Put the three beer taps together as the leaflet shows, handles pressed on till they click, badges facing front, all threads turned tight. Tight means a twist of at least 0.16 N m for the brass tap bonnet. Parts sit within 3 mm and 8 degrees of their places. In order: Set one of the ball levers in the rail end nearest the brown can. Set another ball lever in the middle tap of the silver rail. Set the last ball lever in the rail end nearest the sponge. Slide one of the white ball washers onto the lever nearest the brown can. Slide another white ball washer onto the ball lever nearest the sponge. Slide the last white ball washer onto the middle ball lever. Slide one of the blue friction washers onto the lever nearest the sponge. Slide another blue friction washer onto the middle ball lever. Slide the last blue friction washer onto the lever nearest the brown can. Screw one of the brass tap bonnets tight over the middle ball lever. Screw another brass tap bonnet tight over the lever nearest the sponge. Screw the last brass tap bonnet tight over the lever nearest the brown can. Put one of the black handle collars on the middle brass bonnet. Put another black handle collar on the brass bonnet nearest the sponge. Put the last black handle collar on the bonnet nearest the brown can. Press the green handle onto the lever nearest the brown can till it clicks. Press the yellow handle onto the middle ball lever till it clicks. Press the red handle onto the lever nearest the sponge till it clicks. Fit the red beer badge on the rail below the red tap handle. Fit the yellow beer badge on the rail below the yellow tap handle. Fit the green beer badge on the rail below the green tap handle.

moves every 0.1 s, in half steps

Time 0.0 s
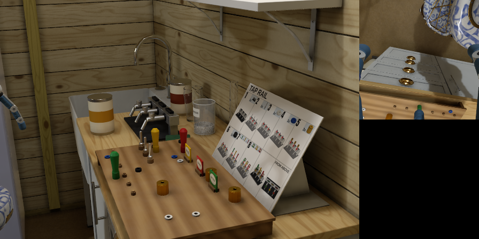C518 R374590526500600500500500600142t500418647i571541647m429541647e310537575

hold
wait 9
R500496500t500506500i495497500m505497500
R500492500t500512500i490494500m510494500
Rt500511500i490494500m510494500
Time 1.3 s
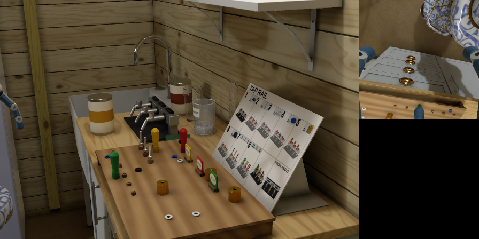C518 R374589526500600500500500600129t500427647i563536647m437536647e310537575

Rt500509499i491495499m509495499
Rt500506500i491495500m509495500
Rt500505500i490495500m510495500
Rt500506500i490494500m510494500
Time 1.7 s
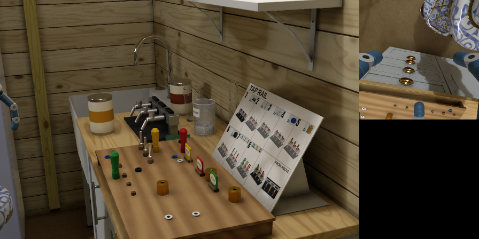C518 R374589526500600500500500600106t500436647i551530647m449530647e310537575

Rt500507500i490494500m510494500
Rt500508500i490494500m510494500
R500498500t500508500i490494498m510494498
R500490500t500508500i490494494m510494494e500490500
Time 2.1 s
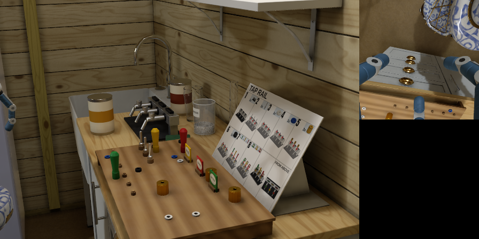C518 R374589526500600500500500600080t500446647i539523646m461523646e310537575

R500476500t500508500i490494490m510494490e500474500
R500460500t500508500i489494488m511494488e500462500
R500450500t500511495i490494492m510494492e500458500
R500448500t500512491i495497496m505497496e502458498
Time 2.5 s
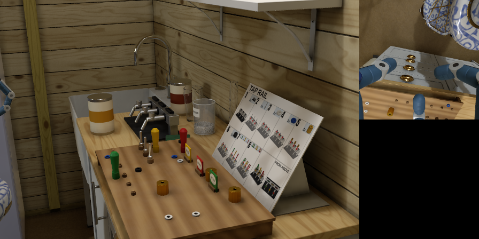C518 R374580527500600500500500600051t500458644i526515634m474515634e310530575

R500452500t500511488e502458498
R500460500t500512490i497499499m503499499e500460500
R500462500t500509495e500460500
R500462500t500503502i495497498m505497498e500460500
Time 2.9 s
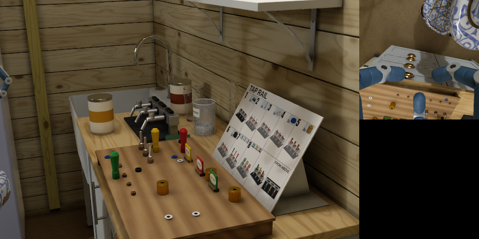C518 R374571527500600500500500600039t500471633i523514633m477514633e310521574

R500462500t500493504i500499500m500499500e500460500
R500468500t500499499i500500501m500500501e500460500
R500482500t500502497e500470502
Rt500505497
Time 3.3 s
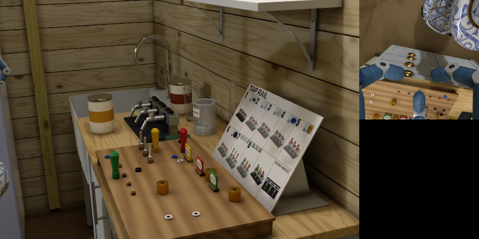C518 R374565527500600500500500600038t500471633i522513633m478513633e310513575

hold
Rt500503500
Rt500502500
hold
B502502502
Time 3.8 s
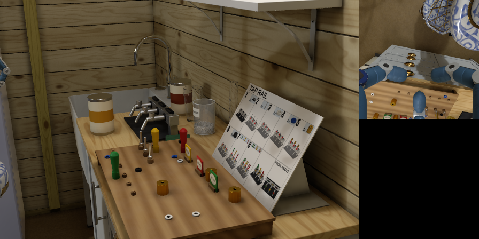C518 R374565527500600500500500600036t500474633i522513633m478513633e310513575

B508508507
B516515514
B524523521
B531529528
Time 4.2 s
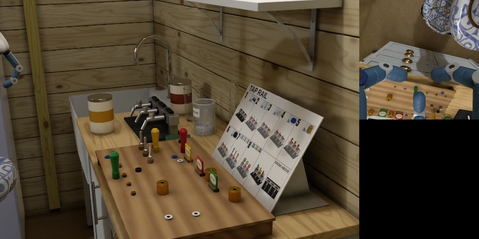C518 R382565535500600500496500600036t500474633i522513633m478513633e316513581

B536534533
B540538536
B542541538
B543543539
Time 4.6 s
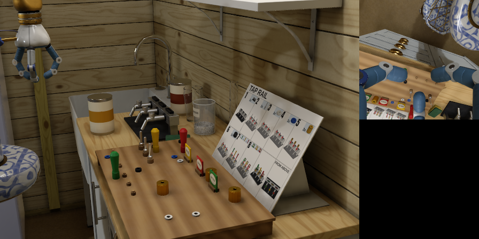C518 R402565561500600500486500599036t500474633i522513633m478513633e331513599

B543542539
B541539537
B537536533
B531531528
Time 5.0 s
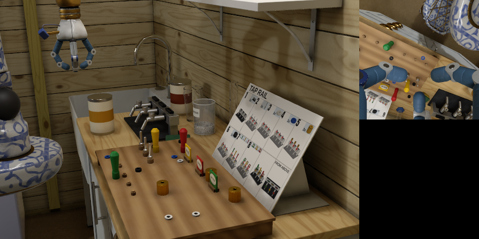C518 R420565590500600500475500597036t500474633i522513633m478513633e345513620

B526525523
B519518517
B511510510
hold
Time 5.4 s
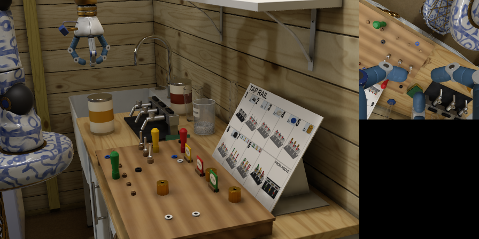C518 R427565605500600500469500595036t500474633i522513633m478513633e351513631

hold
hold
hold
E499501
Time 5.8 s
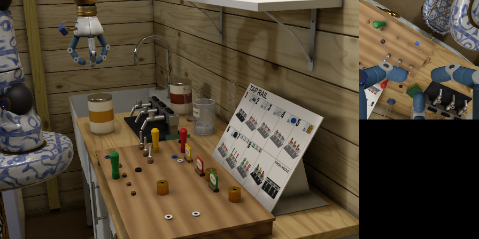C518 R427565605500600500469500595036t500474633i522513633m478513633e351513631

E485510
E458528
E426549
E405564
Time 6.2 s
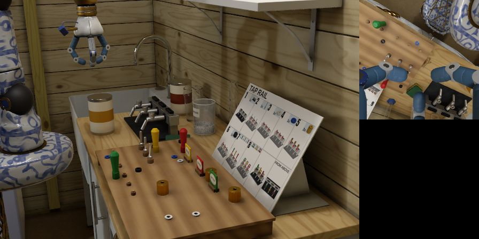C518 R427565605500600500469500595036t500474633i522513633m478513633e351513631

E404565
E425551
hold
hold
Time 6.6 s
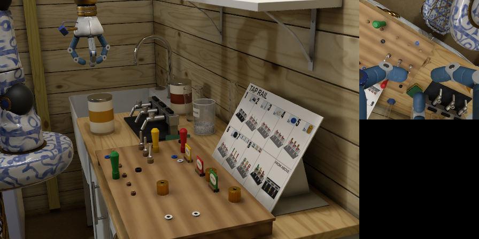C518 R427565605500600500469500595036t500474633i522513633m478513633e351513631

hold
hold
hold
hold
hold
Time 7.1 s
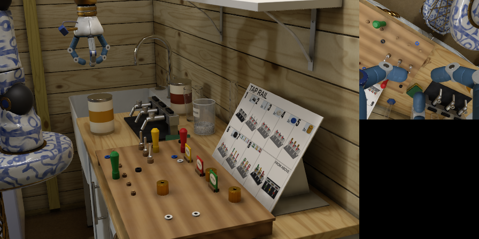C518 R427565605500600500469500595036t500474633i522513633m478513633e351513631

R514500497500502500500
R529506492500506500500
R547528488500506500500
R558550486500506500500
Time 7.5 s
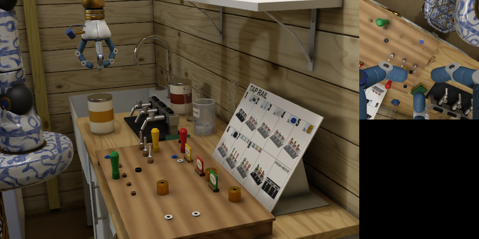C518 R434569603500600500473500596036t500474633i522513633m478513633e356513629

R566568484500508500500
R570580484500508498500
R570586484500506498500
R566586484500506498500
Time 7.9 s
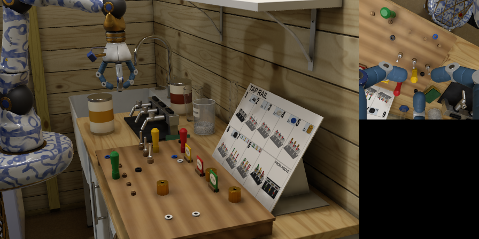C518 R449586600499600500478499598036t500474633i522513633m478513633e371514623

R566590484500508498500
R562590485500508498500
R560594486500506498500
R556594486498506498500
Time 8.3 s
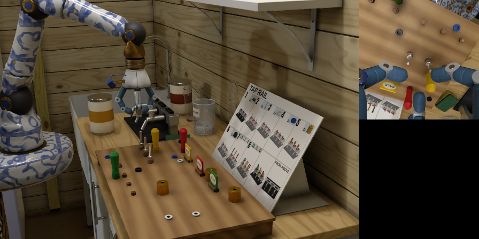C518 R463607597499600501483499599036t500474633i522513633m478513633e387519617

R549588488498506498500
R537580492500504498500
R524564495499504496500
R513546495
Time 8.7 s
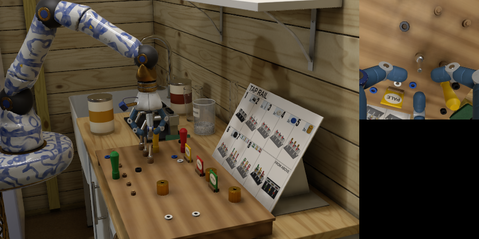C518 R470622595500600500487500599036t500474633i522513633m478513633e398525614

R506526499500502498500
hold
hold
hold
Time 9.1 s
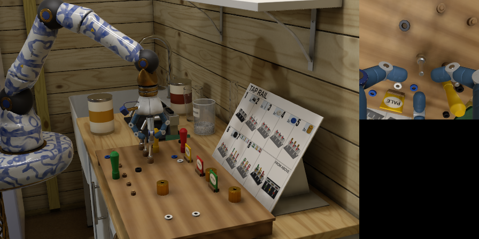C518 R470625595500600500487500599036t500474633i522513633m478513633e400526613

hold
R496512501t500503500i497498500m503498500
R493524504t500505500i495497500m505497500
R495526503
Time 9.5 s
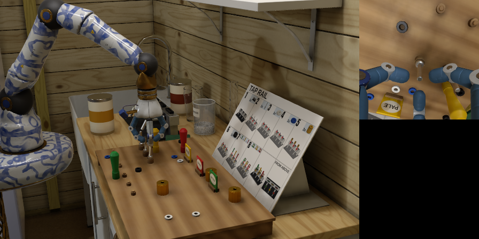C518 R470628595500600500487500599028t500478633i519511633m481511633e400526613

R498522502t500504500i495497500m505497500
R500516500t500503500i495497500m505497500
R500508500t500503500i495497500m505497500
Rt500504499i495497499m505497499
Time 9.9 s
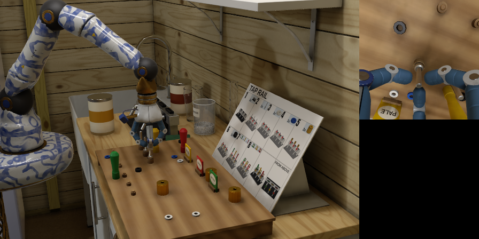C518 R469631595500600500487500599017t500481633i513508633m487508633e401527613

R500500500t500504499i495497499m505497499
Rt500504500i495497500m505497500
Rt500504500i496497500m504497500
Rt500504500i496497500m504497500
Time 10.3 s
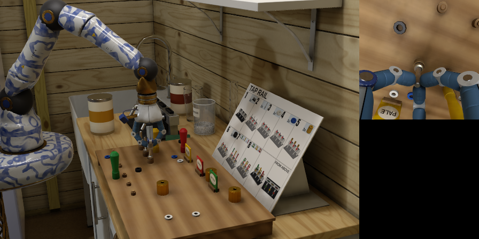C518 R470631595500600500487500599006t500486633i508505633m492505633e401527613

Rt500505500i495497500m505497500
Rt500501499i498499498m502499498
Rt500502497i495497495m505497495
R500500500t500504496i493496493m507496493
R500488500
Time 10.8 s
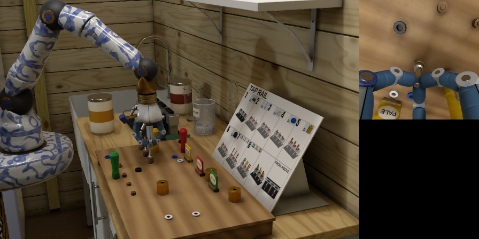C518 R470631595500600500487500599003t500487632i507504632m493504632e401527613

R500470500
R498448502
R498432509
R496424531
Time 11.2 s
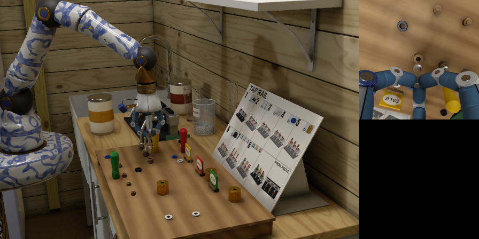C518 R469621596500600500487500599003t500487632i507504632m493504632e397524614

R493424555
R489434578
R487448588
R487462597
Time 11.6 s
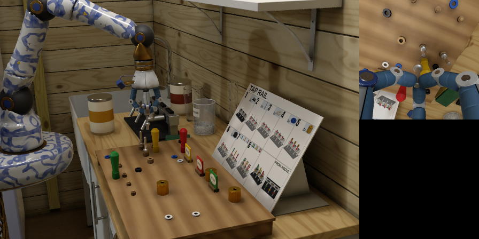C518 R467606612501600500487501599003t500487632i507504632m493504632e390520621

R488472600
R486478603
R484482603
R486486603
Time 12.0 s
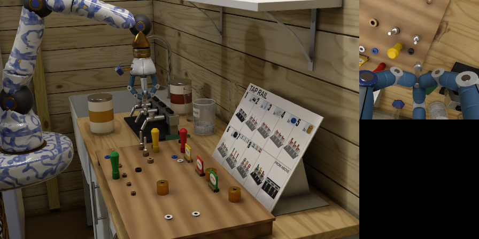C518 R464601634500600499487501599003t500487632i507504632m493504632e385518627

R487490605
R487492605
R485494605
R484498603
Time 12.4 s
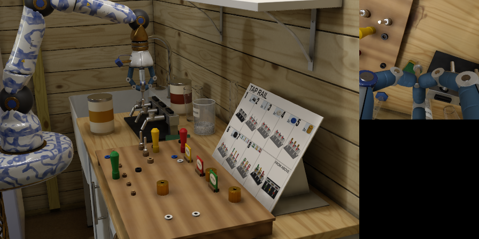C518 R460599657500600499487501599003t500487632i507504632m493504632e386518632

R486500603
R487500605
R487502605
R485504605
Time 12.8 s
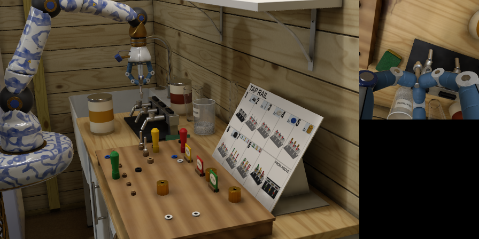C518 R458599677500600499487501599003t500487632i507504632m493504632e390520638

R484506603
R486508603
R487510605
R486512603
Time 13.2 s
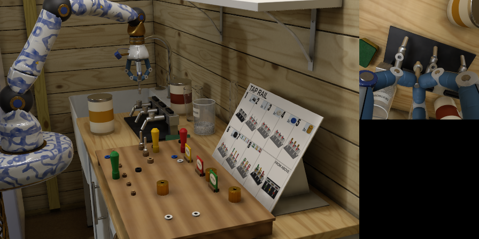C518 R454601702500600499487501599003t500487632i507504632m493504632e396525648

R484514603
R484516601
R486520601
R488522592
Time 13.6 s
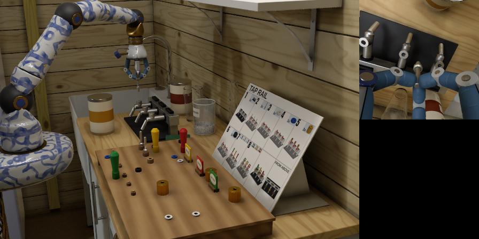C518 R450605725499600499487501599003t500487632i507504632m493504632e401534661

R490524582
R492524559
R494524538m506496495
R497514517
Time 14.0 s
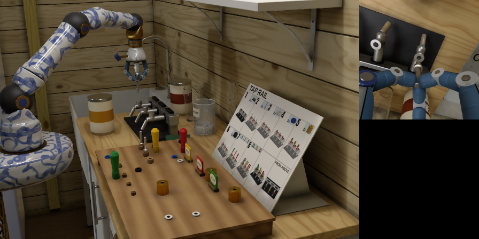C518 R448610738499600499487501599003t500487632i507504632m493504632e404542671

hold
hold
hold
hold
hold
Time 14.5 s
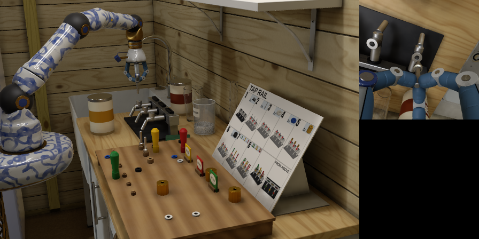C518 R448611739500600500487500599003t500487632i507504632m493504632e404542672

R504522499
R506542499
R505538497
R502524498
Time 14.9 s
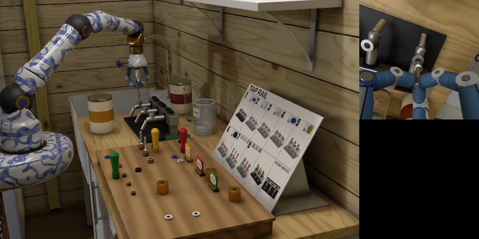C518 R449617739500600500487500599003t500487632i507504632m493504632e405544672

R500516498
R500514500
R500516500
R500518500
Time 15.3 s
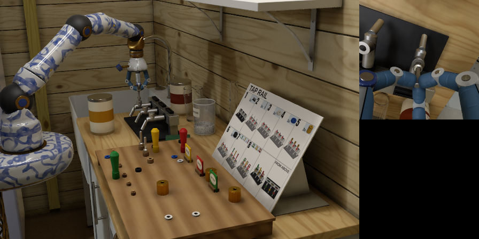C518 R449621739500600500487500599003t500487632i507504632m493504632e405544672

hold
R500502500
hold
hold
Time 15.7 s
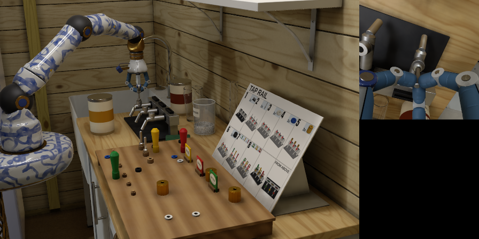C518 R449622739500600500487500599003t500487632i507504632m493504632e406545672

Rt500502499i497498498m503498498
Rt500500501i499500500m501500500
R500498500t500499500i501500500m499500500
Rt500498500i502501500m498501500
Rt500498499
R500498498t500497499i502501499m498501499
R500486498t500492500i509505500m491505500
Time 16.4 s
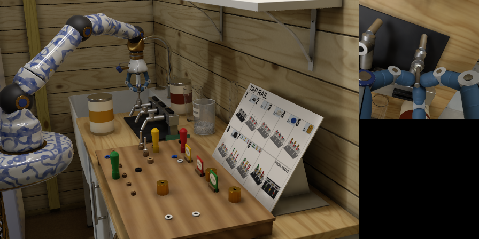C518 R449622739500600500487500599008t500485632i509505632m491505632e406544672

R501470496t500488501i513508500m487508500
R502456479500502500500t500492501
R503450456500506500500
R505456425500508500500
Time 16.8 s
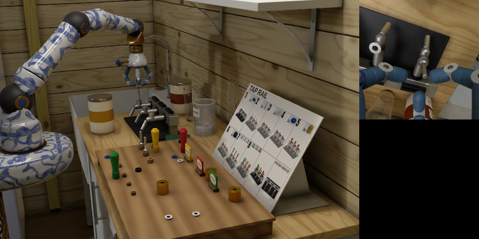C518 R450614734500600500489500599034t500474632i521512632m479512632e404540668

R509466402500508500500
R510478392500506500500
R510486390498506500500
R510492388498508502500
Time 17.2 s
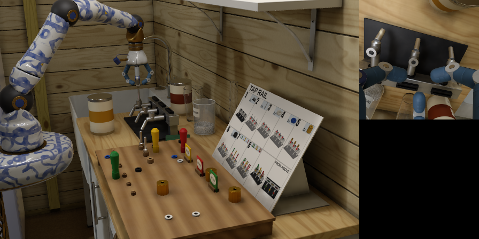C518 R452609712501600501494499600036t500474633i522513632m478513632e398528653

R510496388498508502500
R510500390498506500500
R510504390498506500500
R508506390498506500500
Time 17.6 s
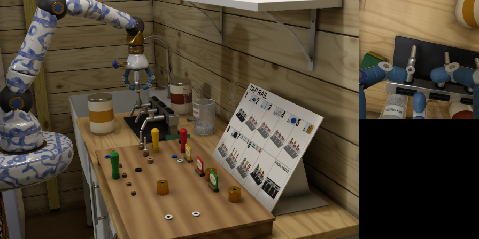C518 R454609688500600501500499600036t500474633i522513632m478513632e392522642

R510508390498506500500
R510510390500506500500
R510512390500506500500
R508514390498506500500
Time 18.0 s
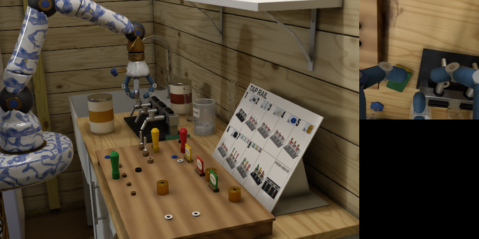C518 R456611666500600501504499600036t500474633i522513632m478513632e386519634

R509516392498508500500
R509518392498508500500
R511522394498506500500
R509526402498506500500
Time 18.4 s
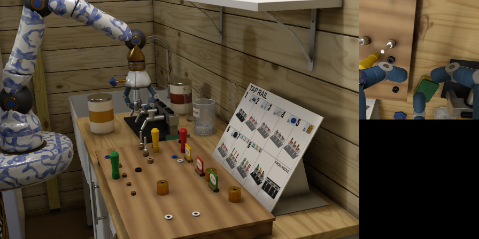C518 R459615640500600501509499600036t500474633i522513632m478513632e386518628

R507528415498508500500
R504528438
R502526461500504500500
R503516483500504500500
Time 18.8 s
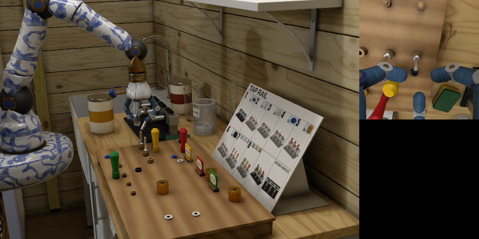C518 R460621626500600501514500599036t500474633i522513632m478513632e389519625

hold
hold
hold
R500516500t500504500i498499500m502499500
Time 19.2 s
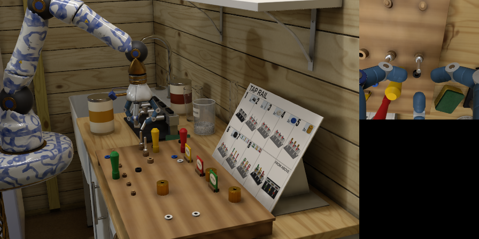C518 R460622625500600500515500599036t500474633i522513632m478513632e389520625

R500534500t500506500i496498500m504498500
R500538500
R500532500t500504500i496498500m504498500
R500520500t500503500i496498500m504497500
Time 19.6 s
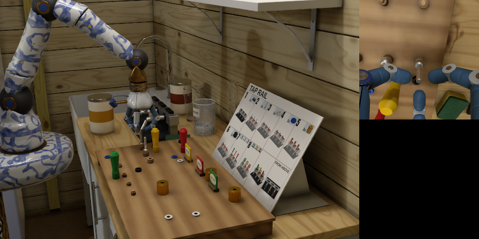C518 R460629625500600500515500599026t500480633i518511632m482511632e393521624

R500512500t500503500i496498500
Rt500503500i496498500m504497500
Rt500504500i496497500m504498500
Rt500504500i496497500m504498500
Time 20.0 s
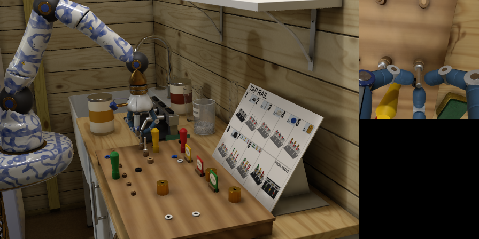C518 R460631625500600500515500599016t500484633i514508632m486508632e394522624

Rt500504500i496497500m504498500
Rt500504500i496498500m504498500
Rt500504500i496498500m504498500
Rt500505500i496498500m504498500
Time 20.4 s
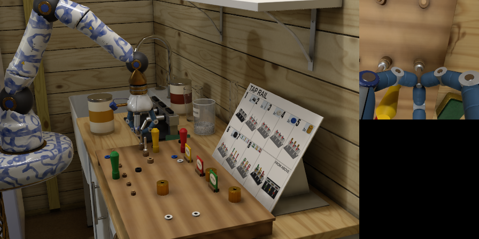C518 R460631625500600500515500599006t500489633i509506633m490506633e394522624

Rt500500499i499500500m500499500
R500498500t500502498i497498497m503498497
R500488500t500504496i494496495m506497495
R500472502t500505496i493496494m507496494
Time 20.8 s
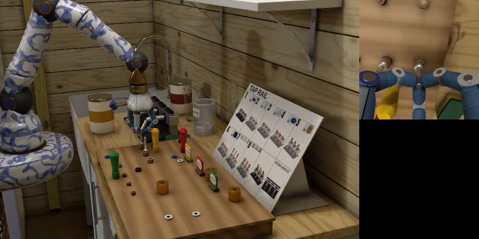C518 R460630625500600500515500599004t500490632i508505632m491505632e393521624

R500452510m506496496
R499440523i494496496
R497434547t500504498m506497496
R498436572
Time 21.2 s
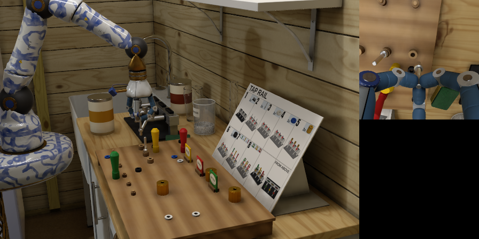C518 R460618631500600500515500599003t500490632i508505632m492505632e387519626

R499450586
R499460594500500500500
R498470598
R496478601
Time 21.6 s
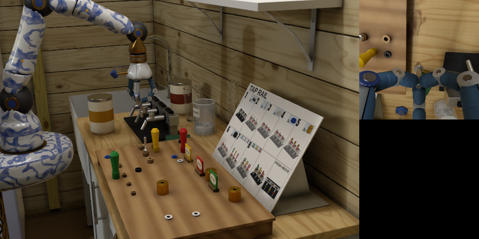C518 R459608651500600500515500599003t500490632i508505632m492505632e385518631

R499484602
R499488602
R499492602
R499496602
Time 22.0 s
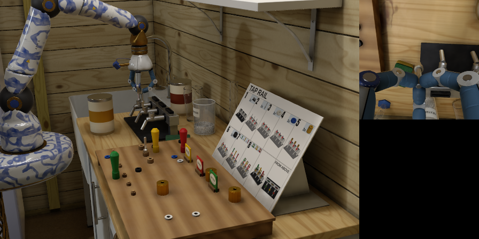C518 R459606673500600499515501599003t500490632i508505632m492505632e390520637

R499500602
R497504603
R497506605
R498512600
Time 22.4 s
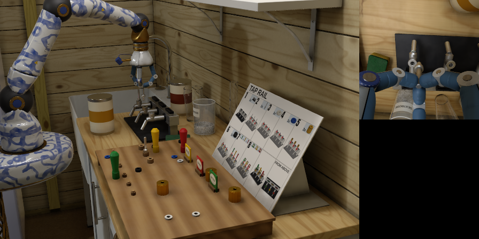C518 R458606696500600499515501599003t500490632i508505632m492505632e396525646

R498518592
R498520578
R498522558
R499524535
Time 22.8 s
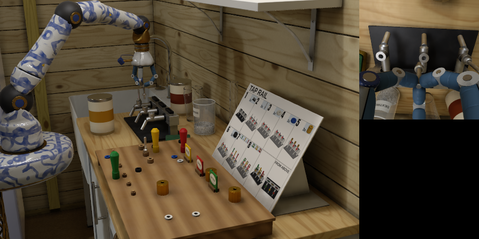C518 R457611713500600499515501599003t500490632i508505632m492505632e402532656

R501516516
hold
hold
hold
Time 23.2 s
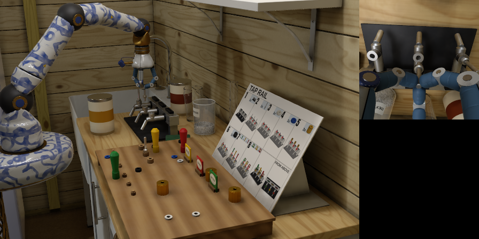C518 R458613715500600500515500599003t500490632i508505632m492505632e403533657

hold
R499516496
R497530496
R500528498
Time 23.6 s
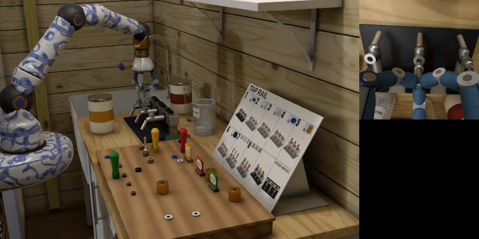C518 R457617715500600500515500599003t500490632i508505632m492505632e403533657

R500520498
R500516498
R500516500
R500516500
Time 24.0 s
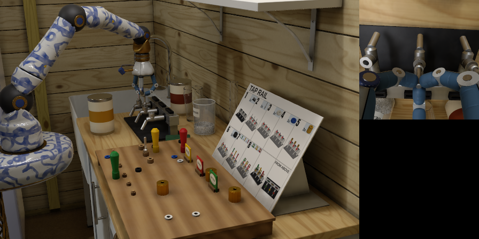C518 R457621714500600500515500599003t500490632i508505632m492505632e404534658

R500516500
R500510500
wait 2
Rt500503498i496497497m504497497
Rt500501499i499499499m501499499
Rt500499500i501500500m499500500
Rt500499500i501501500m499501500
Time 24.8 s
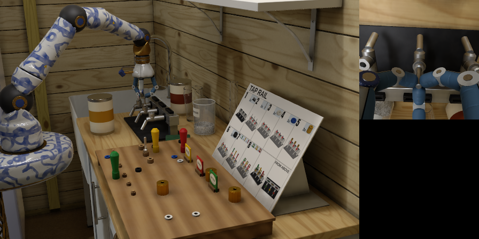C518 R457622715500600500515500599006t500489632i509505632m491505632e404535658

Rt500498500i501501500m499501500
R500496498t500497500i502501500m498501500
R500486498t500494500i506503500m495503500
R499472496t500490500i510506500m490506500
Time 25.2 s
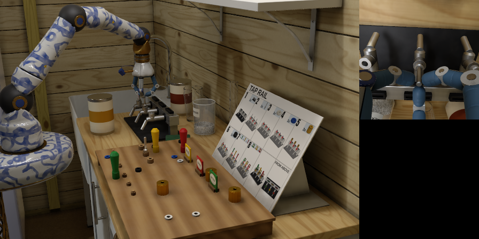C518 R457620714500600500515500599014t500484632i513507632m487507632e404534658

R501458484500506500500t500489501i511506501m489506501
R503452463500510500500
R505454434500514500500t500496500
R505464413500516500500i502501500
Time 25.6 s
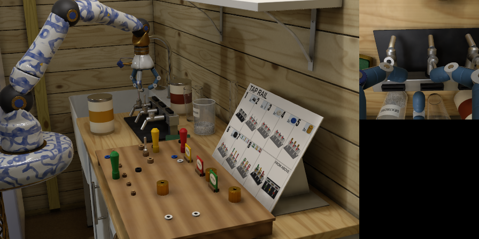C518 R458611704500600501523499597035t500474633i522512633m478512633e400529652

R506476401498516500500
R508486398498514500500
R508494398500514502500
R505496397500514502500
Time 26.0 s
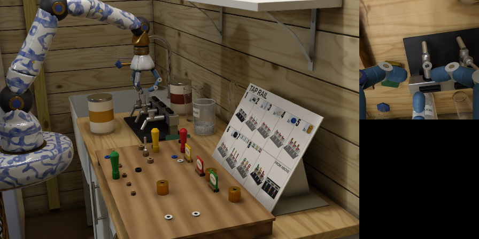C518 R460608682500600501534499594036t500474633i523513633m478513633e394523642

R506500399498514500500
R507502396498514500500
R507506396498514500500
R505508397498512500500
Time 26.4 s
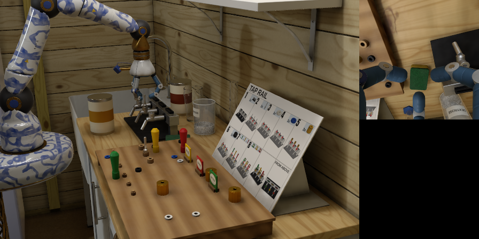C518 R461609659500600500543500590036t500474633i523513633m478513633e389520635

R506510399498512500500
R508512398500514500500
R506514399500514500500
R506516399498514500500
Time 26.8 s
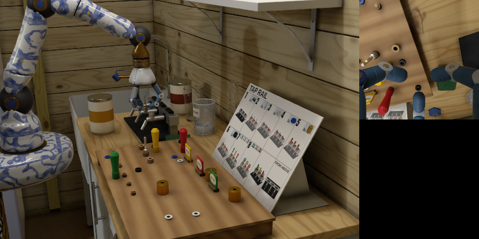C518 R463612637500600501552499585036t500474633i523513633m478513633e388519629

R506520401498514500500
R507524403498514500500
R506526411498514500500
R504526422500514500500
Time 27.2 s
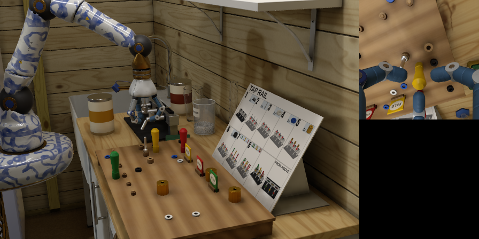C518 R464617619500600500560500580036t500474633i523513633m478513633e391520624

R504528442500512500500
R503526465498510498500
R501516485498506498500
hold
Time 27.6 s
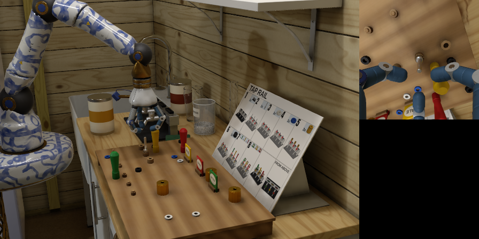C518 R465622610500600500565500576036t500474633i523513633m478513633e394522622

hold
hold
R500516502t500506500i495498500m505498500
R500534502
R500540500t500505500i495498500m505497500
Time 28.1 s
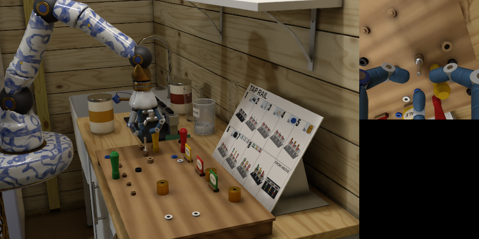C518 R465625610500600500565500576028t500478633i519511633m481511633e395522622

R500534500t500503500i495497500m505497500
R500520500t500503500i496497500m505497500
R500512500t500503500i496497500m505497500
Rt500504500i495497500m505497500
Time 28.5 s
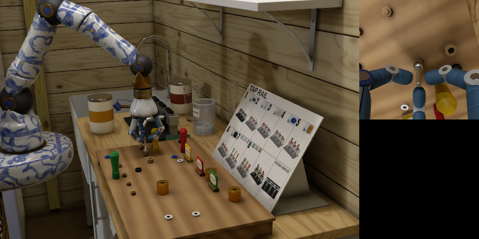C518 R465631610500600500565500576018t500482633i514508633m486508633e398524621

Rt500504500i495497500m505497500
Rt500504500i495497500m505497500
Rt500505500i495497500m505497500
Rt500505500i495497500m505497500
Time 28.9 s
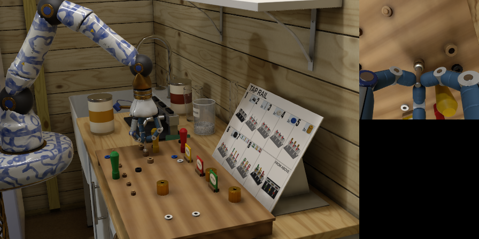C518 R465631610500600500565500576006t500487633i509505633m492505633e398524621

Rt500500499i498499499m502499499
Rt500501498i496498496m504498496
Rt500504496i493496493m507496493
R500498500t500506496
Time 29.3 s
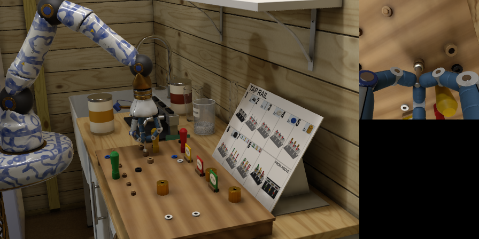C518 R465631610500600500565500576004t500487632i508504632m493504633e398524621

R498486500t500505497
R500472500
R500452500
R500434502
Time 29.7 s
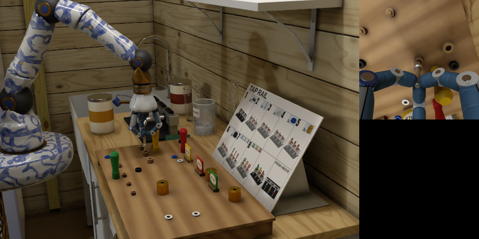C518 R465625610500600500565500576003t500488632i508504632m493504632e395522622

R500420518
R501414536
R500426561
R500446582
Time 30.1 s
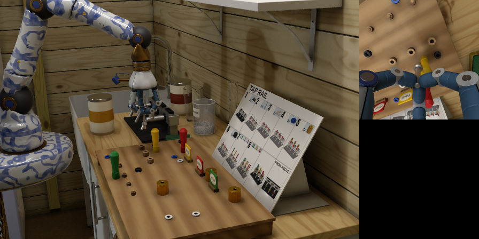C518 R465608618501600500565500576003t500488632i508504632m493504632e388519625

R503464593
R502476600
R502484602
R502492602
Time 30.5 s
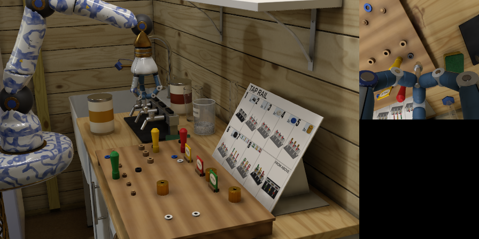C518 R465602636500600499565500576003t500488632i508504632m493504632e387519630

R502498602
R500504602
R500508602
R501512602
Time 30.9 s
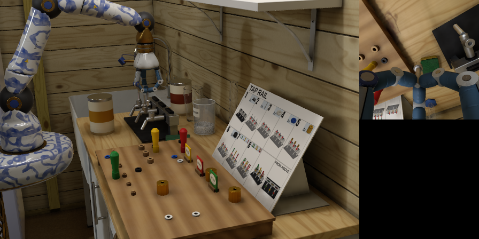C518 R465602662500600499565501576003t500488632i508504632m493504632e391520636

R502516600
R502522598
R502526591
R502528577
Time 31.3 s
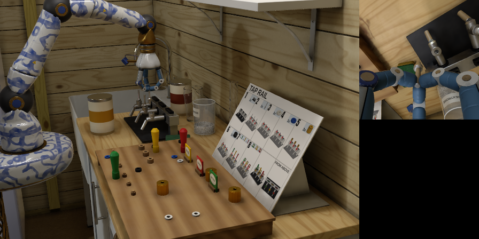C518 R465607683500600499565501576003t500488632i508504632m493504632e397525644

R501530553
R500528531
R501516514
hold
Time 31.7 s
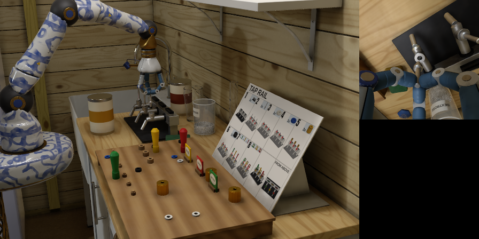C518 R466613691500600500565500576003t500488632i508504632m493504632e400528648

hold
hold
hold
R500516502
R502532502i494496496m506495496
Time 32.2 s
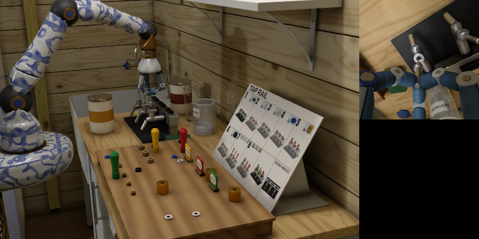C518 R466614691500600500565500576003t500488632i508504632m493504632e401528648

R502532502
R500522500
R500516500
R500514500
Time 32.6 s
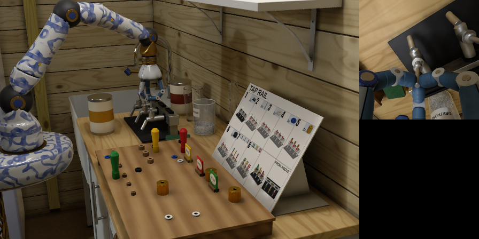C518 R466620691500600500565500576003t500488632i508504632m493504633e402529649

R500516500
R500516498
R500510498
hold
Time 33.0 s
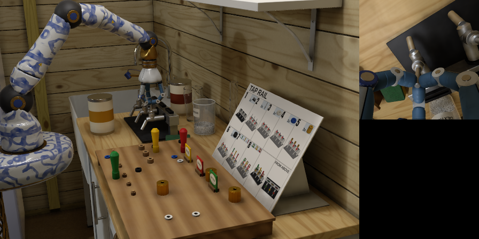C518 R466623691500600500565500576003t500488632i508504632m493504633e403530649

hold
Rt500502499i497498498m503498498
R500500500t500500501i499500500m501500500
Rt500499500i501500500m499500500
Rt500498500i502501500m499501500
Rt500498499m498501499
R500498500t500497500i503502500m497501500
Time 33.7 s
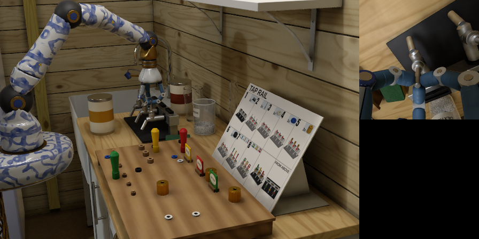C518 R466623691500600500565500576008t500485632i510505633m491505632e403530649

R500486500t500492500i508505500m490506500
R500472498t500489501i511507500m488507500
R503456483500506500500t500493500
R509450465500510500500
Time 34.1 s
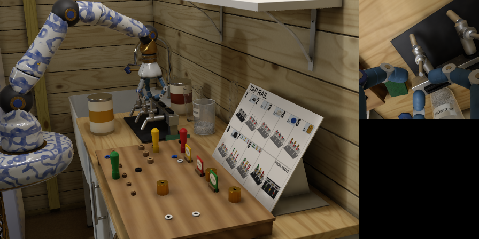C518 R466616689500600500568500574031t500475633i520512633m480511632e401528648

R516458438502512500500
R523468412502514500500
R526480399502516500500
R526490397500516500500
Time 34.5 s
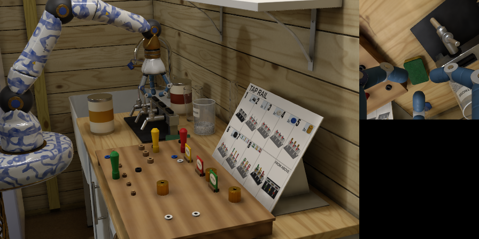C518 R471610670501600502575498566033t500475632i521512633m479512633e399525641

R526496397500514500500
R526500397500512500500
R526504397500512500500
R526508397502514500500
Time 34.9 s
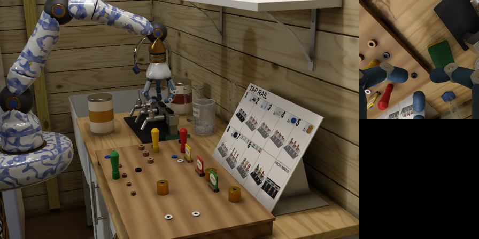C518 R477610648501600502581498558033t500475632i521512633m479512633e399525634

R524512397502514500500
R524514399500514498500
R524518399500512498500
R524524399500512500500
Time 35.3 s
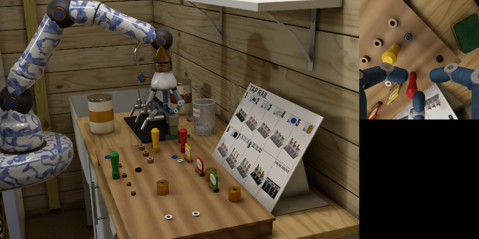C518 R483614625502600503587497550033t500475632i521512633m479512633e403527627

R525528401500514500500
R525534403502514500500
R524542407502512498500
R521550412500512498500
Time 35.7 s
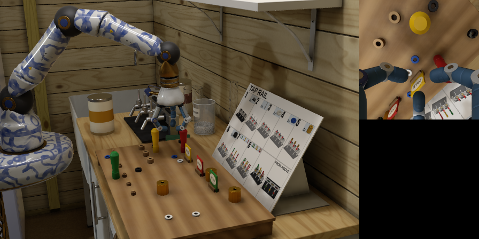C518 R488622605502600505591496541033t500475632i521512633m479512633e410533618

R518558427500512500500
R513562444500512500500
R508554468500510498500
R503542487
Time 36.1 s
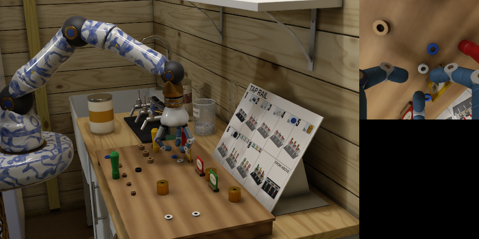C518 R491634594503600505594496534033t500475632i521512633m479512633e417540613

R501524496
hold
hold
hold
hold
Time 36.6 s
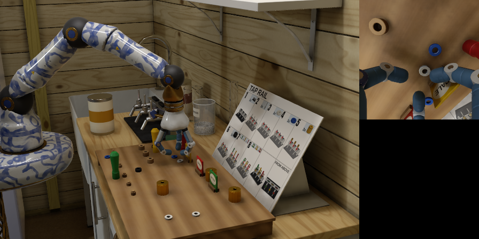C518 R491636594503600505594496534033t500475632i521512633m479512633e418541612

R503510504
R506522507
R506526507
R505524505
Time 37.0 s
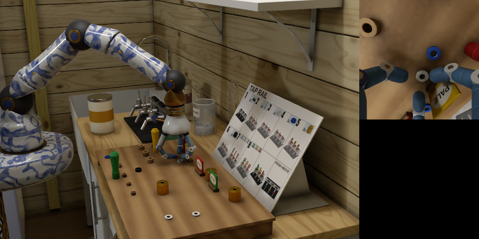C518 R492641595503600505594496534033t500475632i521512633m479512633e419543612

R502518502
R500514500
R500510500
R500506500500502500500
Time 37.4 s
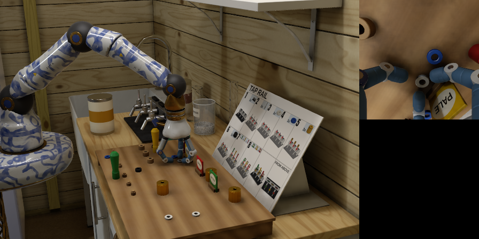C518 R492644595503600505594496534033t500475632i521512633m479512633e421544612

hold
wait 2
Rt500506500i496497500m504498500
hold
Rt500505500i496497500m504498500
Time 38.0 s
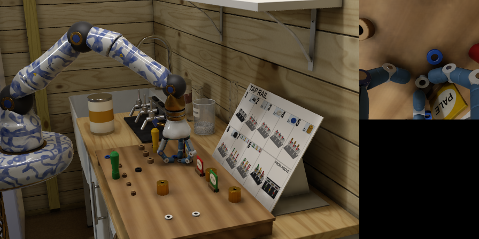C518 R492644595503600505594496533026t500480632i518510633m481511633e421544612

Rt500503500i495497500m504498500
Rt500503500i495498500m504498500
Rt500503500i495498500m504498500
Rt500504500i495497500m504497500
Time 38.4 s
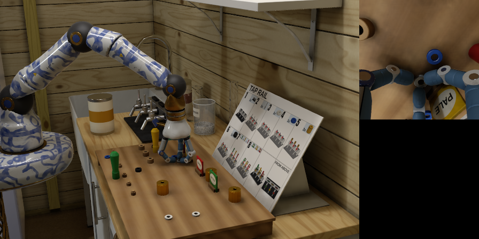C518 R492644595503600505594496533016t500484632i513508633m486508633e421544612

Rt500504500i495497500m504497500
Rt500499500i499499500m501500500
Rt500501498i496498496m503498497
Rt500503497i495497495m505497496
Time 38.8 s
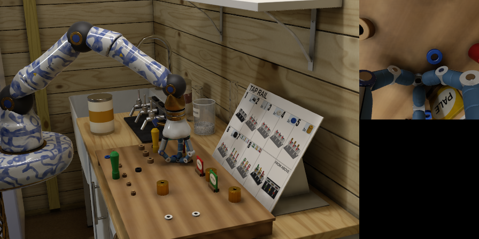C518 R492644595503600505594496533014t500484633i512506634m487507633e421544612

hold
hold
hold
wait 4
R500486500
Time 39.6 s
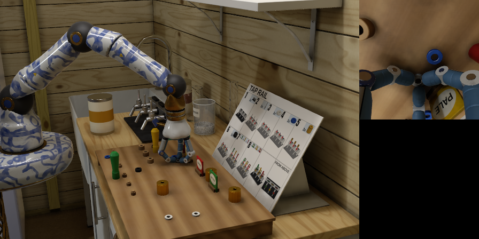C518 R492643595503600505594496533014t500484632i512507633m487507633e421544612

R500468500
R500446500
R497432507
R493422526
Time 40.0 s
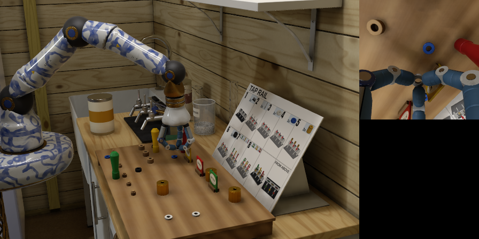C518 R492631596503600505594496533014t500484632i512507633m487507633e417540613

R486418552
R478430574
R473448589498500502500
R471460598
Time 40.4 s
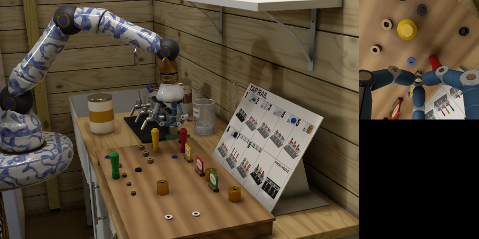C518 R487617613503600504594496533014t500484632i512507633m487507633e409532621

R472468602
R471472600
R471476600
R470480602
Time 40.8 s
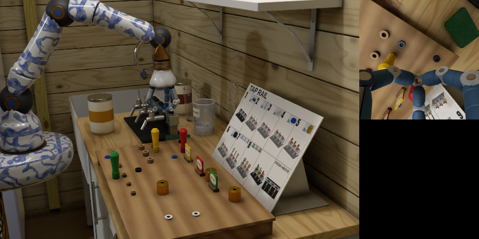C518 R480611635503600503594497533014t500484632i512507633m487507633e402526629

R468484604498500502500
R470484604
R470488604
R470488604
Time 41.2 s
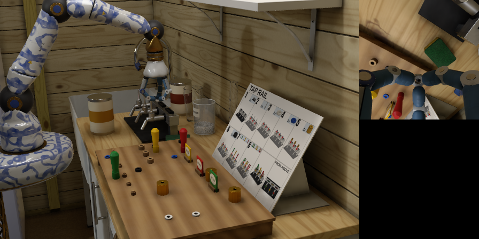C518 R474608658502600502594498533014t500484632i512507633m487507633e397524636

R470490604
R470492604
R470494604500498502500
R470494604
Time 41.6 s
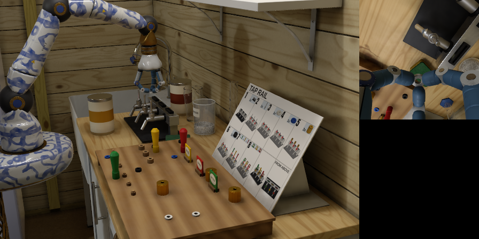C518 R467607681501600502594499534014t500484632i512507633m487507633e396524644

R470496604498500500500
R468498604
R469500606
R470502604
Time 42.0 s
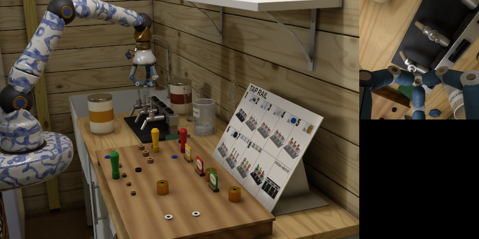C518 R460606704501600501594499533014t500484632i512507633m487507633e396527653

R470502604
R468504604500500502500
R468508603
R473512595500500500500
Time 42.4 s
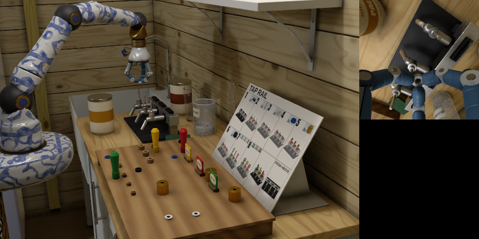C518 R453608726500600500594500533014t500484632i512507633m487507633e399534665

R476516582
R482520561
R490520539
R495512517
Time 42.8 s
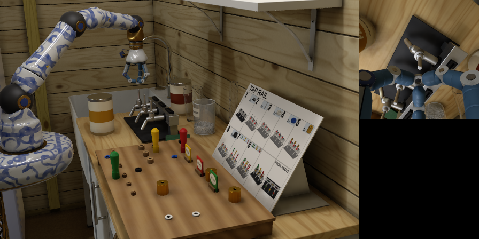C518 R450612738500600500594500533014t500484632i512507633m487507633e400541674

hold
hold
hold
R500516500504500499500
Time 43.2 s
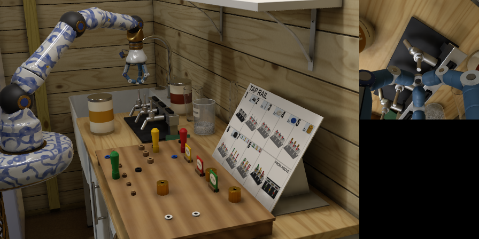C518 R449612738500600500594500533014t500484632i512507633m487507633e400541674

R500532502505500497500
R502532500
R500522500
R500520500
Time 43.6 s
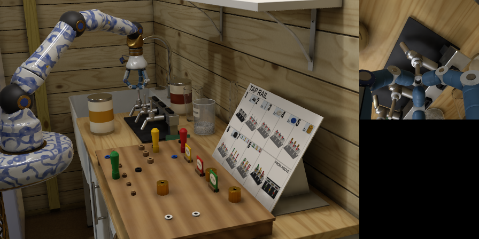C518 R450619739501600502594498533014t500484632i512507633m487507633e400541674

R500524500
R500536500
R500544500
R500536500
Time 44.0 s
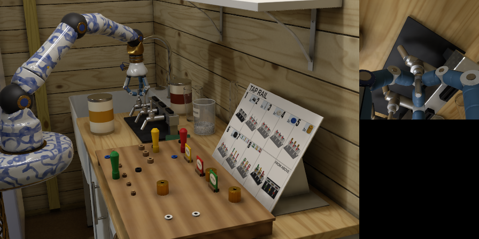C518 R450627739501600502594498533014t500484632i512507633m487507633e401543675

R500522500
R500510498
hold
hold
R500500500
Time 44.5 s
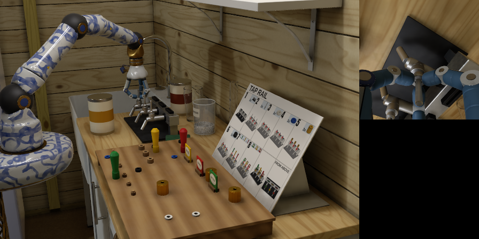C518 R450629738501600502594498533014t500484632i512506633m487507633e401543675

Rt500502499i496499498m504498497
Rt500501500i499500499m501499499
R500498500t500499500i501500500m499500500
Rt500498500i501501500m499501500
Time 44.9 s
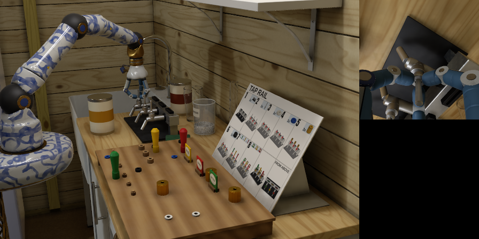C518 R450629739501600502594498533014t500484633i512507633m487507633e401543675

Rt500497500i502501500m498501500
Rt500493500i507504500m494504500
R500498500t500493500i509505500m493504500
R500488500i507504500
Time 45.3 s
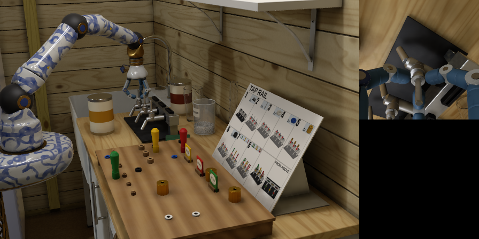C518 R450628739501600502594498533026t500477633i518510633m482510633e401543675

R500476500m497502500
R500460498
R500446500
R500446500
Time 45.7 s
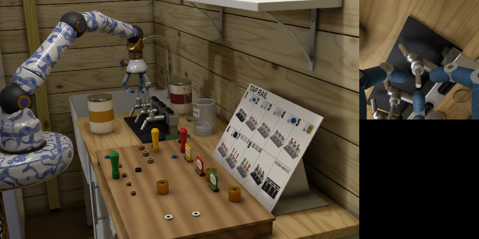C518 R450622738501600503594498533033t500475633i521512633m479512633e400541674

R500458500
R500476500
R500490500
hold
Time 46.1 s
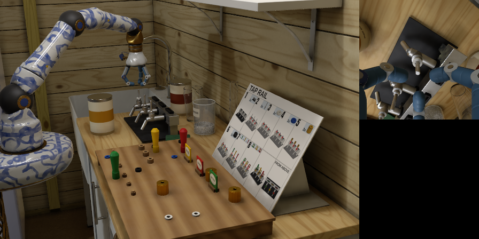C518 R450614739501600503594498533033t500475633i521512633m479512633e399540673

hold
B500497500
B500488500
B501474501
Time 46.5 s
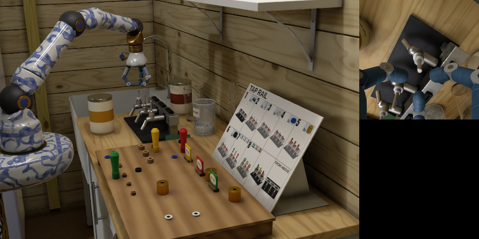C518 R450615736501600502594498533033t500475633i521512633m479512633e400540672

B501462501
B501453501
B501448501
B501446501
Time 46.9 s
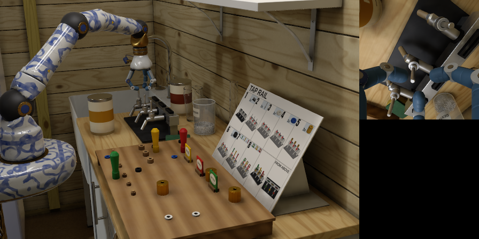C518 R457614716501600502594498534033t500475633i521512633m479512633e406540653

B501447501
B502452501
B502461501
B501473501
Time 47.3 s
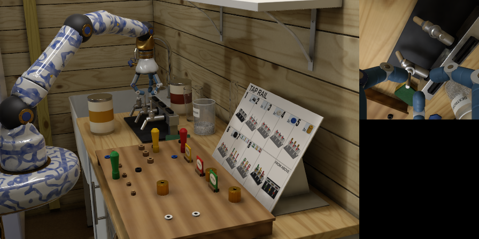C518 R464614698501600503594498534033t500475633i521512633m479512633e413540634

B500486501
hold
hold
hold
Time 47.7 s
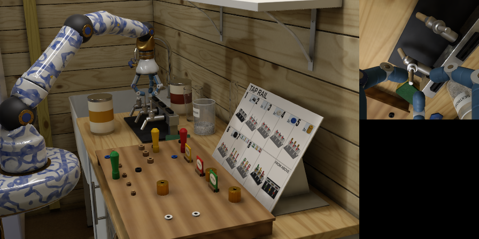C518 R464614697501600502594498534033t500475633i521512633m479512633e414540631

hold
hold
hold
R500490490t500498500i502502500m498501500
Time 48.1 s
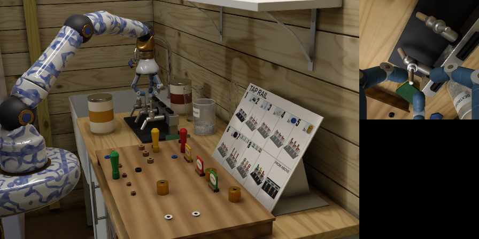C518 R464614696501600502594498534033t500475633i521512633m479512633e414540631

R502480477500498500500t500494500i506504500m494503500
R505476454500496500500i505503500
R509480433500496500500
R510484408498496500500
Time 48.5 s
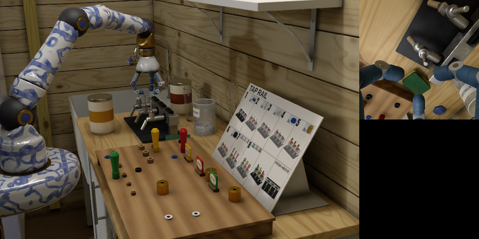C518 R465610687502600503593498536045t500470633i526515633m474515633e412534624

R512488394498496500500
R511492390498494502500
R511494388
R513498389498496500500
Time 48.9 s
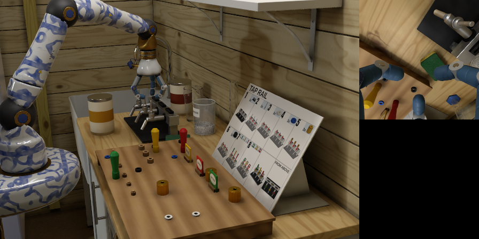C518 R468608660501600502592498540046t500469633i527515633m473515633e407525610

R513500387498496500500
R511502388498496500500
R511502390498496500500
R513504389498496500500
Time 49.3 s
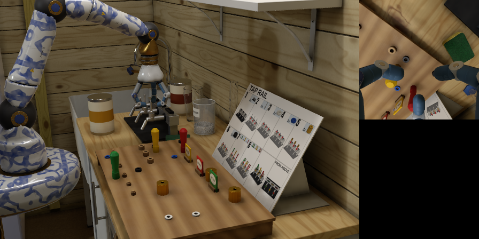C518 R470609636501600502590498543046t500469633i527515633m473515633e402520600

R513506389498496500500
R513506387498496502500
R513506387
R513508389498496500500
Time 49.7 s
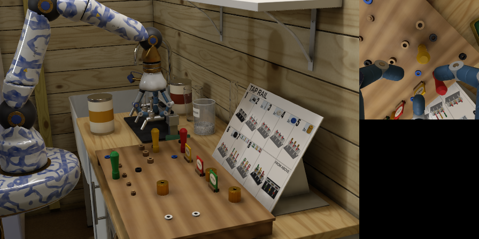C518 R473611612500600502589499545046t500469633i527515633m473515633e400518592

R511510390
R511510390498496500500
R511512390498496500500
R513512389498496500500
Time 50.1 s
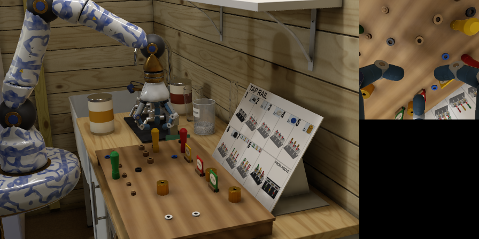C518 R476613588500600502588499548046t500469633i527515633m473515633e401518587

R513512389
R513514389498498500500
R511516390498496500500
R511516390498496498500
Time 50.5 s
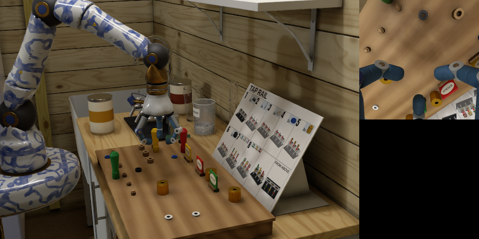C518 R479616563500600501586499551046t500469633i527515633m473515633e406520581

R511518392498496498500
R511520392498496500500
R511520392498496500500
R511522392498496498500
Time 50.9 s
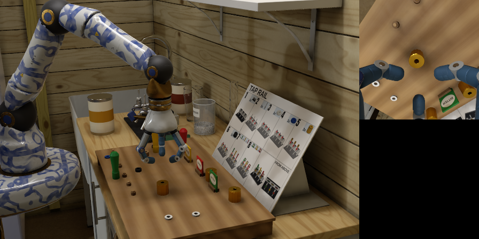C518 R482621540500600501585500553046t500469633i527515633m473515633e413525572

R511526392498496498500
R512530394498496500500
R512534396498496500500
R510538406498496498500
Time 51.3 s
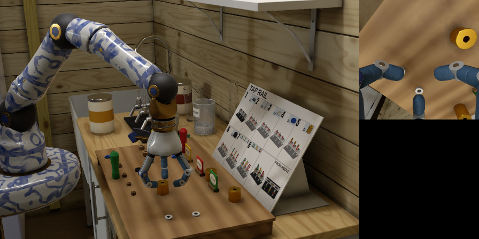C518 R484628516500600501583500556046t500469633i527515633m473515633e422534561

R507542421498496498500
R506540446500496500500
R504536471
R502520489498498498500
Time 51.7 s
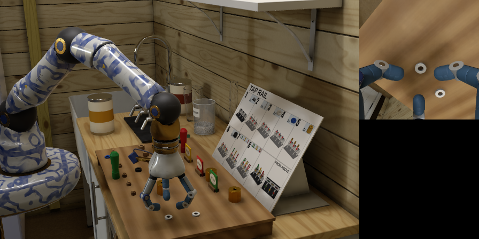C518 R485636506499600501581500558046t500469633i527515633m473515633e426542552

R500506498
hold
hold
R503514506t500501500i497498500m503499500
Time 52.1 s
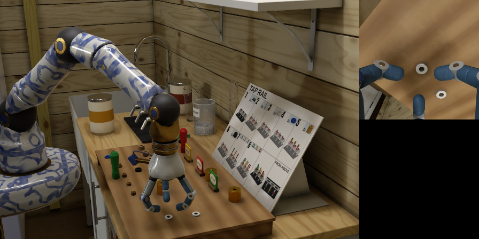C518 R485636506500600500581500558046t500469633i526515633m473515633e426542552

R504528507t500503500i495497500m505498500
R501532506t500503500m505498500
R501528504t500505500i495497500m505497500
R500520502t500505500i495497500m504497500
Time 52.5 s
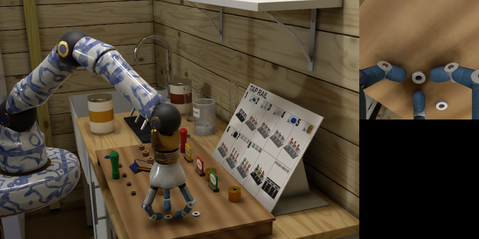C518 R486643507500600500581500558034t500474633i521512633m479512633e428544552

R500510500t500505500i495497500m504497500
R500504500i495497500m505497500
Rt500503500i495497500m505498500
Rt500503500i495497500m505498500
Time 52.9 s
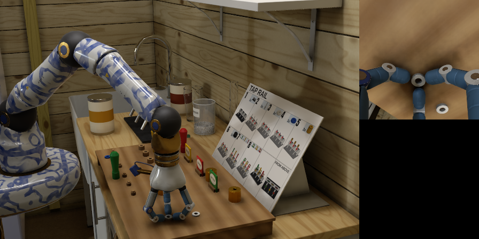C518 R486644507500600500581500558022t500478633i515508633m484509633e429544552

Rt500504500i495497500m505497500
Rt500504500i495497500m505497500
Rt500505500i495497500m505497500
Rt500502500i495497500m502498500
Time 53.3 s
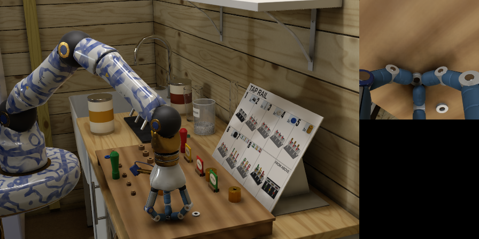C518 R486644507500600500581500558013t500482633i511506634m488507634e429544552

Rt500501498i497498497m503498497
R500498500t500503497i495496495m506497495
R499488504i497497496m505497496
R498472511t500503498i498498497m503498497
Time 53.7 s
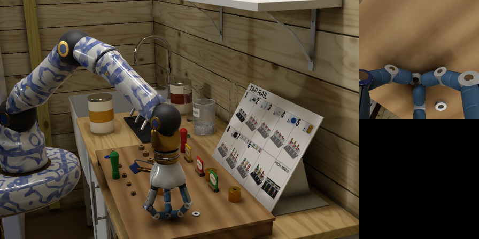C518 R486642508500600500581500558013t500481633i510506633m489507633e428544552

R497458527
R495448548
R492444571m503497498
R491446589
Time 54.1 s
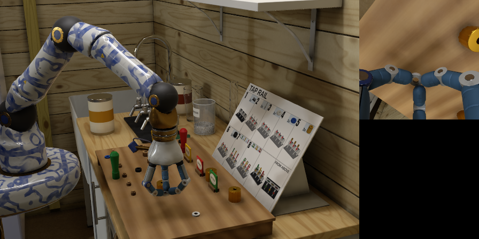C518 R484631520501600499581500558013t500481633i510506632m489507633e423536559

R491452598t500504498i497497498
R489456602m504497497
R490462604
R490466606m504496497
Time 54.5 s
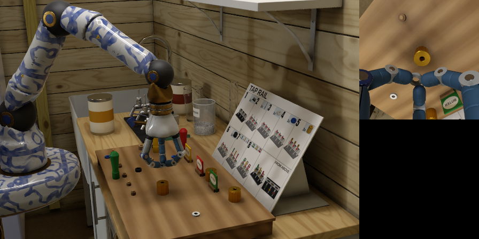C518 R482622542501600499581500558013t500481633i510506633m489507633e415526571

R491468608
R489470608
R488472606
R490476606
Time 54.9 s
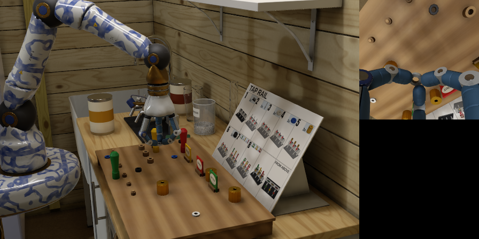C518 R479615566500600499581500558013t500481633i510506633m489507633e407521580

R491478608
R489478610
R489478610
R489480608
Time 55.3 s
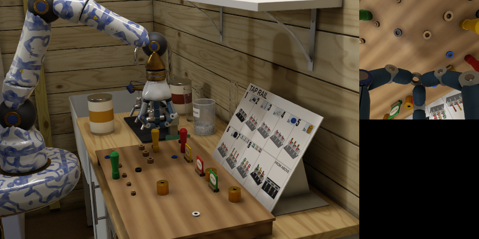C518 R477611590500600499581500558013t500481633i510506633m489507633e402518586

R491482608
R489484610
R489484610
R489486608502500500500
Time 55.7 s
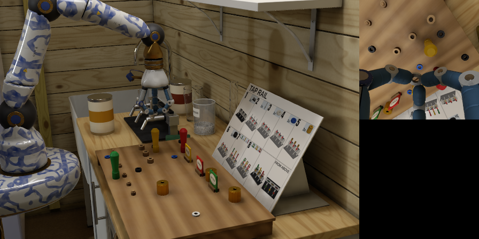C518 R474607614500600499581501558013t500481633i510506633m489507633e400518592

R489488610
R489488610
R489490610
R489492610
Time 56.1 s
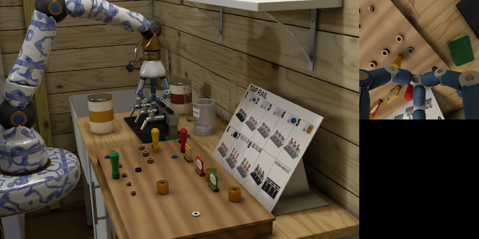C518 R472605638500600499581500558013t500481633i510506633m489507633e403520598

R489494610t500505497i498496498m503496498
R489496610
R489498610
R489502612
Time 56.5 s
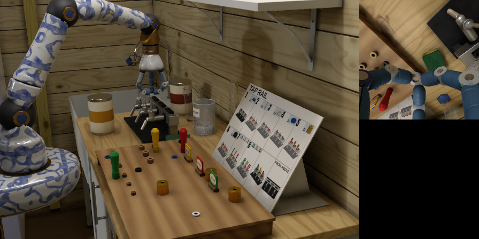C518 R469604662500600499581501558013t500481633i510505633m489506633e408525609

R489506610
R491510608
R491518600
R490524585
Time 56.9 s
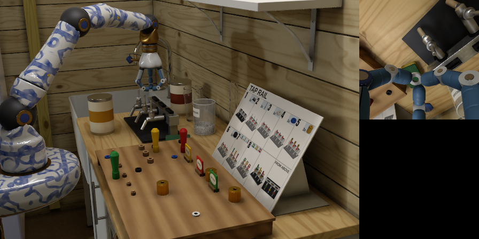C518 R467607685500600499581501558013t500481633i510505633m489506633e414534622

R493530558
R496530531
R500520512
hold
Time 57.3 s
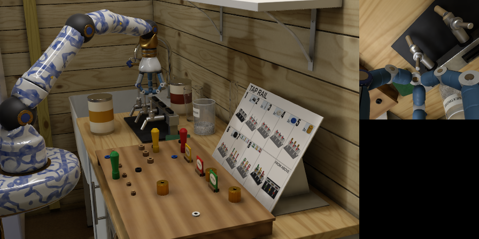C518 R466612691500600500581500558013t500481633i510505633m489506633e416540628

hold
hold
hold
R500516502
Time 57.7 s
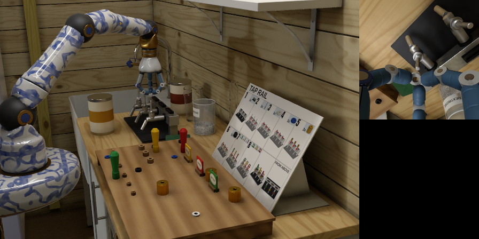C518 R466612691500600500581500558013t500481633i510505633m489506633e416540628

R501530504
R500530502
R500522500
R500520500
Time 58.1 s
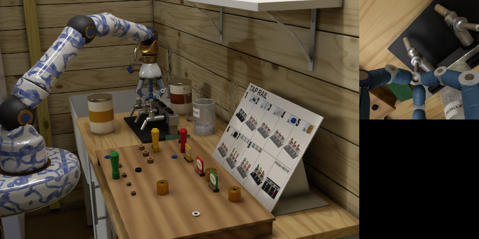C518 R466618692500600500581500558013t500481633i510505633m489506633e416541629

R500524500
R500534500
R500542498
R500536498
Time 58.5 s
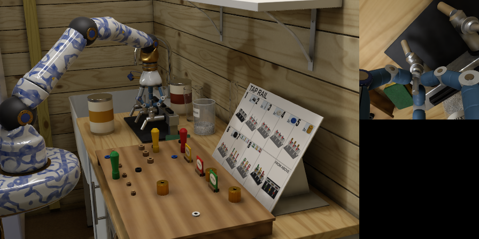C518 R466626691500600500581500558013t500481633i510505633m489506633e417542630

R500524500
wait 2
R500500500
hold
Rt500504497i498498499m502497498
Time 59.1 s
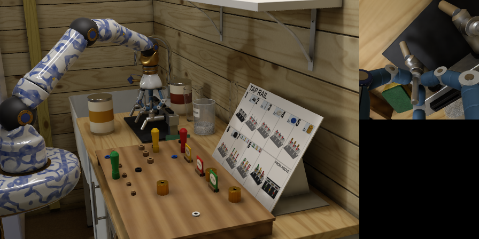C518 R466628692500600500581500558013t500481633i510505633m489506633e418543630

R500498500t500501499i499499499m501499499
Rt500499500i501500500m499500500
Rt500498500i501501500m499501500
Rt500498500i502501500m498501500
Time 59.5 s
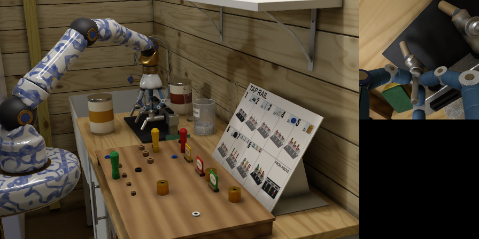C518 R466628692500600500581500558014t500480633i511505633m488507633e418543630

Rt500494500i508505500m493504500
R500496500t500490500i513508500m488507500
R500486500t500489501i514508500m487508500
R500470498t500494500
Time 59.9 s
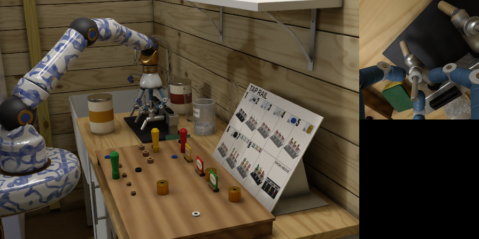C518 R466627692500600500581500558038t500470633i522512633m478513633e418543630

R500448498t500499500i505503500
R500434492t500501499
R508442460500498500500
R516456424500496500500
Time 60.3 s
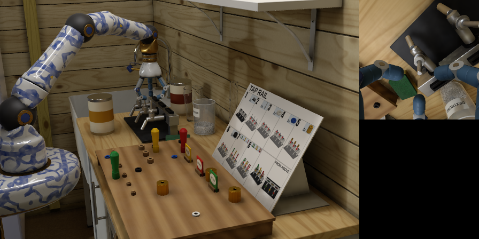C518 R467615688500600500581500559046t500469633i527515633m473516633e416538626

R519470400500496500500
R520482394500496500500
R520492394
R522494394498498502500
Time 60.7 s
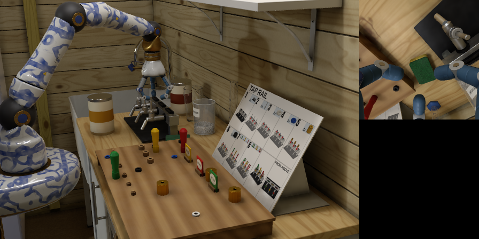C518 R471611666501600501579499561046t500469632i527515633m473516633e412529613

R522496394498496500500
R522500394498496500500
R520500394
R520502394498498500500
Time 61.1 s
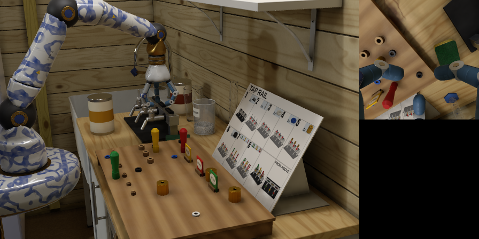C518 R476611643500600501578499563046t500469632i527515633m473516633e409524602

R520502394498496500500
R522504394
R522504394498498500500
R520506394498498500500
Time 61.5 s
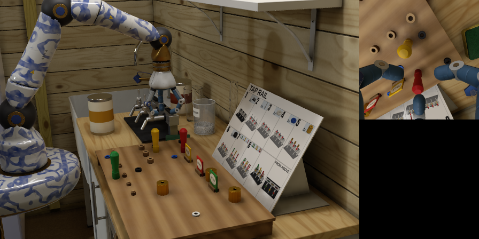C518 R481611620500600500576500565046t500469632i527515633m473516633e408522594

R520508394500498500500
R520508394500498500500
R522508394498496500500
R522510394
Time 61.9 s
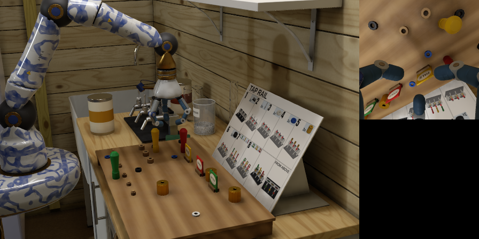C518 R485613596500600500575500566046t500469632i527515633m473516633e410522588

R520512394500498500500
R520510394500498500500
R520512394
R520514396498498498500
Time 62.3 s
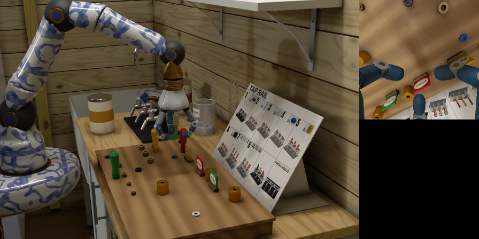C518 R490616573499600501574500568046t500469632i527515633m473516633e415525580

R520516396498496498500
R520516396
R520518396500498500500
R520518394500496500500
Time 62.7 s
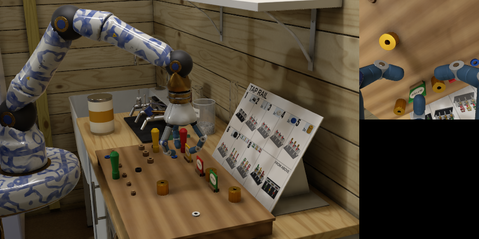C518 R495620551500600501572500569046t500469632i527515633m473516633e421530572

R520522396
R521524398498498498500
R519528398498498498500
R519532400498496498500
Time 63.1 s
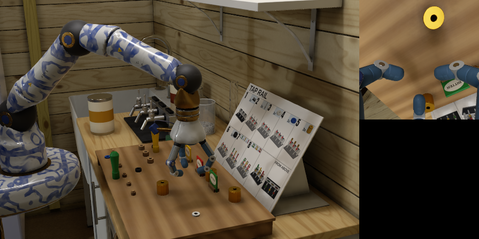C518 R499625528500600500571500571046t500469632i527515633m473516633e429540560

R518538413
R516540427500498498500
R511538451500498498500
R505534473
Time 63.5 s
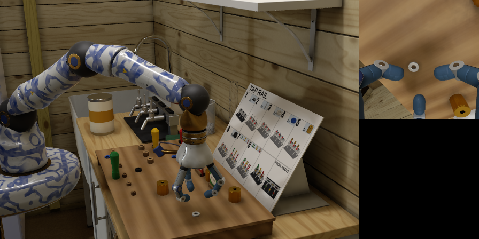C518 R503633512500600501569500572046t500469632i527515633m473516633e434552551

R502520489498498500500
hold
R500500500
hold
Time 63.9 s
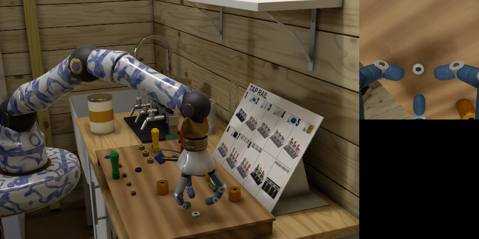C518 R503636510500600500568500573046t500469632i527515633m473516633e435554550

R500502500t500501500i497499500m503498500
R500514500t500504500i495498500m505497500
R500528500t500503500
R500532498t500504500i495497500m505497500
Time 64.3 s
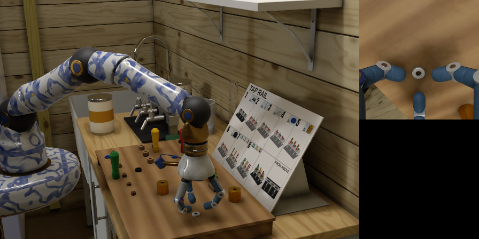C518 R503640510499600500568500573037t500472632i523513633m478513633e435555549

R500528500t500505500i495497500m505497500
R500518500500500498500i495497500m505497500
R500510500t500504500i495497500m505497500
Rt500503500i495497500m505497500
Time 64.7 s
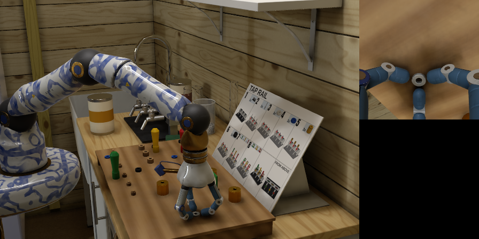C518 R503644510500600500568500573025t500477633i517510633m484510633e436556549

Rt500503500i495497500m505497500
Rt500504500i495497499m505497499
Rt500504500i495497499m505497499
Rt500504500i495497500m505497500
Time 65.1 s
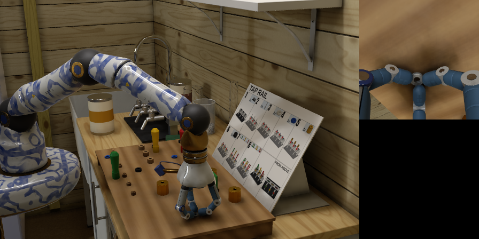C518 R503644510500600500568500573014t500482633i511507633m489507633e436556549

Rt500505500
Rt500502499i498499498m502498498
Rt500503497i495497495m505497495
hold
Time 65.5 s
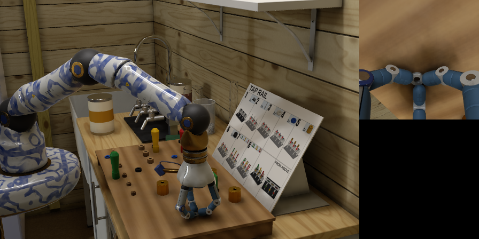C518 R503644510500600500568500573013t500482633i511507633m489507633e436556549

R500490500
R500476500m504497496
R500460500
R500448500
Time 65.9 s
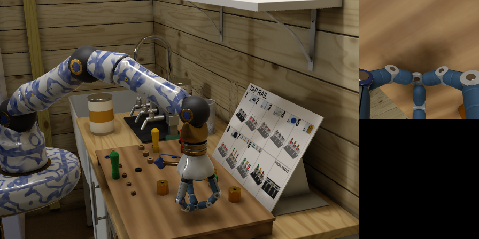C518 R503637510500600500568500573013t500481633i511506633m489506632e435554549

R500448500
R500456500
R500474500
hold
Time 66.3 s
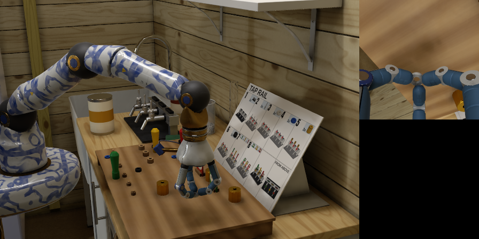C518 R503630510500600500568500573013t500481633i511506633m489506632e434552550

hold
hold
B500503500
B500512500
B500524500
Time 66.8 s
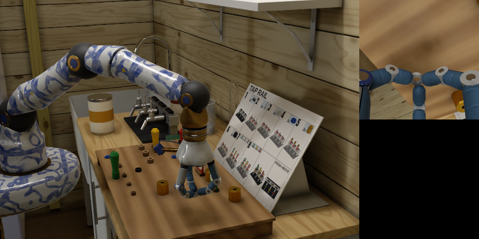C518 R503630511500600500568500573013t500481633i511506633m489506632e433552552

B499535500
R499498504 B499543500
B499548500
B499549500
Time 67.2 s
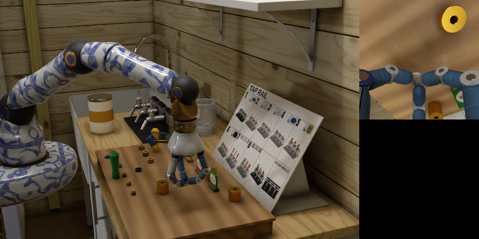C518 R497630529500600500568500573013t500481633i511506633m489506632e427552569

B499546500
B500539500
B500530500
B500518500
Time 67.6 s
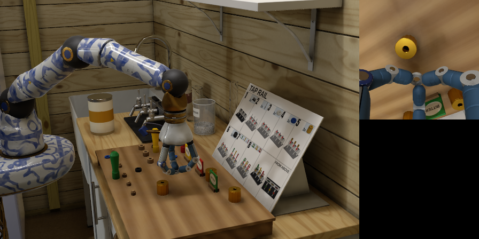C518 R491630545500600500568500573013t500481633i511506633m489506632e422552585

hold
hold
hold
hold
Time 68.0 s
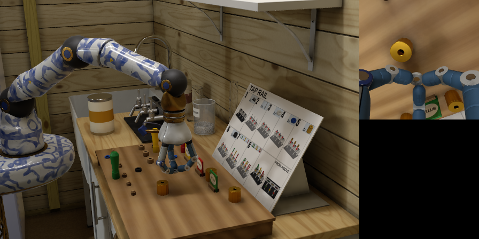C518 R491630546500600500568500573013t500481633i511506633m489506632e421552587

hold
Rm504498498
hold
hold
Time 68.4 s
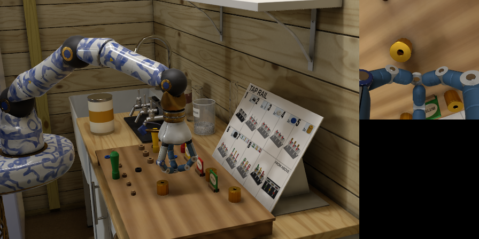C518 R491630547500600500568500573013t500481633i511507633m489506633e421552587

R498488509
R496476519
R492468542
R488468564
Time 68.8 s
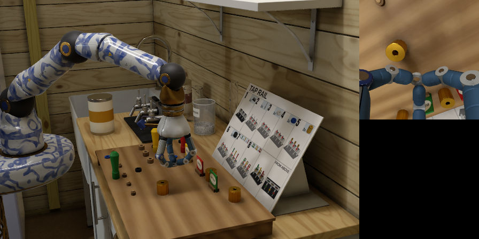C518 R490626551500600500568500573013t500481633i511507633m489506633e419547590

R484470585
R481470600
R478472608
R478476608
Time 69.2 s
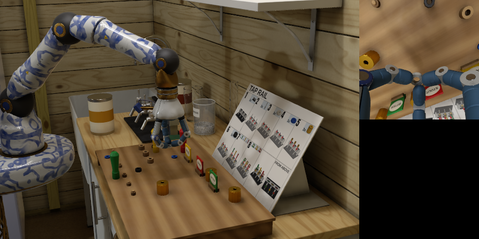C518 R486619572501600499568500573013t500482633i511507633m489506633e412535601

R480480608
R481482612
R479482612
R479484610
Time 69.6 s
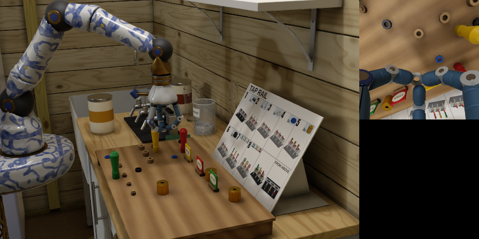C518 R481615596501600499568500573013t500482633i511507633m489506633e405527612

R478486608
R481486610
R481488610
R479488610
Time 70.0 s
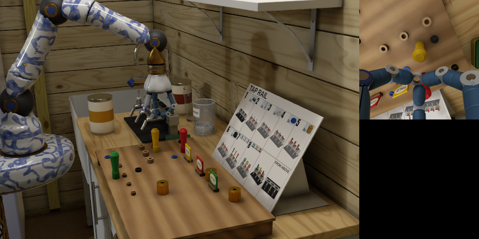C518 R476613620500600499568500573013t500482633i511507633m489506633e399523620

R479488610
R479490610
R479492610
R479492612
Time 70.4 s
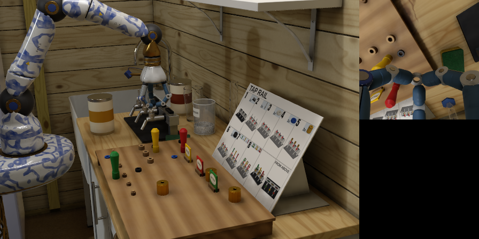C518 R471611644500600499568500573013t500482633i511507633m489506633e396522627

R479492612
R481492610
R479494610
R479496610
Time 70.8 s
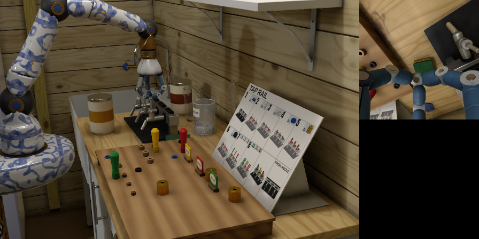C518 R467609668500600499568501573013t500482633i511507633m489506633e397523634

R479496612502500500500
R479498610
R478500608
R480502608
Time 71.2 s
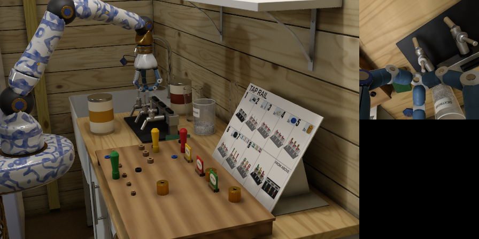C518 R462608693500600499568501573013t500482633i511507633m489506633e400527644

R481506602
R483510589
R486514566
R492516544
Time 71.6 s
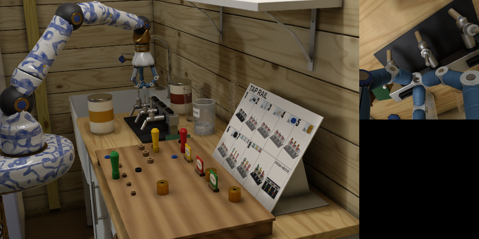C518 R458611712500600499568501573013t500482633i511507633m489506633e403533654

R496512521
hold
hold
hold
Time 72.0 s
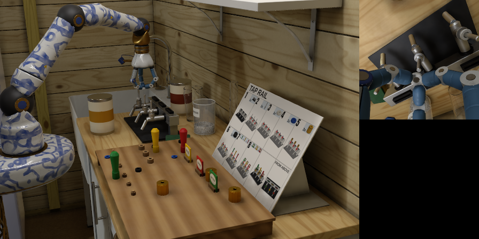C518 R457612714500600500568500573013t500482633i511507633m489506633e403534656

R504516501
R507530505
R505530503
R500522500
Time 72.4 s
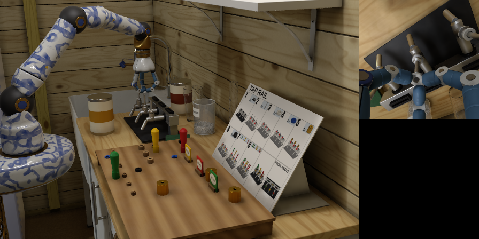C518 R458617715500600500568500573013t500482633i511507633m489506633e405536657

R500520498
R500526500
R500536500
R500542500
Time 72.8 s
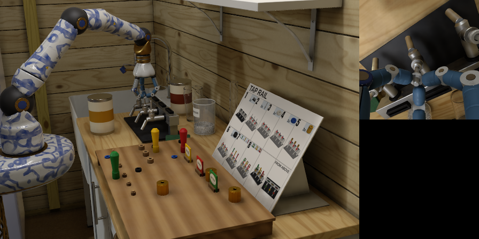C518 R458623715500600500568500573013t500482633i511507633m489506633e406537658

R500536500
R500524500
R500510498
hold
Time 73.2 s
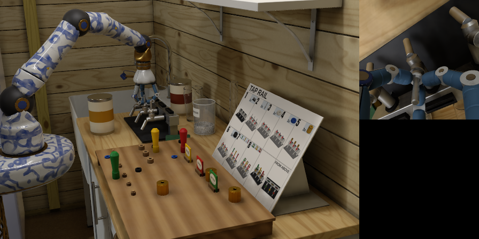C518 R458629715500600500568500573013t500482633i511507633m489507633e407538659

hold
Rt500503498m503497498
Rt500502499i497498497m502498499
Rt500501499i499499499m501500499
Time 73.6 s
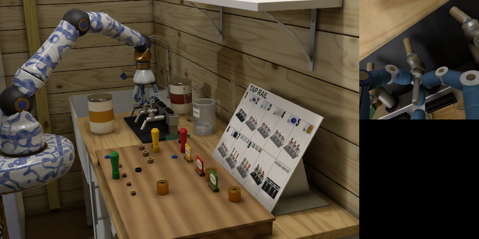C518 R458629715500600500568500573014t500481633i511507633m489506633e407538658

R500498500t500499500i501500500m500501500
Ri502501501m499501500
Rt500497500m498501500
Rt500495500i507504500m493504500
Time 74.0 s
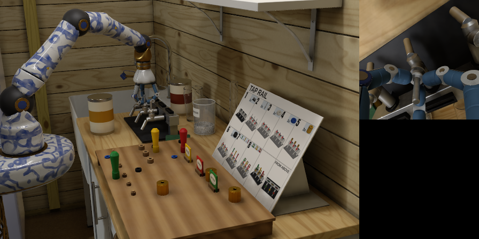C518 R458628715500600500568500573016t500480633i512507633m488507633e407538658

R500496500t500490500i511506500m489506500
R500486500t500489501i513508500m487507500
R500470500t500493500
R500448498t500498500
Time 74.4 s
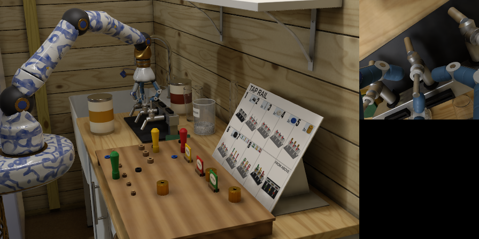C518 R458625715500600500568500573043t500469633i525514633m476514633e406537658

R503432493500502500500
R515436460500508500500
R530450425500512500500
R538466403500512500500
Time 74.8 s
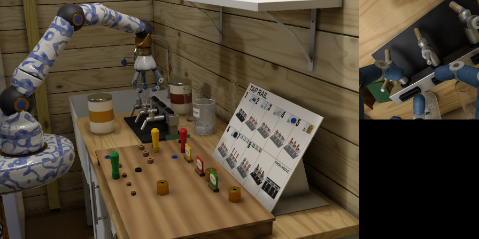C518 R462612707500600500572500569046t500469633i527516633m474515633e403532652

R539478399500510500500
R539488397498510500500
R541492396498510500500
R541496396500510500500
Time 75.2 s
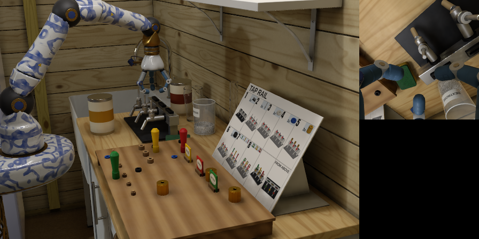C518 R470609684500600500577500564046t500469633i527516633m474515633e403528642

R541498396500510500500
R538502395498510500500
R539504397498508500500
R541506396500508500500
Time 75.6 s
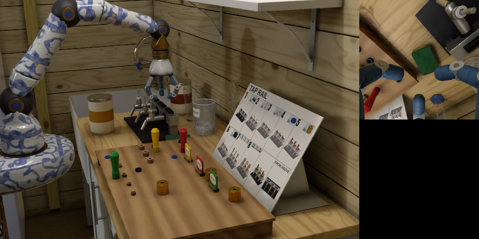C518 R479609662500600500581500558046t500469633i527516633m474515633e405528634

R541508396500510500500
R539510397498510500500
R539512397498508500500
R541514396500508500500
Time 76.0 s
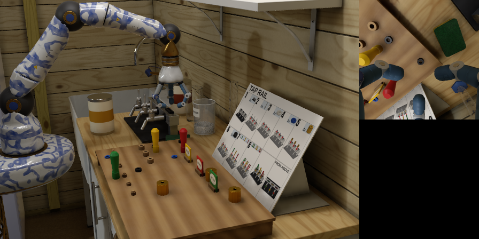C518 R488612639500600500585500552046t500469633i527516633m474515633e410530627

R541516398500508498500
R539520399498510498500
R537522399498510500500
R539526399500510500500
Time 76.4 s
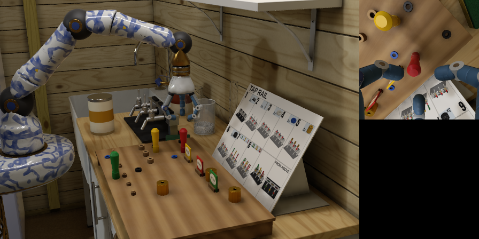C518 R497616617499600500589501546046t500469633i527516633m474515633e418537619

R540530400500510498500
R536538403500510498500
R535544408500508498500
R531552420498508498500
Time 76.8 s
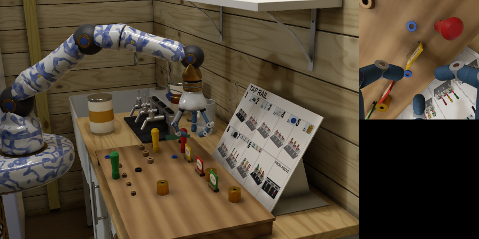C518 R505624595500600501592500540046t500469633i527516633m474515633e427548609

R525556438498508498500
R515552462500508498500
R508542480
R503524493
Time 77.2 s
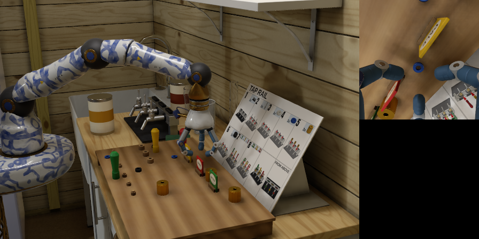C518 R509635586500600501594500535046t500469633i527516633m474515633e432557604

hold
hold
hold
R500514502t500501500i497498500m503498500
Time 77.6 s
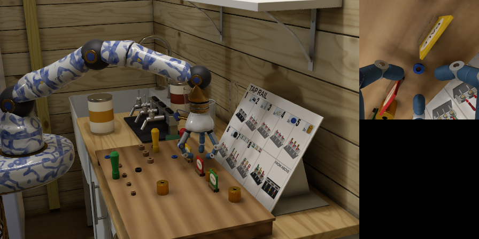C518 R509636586500600500594500535046t500469633i527516633m474515633e432557605

R500530500t500503500i495497500m505497500
R500534500
R500528500500502500500t500505500i495497500m505497500
R498518500t500506500i495497500m505497500
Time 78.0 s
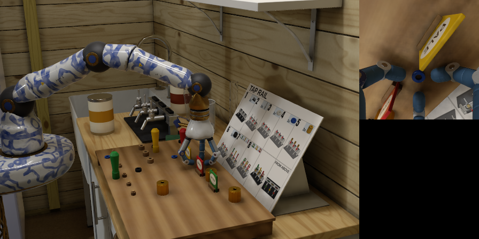C518 R509642586500600500594500535036t500473633i522513633m479512633e433559604

R500510500i495497500m505497500
R500504500t500504500i495497500m505497500
Rt500503500i495497500m505497500
Rt500504500i495497500m505497500
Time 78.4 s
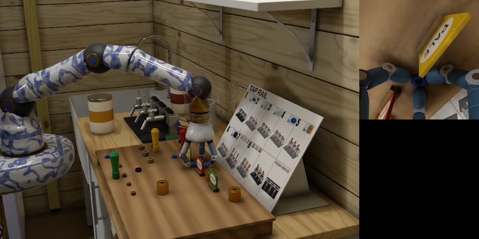C518 R509644586500600500594500534022t500478633i516509633m485509633e433560604

Rt500504500i495497500m505497500
Rt500505499i495497499m505497499
Rt500505499i495497499m505497499
Rt500500499i499499499m502499499
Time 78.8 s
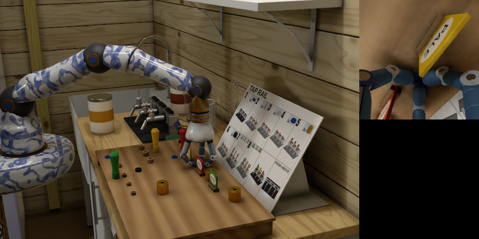C518 R509644586500600500594500534013t500483633i512507634m489507634e433560604

Rt500502498i496497496m504497496
R500498500t500503497i494497495m506497495
R500486500t500503498m505497496
R498472502
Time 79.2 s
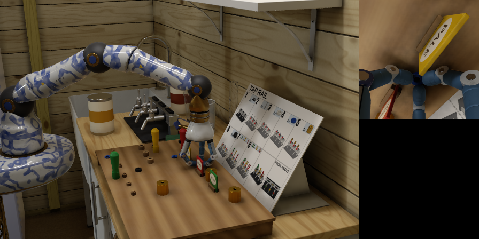C518 R509643586500600500594500534013t500482632i512506633m489506633e433559604

R494452511
R490438522
R482428542
R475426562
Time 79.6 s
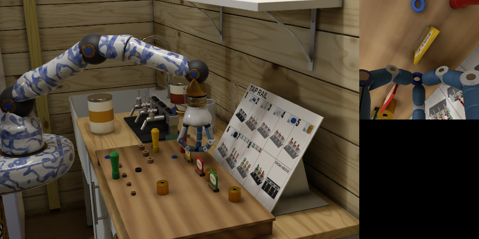C518 R508632589501600500594499534013t500482632i512506633m489506633e429551608

R470432577
R468444584
R464454589
R463460591
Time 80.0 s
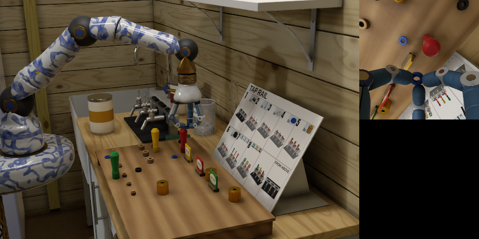C518 R500618609501600500594499534013t500482633i511508633m489506633e420539616

R461466593
R461472593i496496497
R462476595
R462480597
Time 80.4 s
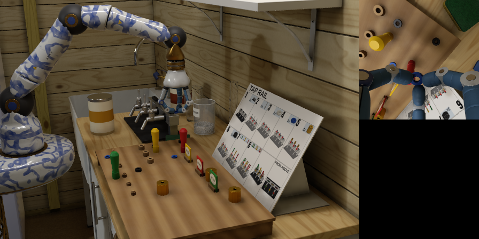C518 R491611629501600500594499534013t500482633i511507633m489506633e412531625

R460482598
R460486598
R460488598
R462490597
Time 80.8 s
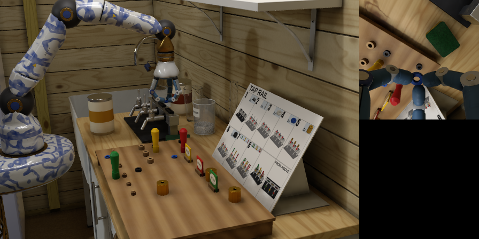C518 R482608651501600500594500534013t500482633i511507633m489506633e405527632

R460494600
R460496600
R460500598i497495497
R462504595
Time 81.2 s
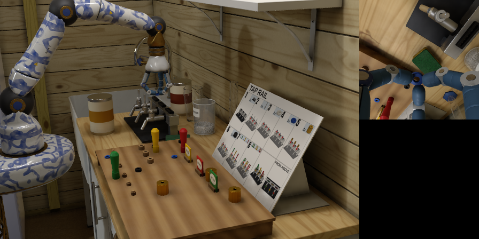C518 R474607672500600500594500534013t500481633i511507633m489506633e402526639

R465510590
R469514580
R477518558
R485520536
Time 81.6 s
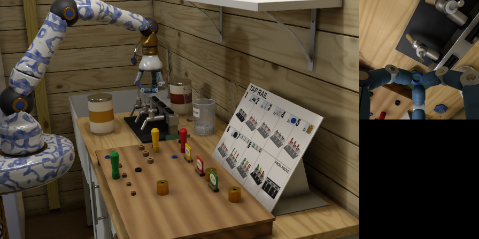C518 R467610689500600500594500534013t500481633i511507633m489506632e401528645

R493514516
hold
R500500500
hold
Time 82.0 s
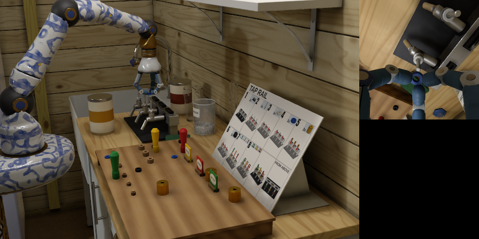C518 R466612691500600500594500534013t500481633i511507633m489506632e401528646

R500502500
R504516499498500509500
R508530498495500517500
R506532501
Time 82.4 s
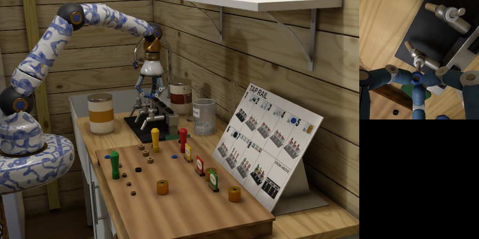C518 R467616691492600498594508534013t500481633i511507633m489506632e405532648

R502524500
R498520498
R500524500
R502532500
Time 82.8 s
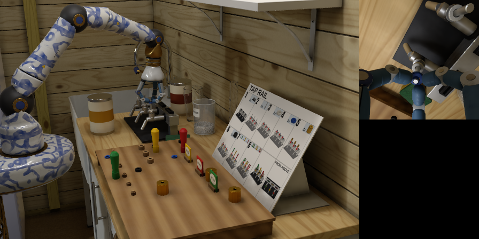C518 R467622691492600498594508534013t500481633i511507633m489506632e407534649

R500534500
R500528500
R500522500
hold
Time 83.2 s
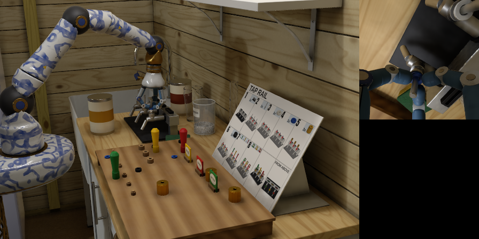C518 R467628691492600498594508534013t500481633i511507633m489506632e409535650

hold
hold
R500500500500500502500i498496498m503498498
R500498500t500501499i499499499m501499499
Rt500499500i501500500m499500500
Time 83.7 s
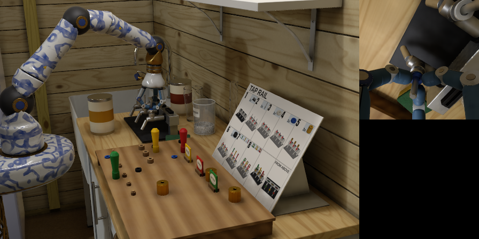C518 R467627691492600498594509534013t500481633i511506633m489506632e409536650

Rt500498500i501501500m499501500
Rt500498500i502501500m498502500
R500498500t500494500i507504500m492505500
R500486498i509505500m491505500
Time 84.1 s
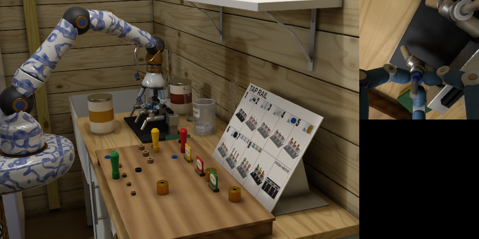C518 R467627691492600498593509534020t500478633i514508633m487508632e409535650

R500470498500498500500t500498500i507504500m493504500
R501454494500494500500
R503444485502488500500
R508452460502478500500
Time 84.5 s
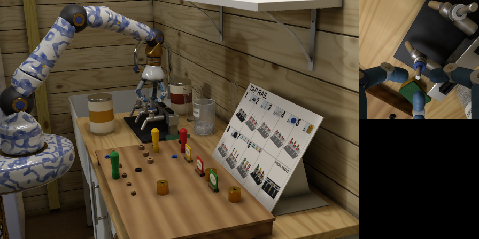C518 R467618690492600498592508539031t500476633i521512633m480511632e407533648

R517464431504468499500
R521476412504464499500
R523484402504462499500
R524492395504464499500
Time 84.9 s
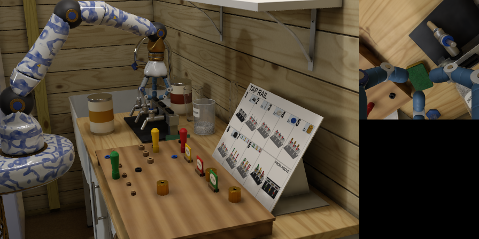C518 R471612672493600500579505562032t500476633i521512633m480511632e405528638

R526498393504464499500
R526502393502464500500
R526506393502466500500
R528510393504466499500
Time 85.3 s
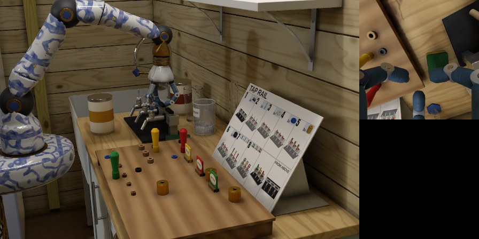C518 R477613649494600501560503580032t500476633i521512633m480511632e406527628

R526512393504466497500
R524514395502466498500
R524516395502464498500
R527520397504464497500
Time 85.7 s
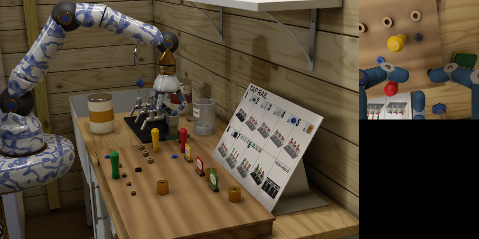C518 R483616626495600502537500593032t500476633i521512633m480511632e409529618

R525524399504464497500
R521530410502462498500
R518536425501464496500
R512552455502474498500
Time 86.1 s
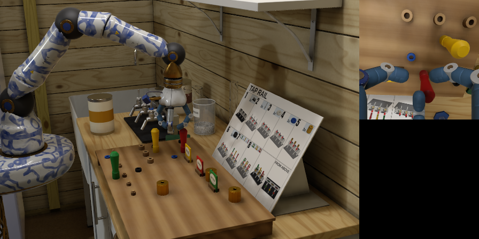C518 R488622606496600504510497599032t500476633i521512633m480511632e414534609

R504564481500486498500
R501560496
R500546500
R498524502
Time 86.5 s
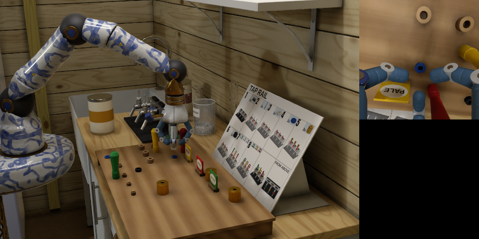C518 R489635604496600504503496600032t500476633i521512633m480511632e418538606

hold
hold
R500500500
R500502500
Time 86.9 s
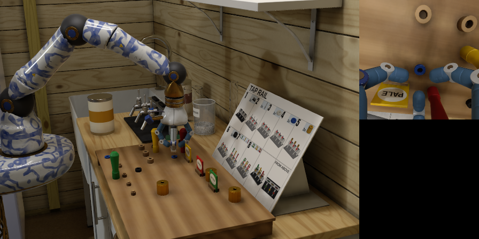C518 R489636604496600504504497600032t500476633i521512633m480511632e418538606

R500512500
R500522498
R500526498
R500524500
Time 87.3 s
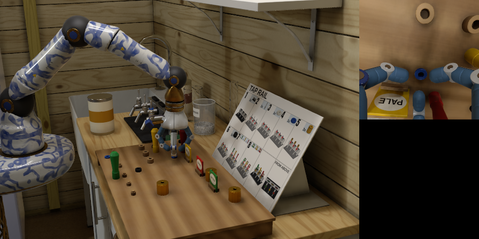C518 R489640604496600504504497600032t500476633i521512633m480511632e419540606

R500520500
R500514500
R500508500
R500506500
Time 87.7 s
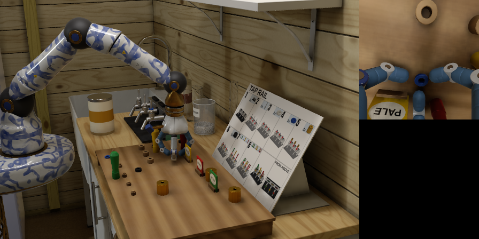C518 R489643604496600504504497600032t500476633i521512633m480511632e420541606

hold
hold
hold
Rt500507500i496498500m504498500
hold
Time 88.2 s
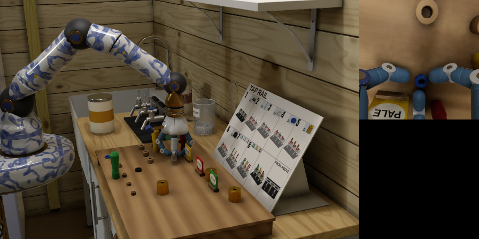C518 R489644604497600503504497600027t500479633i519511633m481511632e420541606

Ri496498500m504498500
Rt500504500i496497500m504498500
Rt500503500i496497500m504498500
Rt500504499i496497500m504498500
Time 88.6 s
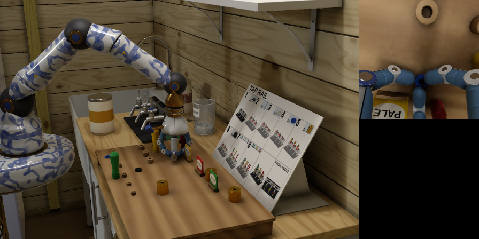C518 R489644604497600503504497600016t500485633i514508633m486508633e420541606

Rt500504499i495498500m504498500
Rt500504500i495498500m504497500
Rt500500499i497499498m502499498
Rt500502497i495497495m505497495
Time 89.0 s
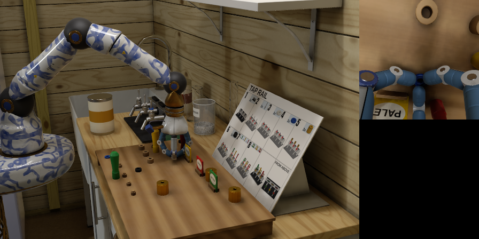C518 R489644604497600503504497600013t500486633i513507634m487507633e420541606

hold
Rt500503498m505498497
hold
hold
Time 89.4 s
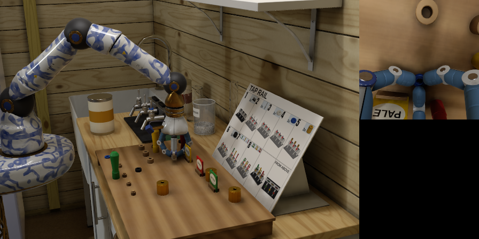C518 R489644604497600503504497600014t500486632i513507633m487508632e420541606

hold
hold
R500486500
R500470500
R500450500
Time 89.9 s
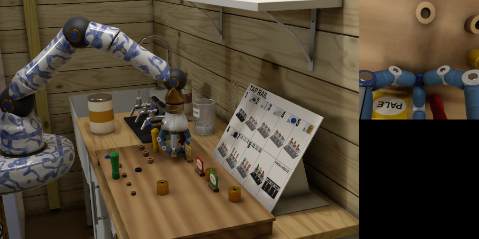C518 R489639604497600503504497600014t500486632i513507633m487508632e419540606

R500432502
R497418507
R493410518
R487426547
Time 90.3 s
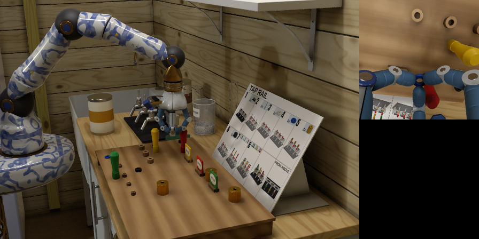C518 R488622607497600503504497600014t500486632i513507633m487508632e414534608

R479452580
R476470596
R474476597498500500500
R472480597
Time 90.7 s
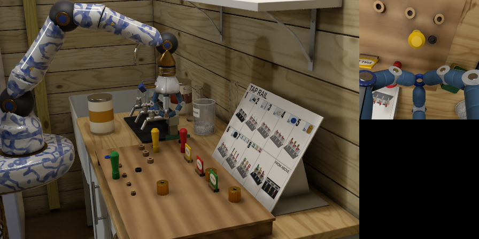C518 R482615627497600502504498600014t500486632i513507633m487508632e408528616

R471482600500498500500
R473484599
R475484601500500498500
R473486601
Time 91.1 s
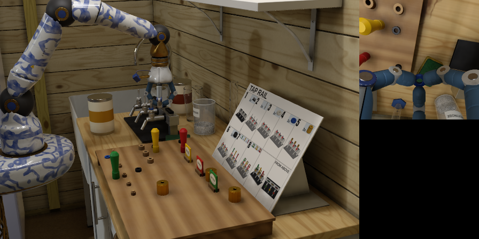C518 R476612649498600501503499600014t500486632i513507633m487508632e404525624

R473488599
R473488599
R473490599500500500500
R473492599
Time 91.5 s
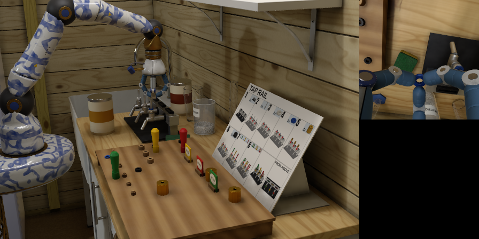C518 R470609670498600501503499600014t500486632i513507633m487508632e402525631

R473492601500500498500
R473496601
R473496599
R473498599
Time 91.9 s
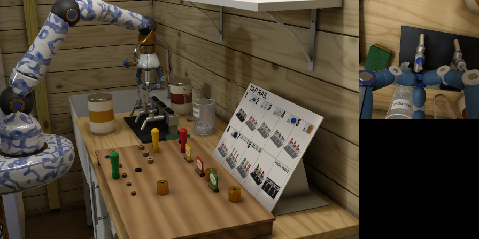C518 R464608692499600500503500600014t500486632i513507633m487508632e403528640

R473502599500500498500
R475506592
R479510580
R483514558
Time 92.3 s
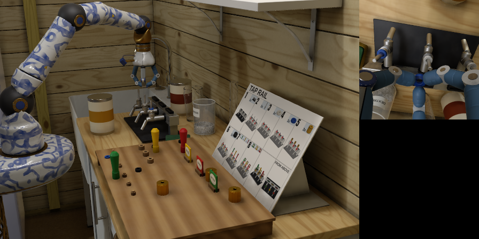C518 R458610711500600499503501600014t500486632i513507633m487508632e405533651

R489518537
R495512517
hold
hold
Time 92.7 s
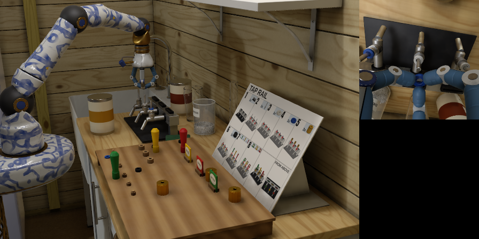C518 R458612715500600500503500600014t500486632i513507633m487508632e406535654

hold
R500500500
R500510500
R500526498503500504500
R501532496
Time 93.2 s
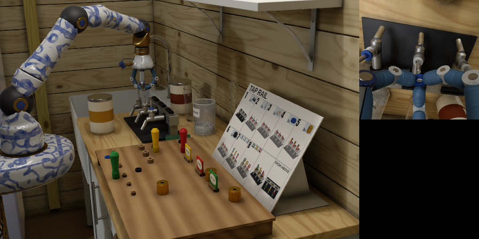C518 R457614715499600500503500600014t500486632i513507633m487508632e407535653

R502526498502500502500
R500522500
R498522500
R500526500
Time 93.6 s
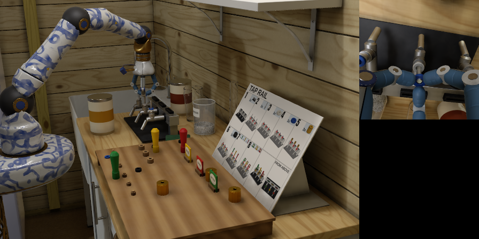C518 R458620714498600502503498600014t500486632i513507633m487508632e408536653

R500532500
R500532500t500502499i495496496
R500526500
R500516498
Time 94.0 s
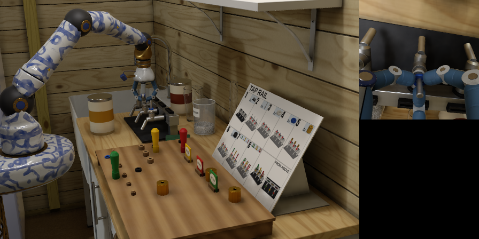C518 R458627714498600502503498600014t500485633i514507633m487507632e409538654

R500506498
Rt500502499i495498497m504498498
Rm504497497
Rt500503499
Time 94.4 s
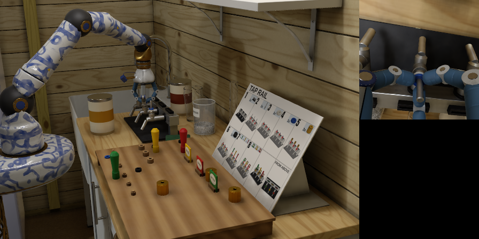C518 R458627714498600502503498600014t500485633i514506633m487507632e409538654

hold
hold
hold
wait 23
Rt500503498m503496497
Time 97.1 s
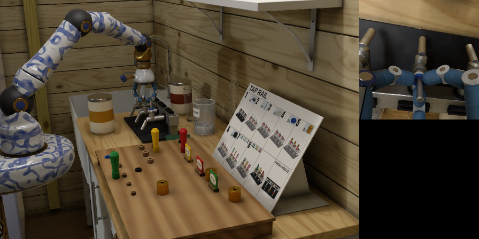C518 R458627714498600502503498600014t500485633i514506633m487507632e409538654

hold
hold
hold
hold
Rt500502499i497499498m503497498
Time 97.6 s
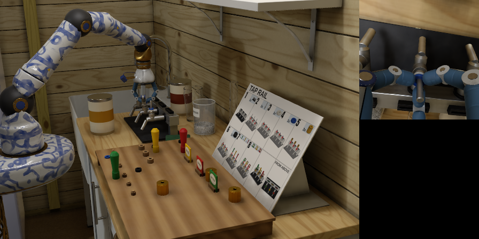C518 R458627714498600502503498600014t500485632i513506632m487507632e409538654

R500500500t500501500i499500500m501499500
Rt500499500i501500500m499500500
Rt500498500i502501500m499501500
Rt500497500m498502500
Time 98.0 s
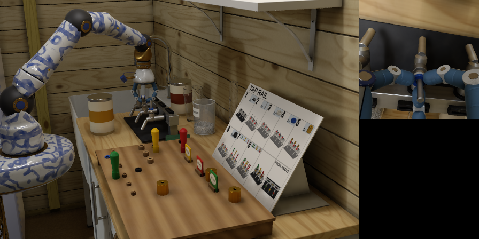C518 R458628714498600502503498600015t500484633i514507632m486507632e409538654

R500496500t500495500i504503500m496503500
R500484500t500490500i508505500m491505500
R500470498t500487501i511507500m488507500
R498452490i509506500
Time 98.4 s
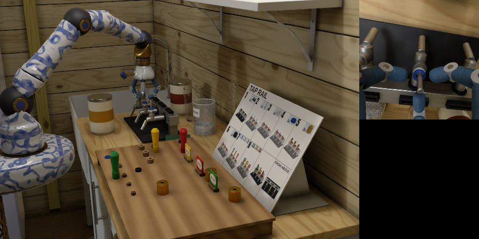C518 R458623714498600502503498600038t500472633i523513632m476514632e409537654

R493442475500502500500t500495500
R484452442500504500500
R478470409498506500500
R475486395
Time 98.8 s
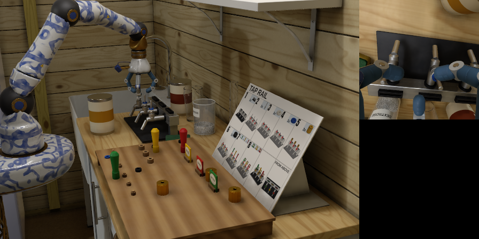C518 R454614699499600502506498600046t500469633i527515632m473516632e402528645

R474496391500504500500
R474502391498504500500
R472504391498504500500
R474508391498504500500
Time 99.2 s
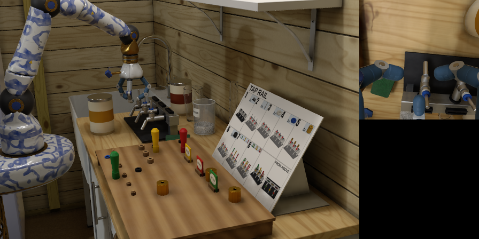C518 R448615676500600502509498600046t500469633i527515632m473516632e390519633

R475512393498504502500
R475514395498504502500
R475516393498504500500
R473518393
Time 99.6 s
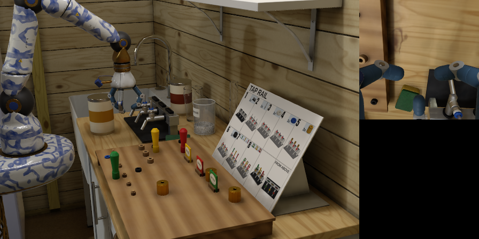C518 R443618652500600502512498599046t500469633i527515632m473516632e379515626

R473520393498504500500
R475524395
R476526397496504501500
R476530397496504501500
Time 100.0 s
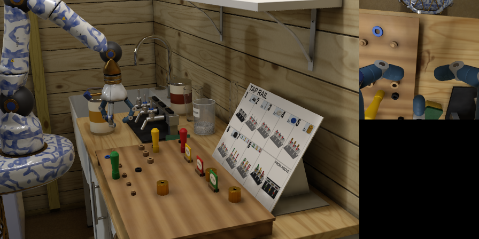C518 R438624629500600501515499599046t500469633i527515632m473516632e372514622

R476534399498504500500
R478538409498504500500
R481540422498504498500
R488540447498504498500
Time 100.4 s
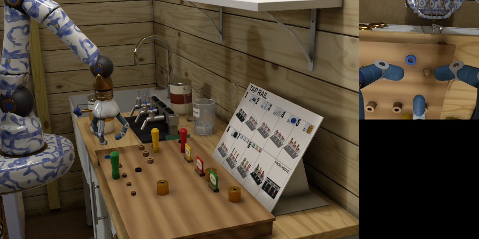C518 R433632611500600501517499598046t500469633i527515632m473516632e374514619

R494534471
R497522486
hold
hold
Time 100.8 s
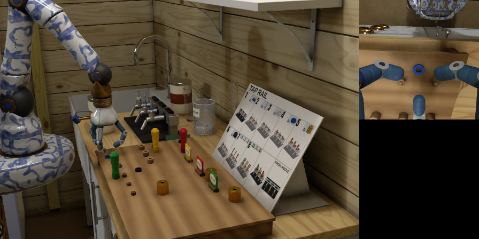C518 R433636608500600500518500598046t500469633i527515632m473516632e377515618

hold
R502514502t500501500i498499500m502499500
R502528502t500503500i496498500m504498500
R502532500t500503500i496498500m504498500
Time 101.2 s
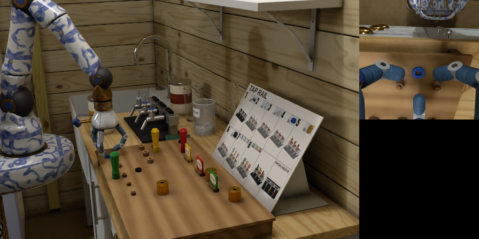C518 R433640608500600500518500598041t500471633i524514632m475514632e380516618

R500528500t500505500i496498500m504498500
R500518500t500506500i496498500m504498500
R500510500i496498500m504498500
Rt500503500i496498500m504497500
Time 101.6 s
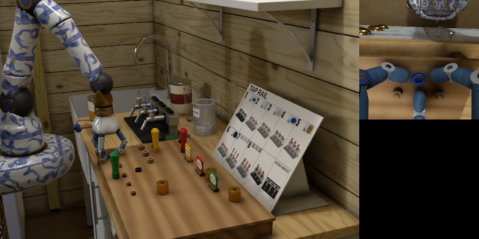C518 R433644608500600500518500598030t500477633i520512632m480512632e384517617

Rt500503500i496498500m504497500
Rt500503500i496497500m504497500
Rt500504500i496497500m504498500
Rt500504500i496497500m504498500
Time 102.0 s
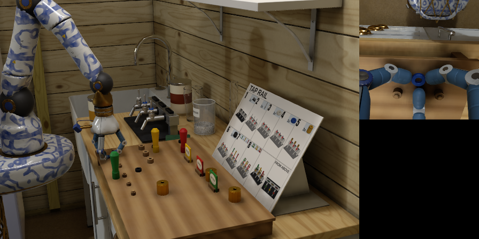C518 R433644608500600500518500598020t500481633i515509633m484509632e384517617

Rt500504499i496498500m504498500
Rt500504499i496498500m504498500
Rt500504500i496498500m504498500
Rt500504500i496498500m504498500
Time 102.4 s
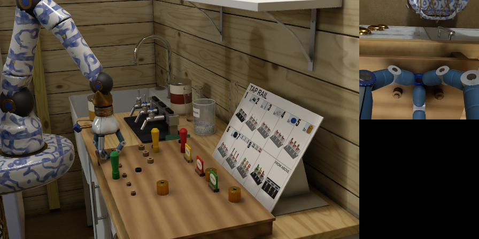C518 R433644608500600500518500598013t500485633i512507633m487507633e384517617

R500498500t500501499i497499498m503498498
R500488502t500502497i495497496m505497496
R502474508i495497495m505497495
R503460524
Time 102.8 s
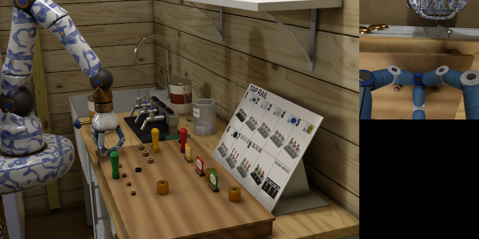C518 R433640610500600500518500598013t500484633i512506633m487507633e381516617

R507450544
R509446566i495498497m505498497
R510448584
R513454595
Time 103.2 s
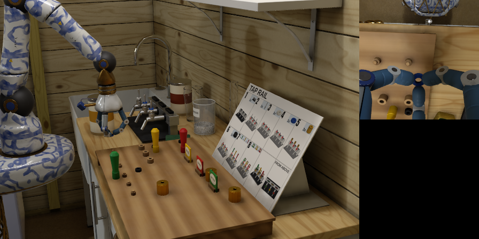C518 R435628625501600500518500598014t500484632i512507633m487507633e373514621

R515458599
R515462599
R513466599
R514470601
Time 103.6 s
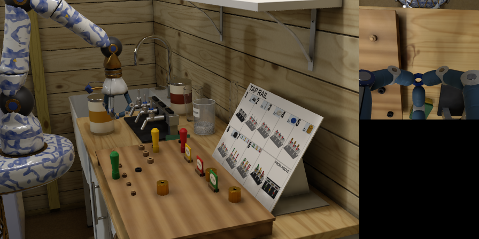C518 R438620647500600499518501598014t500484632i512507633m487507633e372514624

R514472603
R514474603
R514476603
R514478603
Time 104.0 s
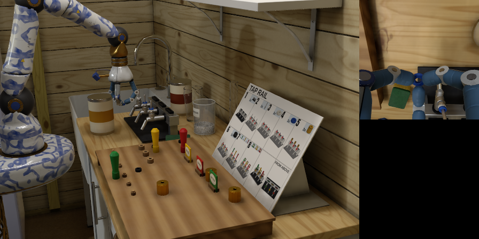C518 R441614669500600499518501598014t500484632i512507633m487507633e379516629

R515478605
R514480603
R514482603
R514484603
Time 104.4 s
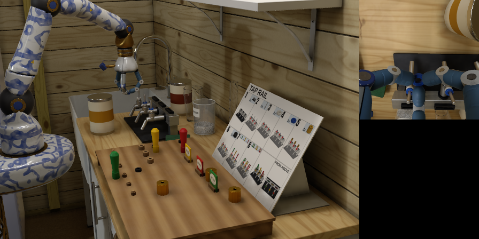C518 R444610692500600499518501598014t500484632i512507633m487507633e389520637

R515486605
R515488605
R515490605
R515494605
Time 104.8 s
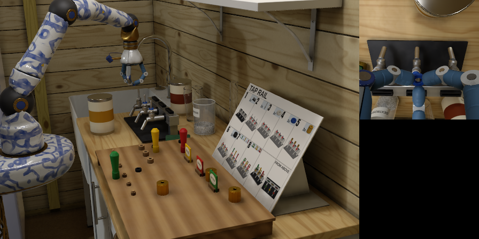C518 R447607715500600499518501598014t500484632i512507633m487507633e399528649

R514500603
R515506595
R512512583
R508520560
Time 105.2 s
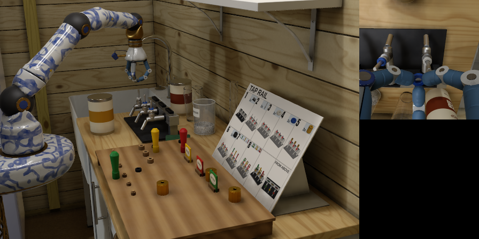C518 R449609735500600499518501598014t500484632i512507633m487507633e405542665

R505524536
R503514516
R501504504
hold
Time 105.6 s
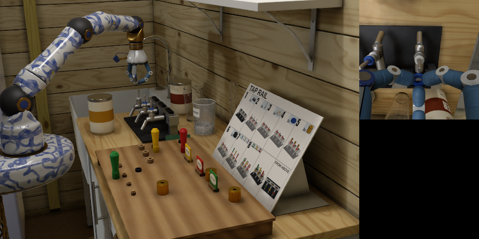C518 R450612738500600500518500598014t500484632i512507633m487507633e406546669

hold
hold
R500500500500502500500
R500510500
R500526502500500500500
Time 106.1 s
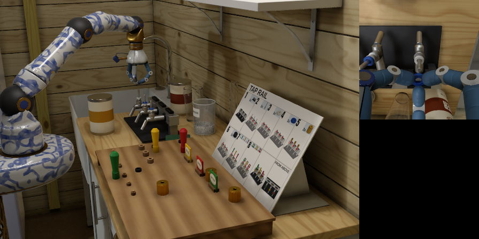C518 R450613738500600500519500598014t500484632i512507633m487507633e406546669

R500532502
R500526502
R500520500
R500522498
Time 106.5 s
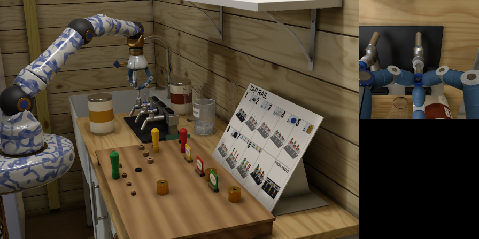C518 R450619739500600500519500598014t500484632i512507633m487507633e407547670

R500528500
R500534500
R500532500
R500524500
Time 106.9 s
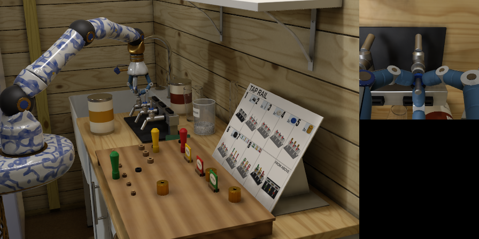C518 R450626739500600500519500598014t500484632i512507633m487507633e408549670

R500516498
hold
hold
hold
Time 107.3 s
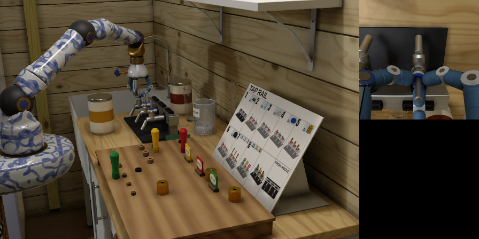C518 R450627739500600500519500598014t500484632i512507633m488507632e408549670

hold
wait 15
Ri496497497
hold
hold
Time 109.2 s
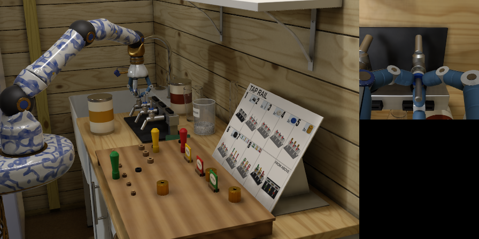C518 R450627739500600500519500598014t500484632i512507632m488507632e408549670

hold
R500500500t500502499i498498499m503498498
Rt500501500i499500500m501500500
Rt500499500i501500500m499500500
Rt500498500i502501500m498501500
Rt500497500i503502500m497502500
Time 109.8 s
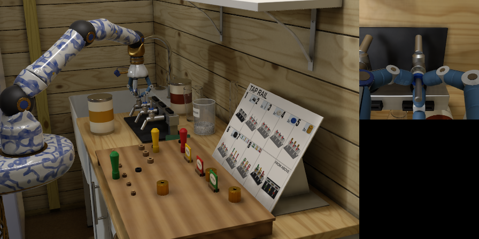C518 R450628739500600500519500598016t500482633i513507633m487508632e408549670

R500496500t500496500i505503500m496503500
R500484500t500491500i509505500m492505500
R500470500t500487501i513507500m488507500
R500452492t500486505i515509506m485508506
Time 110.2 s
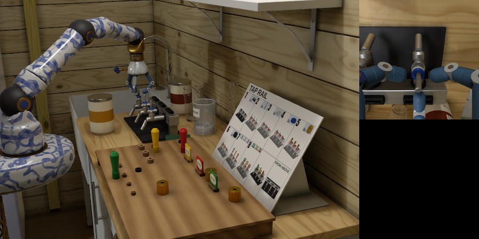C518 R450623738500600500519500598040t500471633i524513633m477514633e408548670

R504440477
R510446445i506504505m493504505e499460453
R514458416
R514472397
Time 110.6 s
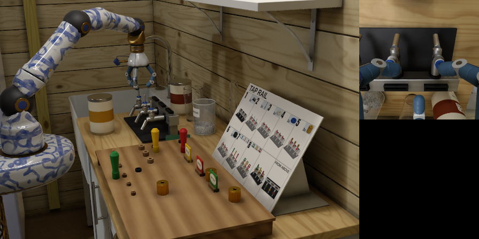C518 R452613728500600501519499598058t500464638i532519639m468519639e407539660

R514480395
R516488395
R518492393498502500500t500498501
R516494393
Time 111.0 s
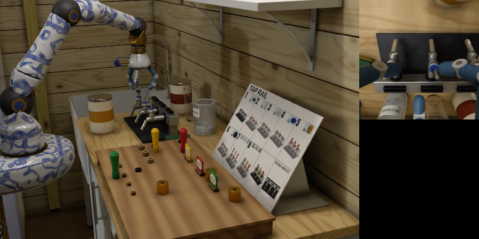C518 R456610702501600501519499598058t500463638i532519639m468519639e402529645

R516496395t500499501
R516498395498500502500
R516498395
R516500395
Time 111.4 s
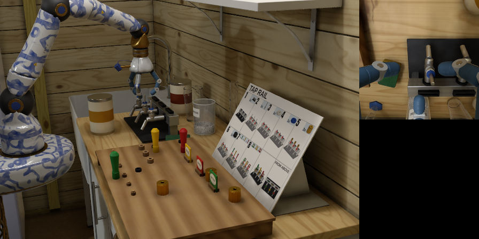C518 R459610679500600501519499598059t500462639i532519639m468519639e397523634

R516502395
R516502393
R516502393
R516504395
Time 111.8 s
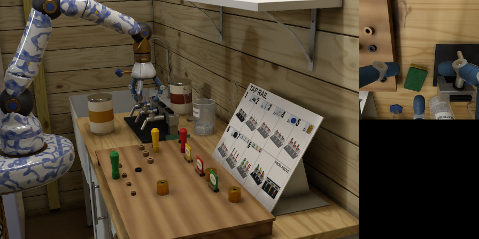C518 R463611655500600500519500598059t500462639i532519639m468519639e393520627

R516506395
R516508395498502500500
R516508393
R516508393
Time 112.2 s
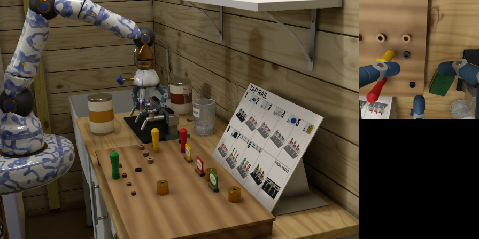C518 R466612632500600500520500598059t500462639i532519639m468519639e392520621

R516508395
R516508395
R516510395
R516510395
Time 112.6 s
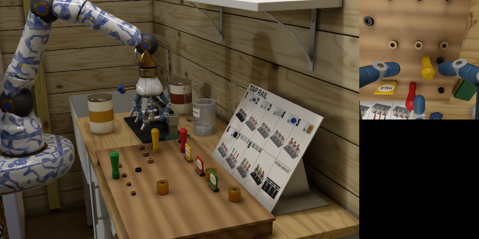C518 R470614609500600500520500598059t500462639i532519639m468519639e395521614

R516512395
R516512395
R516514395500502500500
R516516395
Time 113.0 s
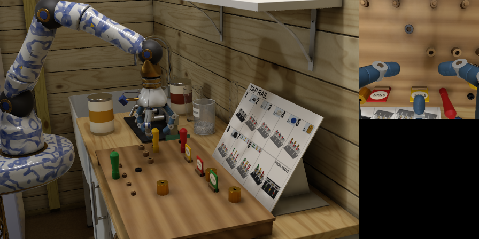C518 R474617586499600501521500598059t500463639i532519639m468519639e400525606

R516516395
R514518397
R514520397
R516522397
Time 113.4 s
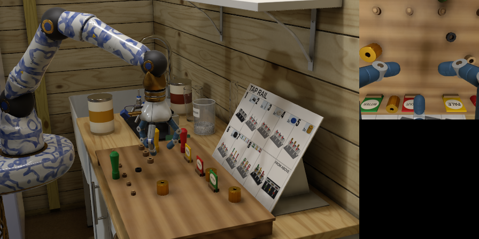C518 R478621563499600501521499598059t500463639i532519639m468519639e406532596

R515524399
R512528408
R513530420498502498500
R509530443
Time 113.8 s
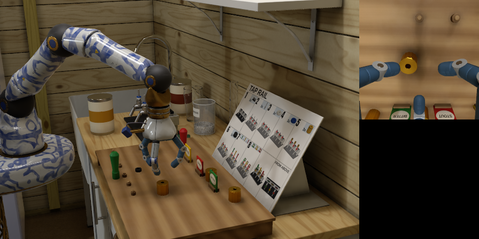C518 R480627546499600501521499598059t500463639i532519639m468519639e413543585

R505528464
R503516483
hold
hold
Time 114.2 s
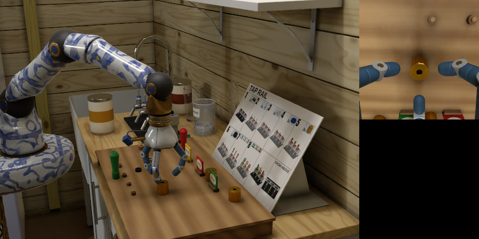C518 R481631541500600500522500598059t500463639i532519639m468519639e414547582

hold
hold
R500516502t500502498i498498497m502498497
R500534502t500505494i496497494m504497494
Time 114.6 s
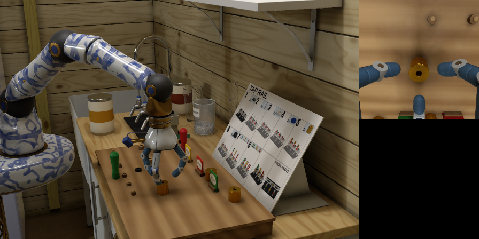C518 R481633542500600500522500598055t500464638i531518637m469518637e414547582

R500538502i496498494m504497494
R500532500i496498497m504498497
R500522500t500501499i496498499m504498499
R500512500t500501500i496498500m504498500
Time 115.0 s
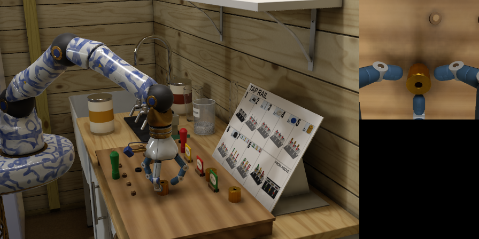C518 R481639542500600500522500598045t500468633i526515633m474515633e416549581

Rt500502500i495497500m505497500
Rt500503500i495497500m505497500
R500500500t500504500i495497500m505497500
Ri495497500m505497500
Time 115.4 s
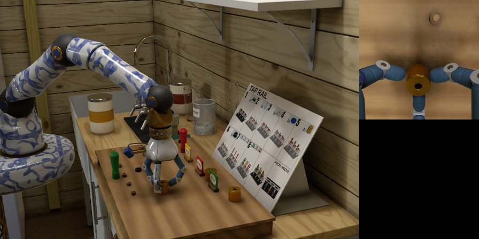C518 R481640542500600500522500598034t500471633i520512633m480511633e416549581

Rt500505500i495497500m505497500
Rt500505500i499500500m501500500
Rt500505499i500500499
R500498500500498500500t500500499i498499499m502499499
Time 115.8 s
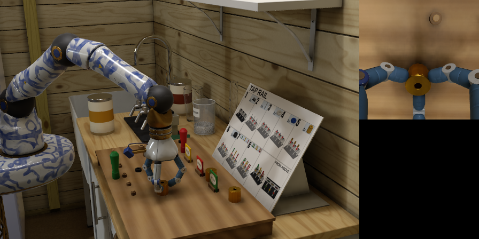C518 R481640542500600500522500598030t500476633i519511633m481511633e416549581

R501486504500492500500t500503498i492496496m508496496
R500472510500486500500t500506497i488493493m512493493
R495456527500476500500t500509495i486492490m514492490
R493446548500466500500i486493491m514493491
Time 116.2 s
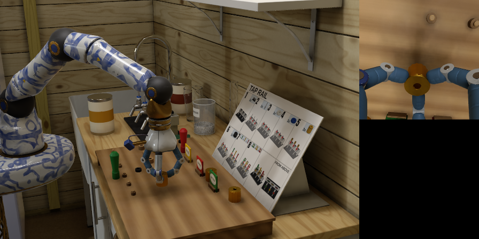C518 R481633546500600500507500600026t500476632i518509632m483509632e414546583

R492442571500458500500
R489444590500454500500
R487448600500454502500m513493492
R486456605502454502500
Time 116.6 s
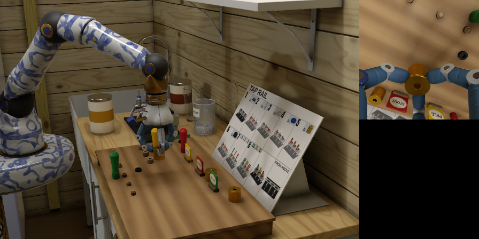C518 R478621565500600499474501596026t500476632i518509632m483509632e407534592

R486462607502456502500
R486464607502458502500
R486468607500458500500
R487472609500458500500
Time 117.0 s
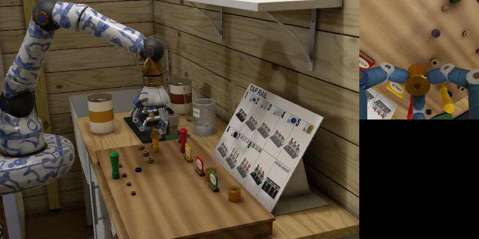C518 R475614589501600499444501583026t500476632i518509632m483509632e399526601

R485472611502458502500
R485474611502458502500
R487476609502460502500
R487478611502460502500
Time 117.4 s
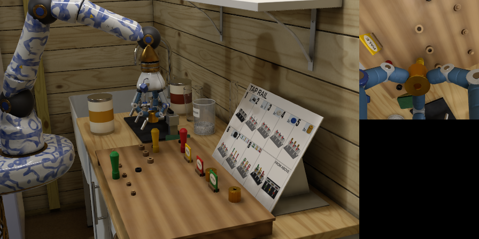C518 R472609613500600500421500562026t500476632i518509632m483509632e394522609

R487480611500460500500
R485482609500460500500
R485484611502460502500
R487486611502460502500
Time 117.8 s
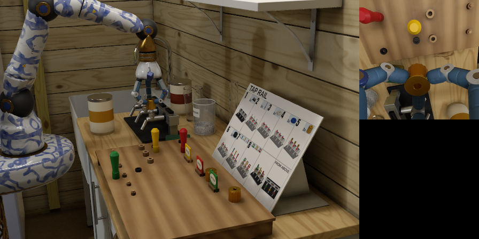C518 R468605637500600500406500535026t500476632i518509632m483509632e393520615

R487486611502460500500
R485486611502460500500
R485490611500458500500
R487492611500458500500
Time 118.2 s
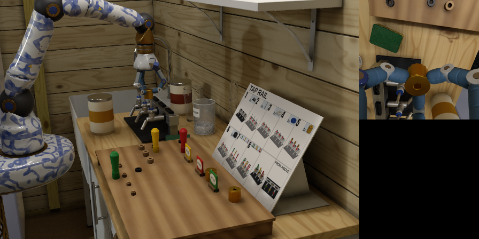C518 R465603661500600499400500504026t500476632i518509632m483509632e396521621

R487494611502458500500
R485494611502458500500
R485498611502456500500
R485502611500456500500
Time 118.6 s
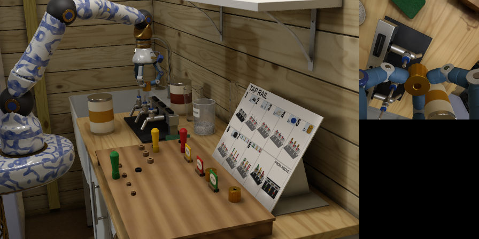C518 R462602686500600500404500471026t500476632i518509632m483509632e403525629

R485506611500454500500
R487512609502450500500
R487518600502450500500
R488526584502454500500
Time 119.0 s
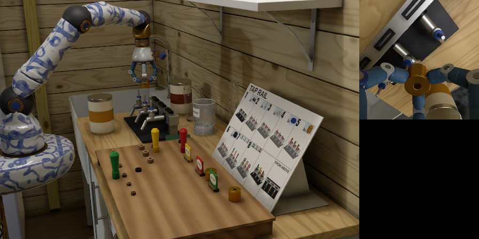C518 R459605708500600499421500439026t500476632i518509632m483509632e411534641

R491530559502460500500
R496530531502468500500i486494492
R498520513502482500500
hold
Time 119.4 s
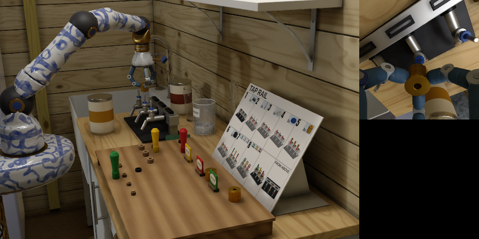C518 R458611715500600500434500425026t500476632i517509632m483509632e415539646

hold
hold
R500498500500500500500
R500502500500498500500
R499520496500490500500
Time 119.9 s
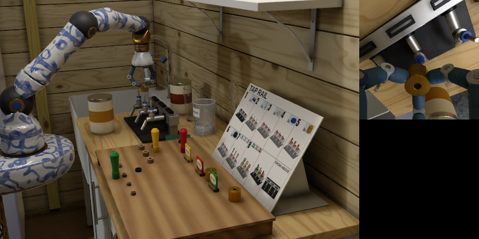C518 R457611715500600500435500424026t500476632i517510632m483509632e415539646

R497540494500484500500
R497546496500488500500
R500540498
R500532498
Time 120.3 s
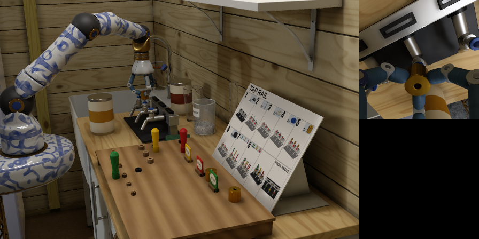C518 R457620714500600500441500419026t500476632i517510632m483509632e417541645

R500526498
R500524500
R500524500
R500522500
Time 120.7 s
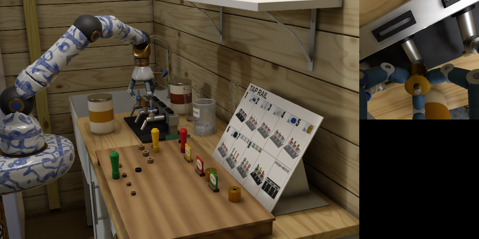C518 R457626714500600500441500419026t500476632i517510632m483509632e418542645

R500516498
R500508500
hold
hold
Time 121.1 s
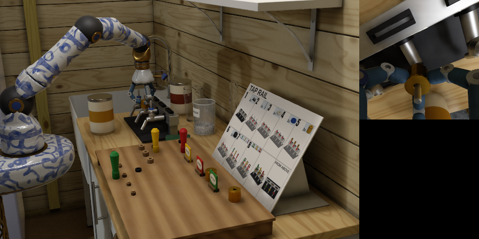C518 R457628714500600500441500419026t500476632i517510632m482509632e419543646

hold
hold
R500500500500550500500
R498502500500598500500
R498502500500616500500
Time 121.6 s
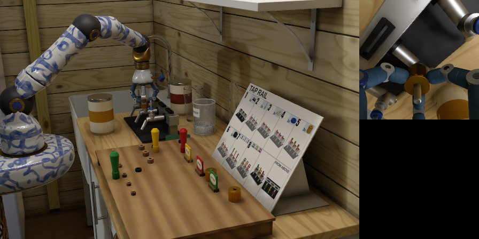C518 R457628714500600500411500455026t500476632i517509632m483509632e417542647

R500502502500616500500
R500502502500616500500
R500500500500618498500
R500500500500618498500
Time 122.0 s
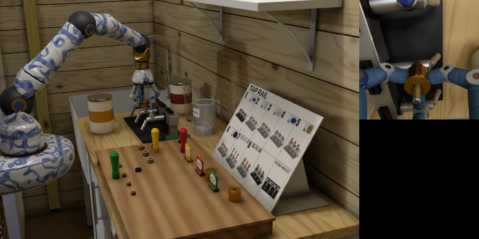C518 R457628715500600500408500540026t500476632i517509632m482510632e413539651

R500500500500618500500
R502500500500618500500
R502500500500618500500
R502500500500618500500
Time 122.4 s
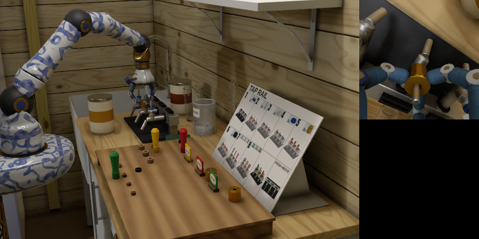C518 R457628715500600500474500597026t500476632i517510632m482510632e409538656

R502500500500616500500
R502500498500616500500
R502500498500616500500
R502500498500618500500
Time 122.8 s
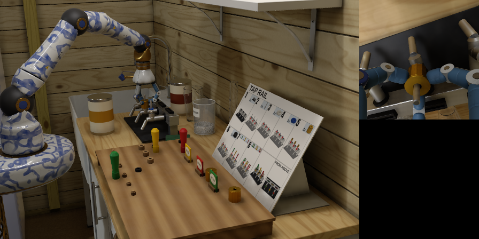C518 R458629715500600500558500582026t500476632i517510632m483510632e405538660

R500500498500618500500
R499500496500618500500
R499500496500616500500
R499500496500616500500
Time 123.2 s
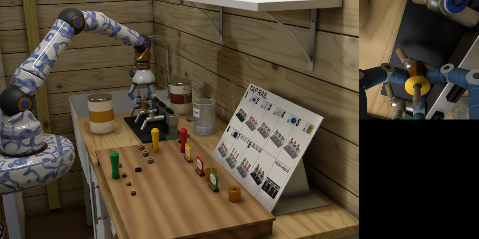C518 R458629715500600501600500507026t500476632i517509632m483510632e401537663

R497500496500618500500
R498500498500618500500i486495492
R498500498500616500500
R498500498500618500500
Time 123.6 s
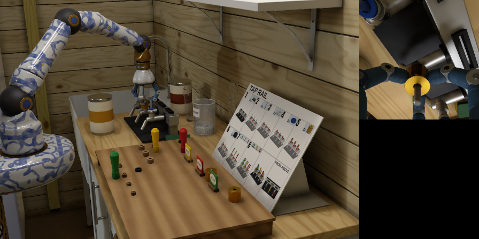C518 R458629714500600500569500427026t500476632i517510632m483510632e398538667

R498500498500618500500
R496500499500616500500
R496500501500616500500
R496500501500618500500
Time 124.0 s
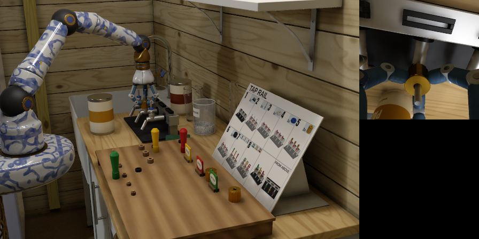C518 R457629714500600500488500401026t500476632i517510633m483510632e394539671

R496500501500618500500
R498500500500618500500
R498500500500608500500
R498500500500566498500
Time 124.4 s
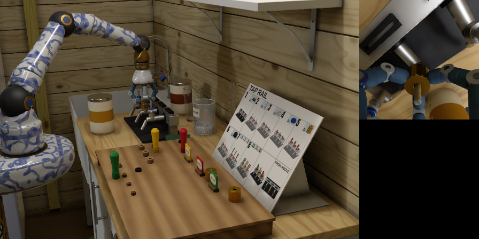C518 R457629714500600500419500441026t500476632i517510632m483510632e390541676

R498500500500524500500
R500498500500504500500
hold
R500500500t500506497i489496494m510495494
R500498500t500502499i496499498m504498498
Rt500499500i501500500m500500501
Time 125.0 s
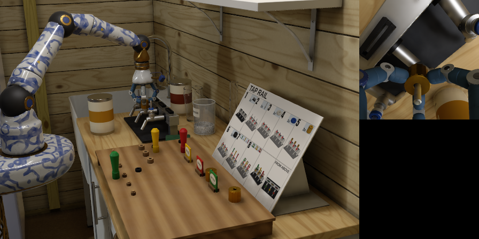C518 R457629714500600500417500445028t500476632i518510633m482510633e389541677

Rt500499500m499500500
R500498500500492500500t500498500i501501500m499501500
R500500500500454500500t500498499i501501499m498501499
R500500500500412500500t500496499i503502499m497502499
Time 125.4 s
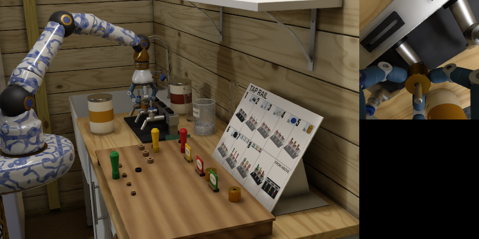C518 R457629714500600500432500426032t500473632i520512633m480511633e390541676

R502500500500394500500
R502498502500390500500t500499500i503501500m498501500
R502498502500390500500t500501500i503501500m498502500
R502498500500390500500i502501500
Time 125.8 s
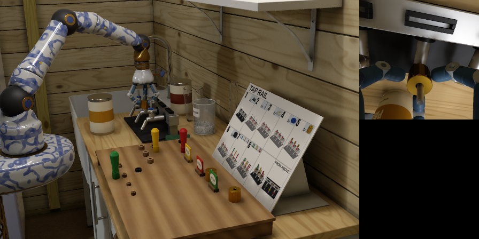C518 R457628714500600500509500400038t500471632i523513632m477513632e394539672

R502498500500390500500t500501501
R500498500500390500500t500501501e512496487
R500500500498390500500
R500500500498390502500
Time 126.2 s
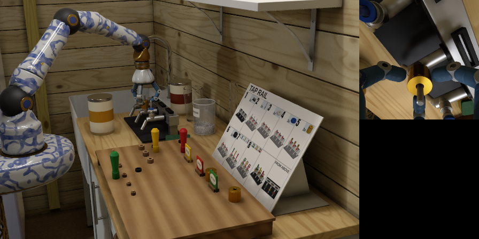C518 R457628715500600499580499440039t500472633i524513632m477514632e396538668

R502500498500390502500
R502500498500390500500
R500500500500388500500
R500500500500390502500
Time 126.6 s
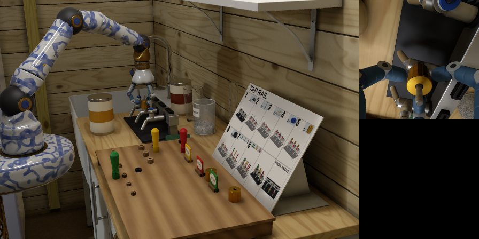C518 R457628714500600500598500519039t500473633i524513632m477514632e400537664

R500498500500390502500
R500498500500390500500
R500500500500390500500
R500500498500390500500
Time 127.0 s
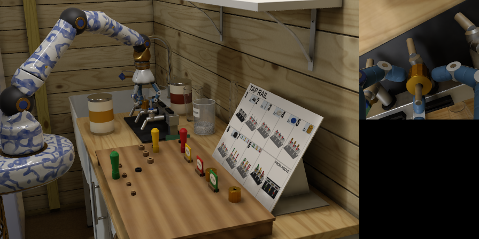C518 R457628714500600500552500585039t500473633i524513632m477514632e404537660

R500500498500390500500
R500500500498390500500
R500500500498390500500
R500500500500390502500
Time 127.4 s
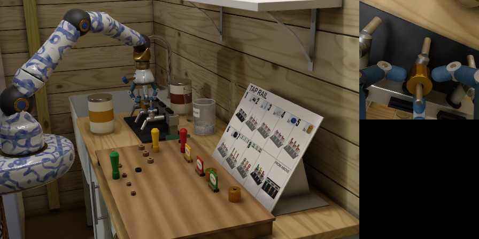C518 R457628714500600500472500596039t500473633i524513632m477514632e408538656

R500500500500390502500
R500500500500390500500
R498500500500388500500
R498500500500390500500
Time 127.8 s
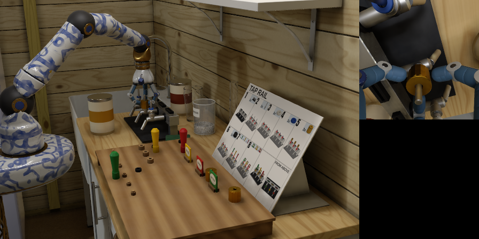C518 R457628714500600500410500543039t500473633i524513632m477514632e412539652

R500500500500390500500
R502500500500390500500
R500500498500390500500
R500500498500390500500
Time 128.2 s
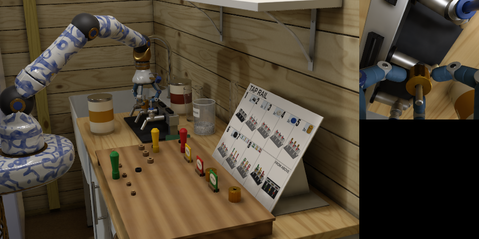C518 R457628714500600500407500462039t500473633i524513632m477514632e416541649

R500500500500388500500
R500500500500398500500
R500500500500436500500
hold
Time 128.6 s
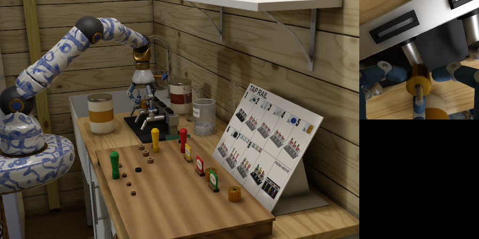C518 R457628714500600500445500416039t500473633i524513632m477514632e419543646

hold
R500500500500500500500
hold
Rt500503500i498499500m502499500
Rt500505500i496498500m504498500
Ri496498500m504498500
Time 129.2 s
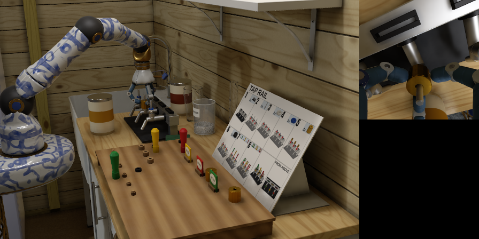C518 R457628714500600500445500416033t500476633i522512632m479512632e419543646

R500502498t500504500i496498500m504498500
Rt500498500i496498500m504497500
Rt500498500i500501500m500499500
R500500500500508500500t500503498i496498497m504497497
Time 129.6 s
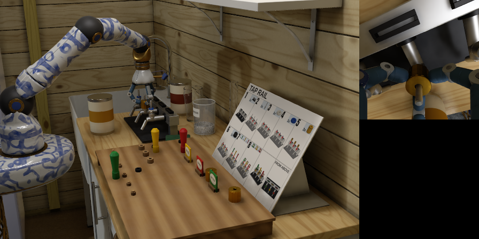C518 R457629714500600500445500417030t500475633i520511633m480511633e419543646

R500500500500550500500t500507496i491495494m509495494
R500500500500594500500t500509495i488493492m512493492
R502498500500614500500
R502498500500618500500i489495494
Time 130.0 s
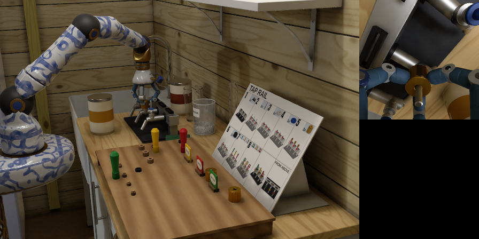C518 R457629714500600500404500471027t500478632i518510631m482511631e417542648

R502498500500618500500
R502498500500618500500
R502498500500618500500
R502498498500618498500
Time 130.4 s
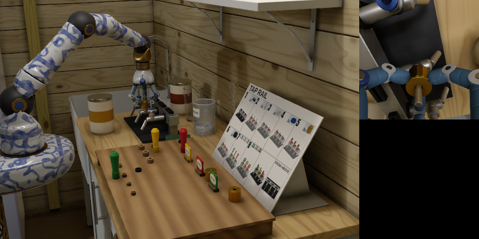C518 R457629715500600500417500556027t500478631i518511631m482511632e412539652

R502498498500618498500
R500498498500618500500
R502498498500620500500
R500498498500618500500
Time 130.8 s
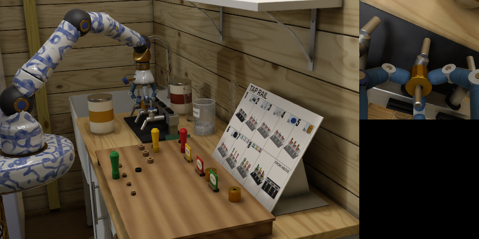C518 R457629715500600500492500600027t500478631i518511631m482511632e408538656

R500498498500618500500
R500498498500618500500
R500498498500618500500
R500498498500618500500
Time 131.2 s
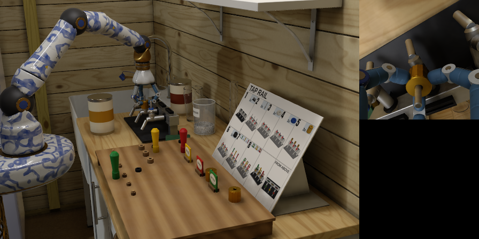C518 R457629715500600500572500569027t500478631i518511632m482511632e404537660

R500498498500618500500
R500498498500618500500
R500498498500618498500
R498498498500618498500
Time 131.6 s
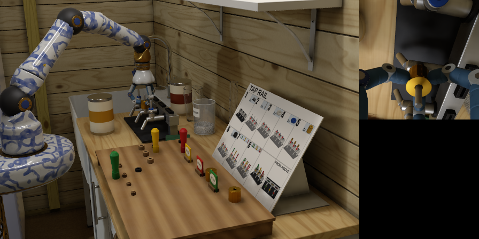C518 R458629714500600500599500487027t500478632i518511632m482511632e400537664

R498498498500618500500
R498498498500616500500
R498496498500618500500
R498496500500618500500
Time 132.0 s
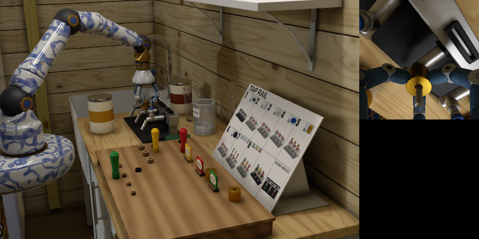C518 R458629714500600500552500415027t500478632i519510632m482511632e397538669

R498498500500618498500
R498498500500618498500
R500496500500618500500
R500496500500618500500
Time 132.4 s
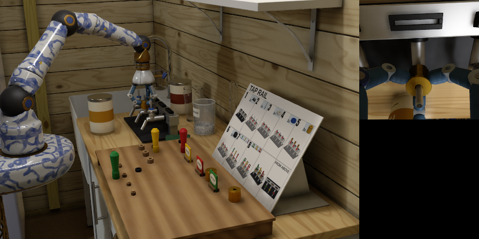C518 R457629714499600500467500406027t500478632i518511632m482511632e393540673

R500496500500618498500
R500496500500610498500
R500496500500568500500i488495493
R500496500500524500500
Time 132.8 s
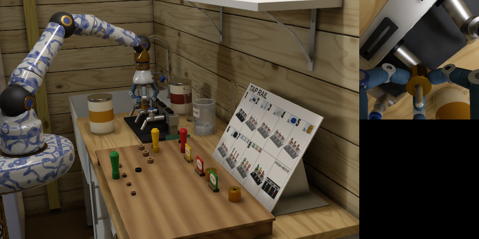C518 R457629714500600500417500444027t500478632i518511632m482511632e390542677

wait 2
Rt500504498i492497496m507495496
Rt500501500i497499499m503498499
R500494500t500499500i501500500m499500500
R500496500500492500500i501500500m499501500
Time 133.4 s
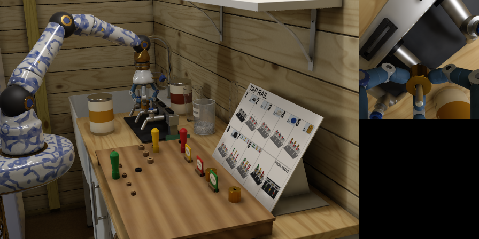C518 R457629714500600500417500444029t500477632i519511633m481511633e390541677

R500498500500454500500t500498499i501501499m499501499
R500500500500412500500t500497499i502501499m498501499
R500500498500394500500t500497500i502501499
R500498498498390500500i502501499m498501500e511494486
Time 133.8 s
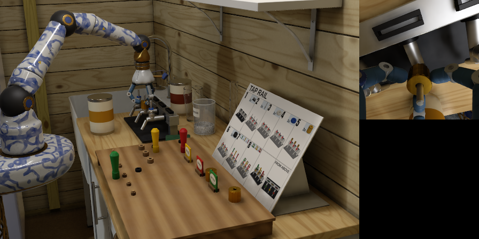C518 R457629714500600500458500409034t500474631i521513632m479512632e392540674

R500498500498390502500i502501500
R500498500500390502500
R502498500500390500500i501500501m499501501
R500498498500390500500t500500501
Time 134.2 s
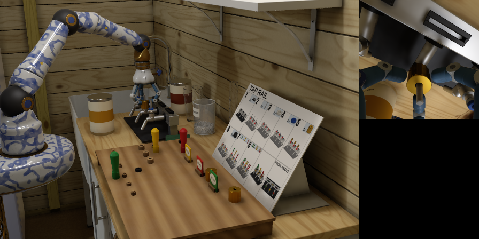C518 R458628714500600500529500404037t500473632i523514632m478513632e395539670

R500500500500388502500
R500500500500390502500
R500500500500390500500
R500500500500390500500
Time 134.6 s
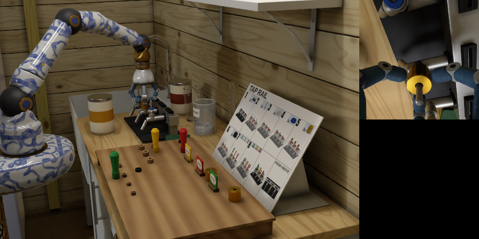C518 R457628714500600500594500467038t500473633i523514632m477514633e399538666

R500500500500390502500
R500498500500390502500
R500498498500390500500
R500500498500390500500
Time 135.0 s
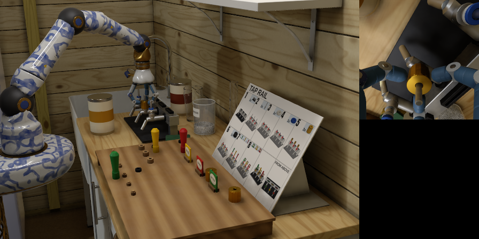C518 R457628714500600500588500548038t500473633i523514632m477514633e402537662

R500500500500390500500
R500500500500390502500
R500500500498390502500
R502500500500388500500
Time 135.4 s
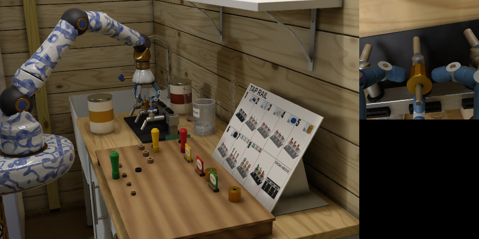C518 R457628714500600500523500597038t500473633i523514632m477514633e406538658

R500500500500390500500
R500500498500390500500
R500500500500390500500
R500500500500390500500
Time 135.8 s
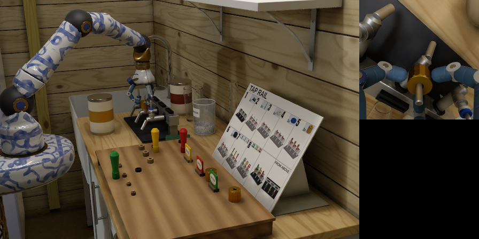C518 R458628714500600500443500582038t500473633i523514632m477514633e410538654

R498498500500390500500
R500500500500390502500
R500500500498390502500
R500500500500390500500
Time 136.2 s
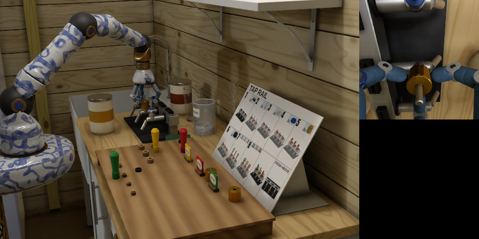C518 R458628714499600500401500514038t500473633i523514632m477514633e414540651

R500500498500390500500
R500500498500390500500
R500500500500390500500
R500500500500396500500
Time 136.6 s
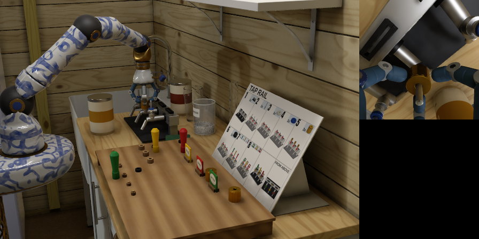C518 R457628714500600500424500436038t500473633i523514632m477514633e418543647

R500500500500436500500
R500498500500478500500
hold
hold
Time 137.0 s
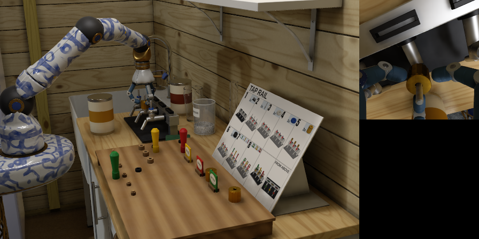C518 R457628714500600499445500416038t500473633i523514632m477514633e420544646

R500502500t500503500i498499500m503498500
Rt500505500i496498500m504497500
R500502500t500505500i496497500m505497500
Rt500501500i496497500m505497500
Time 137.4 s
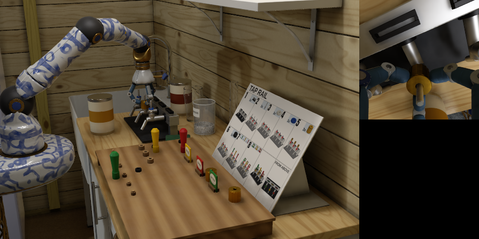C518 R457629715500600500445500417030t500477633i520512633m480512633e420544646

Rt500499499i500500499m501499499
R500500498500508500500t500503497i495497497m505497496
R502500500500548500500t500507496i491495494m510494493
R502500500500592500500t500509496i488493493m513493492
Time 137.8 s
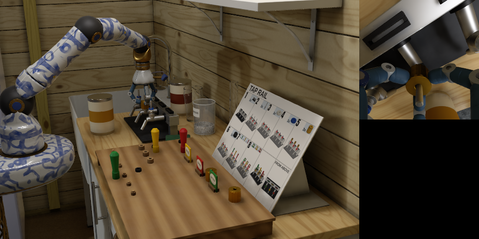C518 R457629714500600499426500433028t500477632i519510631m481511632e419543647

R500498500502614500500t500508496m512492492
R500498500502618500500
R500498500500618500500i489495494
R502498500498618500500
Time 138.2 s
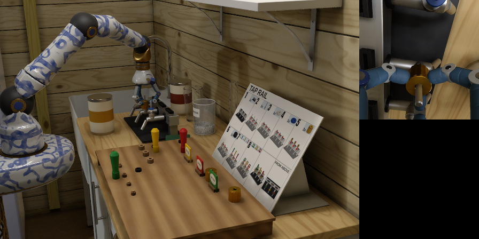C518 R457629715500600500401500515027t500478632i519510631m482512632e415541650

R502498498500618500500
R502498498500620500500
R500498498500620500500
R500498498500618500500
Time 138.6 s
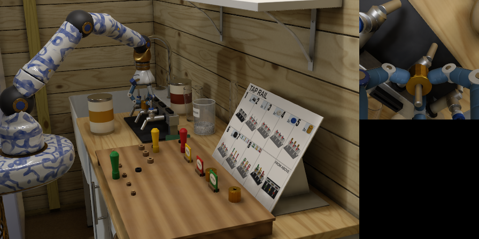C518 R457629715500600500450500586027t500478632i519510632m482512632e410539654

R500498498500618500500
R500498498500618500500m511490492
R500498498500618500500
R500498498500618500500
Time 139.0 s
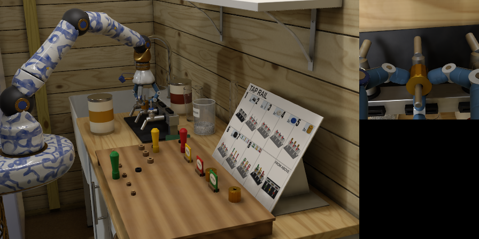C518 R457629715500600500535500594027t500478632i519510632m482511632e406538658

R500498498500618500500
R500498498500618500500
R500498498500616500500
R498498498500618498500
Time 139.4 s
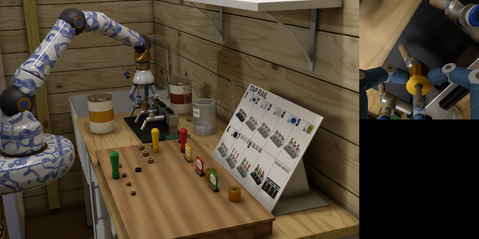C518 R458629714500600500595500532027t500478632i519510632m482511632e403537662

R498498498500618498500
R498498500500618500500
R498498500500618500500
R498498500500618500500
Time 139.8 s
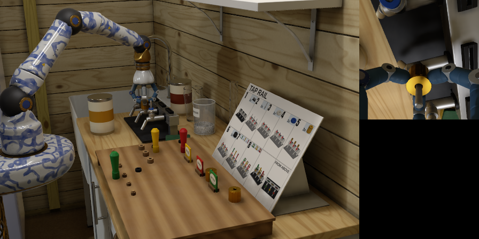C518 R458629714500600500584500446027t500478632i519510632m482511632e399538666

R500498500500618500500
R500496500500618498500
R500496500500618498500
R498498500500618498500
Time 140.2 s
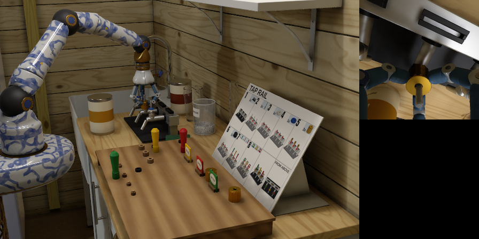C518 R458629714500600500511500401027t500477632i519510632m482511632e395539671

R498498500500618500500e479510527
R500498500500618500500
R500496500500616500500i488495493m510491492
R500496500500608500500
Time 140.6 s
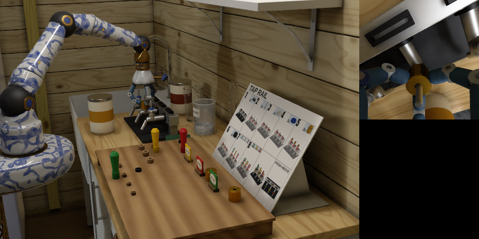C518 R457629714500600500430500428027t500477632i519510632m481510632e391541676

R500496500500568500500
hold
R500496500498504500500
hold
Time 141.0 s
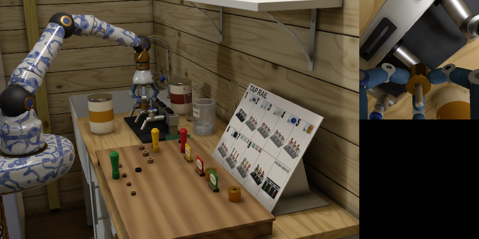C518 R457629714500600500417499445027t500477632i519511632m481510632e389542678

Rt500506497i491496495m509492494
Rt500504498i494498497m505495496
Rt500501499i498499499m502498499
Rt500499500i500500499m500500499
R500496500i501500500m499500500
R500496500500492500500t500498499i501501499m499501499
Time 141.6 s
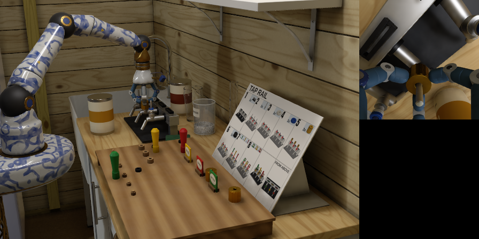C518 R457629714500600500417499444031t500476632i520511632m480511633e390542678

R500500500500450500500t500498499i501501499m498501499
R500502500500406500500t500497500i502501500m498502500
R500500500500386500500i502501500m498501500
R500498498500384500500m498501500
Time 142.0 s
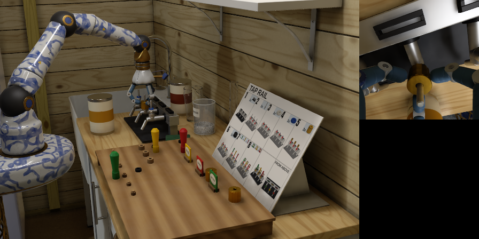C518 R457629715500600500462500408036t500473632i522513632m478512632e392540674

R502498498500382500500
R502498500500382502500m499501500
R500500500500384502500
R500500500500384500500
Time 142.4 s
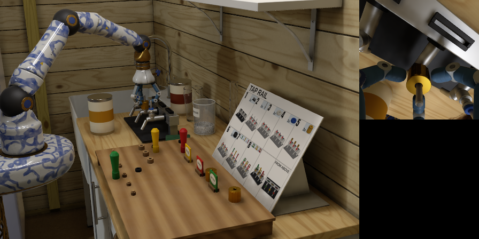C518 R458629714500600500547500412038t500472632i523513632m476513632e396539670

R500500500500382500500
R500500500500382502500i501501501
R500500500500382502500
R500498498500382500500
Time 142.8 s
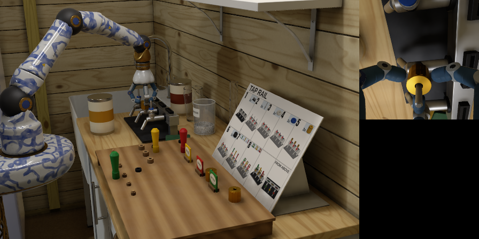C518 R458629715500600500598500481039t500472632i523514633m476513632e400538665

R500498498500382500500
R500500500500382500500
R502500500500382502500
R500500500498384502500
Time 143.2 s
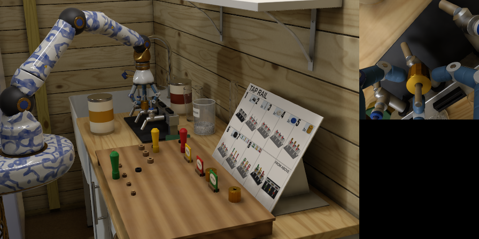C518 R458629715500600500576500565039t500472632i524514633m476513632e403537661

R500500498500384500500
R500500500500382500500
R500500500500382500500
R500500500500384500500
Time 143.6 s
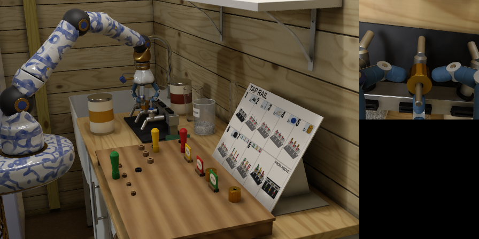C518 R458629715500600500498500600039t500472632i524514633m476513632e407538657

R500500500500384500500
R500500498500382500500
R502500500500382500500
R500500500498382500500
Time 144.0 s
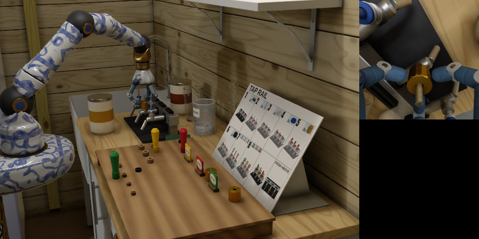C518 R458629715500600500421500562039t500472632i524514633m476513632e412539653

R500500500498382500500
R500498500500382502500
R500498498500384502500
R500500498500382500500
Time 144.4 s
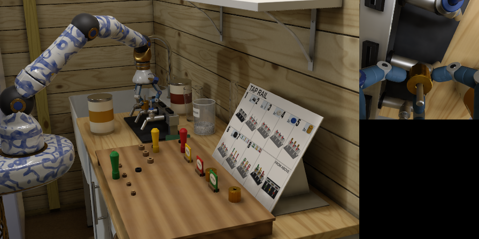C518 R458629715500600500401500489039t500472632i524514633m476513632e416542649

R500500500500382500500
R500500500500390500500
R500500500500432500500
R500500500500476500500
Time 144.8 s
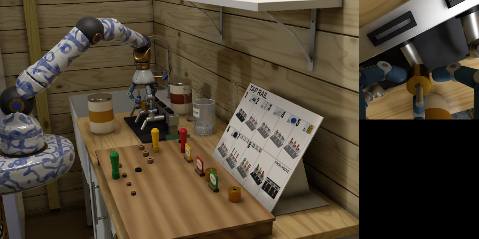C518 R458629714500600500443500418039t500472632i524514633m476513632e420544646

hold
hold
Rt500503501i497498500m502499501
R500502500t500505501i496497500m504498501
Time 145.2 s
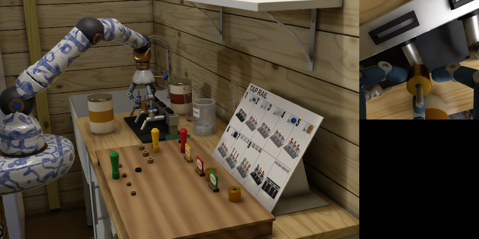C518 R458629714500600500444500417036t500474633i522513633m477513633e420544646

Rt500505500i496497500m504498500
Rt500504500i495497500m505497500
Rt500503500i495497500m501500500
R500500498500508500500t500500499i496498498m504498498
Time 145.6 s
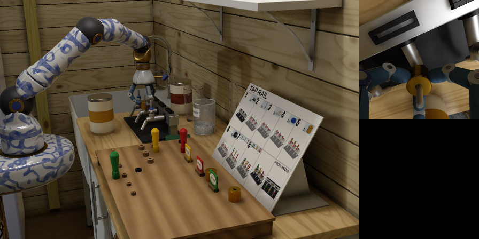C518 R458629714500600500443500418029t500478633i519511634m479512634e420544646

R500500500500546500500t500506495i490494492m511494492
R500500500500588500500t500509493i486493489m515491489
R500498500502608500500m515491490
R500496500502612500500t500510495i485493490m516490490
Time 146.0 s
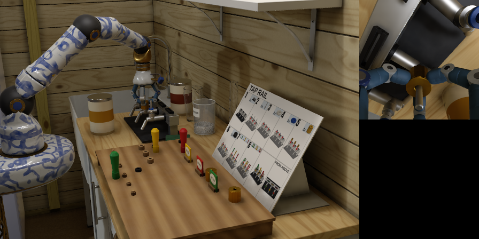C518 R458630714500600500405500468026t500479631i518509632m481512632e417542648

R500496500500612500500t500511494i483492489m517489488
R500496500500612500500t500512493i482491487m518488486
R500496500500614500500
R500496500500612500500
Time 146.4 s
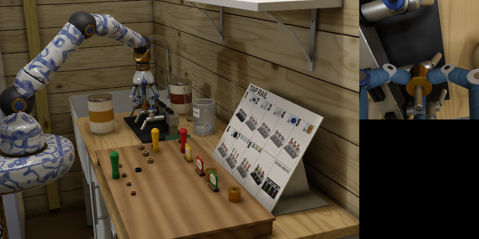C518 R457630714500600500414500550026t500479632i518509632m481512632e413540652

R502496500500612500500
R502496500500612500500
R502496500500612500500
R502496500500612500500
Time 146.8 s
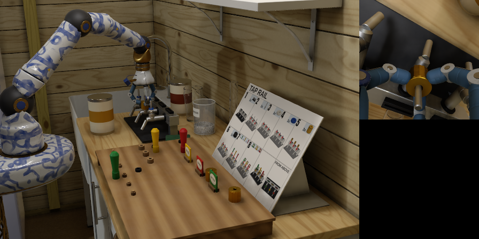C518 R457630714500600500480500598026t500479632i518509632m481512632e409538656

R502496500500612500500
R502496500500612500500
R502496500500612500500
R502496498500612498500
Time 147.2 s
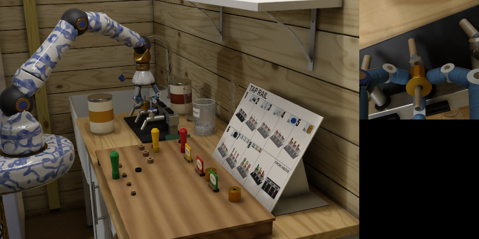C518 R457630715500600500560500580026t500479632i518509632m481511632e405538660

R502496498500612498500
R502496498500612500500i481492487m517487486
R502496498500612500500
R502496498500612500500
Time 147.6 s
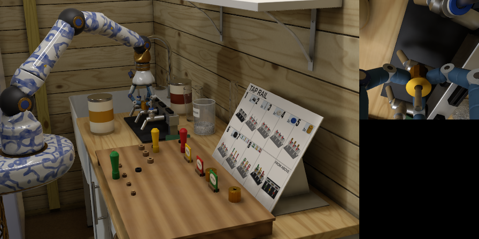C518 R457630715500600500600500508026t500479632i518509632m481511632e402538664

R500496498500610498500
R499496496500610498500
R499496496500612500500
R500496498500612500500e478504525
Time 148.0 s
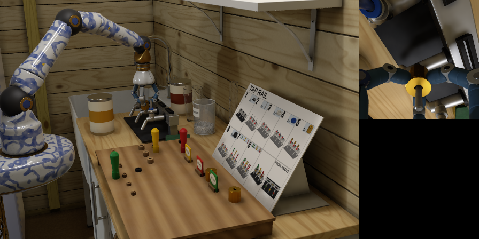C518 R458630715499600500573501431026t500479632i518509632m481511632e398538667

R500496498500612498500
R498496498500612498500
R500496498500612500500
R500496500500604500500i480494486m516485486
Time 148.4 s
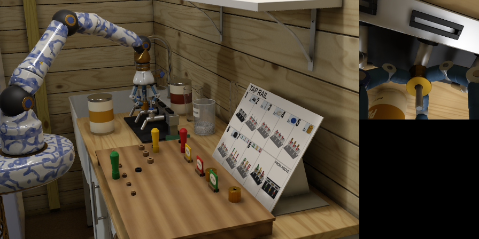C518 R458630714500600500498500400027t500479632i521504632m484516632e394539672

R498496500500566500500i478498486m514481485
R498496500500526500500i477502486m512478485
Ri477504487m511475485
hold
Rt500509494i482502490m510480488
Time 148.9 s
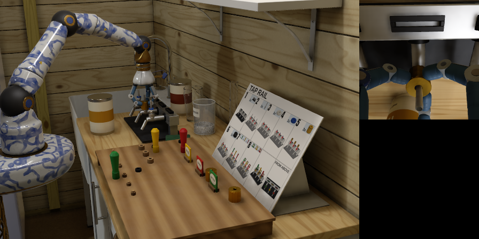C518 R458630714500600500479500402028t500479632i521502632m486518632e393540674

Rt500503498i494500497m504494497
Rt500499500i501500500m499500500
R498494500i501501500m499501500
R498494498t500498500i502501500m497501500
R498486498t500497500i502502500m497501500
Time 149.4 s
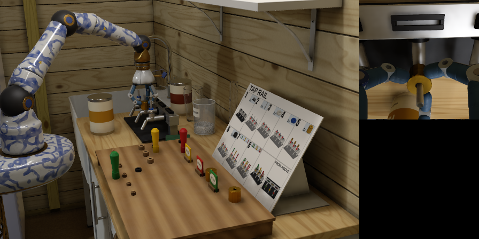C518 R458629714500600500479500402032t500477632i523502632m484520632e393540674

R500472500t500494500i505506500m494501500
R500452500t500493500i506510500m492499500
R500440498i503509500m492497500
R500440498i501507500
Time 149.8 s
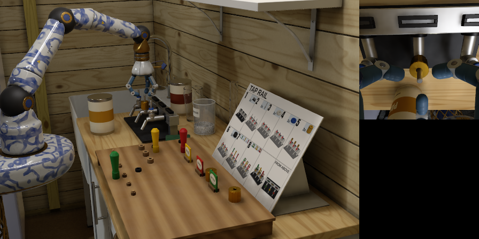C518 R457618714500600500479500402045t500470632i528512632m476518632e391537671

R500448500m497498500
R500470500m498498500
Ri499501500
hold
hold
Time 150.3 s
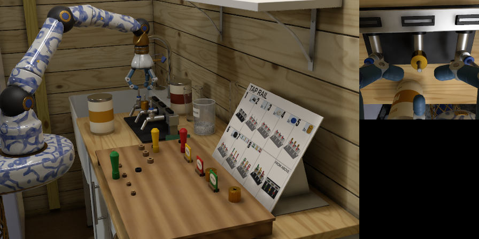C518 R457613714500600500478500402046t500469632i527515632m473516632e391536670

B500497500
B500487500
B500474500
B499462500
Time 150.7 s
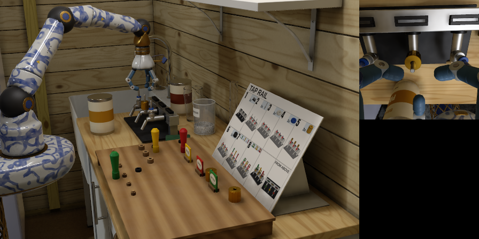C518 R459613710500600500479500402046t500469632i527515632m473515632e392536665

B499454500
B499450500
B499450500
B499456500
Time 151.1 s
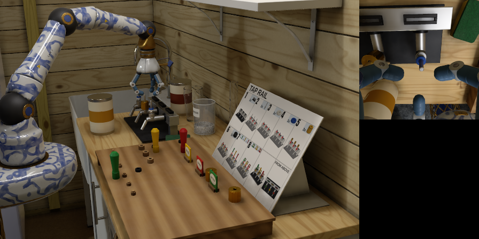C518 R465613689500600500478500402046t500469632i527515632m473515632e398536645

B499464500
B500476500
B500489500
hold
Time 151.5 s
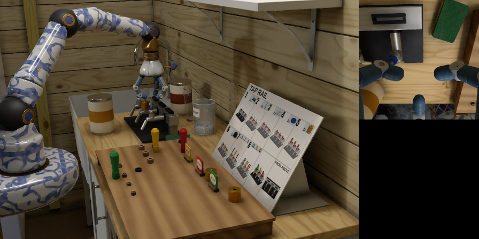C518 R469613678500600501478500402046t500469632i527515632m473515632e402536634

R499500504
hold
hold
hold
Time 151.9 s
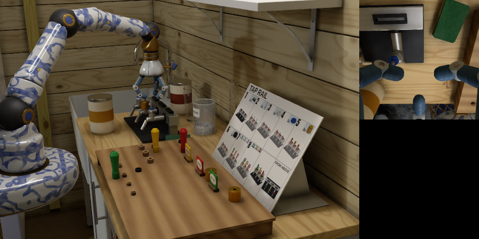C518 R469613678500600500478500402046t500469632i527515632m473515632e402536634

hold
R504492489500488500500t500496505i505503506m495503506
R508484478500476500500t500494507i506504507m495503507
R516484456500466500500
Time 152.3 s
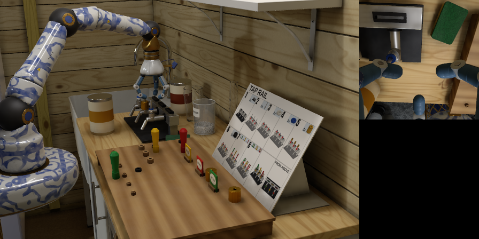C518 R469611676500600500487500401055t500465637i531518637m469518637e402535633

R525490438500460500500
R533496418500456500500t500499501
R536500405500454500500
R539502399500454500500
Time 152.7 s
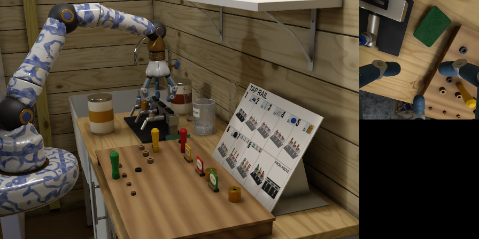C518 R476610660500600501520501402059t500463639i533519639m468518639e405531624

R539504399498456500500
R540508400498458500500
R540510400500458500500
R539512399500458500500
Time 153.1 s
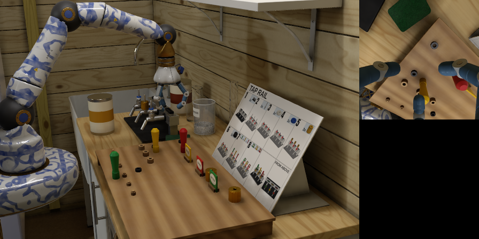C518 R485612638500600501550501413059t500463639i533519639m468518639e410529615

R539512399498458500500
R538512403498460500500
R540514400500460500500
R540516400500460498500
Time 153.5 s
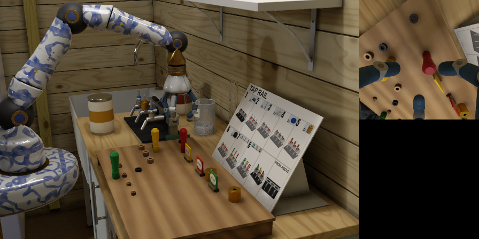C518 R493615616499600501574501433059t500463639i533519639m468518639e416530607

R538516401500460498500
R538518403498458500500
R538518403498458500500
R538520401500458500500
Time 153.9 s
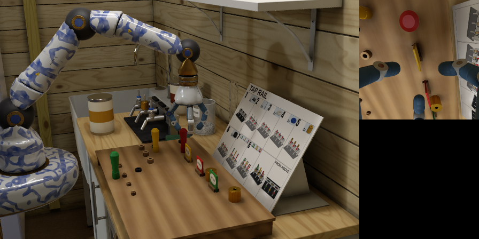C518 R502619595500600500591500459059t500463639i533519639m468518639e424534598

R538520401500458500500
R538524403500456498500
R538526405500454498500
R534528414500456498500
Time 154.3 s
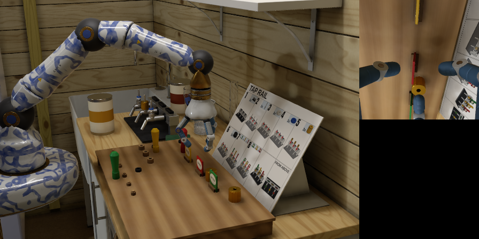C518 R511624573500600501600500491059t500463639i533519639m468518639e433541587

R530528425500458498500
R522528445500460498500
R513526465498468500500
R505516485498482500500
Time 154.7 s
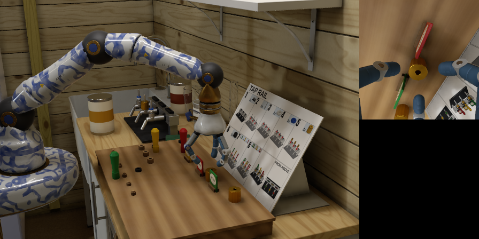C518 R516630561500600500598500520059t500463639i533519639m468518639e439549578

hold
hold
R500498500
R500502500t500502498i497498497m502499497
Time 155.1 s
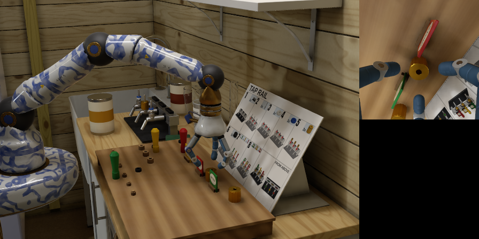C518 R516631560500600500597500522059t500463639i533519639m468518639e439549578

R500518498t500505493i495497494m504498494
R502532498i496497494
R502536498t500502496i496498496m504498496
R500532500t500501499i496498498m504498498
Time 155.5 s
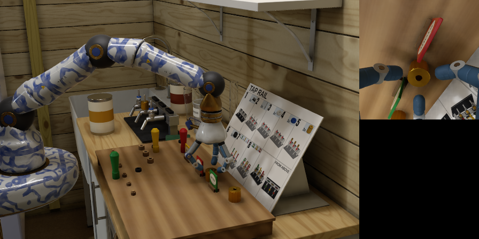C518 R516636560500600500597500522048t500468633i527516633m472516633e440551578

R500522500t500501500i496498500m504498499
R500512500t500502500i496497500m504497500
Rt500503500i496498500m504497500
Rt500504500i496497500m504498500
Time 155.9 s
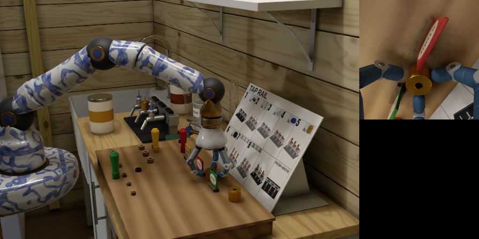C518 R516640560500600500597500522039t500469633i523513632m477513633e441552578

Ri496498500m504498500
R500500500t500505500i496498500m504498500
Rt500505500i496498500m504498500
Rt500505500i501500500m500499500
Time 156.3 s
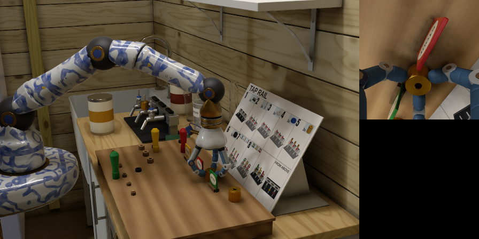C518 R516640560500600500597500522030t500475633i519511633m481511633e441552578

Rt500501500i501501500m499500500
R500498500t500502498i494497497m506497497
R500486500t500505496i489494493m511494493
R500470502500498500500i490494494
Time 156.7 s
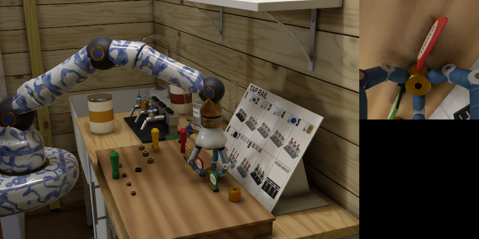C518 R516638560500600500597500522027t500476632i518510632m482510632e441551578

R497448505500486500500i491495495m509496495
R494430513500470500500t500506497
R485424538500448500500i490495494m511495494
R476428564500426500500t500507496i488494493m512494493
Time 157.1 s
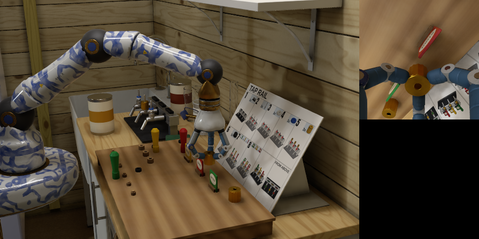C518 R515625564500600500590500544027t500477632i518510632m482510632e436545579

R468440584500418500500t500508496
R466452594500418502500
R464462597500422502500i489493493
R462470599500424502500
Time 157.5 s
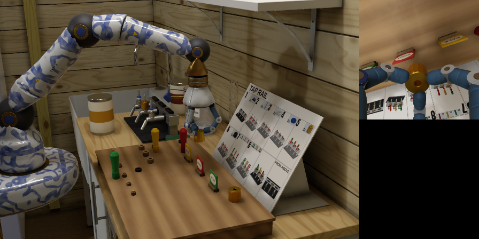C518 R507614583501600500548500588026t500476632i517510632m483511632e427535584

R461474601500428502500
R461476603500428502500
R463480601500428502500
R463482601502428502500
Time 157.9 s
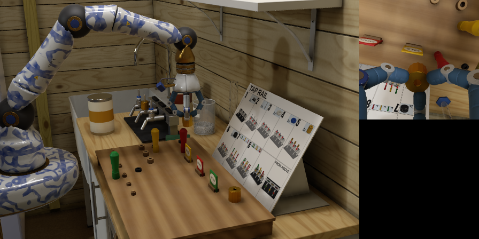C518 R499609605500600499495501600026t500476632i517510632m483511632e421530590

R461486601502430500500
R461488603500430500500
R461488603500430500500
R461490603500430502500e492500532
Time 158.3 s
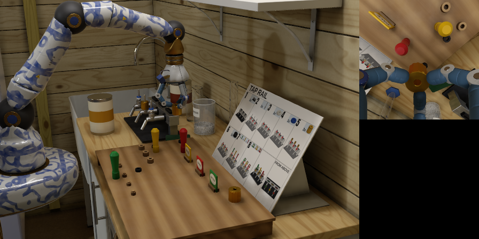C518 R491607625500600499450501586026t500476632i517510632m483511632e417528595

R461492601500430502500
R461494603502430500500m510492493
R463496601502430500500
R461498603500428500500
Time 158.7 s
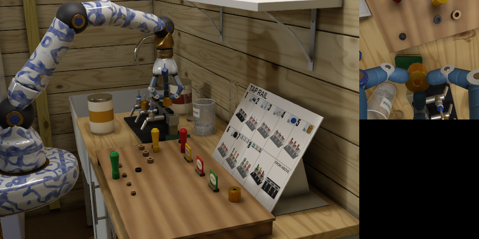C518 R481605650500600500409500542026t500476632i517510632m483511632e417529602

R461500603500426500500
R461502603500424502500
R463504601500420502500
R463508601502418500500
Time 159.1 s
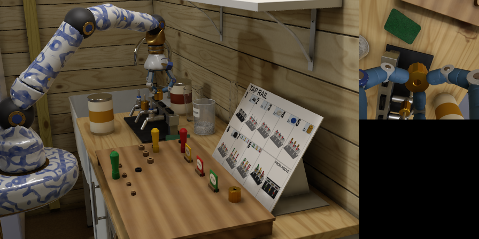C518 R473606673500600499401500486026t500476632i517510632m483510632e420535612

R465512592502418500500
R470516577502422500500
R481518551502436500500
R491516526500452500500
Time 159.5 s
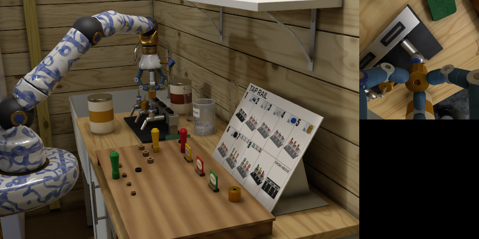C518 R467609689500600500421500438026t500476632i517510632m483510632e423542621

R496508511500474500500
R498502502502492500500
hold
Rm510491493
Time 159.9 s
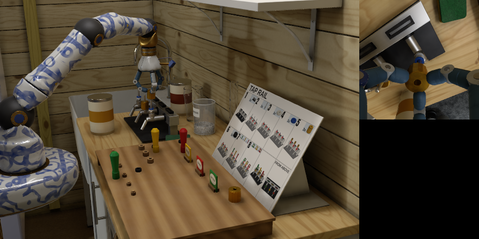C518 R466610691500600500433500426026t500476632i517510632m483510632e424543621

R500500500500500500500
R498508498499492496500
R493514497498484492500
R493516497498482490500
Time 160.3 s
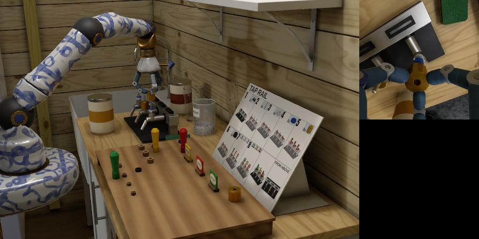C518 R465612691503600500438502422026t500476632i517510632m483510632e423542620

R495520497498482492500
R500528498499488494500
R500534498500496498500
R500532500t500509495i490493494
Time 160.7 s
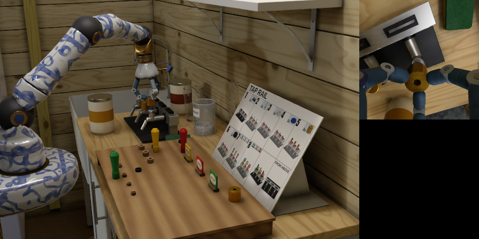C518 R465618690507600499445503417026t500476632i517510632m483510632e423541620

R500526500
R500524498
R500524498
R500522500
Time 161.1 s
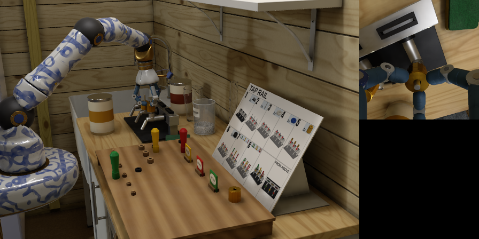C518 R465624690507600499445503417026t500476632i517510632m483510632e424542620

R500516500
R500508500
hold
hold
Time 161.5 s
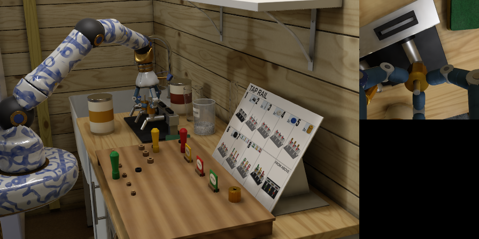C518 R465626690508600499445504417026t500476632i516510631m483510632e424543621

hold
R502506500
R504506499
R502504502i491493495m510491493
hold
R500506502
R498506502
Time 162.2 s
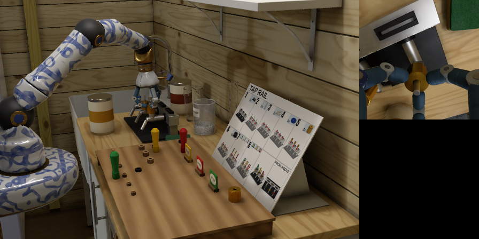C518 R465626690507600499445503417026t500476632i516510631m482510632e424543621

R498504500
R498504498
R499504496
hold
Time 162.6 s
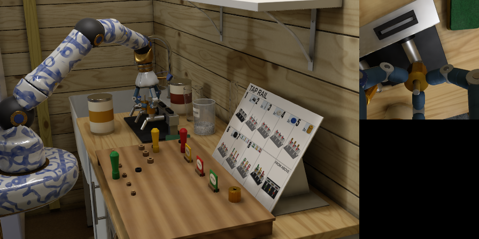C518 R465626690508600499445504417026t500475632i517509631m483509632e424543620

R502506498
R504506497
R502506500
Rt500510494i492493495
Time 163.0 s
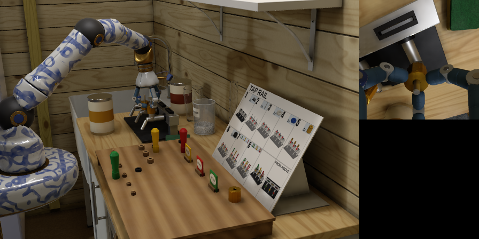C518 R465626690508600499445504417026t500475632i517509631m483509632e424543621

hold
hold
R504506499
R506504501
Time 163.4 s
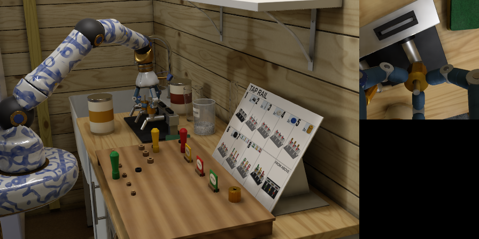C518 R465626690507600499445503417026t500475632i517509631m482509632e424543621

R504504501
R501504504
R497500505
R495500505
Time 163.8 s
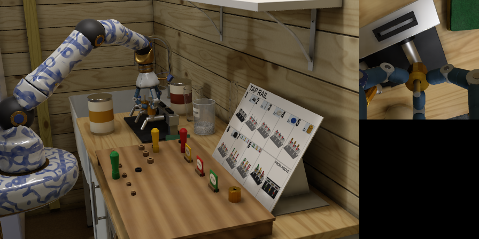C518 R465626690507600499444503417026t500476632i517509632m483510632e425543621

R494500501
R494500499
R495500497
R497500496
R499500496
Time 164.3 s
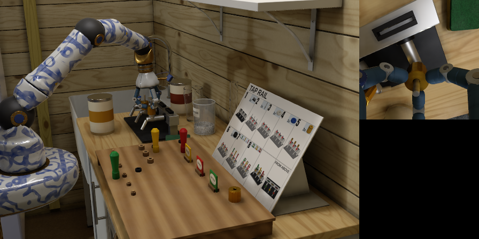C518 R465626690508600500445504417026t500475632i517508632m483509632e424543620

R502500498
R500500500m509491492
R498500502
hold
hold
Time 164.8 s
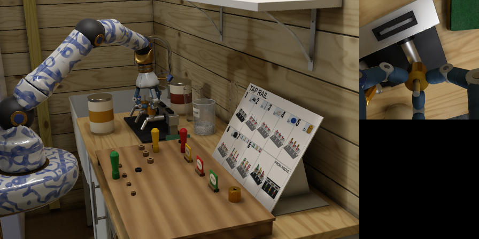C518 R465626690507600499445504417026t500475632i517508632m483509632e424543620

R498502502502548500500
R497504505506598499500
R497504505508614498500
R499504504510616500500
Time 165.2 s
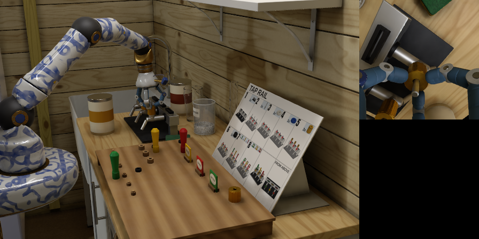C518 R464626690507600499405507470026t500475632i517508631m483509632e422542623

R501504506510616498500
R501504506508618498500
R503504506508618498500
R503504506510618498500
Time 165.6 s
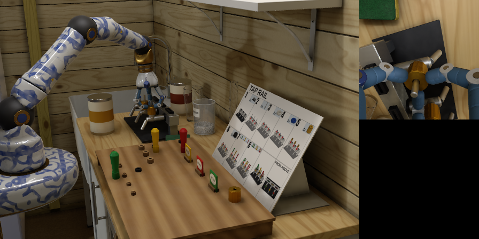C518 R465627691507600498416507555026t500475632i517508631m483508632e418541627

R505504503510616498500
R505504503510616498500i492495496
R504504501510616498500
R504504501510618498500
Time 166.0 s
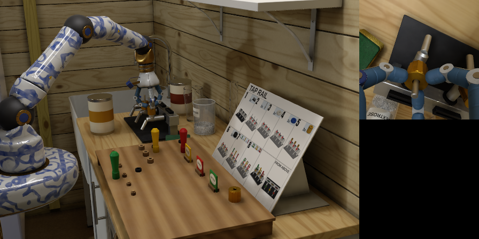C518 R465626692507600499488502599026t500475632i517508631m483508632e414541630

R504504499510618498500
R504504499510618498500
R504504497508618498500
R504504497508616498500
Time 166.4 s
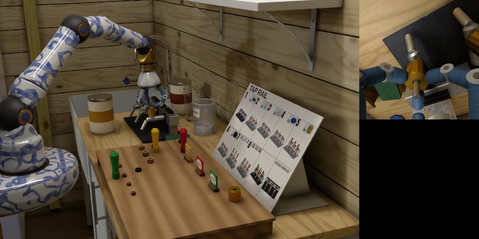C518 R466626691507600499569496572026t500475631i517509632m483509632e411541633

R502504498509616496500
R502504498509618496500e476500521
R502504498508616498500
R499504496508616498500
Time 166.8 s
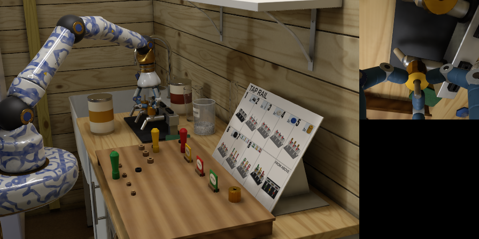C518 R466627691507600499600493493026t500476631i517509632m483509632e406541637

R499504496510618498500
R497504496509616496500
R498504498507618496500
R496504499508618498500
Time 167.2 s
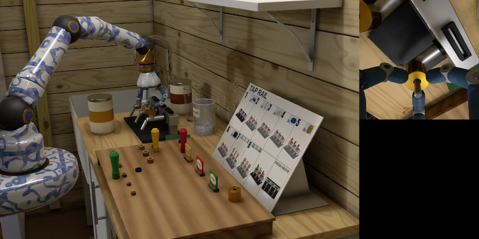C518 R466627690507600499558495419026t500476631i518509633m483509631e402542640

R496504499510616498500
R496504501510616498500i491494494m508490494
R494504501508618498500
R494504503508618498500
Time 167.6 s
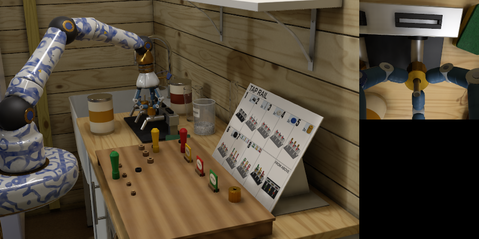C518 R465627690507600499474501403026t500475632i518508632m483508630e398543644

R495504505508618498500
R497504505508608498500
R499504504504568499500
R498504502
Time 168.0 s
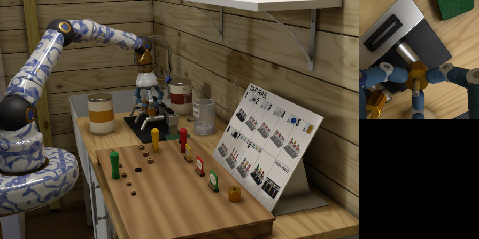C518 R465627690507600499422505437026t500475632i518508632m483508630e395545647

hold
Rt500511494i490495494m507492495
Rt500508496i492496496m505494497
Rt500503499i497498499m502498499
R500502502t500499500i501500500m499500500
Rt500498500i501501500m499501500
R500504502500492500500t500497500i502501500m498501500
R500504500496452503500t500497500i502501500m497501500
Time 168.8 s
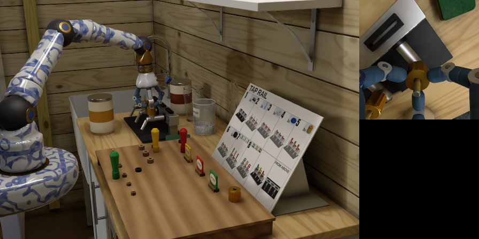C518 R465627690507600499427504432030t500472632i520509632m482509630e395545647

R502504500495408505500t500497500i503502500m496502500e518498490
R504504501495386507500t500499500i503501500
R504504501497382507500
R504502499497382507500
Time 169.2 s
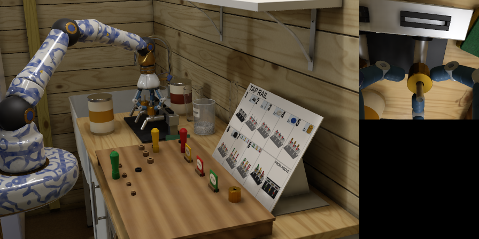C518 R465628691503600500501500400037t500471632i523511633m479511630e400545644

R504502499499382506500
R502500500499382504500i501501500m499501501
R502500500498382502500t500501500i501502500m499502501
R500500500500382502500i500502500m498502502
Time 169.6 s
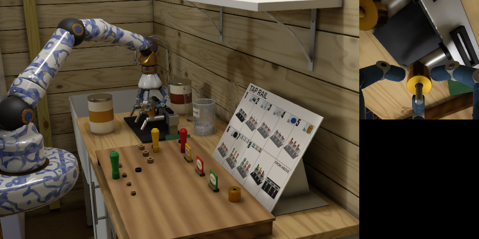C518 R465628691500600500579500438038t500471632i524512633m478512631e406544640

R500500500500384502500t500501500i500502500
R500498498500382500500t500501500m499501501
R500500500500384500500
R500500500500384500500
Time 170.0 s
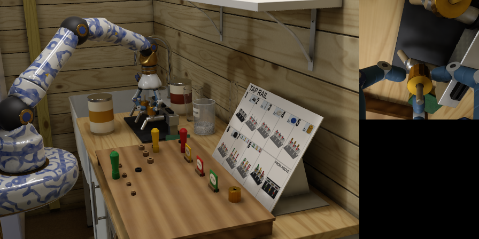C518 R465628691500600500598500522038t500472632i524513633m477513632e409543636

R500500500500382500500
R500500500500382500500
R500500498498384502500
R500500498498384502500
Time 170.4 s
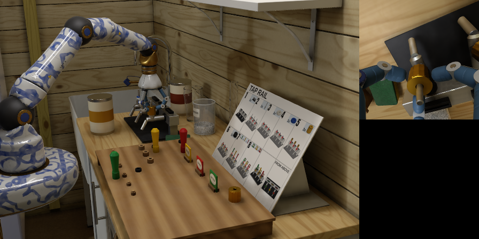C518 R465628691500600500545500589038t500472632i524513633m477513632e414542633

R500500500500382500500
R500498500500382500500
R500498500500382500500
R500500500500384500500e514502489
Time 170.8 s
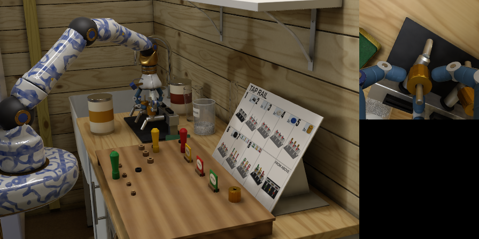C518 R465628691500600500459500591038t500472632i524513633m477513632e418543629

R500500500500384500500
R500500500500382500500
R500500500500382500500
R500500498498382500500
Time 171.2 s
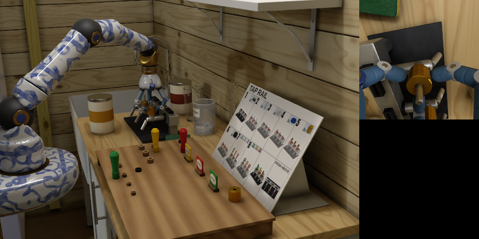C518 R466628691500600500407500536038t500472632i524513633m477513632e421543626

R500500498498384500500
R500500500500384500500
R500500500500386500500
R500500500500406500500
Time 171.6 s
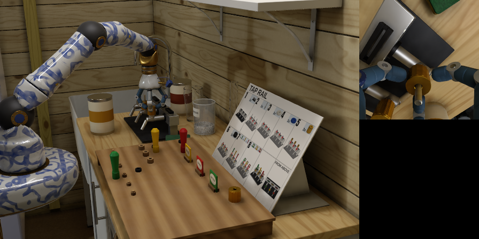C518 R465628691500600500417500444038t500472632i524513633m477513632e425545623

R500500500500426502500
R500500500500434502500
R500500500500446500500e523516483
R500500500500472500500
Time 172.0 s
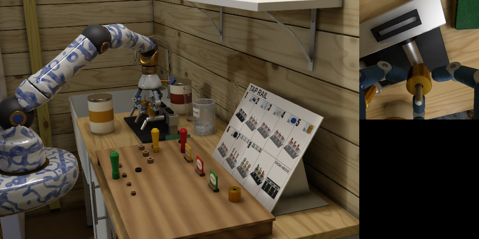C518 R465628691500600500447500415038t500472632i524513633m477513632e429548620

hold
hold
Rt500502500i498499500m501500500
R500502498t500505500i495498500m504498500
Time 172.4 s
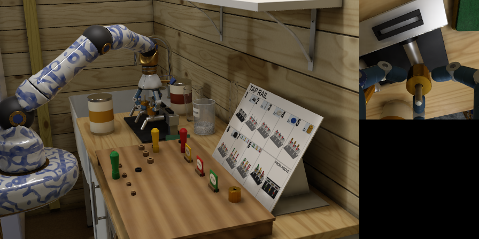C518 R465628691500600500450500414037t500474632i523513633m477513632e430548620

Rt500505500
R500500500t500504500i496498500m504498500
Rt500498500i496497500m504498500
R500500500500508500500t500500499i498498499m502499499
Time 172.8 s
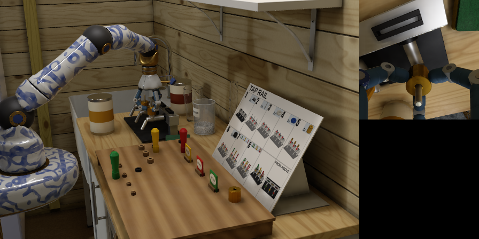C518 R465629691500600500449500414030t500476633i519511633m481511633e430548620

R500500500500548500500t500504497i493496495m506496496
R500500500500592498500t500509496i489494493m510494493
R500500500500614498500t500509496i488494492m512492492
R500498500500618500500
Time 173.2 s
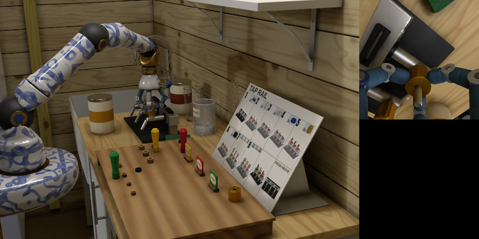C518 R465629691500600500406500466027t500477632i518510632m481511632e427546622

R500498500502616500500
R500498500500616500500
R500498500500618500500
R502498500500618500500
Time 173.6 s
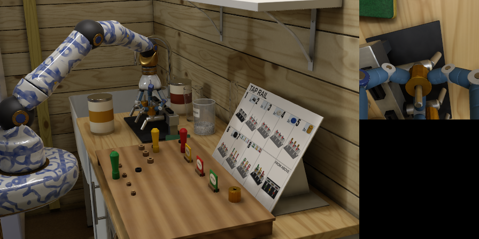C518 R465629691500600500414500551027t500478632i518510632m481511632e423544625

R502498500500618500500
R502498500500618500500
R502498498500616500500
R502498498500616500500
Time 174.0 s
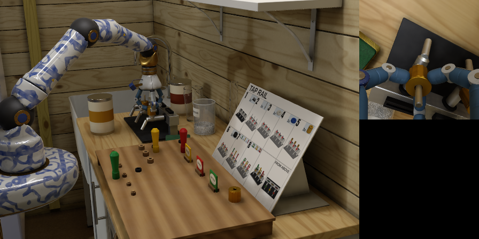C518 R465629691500600500485500599027t500478632i518510632m482512632e419543628

R502498498500618500500m511491492
R500498498500618500500
R500498498500616500500
R500498498500616500500
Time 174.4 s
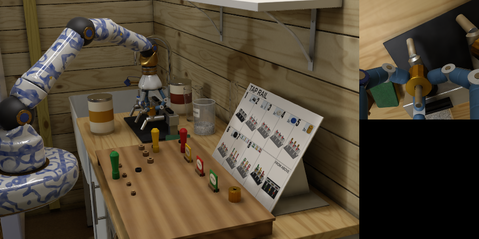C518 R465629691500600500567500575027t500478632i518510632m481511632e415543631

R500498498500618500500
R500498498500618500500
R499498496500616500500
R499498496500616498500
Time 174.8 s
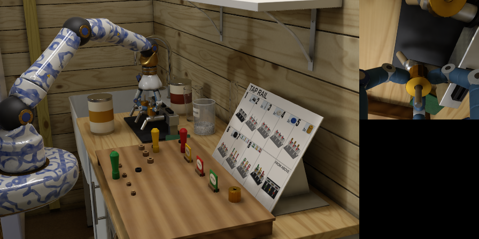C518 R466629691500600500600500496027t500478632i518510632m481511632e411543635

R500498498500618498500
R498498498500618500500
R498498498502616500500
R498498498500616498500
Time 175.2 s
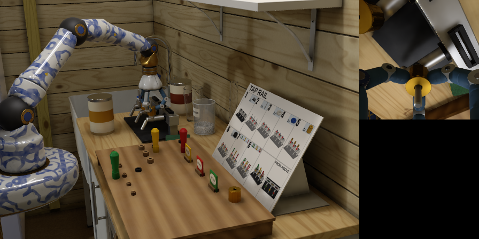C518 R466629691500600500560500420027t500478632i518510632m481511632e408543638

R498496498500618498500
R498496500500618500500
R498498500500616500500
R498498500500616500500
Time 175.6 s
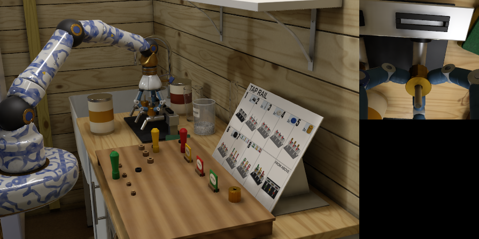C518 R466629691500600500476500403027t500478632i518510632m481511632e404545642

R498496500500618498500
R498496500500610498500
R498496500500568500500
R500496500500524500500
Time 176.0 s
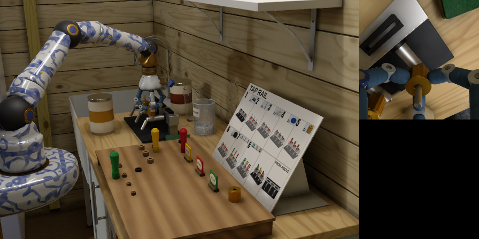C518 R465629691500600500423500436027t500478632i518510632m481511632e401546645

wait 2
Rt500504498i494497497m506495496
Rt500501500i499500500m501500500
Rt500499500i501500500m499500500
R498496500500492500500t500498499i501500499m499501499
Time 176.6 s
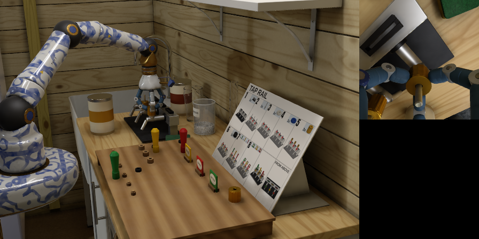C518 R466629691500600500423500436030t500477633i519512633m480512633e401546645

R498498500500452500500t500498499i501500499m498501499
R500500500498408500500t500497500i502501499m498501500
R502500500498386500500t500497500i502501499m497501500
R502498500500382500500t500498500m498501500
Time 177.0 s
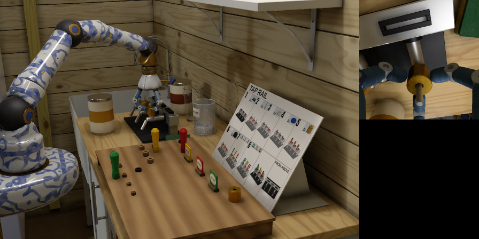C518 R465629691500600500470500405035t500473632i522512632m478512632e403545643

R500496500500382500500i502501500
R500498500500384500500
R500498500500384502500t500500501
R500500498500384502500
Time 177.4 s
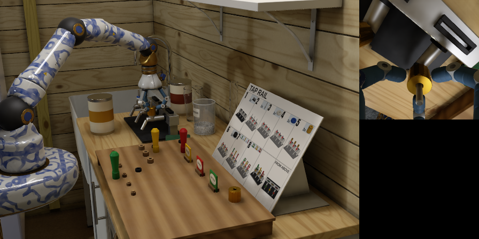C518 R465628691500600500555500417038t500472632i523513632m477513632e407543639

R500500498500384500500
R500500500500384500500
R500500500500382500500
R500500500500384500500
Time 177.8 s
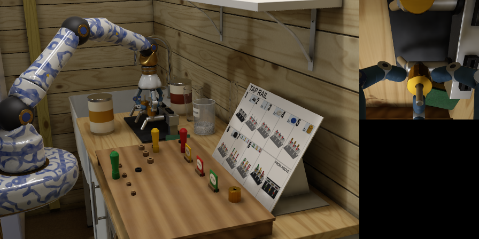C518 R465629691500600500599500490038t500473633i523513632m477513632e411542635

R500498500498384500500
R500498500498384500500
R502500498500384500500
R500500498500384502500
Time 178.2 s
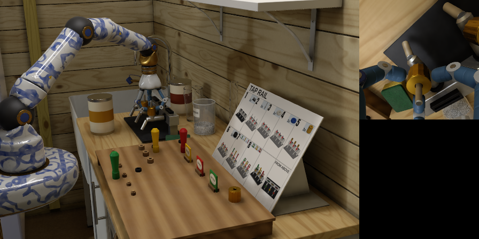C518 R465628691501600500571499570038t500473633i523513632m477513632e415542631

R500500500498384502500
R500500500500382500500
R500500500500384500500
R500498500500384500500
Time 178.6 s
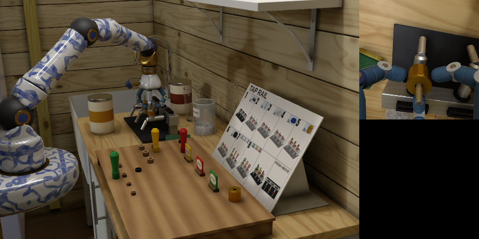C518 R465628691500600500491500600038t500473633i523513632m477513632e419543628

R500500500500384500500
R500500500500384500500
R500500498498384500500
R500500500498382500500
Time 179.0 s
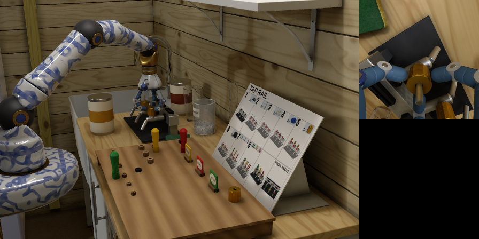C518 R465628691500600500418500557038t500473633i523513632m477513632e423544625

R500500500500384500500
R500500500500384500500
R500500498500384500500
R500500500500382502500
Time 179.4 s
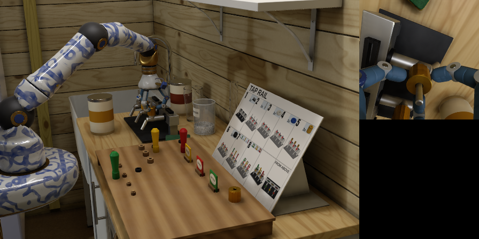C518 R465628691500600500404500473038t500473633i523513632m477513632e427546622

R500500500500382502500
R500500500500392500500
R500500498500432500500
R500500500500476500500
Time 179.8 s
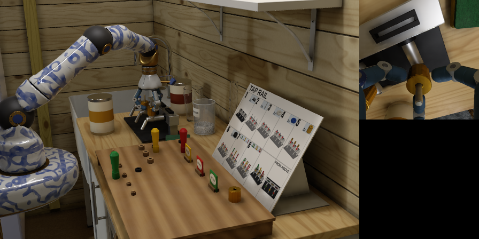C518 R465629691500600500447500415038t500473633i523513632m477513632e431549619

hold
hold
Rt500503500i498499501m502499501
R500500500t500506500i496498501m504498501
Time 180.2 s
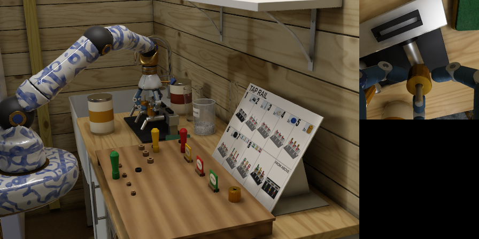C518 R466629691500600500448500415036t500474633i523513633m478513633e431549619

Rm504498500
Rt500504500i495497500m505497500
Rt500498500i495497500m501500500
R500500498500508500500t500500499i497498498m503498498
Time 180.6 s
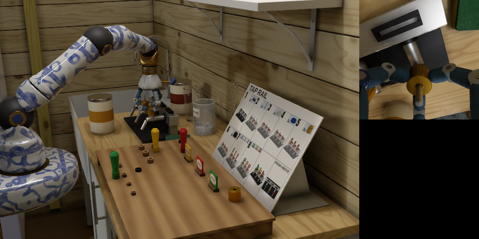C518 R466629691500600500447500415030t500476633i519511634m480512634e431549619

R500500500500548500500t500505496i493496494m508495494
R498500500500592500500t500507496i492496494m510494494
R500500500500612500500i491496495
R500498500500616500500t500506497i490496494m509493494
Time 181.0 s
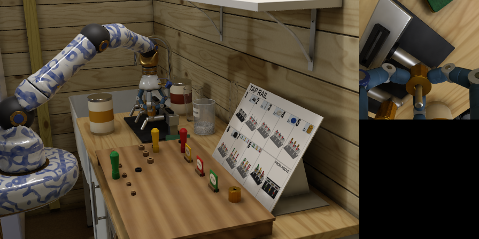C518 R465629691499600500406500467027t500478632i519510632m482511632e428547621

R500498500500616498500t500507496i489495493m510493493
R500498500500616498500i488495493m511492493
R500498500500618500500
R500498500500618500500
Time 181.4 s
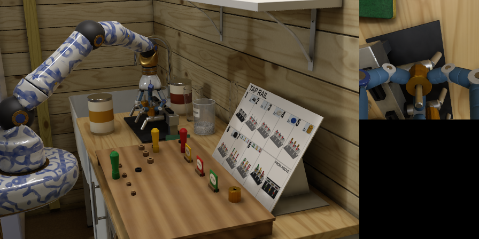C518 R465629691500600500414500552027t500478632i519510632m482511632e424545624

R500498500500616500500
R500498500500616500500
R500498500500616500500
R500498498500618500500
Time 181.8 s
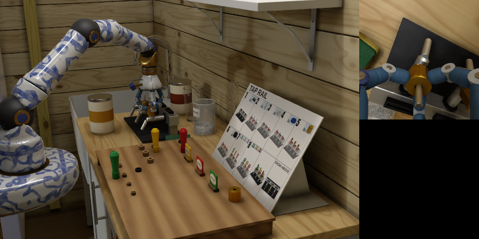C518 R465629691500600500475500597027t500478632i519509632m482511632e420543628

R500496498500616500500
R500496498500616500500
R500498498500616498500
R500498498500616498500
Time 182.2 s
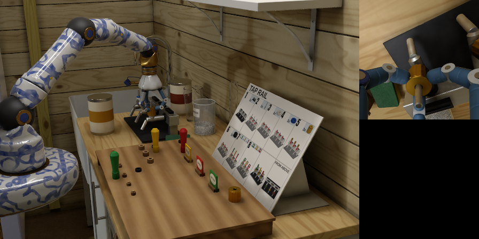C518 R466629691500600500566500575027t500478632i519510632m482511632e416543631

R500496498500616500500m510491493
R500496498502618500500
R498496498502618500500
R498496498500618500500
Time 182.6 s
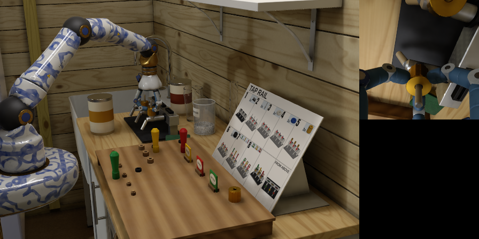C518 R466629691500600501600500507027t500478632i519510632m482510632e412542634

R498498500500616500500
R498496500500616500500
R498496500500616500500
R498498500500616498500
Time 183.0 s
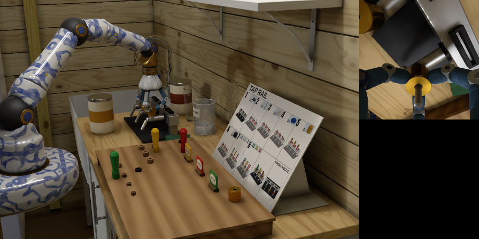C518 R466629691500600500561500420027t500478632i518510632m481510632e408544638

R498496500500616498500
R498496500500616500500
R498496500502616500500
R498496500500616498500
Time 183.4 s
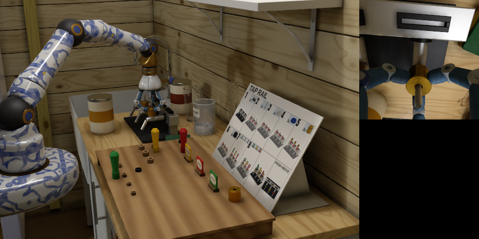C518 R466629691500600500477500403027t500478632i518510632m481510632e404545642

R498496500500616498500
R498496502500608500500
R498496502500568500500
R500496502500524500500
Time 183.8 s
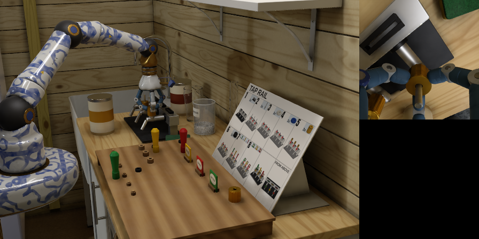C518 R465629691500600500424500435027t500478632i519510632m481510632e402546645

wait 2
Rt500504498i494497497m505495496
Rt500499500i499500500m501500500
Ri501500500m499500500
R498496500500492500500t500498500i501500500m499500500
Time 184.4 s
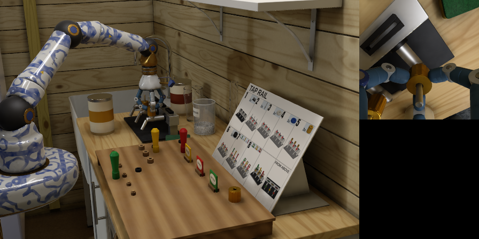C518 R466629691500600500424500435030t500477632i520511633m481511633e402546645

R500498500500450500500t500498500i501501499m498501500
R500500498500406500500t500497500i501501499m498501500e509494492
R500500500500386500500t500497500i502501499m497502500
R500500500500384500500
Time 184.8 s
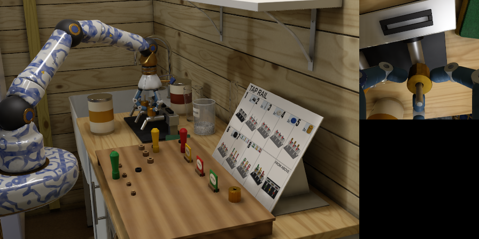C518 R465629691500600500472500404035t500474632i522512633m478512633e403545643

R500498500500384500500
R502498498500384500500
R500500498500382500500
R500500500500384500500i500501500
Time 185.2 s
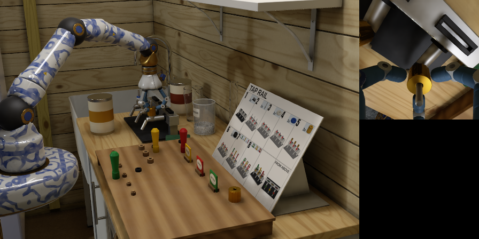C518 R465629691500600500556500417037t500473632i523513632m477513633e407543639

R500500500500384500500
R500500500500384500500
R500500500500382500500
R500498500498382500500
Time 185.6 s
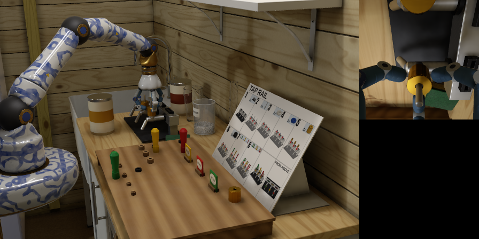C518 R465629691500600500600500491038t500473632i523514632m477513633e411542635

R500498498498384500500
R502500498500384500500
R500500500500384502500
R500500500498382502500
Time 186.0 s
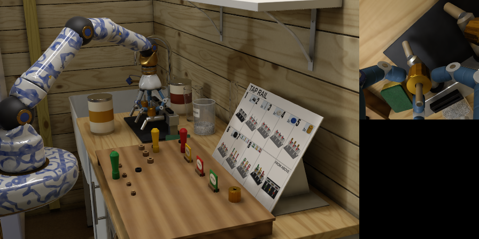C518 R465629691500600500571500571038t500473632i523514632m477513633e415542632

R500500500500384500500
R500500500500384500500
R500498500500382500500
R500500500500382500500
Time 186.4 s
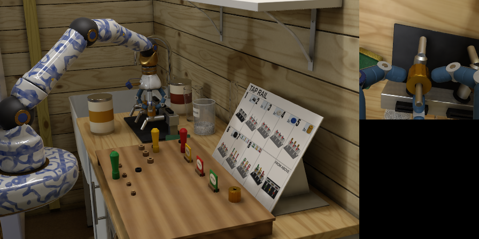C518 R465629691500600500490500599038t500473632i523514632m477513633e419543628

R500500498500384500500
R500500498498384500500
R500500500498384500500
R500500500500384500500
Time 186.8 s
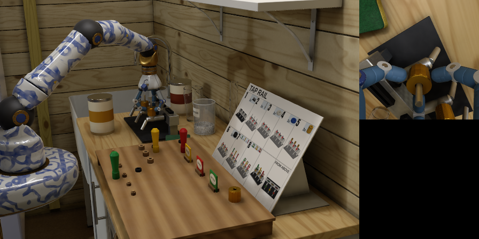C518 R465629691500600500417500556038t500473632i523514632m477513633e423544625

R500500500500382500500
R500500500500382500500
R500500500500384500500
R500500498500384500500
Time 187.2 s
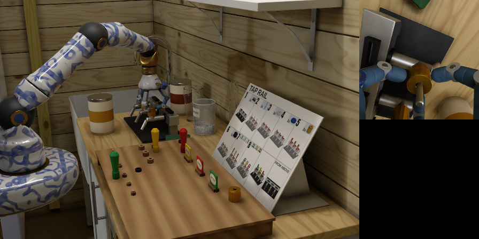C518 R466629691501600500404501471038t500473632i523514632m477513633e427546622

R500500498498384502500
R500500500498392500500
R500500500500432500500
R498498500502476500500
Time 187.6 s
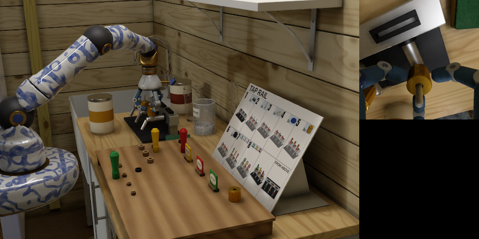C518 R465629691500600500448500415038t500473632i523514632m477513633e430549620

R500498500
R500500500500500500500
hold
Rt500503500i498499500m503499499
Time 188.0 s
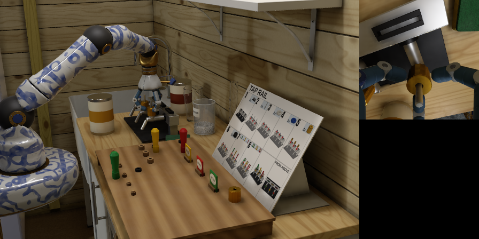C518 R465629691500600500449500414038t500473632i523514632m477513633e430549619

Rt500505500i496497500m505498499
R500500500m505498500
Rt500504500i496497500m504498500
Rt500498500i499500500m500499500
Rt500503497i492496495m507496495
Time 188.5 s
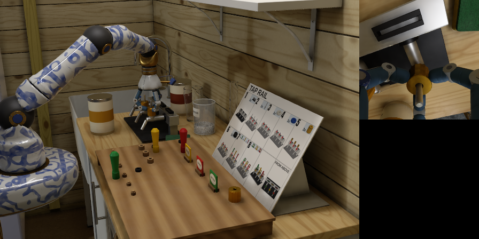C518 R465629691500600500449500414030t500477632i520511633m481511633e430549619

R500502500500508500500t500509494i486492490m514492490
R500500500500548500500t500513492i481489486m518489486
R500498500500592500500t500512494m517490488
R500498500500612500500i483490488
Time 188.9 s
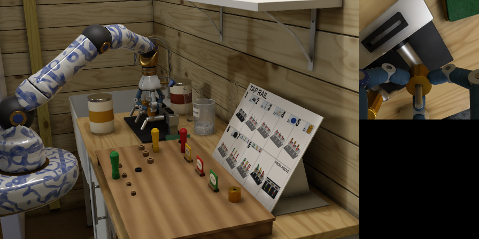C518 R465629691500600500422500437027t500478631i518511631m481510631e429547620

R500498500500614500500m518490488
R500498500500614500500
R500498500500616500500m518490487
R500498500500614500500
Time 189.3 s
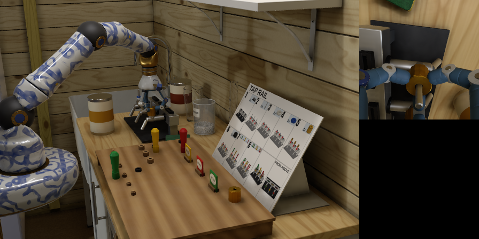C518 R465629691500600500402500518027t500478631i518511632m481511632e425545624

R500498500500614500500
R500498500500616500500
R500498500500616500500
R500498500500614500500
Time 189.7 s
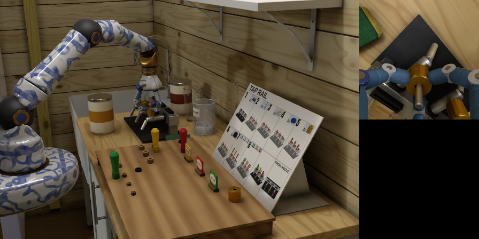C518 R465629691500600500450500587027t500478631i518511632m481510632e421544627

R500498500500614500500
R500498500500616500500
R500498500500616500500
R500498500502614500500
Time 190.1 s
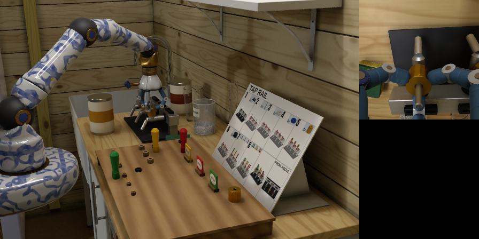C518 R465629691500600500534501594027t500478631i518511632m481510632e417543630

R500498500502614498500
R500498500500614498500
R500498500500616500500
R500498500500616500500
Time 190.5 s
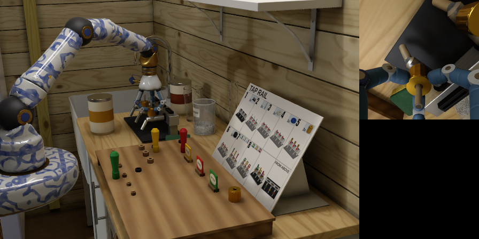C518 R466629691500600500594500535027t500478631i518511632m481510632e413543634

R500498500500614498500
R498498500500614498500
R498498500502616498500
R500498500502616500500
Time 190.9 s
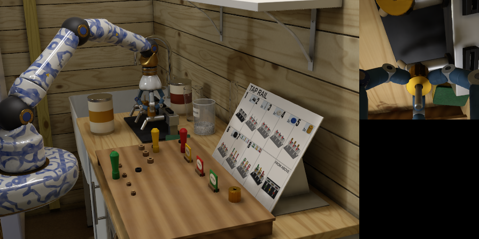C518 R466630691500600500587500451027t500478631i518511632m481510632e409543637

R498498500500614500500
R498498500500614498500
R498498500500614498500
R500498500500616500500
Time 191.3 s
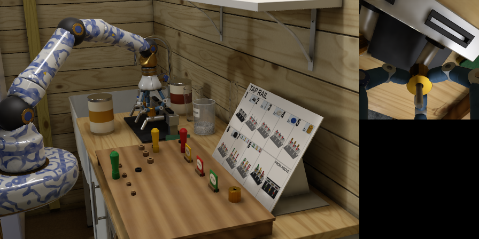C518 R465630691500600500520500402027t500478631i521508632m484513632e405544641

R500498502500608500500i479493486m515486487
R500498500500568500500t500511493i478498487m513483487
R498498500i477500487m512480487
Ri477502487m510478487
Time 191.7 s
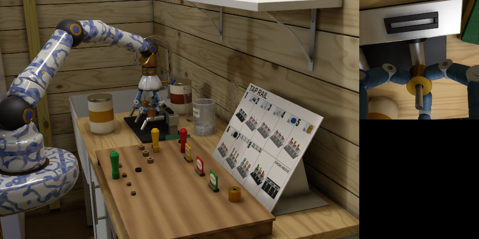C518 R466630691500600500469500405028t500479631i521503631m487518631e404545643

R498498500500502500500
Ri476503487m510476486
Rt500509494i482500490m510482489
R498496500t500503498i494500497m504494497
Rt500499500i501500500m500501500
Rt500499500i501500500m499501500
R500496500t500498500i501501500m498501500
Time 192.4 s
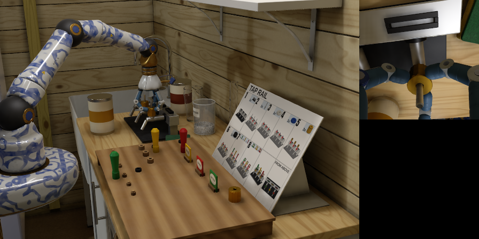C518 R465629691500600500469500405031t500477632i523504632m486519632e403545643

R500486498t500498500i501501500m497501500
R500474498t500494500i504504500m494501500
R500458500t500493501i505508500m491499501
R500446500i503508501m491497501
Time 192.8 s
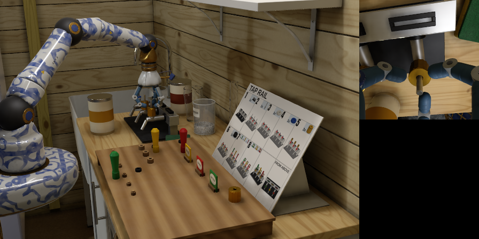C518 R465624691500600501469501405040t500472632i526508632m480520632e403543642

R500446498i501506500
R500454498i500504500m496498500
R500474500
Rm499499500
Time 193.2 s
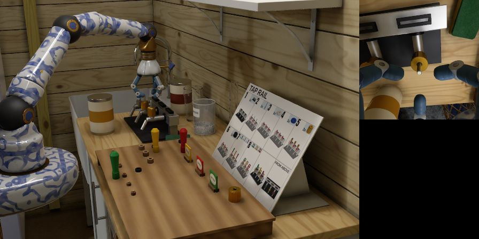C518 R465614691500600501469501405046t500469633i527515632m474516633e402541640

hold
hold
B500499500
B500491500
B501477500
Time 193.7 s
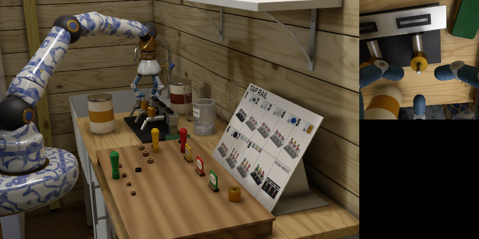C518 R466615690500600500469500405046t500469633i527515633m473516633e403542639

R503498493500500500500 B502463501
R503498493 B503455501
B502455500
B502461500
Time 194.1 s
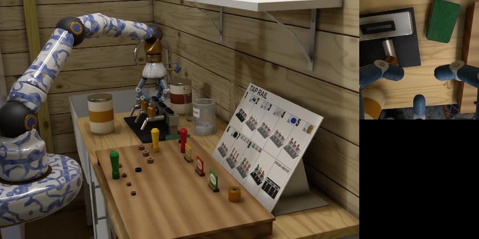C518 R471614675500600500469500405046t500469633i527515633m473516633e409542622

B501473501
B501488501
R499500504
hold
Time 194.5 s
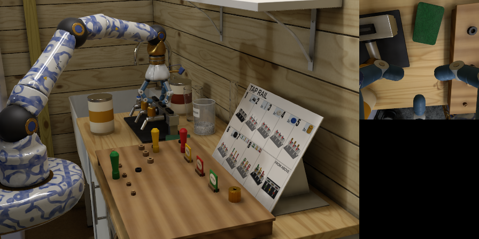C518 R474614667500600500469500405046t500469633i527515633m473516633e412542616

hold
hold
hold
hold
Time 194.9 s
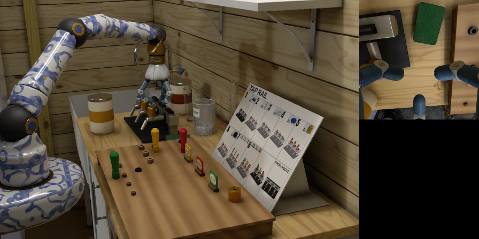C518 R474614667500600500469500405046t500469633i527515633m473516633e412542616

R502494498500496500500t500496504i505503506m494503506
R503488493500490500500t500495506
R507484482500482500500i504503505
R510482469500476500500t500498502
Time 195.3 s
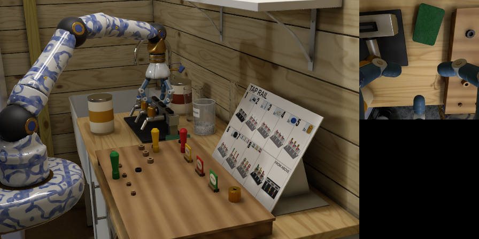C518 R475612665500600500476500403057t500464638i532518638m468519638e412540615

R517484452500470500500
R524486436500466500500m500500501
R530490423500464500500
R533494416498464500500t500499500
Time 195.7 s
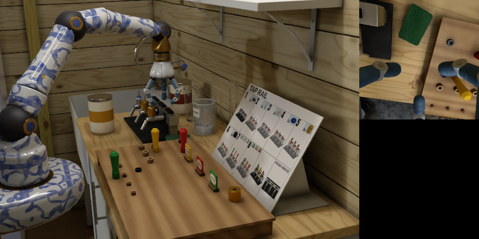C518 R480610652500600501501501400058t500464638i533519639m467519639e413535607

R534498412498464500500t500499501
R535502410500464500500
R537504405500464500500
R537504405498462500500
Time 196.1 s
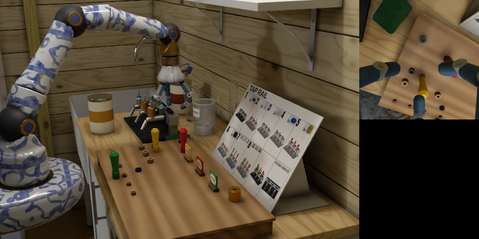C518 R488610633500600501528501404059t500463639i533519639m468519639e416531598

R536506403498462500500
R538508401500464500500
R540508401500464500500
R540510401498464500500
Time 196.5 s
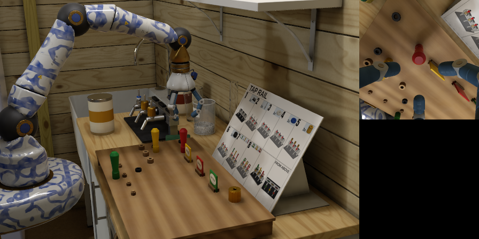C518 R496611611500600501553501415059t500463639i533519639m468519639e421529589

R538512401498464500500
R538512399500464500500
R539514399500462500500
R540516401500462498500
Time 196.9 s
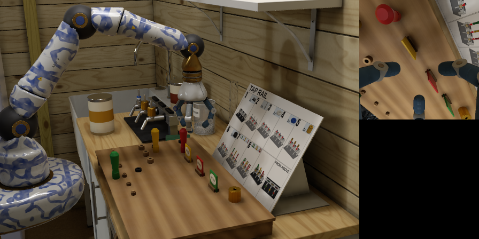C518 R505614589500600501575501433059t500463639i533519639m468519639e427531581

R538516401500464498500
R538514401500464500500
R538518403498464500500
R538520403498464498500
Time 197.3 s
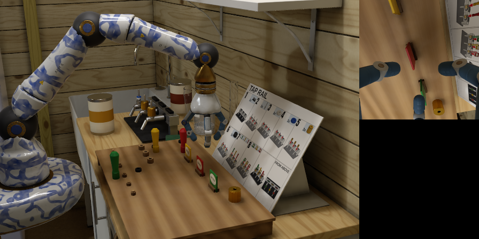C518 R514618568500600500590501456059t500463639i533519639m468519639e435535572

R535518406500462498500
R533518408500464500500
R534522412500464500500
R535524416500464498500
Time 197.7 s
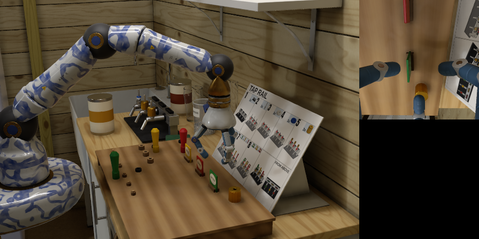C518 R521622550499600501598501479059t500463639i533519639m468519639e444542561

R531522421500464498500
R528524425498464500500
R523524441498466500500
R518522456500470498500
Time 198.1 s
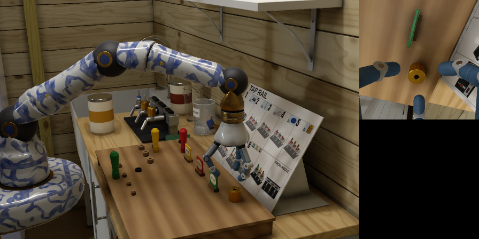C518 R528628532499600500600501510059t500463639i533519639m468519639e450552551

R509518474500478498500
R504514487500484498500
R501508496500492500500
R502500498500498500500
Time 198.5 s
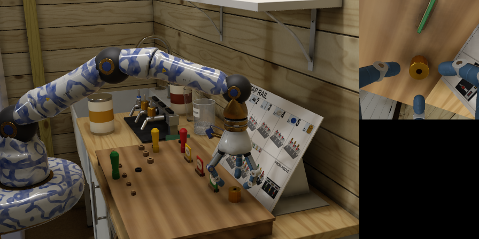C518 R529631528500600500597500522059t500463639i533519639m468519639e452555549

hold
hold
R498516502t500502498i497498497m502499497
R499534504t500505493i495497494m504498494
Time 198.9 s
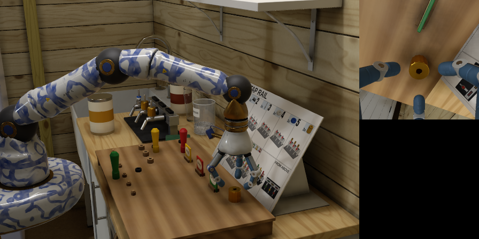C518 R529632528500600500597500522057t500463639i532518638m468518639e452556549

R498538502t500504494m504498494
R498532500i496498496m504498496
R498522500t500501499i496498499m504497499
R500512500i496498500m504497500
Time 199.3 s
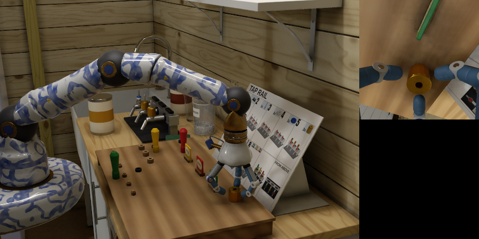C518 R529639528500600500597500522046t500467633i526515633m473516633e453557549

R500504500t500502500i496497500m504497500
Rt500503500i496497500m505497500
Rt500504500i495497500m505497500
Ri495498500m505498500
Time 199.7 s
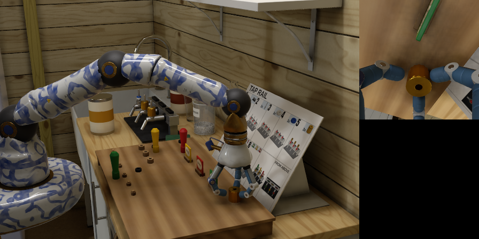C518 R529640528500600500597500522036t500471633i521512633m479512633e453557549

Rt500505500i495498500m505497500
Rt500505500i499500500m500500499
Rt500505500i500500499
Rt500500499i499499499m502500499
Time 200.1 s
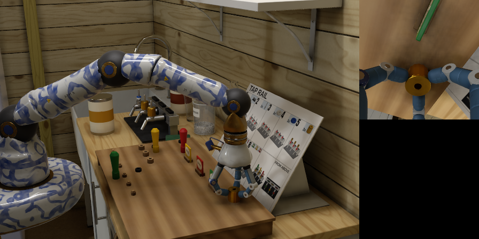C518 R529640528500600500597500522030t500476633i519511633m480511633e453557549

R500498500t500502498i493496497m508496497
R500486500t500506496i488493493m512493493
R500470500t500509495i486492491m514492491
R500450500i487493492m513493492
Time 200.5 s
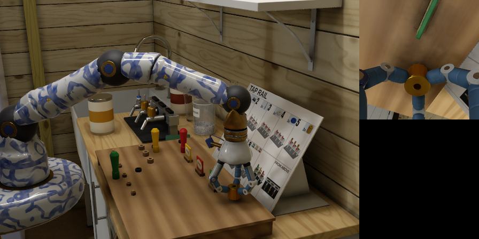C518 R529637528500600500597500522027t500476632i517510632m482509632e452556549

R500436500
R500436500i488494492
R498448500
R500470500
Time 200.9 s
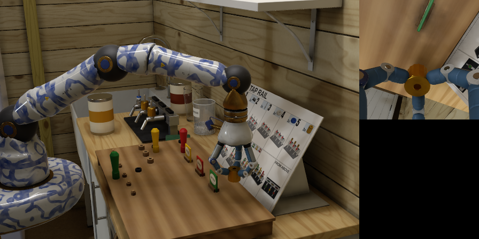C518 R529625528500600500597500522027t500476632i517510632m482509632e451553549

hold
hold
hold
hold
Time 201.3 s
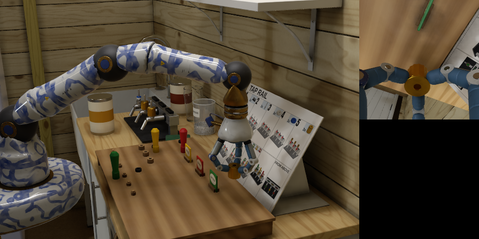C518 R529623528500600500597500522027t500476632i517510632m482509632e451554549

B500504500
B500512500
B500521500
B500529500
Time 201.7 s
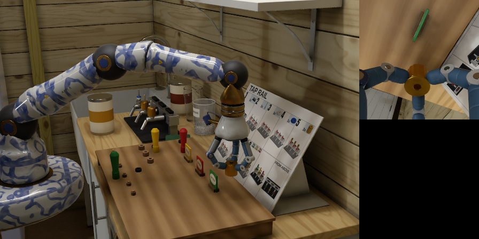C518 R527623534500600500597500522027t500476632i517510632m482509632e449554553

B500536500
B500543500
R498498502 B500548499
B501552499
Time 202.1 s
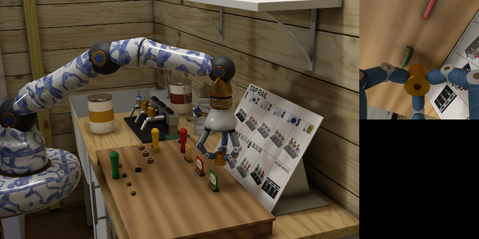C518 R521623553500600500598500522027t500476632i517510632m482509632e444554570

B501555500
B500556500
B500556500
B500555500
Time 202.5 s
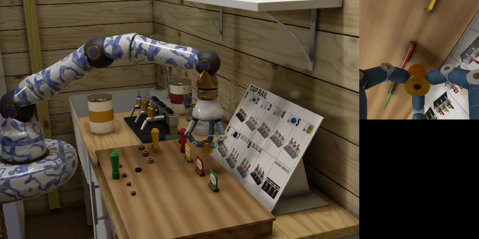C518 R514623576500600500597500522027t500476632i517510632m482509632e436554593

B500552500
B500548499
B500543499
B500538500
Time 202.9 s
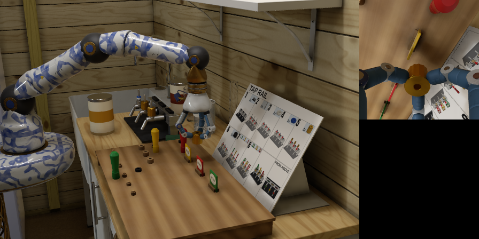C518 R507623595500600500598500522027t500476632i517510632m482509632e430553613

B501531500
B501522500
B500514500
hold
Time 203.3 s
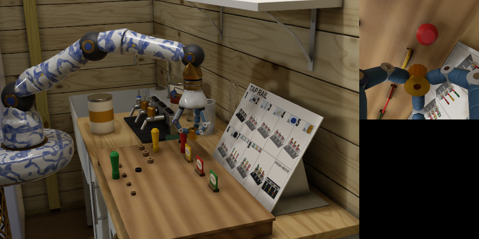C518 R505623603500600500598500522027t500476632i517510632m482509632e427553623

hold
hold
hold
hold
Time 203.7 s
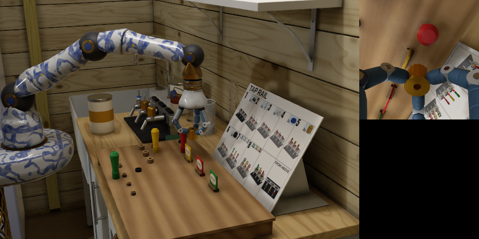C518 R505623603500600500598500522027t500476632i517510632m482509632e427554624

hold
hold
R497486505500488500500m514494492
R494472513500472500500
R488464531500454500500
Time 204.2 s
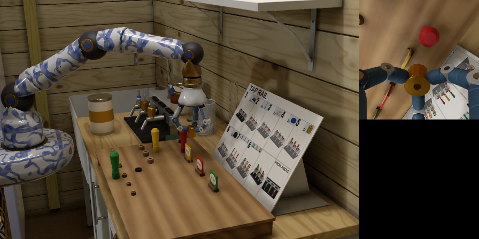C518 R505621604500600500596500528027t500476632i517510632m482510632e426552624

R479460549500440500500
R471460571500428500500
R464464587500424500500
R462470597500424502500
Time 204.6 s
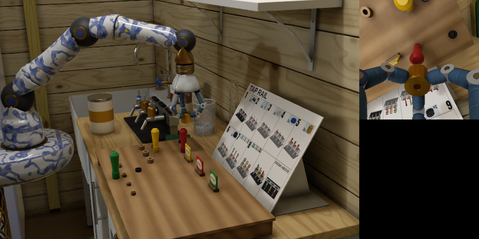C518 R499612619501600500567500574027t500476632i517510632m482510632e418541629

R460476598500426502500
R462480597500428502500
R460482598500430500500
R460486599500432500500
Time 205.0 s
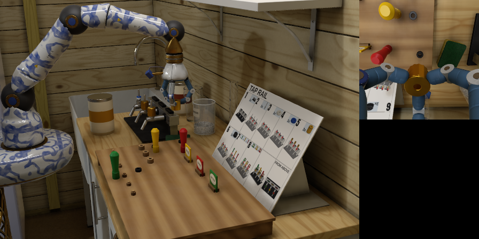C518 R490608640500600500518500598027t500476632i517510632m482510632e409532636

R460486599500432502500
R460488598500432502500
R460490598502434502500
R460492599502436502500
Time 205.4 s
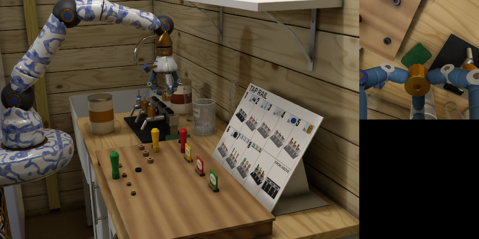C518 R481605662500600500467500595027t500476632i517510632m482510632e404528641

R460494599500434500500
R460496599500434500500
R460496598500434500500
R460498598502434502500
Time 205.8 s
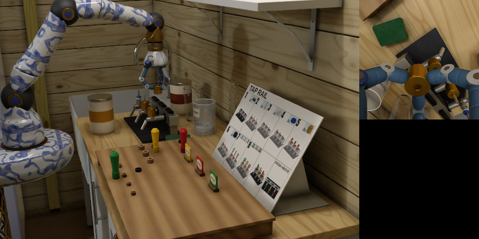C518 R473605681500600499430501571027t500476632i517510632m482510632e401527646

R460498598500434502500
R460500598500434500500
R460500599502430500500
R460502599502430500500
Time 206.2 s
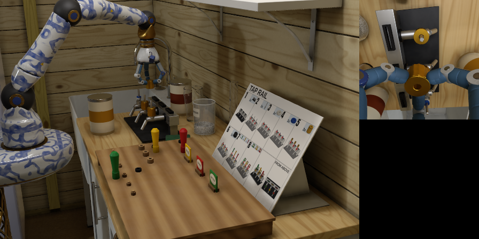C518 R463604705500600500402500521027t500476632i517510632m482510632e402529652

R462504597500430500500
R460508598500424500500
R462510597502422500500
R464514589500422502500
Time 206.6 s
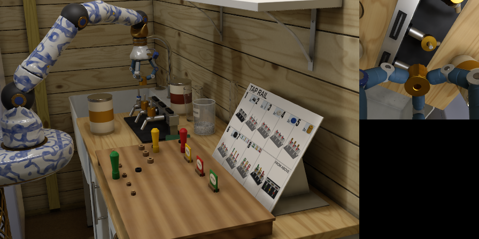C518 R454606726500600500406500465027t500476632i517510632m482510632e406534662

R470518573500424500500
R479518549502438500500
R489516527502454500500
R496508511502476500500
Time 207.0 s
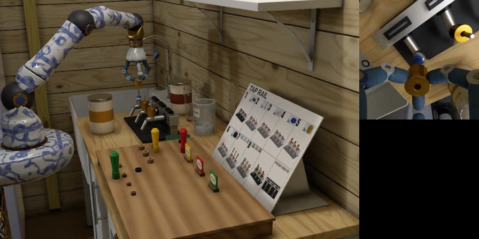C518 R449610738500600500433500426027t500476632i517510632m482510632e409540668

hold
hold
hold
R499522494500490500500
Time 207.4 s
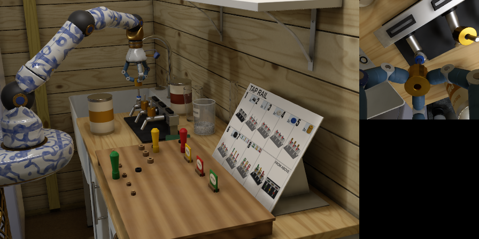C518 R449610738500600500435500424027t500476632i517510632m482510632e409540668

R498544492500480500500
R499548494500486500500
R498540498
R500532500
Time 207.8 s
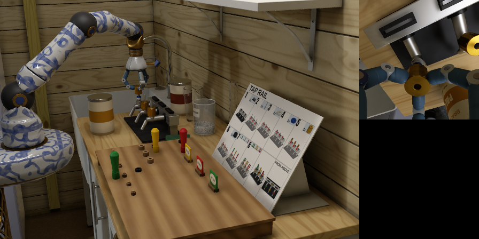C518 R449620737500600500442500418027t500476632i517510632m482510632e411541667

R500526500
R500524500
R498524498
R500520498
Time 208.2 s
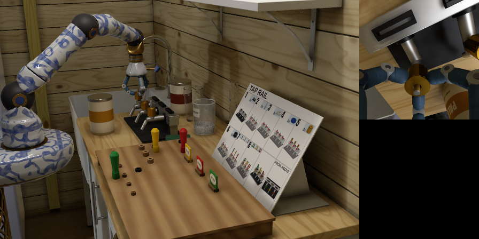C518 R449626738500600500442500418027t500476632i517510632m482510632e412543668

R500516500
R500508500
hold
hold
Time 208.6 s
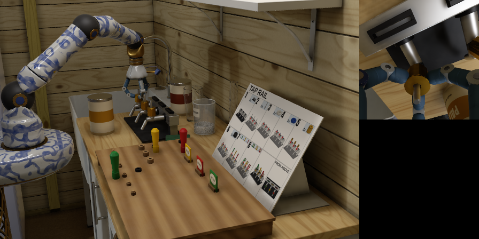C518 R449628738500600500442500418027t500476632i517510632m482509632e412544668

hold
hold
R498500498500548500500
R498502500500598500500
R498502500500614500500
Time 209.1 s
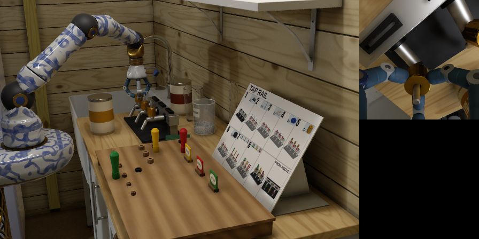C518 R449628738500600500418500443027t500476632i517510632m482510632e411543669

R498502500500618500500
R498502500500618500500
R500502500500616500500
R500502500498616500500
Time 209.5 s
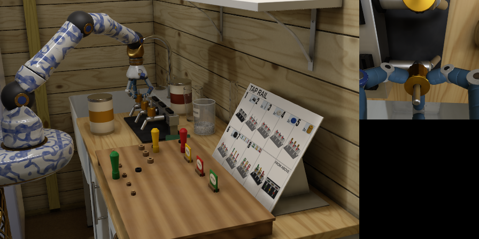C518 R449628738500600501404500527027t500476632i517510632m482510632e406541673

R500502500498618500500
R500502500500618500500
R500502500500618500500
R502502500500618500500
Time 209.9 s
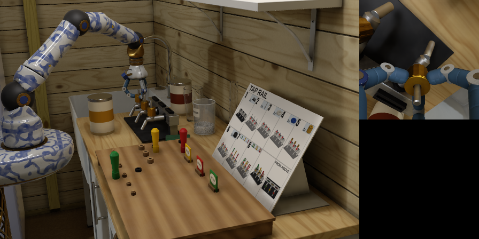C518 R449628739500600501460499592027t500476632i517510632m482510632e402540677

R502502498498618500500
R500502498498616500500
R500502498500616500500
R500502498500618500500
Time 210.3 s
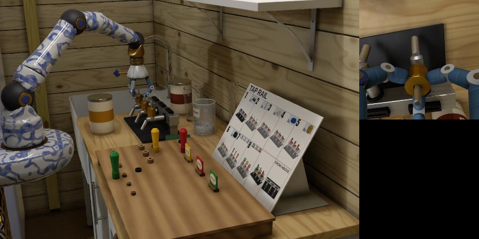C518 R449629739500600500545500589027t500477632i517510632m482510632e399540680

R500502498500618500500
R500502498500616500500
R499502496500616500500
R499500496500616500500
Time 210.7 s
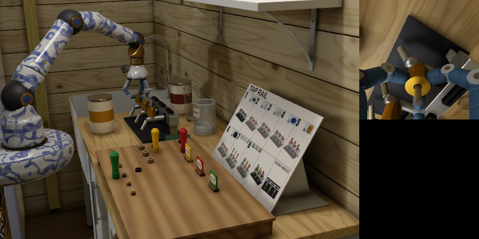C518 R450629738500600500598500522027t500477632i518510632m482510632e395540684

R499500496500618500500e476504523
R497502496500618500500
R498500498500616500500
R498500498500616500500
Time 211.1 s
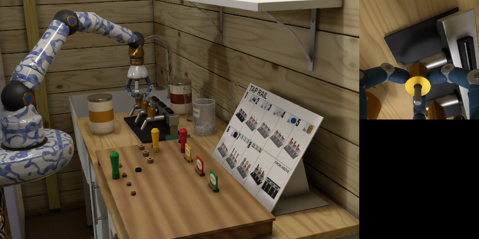C518 R450629738500600500579500438027t500477632i518510632m483510632e390541688

R498500498500618500500
R498500498500616500500
R498500498500616498500
R496500499500616498500
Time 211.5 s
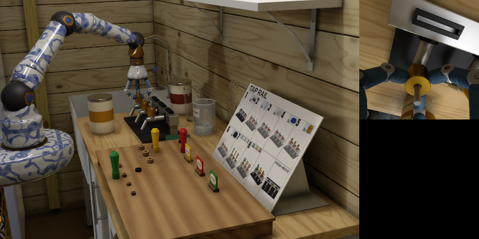C518 R449629738500600500502500400027t500476632i518510632m483510632e386542692

R496500499500618500500
R498500498500616500500
R498500500500608498500
R498500500500568498500
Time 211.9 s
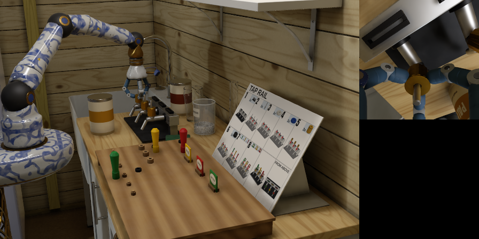C518 R449629738500600500426500433027t500476632i518510632m483510632e383544696

R498500498500524500500
hold
R500500498500500500500
Rt500507497i490496495m510495495
Rt500502499i496499498m503498498
R500498498t500499500i501500500m499500500
Rt500499500i501501500m499501500
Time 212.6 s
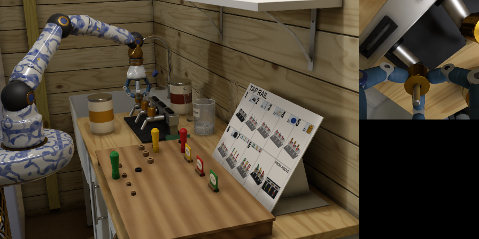C518 R449629738500600500419500442029t500475632i519510632m481510633e382544697

R500500500500492500500t500498500i502501500m499501500
R500500500500450500500t500498500i502501500m499501500
R500500500500406500500t500497500i503502500m497502500
R502498500500386500500
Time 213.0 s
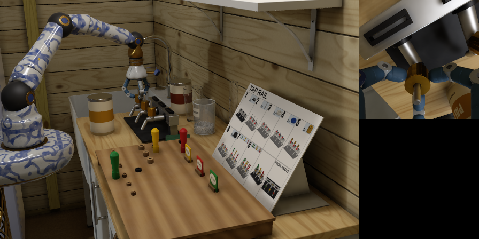C518 R449629738500600500445500416034t500472632i521511633m480511633e384543695

R502498502500384500500t500500499i502502500m497502500
R500498502500384500500t500501500i502502500
R500498500500382500500
R502498500500382500500
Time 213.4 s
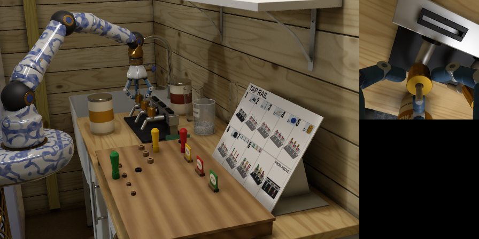C518 R449629738500600500530500405038t500472632i523513633m477513633e388541691

R502498500500382500500
R500500500500384500500e514496487
R500500500500382500500
R500498500498382500500
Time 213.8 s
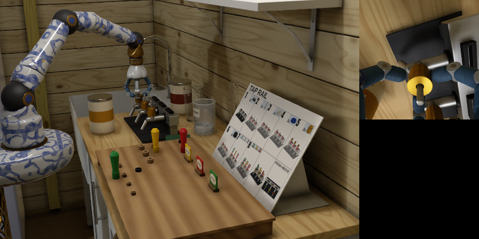C518 R449629738500600500593500463038t500472632i524514633m477513633e391540687

R500498498498384500500
R500500498500382502500
R500500500500384502500
R502500500500384500500
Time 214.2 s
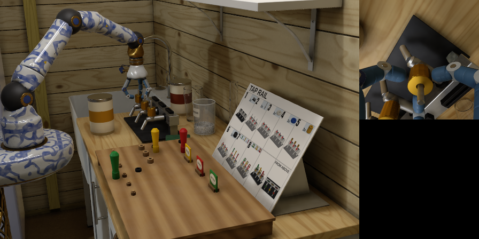C518 R449628738500600500587500549038t500472632i524514633m477513633e395539683

R500500500500384500500
R500500500498382500500
R500500500498382500500
R500500500500382502500
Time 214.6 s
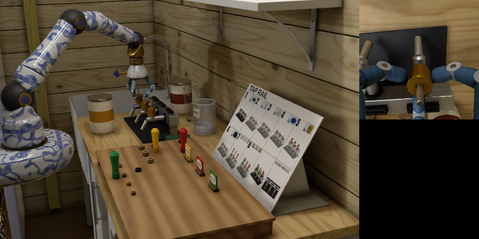C518 R449628738500600500517500599038t500472632i524514633m477513633e399539679

R500500498500384502500
R502500498500384500500
R500500500500384500500
R500500500500382500500
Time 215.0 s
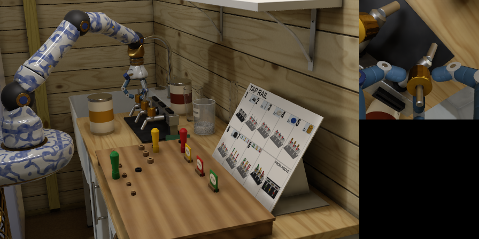C518 R449629738500600500435500576039t500472632i524514633m477513633e404540675

R500500500500382500500
R500500500500382500500
R500500500500382500500
R500498498500384500500
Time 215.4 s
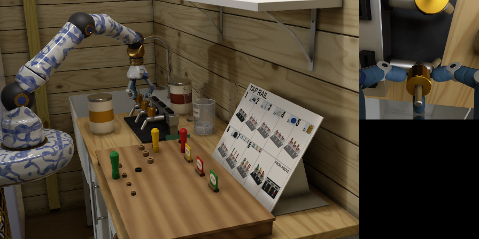C518 R449629738500600500400500507039t500472632i524514633m477513633e408542672

R500498498500384500500
R500500500500382500500
R500502500500390500500
R500500500500432500500
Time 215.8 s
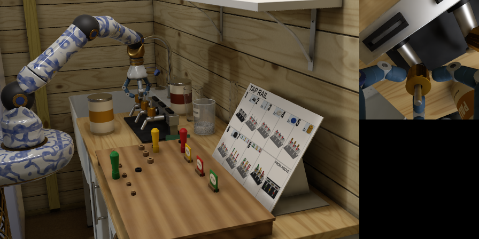C518 R449628738500600500437500422039t500472632i524514633m477513633e413544668

R500500500500476500500
hold
hold
Rt500504500i497499500m503499500
Rt500506500i496498500m505498500
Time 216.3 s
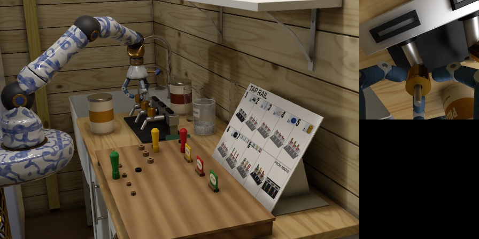C518 R449629738500600500446500416037t500473632i523513633m477513633e413545668

Ri496498500
Rt500499500i496497500m505497500
R500502498i496497500m500500499
R500502498500508500500t500499500i499500500m501499499
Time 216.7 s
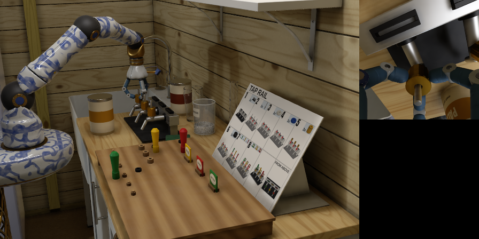C518 R449629738500600500446500416030t500475632i519511633m480511633e413545668

R500500500500548500500t500504498i495498497m506497496
R500500502500592500500t500508496i492496494m510494494
R500500500500614500500t500506497i493496495m508494495
R500498500500618500500i492496495m508493495e474486521
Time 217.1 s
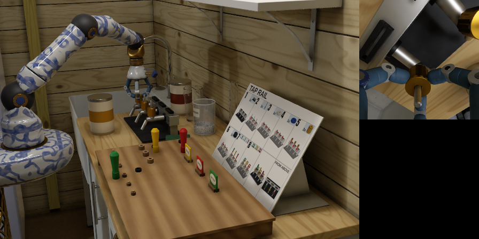C518 R449629738500600500409500459027t500477631i518510631m482512632e410543670

R500498500500618500500t500506497i491496495m509492494
R500498500500618500500i490495494m510492493
R502498498500618500500t500507496i489494493m511491492
R502498498500618500500
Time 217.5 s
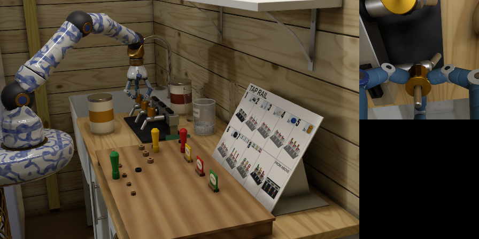C518 R449629738500600500411500545027t500477631i518510631m482512632e405541674

R502498498500618500500
R502498498500618500500i489495494
R500498498498616500500
R500498498498616500500
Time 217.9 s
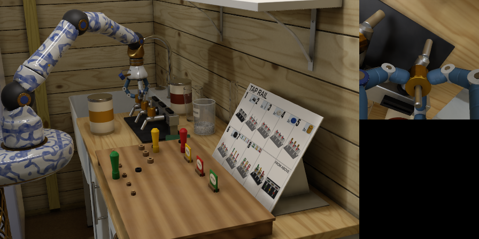C518 R449629738500600500478500598027t500478631i518510632m482512632e401540678

R499498496500618500500
R499498496500618498500
R499498496500618500500
R499498496500618500500
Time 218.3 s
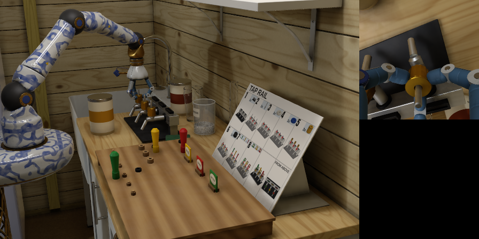C518 R449629738500600500562500578027t500478631i518510632m482512632e397540682

R499498496500618500500
R497498496500616500500
R497498496500616500500
R497498496500618500500
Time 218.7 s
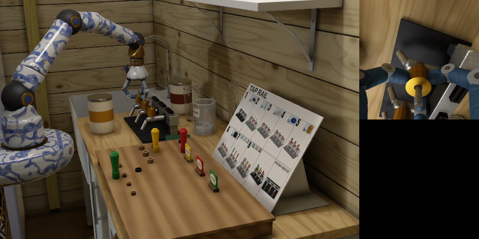C518 R450629738500600500600500501027t500478631i518510632m483512632e394540685

R498498498500618498500
R498498498500618498500
R496498499500618500500
R498498498500616500500
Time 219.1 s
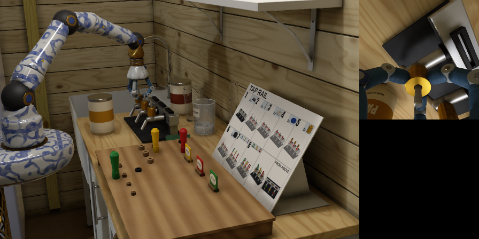C518 R450629738500600500564500423027t500477631i518510632m483512632e390541689

R498498500500616500500i488496493m510490493
R498498500500618500500e476510525
R498496500500618500500
R498498500500616500500
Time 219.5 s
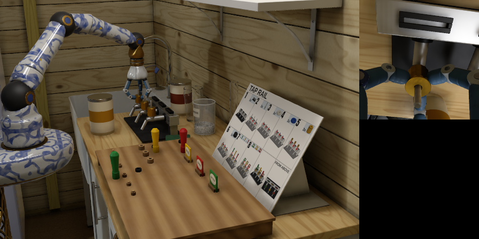C518 R450629738500600500482500402027t500477631i517510632m482511632e385543694

R498498500500618498500
R498498500498610498500
R498496500498568500500
hold
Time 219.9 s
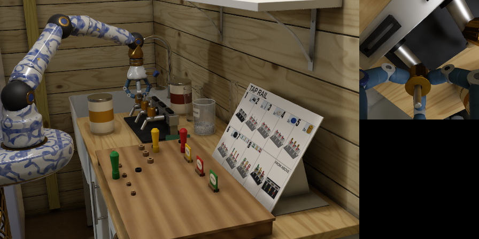C518 R449629738500600500420500440027t500477631i517510632m482511632e382545697

R500498500500502500500
Rt500506497i491496494m509491493
R500496500500500500500t500503499i494498497m506494496
Rt500501500i498499499m502498499
Rt500499500i501500500m500501500
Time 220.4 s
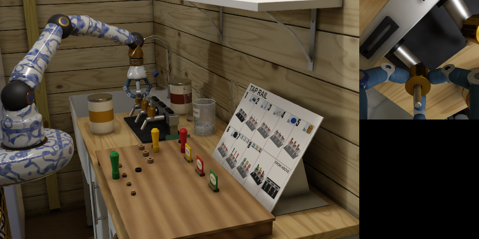C518 R449629738500600500419500441028t500476632i518511632m481512633e382545697

R500496500i501501500m499500500
R500496500500492500500t500498499i501501499m499500499
R500498500500450500500t500498499i501501499m498500499
R500500500500406500500t500497499i502501499m497502499
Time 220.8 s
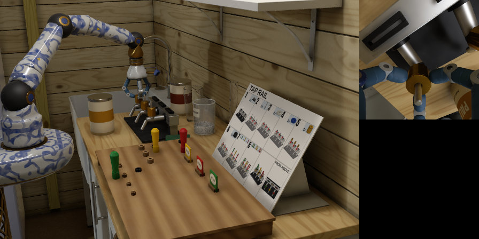C518 R449629738500600500437500422033t500474631i520512632m480512632e383544696

R500500500500388500500t500498500i502501500
R500500500500384500500t500499500
R500498500500384500500i502501500
R502496500500384500500t500500501m499500501
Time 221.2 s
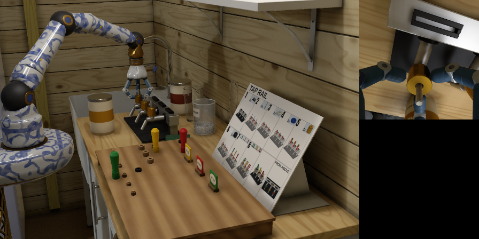C518 R449629738500600500520500402037t500473631i522513632m477514632e387542692

R500498500498384500500
R500498500498382500500
R500500500500384502500i501500501
R500500500500384502500
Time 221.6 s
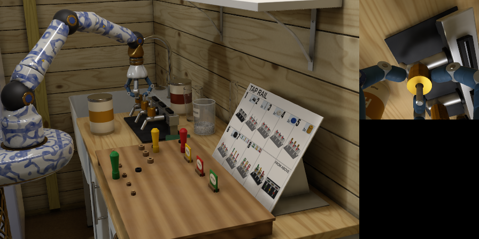C518 R449628738500600500583500444038t500473632i523513632m477514633e391540688

R500500500500382500500
R500498500500382500500
R500498498500384502500
R500500500500384502500
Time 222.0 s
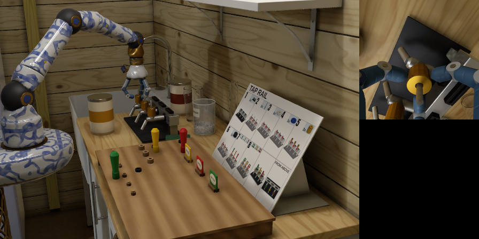C518 R449628738500600500592500539039t500473632i524513633m477514633e395539684

R500500500500382500500
R500500500500384500500e512502489
R500500498498384500500
R500500500498384500500
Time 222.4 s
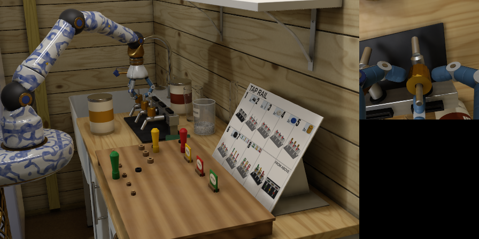C518 R449628738500600500528500596039t500473632i524513633m477514633e398539681

R500500500500382500500
R500500500500382502500
R500500500500382502500
R500500500500384500500
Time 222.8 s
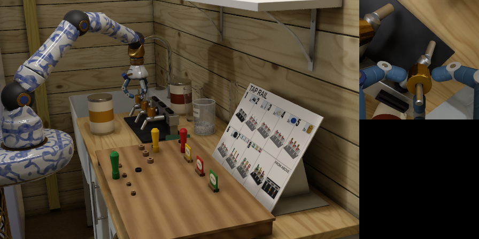C518 R449629738500600500443500582039t500473632i524513633m477514633e403540677

R500500500500384500500
R500500500500384500500
R500500500500384500500
R500500498500384500500
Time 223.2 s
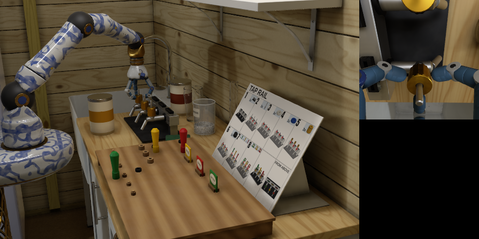C518 R449629738500600500400500509039t500473632i524513633m477514633e407542673

R500500498500382500500
R500500500500382500500
R500500500500384500500
R500498500500392500500
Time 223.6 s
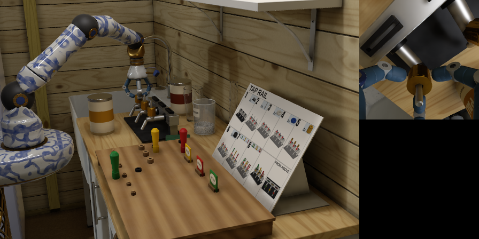C518 R449629738500600500429500429039t500473632i524513633m477514633e411544670

R500498500500432500500
R500500500500476500500
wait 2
Rt500503501i497499500m502498500
R500502498t500505501i495498500m504497500
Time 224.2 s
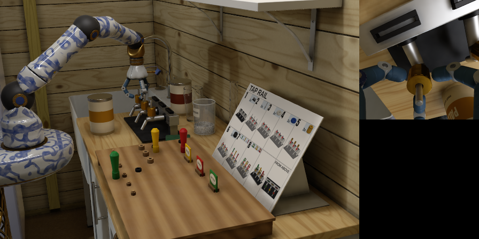C518 R449628738500600500445500416038t500473633i523513633m477514633e413544669

Rt500505500i495497500m504497500
Rt500504500i495497500m505497500
Rt500498500i498499500m505497500
R500500500500508500500t500501498i497498498m503498498
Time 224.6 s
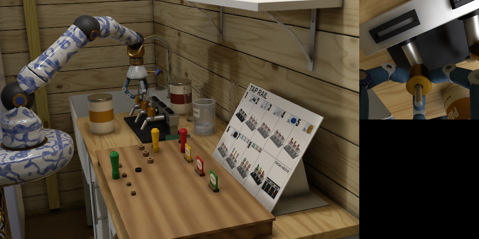C518 R449629738500600500445500417029t500477634i519511634m481511634e413544669

R500500500500548500500t500505496i492495494m507496494
R502500502500592500500t500509494i487493491m511493491
R500498502500614500500m512493492
R500496500500618500500t500507496
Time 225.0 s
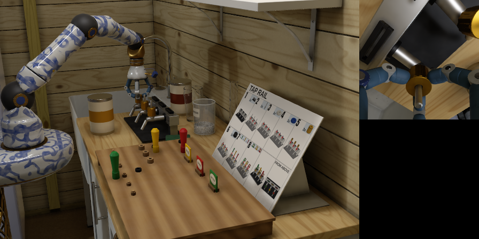C518 R449629738500600500408500460027t500478631i518510632m482511632e410543671

R502496500500618500500
R502496500500618500500
R500496500500618498500
R500496500500618498500m511492492
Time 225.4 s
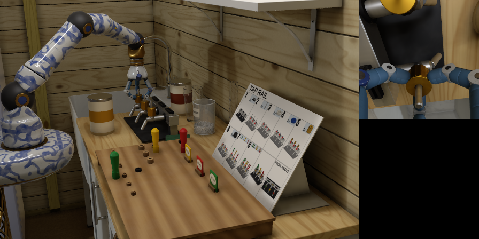C518 R449629738500600500411500546027t500478631i518510632m482511632e406541674

R502496500500616500500
R502496498500616500500
R502496498500618500500
R500496498500618500500
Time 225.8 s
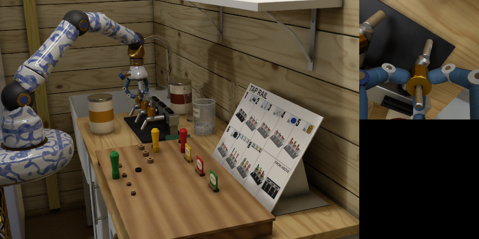C518 R449629738500600500479500598027t500478632i518510632m482511632e402540678

R500496498500618500500
R500496498500618500500
R500496498500618498500
R500496498500618498500
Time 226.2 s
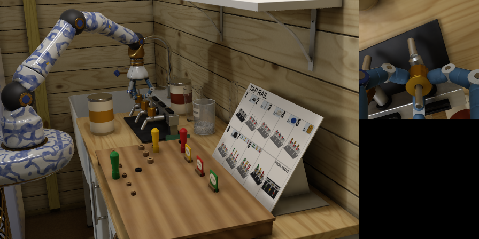C518 R449629738500600500563500578027t500478632i518510632m481510632e398540681

R500496498500618500500
R500496498500616500500e478500521
R498496498500616500500
R498496498500618498500
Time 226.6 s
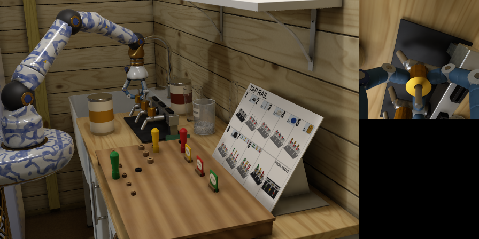C518 R450629738499600500600501501027t500478632i518510632m481510632e393540686

R498496498500618498500
R498496500500618500500
R498496500500616500500
R498496500500616498500
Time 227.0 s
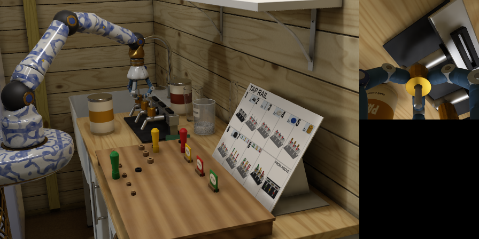C518 R450630738499600500564500423027t500478632i518510632m481510632e390541690

R498496500500618498500
R498496500500618500500
R498496500500618500500
R498496502500618498500
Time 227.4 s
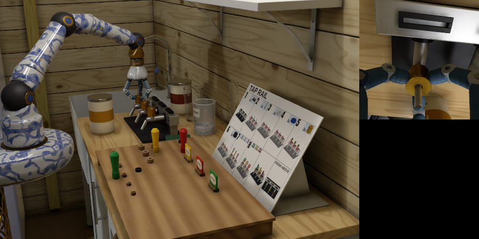C518 R449630738499600500480500402027t500478632i518510632m481510632e386543694

R498496502500618498500
R500496502500610500500
R500496502500568500500e487512515
hold
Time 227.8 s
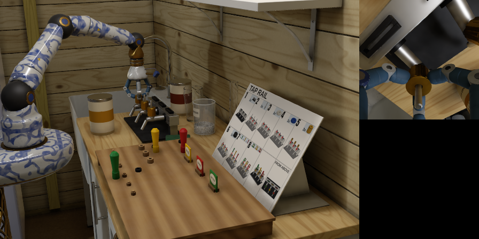C518 R449630738500600500420500440027t500478632i518511632m482510632e383545697

hold
hold
R500494502t500503498i494496496m506496496
Rt500499500i499500500m501500500
Ri501500500m499500500
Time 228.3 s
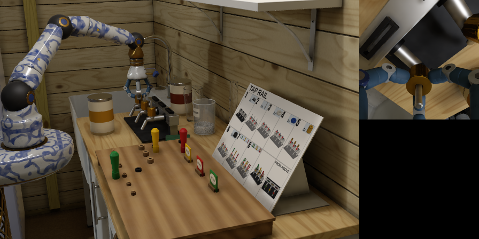C518 R449629738500600500419500442028t500477632i519511633m481511633e382546698

R500496500500492500500t500498500i501500500m499500500
R500498500500450500500t500498500i501500499m498501499
R500500500500406500500t500497500i501501499m498501499
R502500498500386500500i502501499m497502500
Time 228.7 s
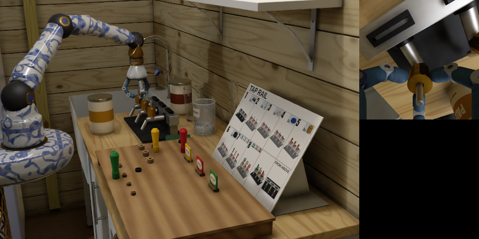C518 R449629738500600500445500417033t500475632i521512633m479512632e384544696

R500500500498382500500i502501499m498501500
R500498500498382500500
R500498500500384500500m499501500
R500498498500384502500
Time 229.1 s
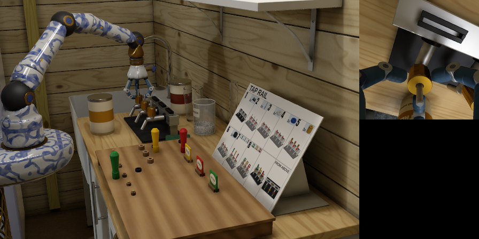C518 R449629738500600500529500404037t500474632i523513632m477513632e388542691

R500498498500382502500t500499501i500500501
R500500500500382500500
R500500500500382500500
R500500500500382502500
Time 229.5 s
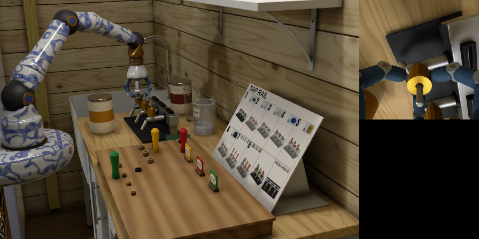C518 R449629738500600500593500463038t500473633i523513633m477514632e392540687

R502500500500384502500
R500498500500384500500
R500498500500382500500
R500500498500382500500
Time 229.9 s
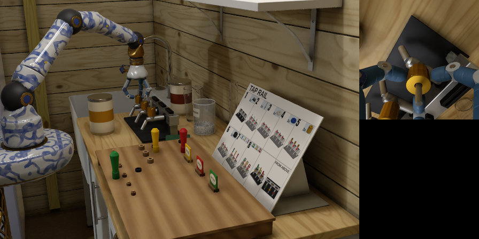C518 R449629738500600500588500548038t500472633i523513633m477514632e396540683

R500500498500384500500
R500500500498384500500
R500500500498382502500e514504489
R500500500500382502500
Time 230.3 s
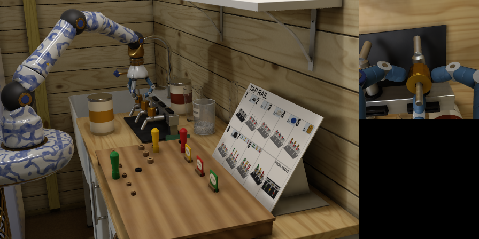C518 R449629738500600500519500598038t500472633i523513633m477514632e400540680

R500500500500382500500
R500500500500384500500
R500500500500384500500
R500500498500384500500
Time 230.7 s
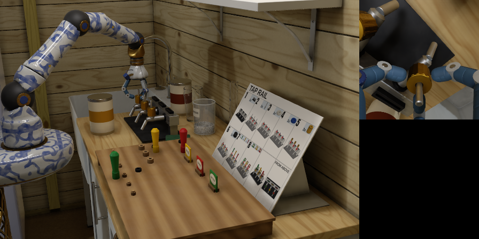C518 R449629738500600500435500576038t500472633i523513633m477514632e404540676

R500498498500384500500
R500500500500384500500
R500500500500384500500
R500500500500382500500
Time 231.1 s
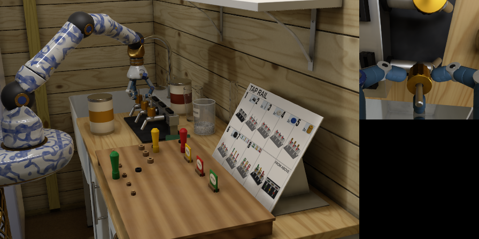C518 R449629738500600500400500499038t500472633i523513633m477514632e408542672

R500500500500382500500
R500500500500382500500
R500500500500392500500
R500498500500432500500
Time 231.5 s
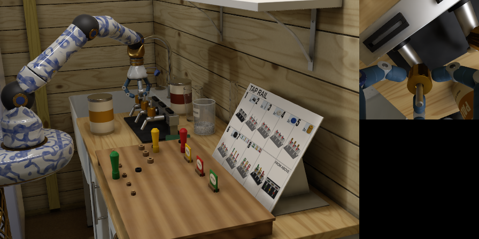C518 R449629738500600500436500423038t500472633i523513633m477514632e412544669

hold
hold
hold
R500502498t500506500i495497500m504497500
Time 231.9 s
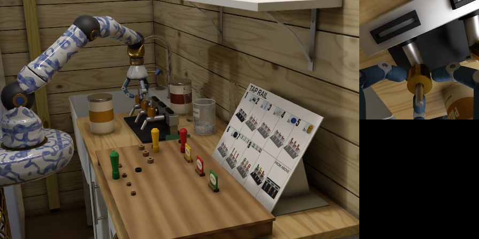C518 R449629738500600500444500417038t500473633i523513633m477514632e413544669

hold
Ri495497500m504498500
Rt500498500i499499499m501500500
R500500500t500504497i492495495m507496496
R500500500500508500500t500510493i485491489m514492490
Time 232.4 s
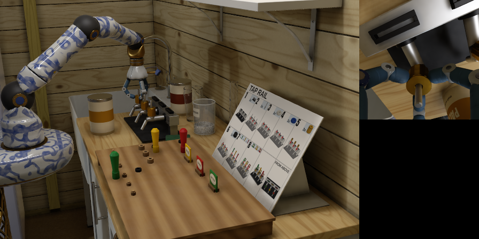C518 R449629738500600500444500417029t500477632i519511632m480511632e413544669

R500500500500546500500t500514492i481489485m519489486
R500498502500588500500t500512493i482490486
R500498500500610500500m517490488
R500498500500614500500
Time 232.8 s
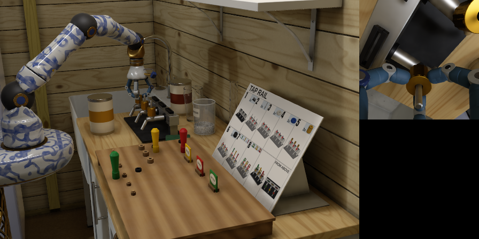C518 R449629738500600500405500469027t500478631i519510632m482512631e410543671

R500498500500614500500
R500498500500614500500i481491486m516489488
R500498500500614500500
R500498500500612500500
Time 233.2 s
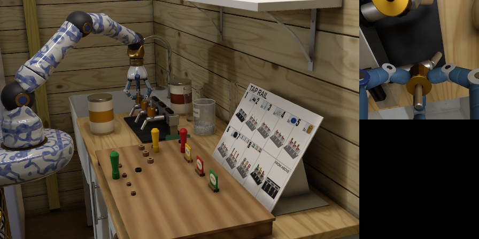C518 R449629738500600500414500552027t500478631i519510632m482511631e406541674

R500498500500612500500
R502498500500614500500
R502498500500614500500
R500498500500614500500
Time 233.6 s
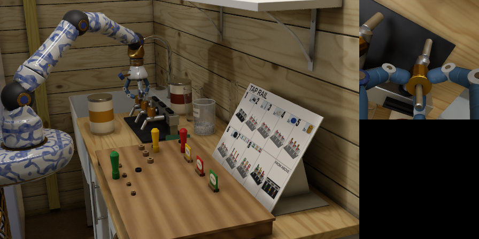C518 R449629738500600500483500598027t500478631i519510632m482511631e402540678

R500498500500612500500
R500496500500612500500
R500496500502614500500
R500498500502614498500i480492486
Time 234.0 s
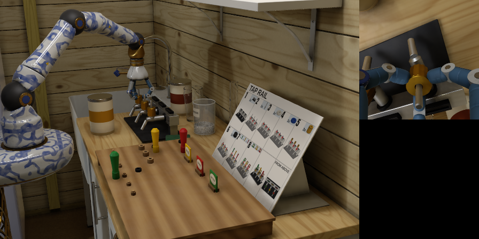C518 R449629738500600500563500578027t500478631i519510632m482511632e398540681

R500498500500614498500
R500496500500614500500
R500496500500612500500e478502521
R500496500500612498500
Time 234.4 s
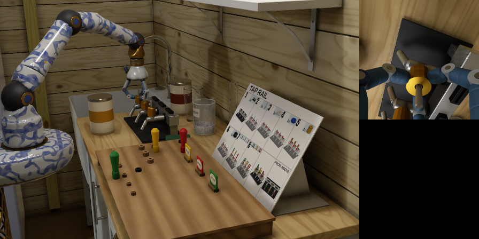C518 R449630738499600500600501504027t500478632i518510632m481511632e394540685

R500496500500614498500
R500496500502614498500
R500496500500614498500
R500496500500614500500
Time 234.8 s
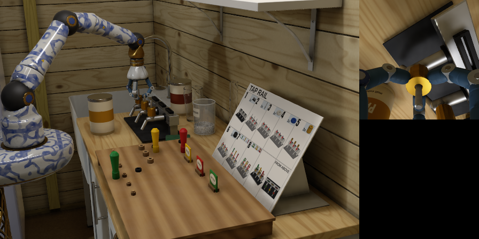C518 R450630738500600500568500427027t500478632i518510632m481511632e390541689

R500496500500614500500
R498496500500614498500
R498496500500612498500
R498496500500604500500t500509494i481495488m513487488
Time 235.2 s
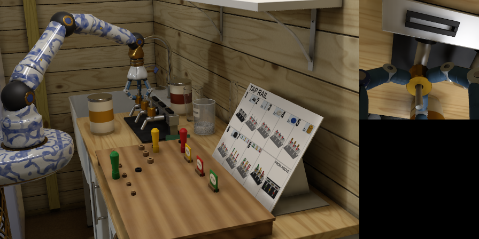C518 R450630738500600500491500400027t500479631i520508632m483514632e387543693

R500496500500566500500t500511493i479495486m514484487
R498498500500526498500i478497486
Ri477499486m512480486
Ri477500486
Rt500509495i482497489m511486489
R498496500t500503498i494500497m504494497
Rt500499500i501500500m500500501
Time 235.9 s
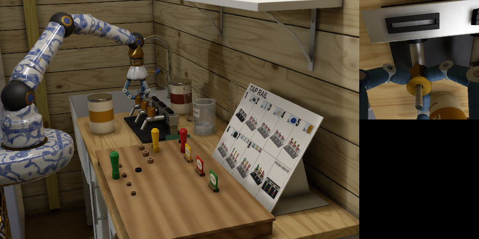C518 R450630738500600500472500404028t500479631i521505632m485517632e385543694

Rt500498500i501501500m499501500
R498494500t500498500i502501500m498500500
R500484500t500498500i501501500m497500500
R500470498t500495500i504504499m494501499
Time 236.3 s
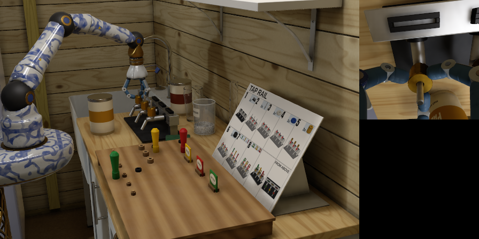C518 R449628738500600500471501404032t500476632i523506633m483518632e385543694

R500454492498494502500t500493501i505507500m492500500
R500444482498488502500i504507500m493499500
R503446453500478500500i501505501m495498501
R505454422500470500500i500503500
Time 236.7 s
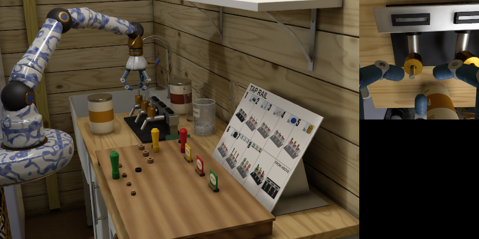C518 R450617734500600500480500402045t500469632i527514632m475517632e384537689

R505466403500466500500
R506480397498468500500
R507486393498470500500
R507490393498472500500
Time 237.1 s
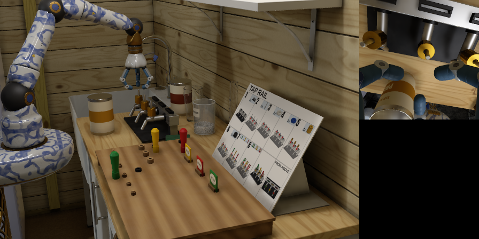C518 R451612711500600501505501400046t500469633i527515632m474516633e382527675

R505494393498474500500
R507498393498474500500
R507500393498474502500
R507500393498474502500
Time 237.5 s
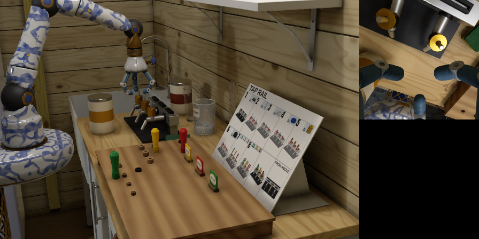C518 R453611688500600500524500403046t500469633i527515632m474516633e380521663

R505502393500474500500
R505504393500476500500e495490466
R505506393498476500500
R508508395498474500500
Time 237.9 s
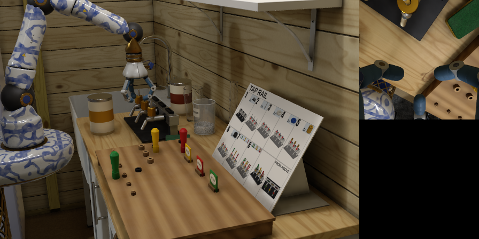C518 R454612665500600501542501409046t500469633i527515632m474516633e380519655

R507508393498474500500
R505510393498476500500
R506512395498476500500
R508514395500474500500
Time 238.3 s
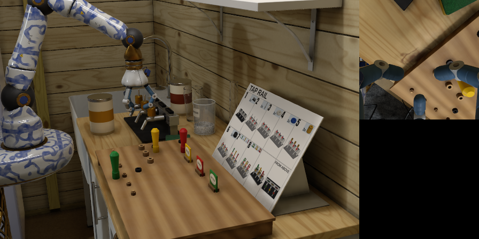C518 R456614641500600500559501419046t500469633i527515632m474516633e382518649

R508516395500474500500
R505516393498474500500
R506518395498474500500
R506520395498474498500
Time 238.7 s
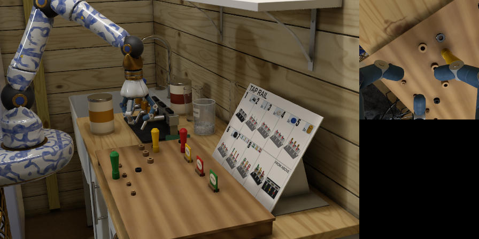C518 R457618618499600501573501432046t500469633i527515632m474516633e389520644

R506524397498474498500
R507526399500472500500
R507530399500472500500
R505534401498470500500
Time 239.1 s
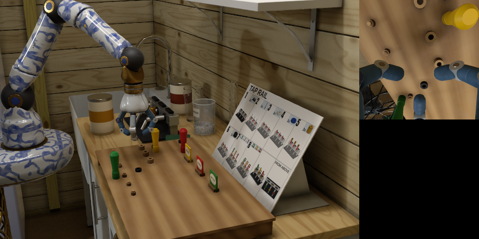C518 R459624596499600501586501449046t500469633i527515632m474516633e399525636

R505540411498470498500
R505544430500472498500
R501540455500478500500
R501532475498484498500
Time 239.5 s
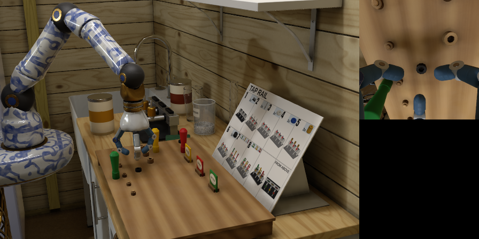C518 R460633580499600501594501467046t500469633i527515632m474516633e407531627

R500518492498492498500
hold
hold
hold
hold
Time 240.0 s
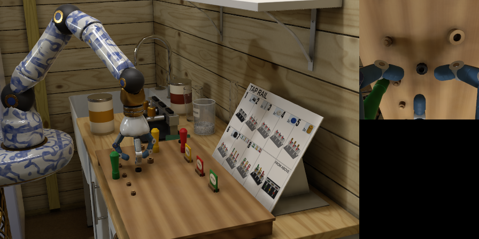C518 R460635579500600500596500471046t500469633i527515632m474516633e408532626

R502514502t500501500i498499500m502498500
R504530501t500504500i496498500m504497500
R504532501t500503500i496498500m504497500
R502528502t500504500i496498500m504497500e516512501
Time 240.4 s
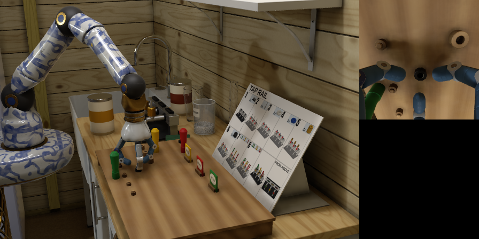C518 R461640579500600500596500470039t500472633i524513632m477514633e410534625

R500518500t500505500i496498500m504497500e511510502
R500510500i496498500m505497500e506506501
Rt500504500i496498500m505497500
Rt500503500i496498500m505497500
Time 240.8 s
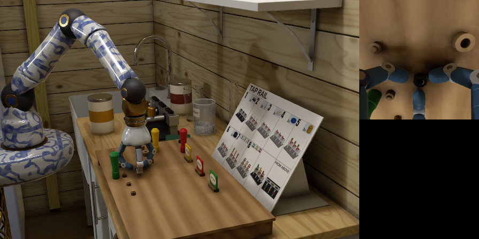C518 R461643579500600500596500470028t500477633i520511632m482510633e412535626

Rt500503500i496498500m505497500
Rt500504500i496498500m505497500
Rt500504500i496498500m505497500
Rt500504500i496498500m505497500
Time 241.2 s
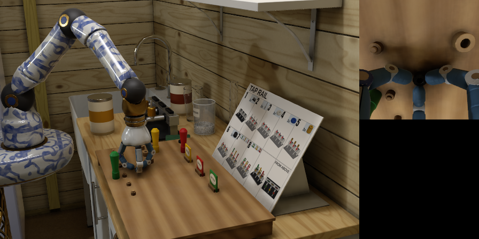C518 R461643579500600500596500470017t500481633i515509633m488507633e412535626

Rt500504500i496498500m505497500
Rt500500499i499500500m501500499
R500498500t500502498i497498497m504498496
R500488502500498500500i495497496m505497495
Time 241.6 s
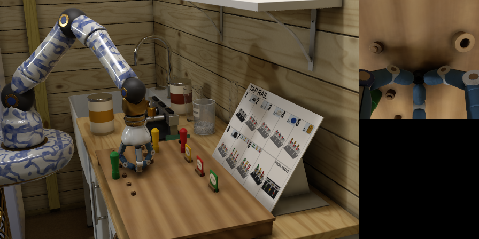C518 R461643579500600500596500470014t500483632i514508633m490506633e412535626

R500472508500496500500m504497497
R499456525500494500500t500503498
R498444543500492500500
R499438565500490500500m504498498
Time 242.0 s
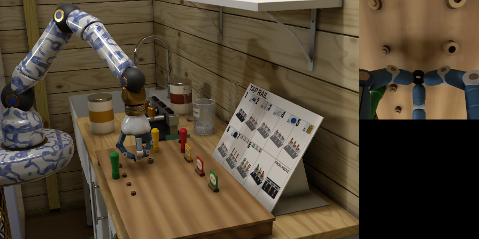C518 R461634584500600500597500475013t500483633i513508632m490505632e406530629

R498440584500488502500
R498446596500488502500
R499452600502488500500
R498458602502488500500
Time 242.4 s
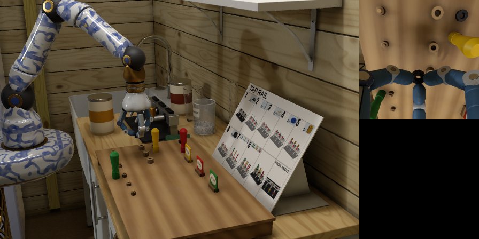C518 R460622604501600500599499483013t500483632i513508632m490506633e395523637

R498464604500490502500
R498468606500490502500
R498470606502488500500
R498472606502488500500
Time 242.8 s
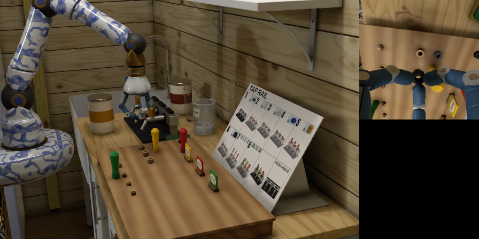C518 R460615627501600500600499492013t500483632i513508632m490506633e387519643

R499474608500488502500
R499476610500490502500
R499478608502490500500
R497482609502488500500
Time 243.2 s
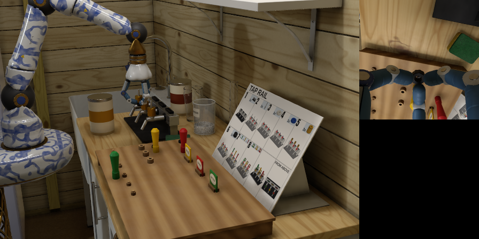C518 R459610651500600499600500500013t500483632i513508632m490506633e383518647

R497484609502488502500
R499486610502488502500
R499488610500488500500i496496497m503497497
R497490611500488500500
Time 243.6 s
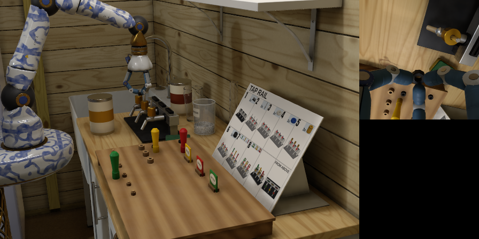C518 R458606675500600499600500509013t500483632i513508632m490505633e384520654

R497492611502488500500
R499496610502488500500
R499500608502488500500e516524552
R497508600502486500500
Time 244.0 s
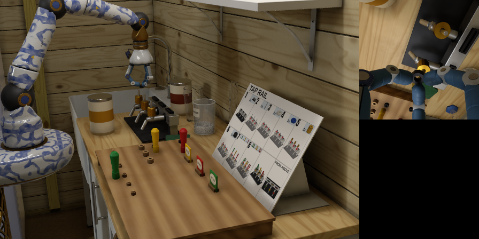C518 R458605696500600499599500517013t500482633i513508632m490505632e388524664

R497514588502486500500
R498522562502490500500
R501526536502492500500
R499516516
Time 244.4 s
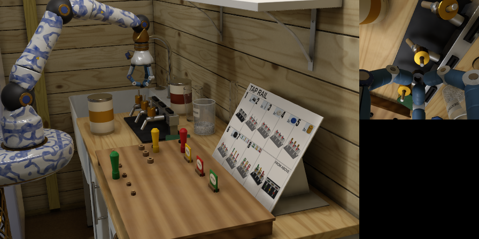C518 R457610714499600500597501526013t500482633i513508632m490505632e391529671

hold
hold
Ri497496497m502498498
R502500500
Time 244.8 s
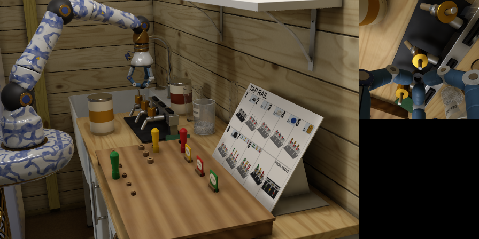C518 R457610714500600500596500527013t500482633i513507632m490505632e391529671

hold
R504510499
R509530496
R509538496
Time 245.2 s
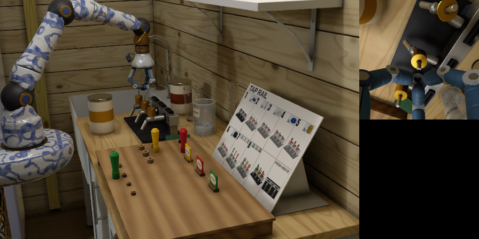C518 R458613714500600500596500527014t500482633i514507632m490505632e392530672

R504528499
R500522500
R500522500
R500524500
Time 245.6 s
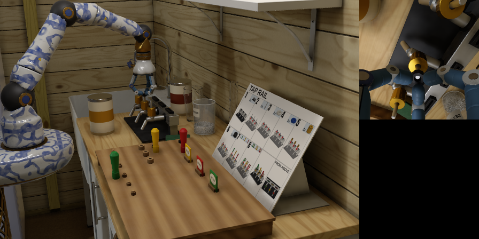C518 R459619714500600500596500527014t500482633i514507632m490505632e394531673

R500526500
R500522500
R500516500
R500510500
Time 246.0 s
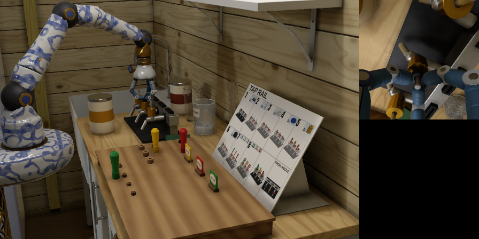C518 R459624714500600500596500527014t500482633i514507632m490505632e395533674

hold
hold
Rt500503498i497498498m502499499
Rt500501500i499499500m501500500
Rt500499500i501500500m499500500
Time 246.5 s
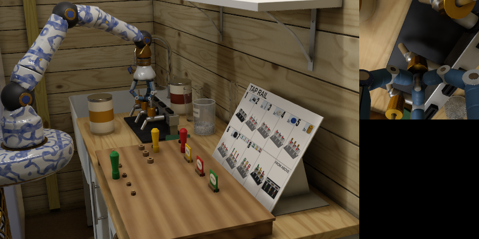C518 R459625714500600500596500527014t500482632i514507632m490505632e395533674

Rt500498500i501501500m499501500
R500498500t500497500i502501500m498501500
R500496500t500497500i503502500m497502500
R500486500t500493500i507505500m489507500
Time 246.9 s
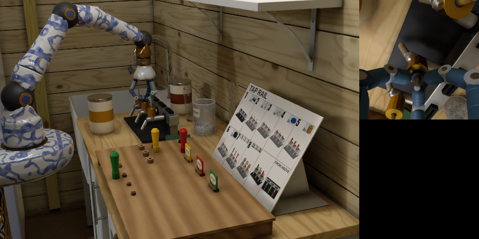C518 R459624714500600500596500527018t500479633i516508632m488506632e395533674

R501472496500498500500t500488501i511507500m485509500
R507458484500494500500t500491500
R516452466500488500500
R528462437500484500500m497502500
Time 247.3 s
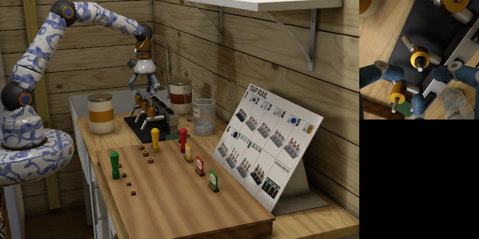C518 R461616710500600501595500531044t500469633i526514632m474514632e394530671

R538480415498482500500i501501500
R544494404498482500500
R546504401500482500500t500501500
R546510401500484500500
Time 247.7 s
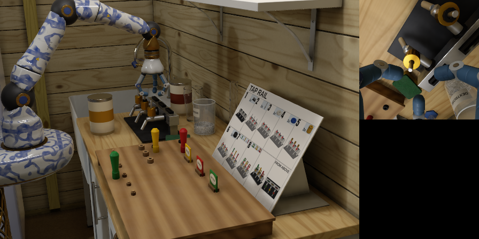C518 R470614691500600500590500544046t500469633i527515632m473515632e397529662

R546514403500484500500
R545518406500484500500
R545522406498484498500
R544524404498484498500
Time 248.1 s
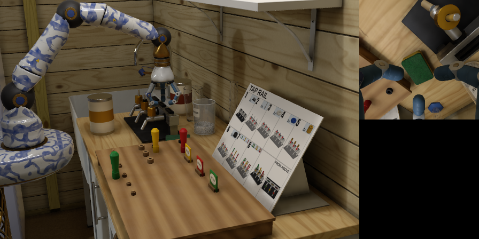C518 R480618670500600500584500555046t500469633i527515632m473515632e404531655

R543528406500484500500
R543534408500484500500
R541540410500484498500
R536544422500484498500
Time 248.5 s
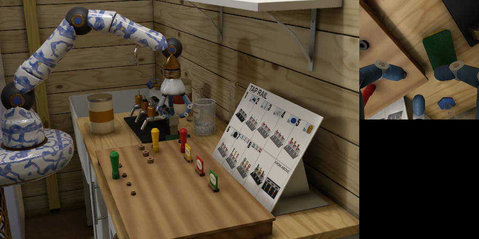C518 R489626650500600501576500565046t500469633i527515632m473515632e413536647

R530544435500486500500
R520542455498488500500
R511538475498492498500
R504522491500496498500
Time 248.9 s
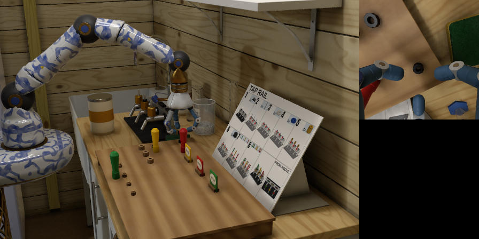C518 R494635639499600500570500571046t500469633i527515632m473515632e419542643

hold
hold
hold
hold
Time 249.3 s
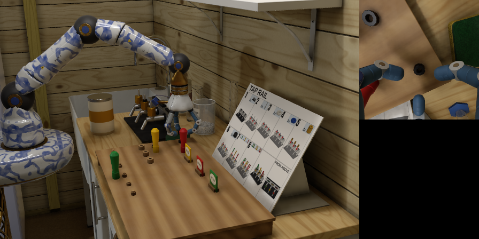C518 R494636639500600500570500572046t500469633i527515632m473515632e419542642

R500514500t500501500i498499500m502499500e504506509
R500528502t500503500i496498500m504498500
R500530502t500503500i496498500m504498500
R500526500t500505500i496498500m504498500
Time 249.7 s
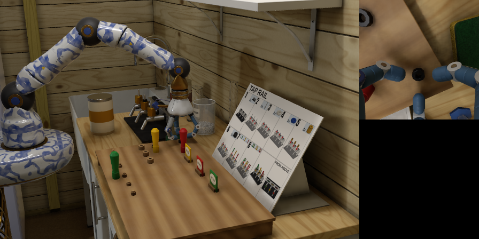C518 R495640639500600500570500572040t500472633i524514632m476514632e421544644

R500518498t500505500i496498500m504498500
R500510500t500504500i496498500m504498500
R500504500t500503500i496498500m504498500
Rt500503500i496498500m504498500
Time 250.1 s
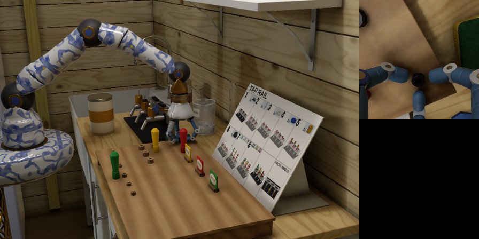C518 R495643639500600500570500572029t500477633i519511632m480511632e422545644

Rt500503500i496497500m504498500
Rt500504500i496497500m504498500
Rt500504500i496497500m504498500
Rt500504500i496498500m504498500
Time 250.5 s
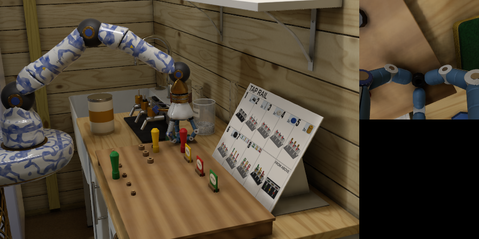C518 R495643639500600500570500572019t500481633i515508633m485509632e422545644

Rt500504500i496498500m504497500
Rt500504500i496498500m504497500
R500498500t500500499i499499499m501499499
R498488502t500502498i496498497m504498497
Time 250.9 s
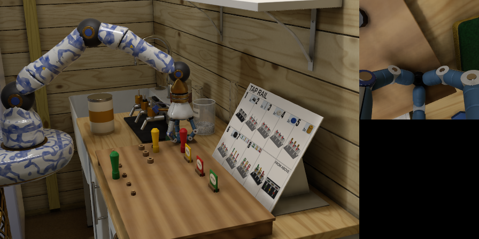C518 R495643639500600500570500572014t500484633i512507633m487507633e421545644

R495474507t500502497i495498496m504498496
R488456521t500503498i496498497m504498497
R479444537
R470438555
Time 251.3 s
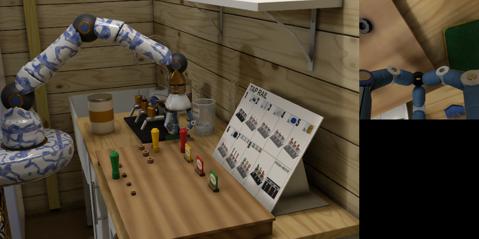C518 R492634644500600500570500572014t500484632i512507632m487507632e417540646

R463436569
R458438576
R457442580
R455446582
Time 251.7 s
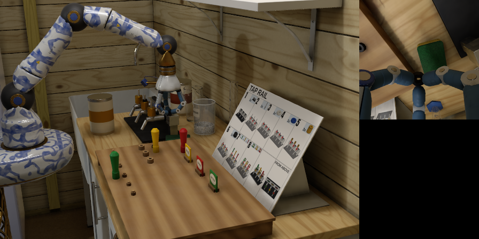C518 R483621659500600500570500572014t500484632i512507632m487507632e407532651

R453450585
R453456585
R453462585
R457470582
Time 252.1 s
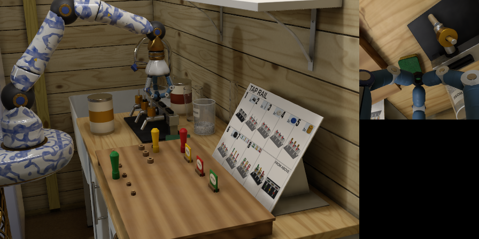C518 R473611678500600500570500572014t500484632i512507632m487507632e398527656

R461480573
R470498555
R480512534
R491512516
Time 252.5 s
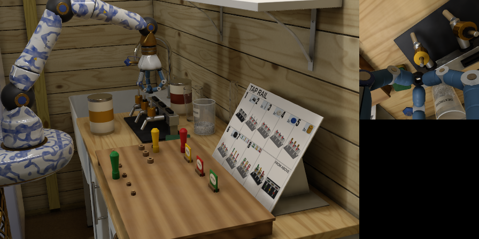C518 R466610690500600500570500572014t500484632i512507632m487507632e394526659

hold
R500500500
hold
R500502500
R502518500
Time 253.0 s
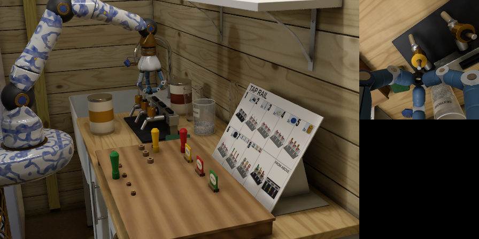C518 R466611691500600500570500572014t500484632i512507632m487507632e394526659

R502536502
R502534502
R500522502
R500520500
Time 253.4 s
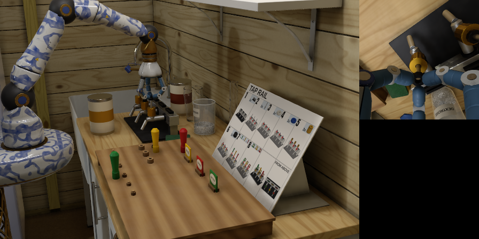C518 R466617691500600500570500572014t500484632i512507632m487507632e396527660

R500524500
R500526500
R500524500
R500520500t500502499i496497497m504499498
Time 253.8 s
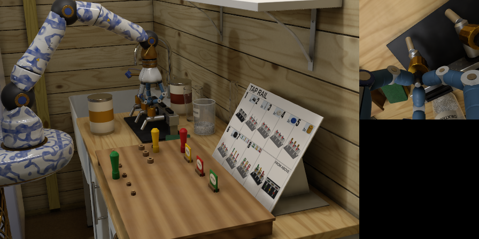C518 R466623691500600500570500572014t500484632i512507632m487507632e398529661

R500514500
R500508498
Rt500501499i497498497m503500498
R500500500
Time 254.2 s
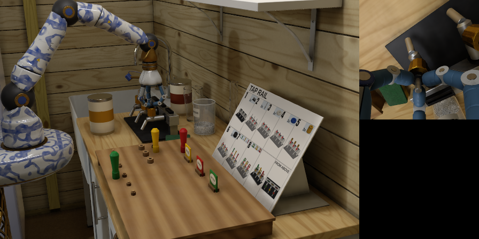C518 R466625691500600500570500572014t500483632i512506632m488508632e398529661

Rm502499499
Rt500501500i498499499
Rt500501500i499500500m500499500
R500498500t500499500i501500501m499500500
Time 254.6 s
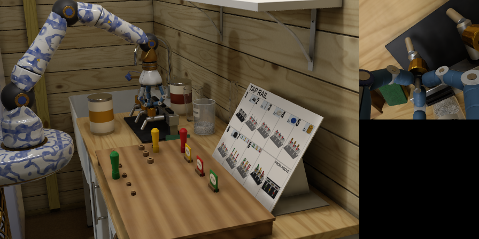C518 R466625691500600500570500572014t500483632i512506632m488508632e398529662

Ri502501500
Rt500497500i503502500m497502500
Rt500493500i508505500m492504500
R500496500t500488500i512508500m488507500
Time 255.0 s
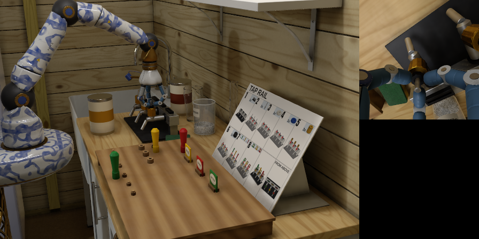C518 R466624691500600500570500572021t500479632i515508632m485509632e398529662

R500486500t500490500i511507501m489506500
R499472496
R502460477500498500500
R503454455500496500500t500499500i502501500m498501500
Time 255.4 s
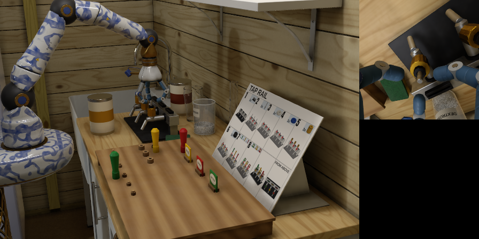C518 R466619689500600500569500572044t500469632i526515633m474515632e396527660

R506464425500494500500
R507478403500494500500
R507490393500494500500
R507500393498494500500
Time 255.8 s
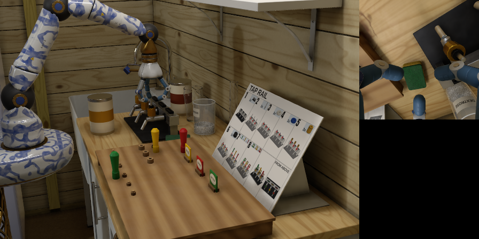C518 R468614670500600501566499575046t500469632i527516633m473516632e393523651

R507506393498494500500
R507512393498494500500
R507518393500494500500
R508522396500494500500
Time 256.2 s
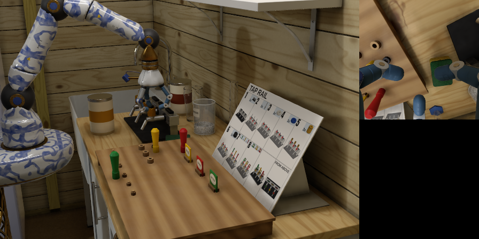C518 R470616647500600501562499578046t500469632i527516633m473516632e394523644

R508528407498496500500e519508482
R505534422498496500500
R503534444498496500500
R501530465500496500500
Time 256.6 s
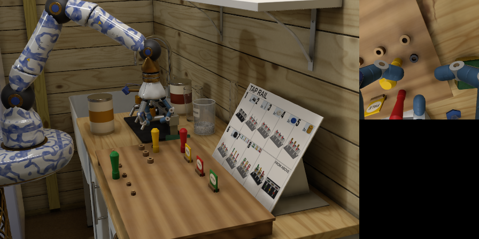C518 R471623630500600500559500580046t500469632i527516633m473516632e399525640

R501518485
hold
hold
hold
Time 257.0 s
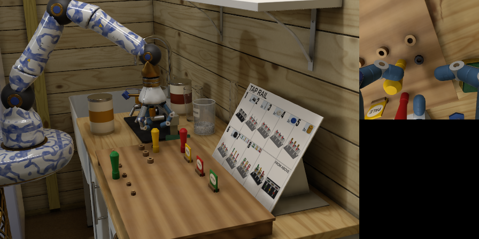C518 R471625628500600500558500581046t500469632i527516633m473516632e400526639

R500520500
R500542500
R502556500
R500558500
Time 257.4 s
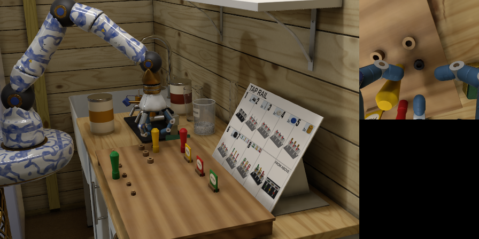C518 R471633628500600500559500581046t500469632i527516633m473516632e403528639

R500552500
R500542500
R500526500
R500512500
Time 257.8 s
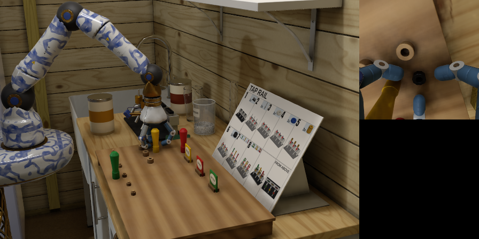C518 R471643628500600500559500581046t500469632i527516633m473516632e408531639

R500504500
hold
hold
hold
Rt500504500i496497500m504497500
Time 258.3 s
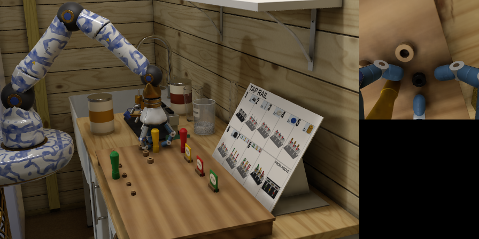C518 R471643628500600500559500581046t500469632i527515633m473516632e408531639

hold
Ri496498500
Rt500505500i495498500m504498500
Ri496498500m504498500
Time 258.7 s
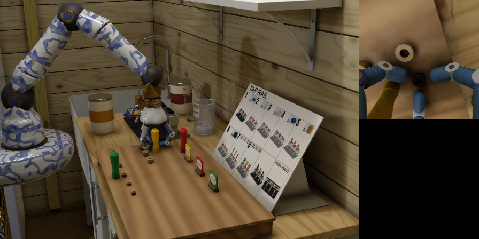C518 R471643628500600500559500581034t500475632i521512633m478513632e408531639

Rt500504500i496497500m504498500
Rt500503500i496497500m504498500
Rt500503500i496498500m504498500
Rt500503500i495498500m504498500
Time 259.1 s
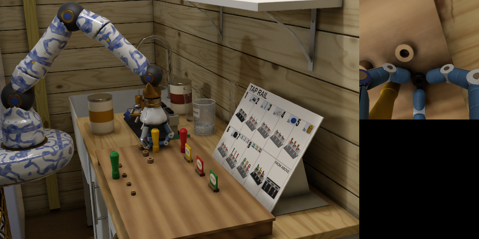C518 R471643628500600500559500581024t500479633i517509633m483510632e408531639

Rt500504500i495498500m504498500
Rt500504500i496497500m504497500
Rt500504500i496497500m504497500
Rt500504500i496497500m504497500
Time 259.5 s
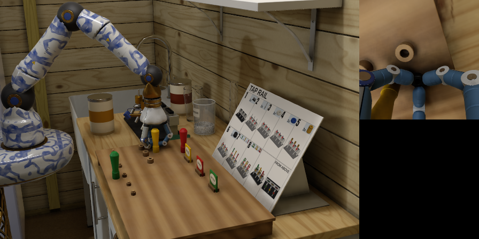C518 R471643628500600500559500581014t500483633i512507633m487507633e408531639

Rt500500499i499500500m501500500
Rt500502498i497498497m503498497
Ri495497496m505497496
Rt500503498i496498497
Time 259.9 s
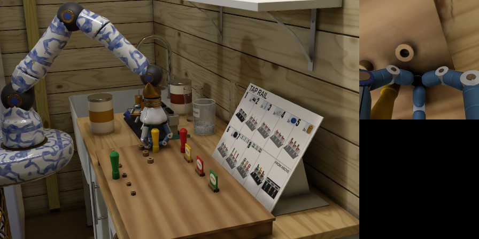C518 R471643628500600500559500581014t500483632i511506632m487507632e408531639

hold
Rm504497497
hold
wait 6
R499486504
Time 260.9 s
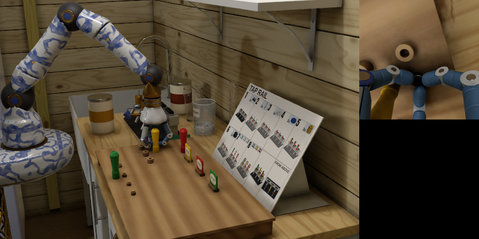C518 R471643628500600500559500581014t500483632i511507632m487508632e408531639

R498472511
R495458527
R491450547
R487446570
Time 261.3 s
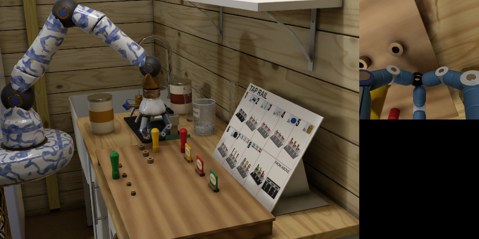C518 R470635634500600500559500581014t500483632i511507632m487508632e403527641

R482446587
R482450595
R481456600
R481462602i497497498m503496497
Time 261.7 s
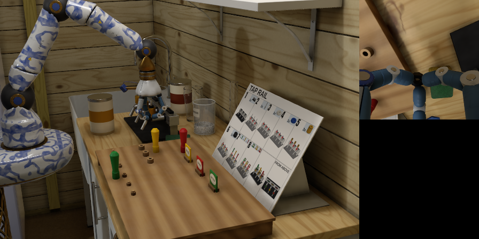C518 R466624654500600500559500581014t500483632i511507632m487508632e395523647

R481466602
R481468602500500500500
R480470604
R480472604
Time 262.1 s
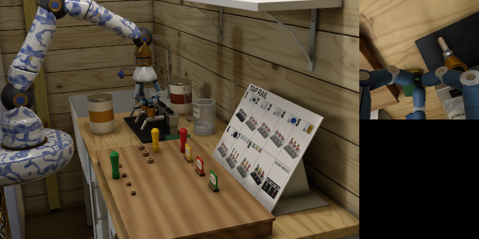C518 R462617677500600499559500581014t500483632i511506632m487507632e390522653

R482476603
R482478605
R480480606
R478480606
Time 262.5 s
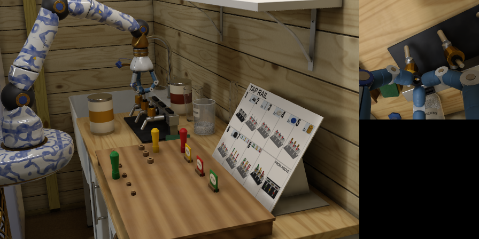C518 R457612700500600499559500581014t500483632i511506632m487507632e390524661

R480482606e503520548
R480486606e504524552
R480490606
R480496598
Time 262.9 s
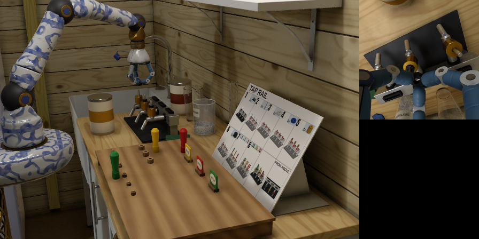C518 R452608723500600499559501581014t500483632i511506632m487507632e392530672

R484502585
R488510565
R492516542
R496510519
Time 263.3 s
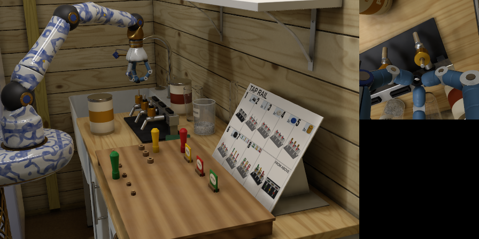C518 R450610737500600499559501581014t500483632i511506632m487507632e394536680

R499502504
R500500500
hold
R500504500
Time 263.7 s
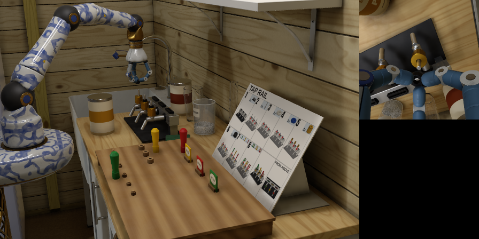C518 R449611738500600500559500581014t500483632i511506632m487507632e394536680

R500520502
R501534504
R503532504
R500524500
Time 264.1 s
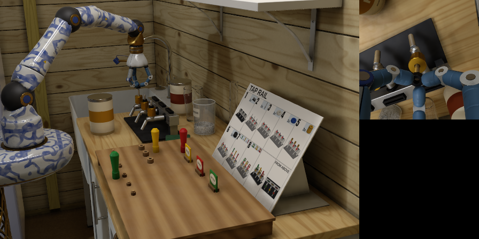C518 R450617739500600500559500581014t500483632i511506632m487507632e395538681

R500522500
R500524500
R500526500
R500524498
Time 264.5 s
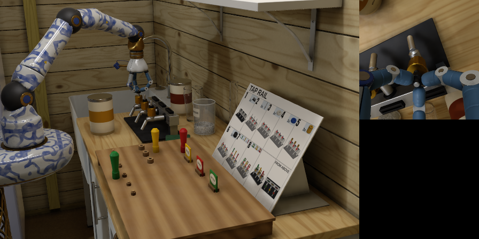C518 R450622739500600500559500581014t500483632i511506632m487507632e395539682

R500520500
R500514500
hold
hold
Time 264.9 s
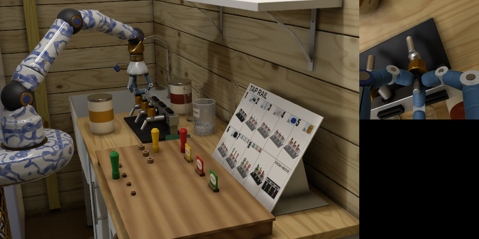C518 R450625739500600500559500581014t500483632i511506632m487507632e396539683

Rt500502499i498498498m502497498
Rt500501500i499499500m501499500
Rt500499500i501500500m499500500
Rt500498500i501501500m499501500
Rt500497500i502501500m498501500
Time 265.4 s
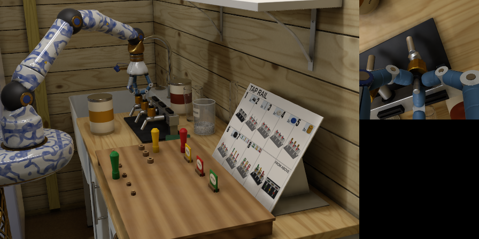C518 R450625739500600500559500581015t500482632i512506632m487508632e396539683

R500498500t500496500i505503500m496502500
R500490500t500493500i509505500m493504500
R500480500t500496500
R500468500i505503500
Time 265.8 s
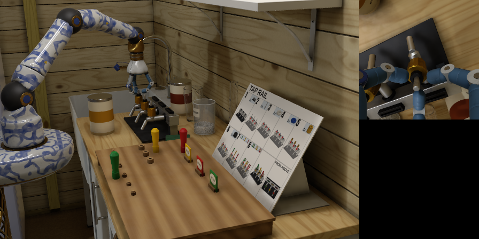C518 R450623739500600500559500581029t500476632i519511632m481511632e395539682

R500460500m498501500
R500460500
R500466498
R500480500
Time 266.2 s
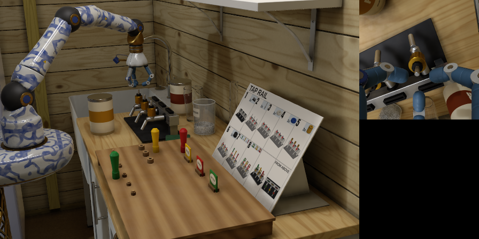C518 R450615739500600500559500581032t500476632i521512632m479512632e394537681

hold
R500500500
hold
Rt500500501
Rt500493506i506504506m494504506
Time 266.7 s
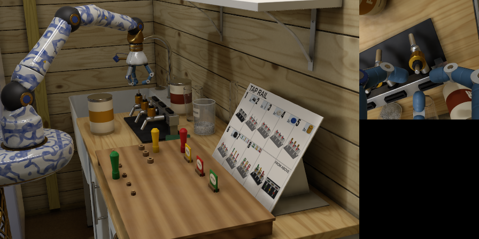C518 R450614739500600500559500581033t500475633i521512633m479512633e394537681

Rt500476514i521513514m478512514
Rt500459515i534520515m466520515
Rt500456507i538522508m462522508
Rt500467500i531517500m470518500
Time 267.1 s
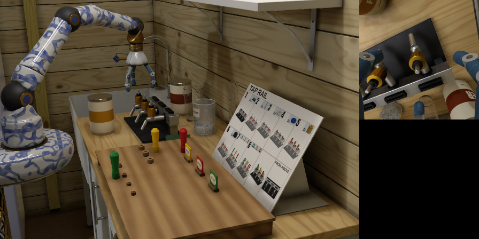C518 R450614739500600500559500581110t500435649i554531649m446531649e394537681

hold
hold
Rt500498499
R502496498t500505500i498499500m502498500
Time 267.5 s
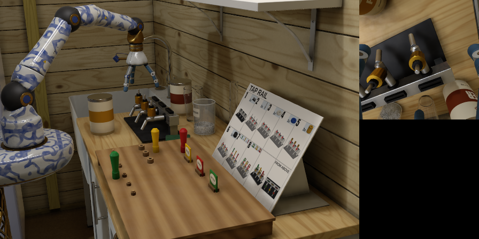C518 R450614739500600500559500581142t500419647i571541647m430541647e394537681

R499486486500502500500t500513500i492496500m507495500
R499476472500504500500t500513500i490494500m510494500
R497472445500504500500t500509499i491495499m510495499
R499476423500504500500t500505499i491495499m509495499
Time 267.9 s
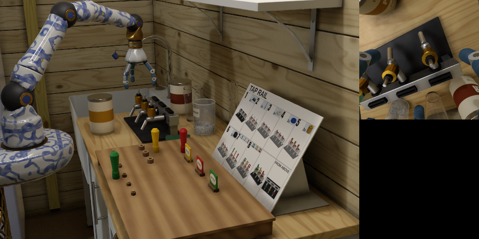C518 R449609730500600500561500580119t500434647i559534647m442534647e392533676

R497482403500506500500t500504500i490494500m510494500
R497484393t500504500i489494500m511494500
R496488389498504500500t500506500i489494500m511493500
R496492389498506502500t500507500i489494500m511494500
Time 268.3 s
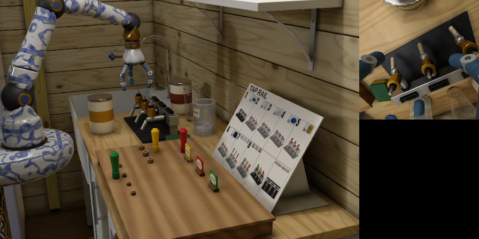C518 R449607707501600500563499577095t500440647i546527646m454526646e386523663

R496494389498506502500t500508500i489494500m511494500
R497496391498504500500t500508500i489494500m511494500
R497496391498504500500t500509500i490494500m510494500
R496498389498504500500t500509500i495497500m504497500
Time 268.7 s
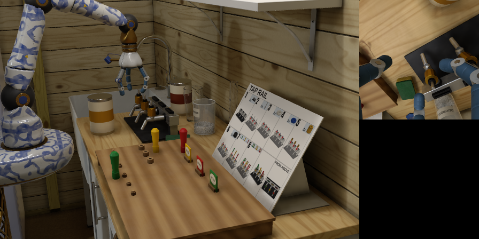C518 R448606683500600500566499575069t500450647i534520647m467519647e379518651

R496500389498504500500t500511500i496497500m504497500
R496500389498504502500t500512500i496498500m503498500
R496500389498504502500t500502500
R498502388498504500500t500508498i487493496m513493496
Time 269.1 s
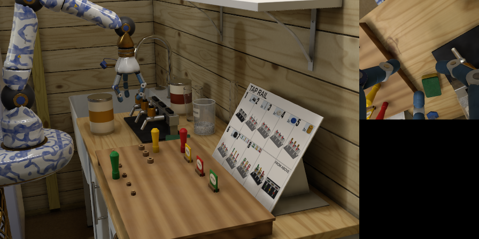C518 R448606659500600500568500573056t500460647i530517646m470517646e374515643

R497504391498506500500t500505500i499500500m501500500
R496504389500506500500t500508498i493496498m507496498
R496504389500504500500t500501501i505503502m495503502
R497504391498504500500
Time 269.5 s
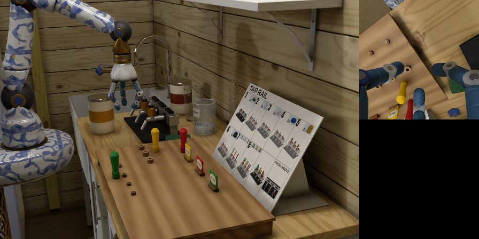C518 R447607634500600501571499570046t500467646i526515646m474515646e372514639

R497506391498504500500
R496508389498504500500
R496508389498504500500
R497508391498506500500i501500500
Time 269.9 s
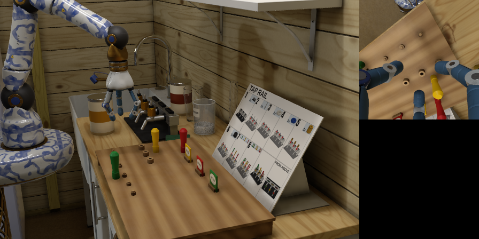C518 R446609610500600501573500568052t500466647i529517647m471517647e375515635

R496510389
R497512391498504498500
R497514391498506498500e548516483
R497516393498506500500
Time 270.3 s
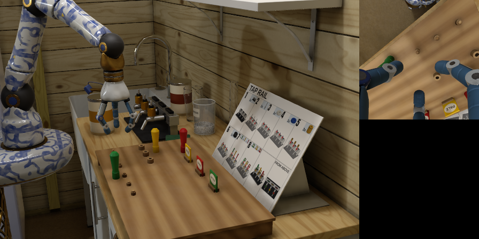C518 R446611589500600501576499566052t500466647i530517647m471517647e384518631

R499518400498504500500
R497520411498504500500
R497522435498506498500
R498522460
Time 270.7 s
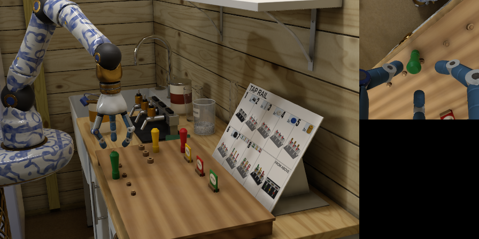C518 R446615570500600500578500563052t500466647i530517647m471517647e394523625

R498514480
hold
hold
hold
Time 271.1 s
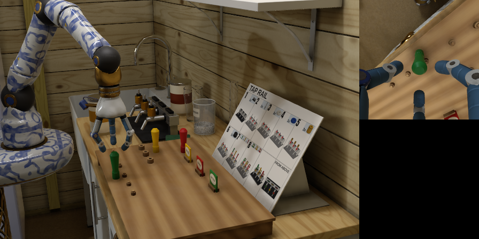C518 R445617568500600500578500562052t500466647i530517647m471517647e395524623

hold
R500520502t500503500i497498500m503498500
R502542502t500505500i495497500m505497500
R502558502t500505500
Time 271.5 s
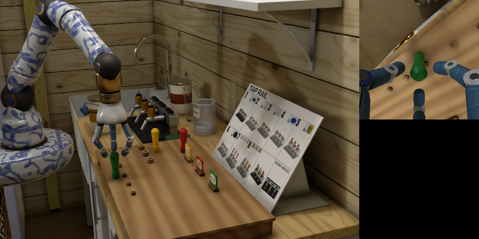C518 R446623568500600500578500562045t500469647i527515647m474515647e397525623

R500562502500502500500t500505500i495497500m505497500
R498556500t500505500i495497500m505497500
R500544498500500500500t500505500i495497500m505497500
R500526500t500505500i495497500m505497500
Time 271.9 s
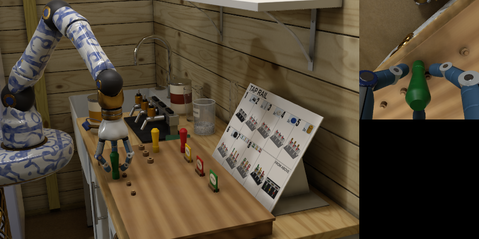C518 R446635568500600500579500562032t500476647i521512647m480512647e401528621

R500512500t500505500i495497500m505497500
R500504500t500505500i495497500m505497500
Rt500505500i495497500m505497500
Rt500505500i495497500m505497500
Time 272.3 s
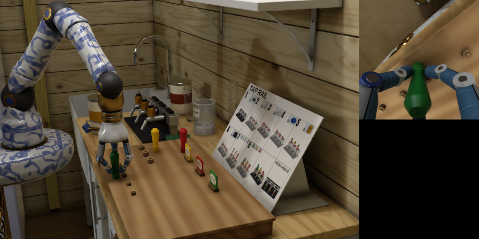C518 R446636568500600500579500562019t500482647i515509647m485509647e402529620

Rt500505500i495497500m505497500
Rt500505500i495497500m505497500
Rt500505497i493496496m507496496
Rt500515492i480489487m519489487
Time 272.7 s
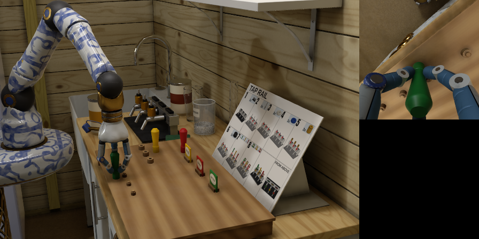C518 R446636568500600500579500562014t500484647i513507647m488507647e402529620

Rt500524485i471483476m529483476
R500498500t500525484i469482474m531482474
R500486500m530483475
R499470504
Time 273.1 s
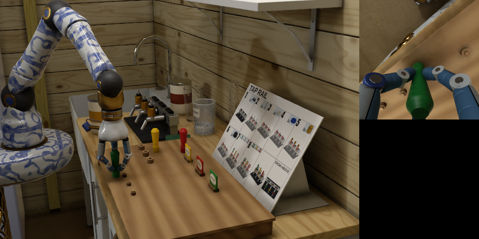C518 R446634568500600500579500562011t500486646i512507646m488506646e402528620

R500452518i470482475
R501442536
R502440561
R502442583
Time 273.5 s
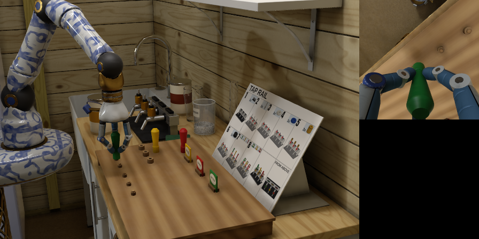C518 R446621578500600500579500562011t500486646i512507646m488506646e394523626

R503450597
R504460603
R504466605
R504470605
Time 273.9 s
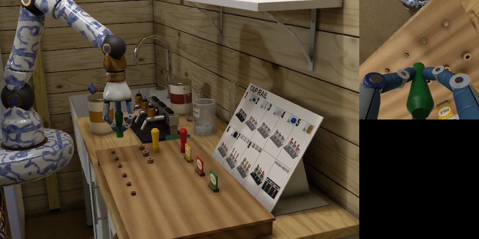C518 R446613600500600499579500562011t500486646i512507646m488506646e382517634

R503474607
R503476607t500523486m531484475
R503478609
R505480609
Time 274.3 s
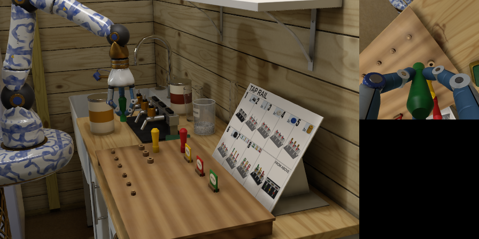C518 R447608624500600499579501562011t500486646i512507646m489507646e373515637

R505482607
R505482607
R503484609
R503486609
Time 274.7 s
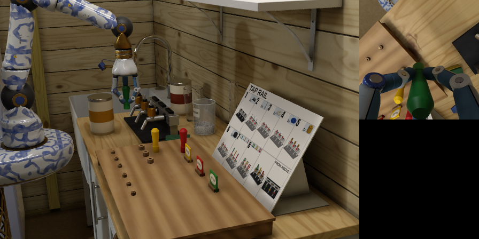C518 R447604648500600499579501562011t500486646i512507646m489507646e371514640

R503486609
R503488607
R505490609
R505490609
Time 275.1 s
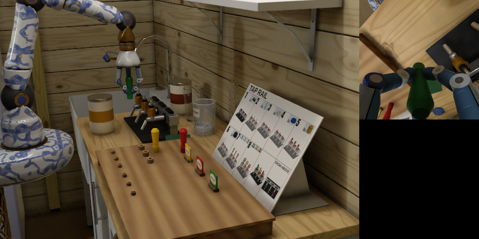C518 R448601672500600499579501562011t500486646i512507646m489507646e374515645

R503492609
R503492609e521514545
R503494609
R503496609
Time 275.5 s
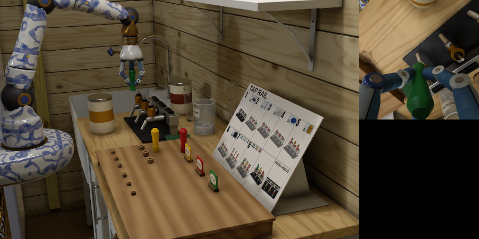C518 R449600696499600499579501562011t500486646i512507646m489507646e380519655

R503496607
R503498607
R503500609
R503502609
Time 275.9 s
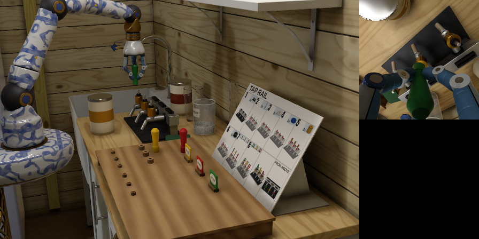C518 R449600720499600499579501562011t500486646i512507646m489507646e386525667

R503506599
R502510585
R503514565
R502518542
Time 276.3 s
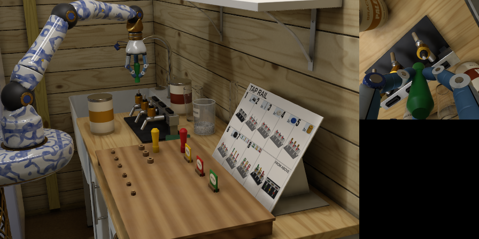C518 R449602737499600499579501562011t500486646i512507646m489507646e392534679

R500512520
hold
hold
hold
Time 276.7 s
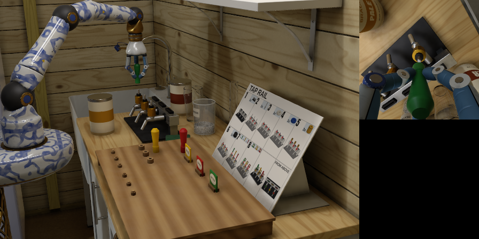C518 R449603738499600500579501562011t500486646i512507646m489507646e393536681

Ri470481474m531485475
R502502500
R502516498504500497500
R500532498505500495500
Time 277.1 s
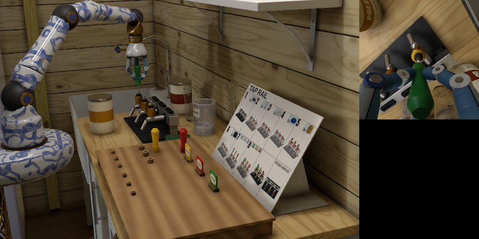C518 R450606738501600501579499562011t500486646i512507646m489507646e393535680

R500530498
R500522500
R500522500
R500524500
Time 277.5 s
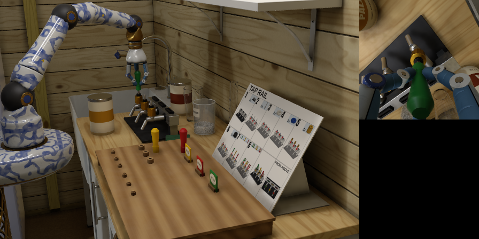C518 R450612738502600502579497562011t500486646i512507646m489507646e392535680

R500526500
R500528500
R500526500
R500526498
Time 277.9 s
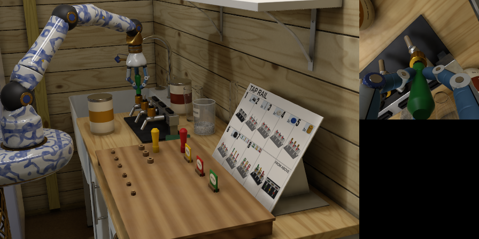C518 R450615738502600503579497562011t500487645i513507646m490507646e393535680

R500530500t500523486i469483475m529482476
R500530502
R500520502
R502510502
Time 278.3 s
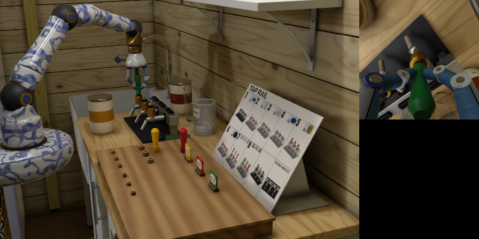C518 R449616738502600503578497562011t500487645i513507646m489507645e392535680

R502502502
R500496500
R500494500
hold
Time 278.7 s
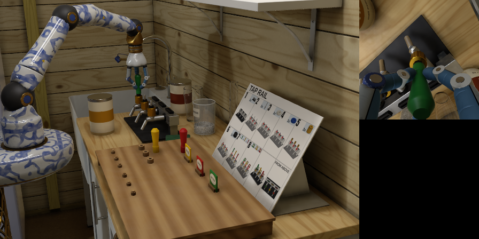C518 R450615738502600502579497562011t500487645i512507646m489507646e393536680

hold
R500498500t500512494i483490490m517490490
Rt500501500i499500500m501500500
Rt500499500i501500500m499500500
R500500500t500499499i501501499m499500499
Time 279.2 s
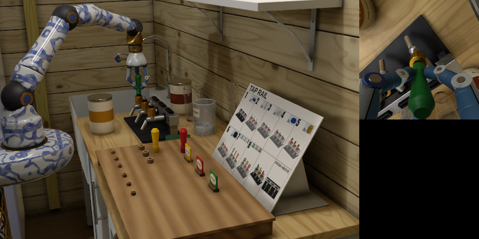C518 R450615738502600502579497562016t500484646i514509647m487508647e393535680

Rt500498499i501500499m499500499
R500498500t500498499i502501499m499501499
R500486500t500491501i508504500m491505500
R500470500t500485501i512507500m487507500
R500448498t500485501i513507501m486508501
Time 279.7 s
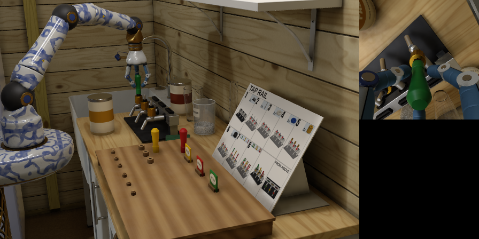C518 R450612738502600502578497562033t500475646i521512646m480512646e392535680

R500430498
R500410500
R501402496
R506420466500492500500
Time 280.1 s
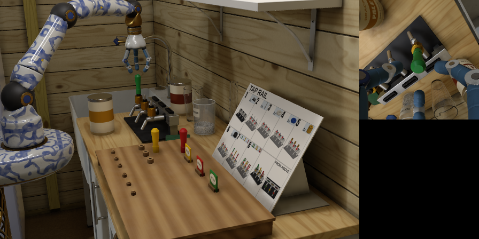C518 R450593738502600502578497562052t500466646i529517647m471517647e392534678

R512448435500484500500
R517474409498482502500
R520494396498482502500
R522506394498484500500
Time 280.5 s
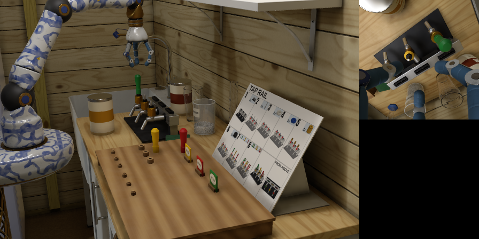C518 R453587720501600503570497571052t500466646i529517647m471517647e389526667

R520508392498486500500
R520510392498486500500
R520514392498486500500
R520516394498488500500
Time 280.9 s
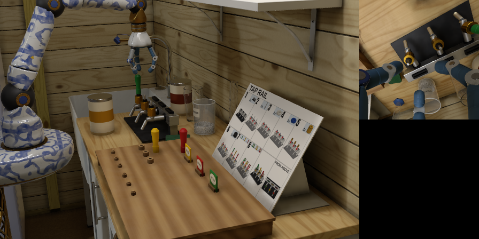C518 R458589696501600502562498579052t500466646i529517647m471517647e386521656

R520516394498488500500
R520518394498486500500
R518520395498486500500
R520522396498488500500
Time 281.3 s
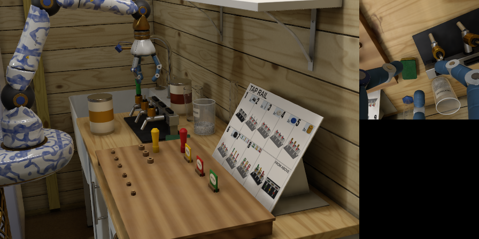C518 R462593673501600502553498585052t500466646i529517647m471517647e385519649

R520522396498488500500e505500483
R520524396498486500500
R518526397498486500500
R520528396498486498500
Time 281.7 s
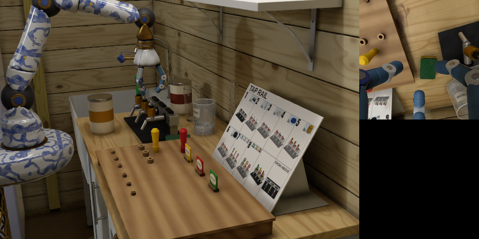C518 R467599651500600501545499590052t500466646i529517647m471517647e388520644

R518532397498486498500
R519536398498486500500
R518538403498486500500
R516542413498486500500
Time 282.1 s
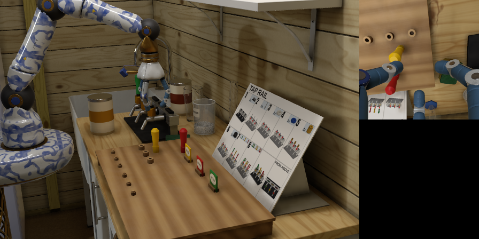C518 R471607629500600501535499594052t500466646i529517647m471517647e394522639

R512546428498486500500
R508546458498490498500
R505540483498494498500
R499524496
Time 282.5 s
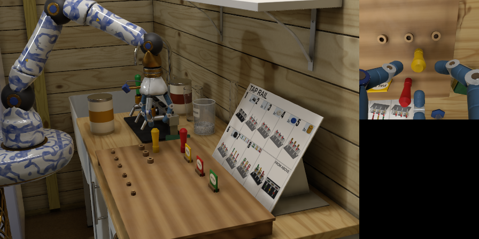C518 R473615618500600500528500596052t500466646i529517647m471517647e399525636

hold
R500498500500500500500
hold
hold
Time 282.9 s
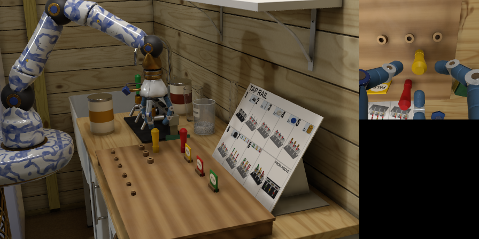C518 R473617618500600500527500596052t500466646i529517647m471517647e400525636

R500522502t500502500i497498500m503498500
R500544502t500504500i495497500m505497500
R500558502t500504500
R500562500t500504500i495497500m505497500
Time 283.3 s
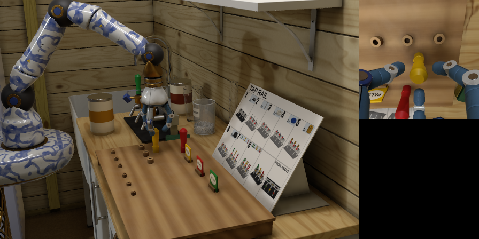C518 R473625618500600500527500596044t500469646i526515647m475515647e402527636

R500556500t500504500i495497500m505497500
R500544500t500504500i495497500m505497500
R500526500t500504500i495497500m505497500
R500512500t500504501i495497500m505497500
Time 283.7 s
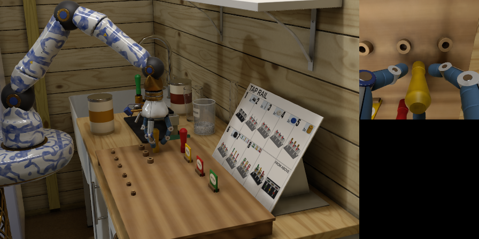C518 R473635618500600500527500596032t500474646i520511647m480512647e406530636

R500504500t500504501i495497500m505497500
Rt500505500i495497500m505497500
Rt500506500i495497500m505497500
Rt500506500i495497500m505497500
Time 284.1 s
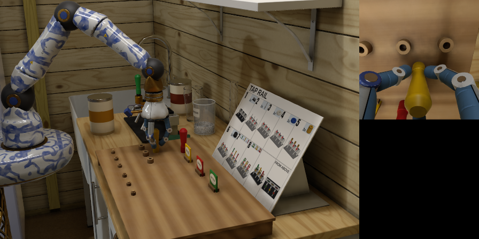C518 R473636618500600500527500596019t500480647i514508647m486508647e407530635

Rt500506500i495497500m505497500
Rt500502499i498499499m502499499
Rt500511494i486492491m514492491
Rt500520488i475486481m525485481
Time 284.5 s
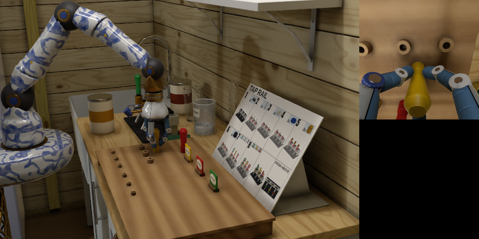C518 R473636618500600500527500596014t500483647i512507647m488507647e406530636

R500498500t500526484i468482474m531482474
R499486504i469482475
R498472509i470482475
R497458525m529481475
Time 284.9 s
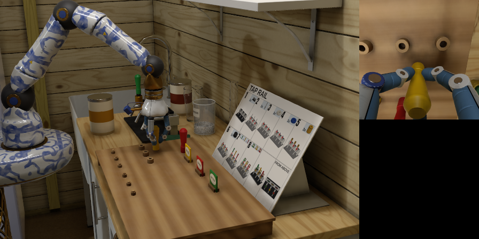C518 R473633619500600500527500596011t500484646i510507646m490508646e405529636

R494448544
R490442565
R486442582
R484448593
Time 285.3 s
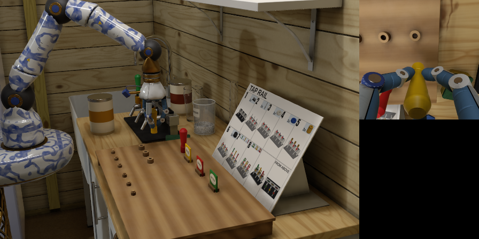C518 R471621633500600500527500596011t500484646i510507646m490508646e397524640

R484454597
R487460598
R487464600
R485466601m528480475e482496532
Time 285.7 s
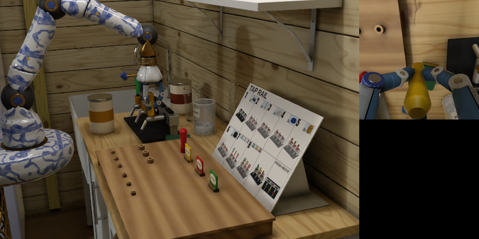C518 R468612654500600499527501596009t500484646i507505644m492510646e392522646

R485468601502500500500i476484480m526476476
R484472603t500519488i479491483m523484479
R484474605t500495503i506506506m495501503
R484476605t500498503i503505506m498499504
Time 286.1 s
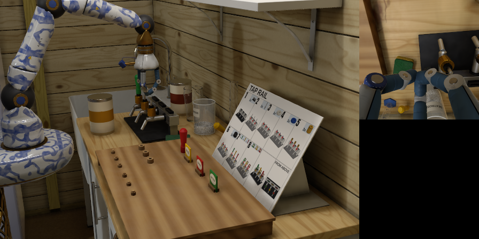C518 R464605677500600500527500596000t500489644i504499641m495505644e389522653

R484480605
R484484605t500503501i499501502m503497501
R486486603t500504500i497499500m504497499
R489492569t500505500m504498499
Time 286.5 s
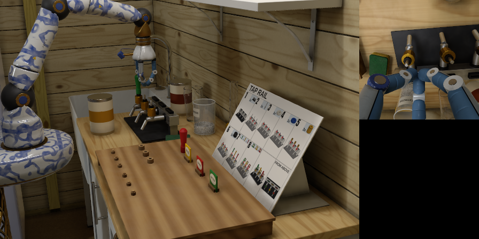C518 R460601700500600500527500596001t500490647i507503647m493504648e391524661

R497498525t500505500
Rt500505500
Rt500504498i494497497m507496496
Rt500504497i492496496m508495496
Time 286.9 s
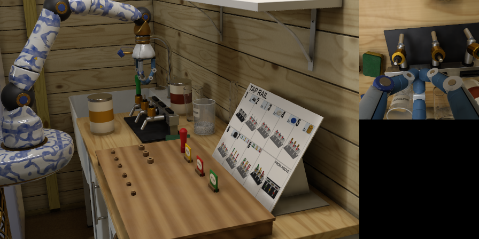C518 R460601703500600500527500596000t500492648i507504648m493504648e391525662

R500498498i493496496
R500490492t500496499i501501498m499500498
R500480480t500483500i515509500m485509499
R500478457t500474500i523514500m476514499
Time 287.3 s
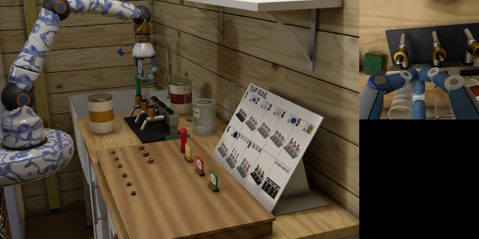C518 R460599701500600500527500596007t500486647i509505646m491505647e390524661

R499480433t500478500i522513500m478513500
R499484413
R500488398
R501492392
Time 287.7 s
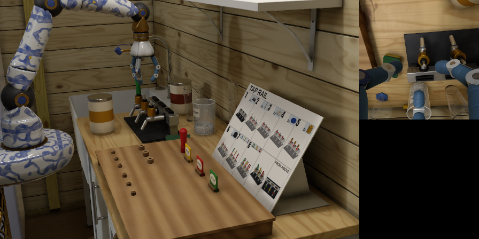C518 R460596683500600501527499596054t500464647i530517646m470517647e386520652

R501496392
R499500392
R499504392
R499506392
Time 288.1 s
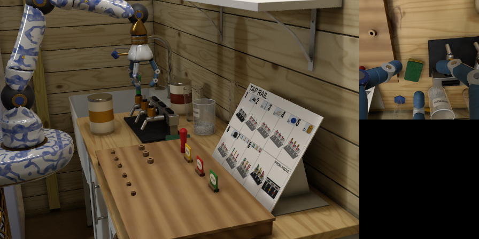C518 R460596659500600501527499596056t500464647i531518646m469518647e382517645

R501508392
R499512392
R500516394
R500520404
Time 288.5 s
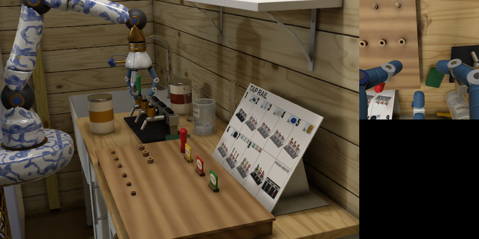C518 R460598636500600501527499596056t500464647i531518646m469518647e381517640

R500524418
R501526441
R501526463
R499516484
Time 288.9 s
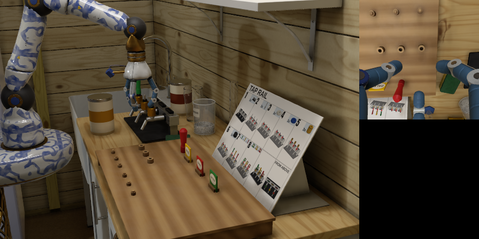C518 R460604622500600501527499596056t500464647i531518646m469518647e384518637

R499506494
R500500500
hold
hold
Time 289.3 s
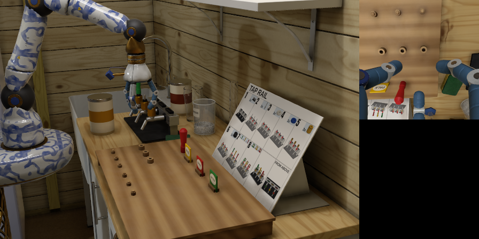C518 R460605622500600500527500596056t500464647i531518646m469518647e384518637

hold
B501496500
B503485500
B506471500
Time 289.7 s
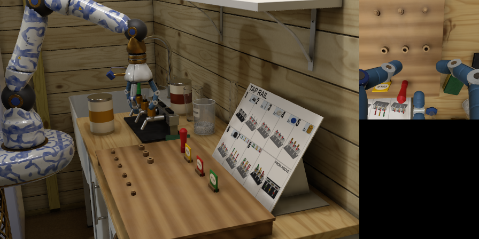C518 R462604619500600500527500596056t500464647i531518646m469518647e385518635

B508461500
B508459500
B507466500
B504481500
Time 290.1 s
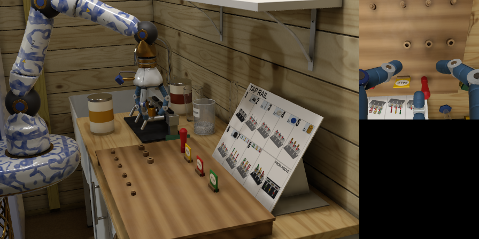C518 R470605604500600500527500596056t500464647i531518646m469518647e394518620

hold
hold
hold
hold
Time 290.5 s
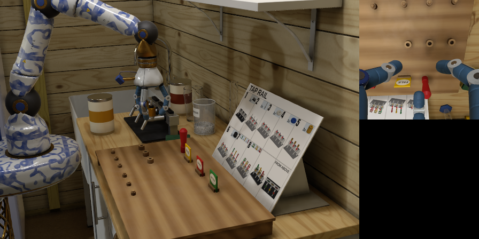C518 R471605604500600500527500596056t500464647i531518646m469518647e394518619

hold
hold
R503498516501498496500t500503500i498499500m503499500
R507496535505494493500t500508500i493496500m507496500
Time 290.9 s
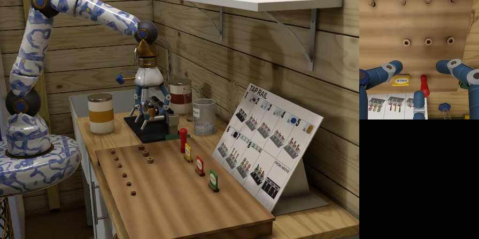C518 R471604606502600501526499597053t500466647i530517646m470517647e394518619

R511494557506490489500t500512500i490494500m510494500
R520494571507486484500t500512500i490494500m510494500
R529494584508484480500t500502499i498499499m503498499
R536498591510482480500t500505498i493496497m508496497
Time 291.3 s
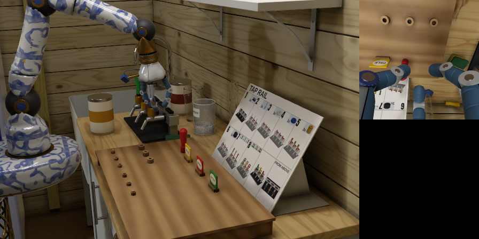C518 R476603622514599507514491599032t500476646i521512646m479512646e391517621

R544502589512482479500t500502500i497498500m503498500
R550506588512482477500t500502500i498499500m502499500
R553510585510482478500t500504499i495498499m505497498
R559512580510482478500t500499501i502501501m499501501
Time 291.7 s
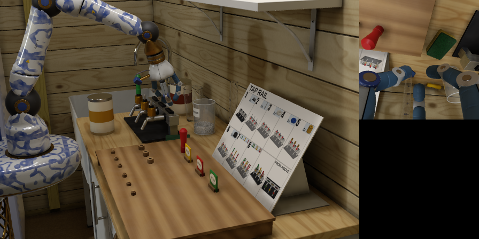C518 R487605642527595517499482598022t500481645i517510645m484509645e394518624

R564516577512482477500t500501500i498499500m502499500
R565520573512482477500t500499501i501501501m498501501
R569524570512484477500t500502499i498499499m502499499
R572526565512484477500t500499501i501500501m498501501
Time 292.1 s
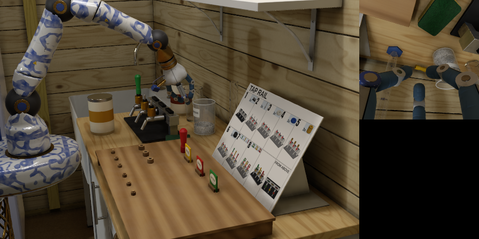C518 R502609658538588529483476596022t500481646i517510645m484509645e403522626

R575530561512482477500
R576532556512482477500
R579536552509486482500
R579538548507490486500
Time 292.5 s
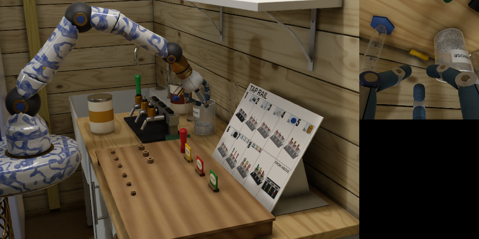C518 R519616671545580539468473591026t500479647i518510647m482510647e417531627

R571536541504494491500
R559530529
R540522519
R524516509
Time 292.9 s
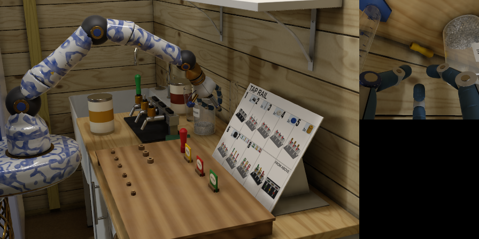C518 R530622677546578541466473590026t500479647i518510647m482510647e428541630

R513508504
hold
hold
hold
R503508504500504500500
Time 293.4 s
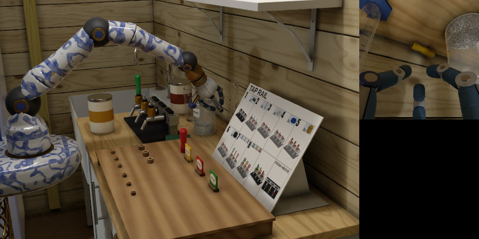C518 R531623677547578541466473590026t500479647i518510647m482510647e429543630

R508520509500506500500
R520536517e518528521
R531548520e529546525
R537556521
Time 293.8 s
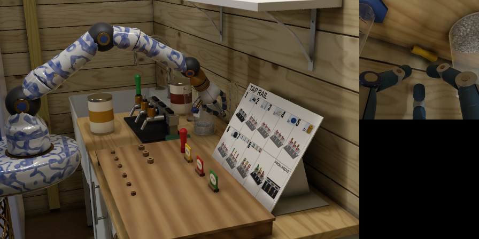C518 R535630681548578540469473591026t500479647i518510647m482510647e433549634

R538556517
R536552515
R534550516
R529542513
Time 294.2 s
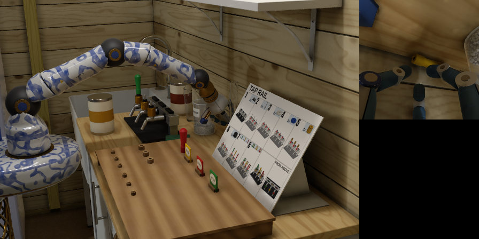C518 R543642684547578540469473591026t500479647i518510647m482510647e440563638

R522532510
R513520506
R509510504
hold
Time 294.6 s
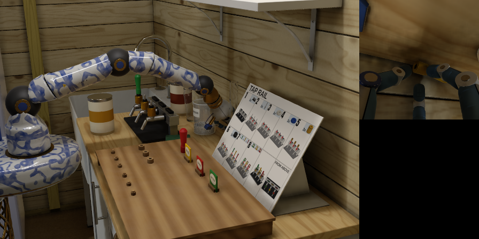C518 R547647686548578540469473591026t500479647i518510647m482510647e443571639

R500500500
hold
hold
R507510503
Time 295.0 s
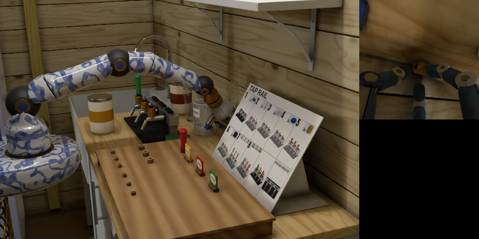C518 R547647686548578540469473591026t500479647i518510647m482510647e443571639

R511518506
R512518508
R509512506
R507510505
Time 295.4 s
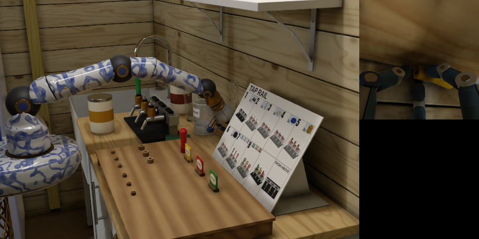C518 R549650687548578540469473591026t500479647i518510647m482510647e445577640

R505510505
R503506504
R502504502
hold
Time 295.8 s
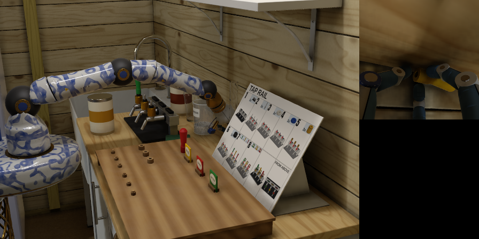C518 R550652688548578540469473591025t500479647i518510646m483510647e445579641

hold
Rt500503500i498499500m502498500
Rt500505500i496498500m504497500
R500502502t500505500
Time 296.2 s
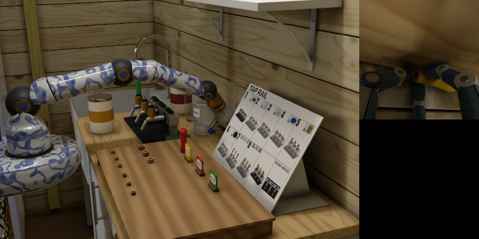C518 R550652688548578540469473591020t500482647i516510646m484509647e445579641

Rt500501500i500499500m501500500
Rt500502498i497498498m505498497
Rt500505497i493496496m509495495
Rt500507496i490495495m511494494
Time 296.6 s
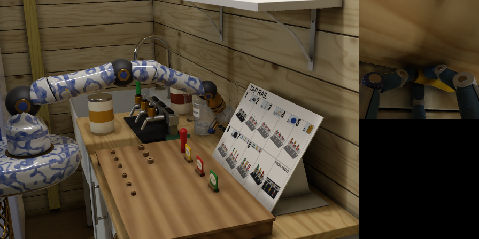C518 R550652688548578540469473591015t500486645i515508646m485507646e445580641

Rt500505498
Rt500501500i494498497m507498497
hold
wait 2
R498500498
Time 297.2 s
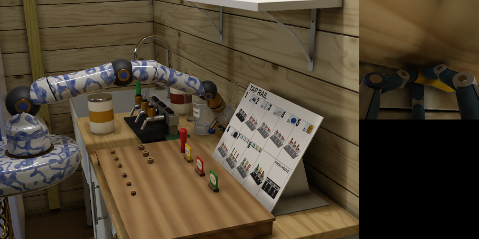C518 R550652688548578540469473591014t500487645i515507645m485507646e445580641

R495500497
R493498495500500502500
R491498494499500504500
R486498493499500506500
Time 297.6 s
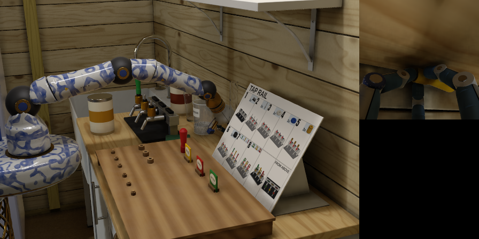C518 R548652687547579540469472591014t500487645i515507645m485507646e445577640

R484498493497500507500
R484498491497502507500
R486500491499502506500m507499497
R488498492499502504500t500502499
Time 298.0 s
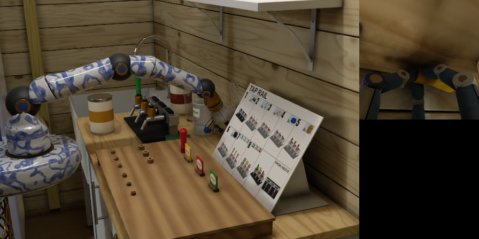C518 R545652685543581539471472592014t500487645i515507645m485507646e444574640

R491498494499502504500
R493500495i493499497
hold
hold
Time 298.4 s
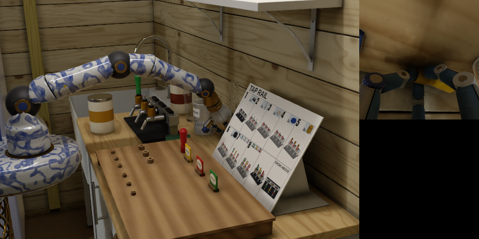C518 R544652684542582538473472592014t500487645i515507646m485507646e443572640

R500498500i493498497
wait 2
R496500499498500502500
R493500495499502504500
R486498491497504507500
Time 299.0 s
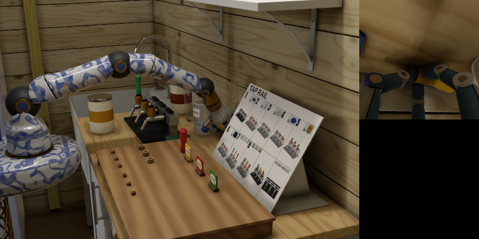C518 R543652684541583537474472592014t500487645i515507646m485507646e443572640

R481498487498506509500
R477498484498514511500
R474498483498522511500
R472498483496528513500m508499497
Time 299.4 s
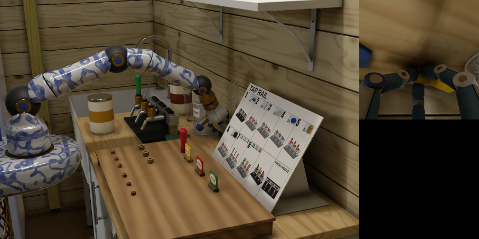C518 R538652680539587532485472595014t500487645i515507646m485507646e441567642

R474498483496530513500
R476498482496532513500t500503498i491497496m509498496
R477496484496532513500i490497496m510497496
R477498486497532515500t500504498i490496495m511497495
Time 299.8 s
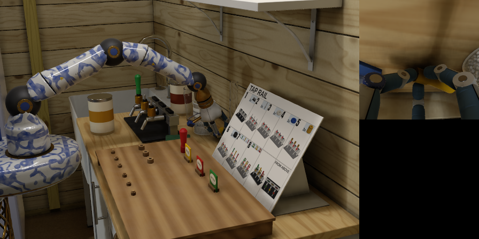C518 R532651676536591521510474596014t500488644i515508646m485507646e437562647

R479498486497534515500
R481498485495534515500
R479498488495536515500t500502499i491497496m509498496
R481500487497536515500t500503499i490497496m510498496e491512528
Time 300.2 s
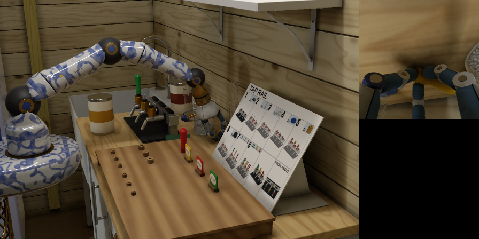C518 R528651673530595510538479590014t500488644i515507646m485507646e435562652

R481500487497536515500i490496495m511497495
R482500489497538517500t500501500i493498497m508499497
R484498489497538517500
R484498489499538516500t500501499
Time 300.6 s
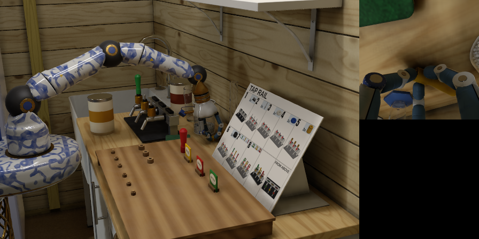C518 R524651670520598501564486576015t500487645i515507646m486507646e435566656

R484500489501538516500m507499497
R484500489502538518500
R484500489502538518500i492499497
R486500489503534514500t500502499m508498497
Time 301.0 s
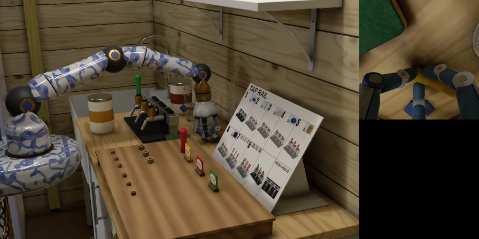C518 R520651668507600498584495554015t500487645i515507646m486508646e437571655

R490500492502526512500m507498497
R493498495502518508500
R495500497501512506500
hold
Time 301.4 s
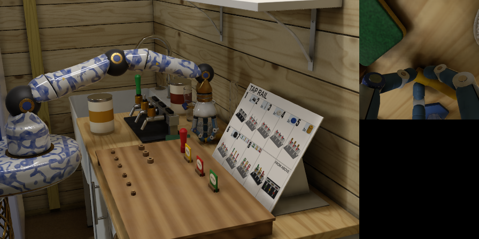C518 R518651667500600499591500541015t500487645i515508646m486508646e439573653

R500500498500502502500
hold
R500500500
Rt500501500i494499498m505498498
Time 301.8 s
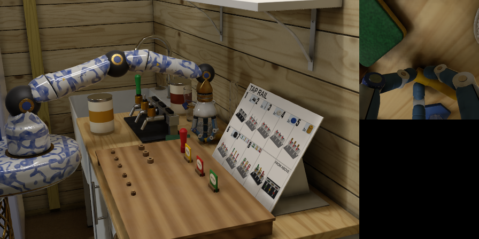C518 R518651667500600499592501540015t500487645i515508646m486508646e439574653

Ri498500499m502499499
Rt500499500i501500500m499500500
Ri501501500m499501500
Rt500498500i502501500m498501500
Rt500497500i502502500m498502500
Rt500493500i505504500m495504500
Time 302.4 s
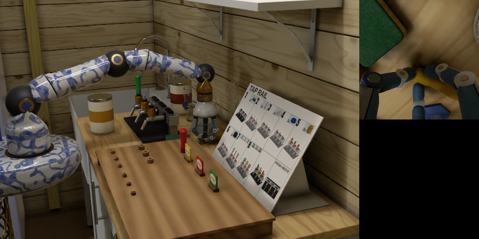C518 R518651667500600499592501540019t500485645i517508646m484509646e439574653

Rt500487501i510507501m490506501
Rt500483502i513508501m487508501
Rt500486501
Rm494504500
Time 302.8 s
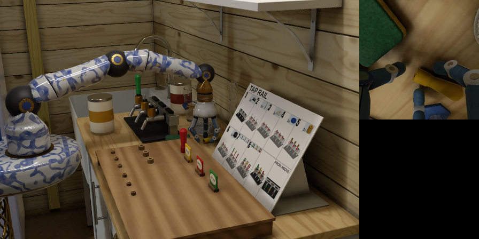C518 R518651667499600499592501540050t500467647i529516647m472516647e439574653

Rt500497500
R500498500i501501500
R500494500
R500490500
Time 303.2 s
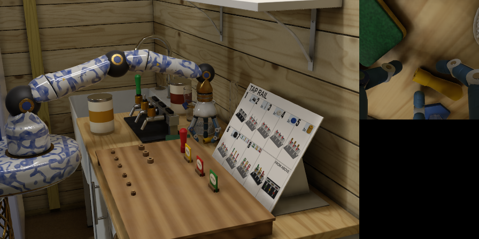C518 R518650667500600499592501540055t500464646i531518647m469518647e439574653

R500484500
R500476500500502500500
R502468500502510500500
R506466499502522500500
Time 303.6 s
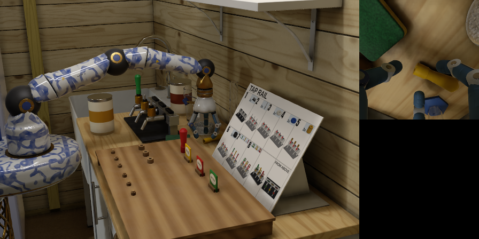C518 R518645667500600500593500537055t500464646i531518647m469518647e439572652

R508470500502544498500
R511476502504562497500
R511484502506576497500
R515494501506584497500
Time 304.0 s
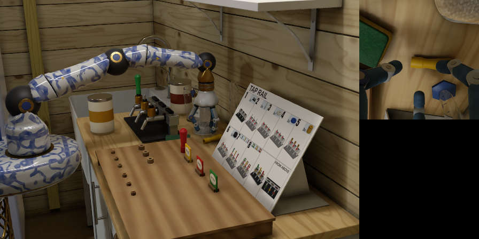C518 R520640667502600502600498494055t500464646i531518647m469518647e440572651

R517500503506588497500
R519504502506590497500
R517506505507588496500
R515510503505582495500
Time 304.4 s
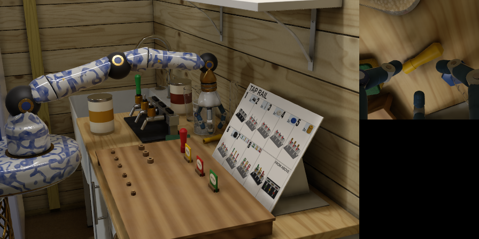C518 R524641668505600504575499433055t500464646i531518647m469518647e441575650

R511514504503566495500
R509518502504546497500
R506512501504524497500
R502504500
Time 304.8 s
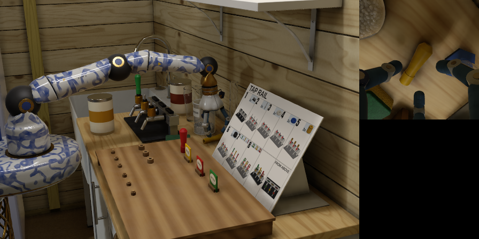C518 R526644668509600504546499411055t500464646i531518647m469518647e441577651

R498500500500500500500
hold
hold
R501510496498502502500
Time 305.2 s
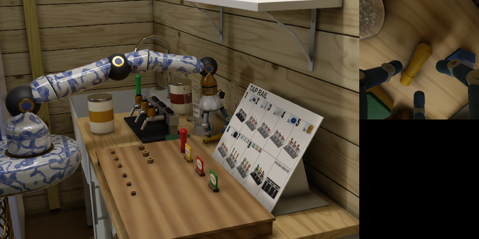C518 R526644668509600504546499411055t500464646i531518647m469518647e441577651

R501522494
R501528496
R500526500
R500524500
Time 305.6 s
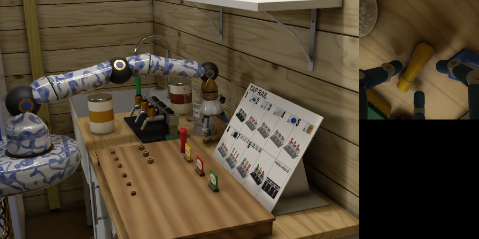C518 R526649667508600503545499411055t500464646i531518647m469518647e442580651

R500520500
R500512500
R500508500
hold
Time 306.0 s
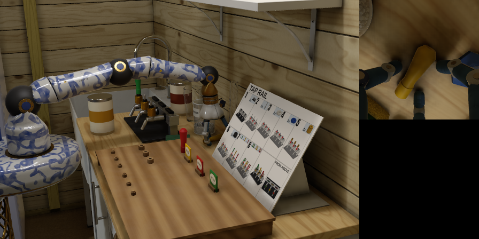C518 R526653667508600503545499411055t500464646i531518647m469518646e442581651

hold
Rm499500500
hold
Rt500502500i497498500m501499501
Rt500505500i495497500m503498501
hold
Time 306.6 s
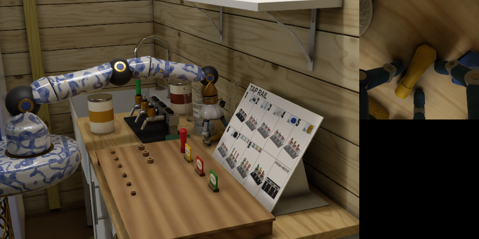C518 R526653667508600503545499411050t500468646i528516647m470517647e442581651

Rt500505500i495497500m504497500
Rt500505500i495497500m505497500
Rt500505500i495497500
Rt500505500i495497500m504497500
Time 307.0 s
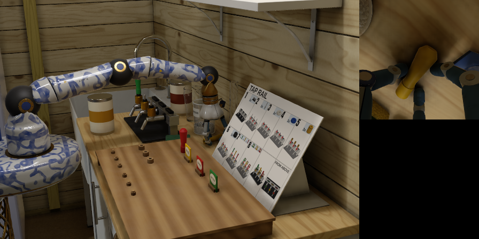C518 R526653667508600503545499411038t500474646i522513647m474515647e442581651

Rt500505500i495497500m504497500
Rt500505500i495497500m504497500
Rt500499500i495497500m504498500
Ri494496499m504498500
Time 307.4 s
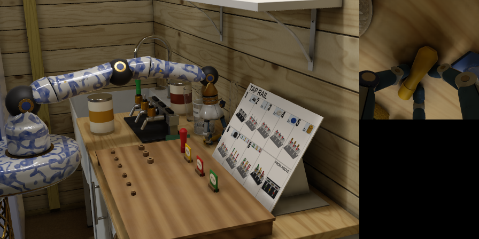C518 R526653667508600503545499411030t500476647i518511647m479512646e442581651

Rt500499500i494496499m504498500
Ri495496499m504498500
Ri495497500m504498500
Ri495497499m504498500
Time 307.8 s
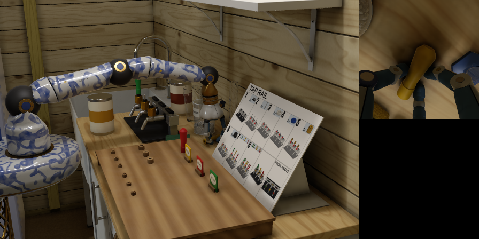C518 R526653667508600503545499411024t500474647i513508647m483510646e442581651

Ri495496499m504498500
Ri495496499m504497500
Ri495496499m504497500
Ri494496499m504497500
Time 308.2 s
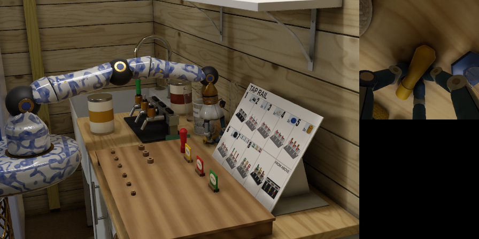C518 R526653667508600503545499411019t500474647i509507648m487508647e442581651

Ri494495499m505497500
Rm505497500
Rm505497499
Rm505497499
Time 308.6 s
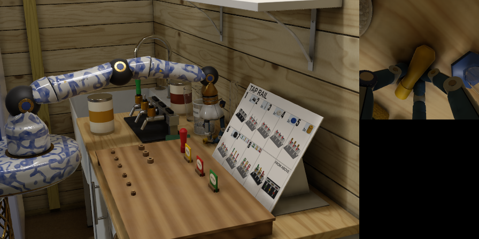C518 R526653667508600503545499411014t500473647i507506648m492505647e442581651

Rm505497499
Rt500510496i488491492m509494494
Rt500518492i478486483m518489486
Rt500525488i471482476m525485479
Ri473483477
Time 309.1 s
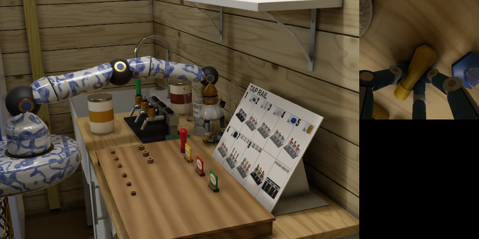C518 R526653668508600503545499411010t500475647i505505647m494503646e442581651

Rt500517493i479486484m518490487
Ri480487485m517490488
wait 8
R500494498
R500486498e495496505
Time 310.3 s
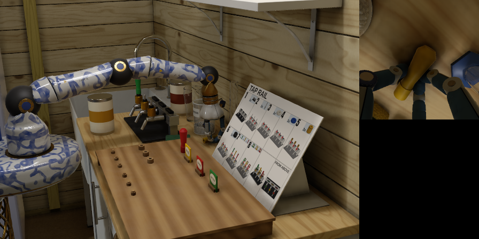C518 R526652667508600503545499411010t500475647i505505647m494503646e442581651

R498472498
R496460499
R489444496
R483434495
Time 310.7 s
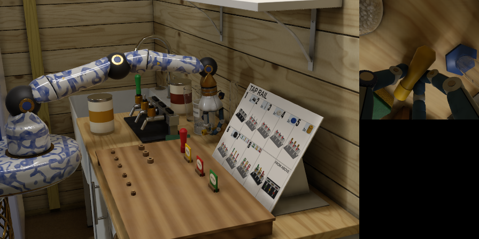C518 R525642667508600503545499411010t500475647i505505647m494503646e440576652

R474430493
R469434490
R470444492t500518493i479486484m518489487
R476460492t500520491i477485481m521488484
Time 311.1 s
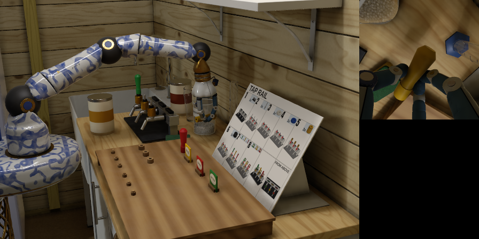C518 R519629665508600503545499411010t500475647i505505647m494503646e434562655

R487480496t500517493i480487485m517490488
hold
hold
hold
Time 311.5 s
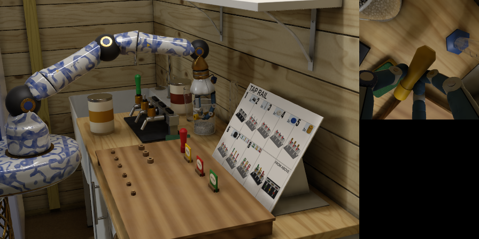C518 R518628665508600503545499411010t500475647i505505647m494503646e432560655

R491492506505496505500
R483482516514492507500
R473474528522486508500
R463468538529480511500
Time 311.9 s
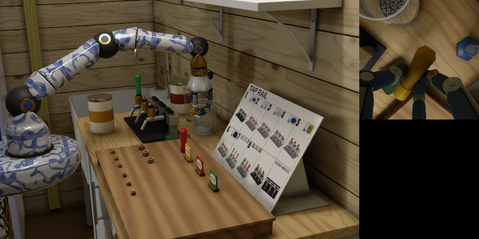C518 R513624670502599515552512415010t500475647i505505647m494503646e431557653

R453460550535476511500t500518493i479486484m518490487
R448456557541474510500t500520491i477485481m521488484
R446456559545474510500t500522490i475483479m523487482e482468481
R447456561546476505500t500523489i474483477m524486480
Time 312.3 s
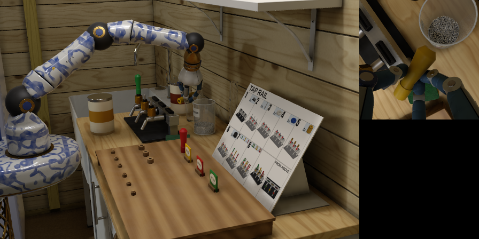C518 R501614683490590543565539434010t500475647i505504647m494503646e428549649

R447458563547476503500
R447458561549478499500
R450458559550482494500
R451458561549484492500
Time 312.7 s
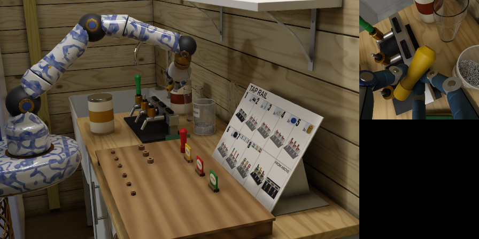C518 R490605697484570570574555462009t500475646i504504647m494503645e423541645

R454458558549488488500
R456458556550490486500
R457458551549494482500
R460458547549498478500
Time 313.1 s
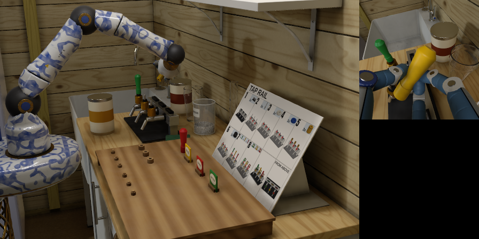C518 R480595709486543589583555487009t500475646i504504647m494503645e418534640

R463458540546504477500e472476491
R464458536542508475500
R467464529538512474500
R469470520533516473500
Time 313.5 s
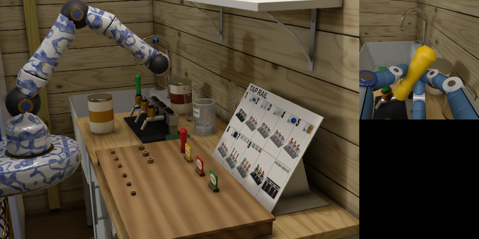C518 R473586717499515599591541495009t500475646i504504647m494503645e411529638

R470480514529518472500
R469490510523522473500m524487481
R472504503517526472500
R473518497513526473500t500520491i476484481m521488484
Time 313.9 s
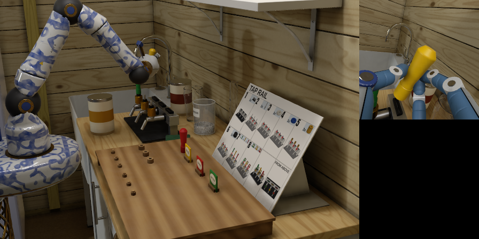C518 R467585718517498598596522484009t500475646i504505647m494503645e406526637

R471538489507528472500t500516493i481487485m517490488
R471554485501530473500
R472562483497526476500t500518493i479486484m518490487
R476564482494522481500t500517493i480487485m517490488
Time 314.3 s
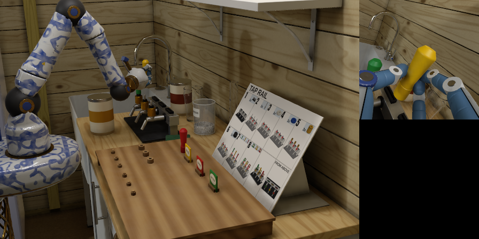C518 R462595715534492594594507466010t500475647i505505647m494503646e407527641

R483552487493516487500
R488536490494510491500
R493520495
hold
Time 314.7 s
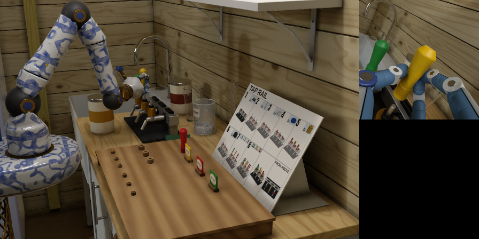C518 R460603713542493591591498458010t500475647i504505647m494503646e410531645

R500500500500500500500
hold
R500500500
R502512498498500500500
R502526498496500501500
R502526498
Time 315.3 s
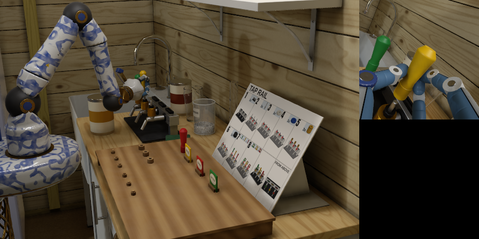C518 R460606712542494591591498458010t500475647i504505647m494503646e411532646

R502518500
R500514500
R500516500
R500516500
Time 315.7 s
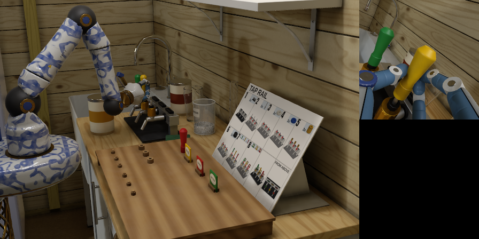C518 R460610712542495591591498458010t500475647i504505647m494503646e414535648

R500514498
R500514498
R500512500
hold
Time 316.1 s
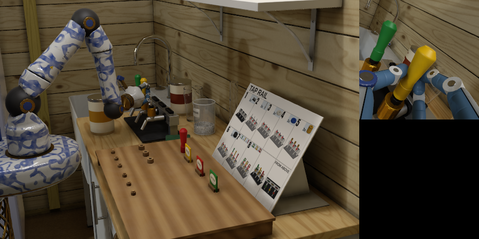C518 R460613712542495591591498458010t500475647i504505647m494503646e417537649

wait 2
Rt500509497i490493493m509495494
Rt500501500i499500500m501500500
Rt500499500i501500500m499500500
Rt500499500i501500500m499500500
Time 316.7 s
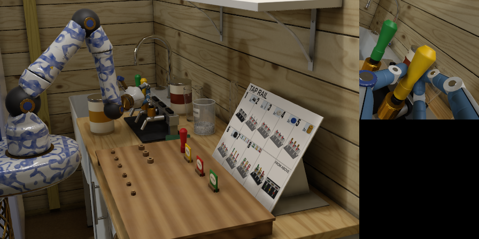C518 R460613712542495591591498458013t500473647i506506648m493504646e417537649

Rt500498499i502500499m499500499
Rt500498499i502501499m498501499
Rt500492499i511505499m489506500
Rt500487500i520510500m481511501
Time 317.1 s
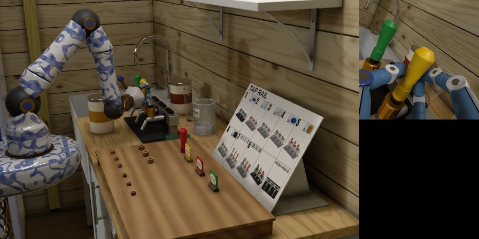C518 R460613712542495591591498458021t500469646i509507647m489506645e417537649

Rt500484500i523512500m479513501
Rt500490500i517509500m484509500
Rt500497500m491505500
Rt500502500
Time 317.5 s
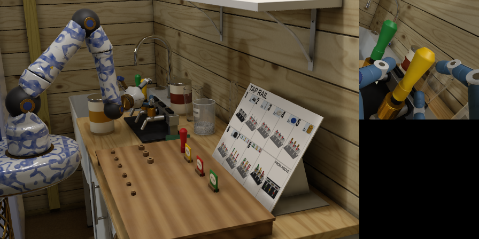C518 R460613712542495591591498458063t500454646i531519647m469518646e417537649

Rt500504500
Rt500504500i501500500
Rt500504500
Rt500504500
hold
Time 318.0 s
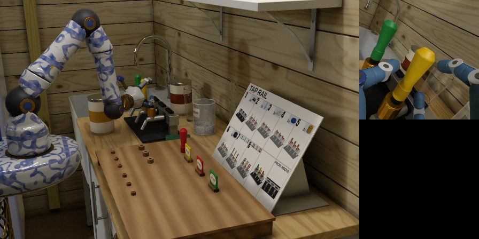C518 R460613712542495591591498458060t500461646i533519647m467519646e417537649

hold
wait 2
R499500496
R496498493
R493492485
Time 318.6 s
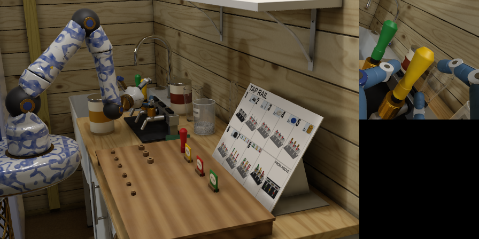C518 R459613711542495591591498458060t500462646i533519647m467519646e417537649

R489484476
R487468474
R487452476
R493436483500500500500
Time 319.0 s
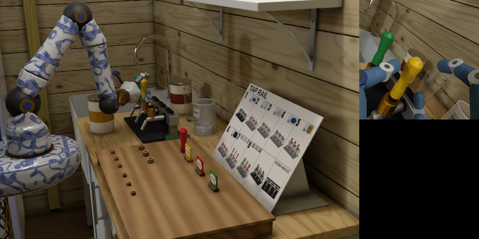C518 R457605706542495591591498458060t500462646i533519647m467519646e411531644

R496426493
R500426498
R500432500
R500452500
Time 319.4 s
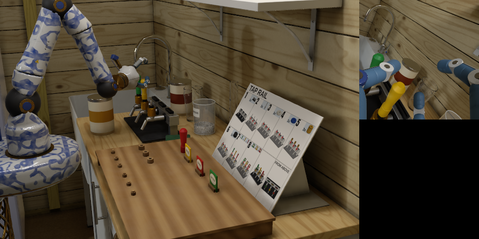C518 R457590705542495591591498458060t500462646i533519647m467519646e398521636

R500478500
hold
hold
hold
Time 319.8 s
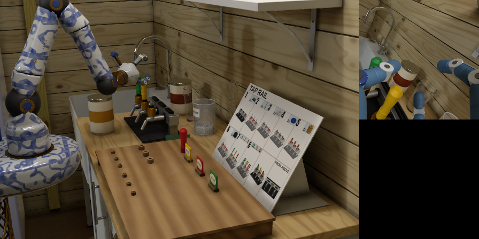C518 R457588705542495591591498458060t500462646i533519647m467519646e395520634

R495490507500496500500
R491476516500490498500
R483462528499484496500
R474450536499478496500
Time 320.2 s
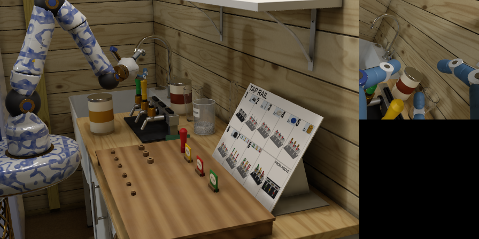C518 R454582710534494594594496466060t500462646i533519647m467519646e392519633

R466440543499470494500
R459434549496464493500
R453436550494458491500
R448442549494456491500
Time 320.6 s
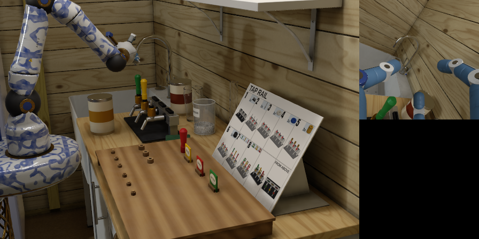C518 R443569721506496600599490494060t500462646i533519647m467519646e387517630

R445450543492454489500
R442462538487452488500
R443474530485454487500
R447486523483456485500
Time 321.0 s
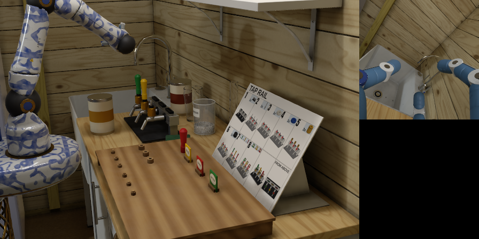C518 R430562728472507596594482529060t500462646i533519647m467519646e387517631

R452498516480456483500
R459508508478458484500
R466516503476460482500
R473520497475462478500
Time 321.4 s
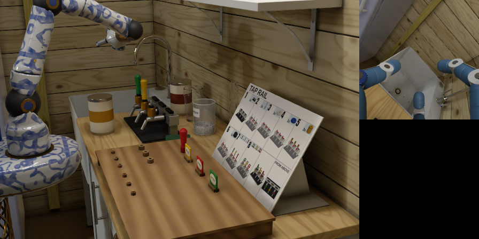C518 R421565729447528580577478559060t500462646i533519647m467519646e391519635

R482524491473464477500
R491528487471466475500
R503530485470470473500
R513530481470474471500
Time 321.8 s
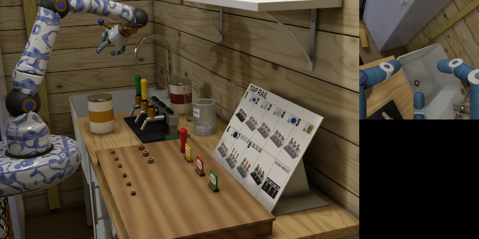C518 R420572726438554557556480580060t500462646i533519647m467519646e395521641

R522530479470476469500e510514533
R533530479469478467500
R541532482471480465500
R551534482470484463500
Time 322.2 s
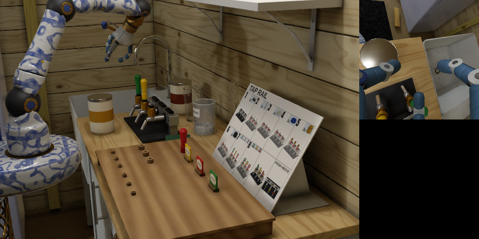C518 R428579721448579533538487592060t500462646i533519647m467519646e397525647

R560534482472488461500
R566534483472490459500
R572536484473494456500
R575540487475496456500
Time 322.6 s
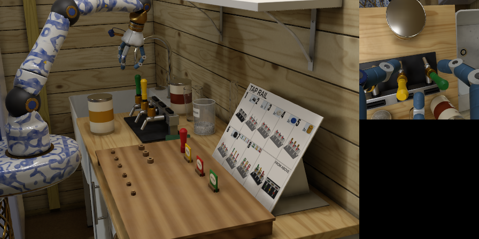C518 R444588716474596512530496595060t500462646i533519647m467519646e399529654

R569538490480498459500
R562534492485500464500
R548526495488500472500
R534520495492500479500
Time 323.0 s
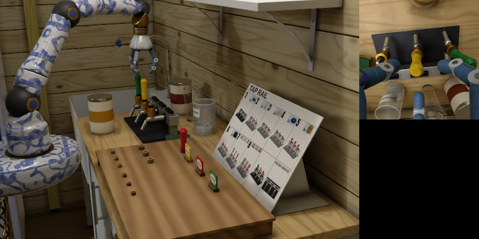C518 R456594715497600501529500596060t500462646i533519647m467519646e399531659

R516512499
hold
hold
hold
R500520500t500505500i496497500m504498500
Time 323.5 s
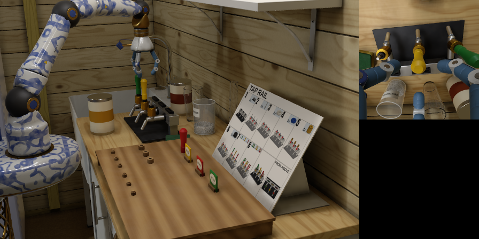C518 R458595715500600500529500596060t500462646i533519647m467519646e398531659

R500544498
R500560500t500505500i496498500m504498500
R500564500t500505500i495498500m504498500
R500558500t500505500i496498500m504498500
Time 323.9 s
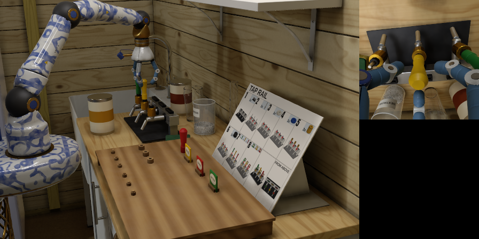C518 R458607715500600500529500596048t500468646i528516647m472516646e399532660

R500546498t500505500i496497500m504498500
R500528498t500505500i496497500m504498500
R500512500t500505500i496498500m504498500
R500504500t500505500i495498500m504498500
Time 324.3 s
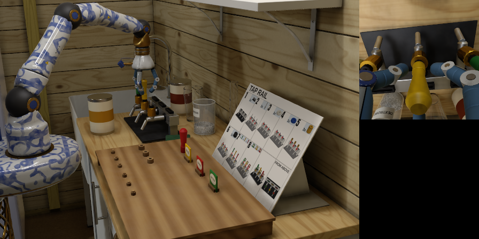C518 R458614714500600500529500596037t500475646i523513647m476514646e400533661

Rt500505500i496498500m504498500
Rt500505500i496497500m504498500
Rt500505500i496497500m504497500
Rt500505500i496497500m504497500
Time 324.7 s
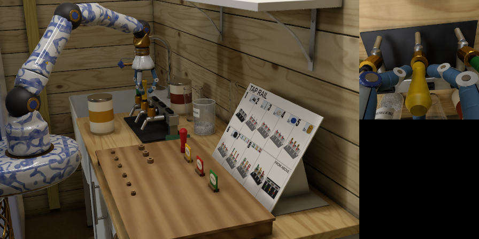C518 R458614714500600500529500596025t500481646i518510647m481511646e400533661

Rt500505500i495498500m504497500
Rt500505500i495498500m504498500
Rt500505500i495498500m504498500
Rt500499500i499499500m504498500
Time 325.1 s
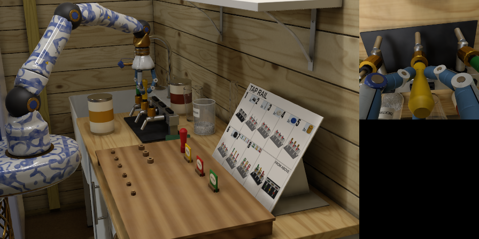C518 R458614714500600500529500596016t500486647i514509647m485509647e400533661

Rt500505498i493495496m507496497
R500502500t500515491i481488487m518489488
R500506500t500524486i472484479m527485480
R500510500t500518489i477487484m522488485
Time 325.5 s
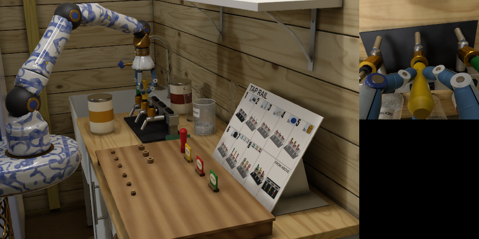C518 R458615714500600500529500596012t500488646i513507646m487507646e400533661

R500518500t500518490i476487484m522488485
R500524500t500520488i473485481m525486482
R500528500t500522486i471483478m528484479
R500528502498500500500t500523485i470483476m529484477
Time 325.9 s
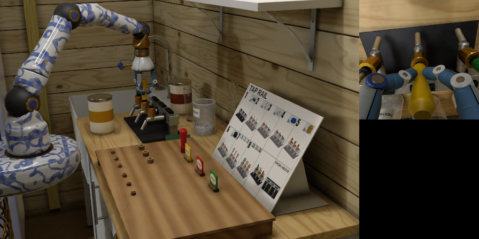C518 R457615714500600501529499596011t500489645i513507645m487507645e400533661

R502520502m529484478
R502510502i470483477e495504507
R502500502
R500492502
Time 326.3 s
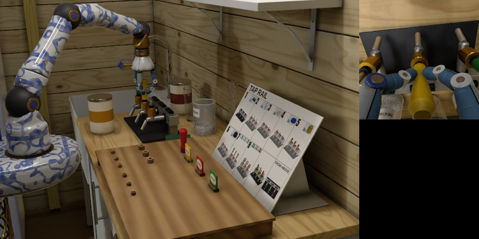C518 R458615714500600500529500596011t500489645i513507645m487507645e399533662

R500492500
R500492500t500518490i475486483m523487484
Rt500516491i477487485m521488486
hold
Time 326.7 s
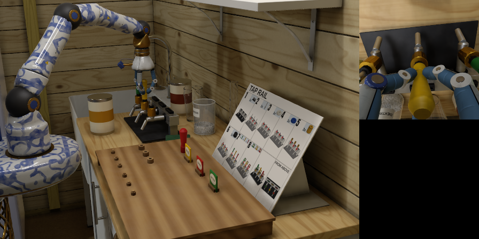C518 R458615714500600500529500596012t500488645i513507646m487507645e399533662

Rt500514492i481490488m517490489
R500496500t500505498i493496497m506497497
Rt500499500i501500500m500501500
Ri501501500m499501500
Rt500499499i501501499m499501499
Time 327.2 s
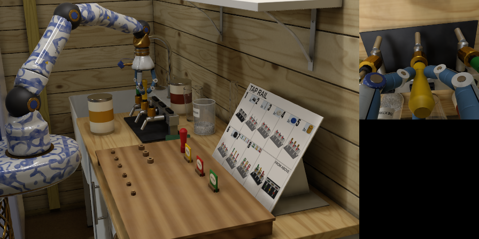C518 R458614715500600500529500596016t500486646i515508647m485508646e399533662

Rt500498499i501501499m499501499
R500498498t500494500i504503500m496503500
R500488498t500487501i509506500m490506501
R500472500t500483501i513508500m486508501
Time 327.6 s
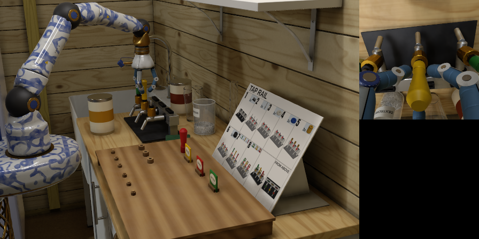C518 R458612714500600500529500596033t500476646i521512646m478512646e399533661

R500450500
R500432500t500493500m494503500
R500414498m498501500
R501404496
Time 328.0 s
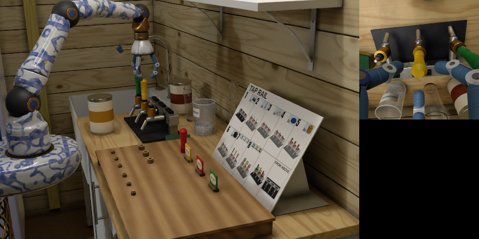C518 R458596714500600500529500596052t500466646i529517646m470517646e398531659

R511416471500504500500
R522440445500506500500
R531470420500506500500
R537494407500506500500
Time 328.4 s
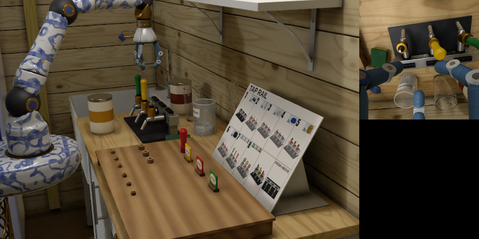C518 R463586701500600501532499595052t500466646i529517646m470517646e398528653

R538506401498506500500
R538510401498506500500
R538512403500506500500
R538514403500506500500
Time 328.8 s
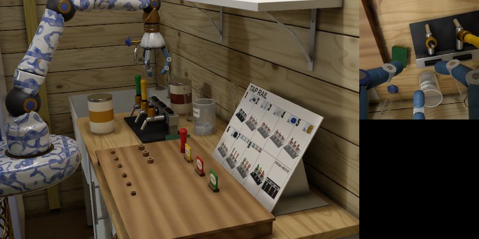C518 R472588680500600501537499593052t500466646i529517646m470517646e398524644

R538518401498506500500
R538520403498506500500e511500482
R538522403500506500500
R538526403
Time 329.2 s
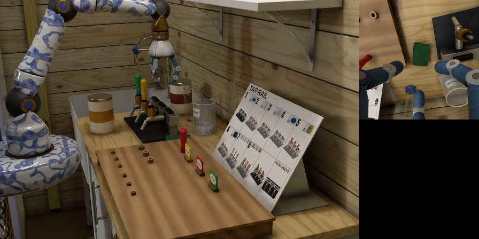C518 R480593658500600501541499591052t500466646i529517646m470517646e401524639

R538528403498504498500
R536530405498506498500
R537532409500506500500
R537536407500506500500
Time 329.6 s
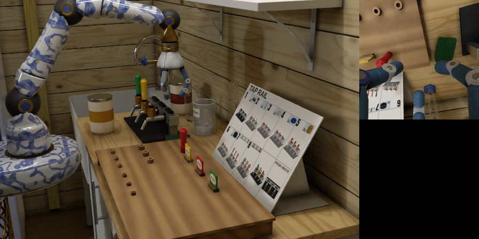C518 R488600638500600501544500590052t500466646i529517646m470517646e407526634

R535540410498506498500
R532546414498506498500
R530552425500506500500
R525552438500504500500
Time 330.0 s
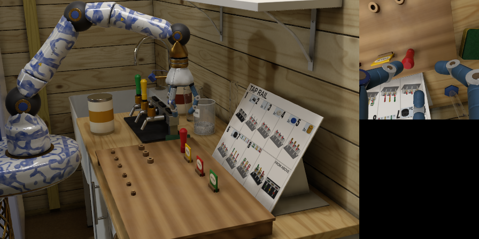C518 R495610620499600500548500588052t500466646i529517646m470517646e416530629

R515548460500504498500
R506538480
R503522493
hold
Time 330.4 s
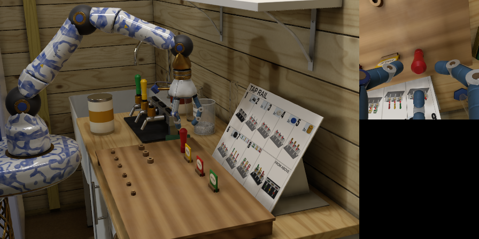C518 R497617616500600500549500587052t500466646i529517646m470517646e419533627

hold
hold
hold
R500522500t500502500i498499500m502499500
R500544500t500505500i496498500m504498500
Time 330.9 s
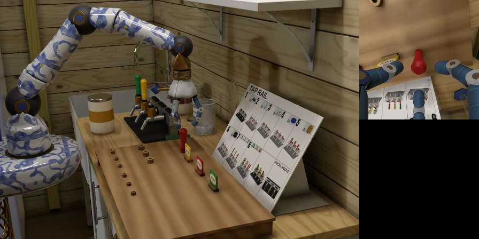C518 R497619616500600500549500587051t500466646i529517646m471517646e420533628

R500558500m504498500e516516511
R500562498t500505500i496498500m504498500
R500554500t500505500i497498500m504498500
R500544500t500504500i497498500m504498500
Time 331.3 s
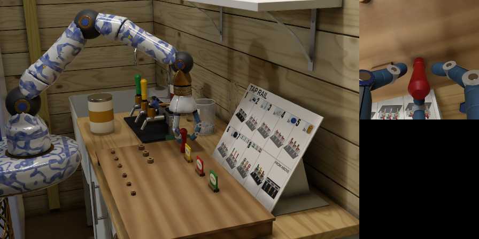C518 R497632616500600500549500587040t500473646i525514646m476514646e423537629

R498528500t500504500i497498500m504498500
R498514500t500504500i497498500m504498500
Rt500504500i497498500m504498500
Rt500504500i496498500m504498500
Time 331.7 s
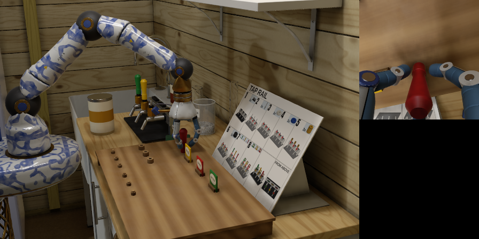C518 R497636616500600500549500587030t500478646i521512646m480512646e425538629

Rt500504500m504497500
Rt500504500i496498500m504497500
Rt500504500m504497500
Rt500504500i496498500m504498500
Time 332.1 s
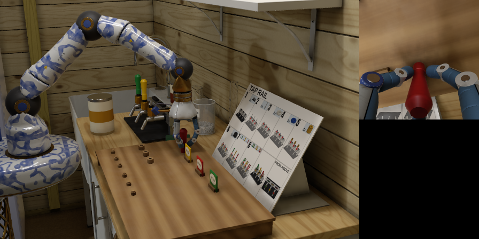C518 R497636616500600500549500587020t500483646i517510646m485509647e425538629

Rt500504500i496498500m504498500
Rt500505500i496498500m505498500
R500498502t500501500i500499500m501499500
R500488502t500509495i488493493m513492492
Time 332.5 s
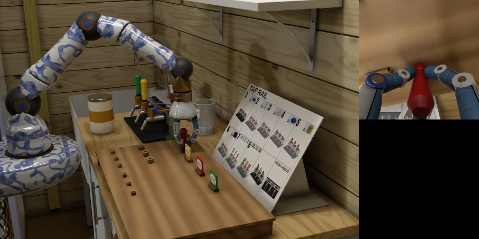C518 R497635616500600500549500587015t500486647i515509647m487508648e424538629

R497474507t500519489i476486484m524485482
R490460520t500525484i469483476m531482474
R483450540i470483477
R477444560t500521486i473485480m527485479
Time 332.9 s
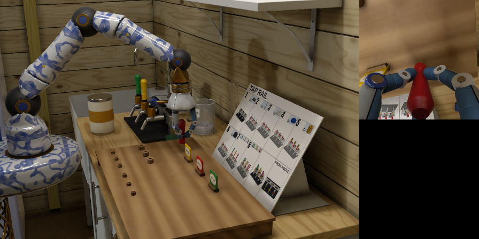C518 R495628621501600500549499587011t500488646i513508646m489506646e420534631

R470444573t500516491i479488486m521488485
R465448582
R464454587t500517490i478486484m523487483
R466458588t500516491i479487486m522488485
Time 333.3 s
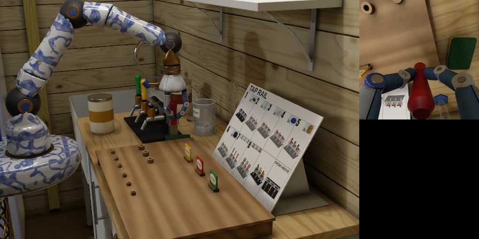C518 R488616638501600500549500587012t500488646i513508646m488507646e410528636

R464460589
R463462591
R462464589
R464468589
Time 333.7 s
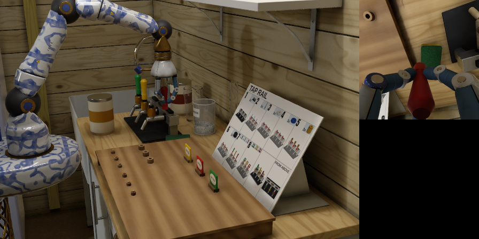C518 R480608657501600500549500587012t500487646i513508646m489507646e403525640

R463472593
R461474593e480500531
R463478591
R464484587
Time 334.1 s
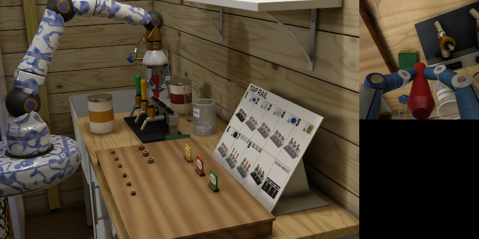C518 R471602677500600500549500587012t500487646i513508646m489507646e398524645

R468492578
R477504558
R487514535
R495510515
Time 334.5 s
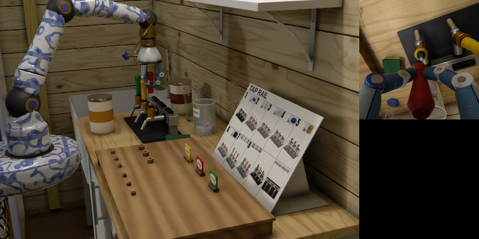C518 R466603690500600500549500587012t500487646i513508646m489507646e397526650

R499504504
hold
hold
R499516496
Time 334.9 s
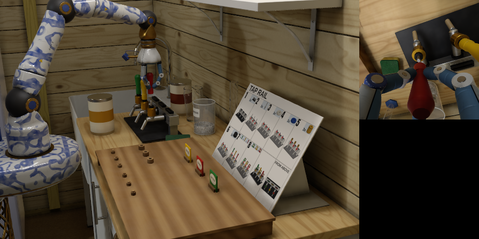C518 R466604691500600500549500587012t500487646i513508646m489507646e397526650

R499532496
R500532498
R500524498
R498522498
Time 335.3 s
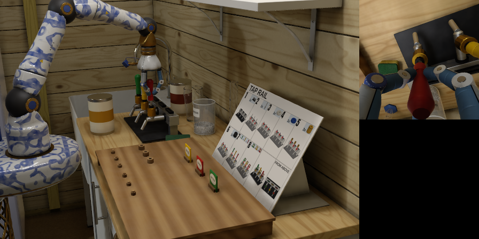C518 R466610690500600500549500587012t500487646i513508646m489507646e398526651

R500522500
R500526500
R500528500
R500526500
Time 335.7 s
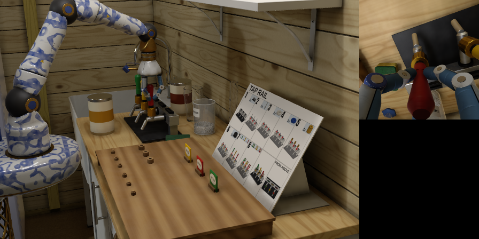C518 R466615690500600500549500587012t500487646i513508645m489507646e399527652

R500526500t500517490i477487484m523488484
R500528500t500520488i475485482m526485481
R500528500t500522486i472484479m528484478
R498518500t500523486i471483479m529483477
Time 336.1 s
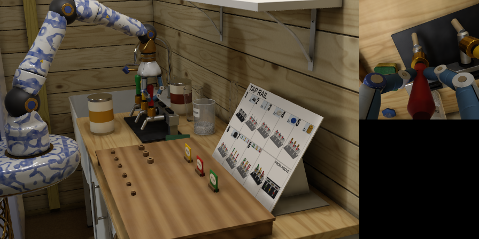C518 R466616690501600501549499587011t500488645i513508645m489507645e399527652

R498510500
R500500500
R500494500
R500494500
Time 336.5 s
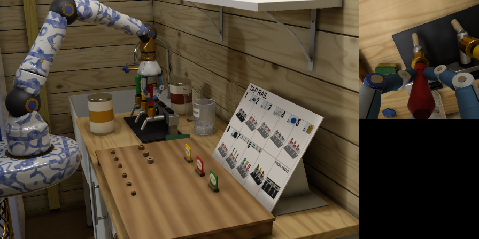C518 R466615690500600500549500587011t500488645i513508645m488506645e399527651

R500494500t500518490i477486484m524487483
Ri476486484m525487483
Rt500521488i473484481m527485480
Rt500517490i478487485m523488484
R498498500t500506497i492495496m508496496
Rt500499500i501500500m499500500
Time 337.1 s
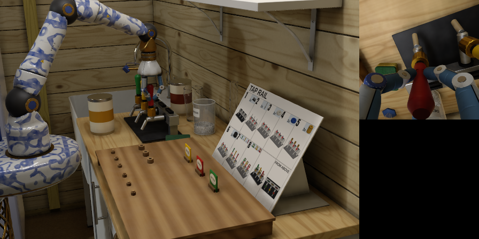C518 R466615690500600500549500587012t500487645i513508646m488506646e399527651

Rt500499500i501501500m499501500
R500500500t500498499i501501499m499501499
Rt500498499i501501499m499501499
R500498500t500494500i505502500m495503500
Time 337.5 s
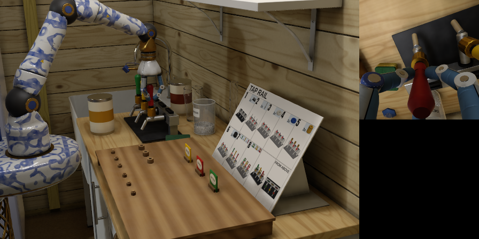C518 R465615691500600500549500587017t500484645i516510645m486508646e399527652

R500486500t500489501i509505501m490506501
R500472500t500490501i508504501
R500454498i504502501
R500438498
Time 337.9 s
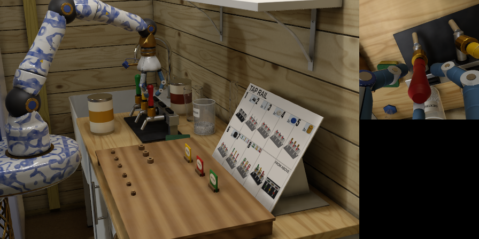C518 R465609691500600500549500587038t500473646i523514646m477513647e398526650

R500438500i501500500
R500450500
R500472500
Rt500499500
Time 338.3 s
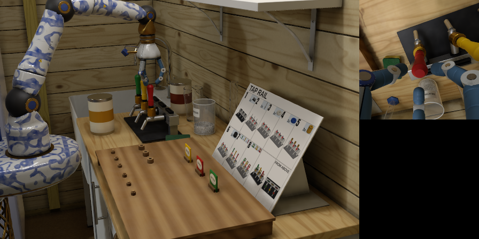C518 R465599690500600500549500587039t500473646i524514646m476514647e396525649

hold
R500500500
R502498498500502500500t500502500i498499500m503499500
R503490493500508500500t500504500i496498500m504498500
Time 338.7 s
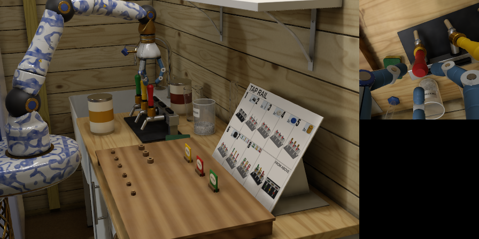C518 R466598690500600500550500586037t500473646i524513646m477513647e397525649

R507482482500514500500i496498500
R515480460500520500500t500501500i497499499m503498499
R522486437500526500500t500508497i489494495m512493495
R528496415500530500500t500501500i498499499m503498499
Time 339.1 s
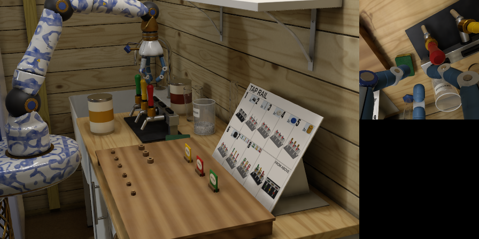C518 R469595680500600500564500577022t500479645i516509644m485509644e396524646

R534502402500532500500t500507498i491495497m509495496e504494479
R535510399500530500500t500497502i505503503m494503503
R535514399498528500500
R537516397498526500500m493504503
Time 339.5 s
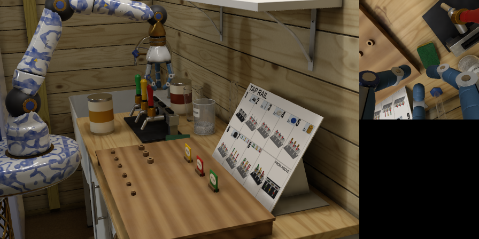C518 R477597658500600500579500561027t500478646i519511646m482510646e398523641

R535518399500524500500
R535520399500524500500
R535522399498522500500
R535524399498522498500
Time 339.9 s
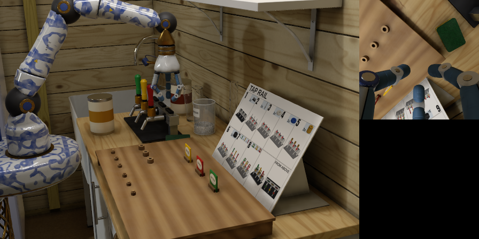C518 R485602636499600500589501546030t500477647i520512647m480511647e405525636

R535524399500520498500
R535524399500518500500
R536526401500516500500
R534530402498512498500e547528479
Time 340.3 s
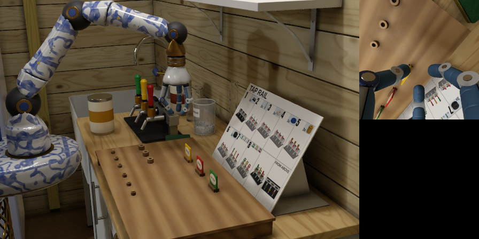C518 R493608614499600501594500534030t500477647i520512647m480511647e414529631

R534530402498510498500
R534530404
R534532404500502498500
R534536402
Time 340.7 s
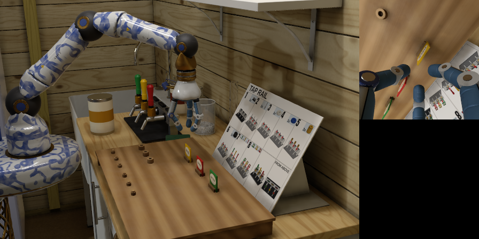C518 R501615593500600500595500530030t500477647i520512647m480511647e425537623

R534538406
R532538414
R526538426
R518534446
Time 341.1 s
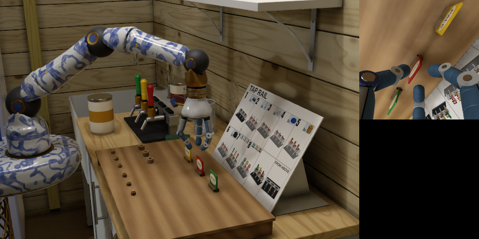C518 R507623575500600500595500530030t500477647i520512647m480511647e434549611

R512530467
R506516487
R501504496
hold
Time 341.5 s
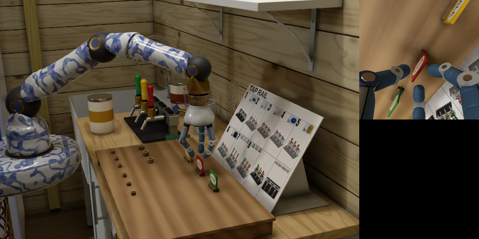C518 R508626572500600500595500530030t500477647i520512647m480511647e436552608

hold
R505518503t500503500i498498500m503499500
R509534502t500505500i496497500m505497500
R506534501t500505500i495497500
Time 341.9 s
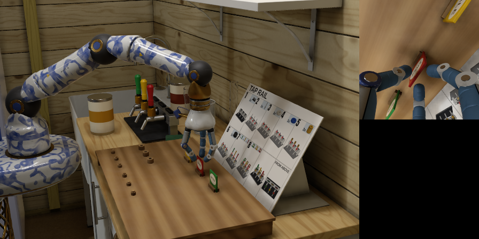C518 R509631572500600500595500530024t500480647i518510647m483510647e437554608

R502526500t500505500i495498500m505497500
Rt500505500i495498500m505497500
Rt500505500i495497500m505497500
R498500500t500505500i495497500m505497500
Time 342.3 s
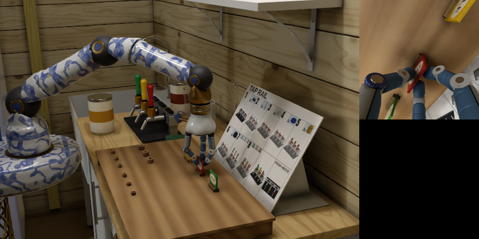C518 R509633572500600500595500530011t500487647i512507647m488506647e438555608

Rt500505500i495497500m505497500
R500500500t500505500i495497500m506497500
Rt500500499i495497499m501499499
R500498500t500502499m503498498
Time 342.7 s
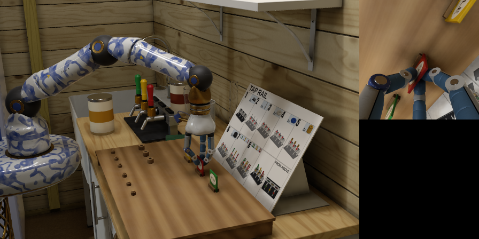C518 R509633572500600500595500530005t500488647i508505647m492506648e438555608

R500488500t500506497i495496496m506495496
R500472500t500510496i493495495m510493495
R500450500t500512494i490493493m512492493
R500436500i491493494
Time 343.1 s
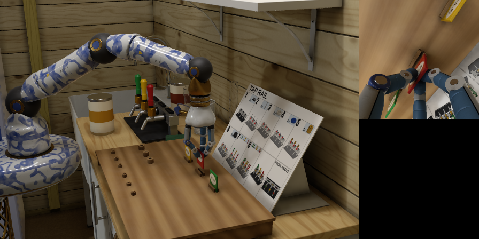C518 R509625572501600500595499530001t500490647i507505646m494505647e437553608

R498436500500502502500t500510495m509492494
R500446500
R500470500
Ri490493493m511492493
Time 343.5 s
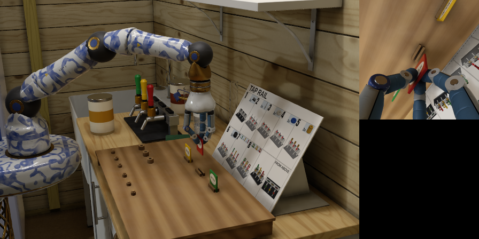C518 R509616572500600500596500529001t500490647i507505646m494505647e436552607

R500498500
hold
R500500500
B500501500
B499507500
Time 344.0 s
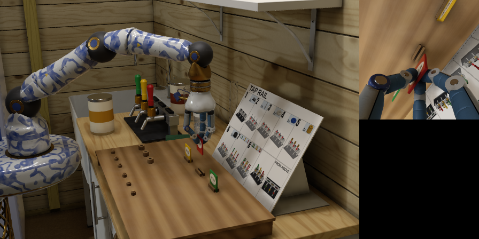C518 R509616572500600500596500529001t500490647i506505646m494505647e436552607

B496518500
B494529499
B493537499
B493538499
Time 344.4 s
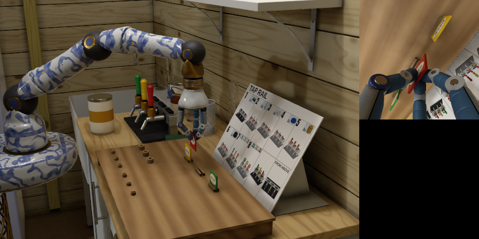C518 R504616582500600500596500529001t500490647i506505646m494505647e430552616

B493535500
B495526500
B497514500
hold
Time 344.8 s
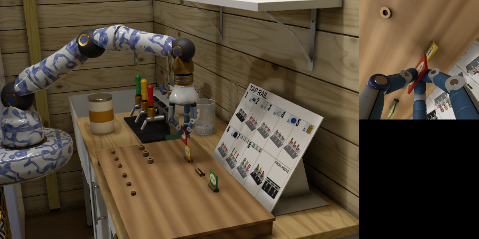C518 R498616593500600500596500529001t500490647i506505646m494505647e424552627

hold
hold
hold
hold
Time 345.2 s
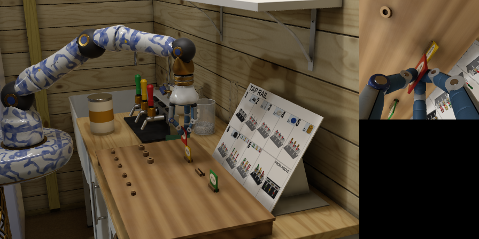C518 R498616592500600500596500529001t500490647i506505646m494505647e425552627

hold
R498490509
R496480523
R494478544
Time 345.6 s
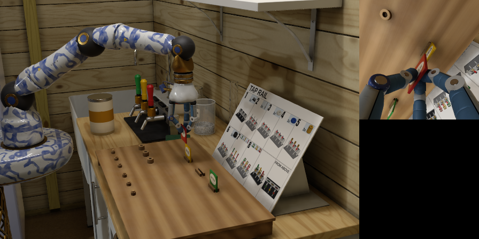C518 R498614594500600500596500529001t500490647i506505646m494505647e424550628

R492480565
R489480586500498500500
R487484600
R487488607
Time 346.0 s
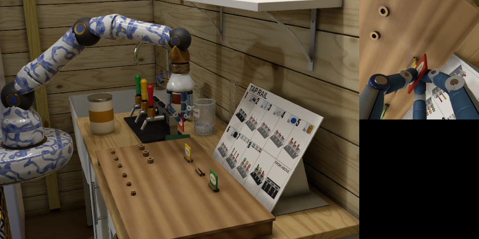C518 R495611612500600500595500530001t500490647i506505646m494505647e419542638

R487490609
R487492607
R487496607
R487498607500498500500
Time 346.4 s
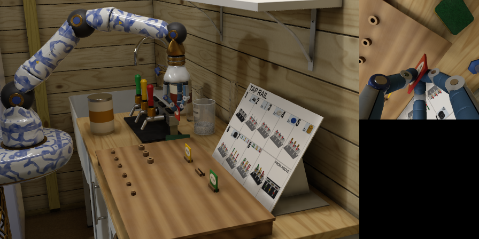C518 R492609635500600500595500530001t500490647i506505646m494505647e413537649

R485498609
R485500609e483498548
R487502607502498502500e487502547
R489506606
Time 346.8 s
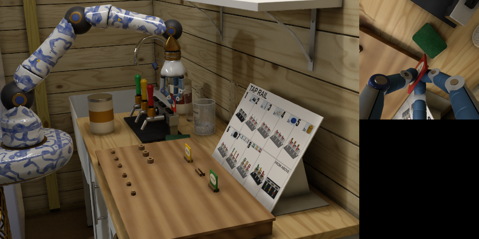C518 R489609659500600500595500531001t500490647i506505646m494505647e408536660

R489506606
R487508607
R485512607500498500500
R487516596
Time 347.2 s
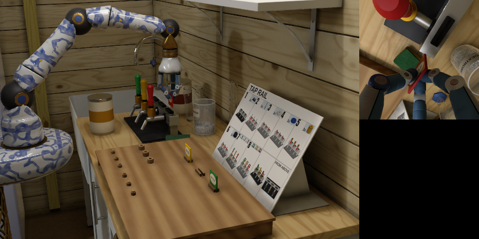C518 R486611683499600500595501532001t500490647i506505646m494505647e407538669

R490518584
R494522560
R495524538
R497514517
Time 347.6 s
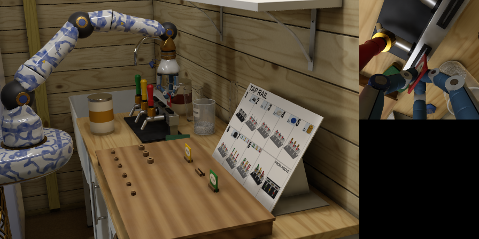C518 R484616697499600499595501532001t500490647i506505646m494505647e407542674

R499504504502498498500
hold
hold
hold
hold
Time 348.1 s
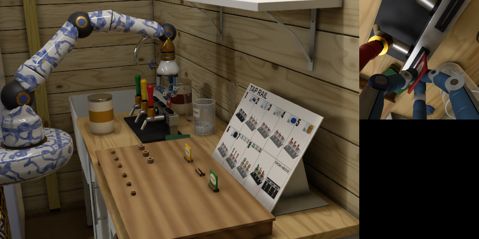C518 R484617697500600500594500533001t500490647i506505646m494505647e407542675

hold
R500498498
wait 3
R501500504491502498500
R500500508483502495500
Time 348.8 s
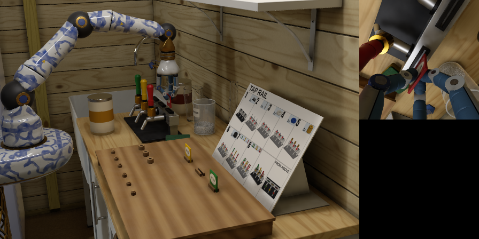C518 R484616697501600498595500533001t500490647i506505646m494505647e406542675

R498502511480502494500
R499502506480502494500
R498506502487500496500
R500510500
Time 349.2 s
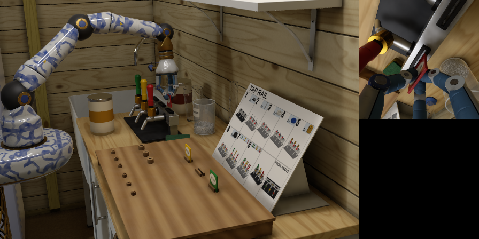C518 R484617698505599485595500532001t500490647i506505646m494505647e405544681

R500508498
hold
hold
hold
R500502500
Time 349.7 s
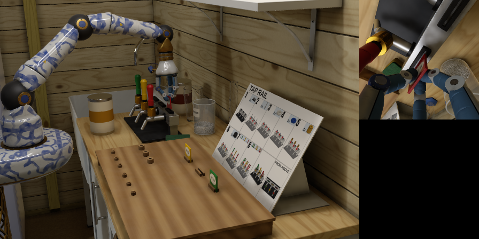C518 R484618698505599485595500532001t500490647i506505646m494505647e405544681

R500504500
R500506500
hold
R498500498
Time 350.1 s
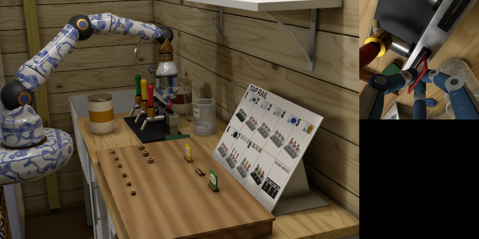C518 R484619698505599485595500532001t500490647i506505646m494505647e405545681

R493500497
R494500499
R498500502
R503502504
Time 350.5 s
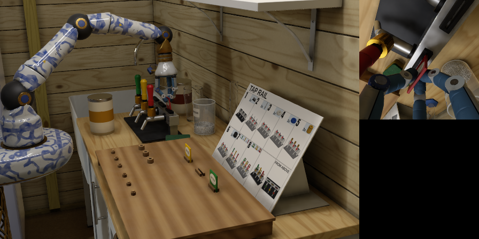C518 R483619698505599485595500532001t500489647i506505646m494505647e405544681

R503502504502500502500
R504504499509500504500
R505508493515500505500
R505510493517500505500
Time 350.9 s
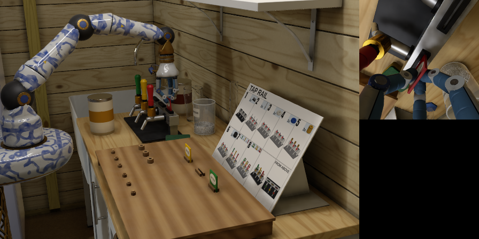C518 R484621698502600491595501532001t500489647i506505646m494505647e406544679

R505510495513500504500
R504506497
hold
hold
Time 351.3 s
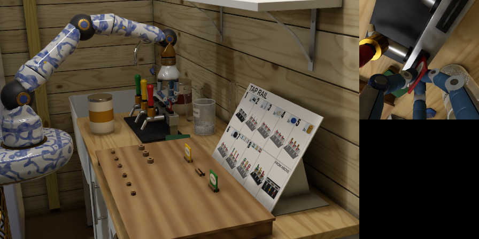C518 R484622698501600496595501532001t500489647i506505646m494505647e408544677

Rt500508497i492495496m508494495
R500498500t500503499i497498499m503498499
Rt500499500i501500500m499500500
Ri501500499m499500499
Rt500498499i502501499m498501499
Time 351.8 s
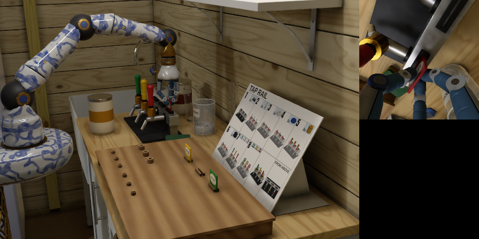C518 R484622698501600496595501532005t500487647i508506646m493506647e408544677

Rt500498499
Rt500495499i505503500m493503500
R500496500t500490500i510505501m489505501
R500486500t500492500i510505500m489505500
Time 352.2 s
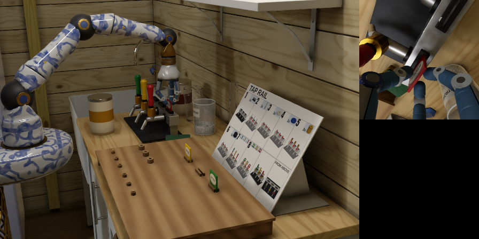C518 R484621698501600496595501532021t500480647i514509646m485509647e408544677

R500470498i507503500
R502452487
R505442473
R508452439
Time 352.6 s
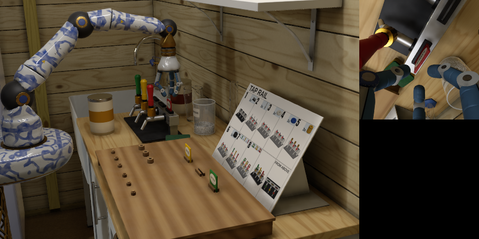C518 R485611693501600496595500532029t500477647i519511646m480512646e407542674

R514470405e499480464
R517488389502502502500e504484460
R517496389
R517504389
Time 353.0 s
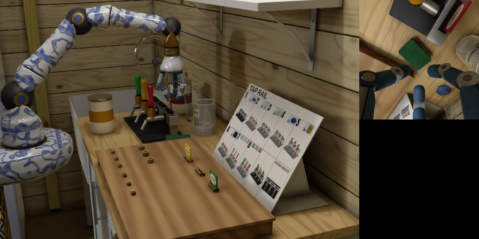C518 R489609670500600498595500531030t500477647i519511646m480512646e408538665

R517508389500500500500
R517510389
R517512391500500500500
R517516389
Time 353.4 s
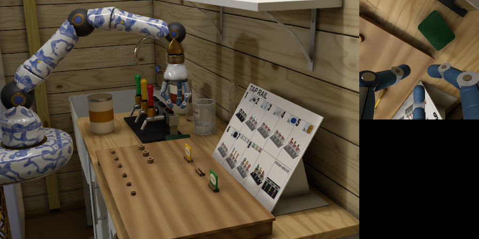C518 R493611646500600498595500531030t500477647i519511646m480512646e412538655

R517518389500500500500
R517520391
R517522391500502500500
R517524391502502500500
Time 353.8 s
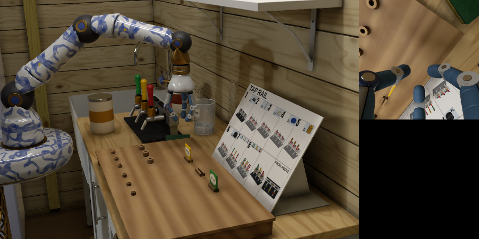C518 R497616622500600499595501531030t500477647i519511646m480512646e418542644

R515528393
R513532404
R512532418e527540460
R509532441
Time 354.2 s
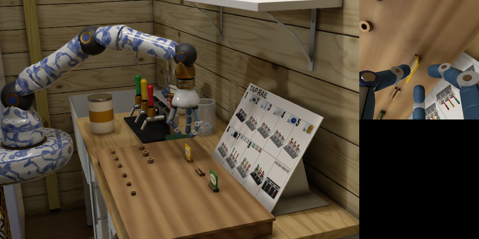C518 R500623602499600500595500531030t500477647i519511646m480512646e424550633

R507530462
R503516483
hold
R500500500
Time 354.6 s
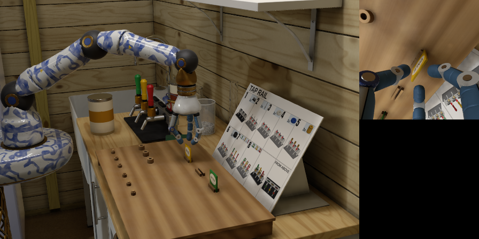C518 R500626598500600500595500531030t500477647i519511646m480512646e426553630

hold
R500504500t500503500i499499500m502499500
R502518502t500505500i497498500m504498500
R504534501500502500500t500505500
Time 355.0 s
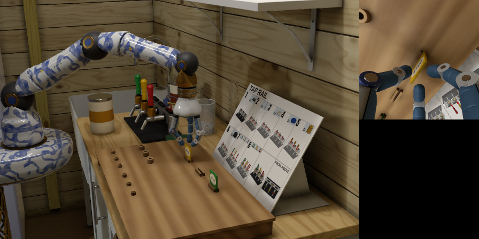C518 R501629599500600500595500530024t500481647i518510646m482511646e426554630

R504534501t500505500i496498500m504498500
R502524500t500505500i496498500m504498500
R500512500t500505500i496498500m504498500
Rt500505500i496498500m504497500
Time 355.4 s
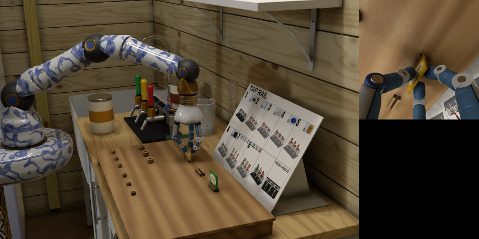C518 R501633598500600500596500530014t500487647i513508646m487508646e428556630

Rt500505500i496498500m504497500
Rt500505500i496498500m504497500
Rt500500499i496497500m500499500
Ri496497500
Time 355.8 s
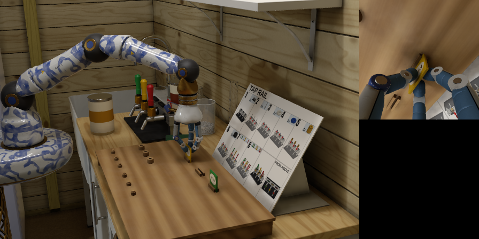C518 R501633599500600500596500530008t500489647i510506647m489507647e428556630

Rt500500499i495496499
Rt500504499i498498498m504498498
R500498500t500508497i495496496m508495496
R500486500t500511495i492494494m511493494
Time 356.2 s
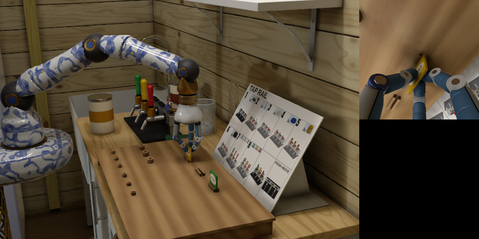C518 R501633599500600500596500530004t500489647i507506646m492506645e428556630

R498472502
R497456517i493493495m506494496
R493444536
R488442562
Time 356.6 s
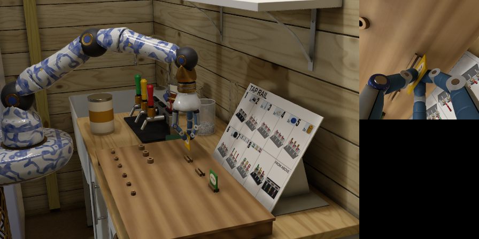C518 R500623604500600500596500530002t500490646i506505645m493505645e425552632

R483444581
R481450591500498502500
R482458595i494492495m505493496
R483466597
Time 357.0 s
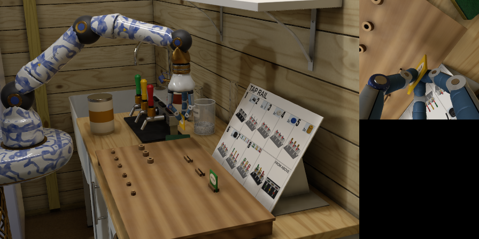C518 R496613624500600500595500530002t500490646i506505645m493505645e418543643

R481470600
R479472602
R479474602e471480547
R479476602502498500500i495492496m504493497e472484546
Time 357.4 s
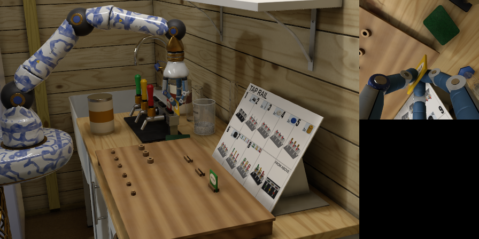C518 R491607646500600500595500531002t500490646i506505645m493505645e412537653

R479480602
R479482602
R480486604
R479490602
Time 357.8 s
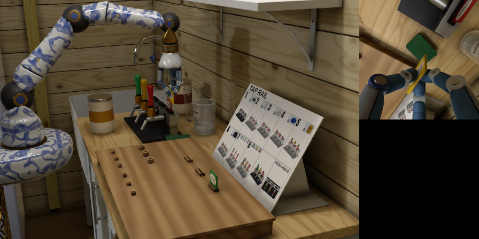C518 R487604669500600500595500531002t500490647i507505645m493505645e406535661

R482490604
R480494604i496492496m503492497
R480498604502498498500
R479502602
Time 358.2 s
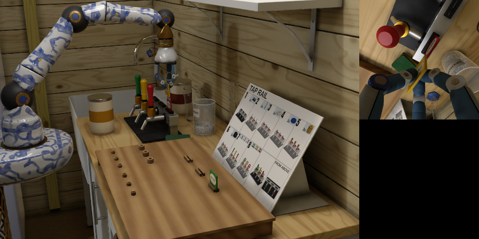C518 R483603688501600500595499532002t500489647i507505645m493504645e404536669

R480508604500498502500
R479516602
R481526598
R482536585
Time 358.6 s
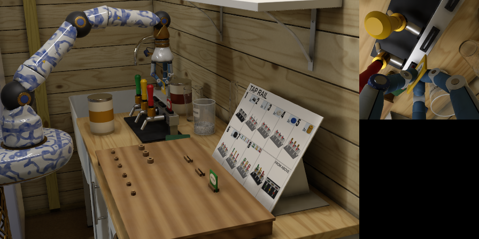C518 R478606711500600500595500532002t500489647i507504645m493504645e404542678

R487546568
R492546540
R498538519
R499522506
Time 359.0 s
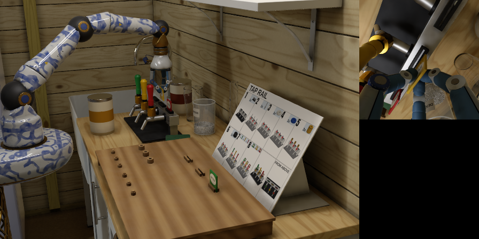C518 R476616721500600500595500532002t500489647i507504645m493504645e405546683

hold
Rt501511494i497492496m502493497
hold
R500498498498500498500
R496500503491500496500
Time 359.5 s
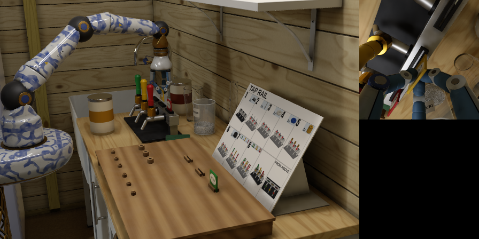C518 R476616721500600499595500532002t500489647i507504645m492504645e404546684

R495500505483498495500
R497502505478498494500
R497504505480500494500
R496506503487500496500
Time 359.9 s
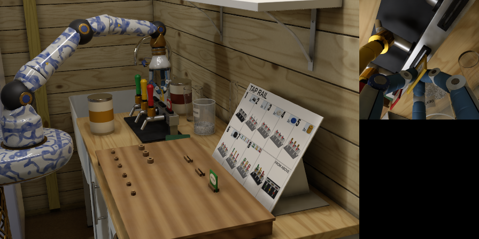C518 R475617722504599486594501533002t500489646i507504645m492504645e403550689

R500508500e494510513
R502508498
hold
hold
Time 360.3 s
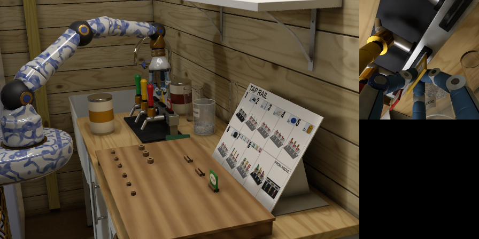C518 R475618722505599484594501533002t500489646i507504645m492504645e403551691

hold
R500502500498502500500
R498506502
R500506502
R500502500
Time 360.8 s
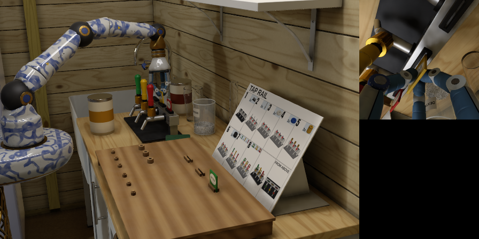C518 R475619722504598483595501532002t500489646i507504645m492504645e403552691

R495500497
R493500497
R494500499
R498500502
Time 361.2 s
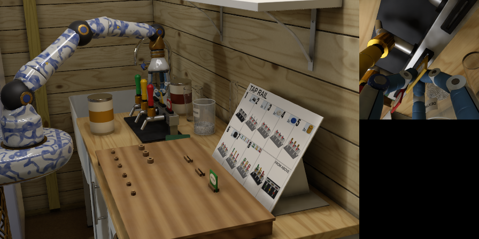C518 R474620722505598483595501532002t500489647i506505645m492504645e402551691

R501502504
R503502504502500502500
R504504499509500504500
R505506495515498505500
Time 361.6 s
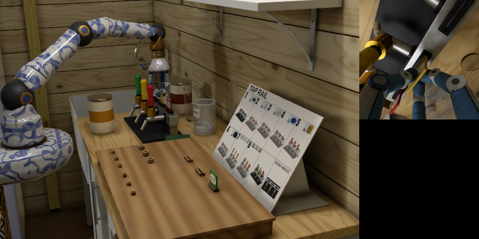C518 R475620722503599486595502532002t500489647i507505645m492504645e403551690

R507510493515498505500
R507510495513500504500
R505506497
hold
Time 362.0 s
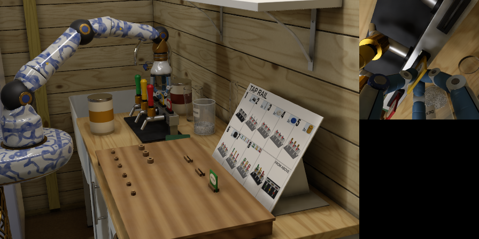C518 R476622721501600494594501533002t500489647i507504645m492504645e404550687

R500500500
hold
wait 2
R500498500t500506497i499496499m501496499
Rt500501500i499500500m501500500
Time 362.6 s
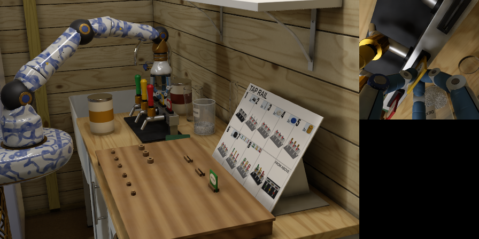C518 R476622721501600494594501533003t500489647i507505645m492504645e404550687

Rt500499500i501500500m499500500
Rt500499500i502500500m498500500
Rt500498499i502501499m497501499
Rt500498500i503501500m497501500
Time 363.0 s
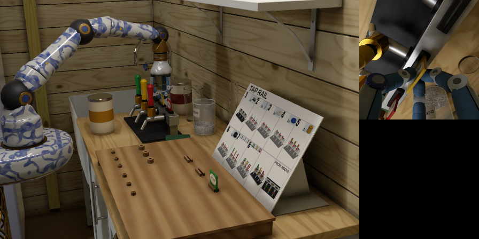C518 R476622721501600494594501533007t500486647i508506645m490506645e404550687

Rt500492499i509504500m492504500
R500498500t500493500i508504501m493504501
R500490500i507504501m494504501
R500478500
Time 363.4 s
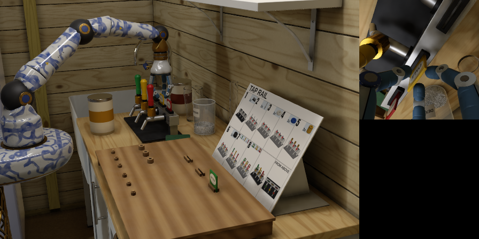C518 R476621722501600494594501533024t500479647i517510646m483510646e404549687

R500464498
R500452498
R500440500
R500436500
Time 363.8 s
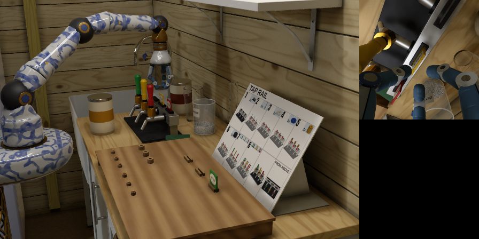C518 R476609721501600494594501533025t500479647i518511646m482510646e404548686

R500444500505500493500
R498458498509500486500
R496476499508500488500
hold
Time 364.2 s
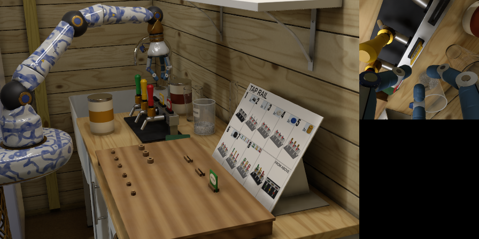C518 R476602721508600499594492533025t500479647i518511646m482510646e400542683

hold
hold
hold
hold
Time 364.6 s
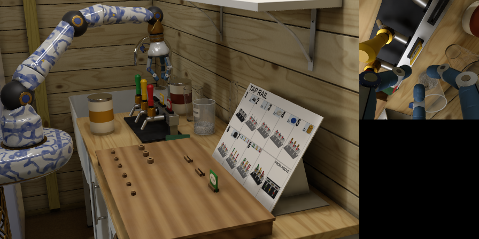C518 R476602721508600499594493533025t500479647i518511646m482510646e400541683

B500499500
B500494500
B500484500
R501498496 B499472500
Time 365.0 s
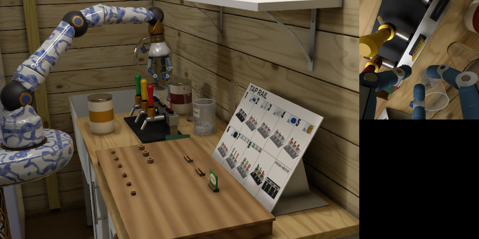C518 R477602717508600499594493533025t500479647i518511646m482510646e401541680

B499461500
B499453500
B499448500
B499445500
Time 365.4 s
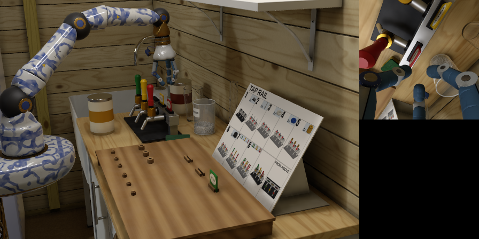C518 R484602697508600499594493533025t500479647i518511646m482510646e406541661

B499445500
B499448500
B499454500
B499462500
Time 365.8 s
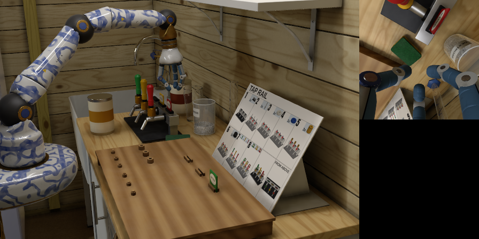C518 R490602676508600500594493533025t500479647i518511646m482510646e413541640

B499471500
B500483499
hold
hold
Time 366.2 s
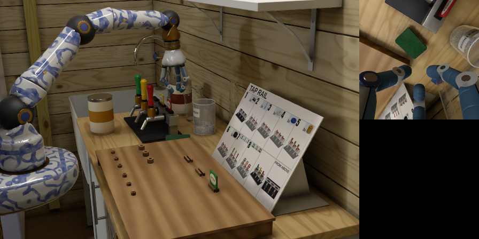C518 R492602670508600499594493533025t500479647i518511646m482510646e415541631

hold
hold
hold
hold
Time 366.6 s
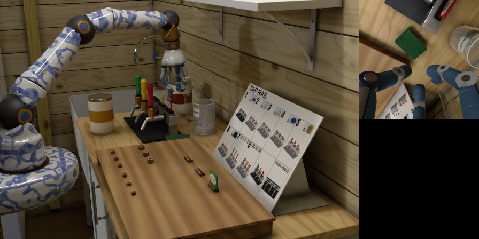C518 R492602670508600499594493533025t500479647i518511646m482510646e415541632

R501492485502500498500t500499500i501501501m498501501
R505484466503500495500t500498500i502501501
R511486443i502501500m498501500
R515494424500502502500
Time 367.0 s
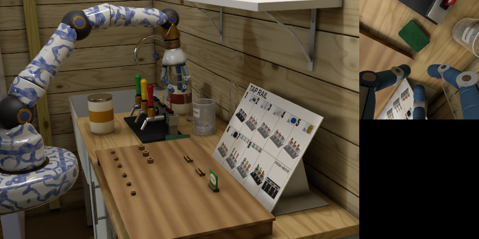C518 R494600661510599501594490532029t500477647i519512647m481511647e413537628

R518502409499502504500
R521506400497500507500
R520508396
R520512396499500504500
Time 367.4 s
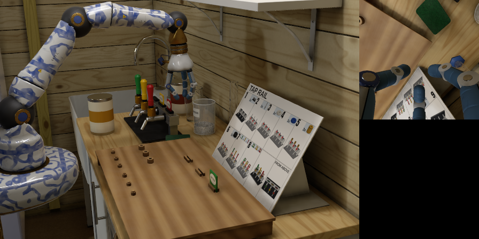C518 R498601639506600500594494532030t500477647i520512646m480512646e415534619

R520514398
R520516398498502502500
R520516398
R520516398500502502500
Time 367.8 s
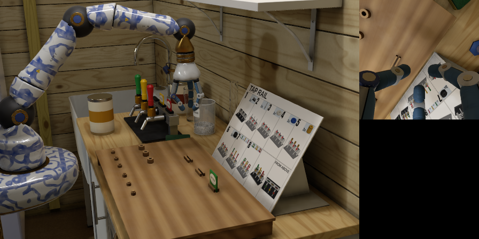C518 R502605617505600500595496531030t500477647i520512646m480512646e419533611

R520518396e523508471
R520520398498500502500
R519520400
R520520398
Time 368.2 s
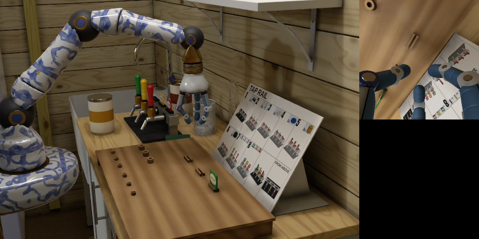C518 R507609595503600500595497531030t500477647i520512646m480512646e424535604

R520522398500500502500
R521524400
R521526400
R519526400498502500500
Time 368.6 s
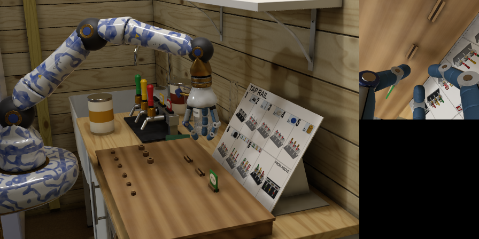C518 R512615573502600500595498531030t500477647i520512646m480512646e432540594

R519528400498502502500
R519530402
R518532409
R515532424500500500500
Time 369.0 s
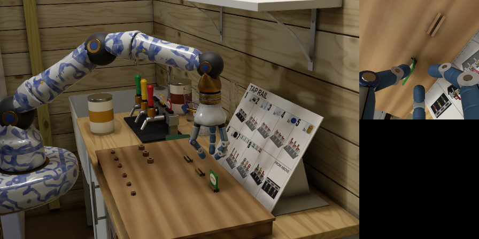C518 R516621552500600500595500530030t500477647i520512646m480512646e439549583

R511532445
R507528466
R503516483
hold
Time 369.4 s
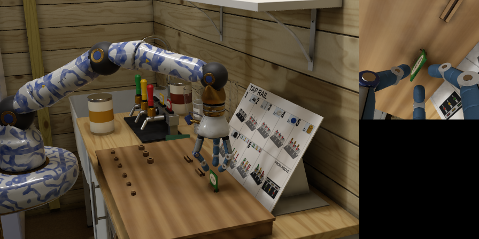C518 R517626546500600500595500530030t500477647i520512646m480512646e442555577

hold
hold
hold
R502518500500502500500t500503500i498499500m502499500
R502534502t500505500i496497500m504498500
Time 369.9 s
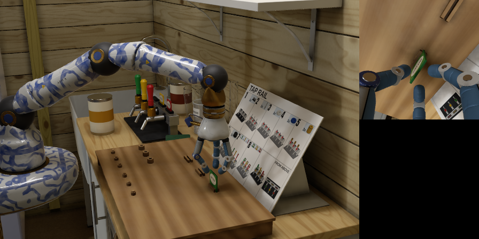C518 R517629546500600500596500530028t500479647i519511646m481511646e443556577

R502536502t500505500
R500526500t500505500i496497500m504497500
R500512500t500505500i496498500m504497500
R500502500t500505500i496498500m504497500
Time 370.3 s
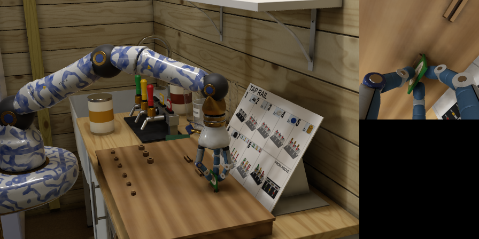C518 R517634546500600500596500530016t500485647i514508647m486508647e443557577

Rt500505500i496498500m504498500
Rt500505500i496498500m504498500
Rt500505500i496497500m504498500
Rt500500499i495497500m500499500
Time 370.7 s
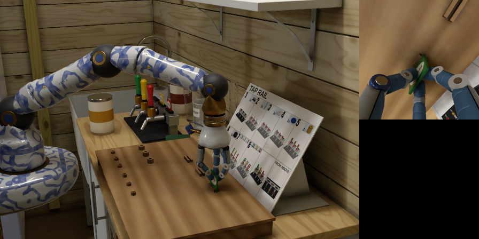C518 R517633546500600500596500530008t500489648i511507647m489507647e443557577

R500498500t500503498i498498498m502498498
R500490500t500507497i494496496m506496496
R500476500t500510495i492495494m510494494
R500458500t500510495i492494494m510493494
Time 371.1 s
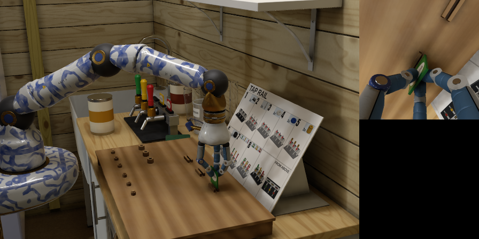C518 R517630546500600500596500530003t500490646i507506645m493506645e443557577

R500446500i493493495m507493496
R500448500i493494496m507494496
R500456500
R500474500
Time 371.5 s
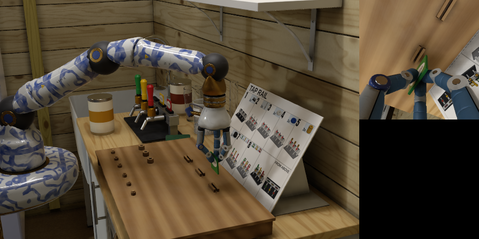C518 R518620546501600500596499530002t500491646i507506645m493506645e442555576

hold
hold
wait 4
R498500502
hold
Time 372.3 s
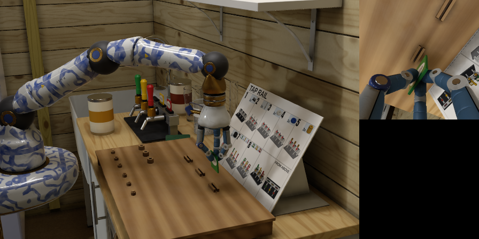C518 R517619546500600500596500530002t500491646i507506645m493506645e442555576

hold
hold
B500502500
B500508500
B500517500
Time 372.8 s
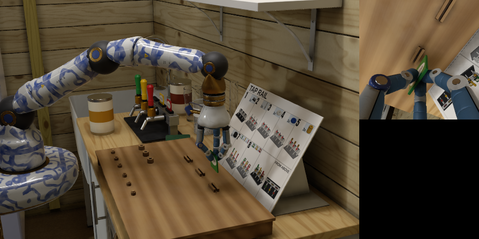C518 R517620547500600500596500530002t500491646i507506645m493506645e441555577

B501526500
B501533500
B501540499
B501546499
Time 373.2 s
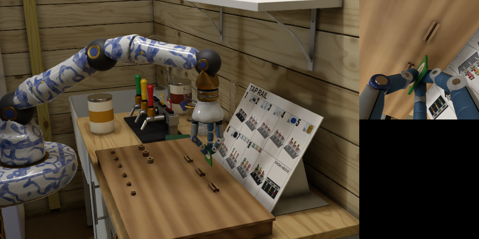C518 R513620560500600500596500530002t500491646i507506645m493506645e437555590

B501551500
B501554500
R500500500 B501556500
B501557499
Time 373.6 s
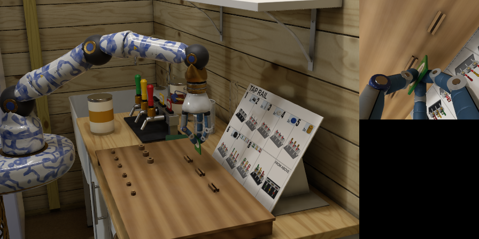C518 R506619583500600500596500529002t500491646i507506645m493506645e431555613

B502557499
B502554500
B501550500
B500545500
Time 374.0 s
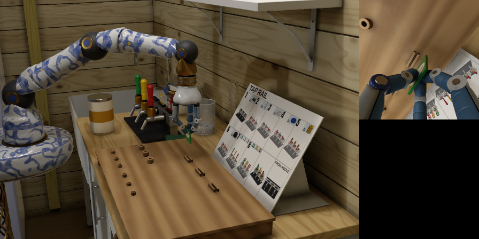C518 R500619606500600500596500529002t500491646i507506645m494506645e424555635

B501540500
B501533500
B501525499
B500516499
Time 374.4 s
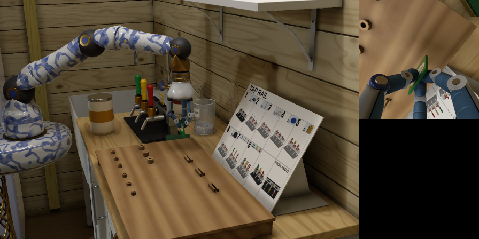C518 R496619620500600500596500529002t500491646i507506645m493506645e420555650

B500507500
hold
hold
hold
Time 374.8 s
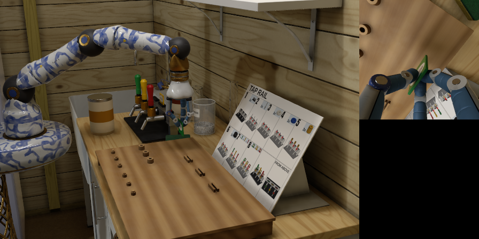C518 R495620621500600500596500529002t500491646i507506645m493506645e420555651

hold
R499486504
R498472511
R492462532
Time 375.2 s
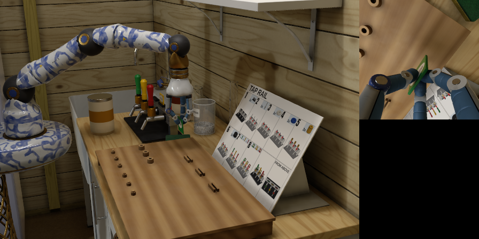C518 R495617622500600500596500529002t500491646i507506645m493506645e419554652

R487460556
R482460581
R479462598500498500500
R479468604
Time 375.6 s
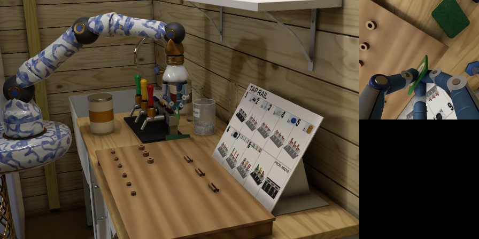C518 R491608638501600500595499530002t500491646i507506645m494506645e413544662

R477474607
R477478607
R475480609
R475482609
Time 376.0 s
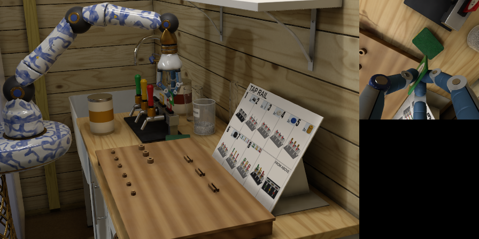C518 R486603662501600500595499530002t500491646i507506645m494506645e405536673

R477486609500498502500
R478490611502498500500
R478492611
R475494609502500498500e472492544
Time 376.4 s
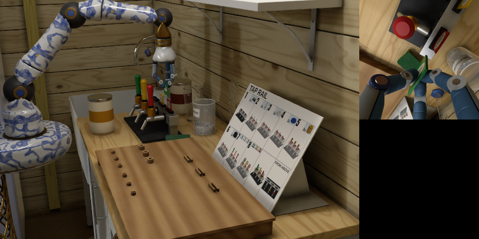C518 R481601686501600500595499531002t500491646i507506645m494506645e399533681

R476496611503498495500
R475498609
R477502607
R477508609
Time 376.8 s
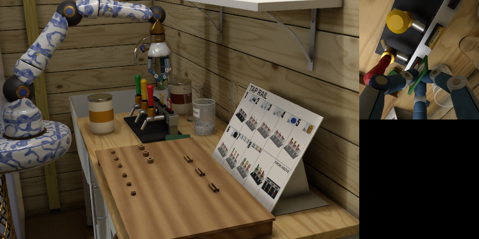C518 R475601710503600501595496532002t500491646i507506645m494506645e395533690

R478514611500500502500
R477522609499498504500
R479530604499498504500
R482540590499500504500
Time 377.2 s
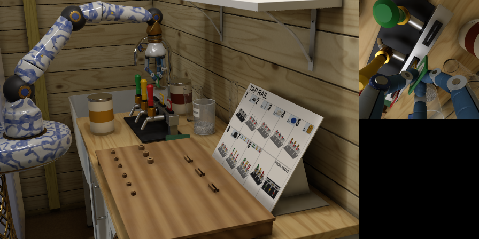C518 R470605734501600500595499532002t500491646i507506645m494506645e396539701

R486548570500500502500
R491550545
R494542522
R499522506
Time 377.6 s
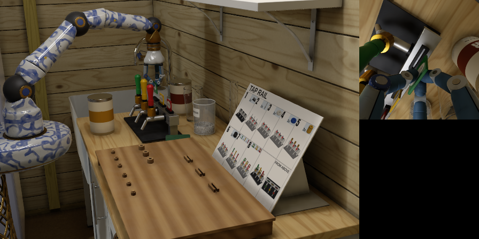C518 R468616744500600500595500532002t500491646i507506645m494506645e397544706

R500506500
hold
hold
hold
R500500500
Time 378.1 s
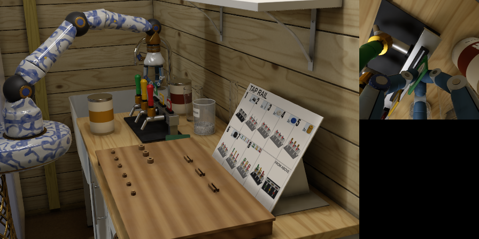C518 R468616745500600500595500532002t500491646i507506645m494506645e397544706

R498500502496500499500
R497502505487500497500
R495502505483500495500
R495502505481500496500
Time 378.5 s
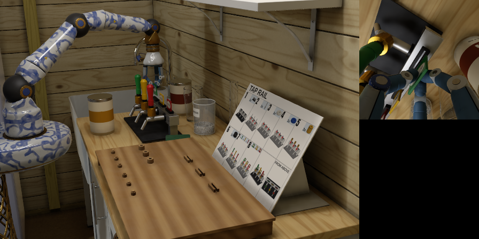C518 R467617745502600492595500532002t500491646i507506645m494506645e396546709

R496504503483500497500
R500510500491500498500
R500508500
hold
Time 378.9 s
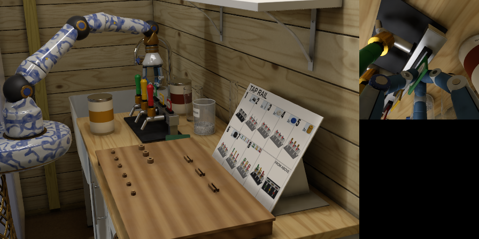C518 R467618745504599485595501532002t500491646i507506645m494506645e396548712

R500500500
hold
hold
R500504500
R500508500
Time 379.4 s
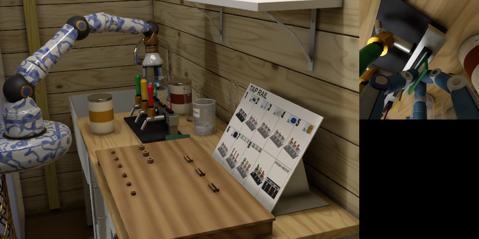C518 R467619745504599485595501532002t500491646i507506645m494506645e396549712

hold
R498502498
R496502499
R493502497
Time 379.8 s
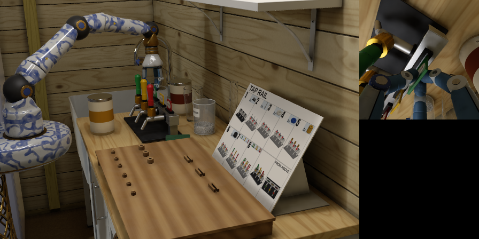C518 R467620745504599485595501532002t500491646i506506645m493506645e396548712

R494502499
R498502502
R503502505500502502500
hold
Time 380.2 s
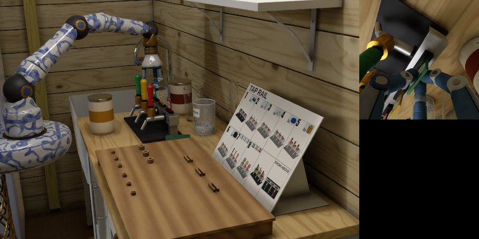C518 R466620746503599485595502532002t500491646i506506645m494506645e396549712

R504504499509500504500
R505508495517498505500
R507510493517498505500
R505510495511500504500
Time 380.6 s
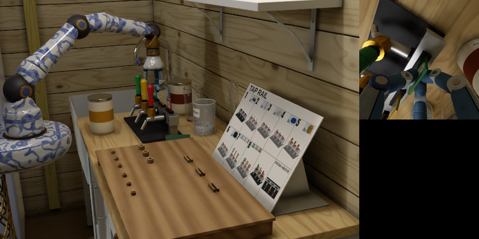C518 R467621745501600493595502532002t500491646i506506645m494506645e397547709

R504506497
R502502500502500500500
hold
hold
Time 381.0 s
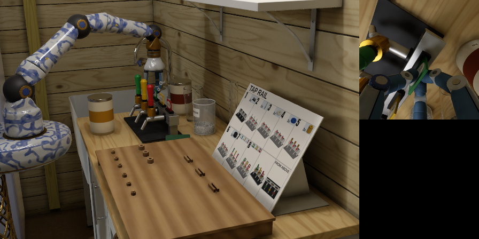C518 R468623745500600497595502532002t500491646i506506645m494506645e398547708

R500498500t500507497i495495497m505495497
Rt500502499i498498499m502498499
Rt500499500i501500500m499500500
Rt500499500i501501500m499501500
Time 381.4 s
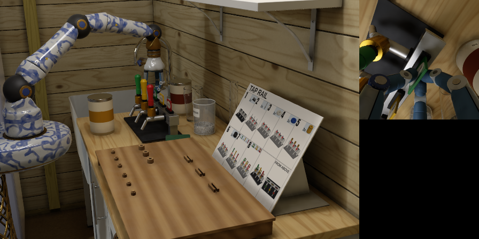C518 R468622745500600497595502532005t500489647i507507646m493507645e398547708

Rt500499500i502501500m498501500
Rt500498500i502501500m498501500
Rt500494499i506503500m494503500
R500496500t500491500i509503501m491504501
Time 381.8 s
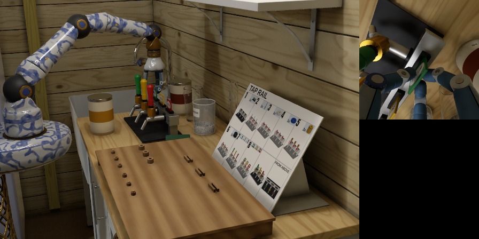C518 R468622745500600496595502532013t500484647i511509645m489509645e398547708

R500486500t500493500m492503501
R500472500m495501501
R500450498502496498500e489488496
R495430497503492495500i501500500e482476491
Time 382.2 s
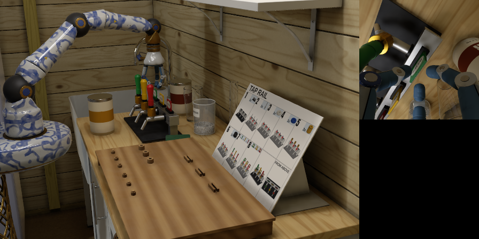C518 R468614745501600497594500534025t500479647i517510647m483510646e397545708

R482416493505482495500i501500500m499500500e472460481
R471410490504472497500e466452474
R458418486500466500500
R450432486497466505500
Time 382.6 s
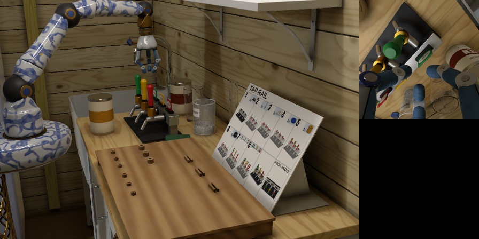C518 R461596743503600500585498553026t500479647i518510647m482510646e390535703

R448446484497466507500
R447454482497464507500
R445462481497464505500
R441470483498464502500
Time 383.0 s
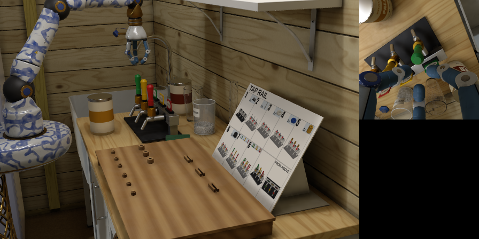C518 R450588739500600499570501572026t500479647i518510647m482510646e382528697

R441476483500464502500
R445480483500464502500
R447486482500464502500
R448490484500466502500
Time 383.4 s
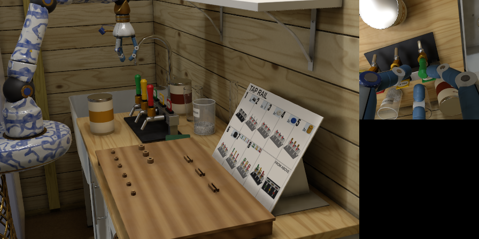C518 R436583735500600499545501590026t500479647i518510647m482510646e372520688

R456496486500468500500
R465502489500472500500
R478506492500478502500
R489508496500484502500
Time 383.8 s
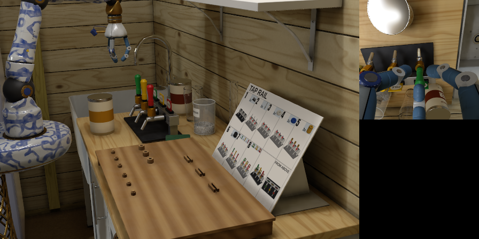C518 R430584733500600500526500596026t500479647i518510647m482510646e366517683

R496504499500492500500
hold
R500500500
hold
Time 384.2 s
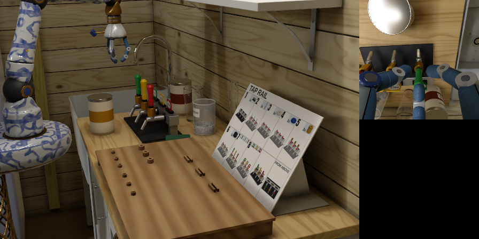C518 R430584733500600500524500597026t500479647i518510647m482510646e366517682

hold
hold
hold
hold
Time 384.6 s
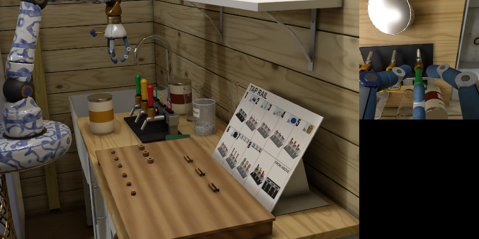C518 R430584733500600500524500597026t500479647i518510647m482510646e366517682

hold
hold
hold
hold
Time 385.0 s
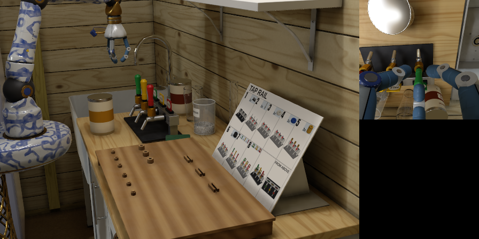C518 R430584733500600500524500597026t500479647i518510647m482510646e366517682

done
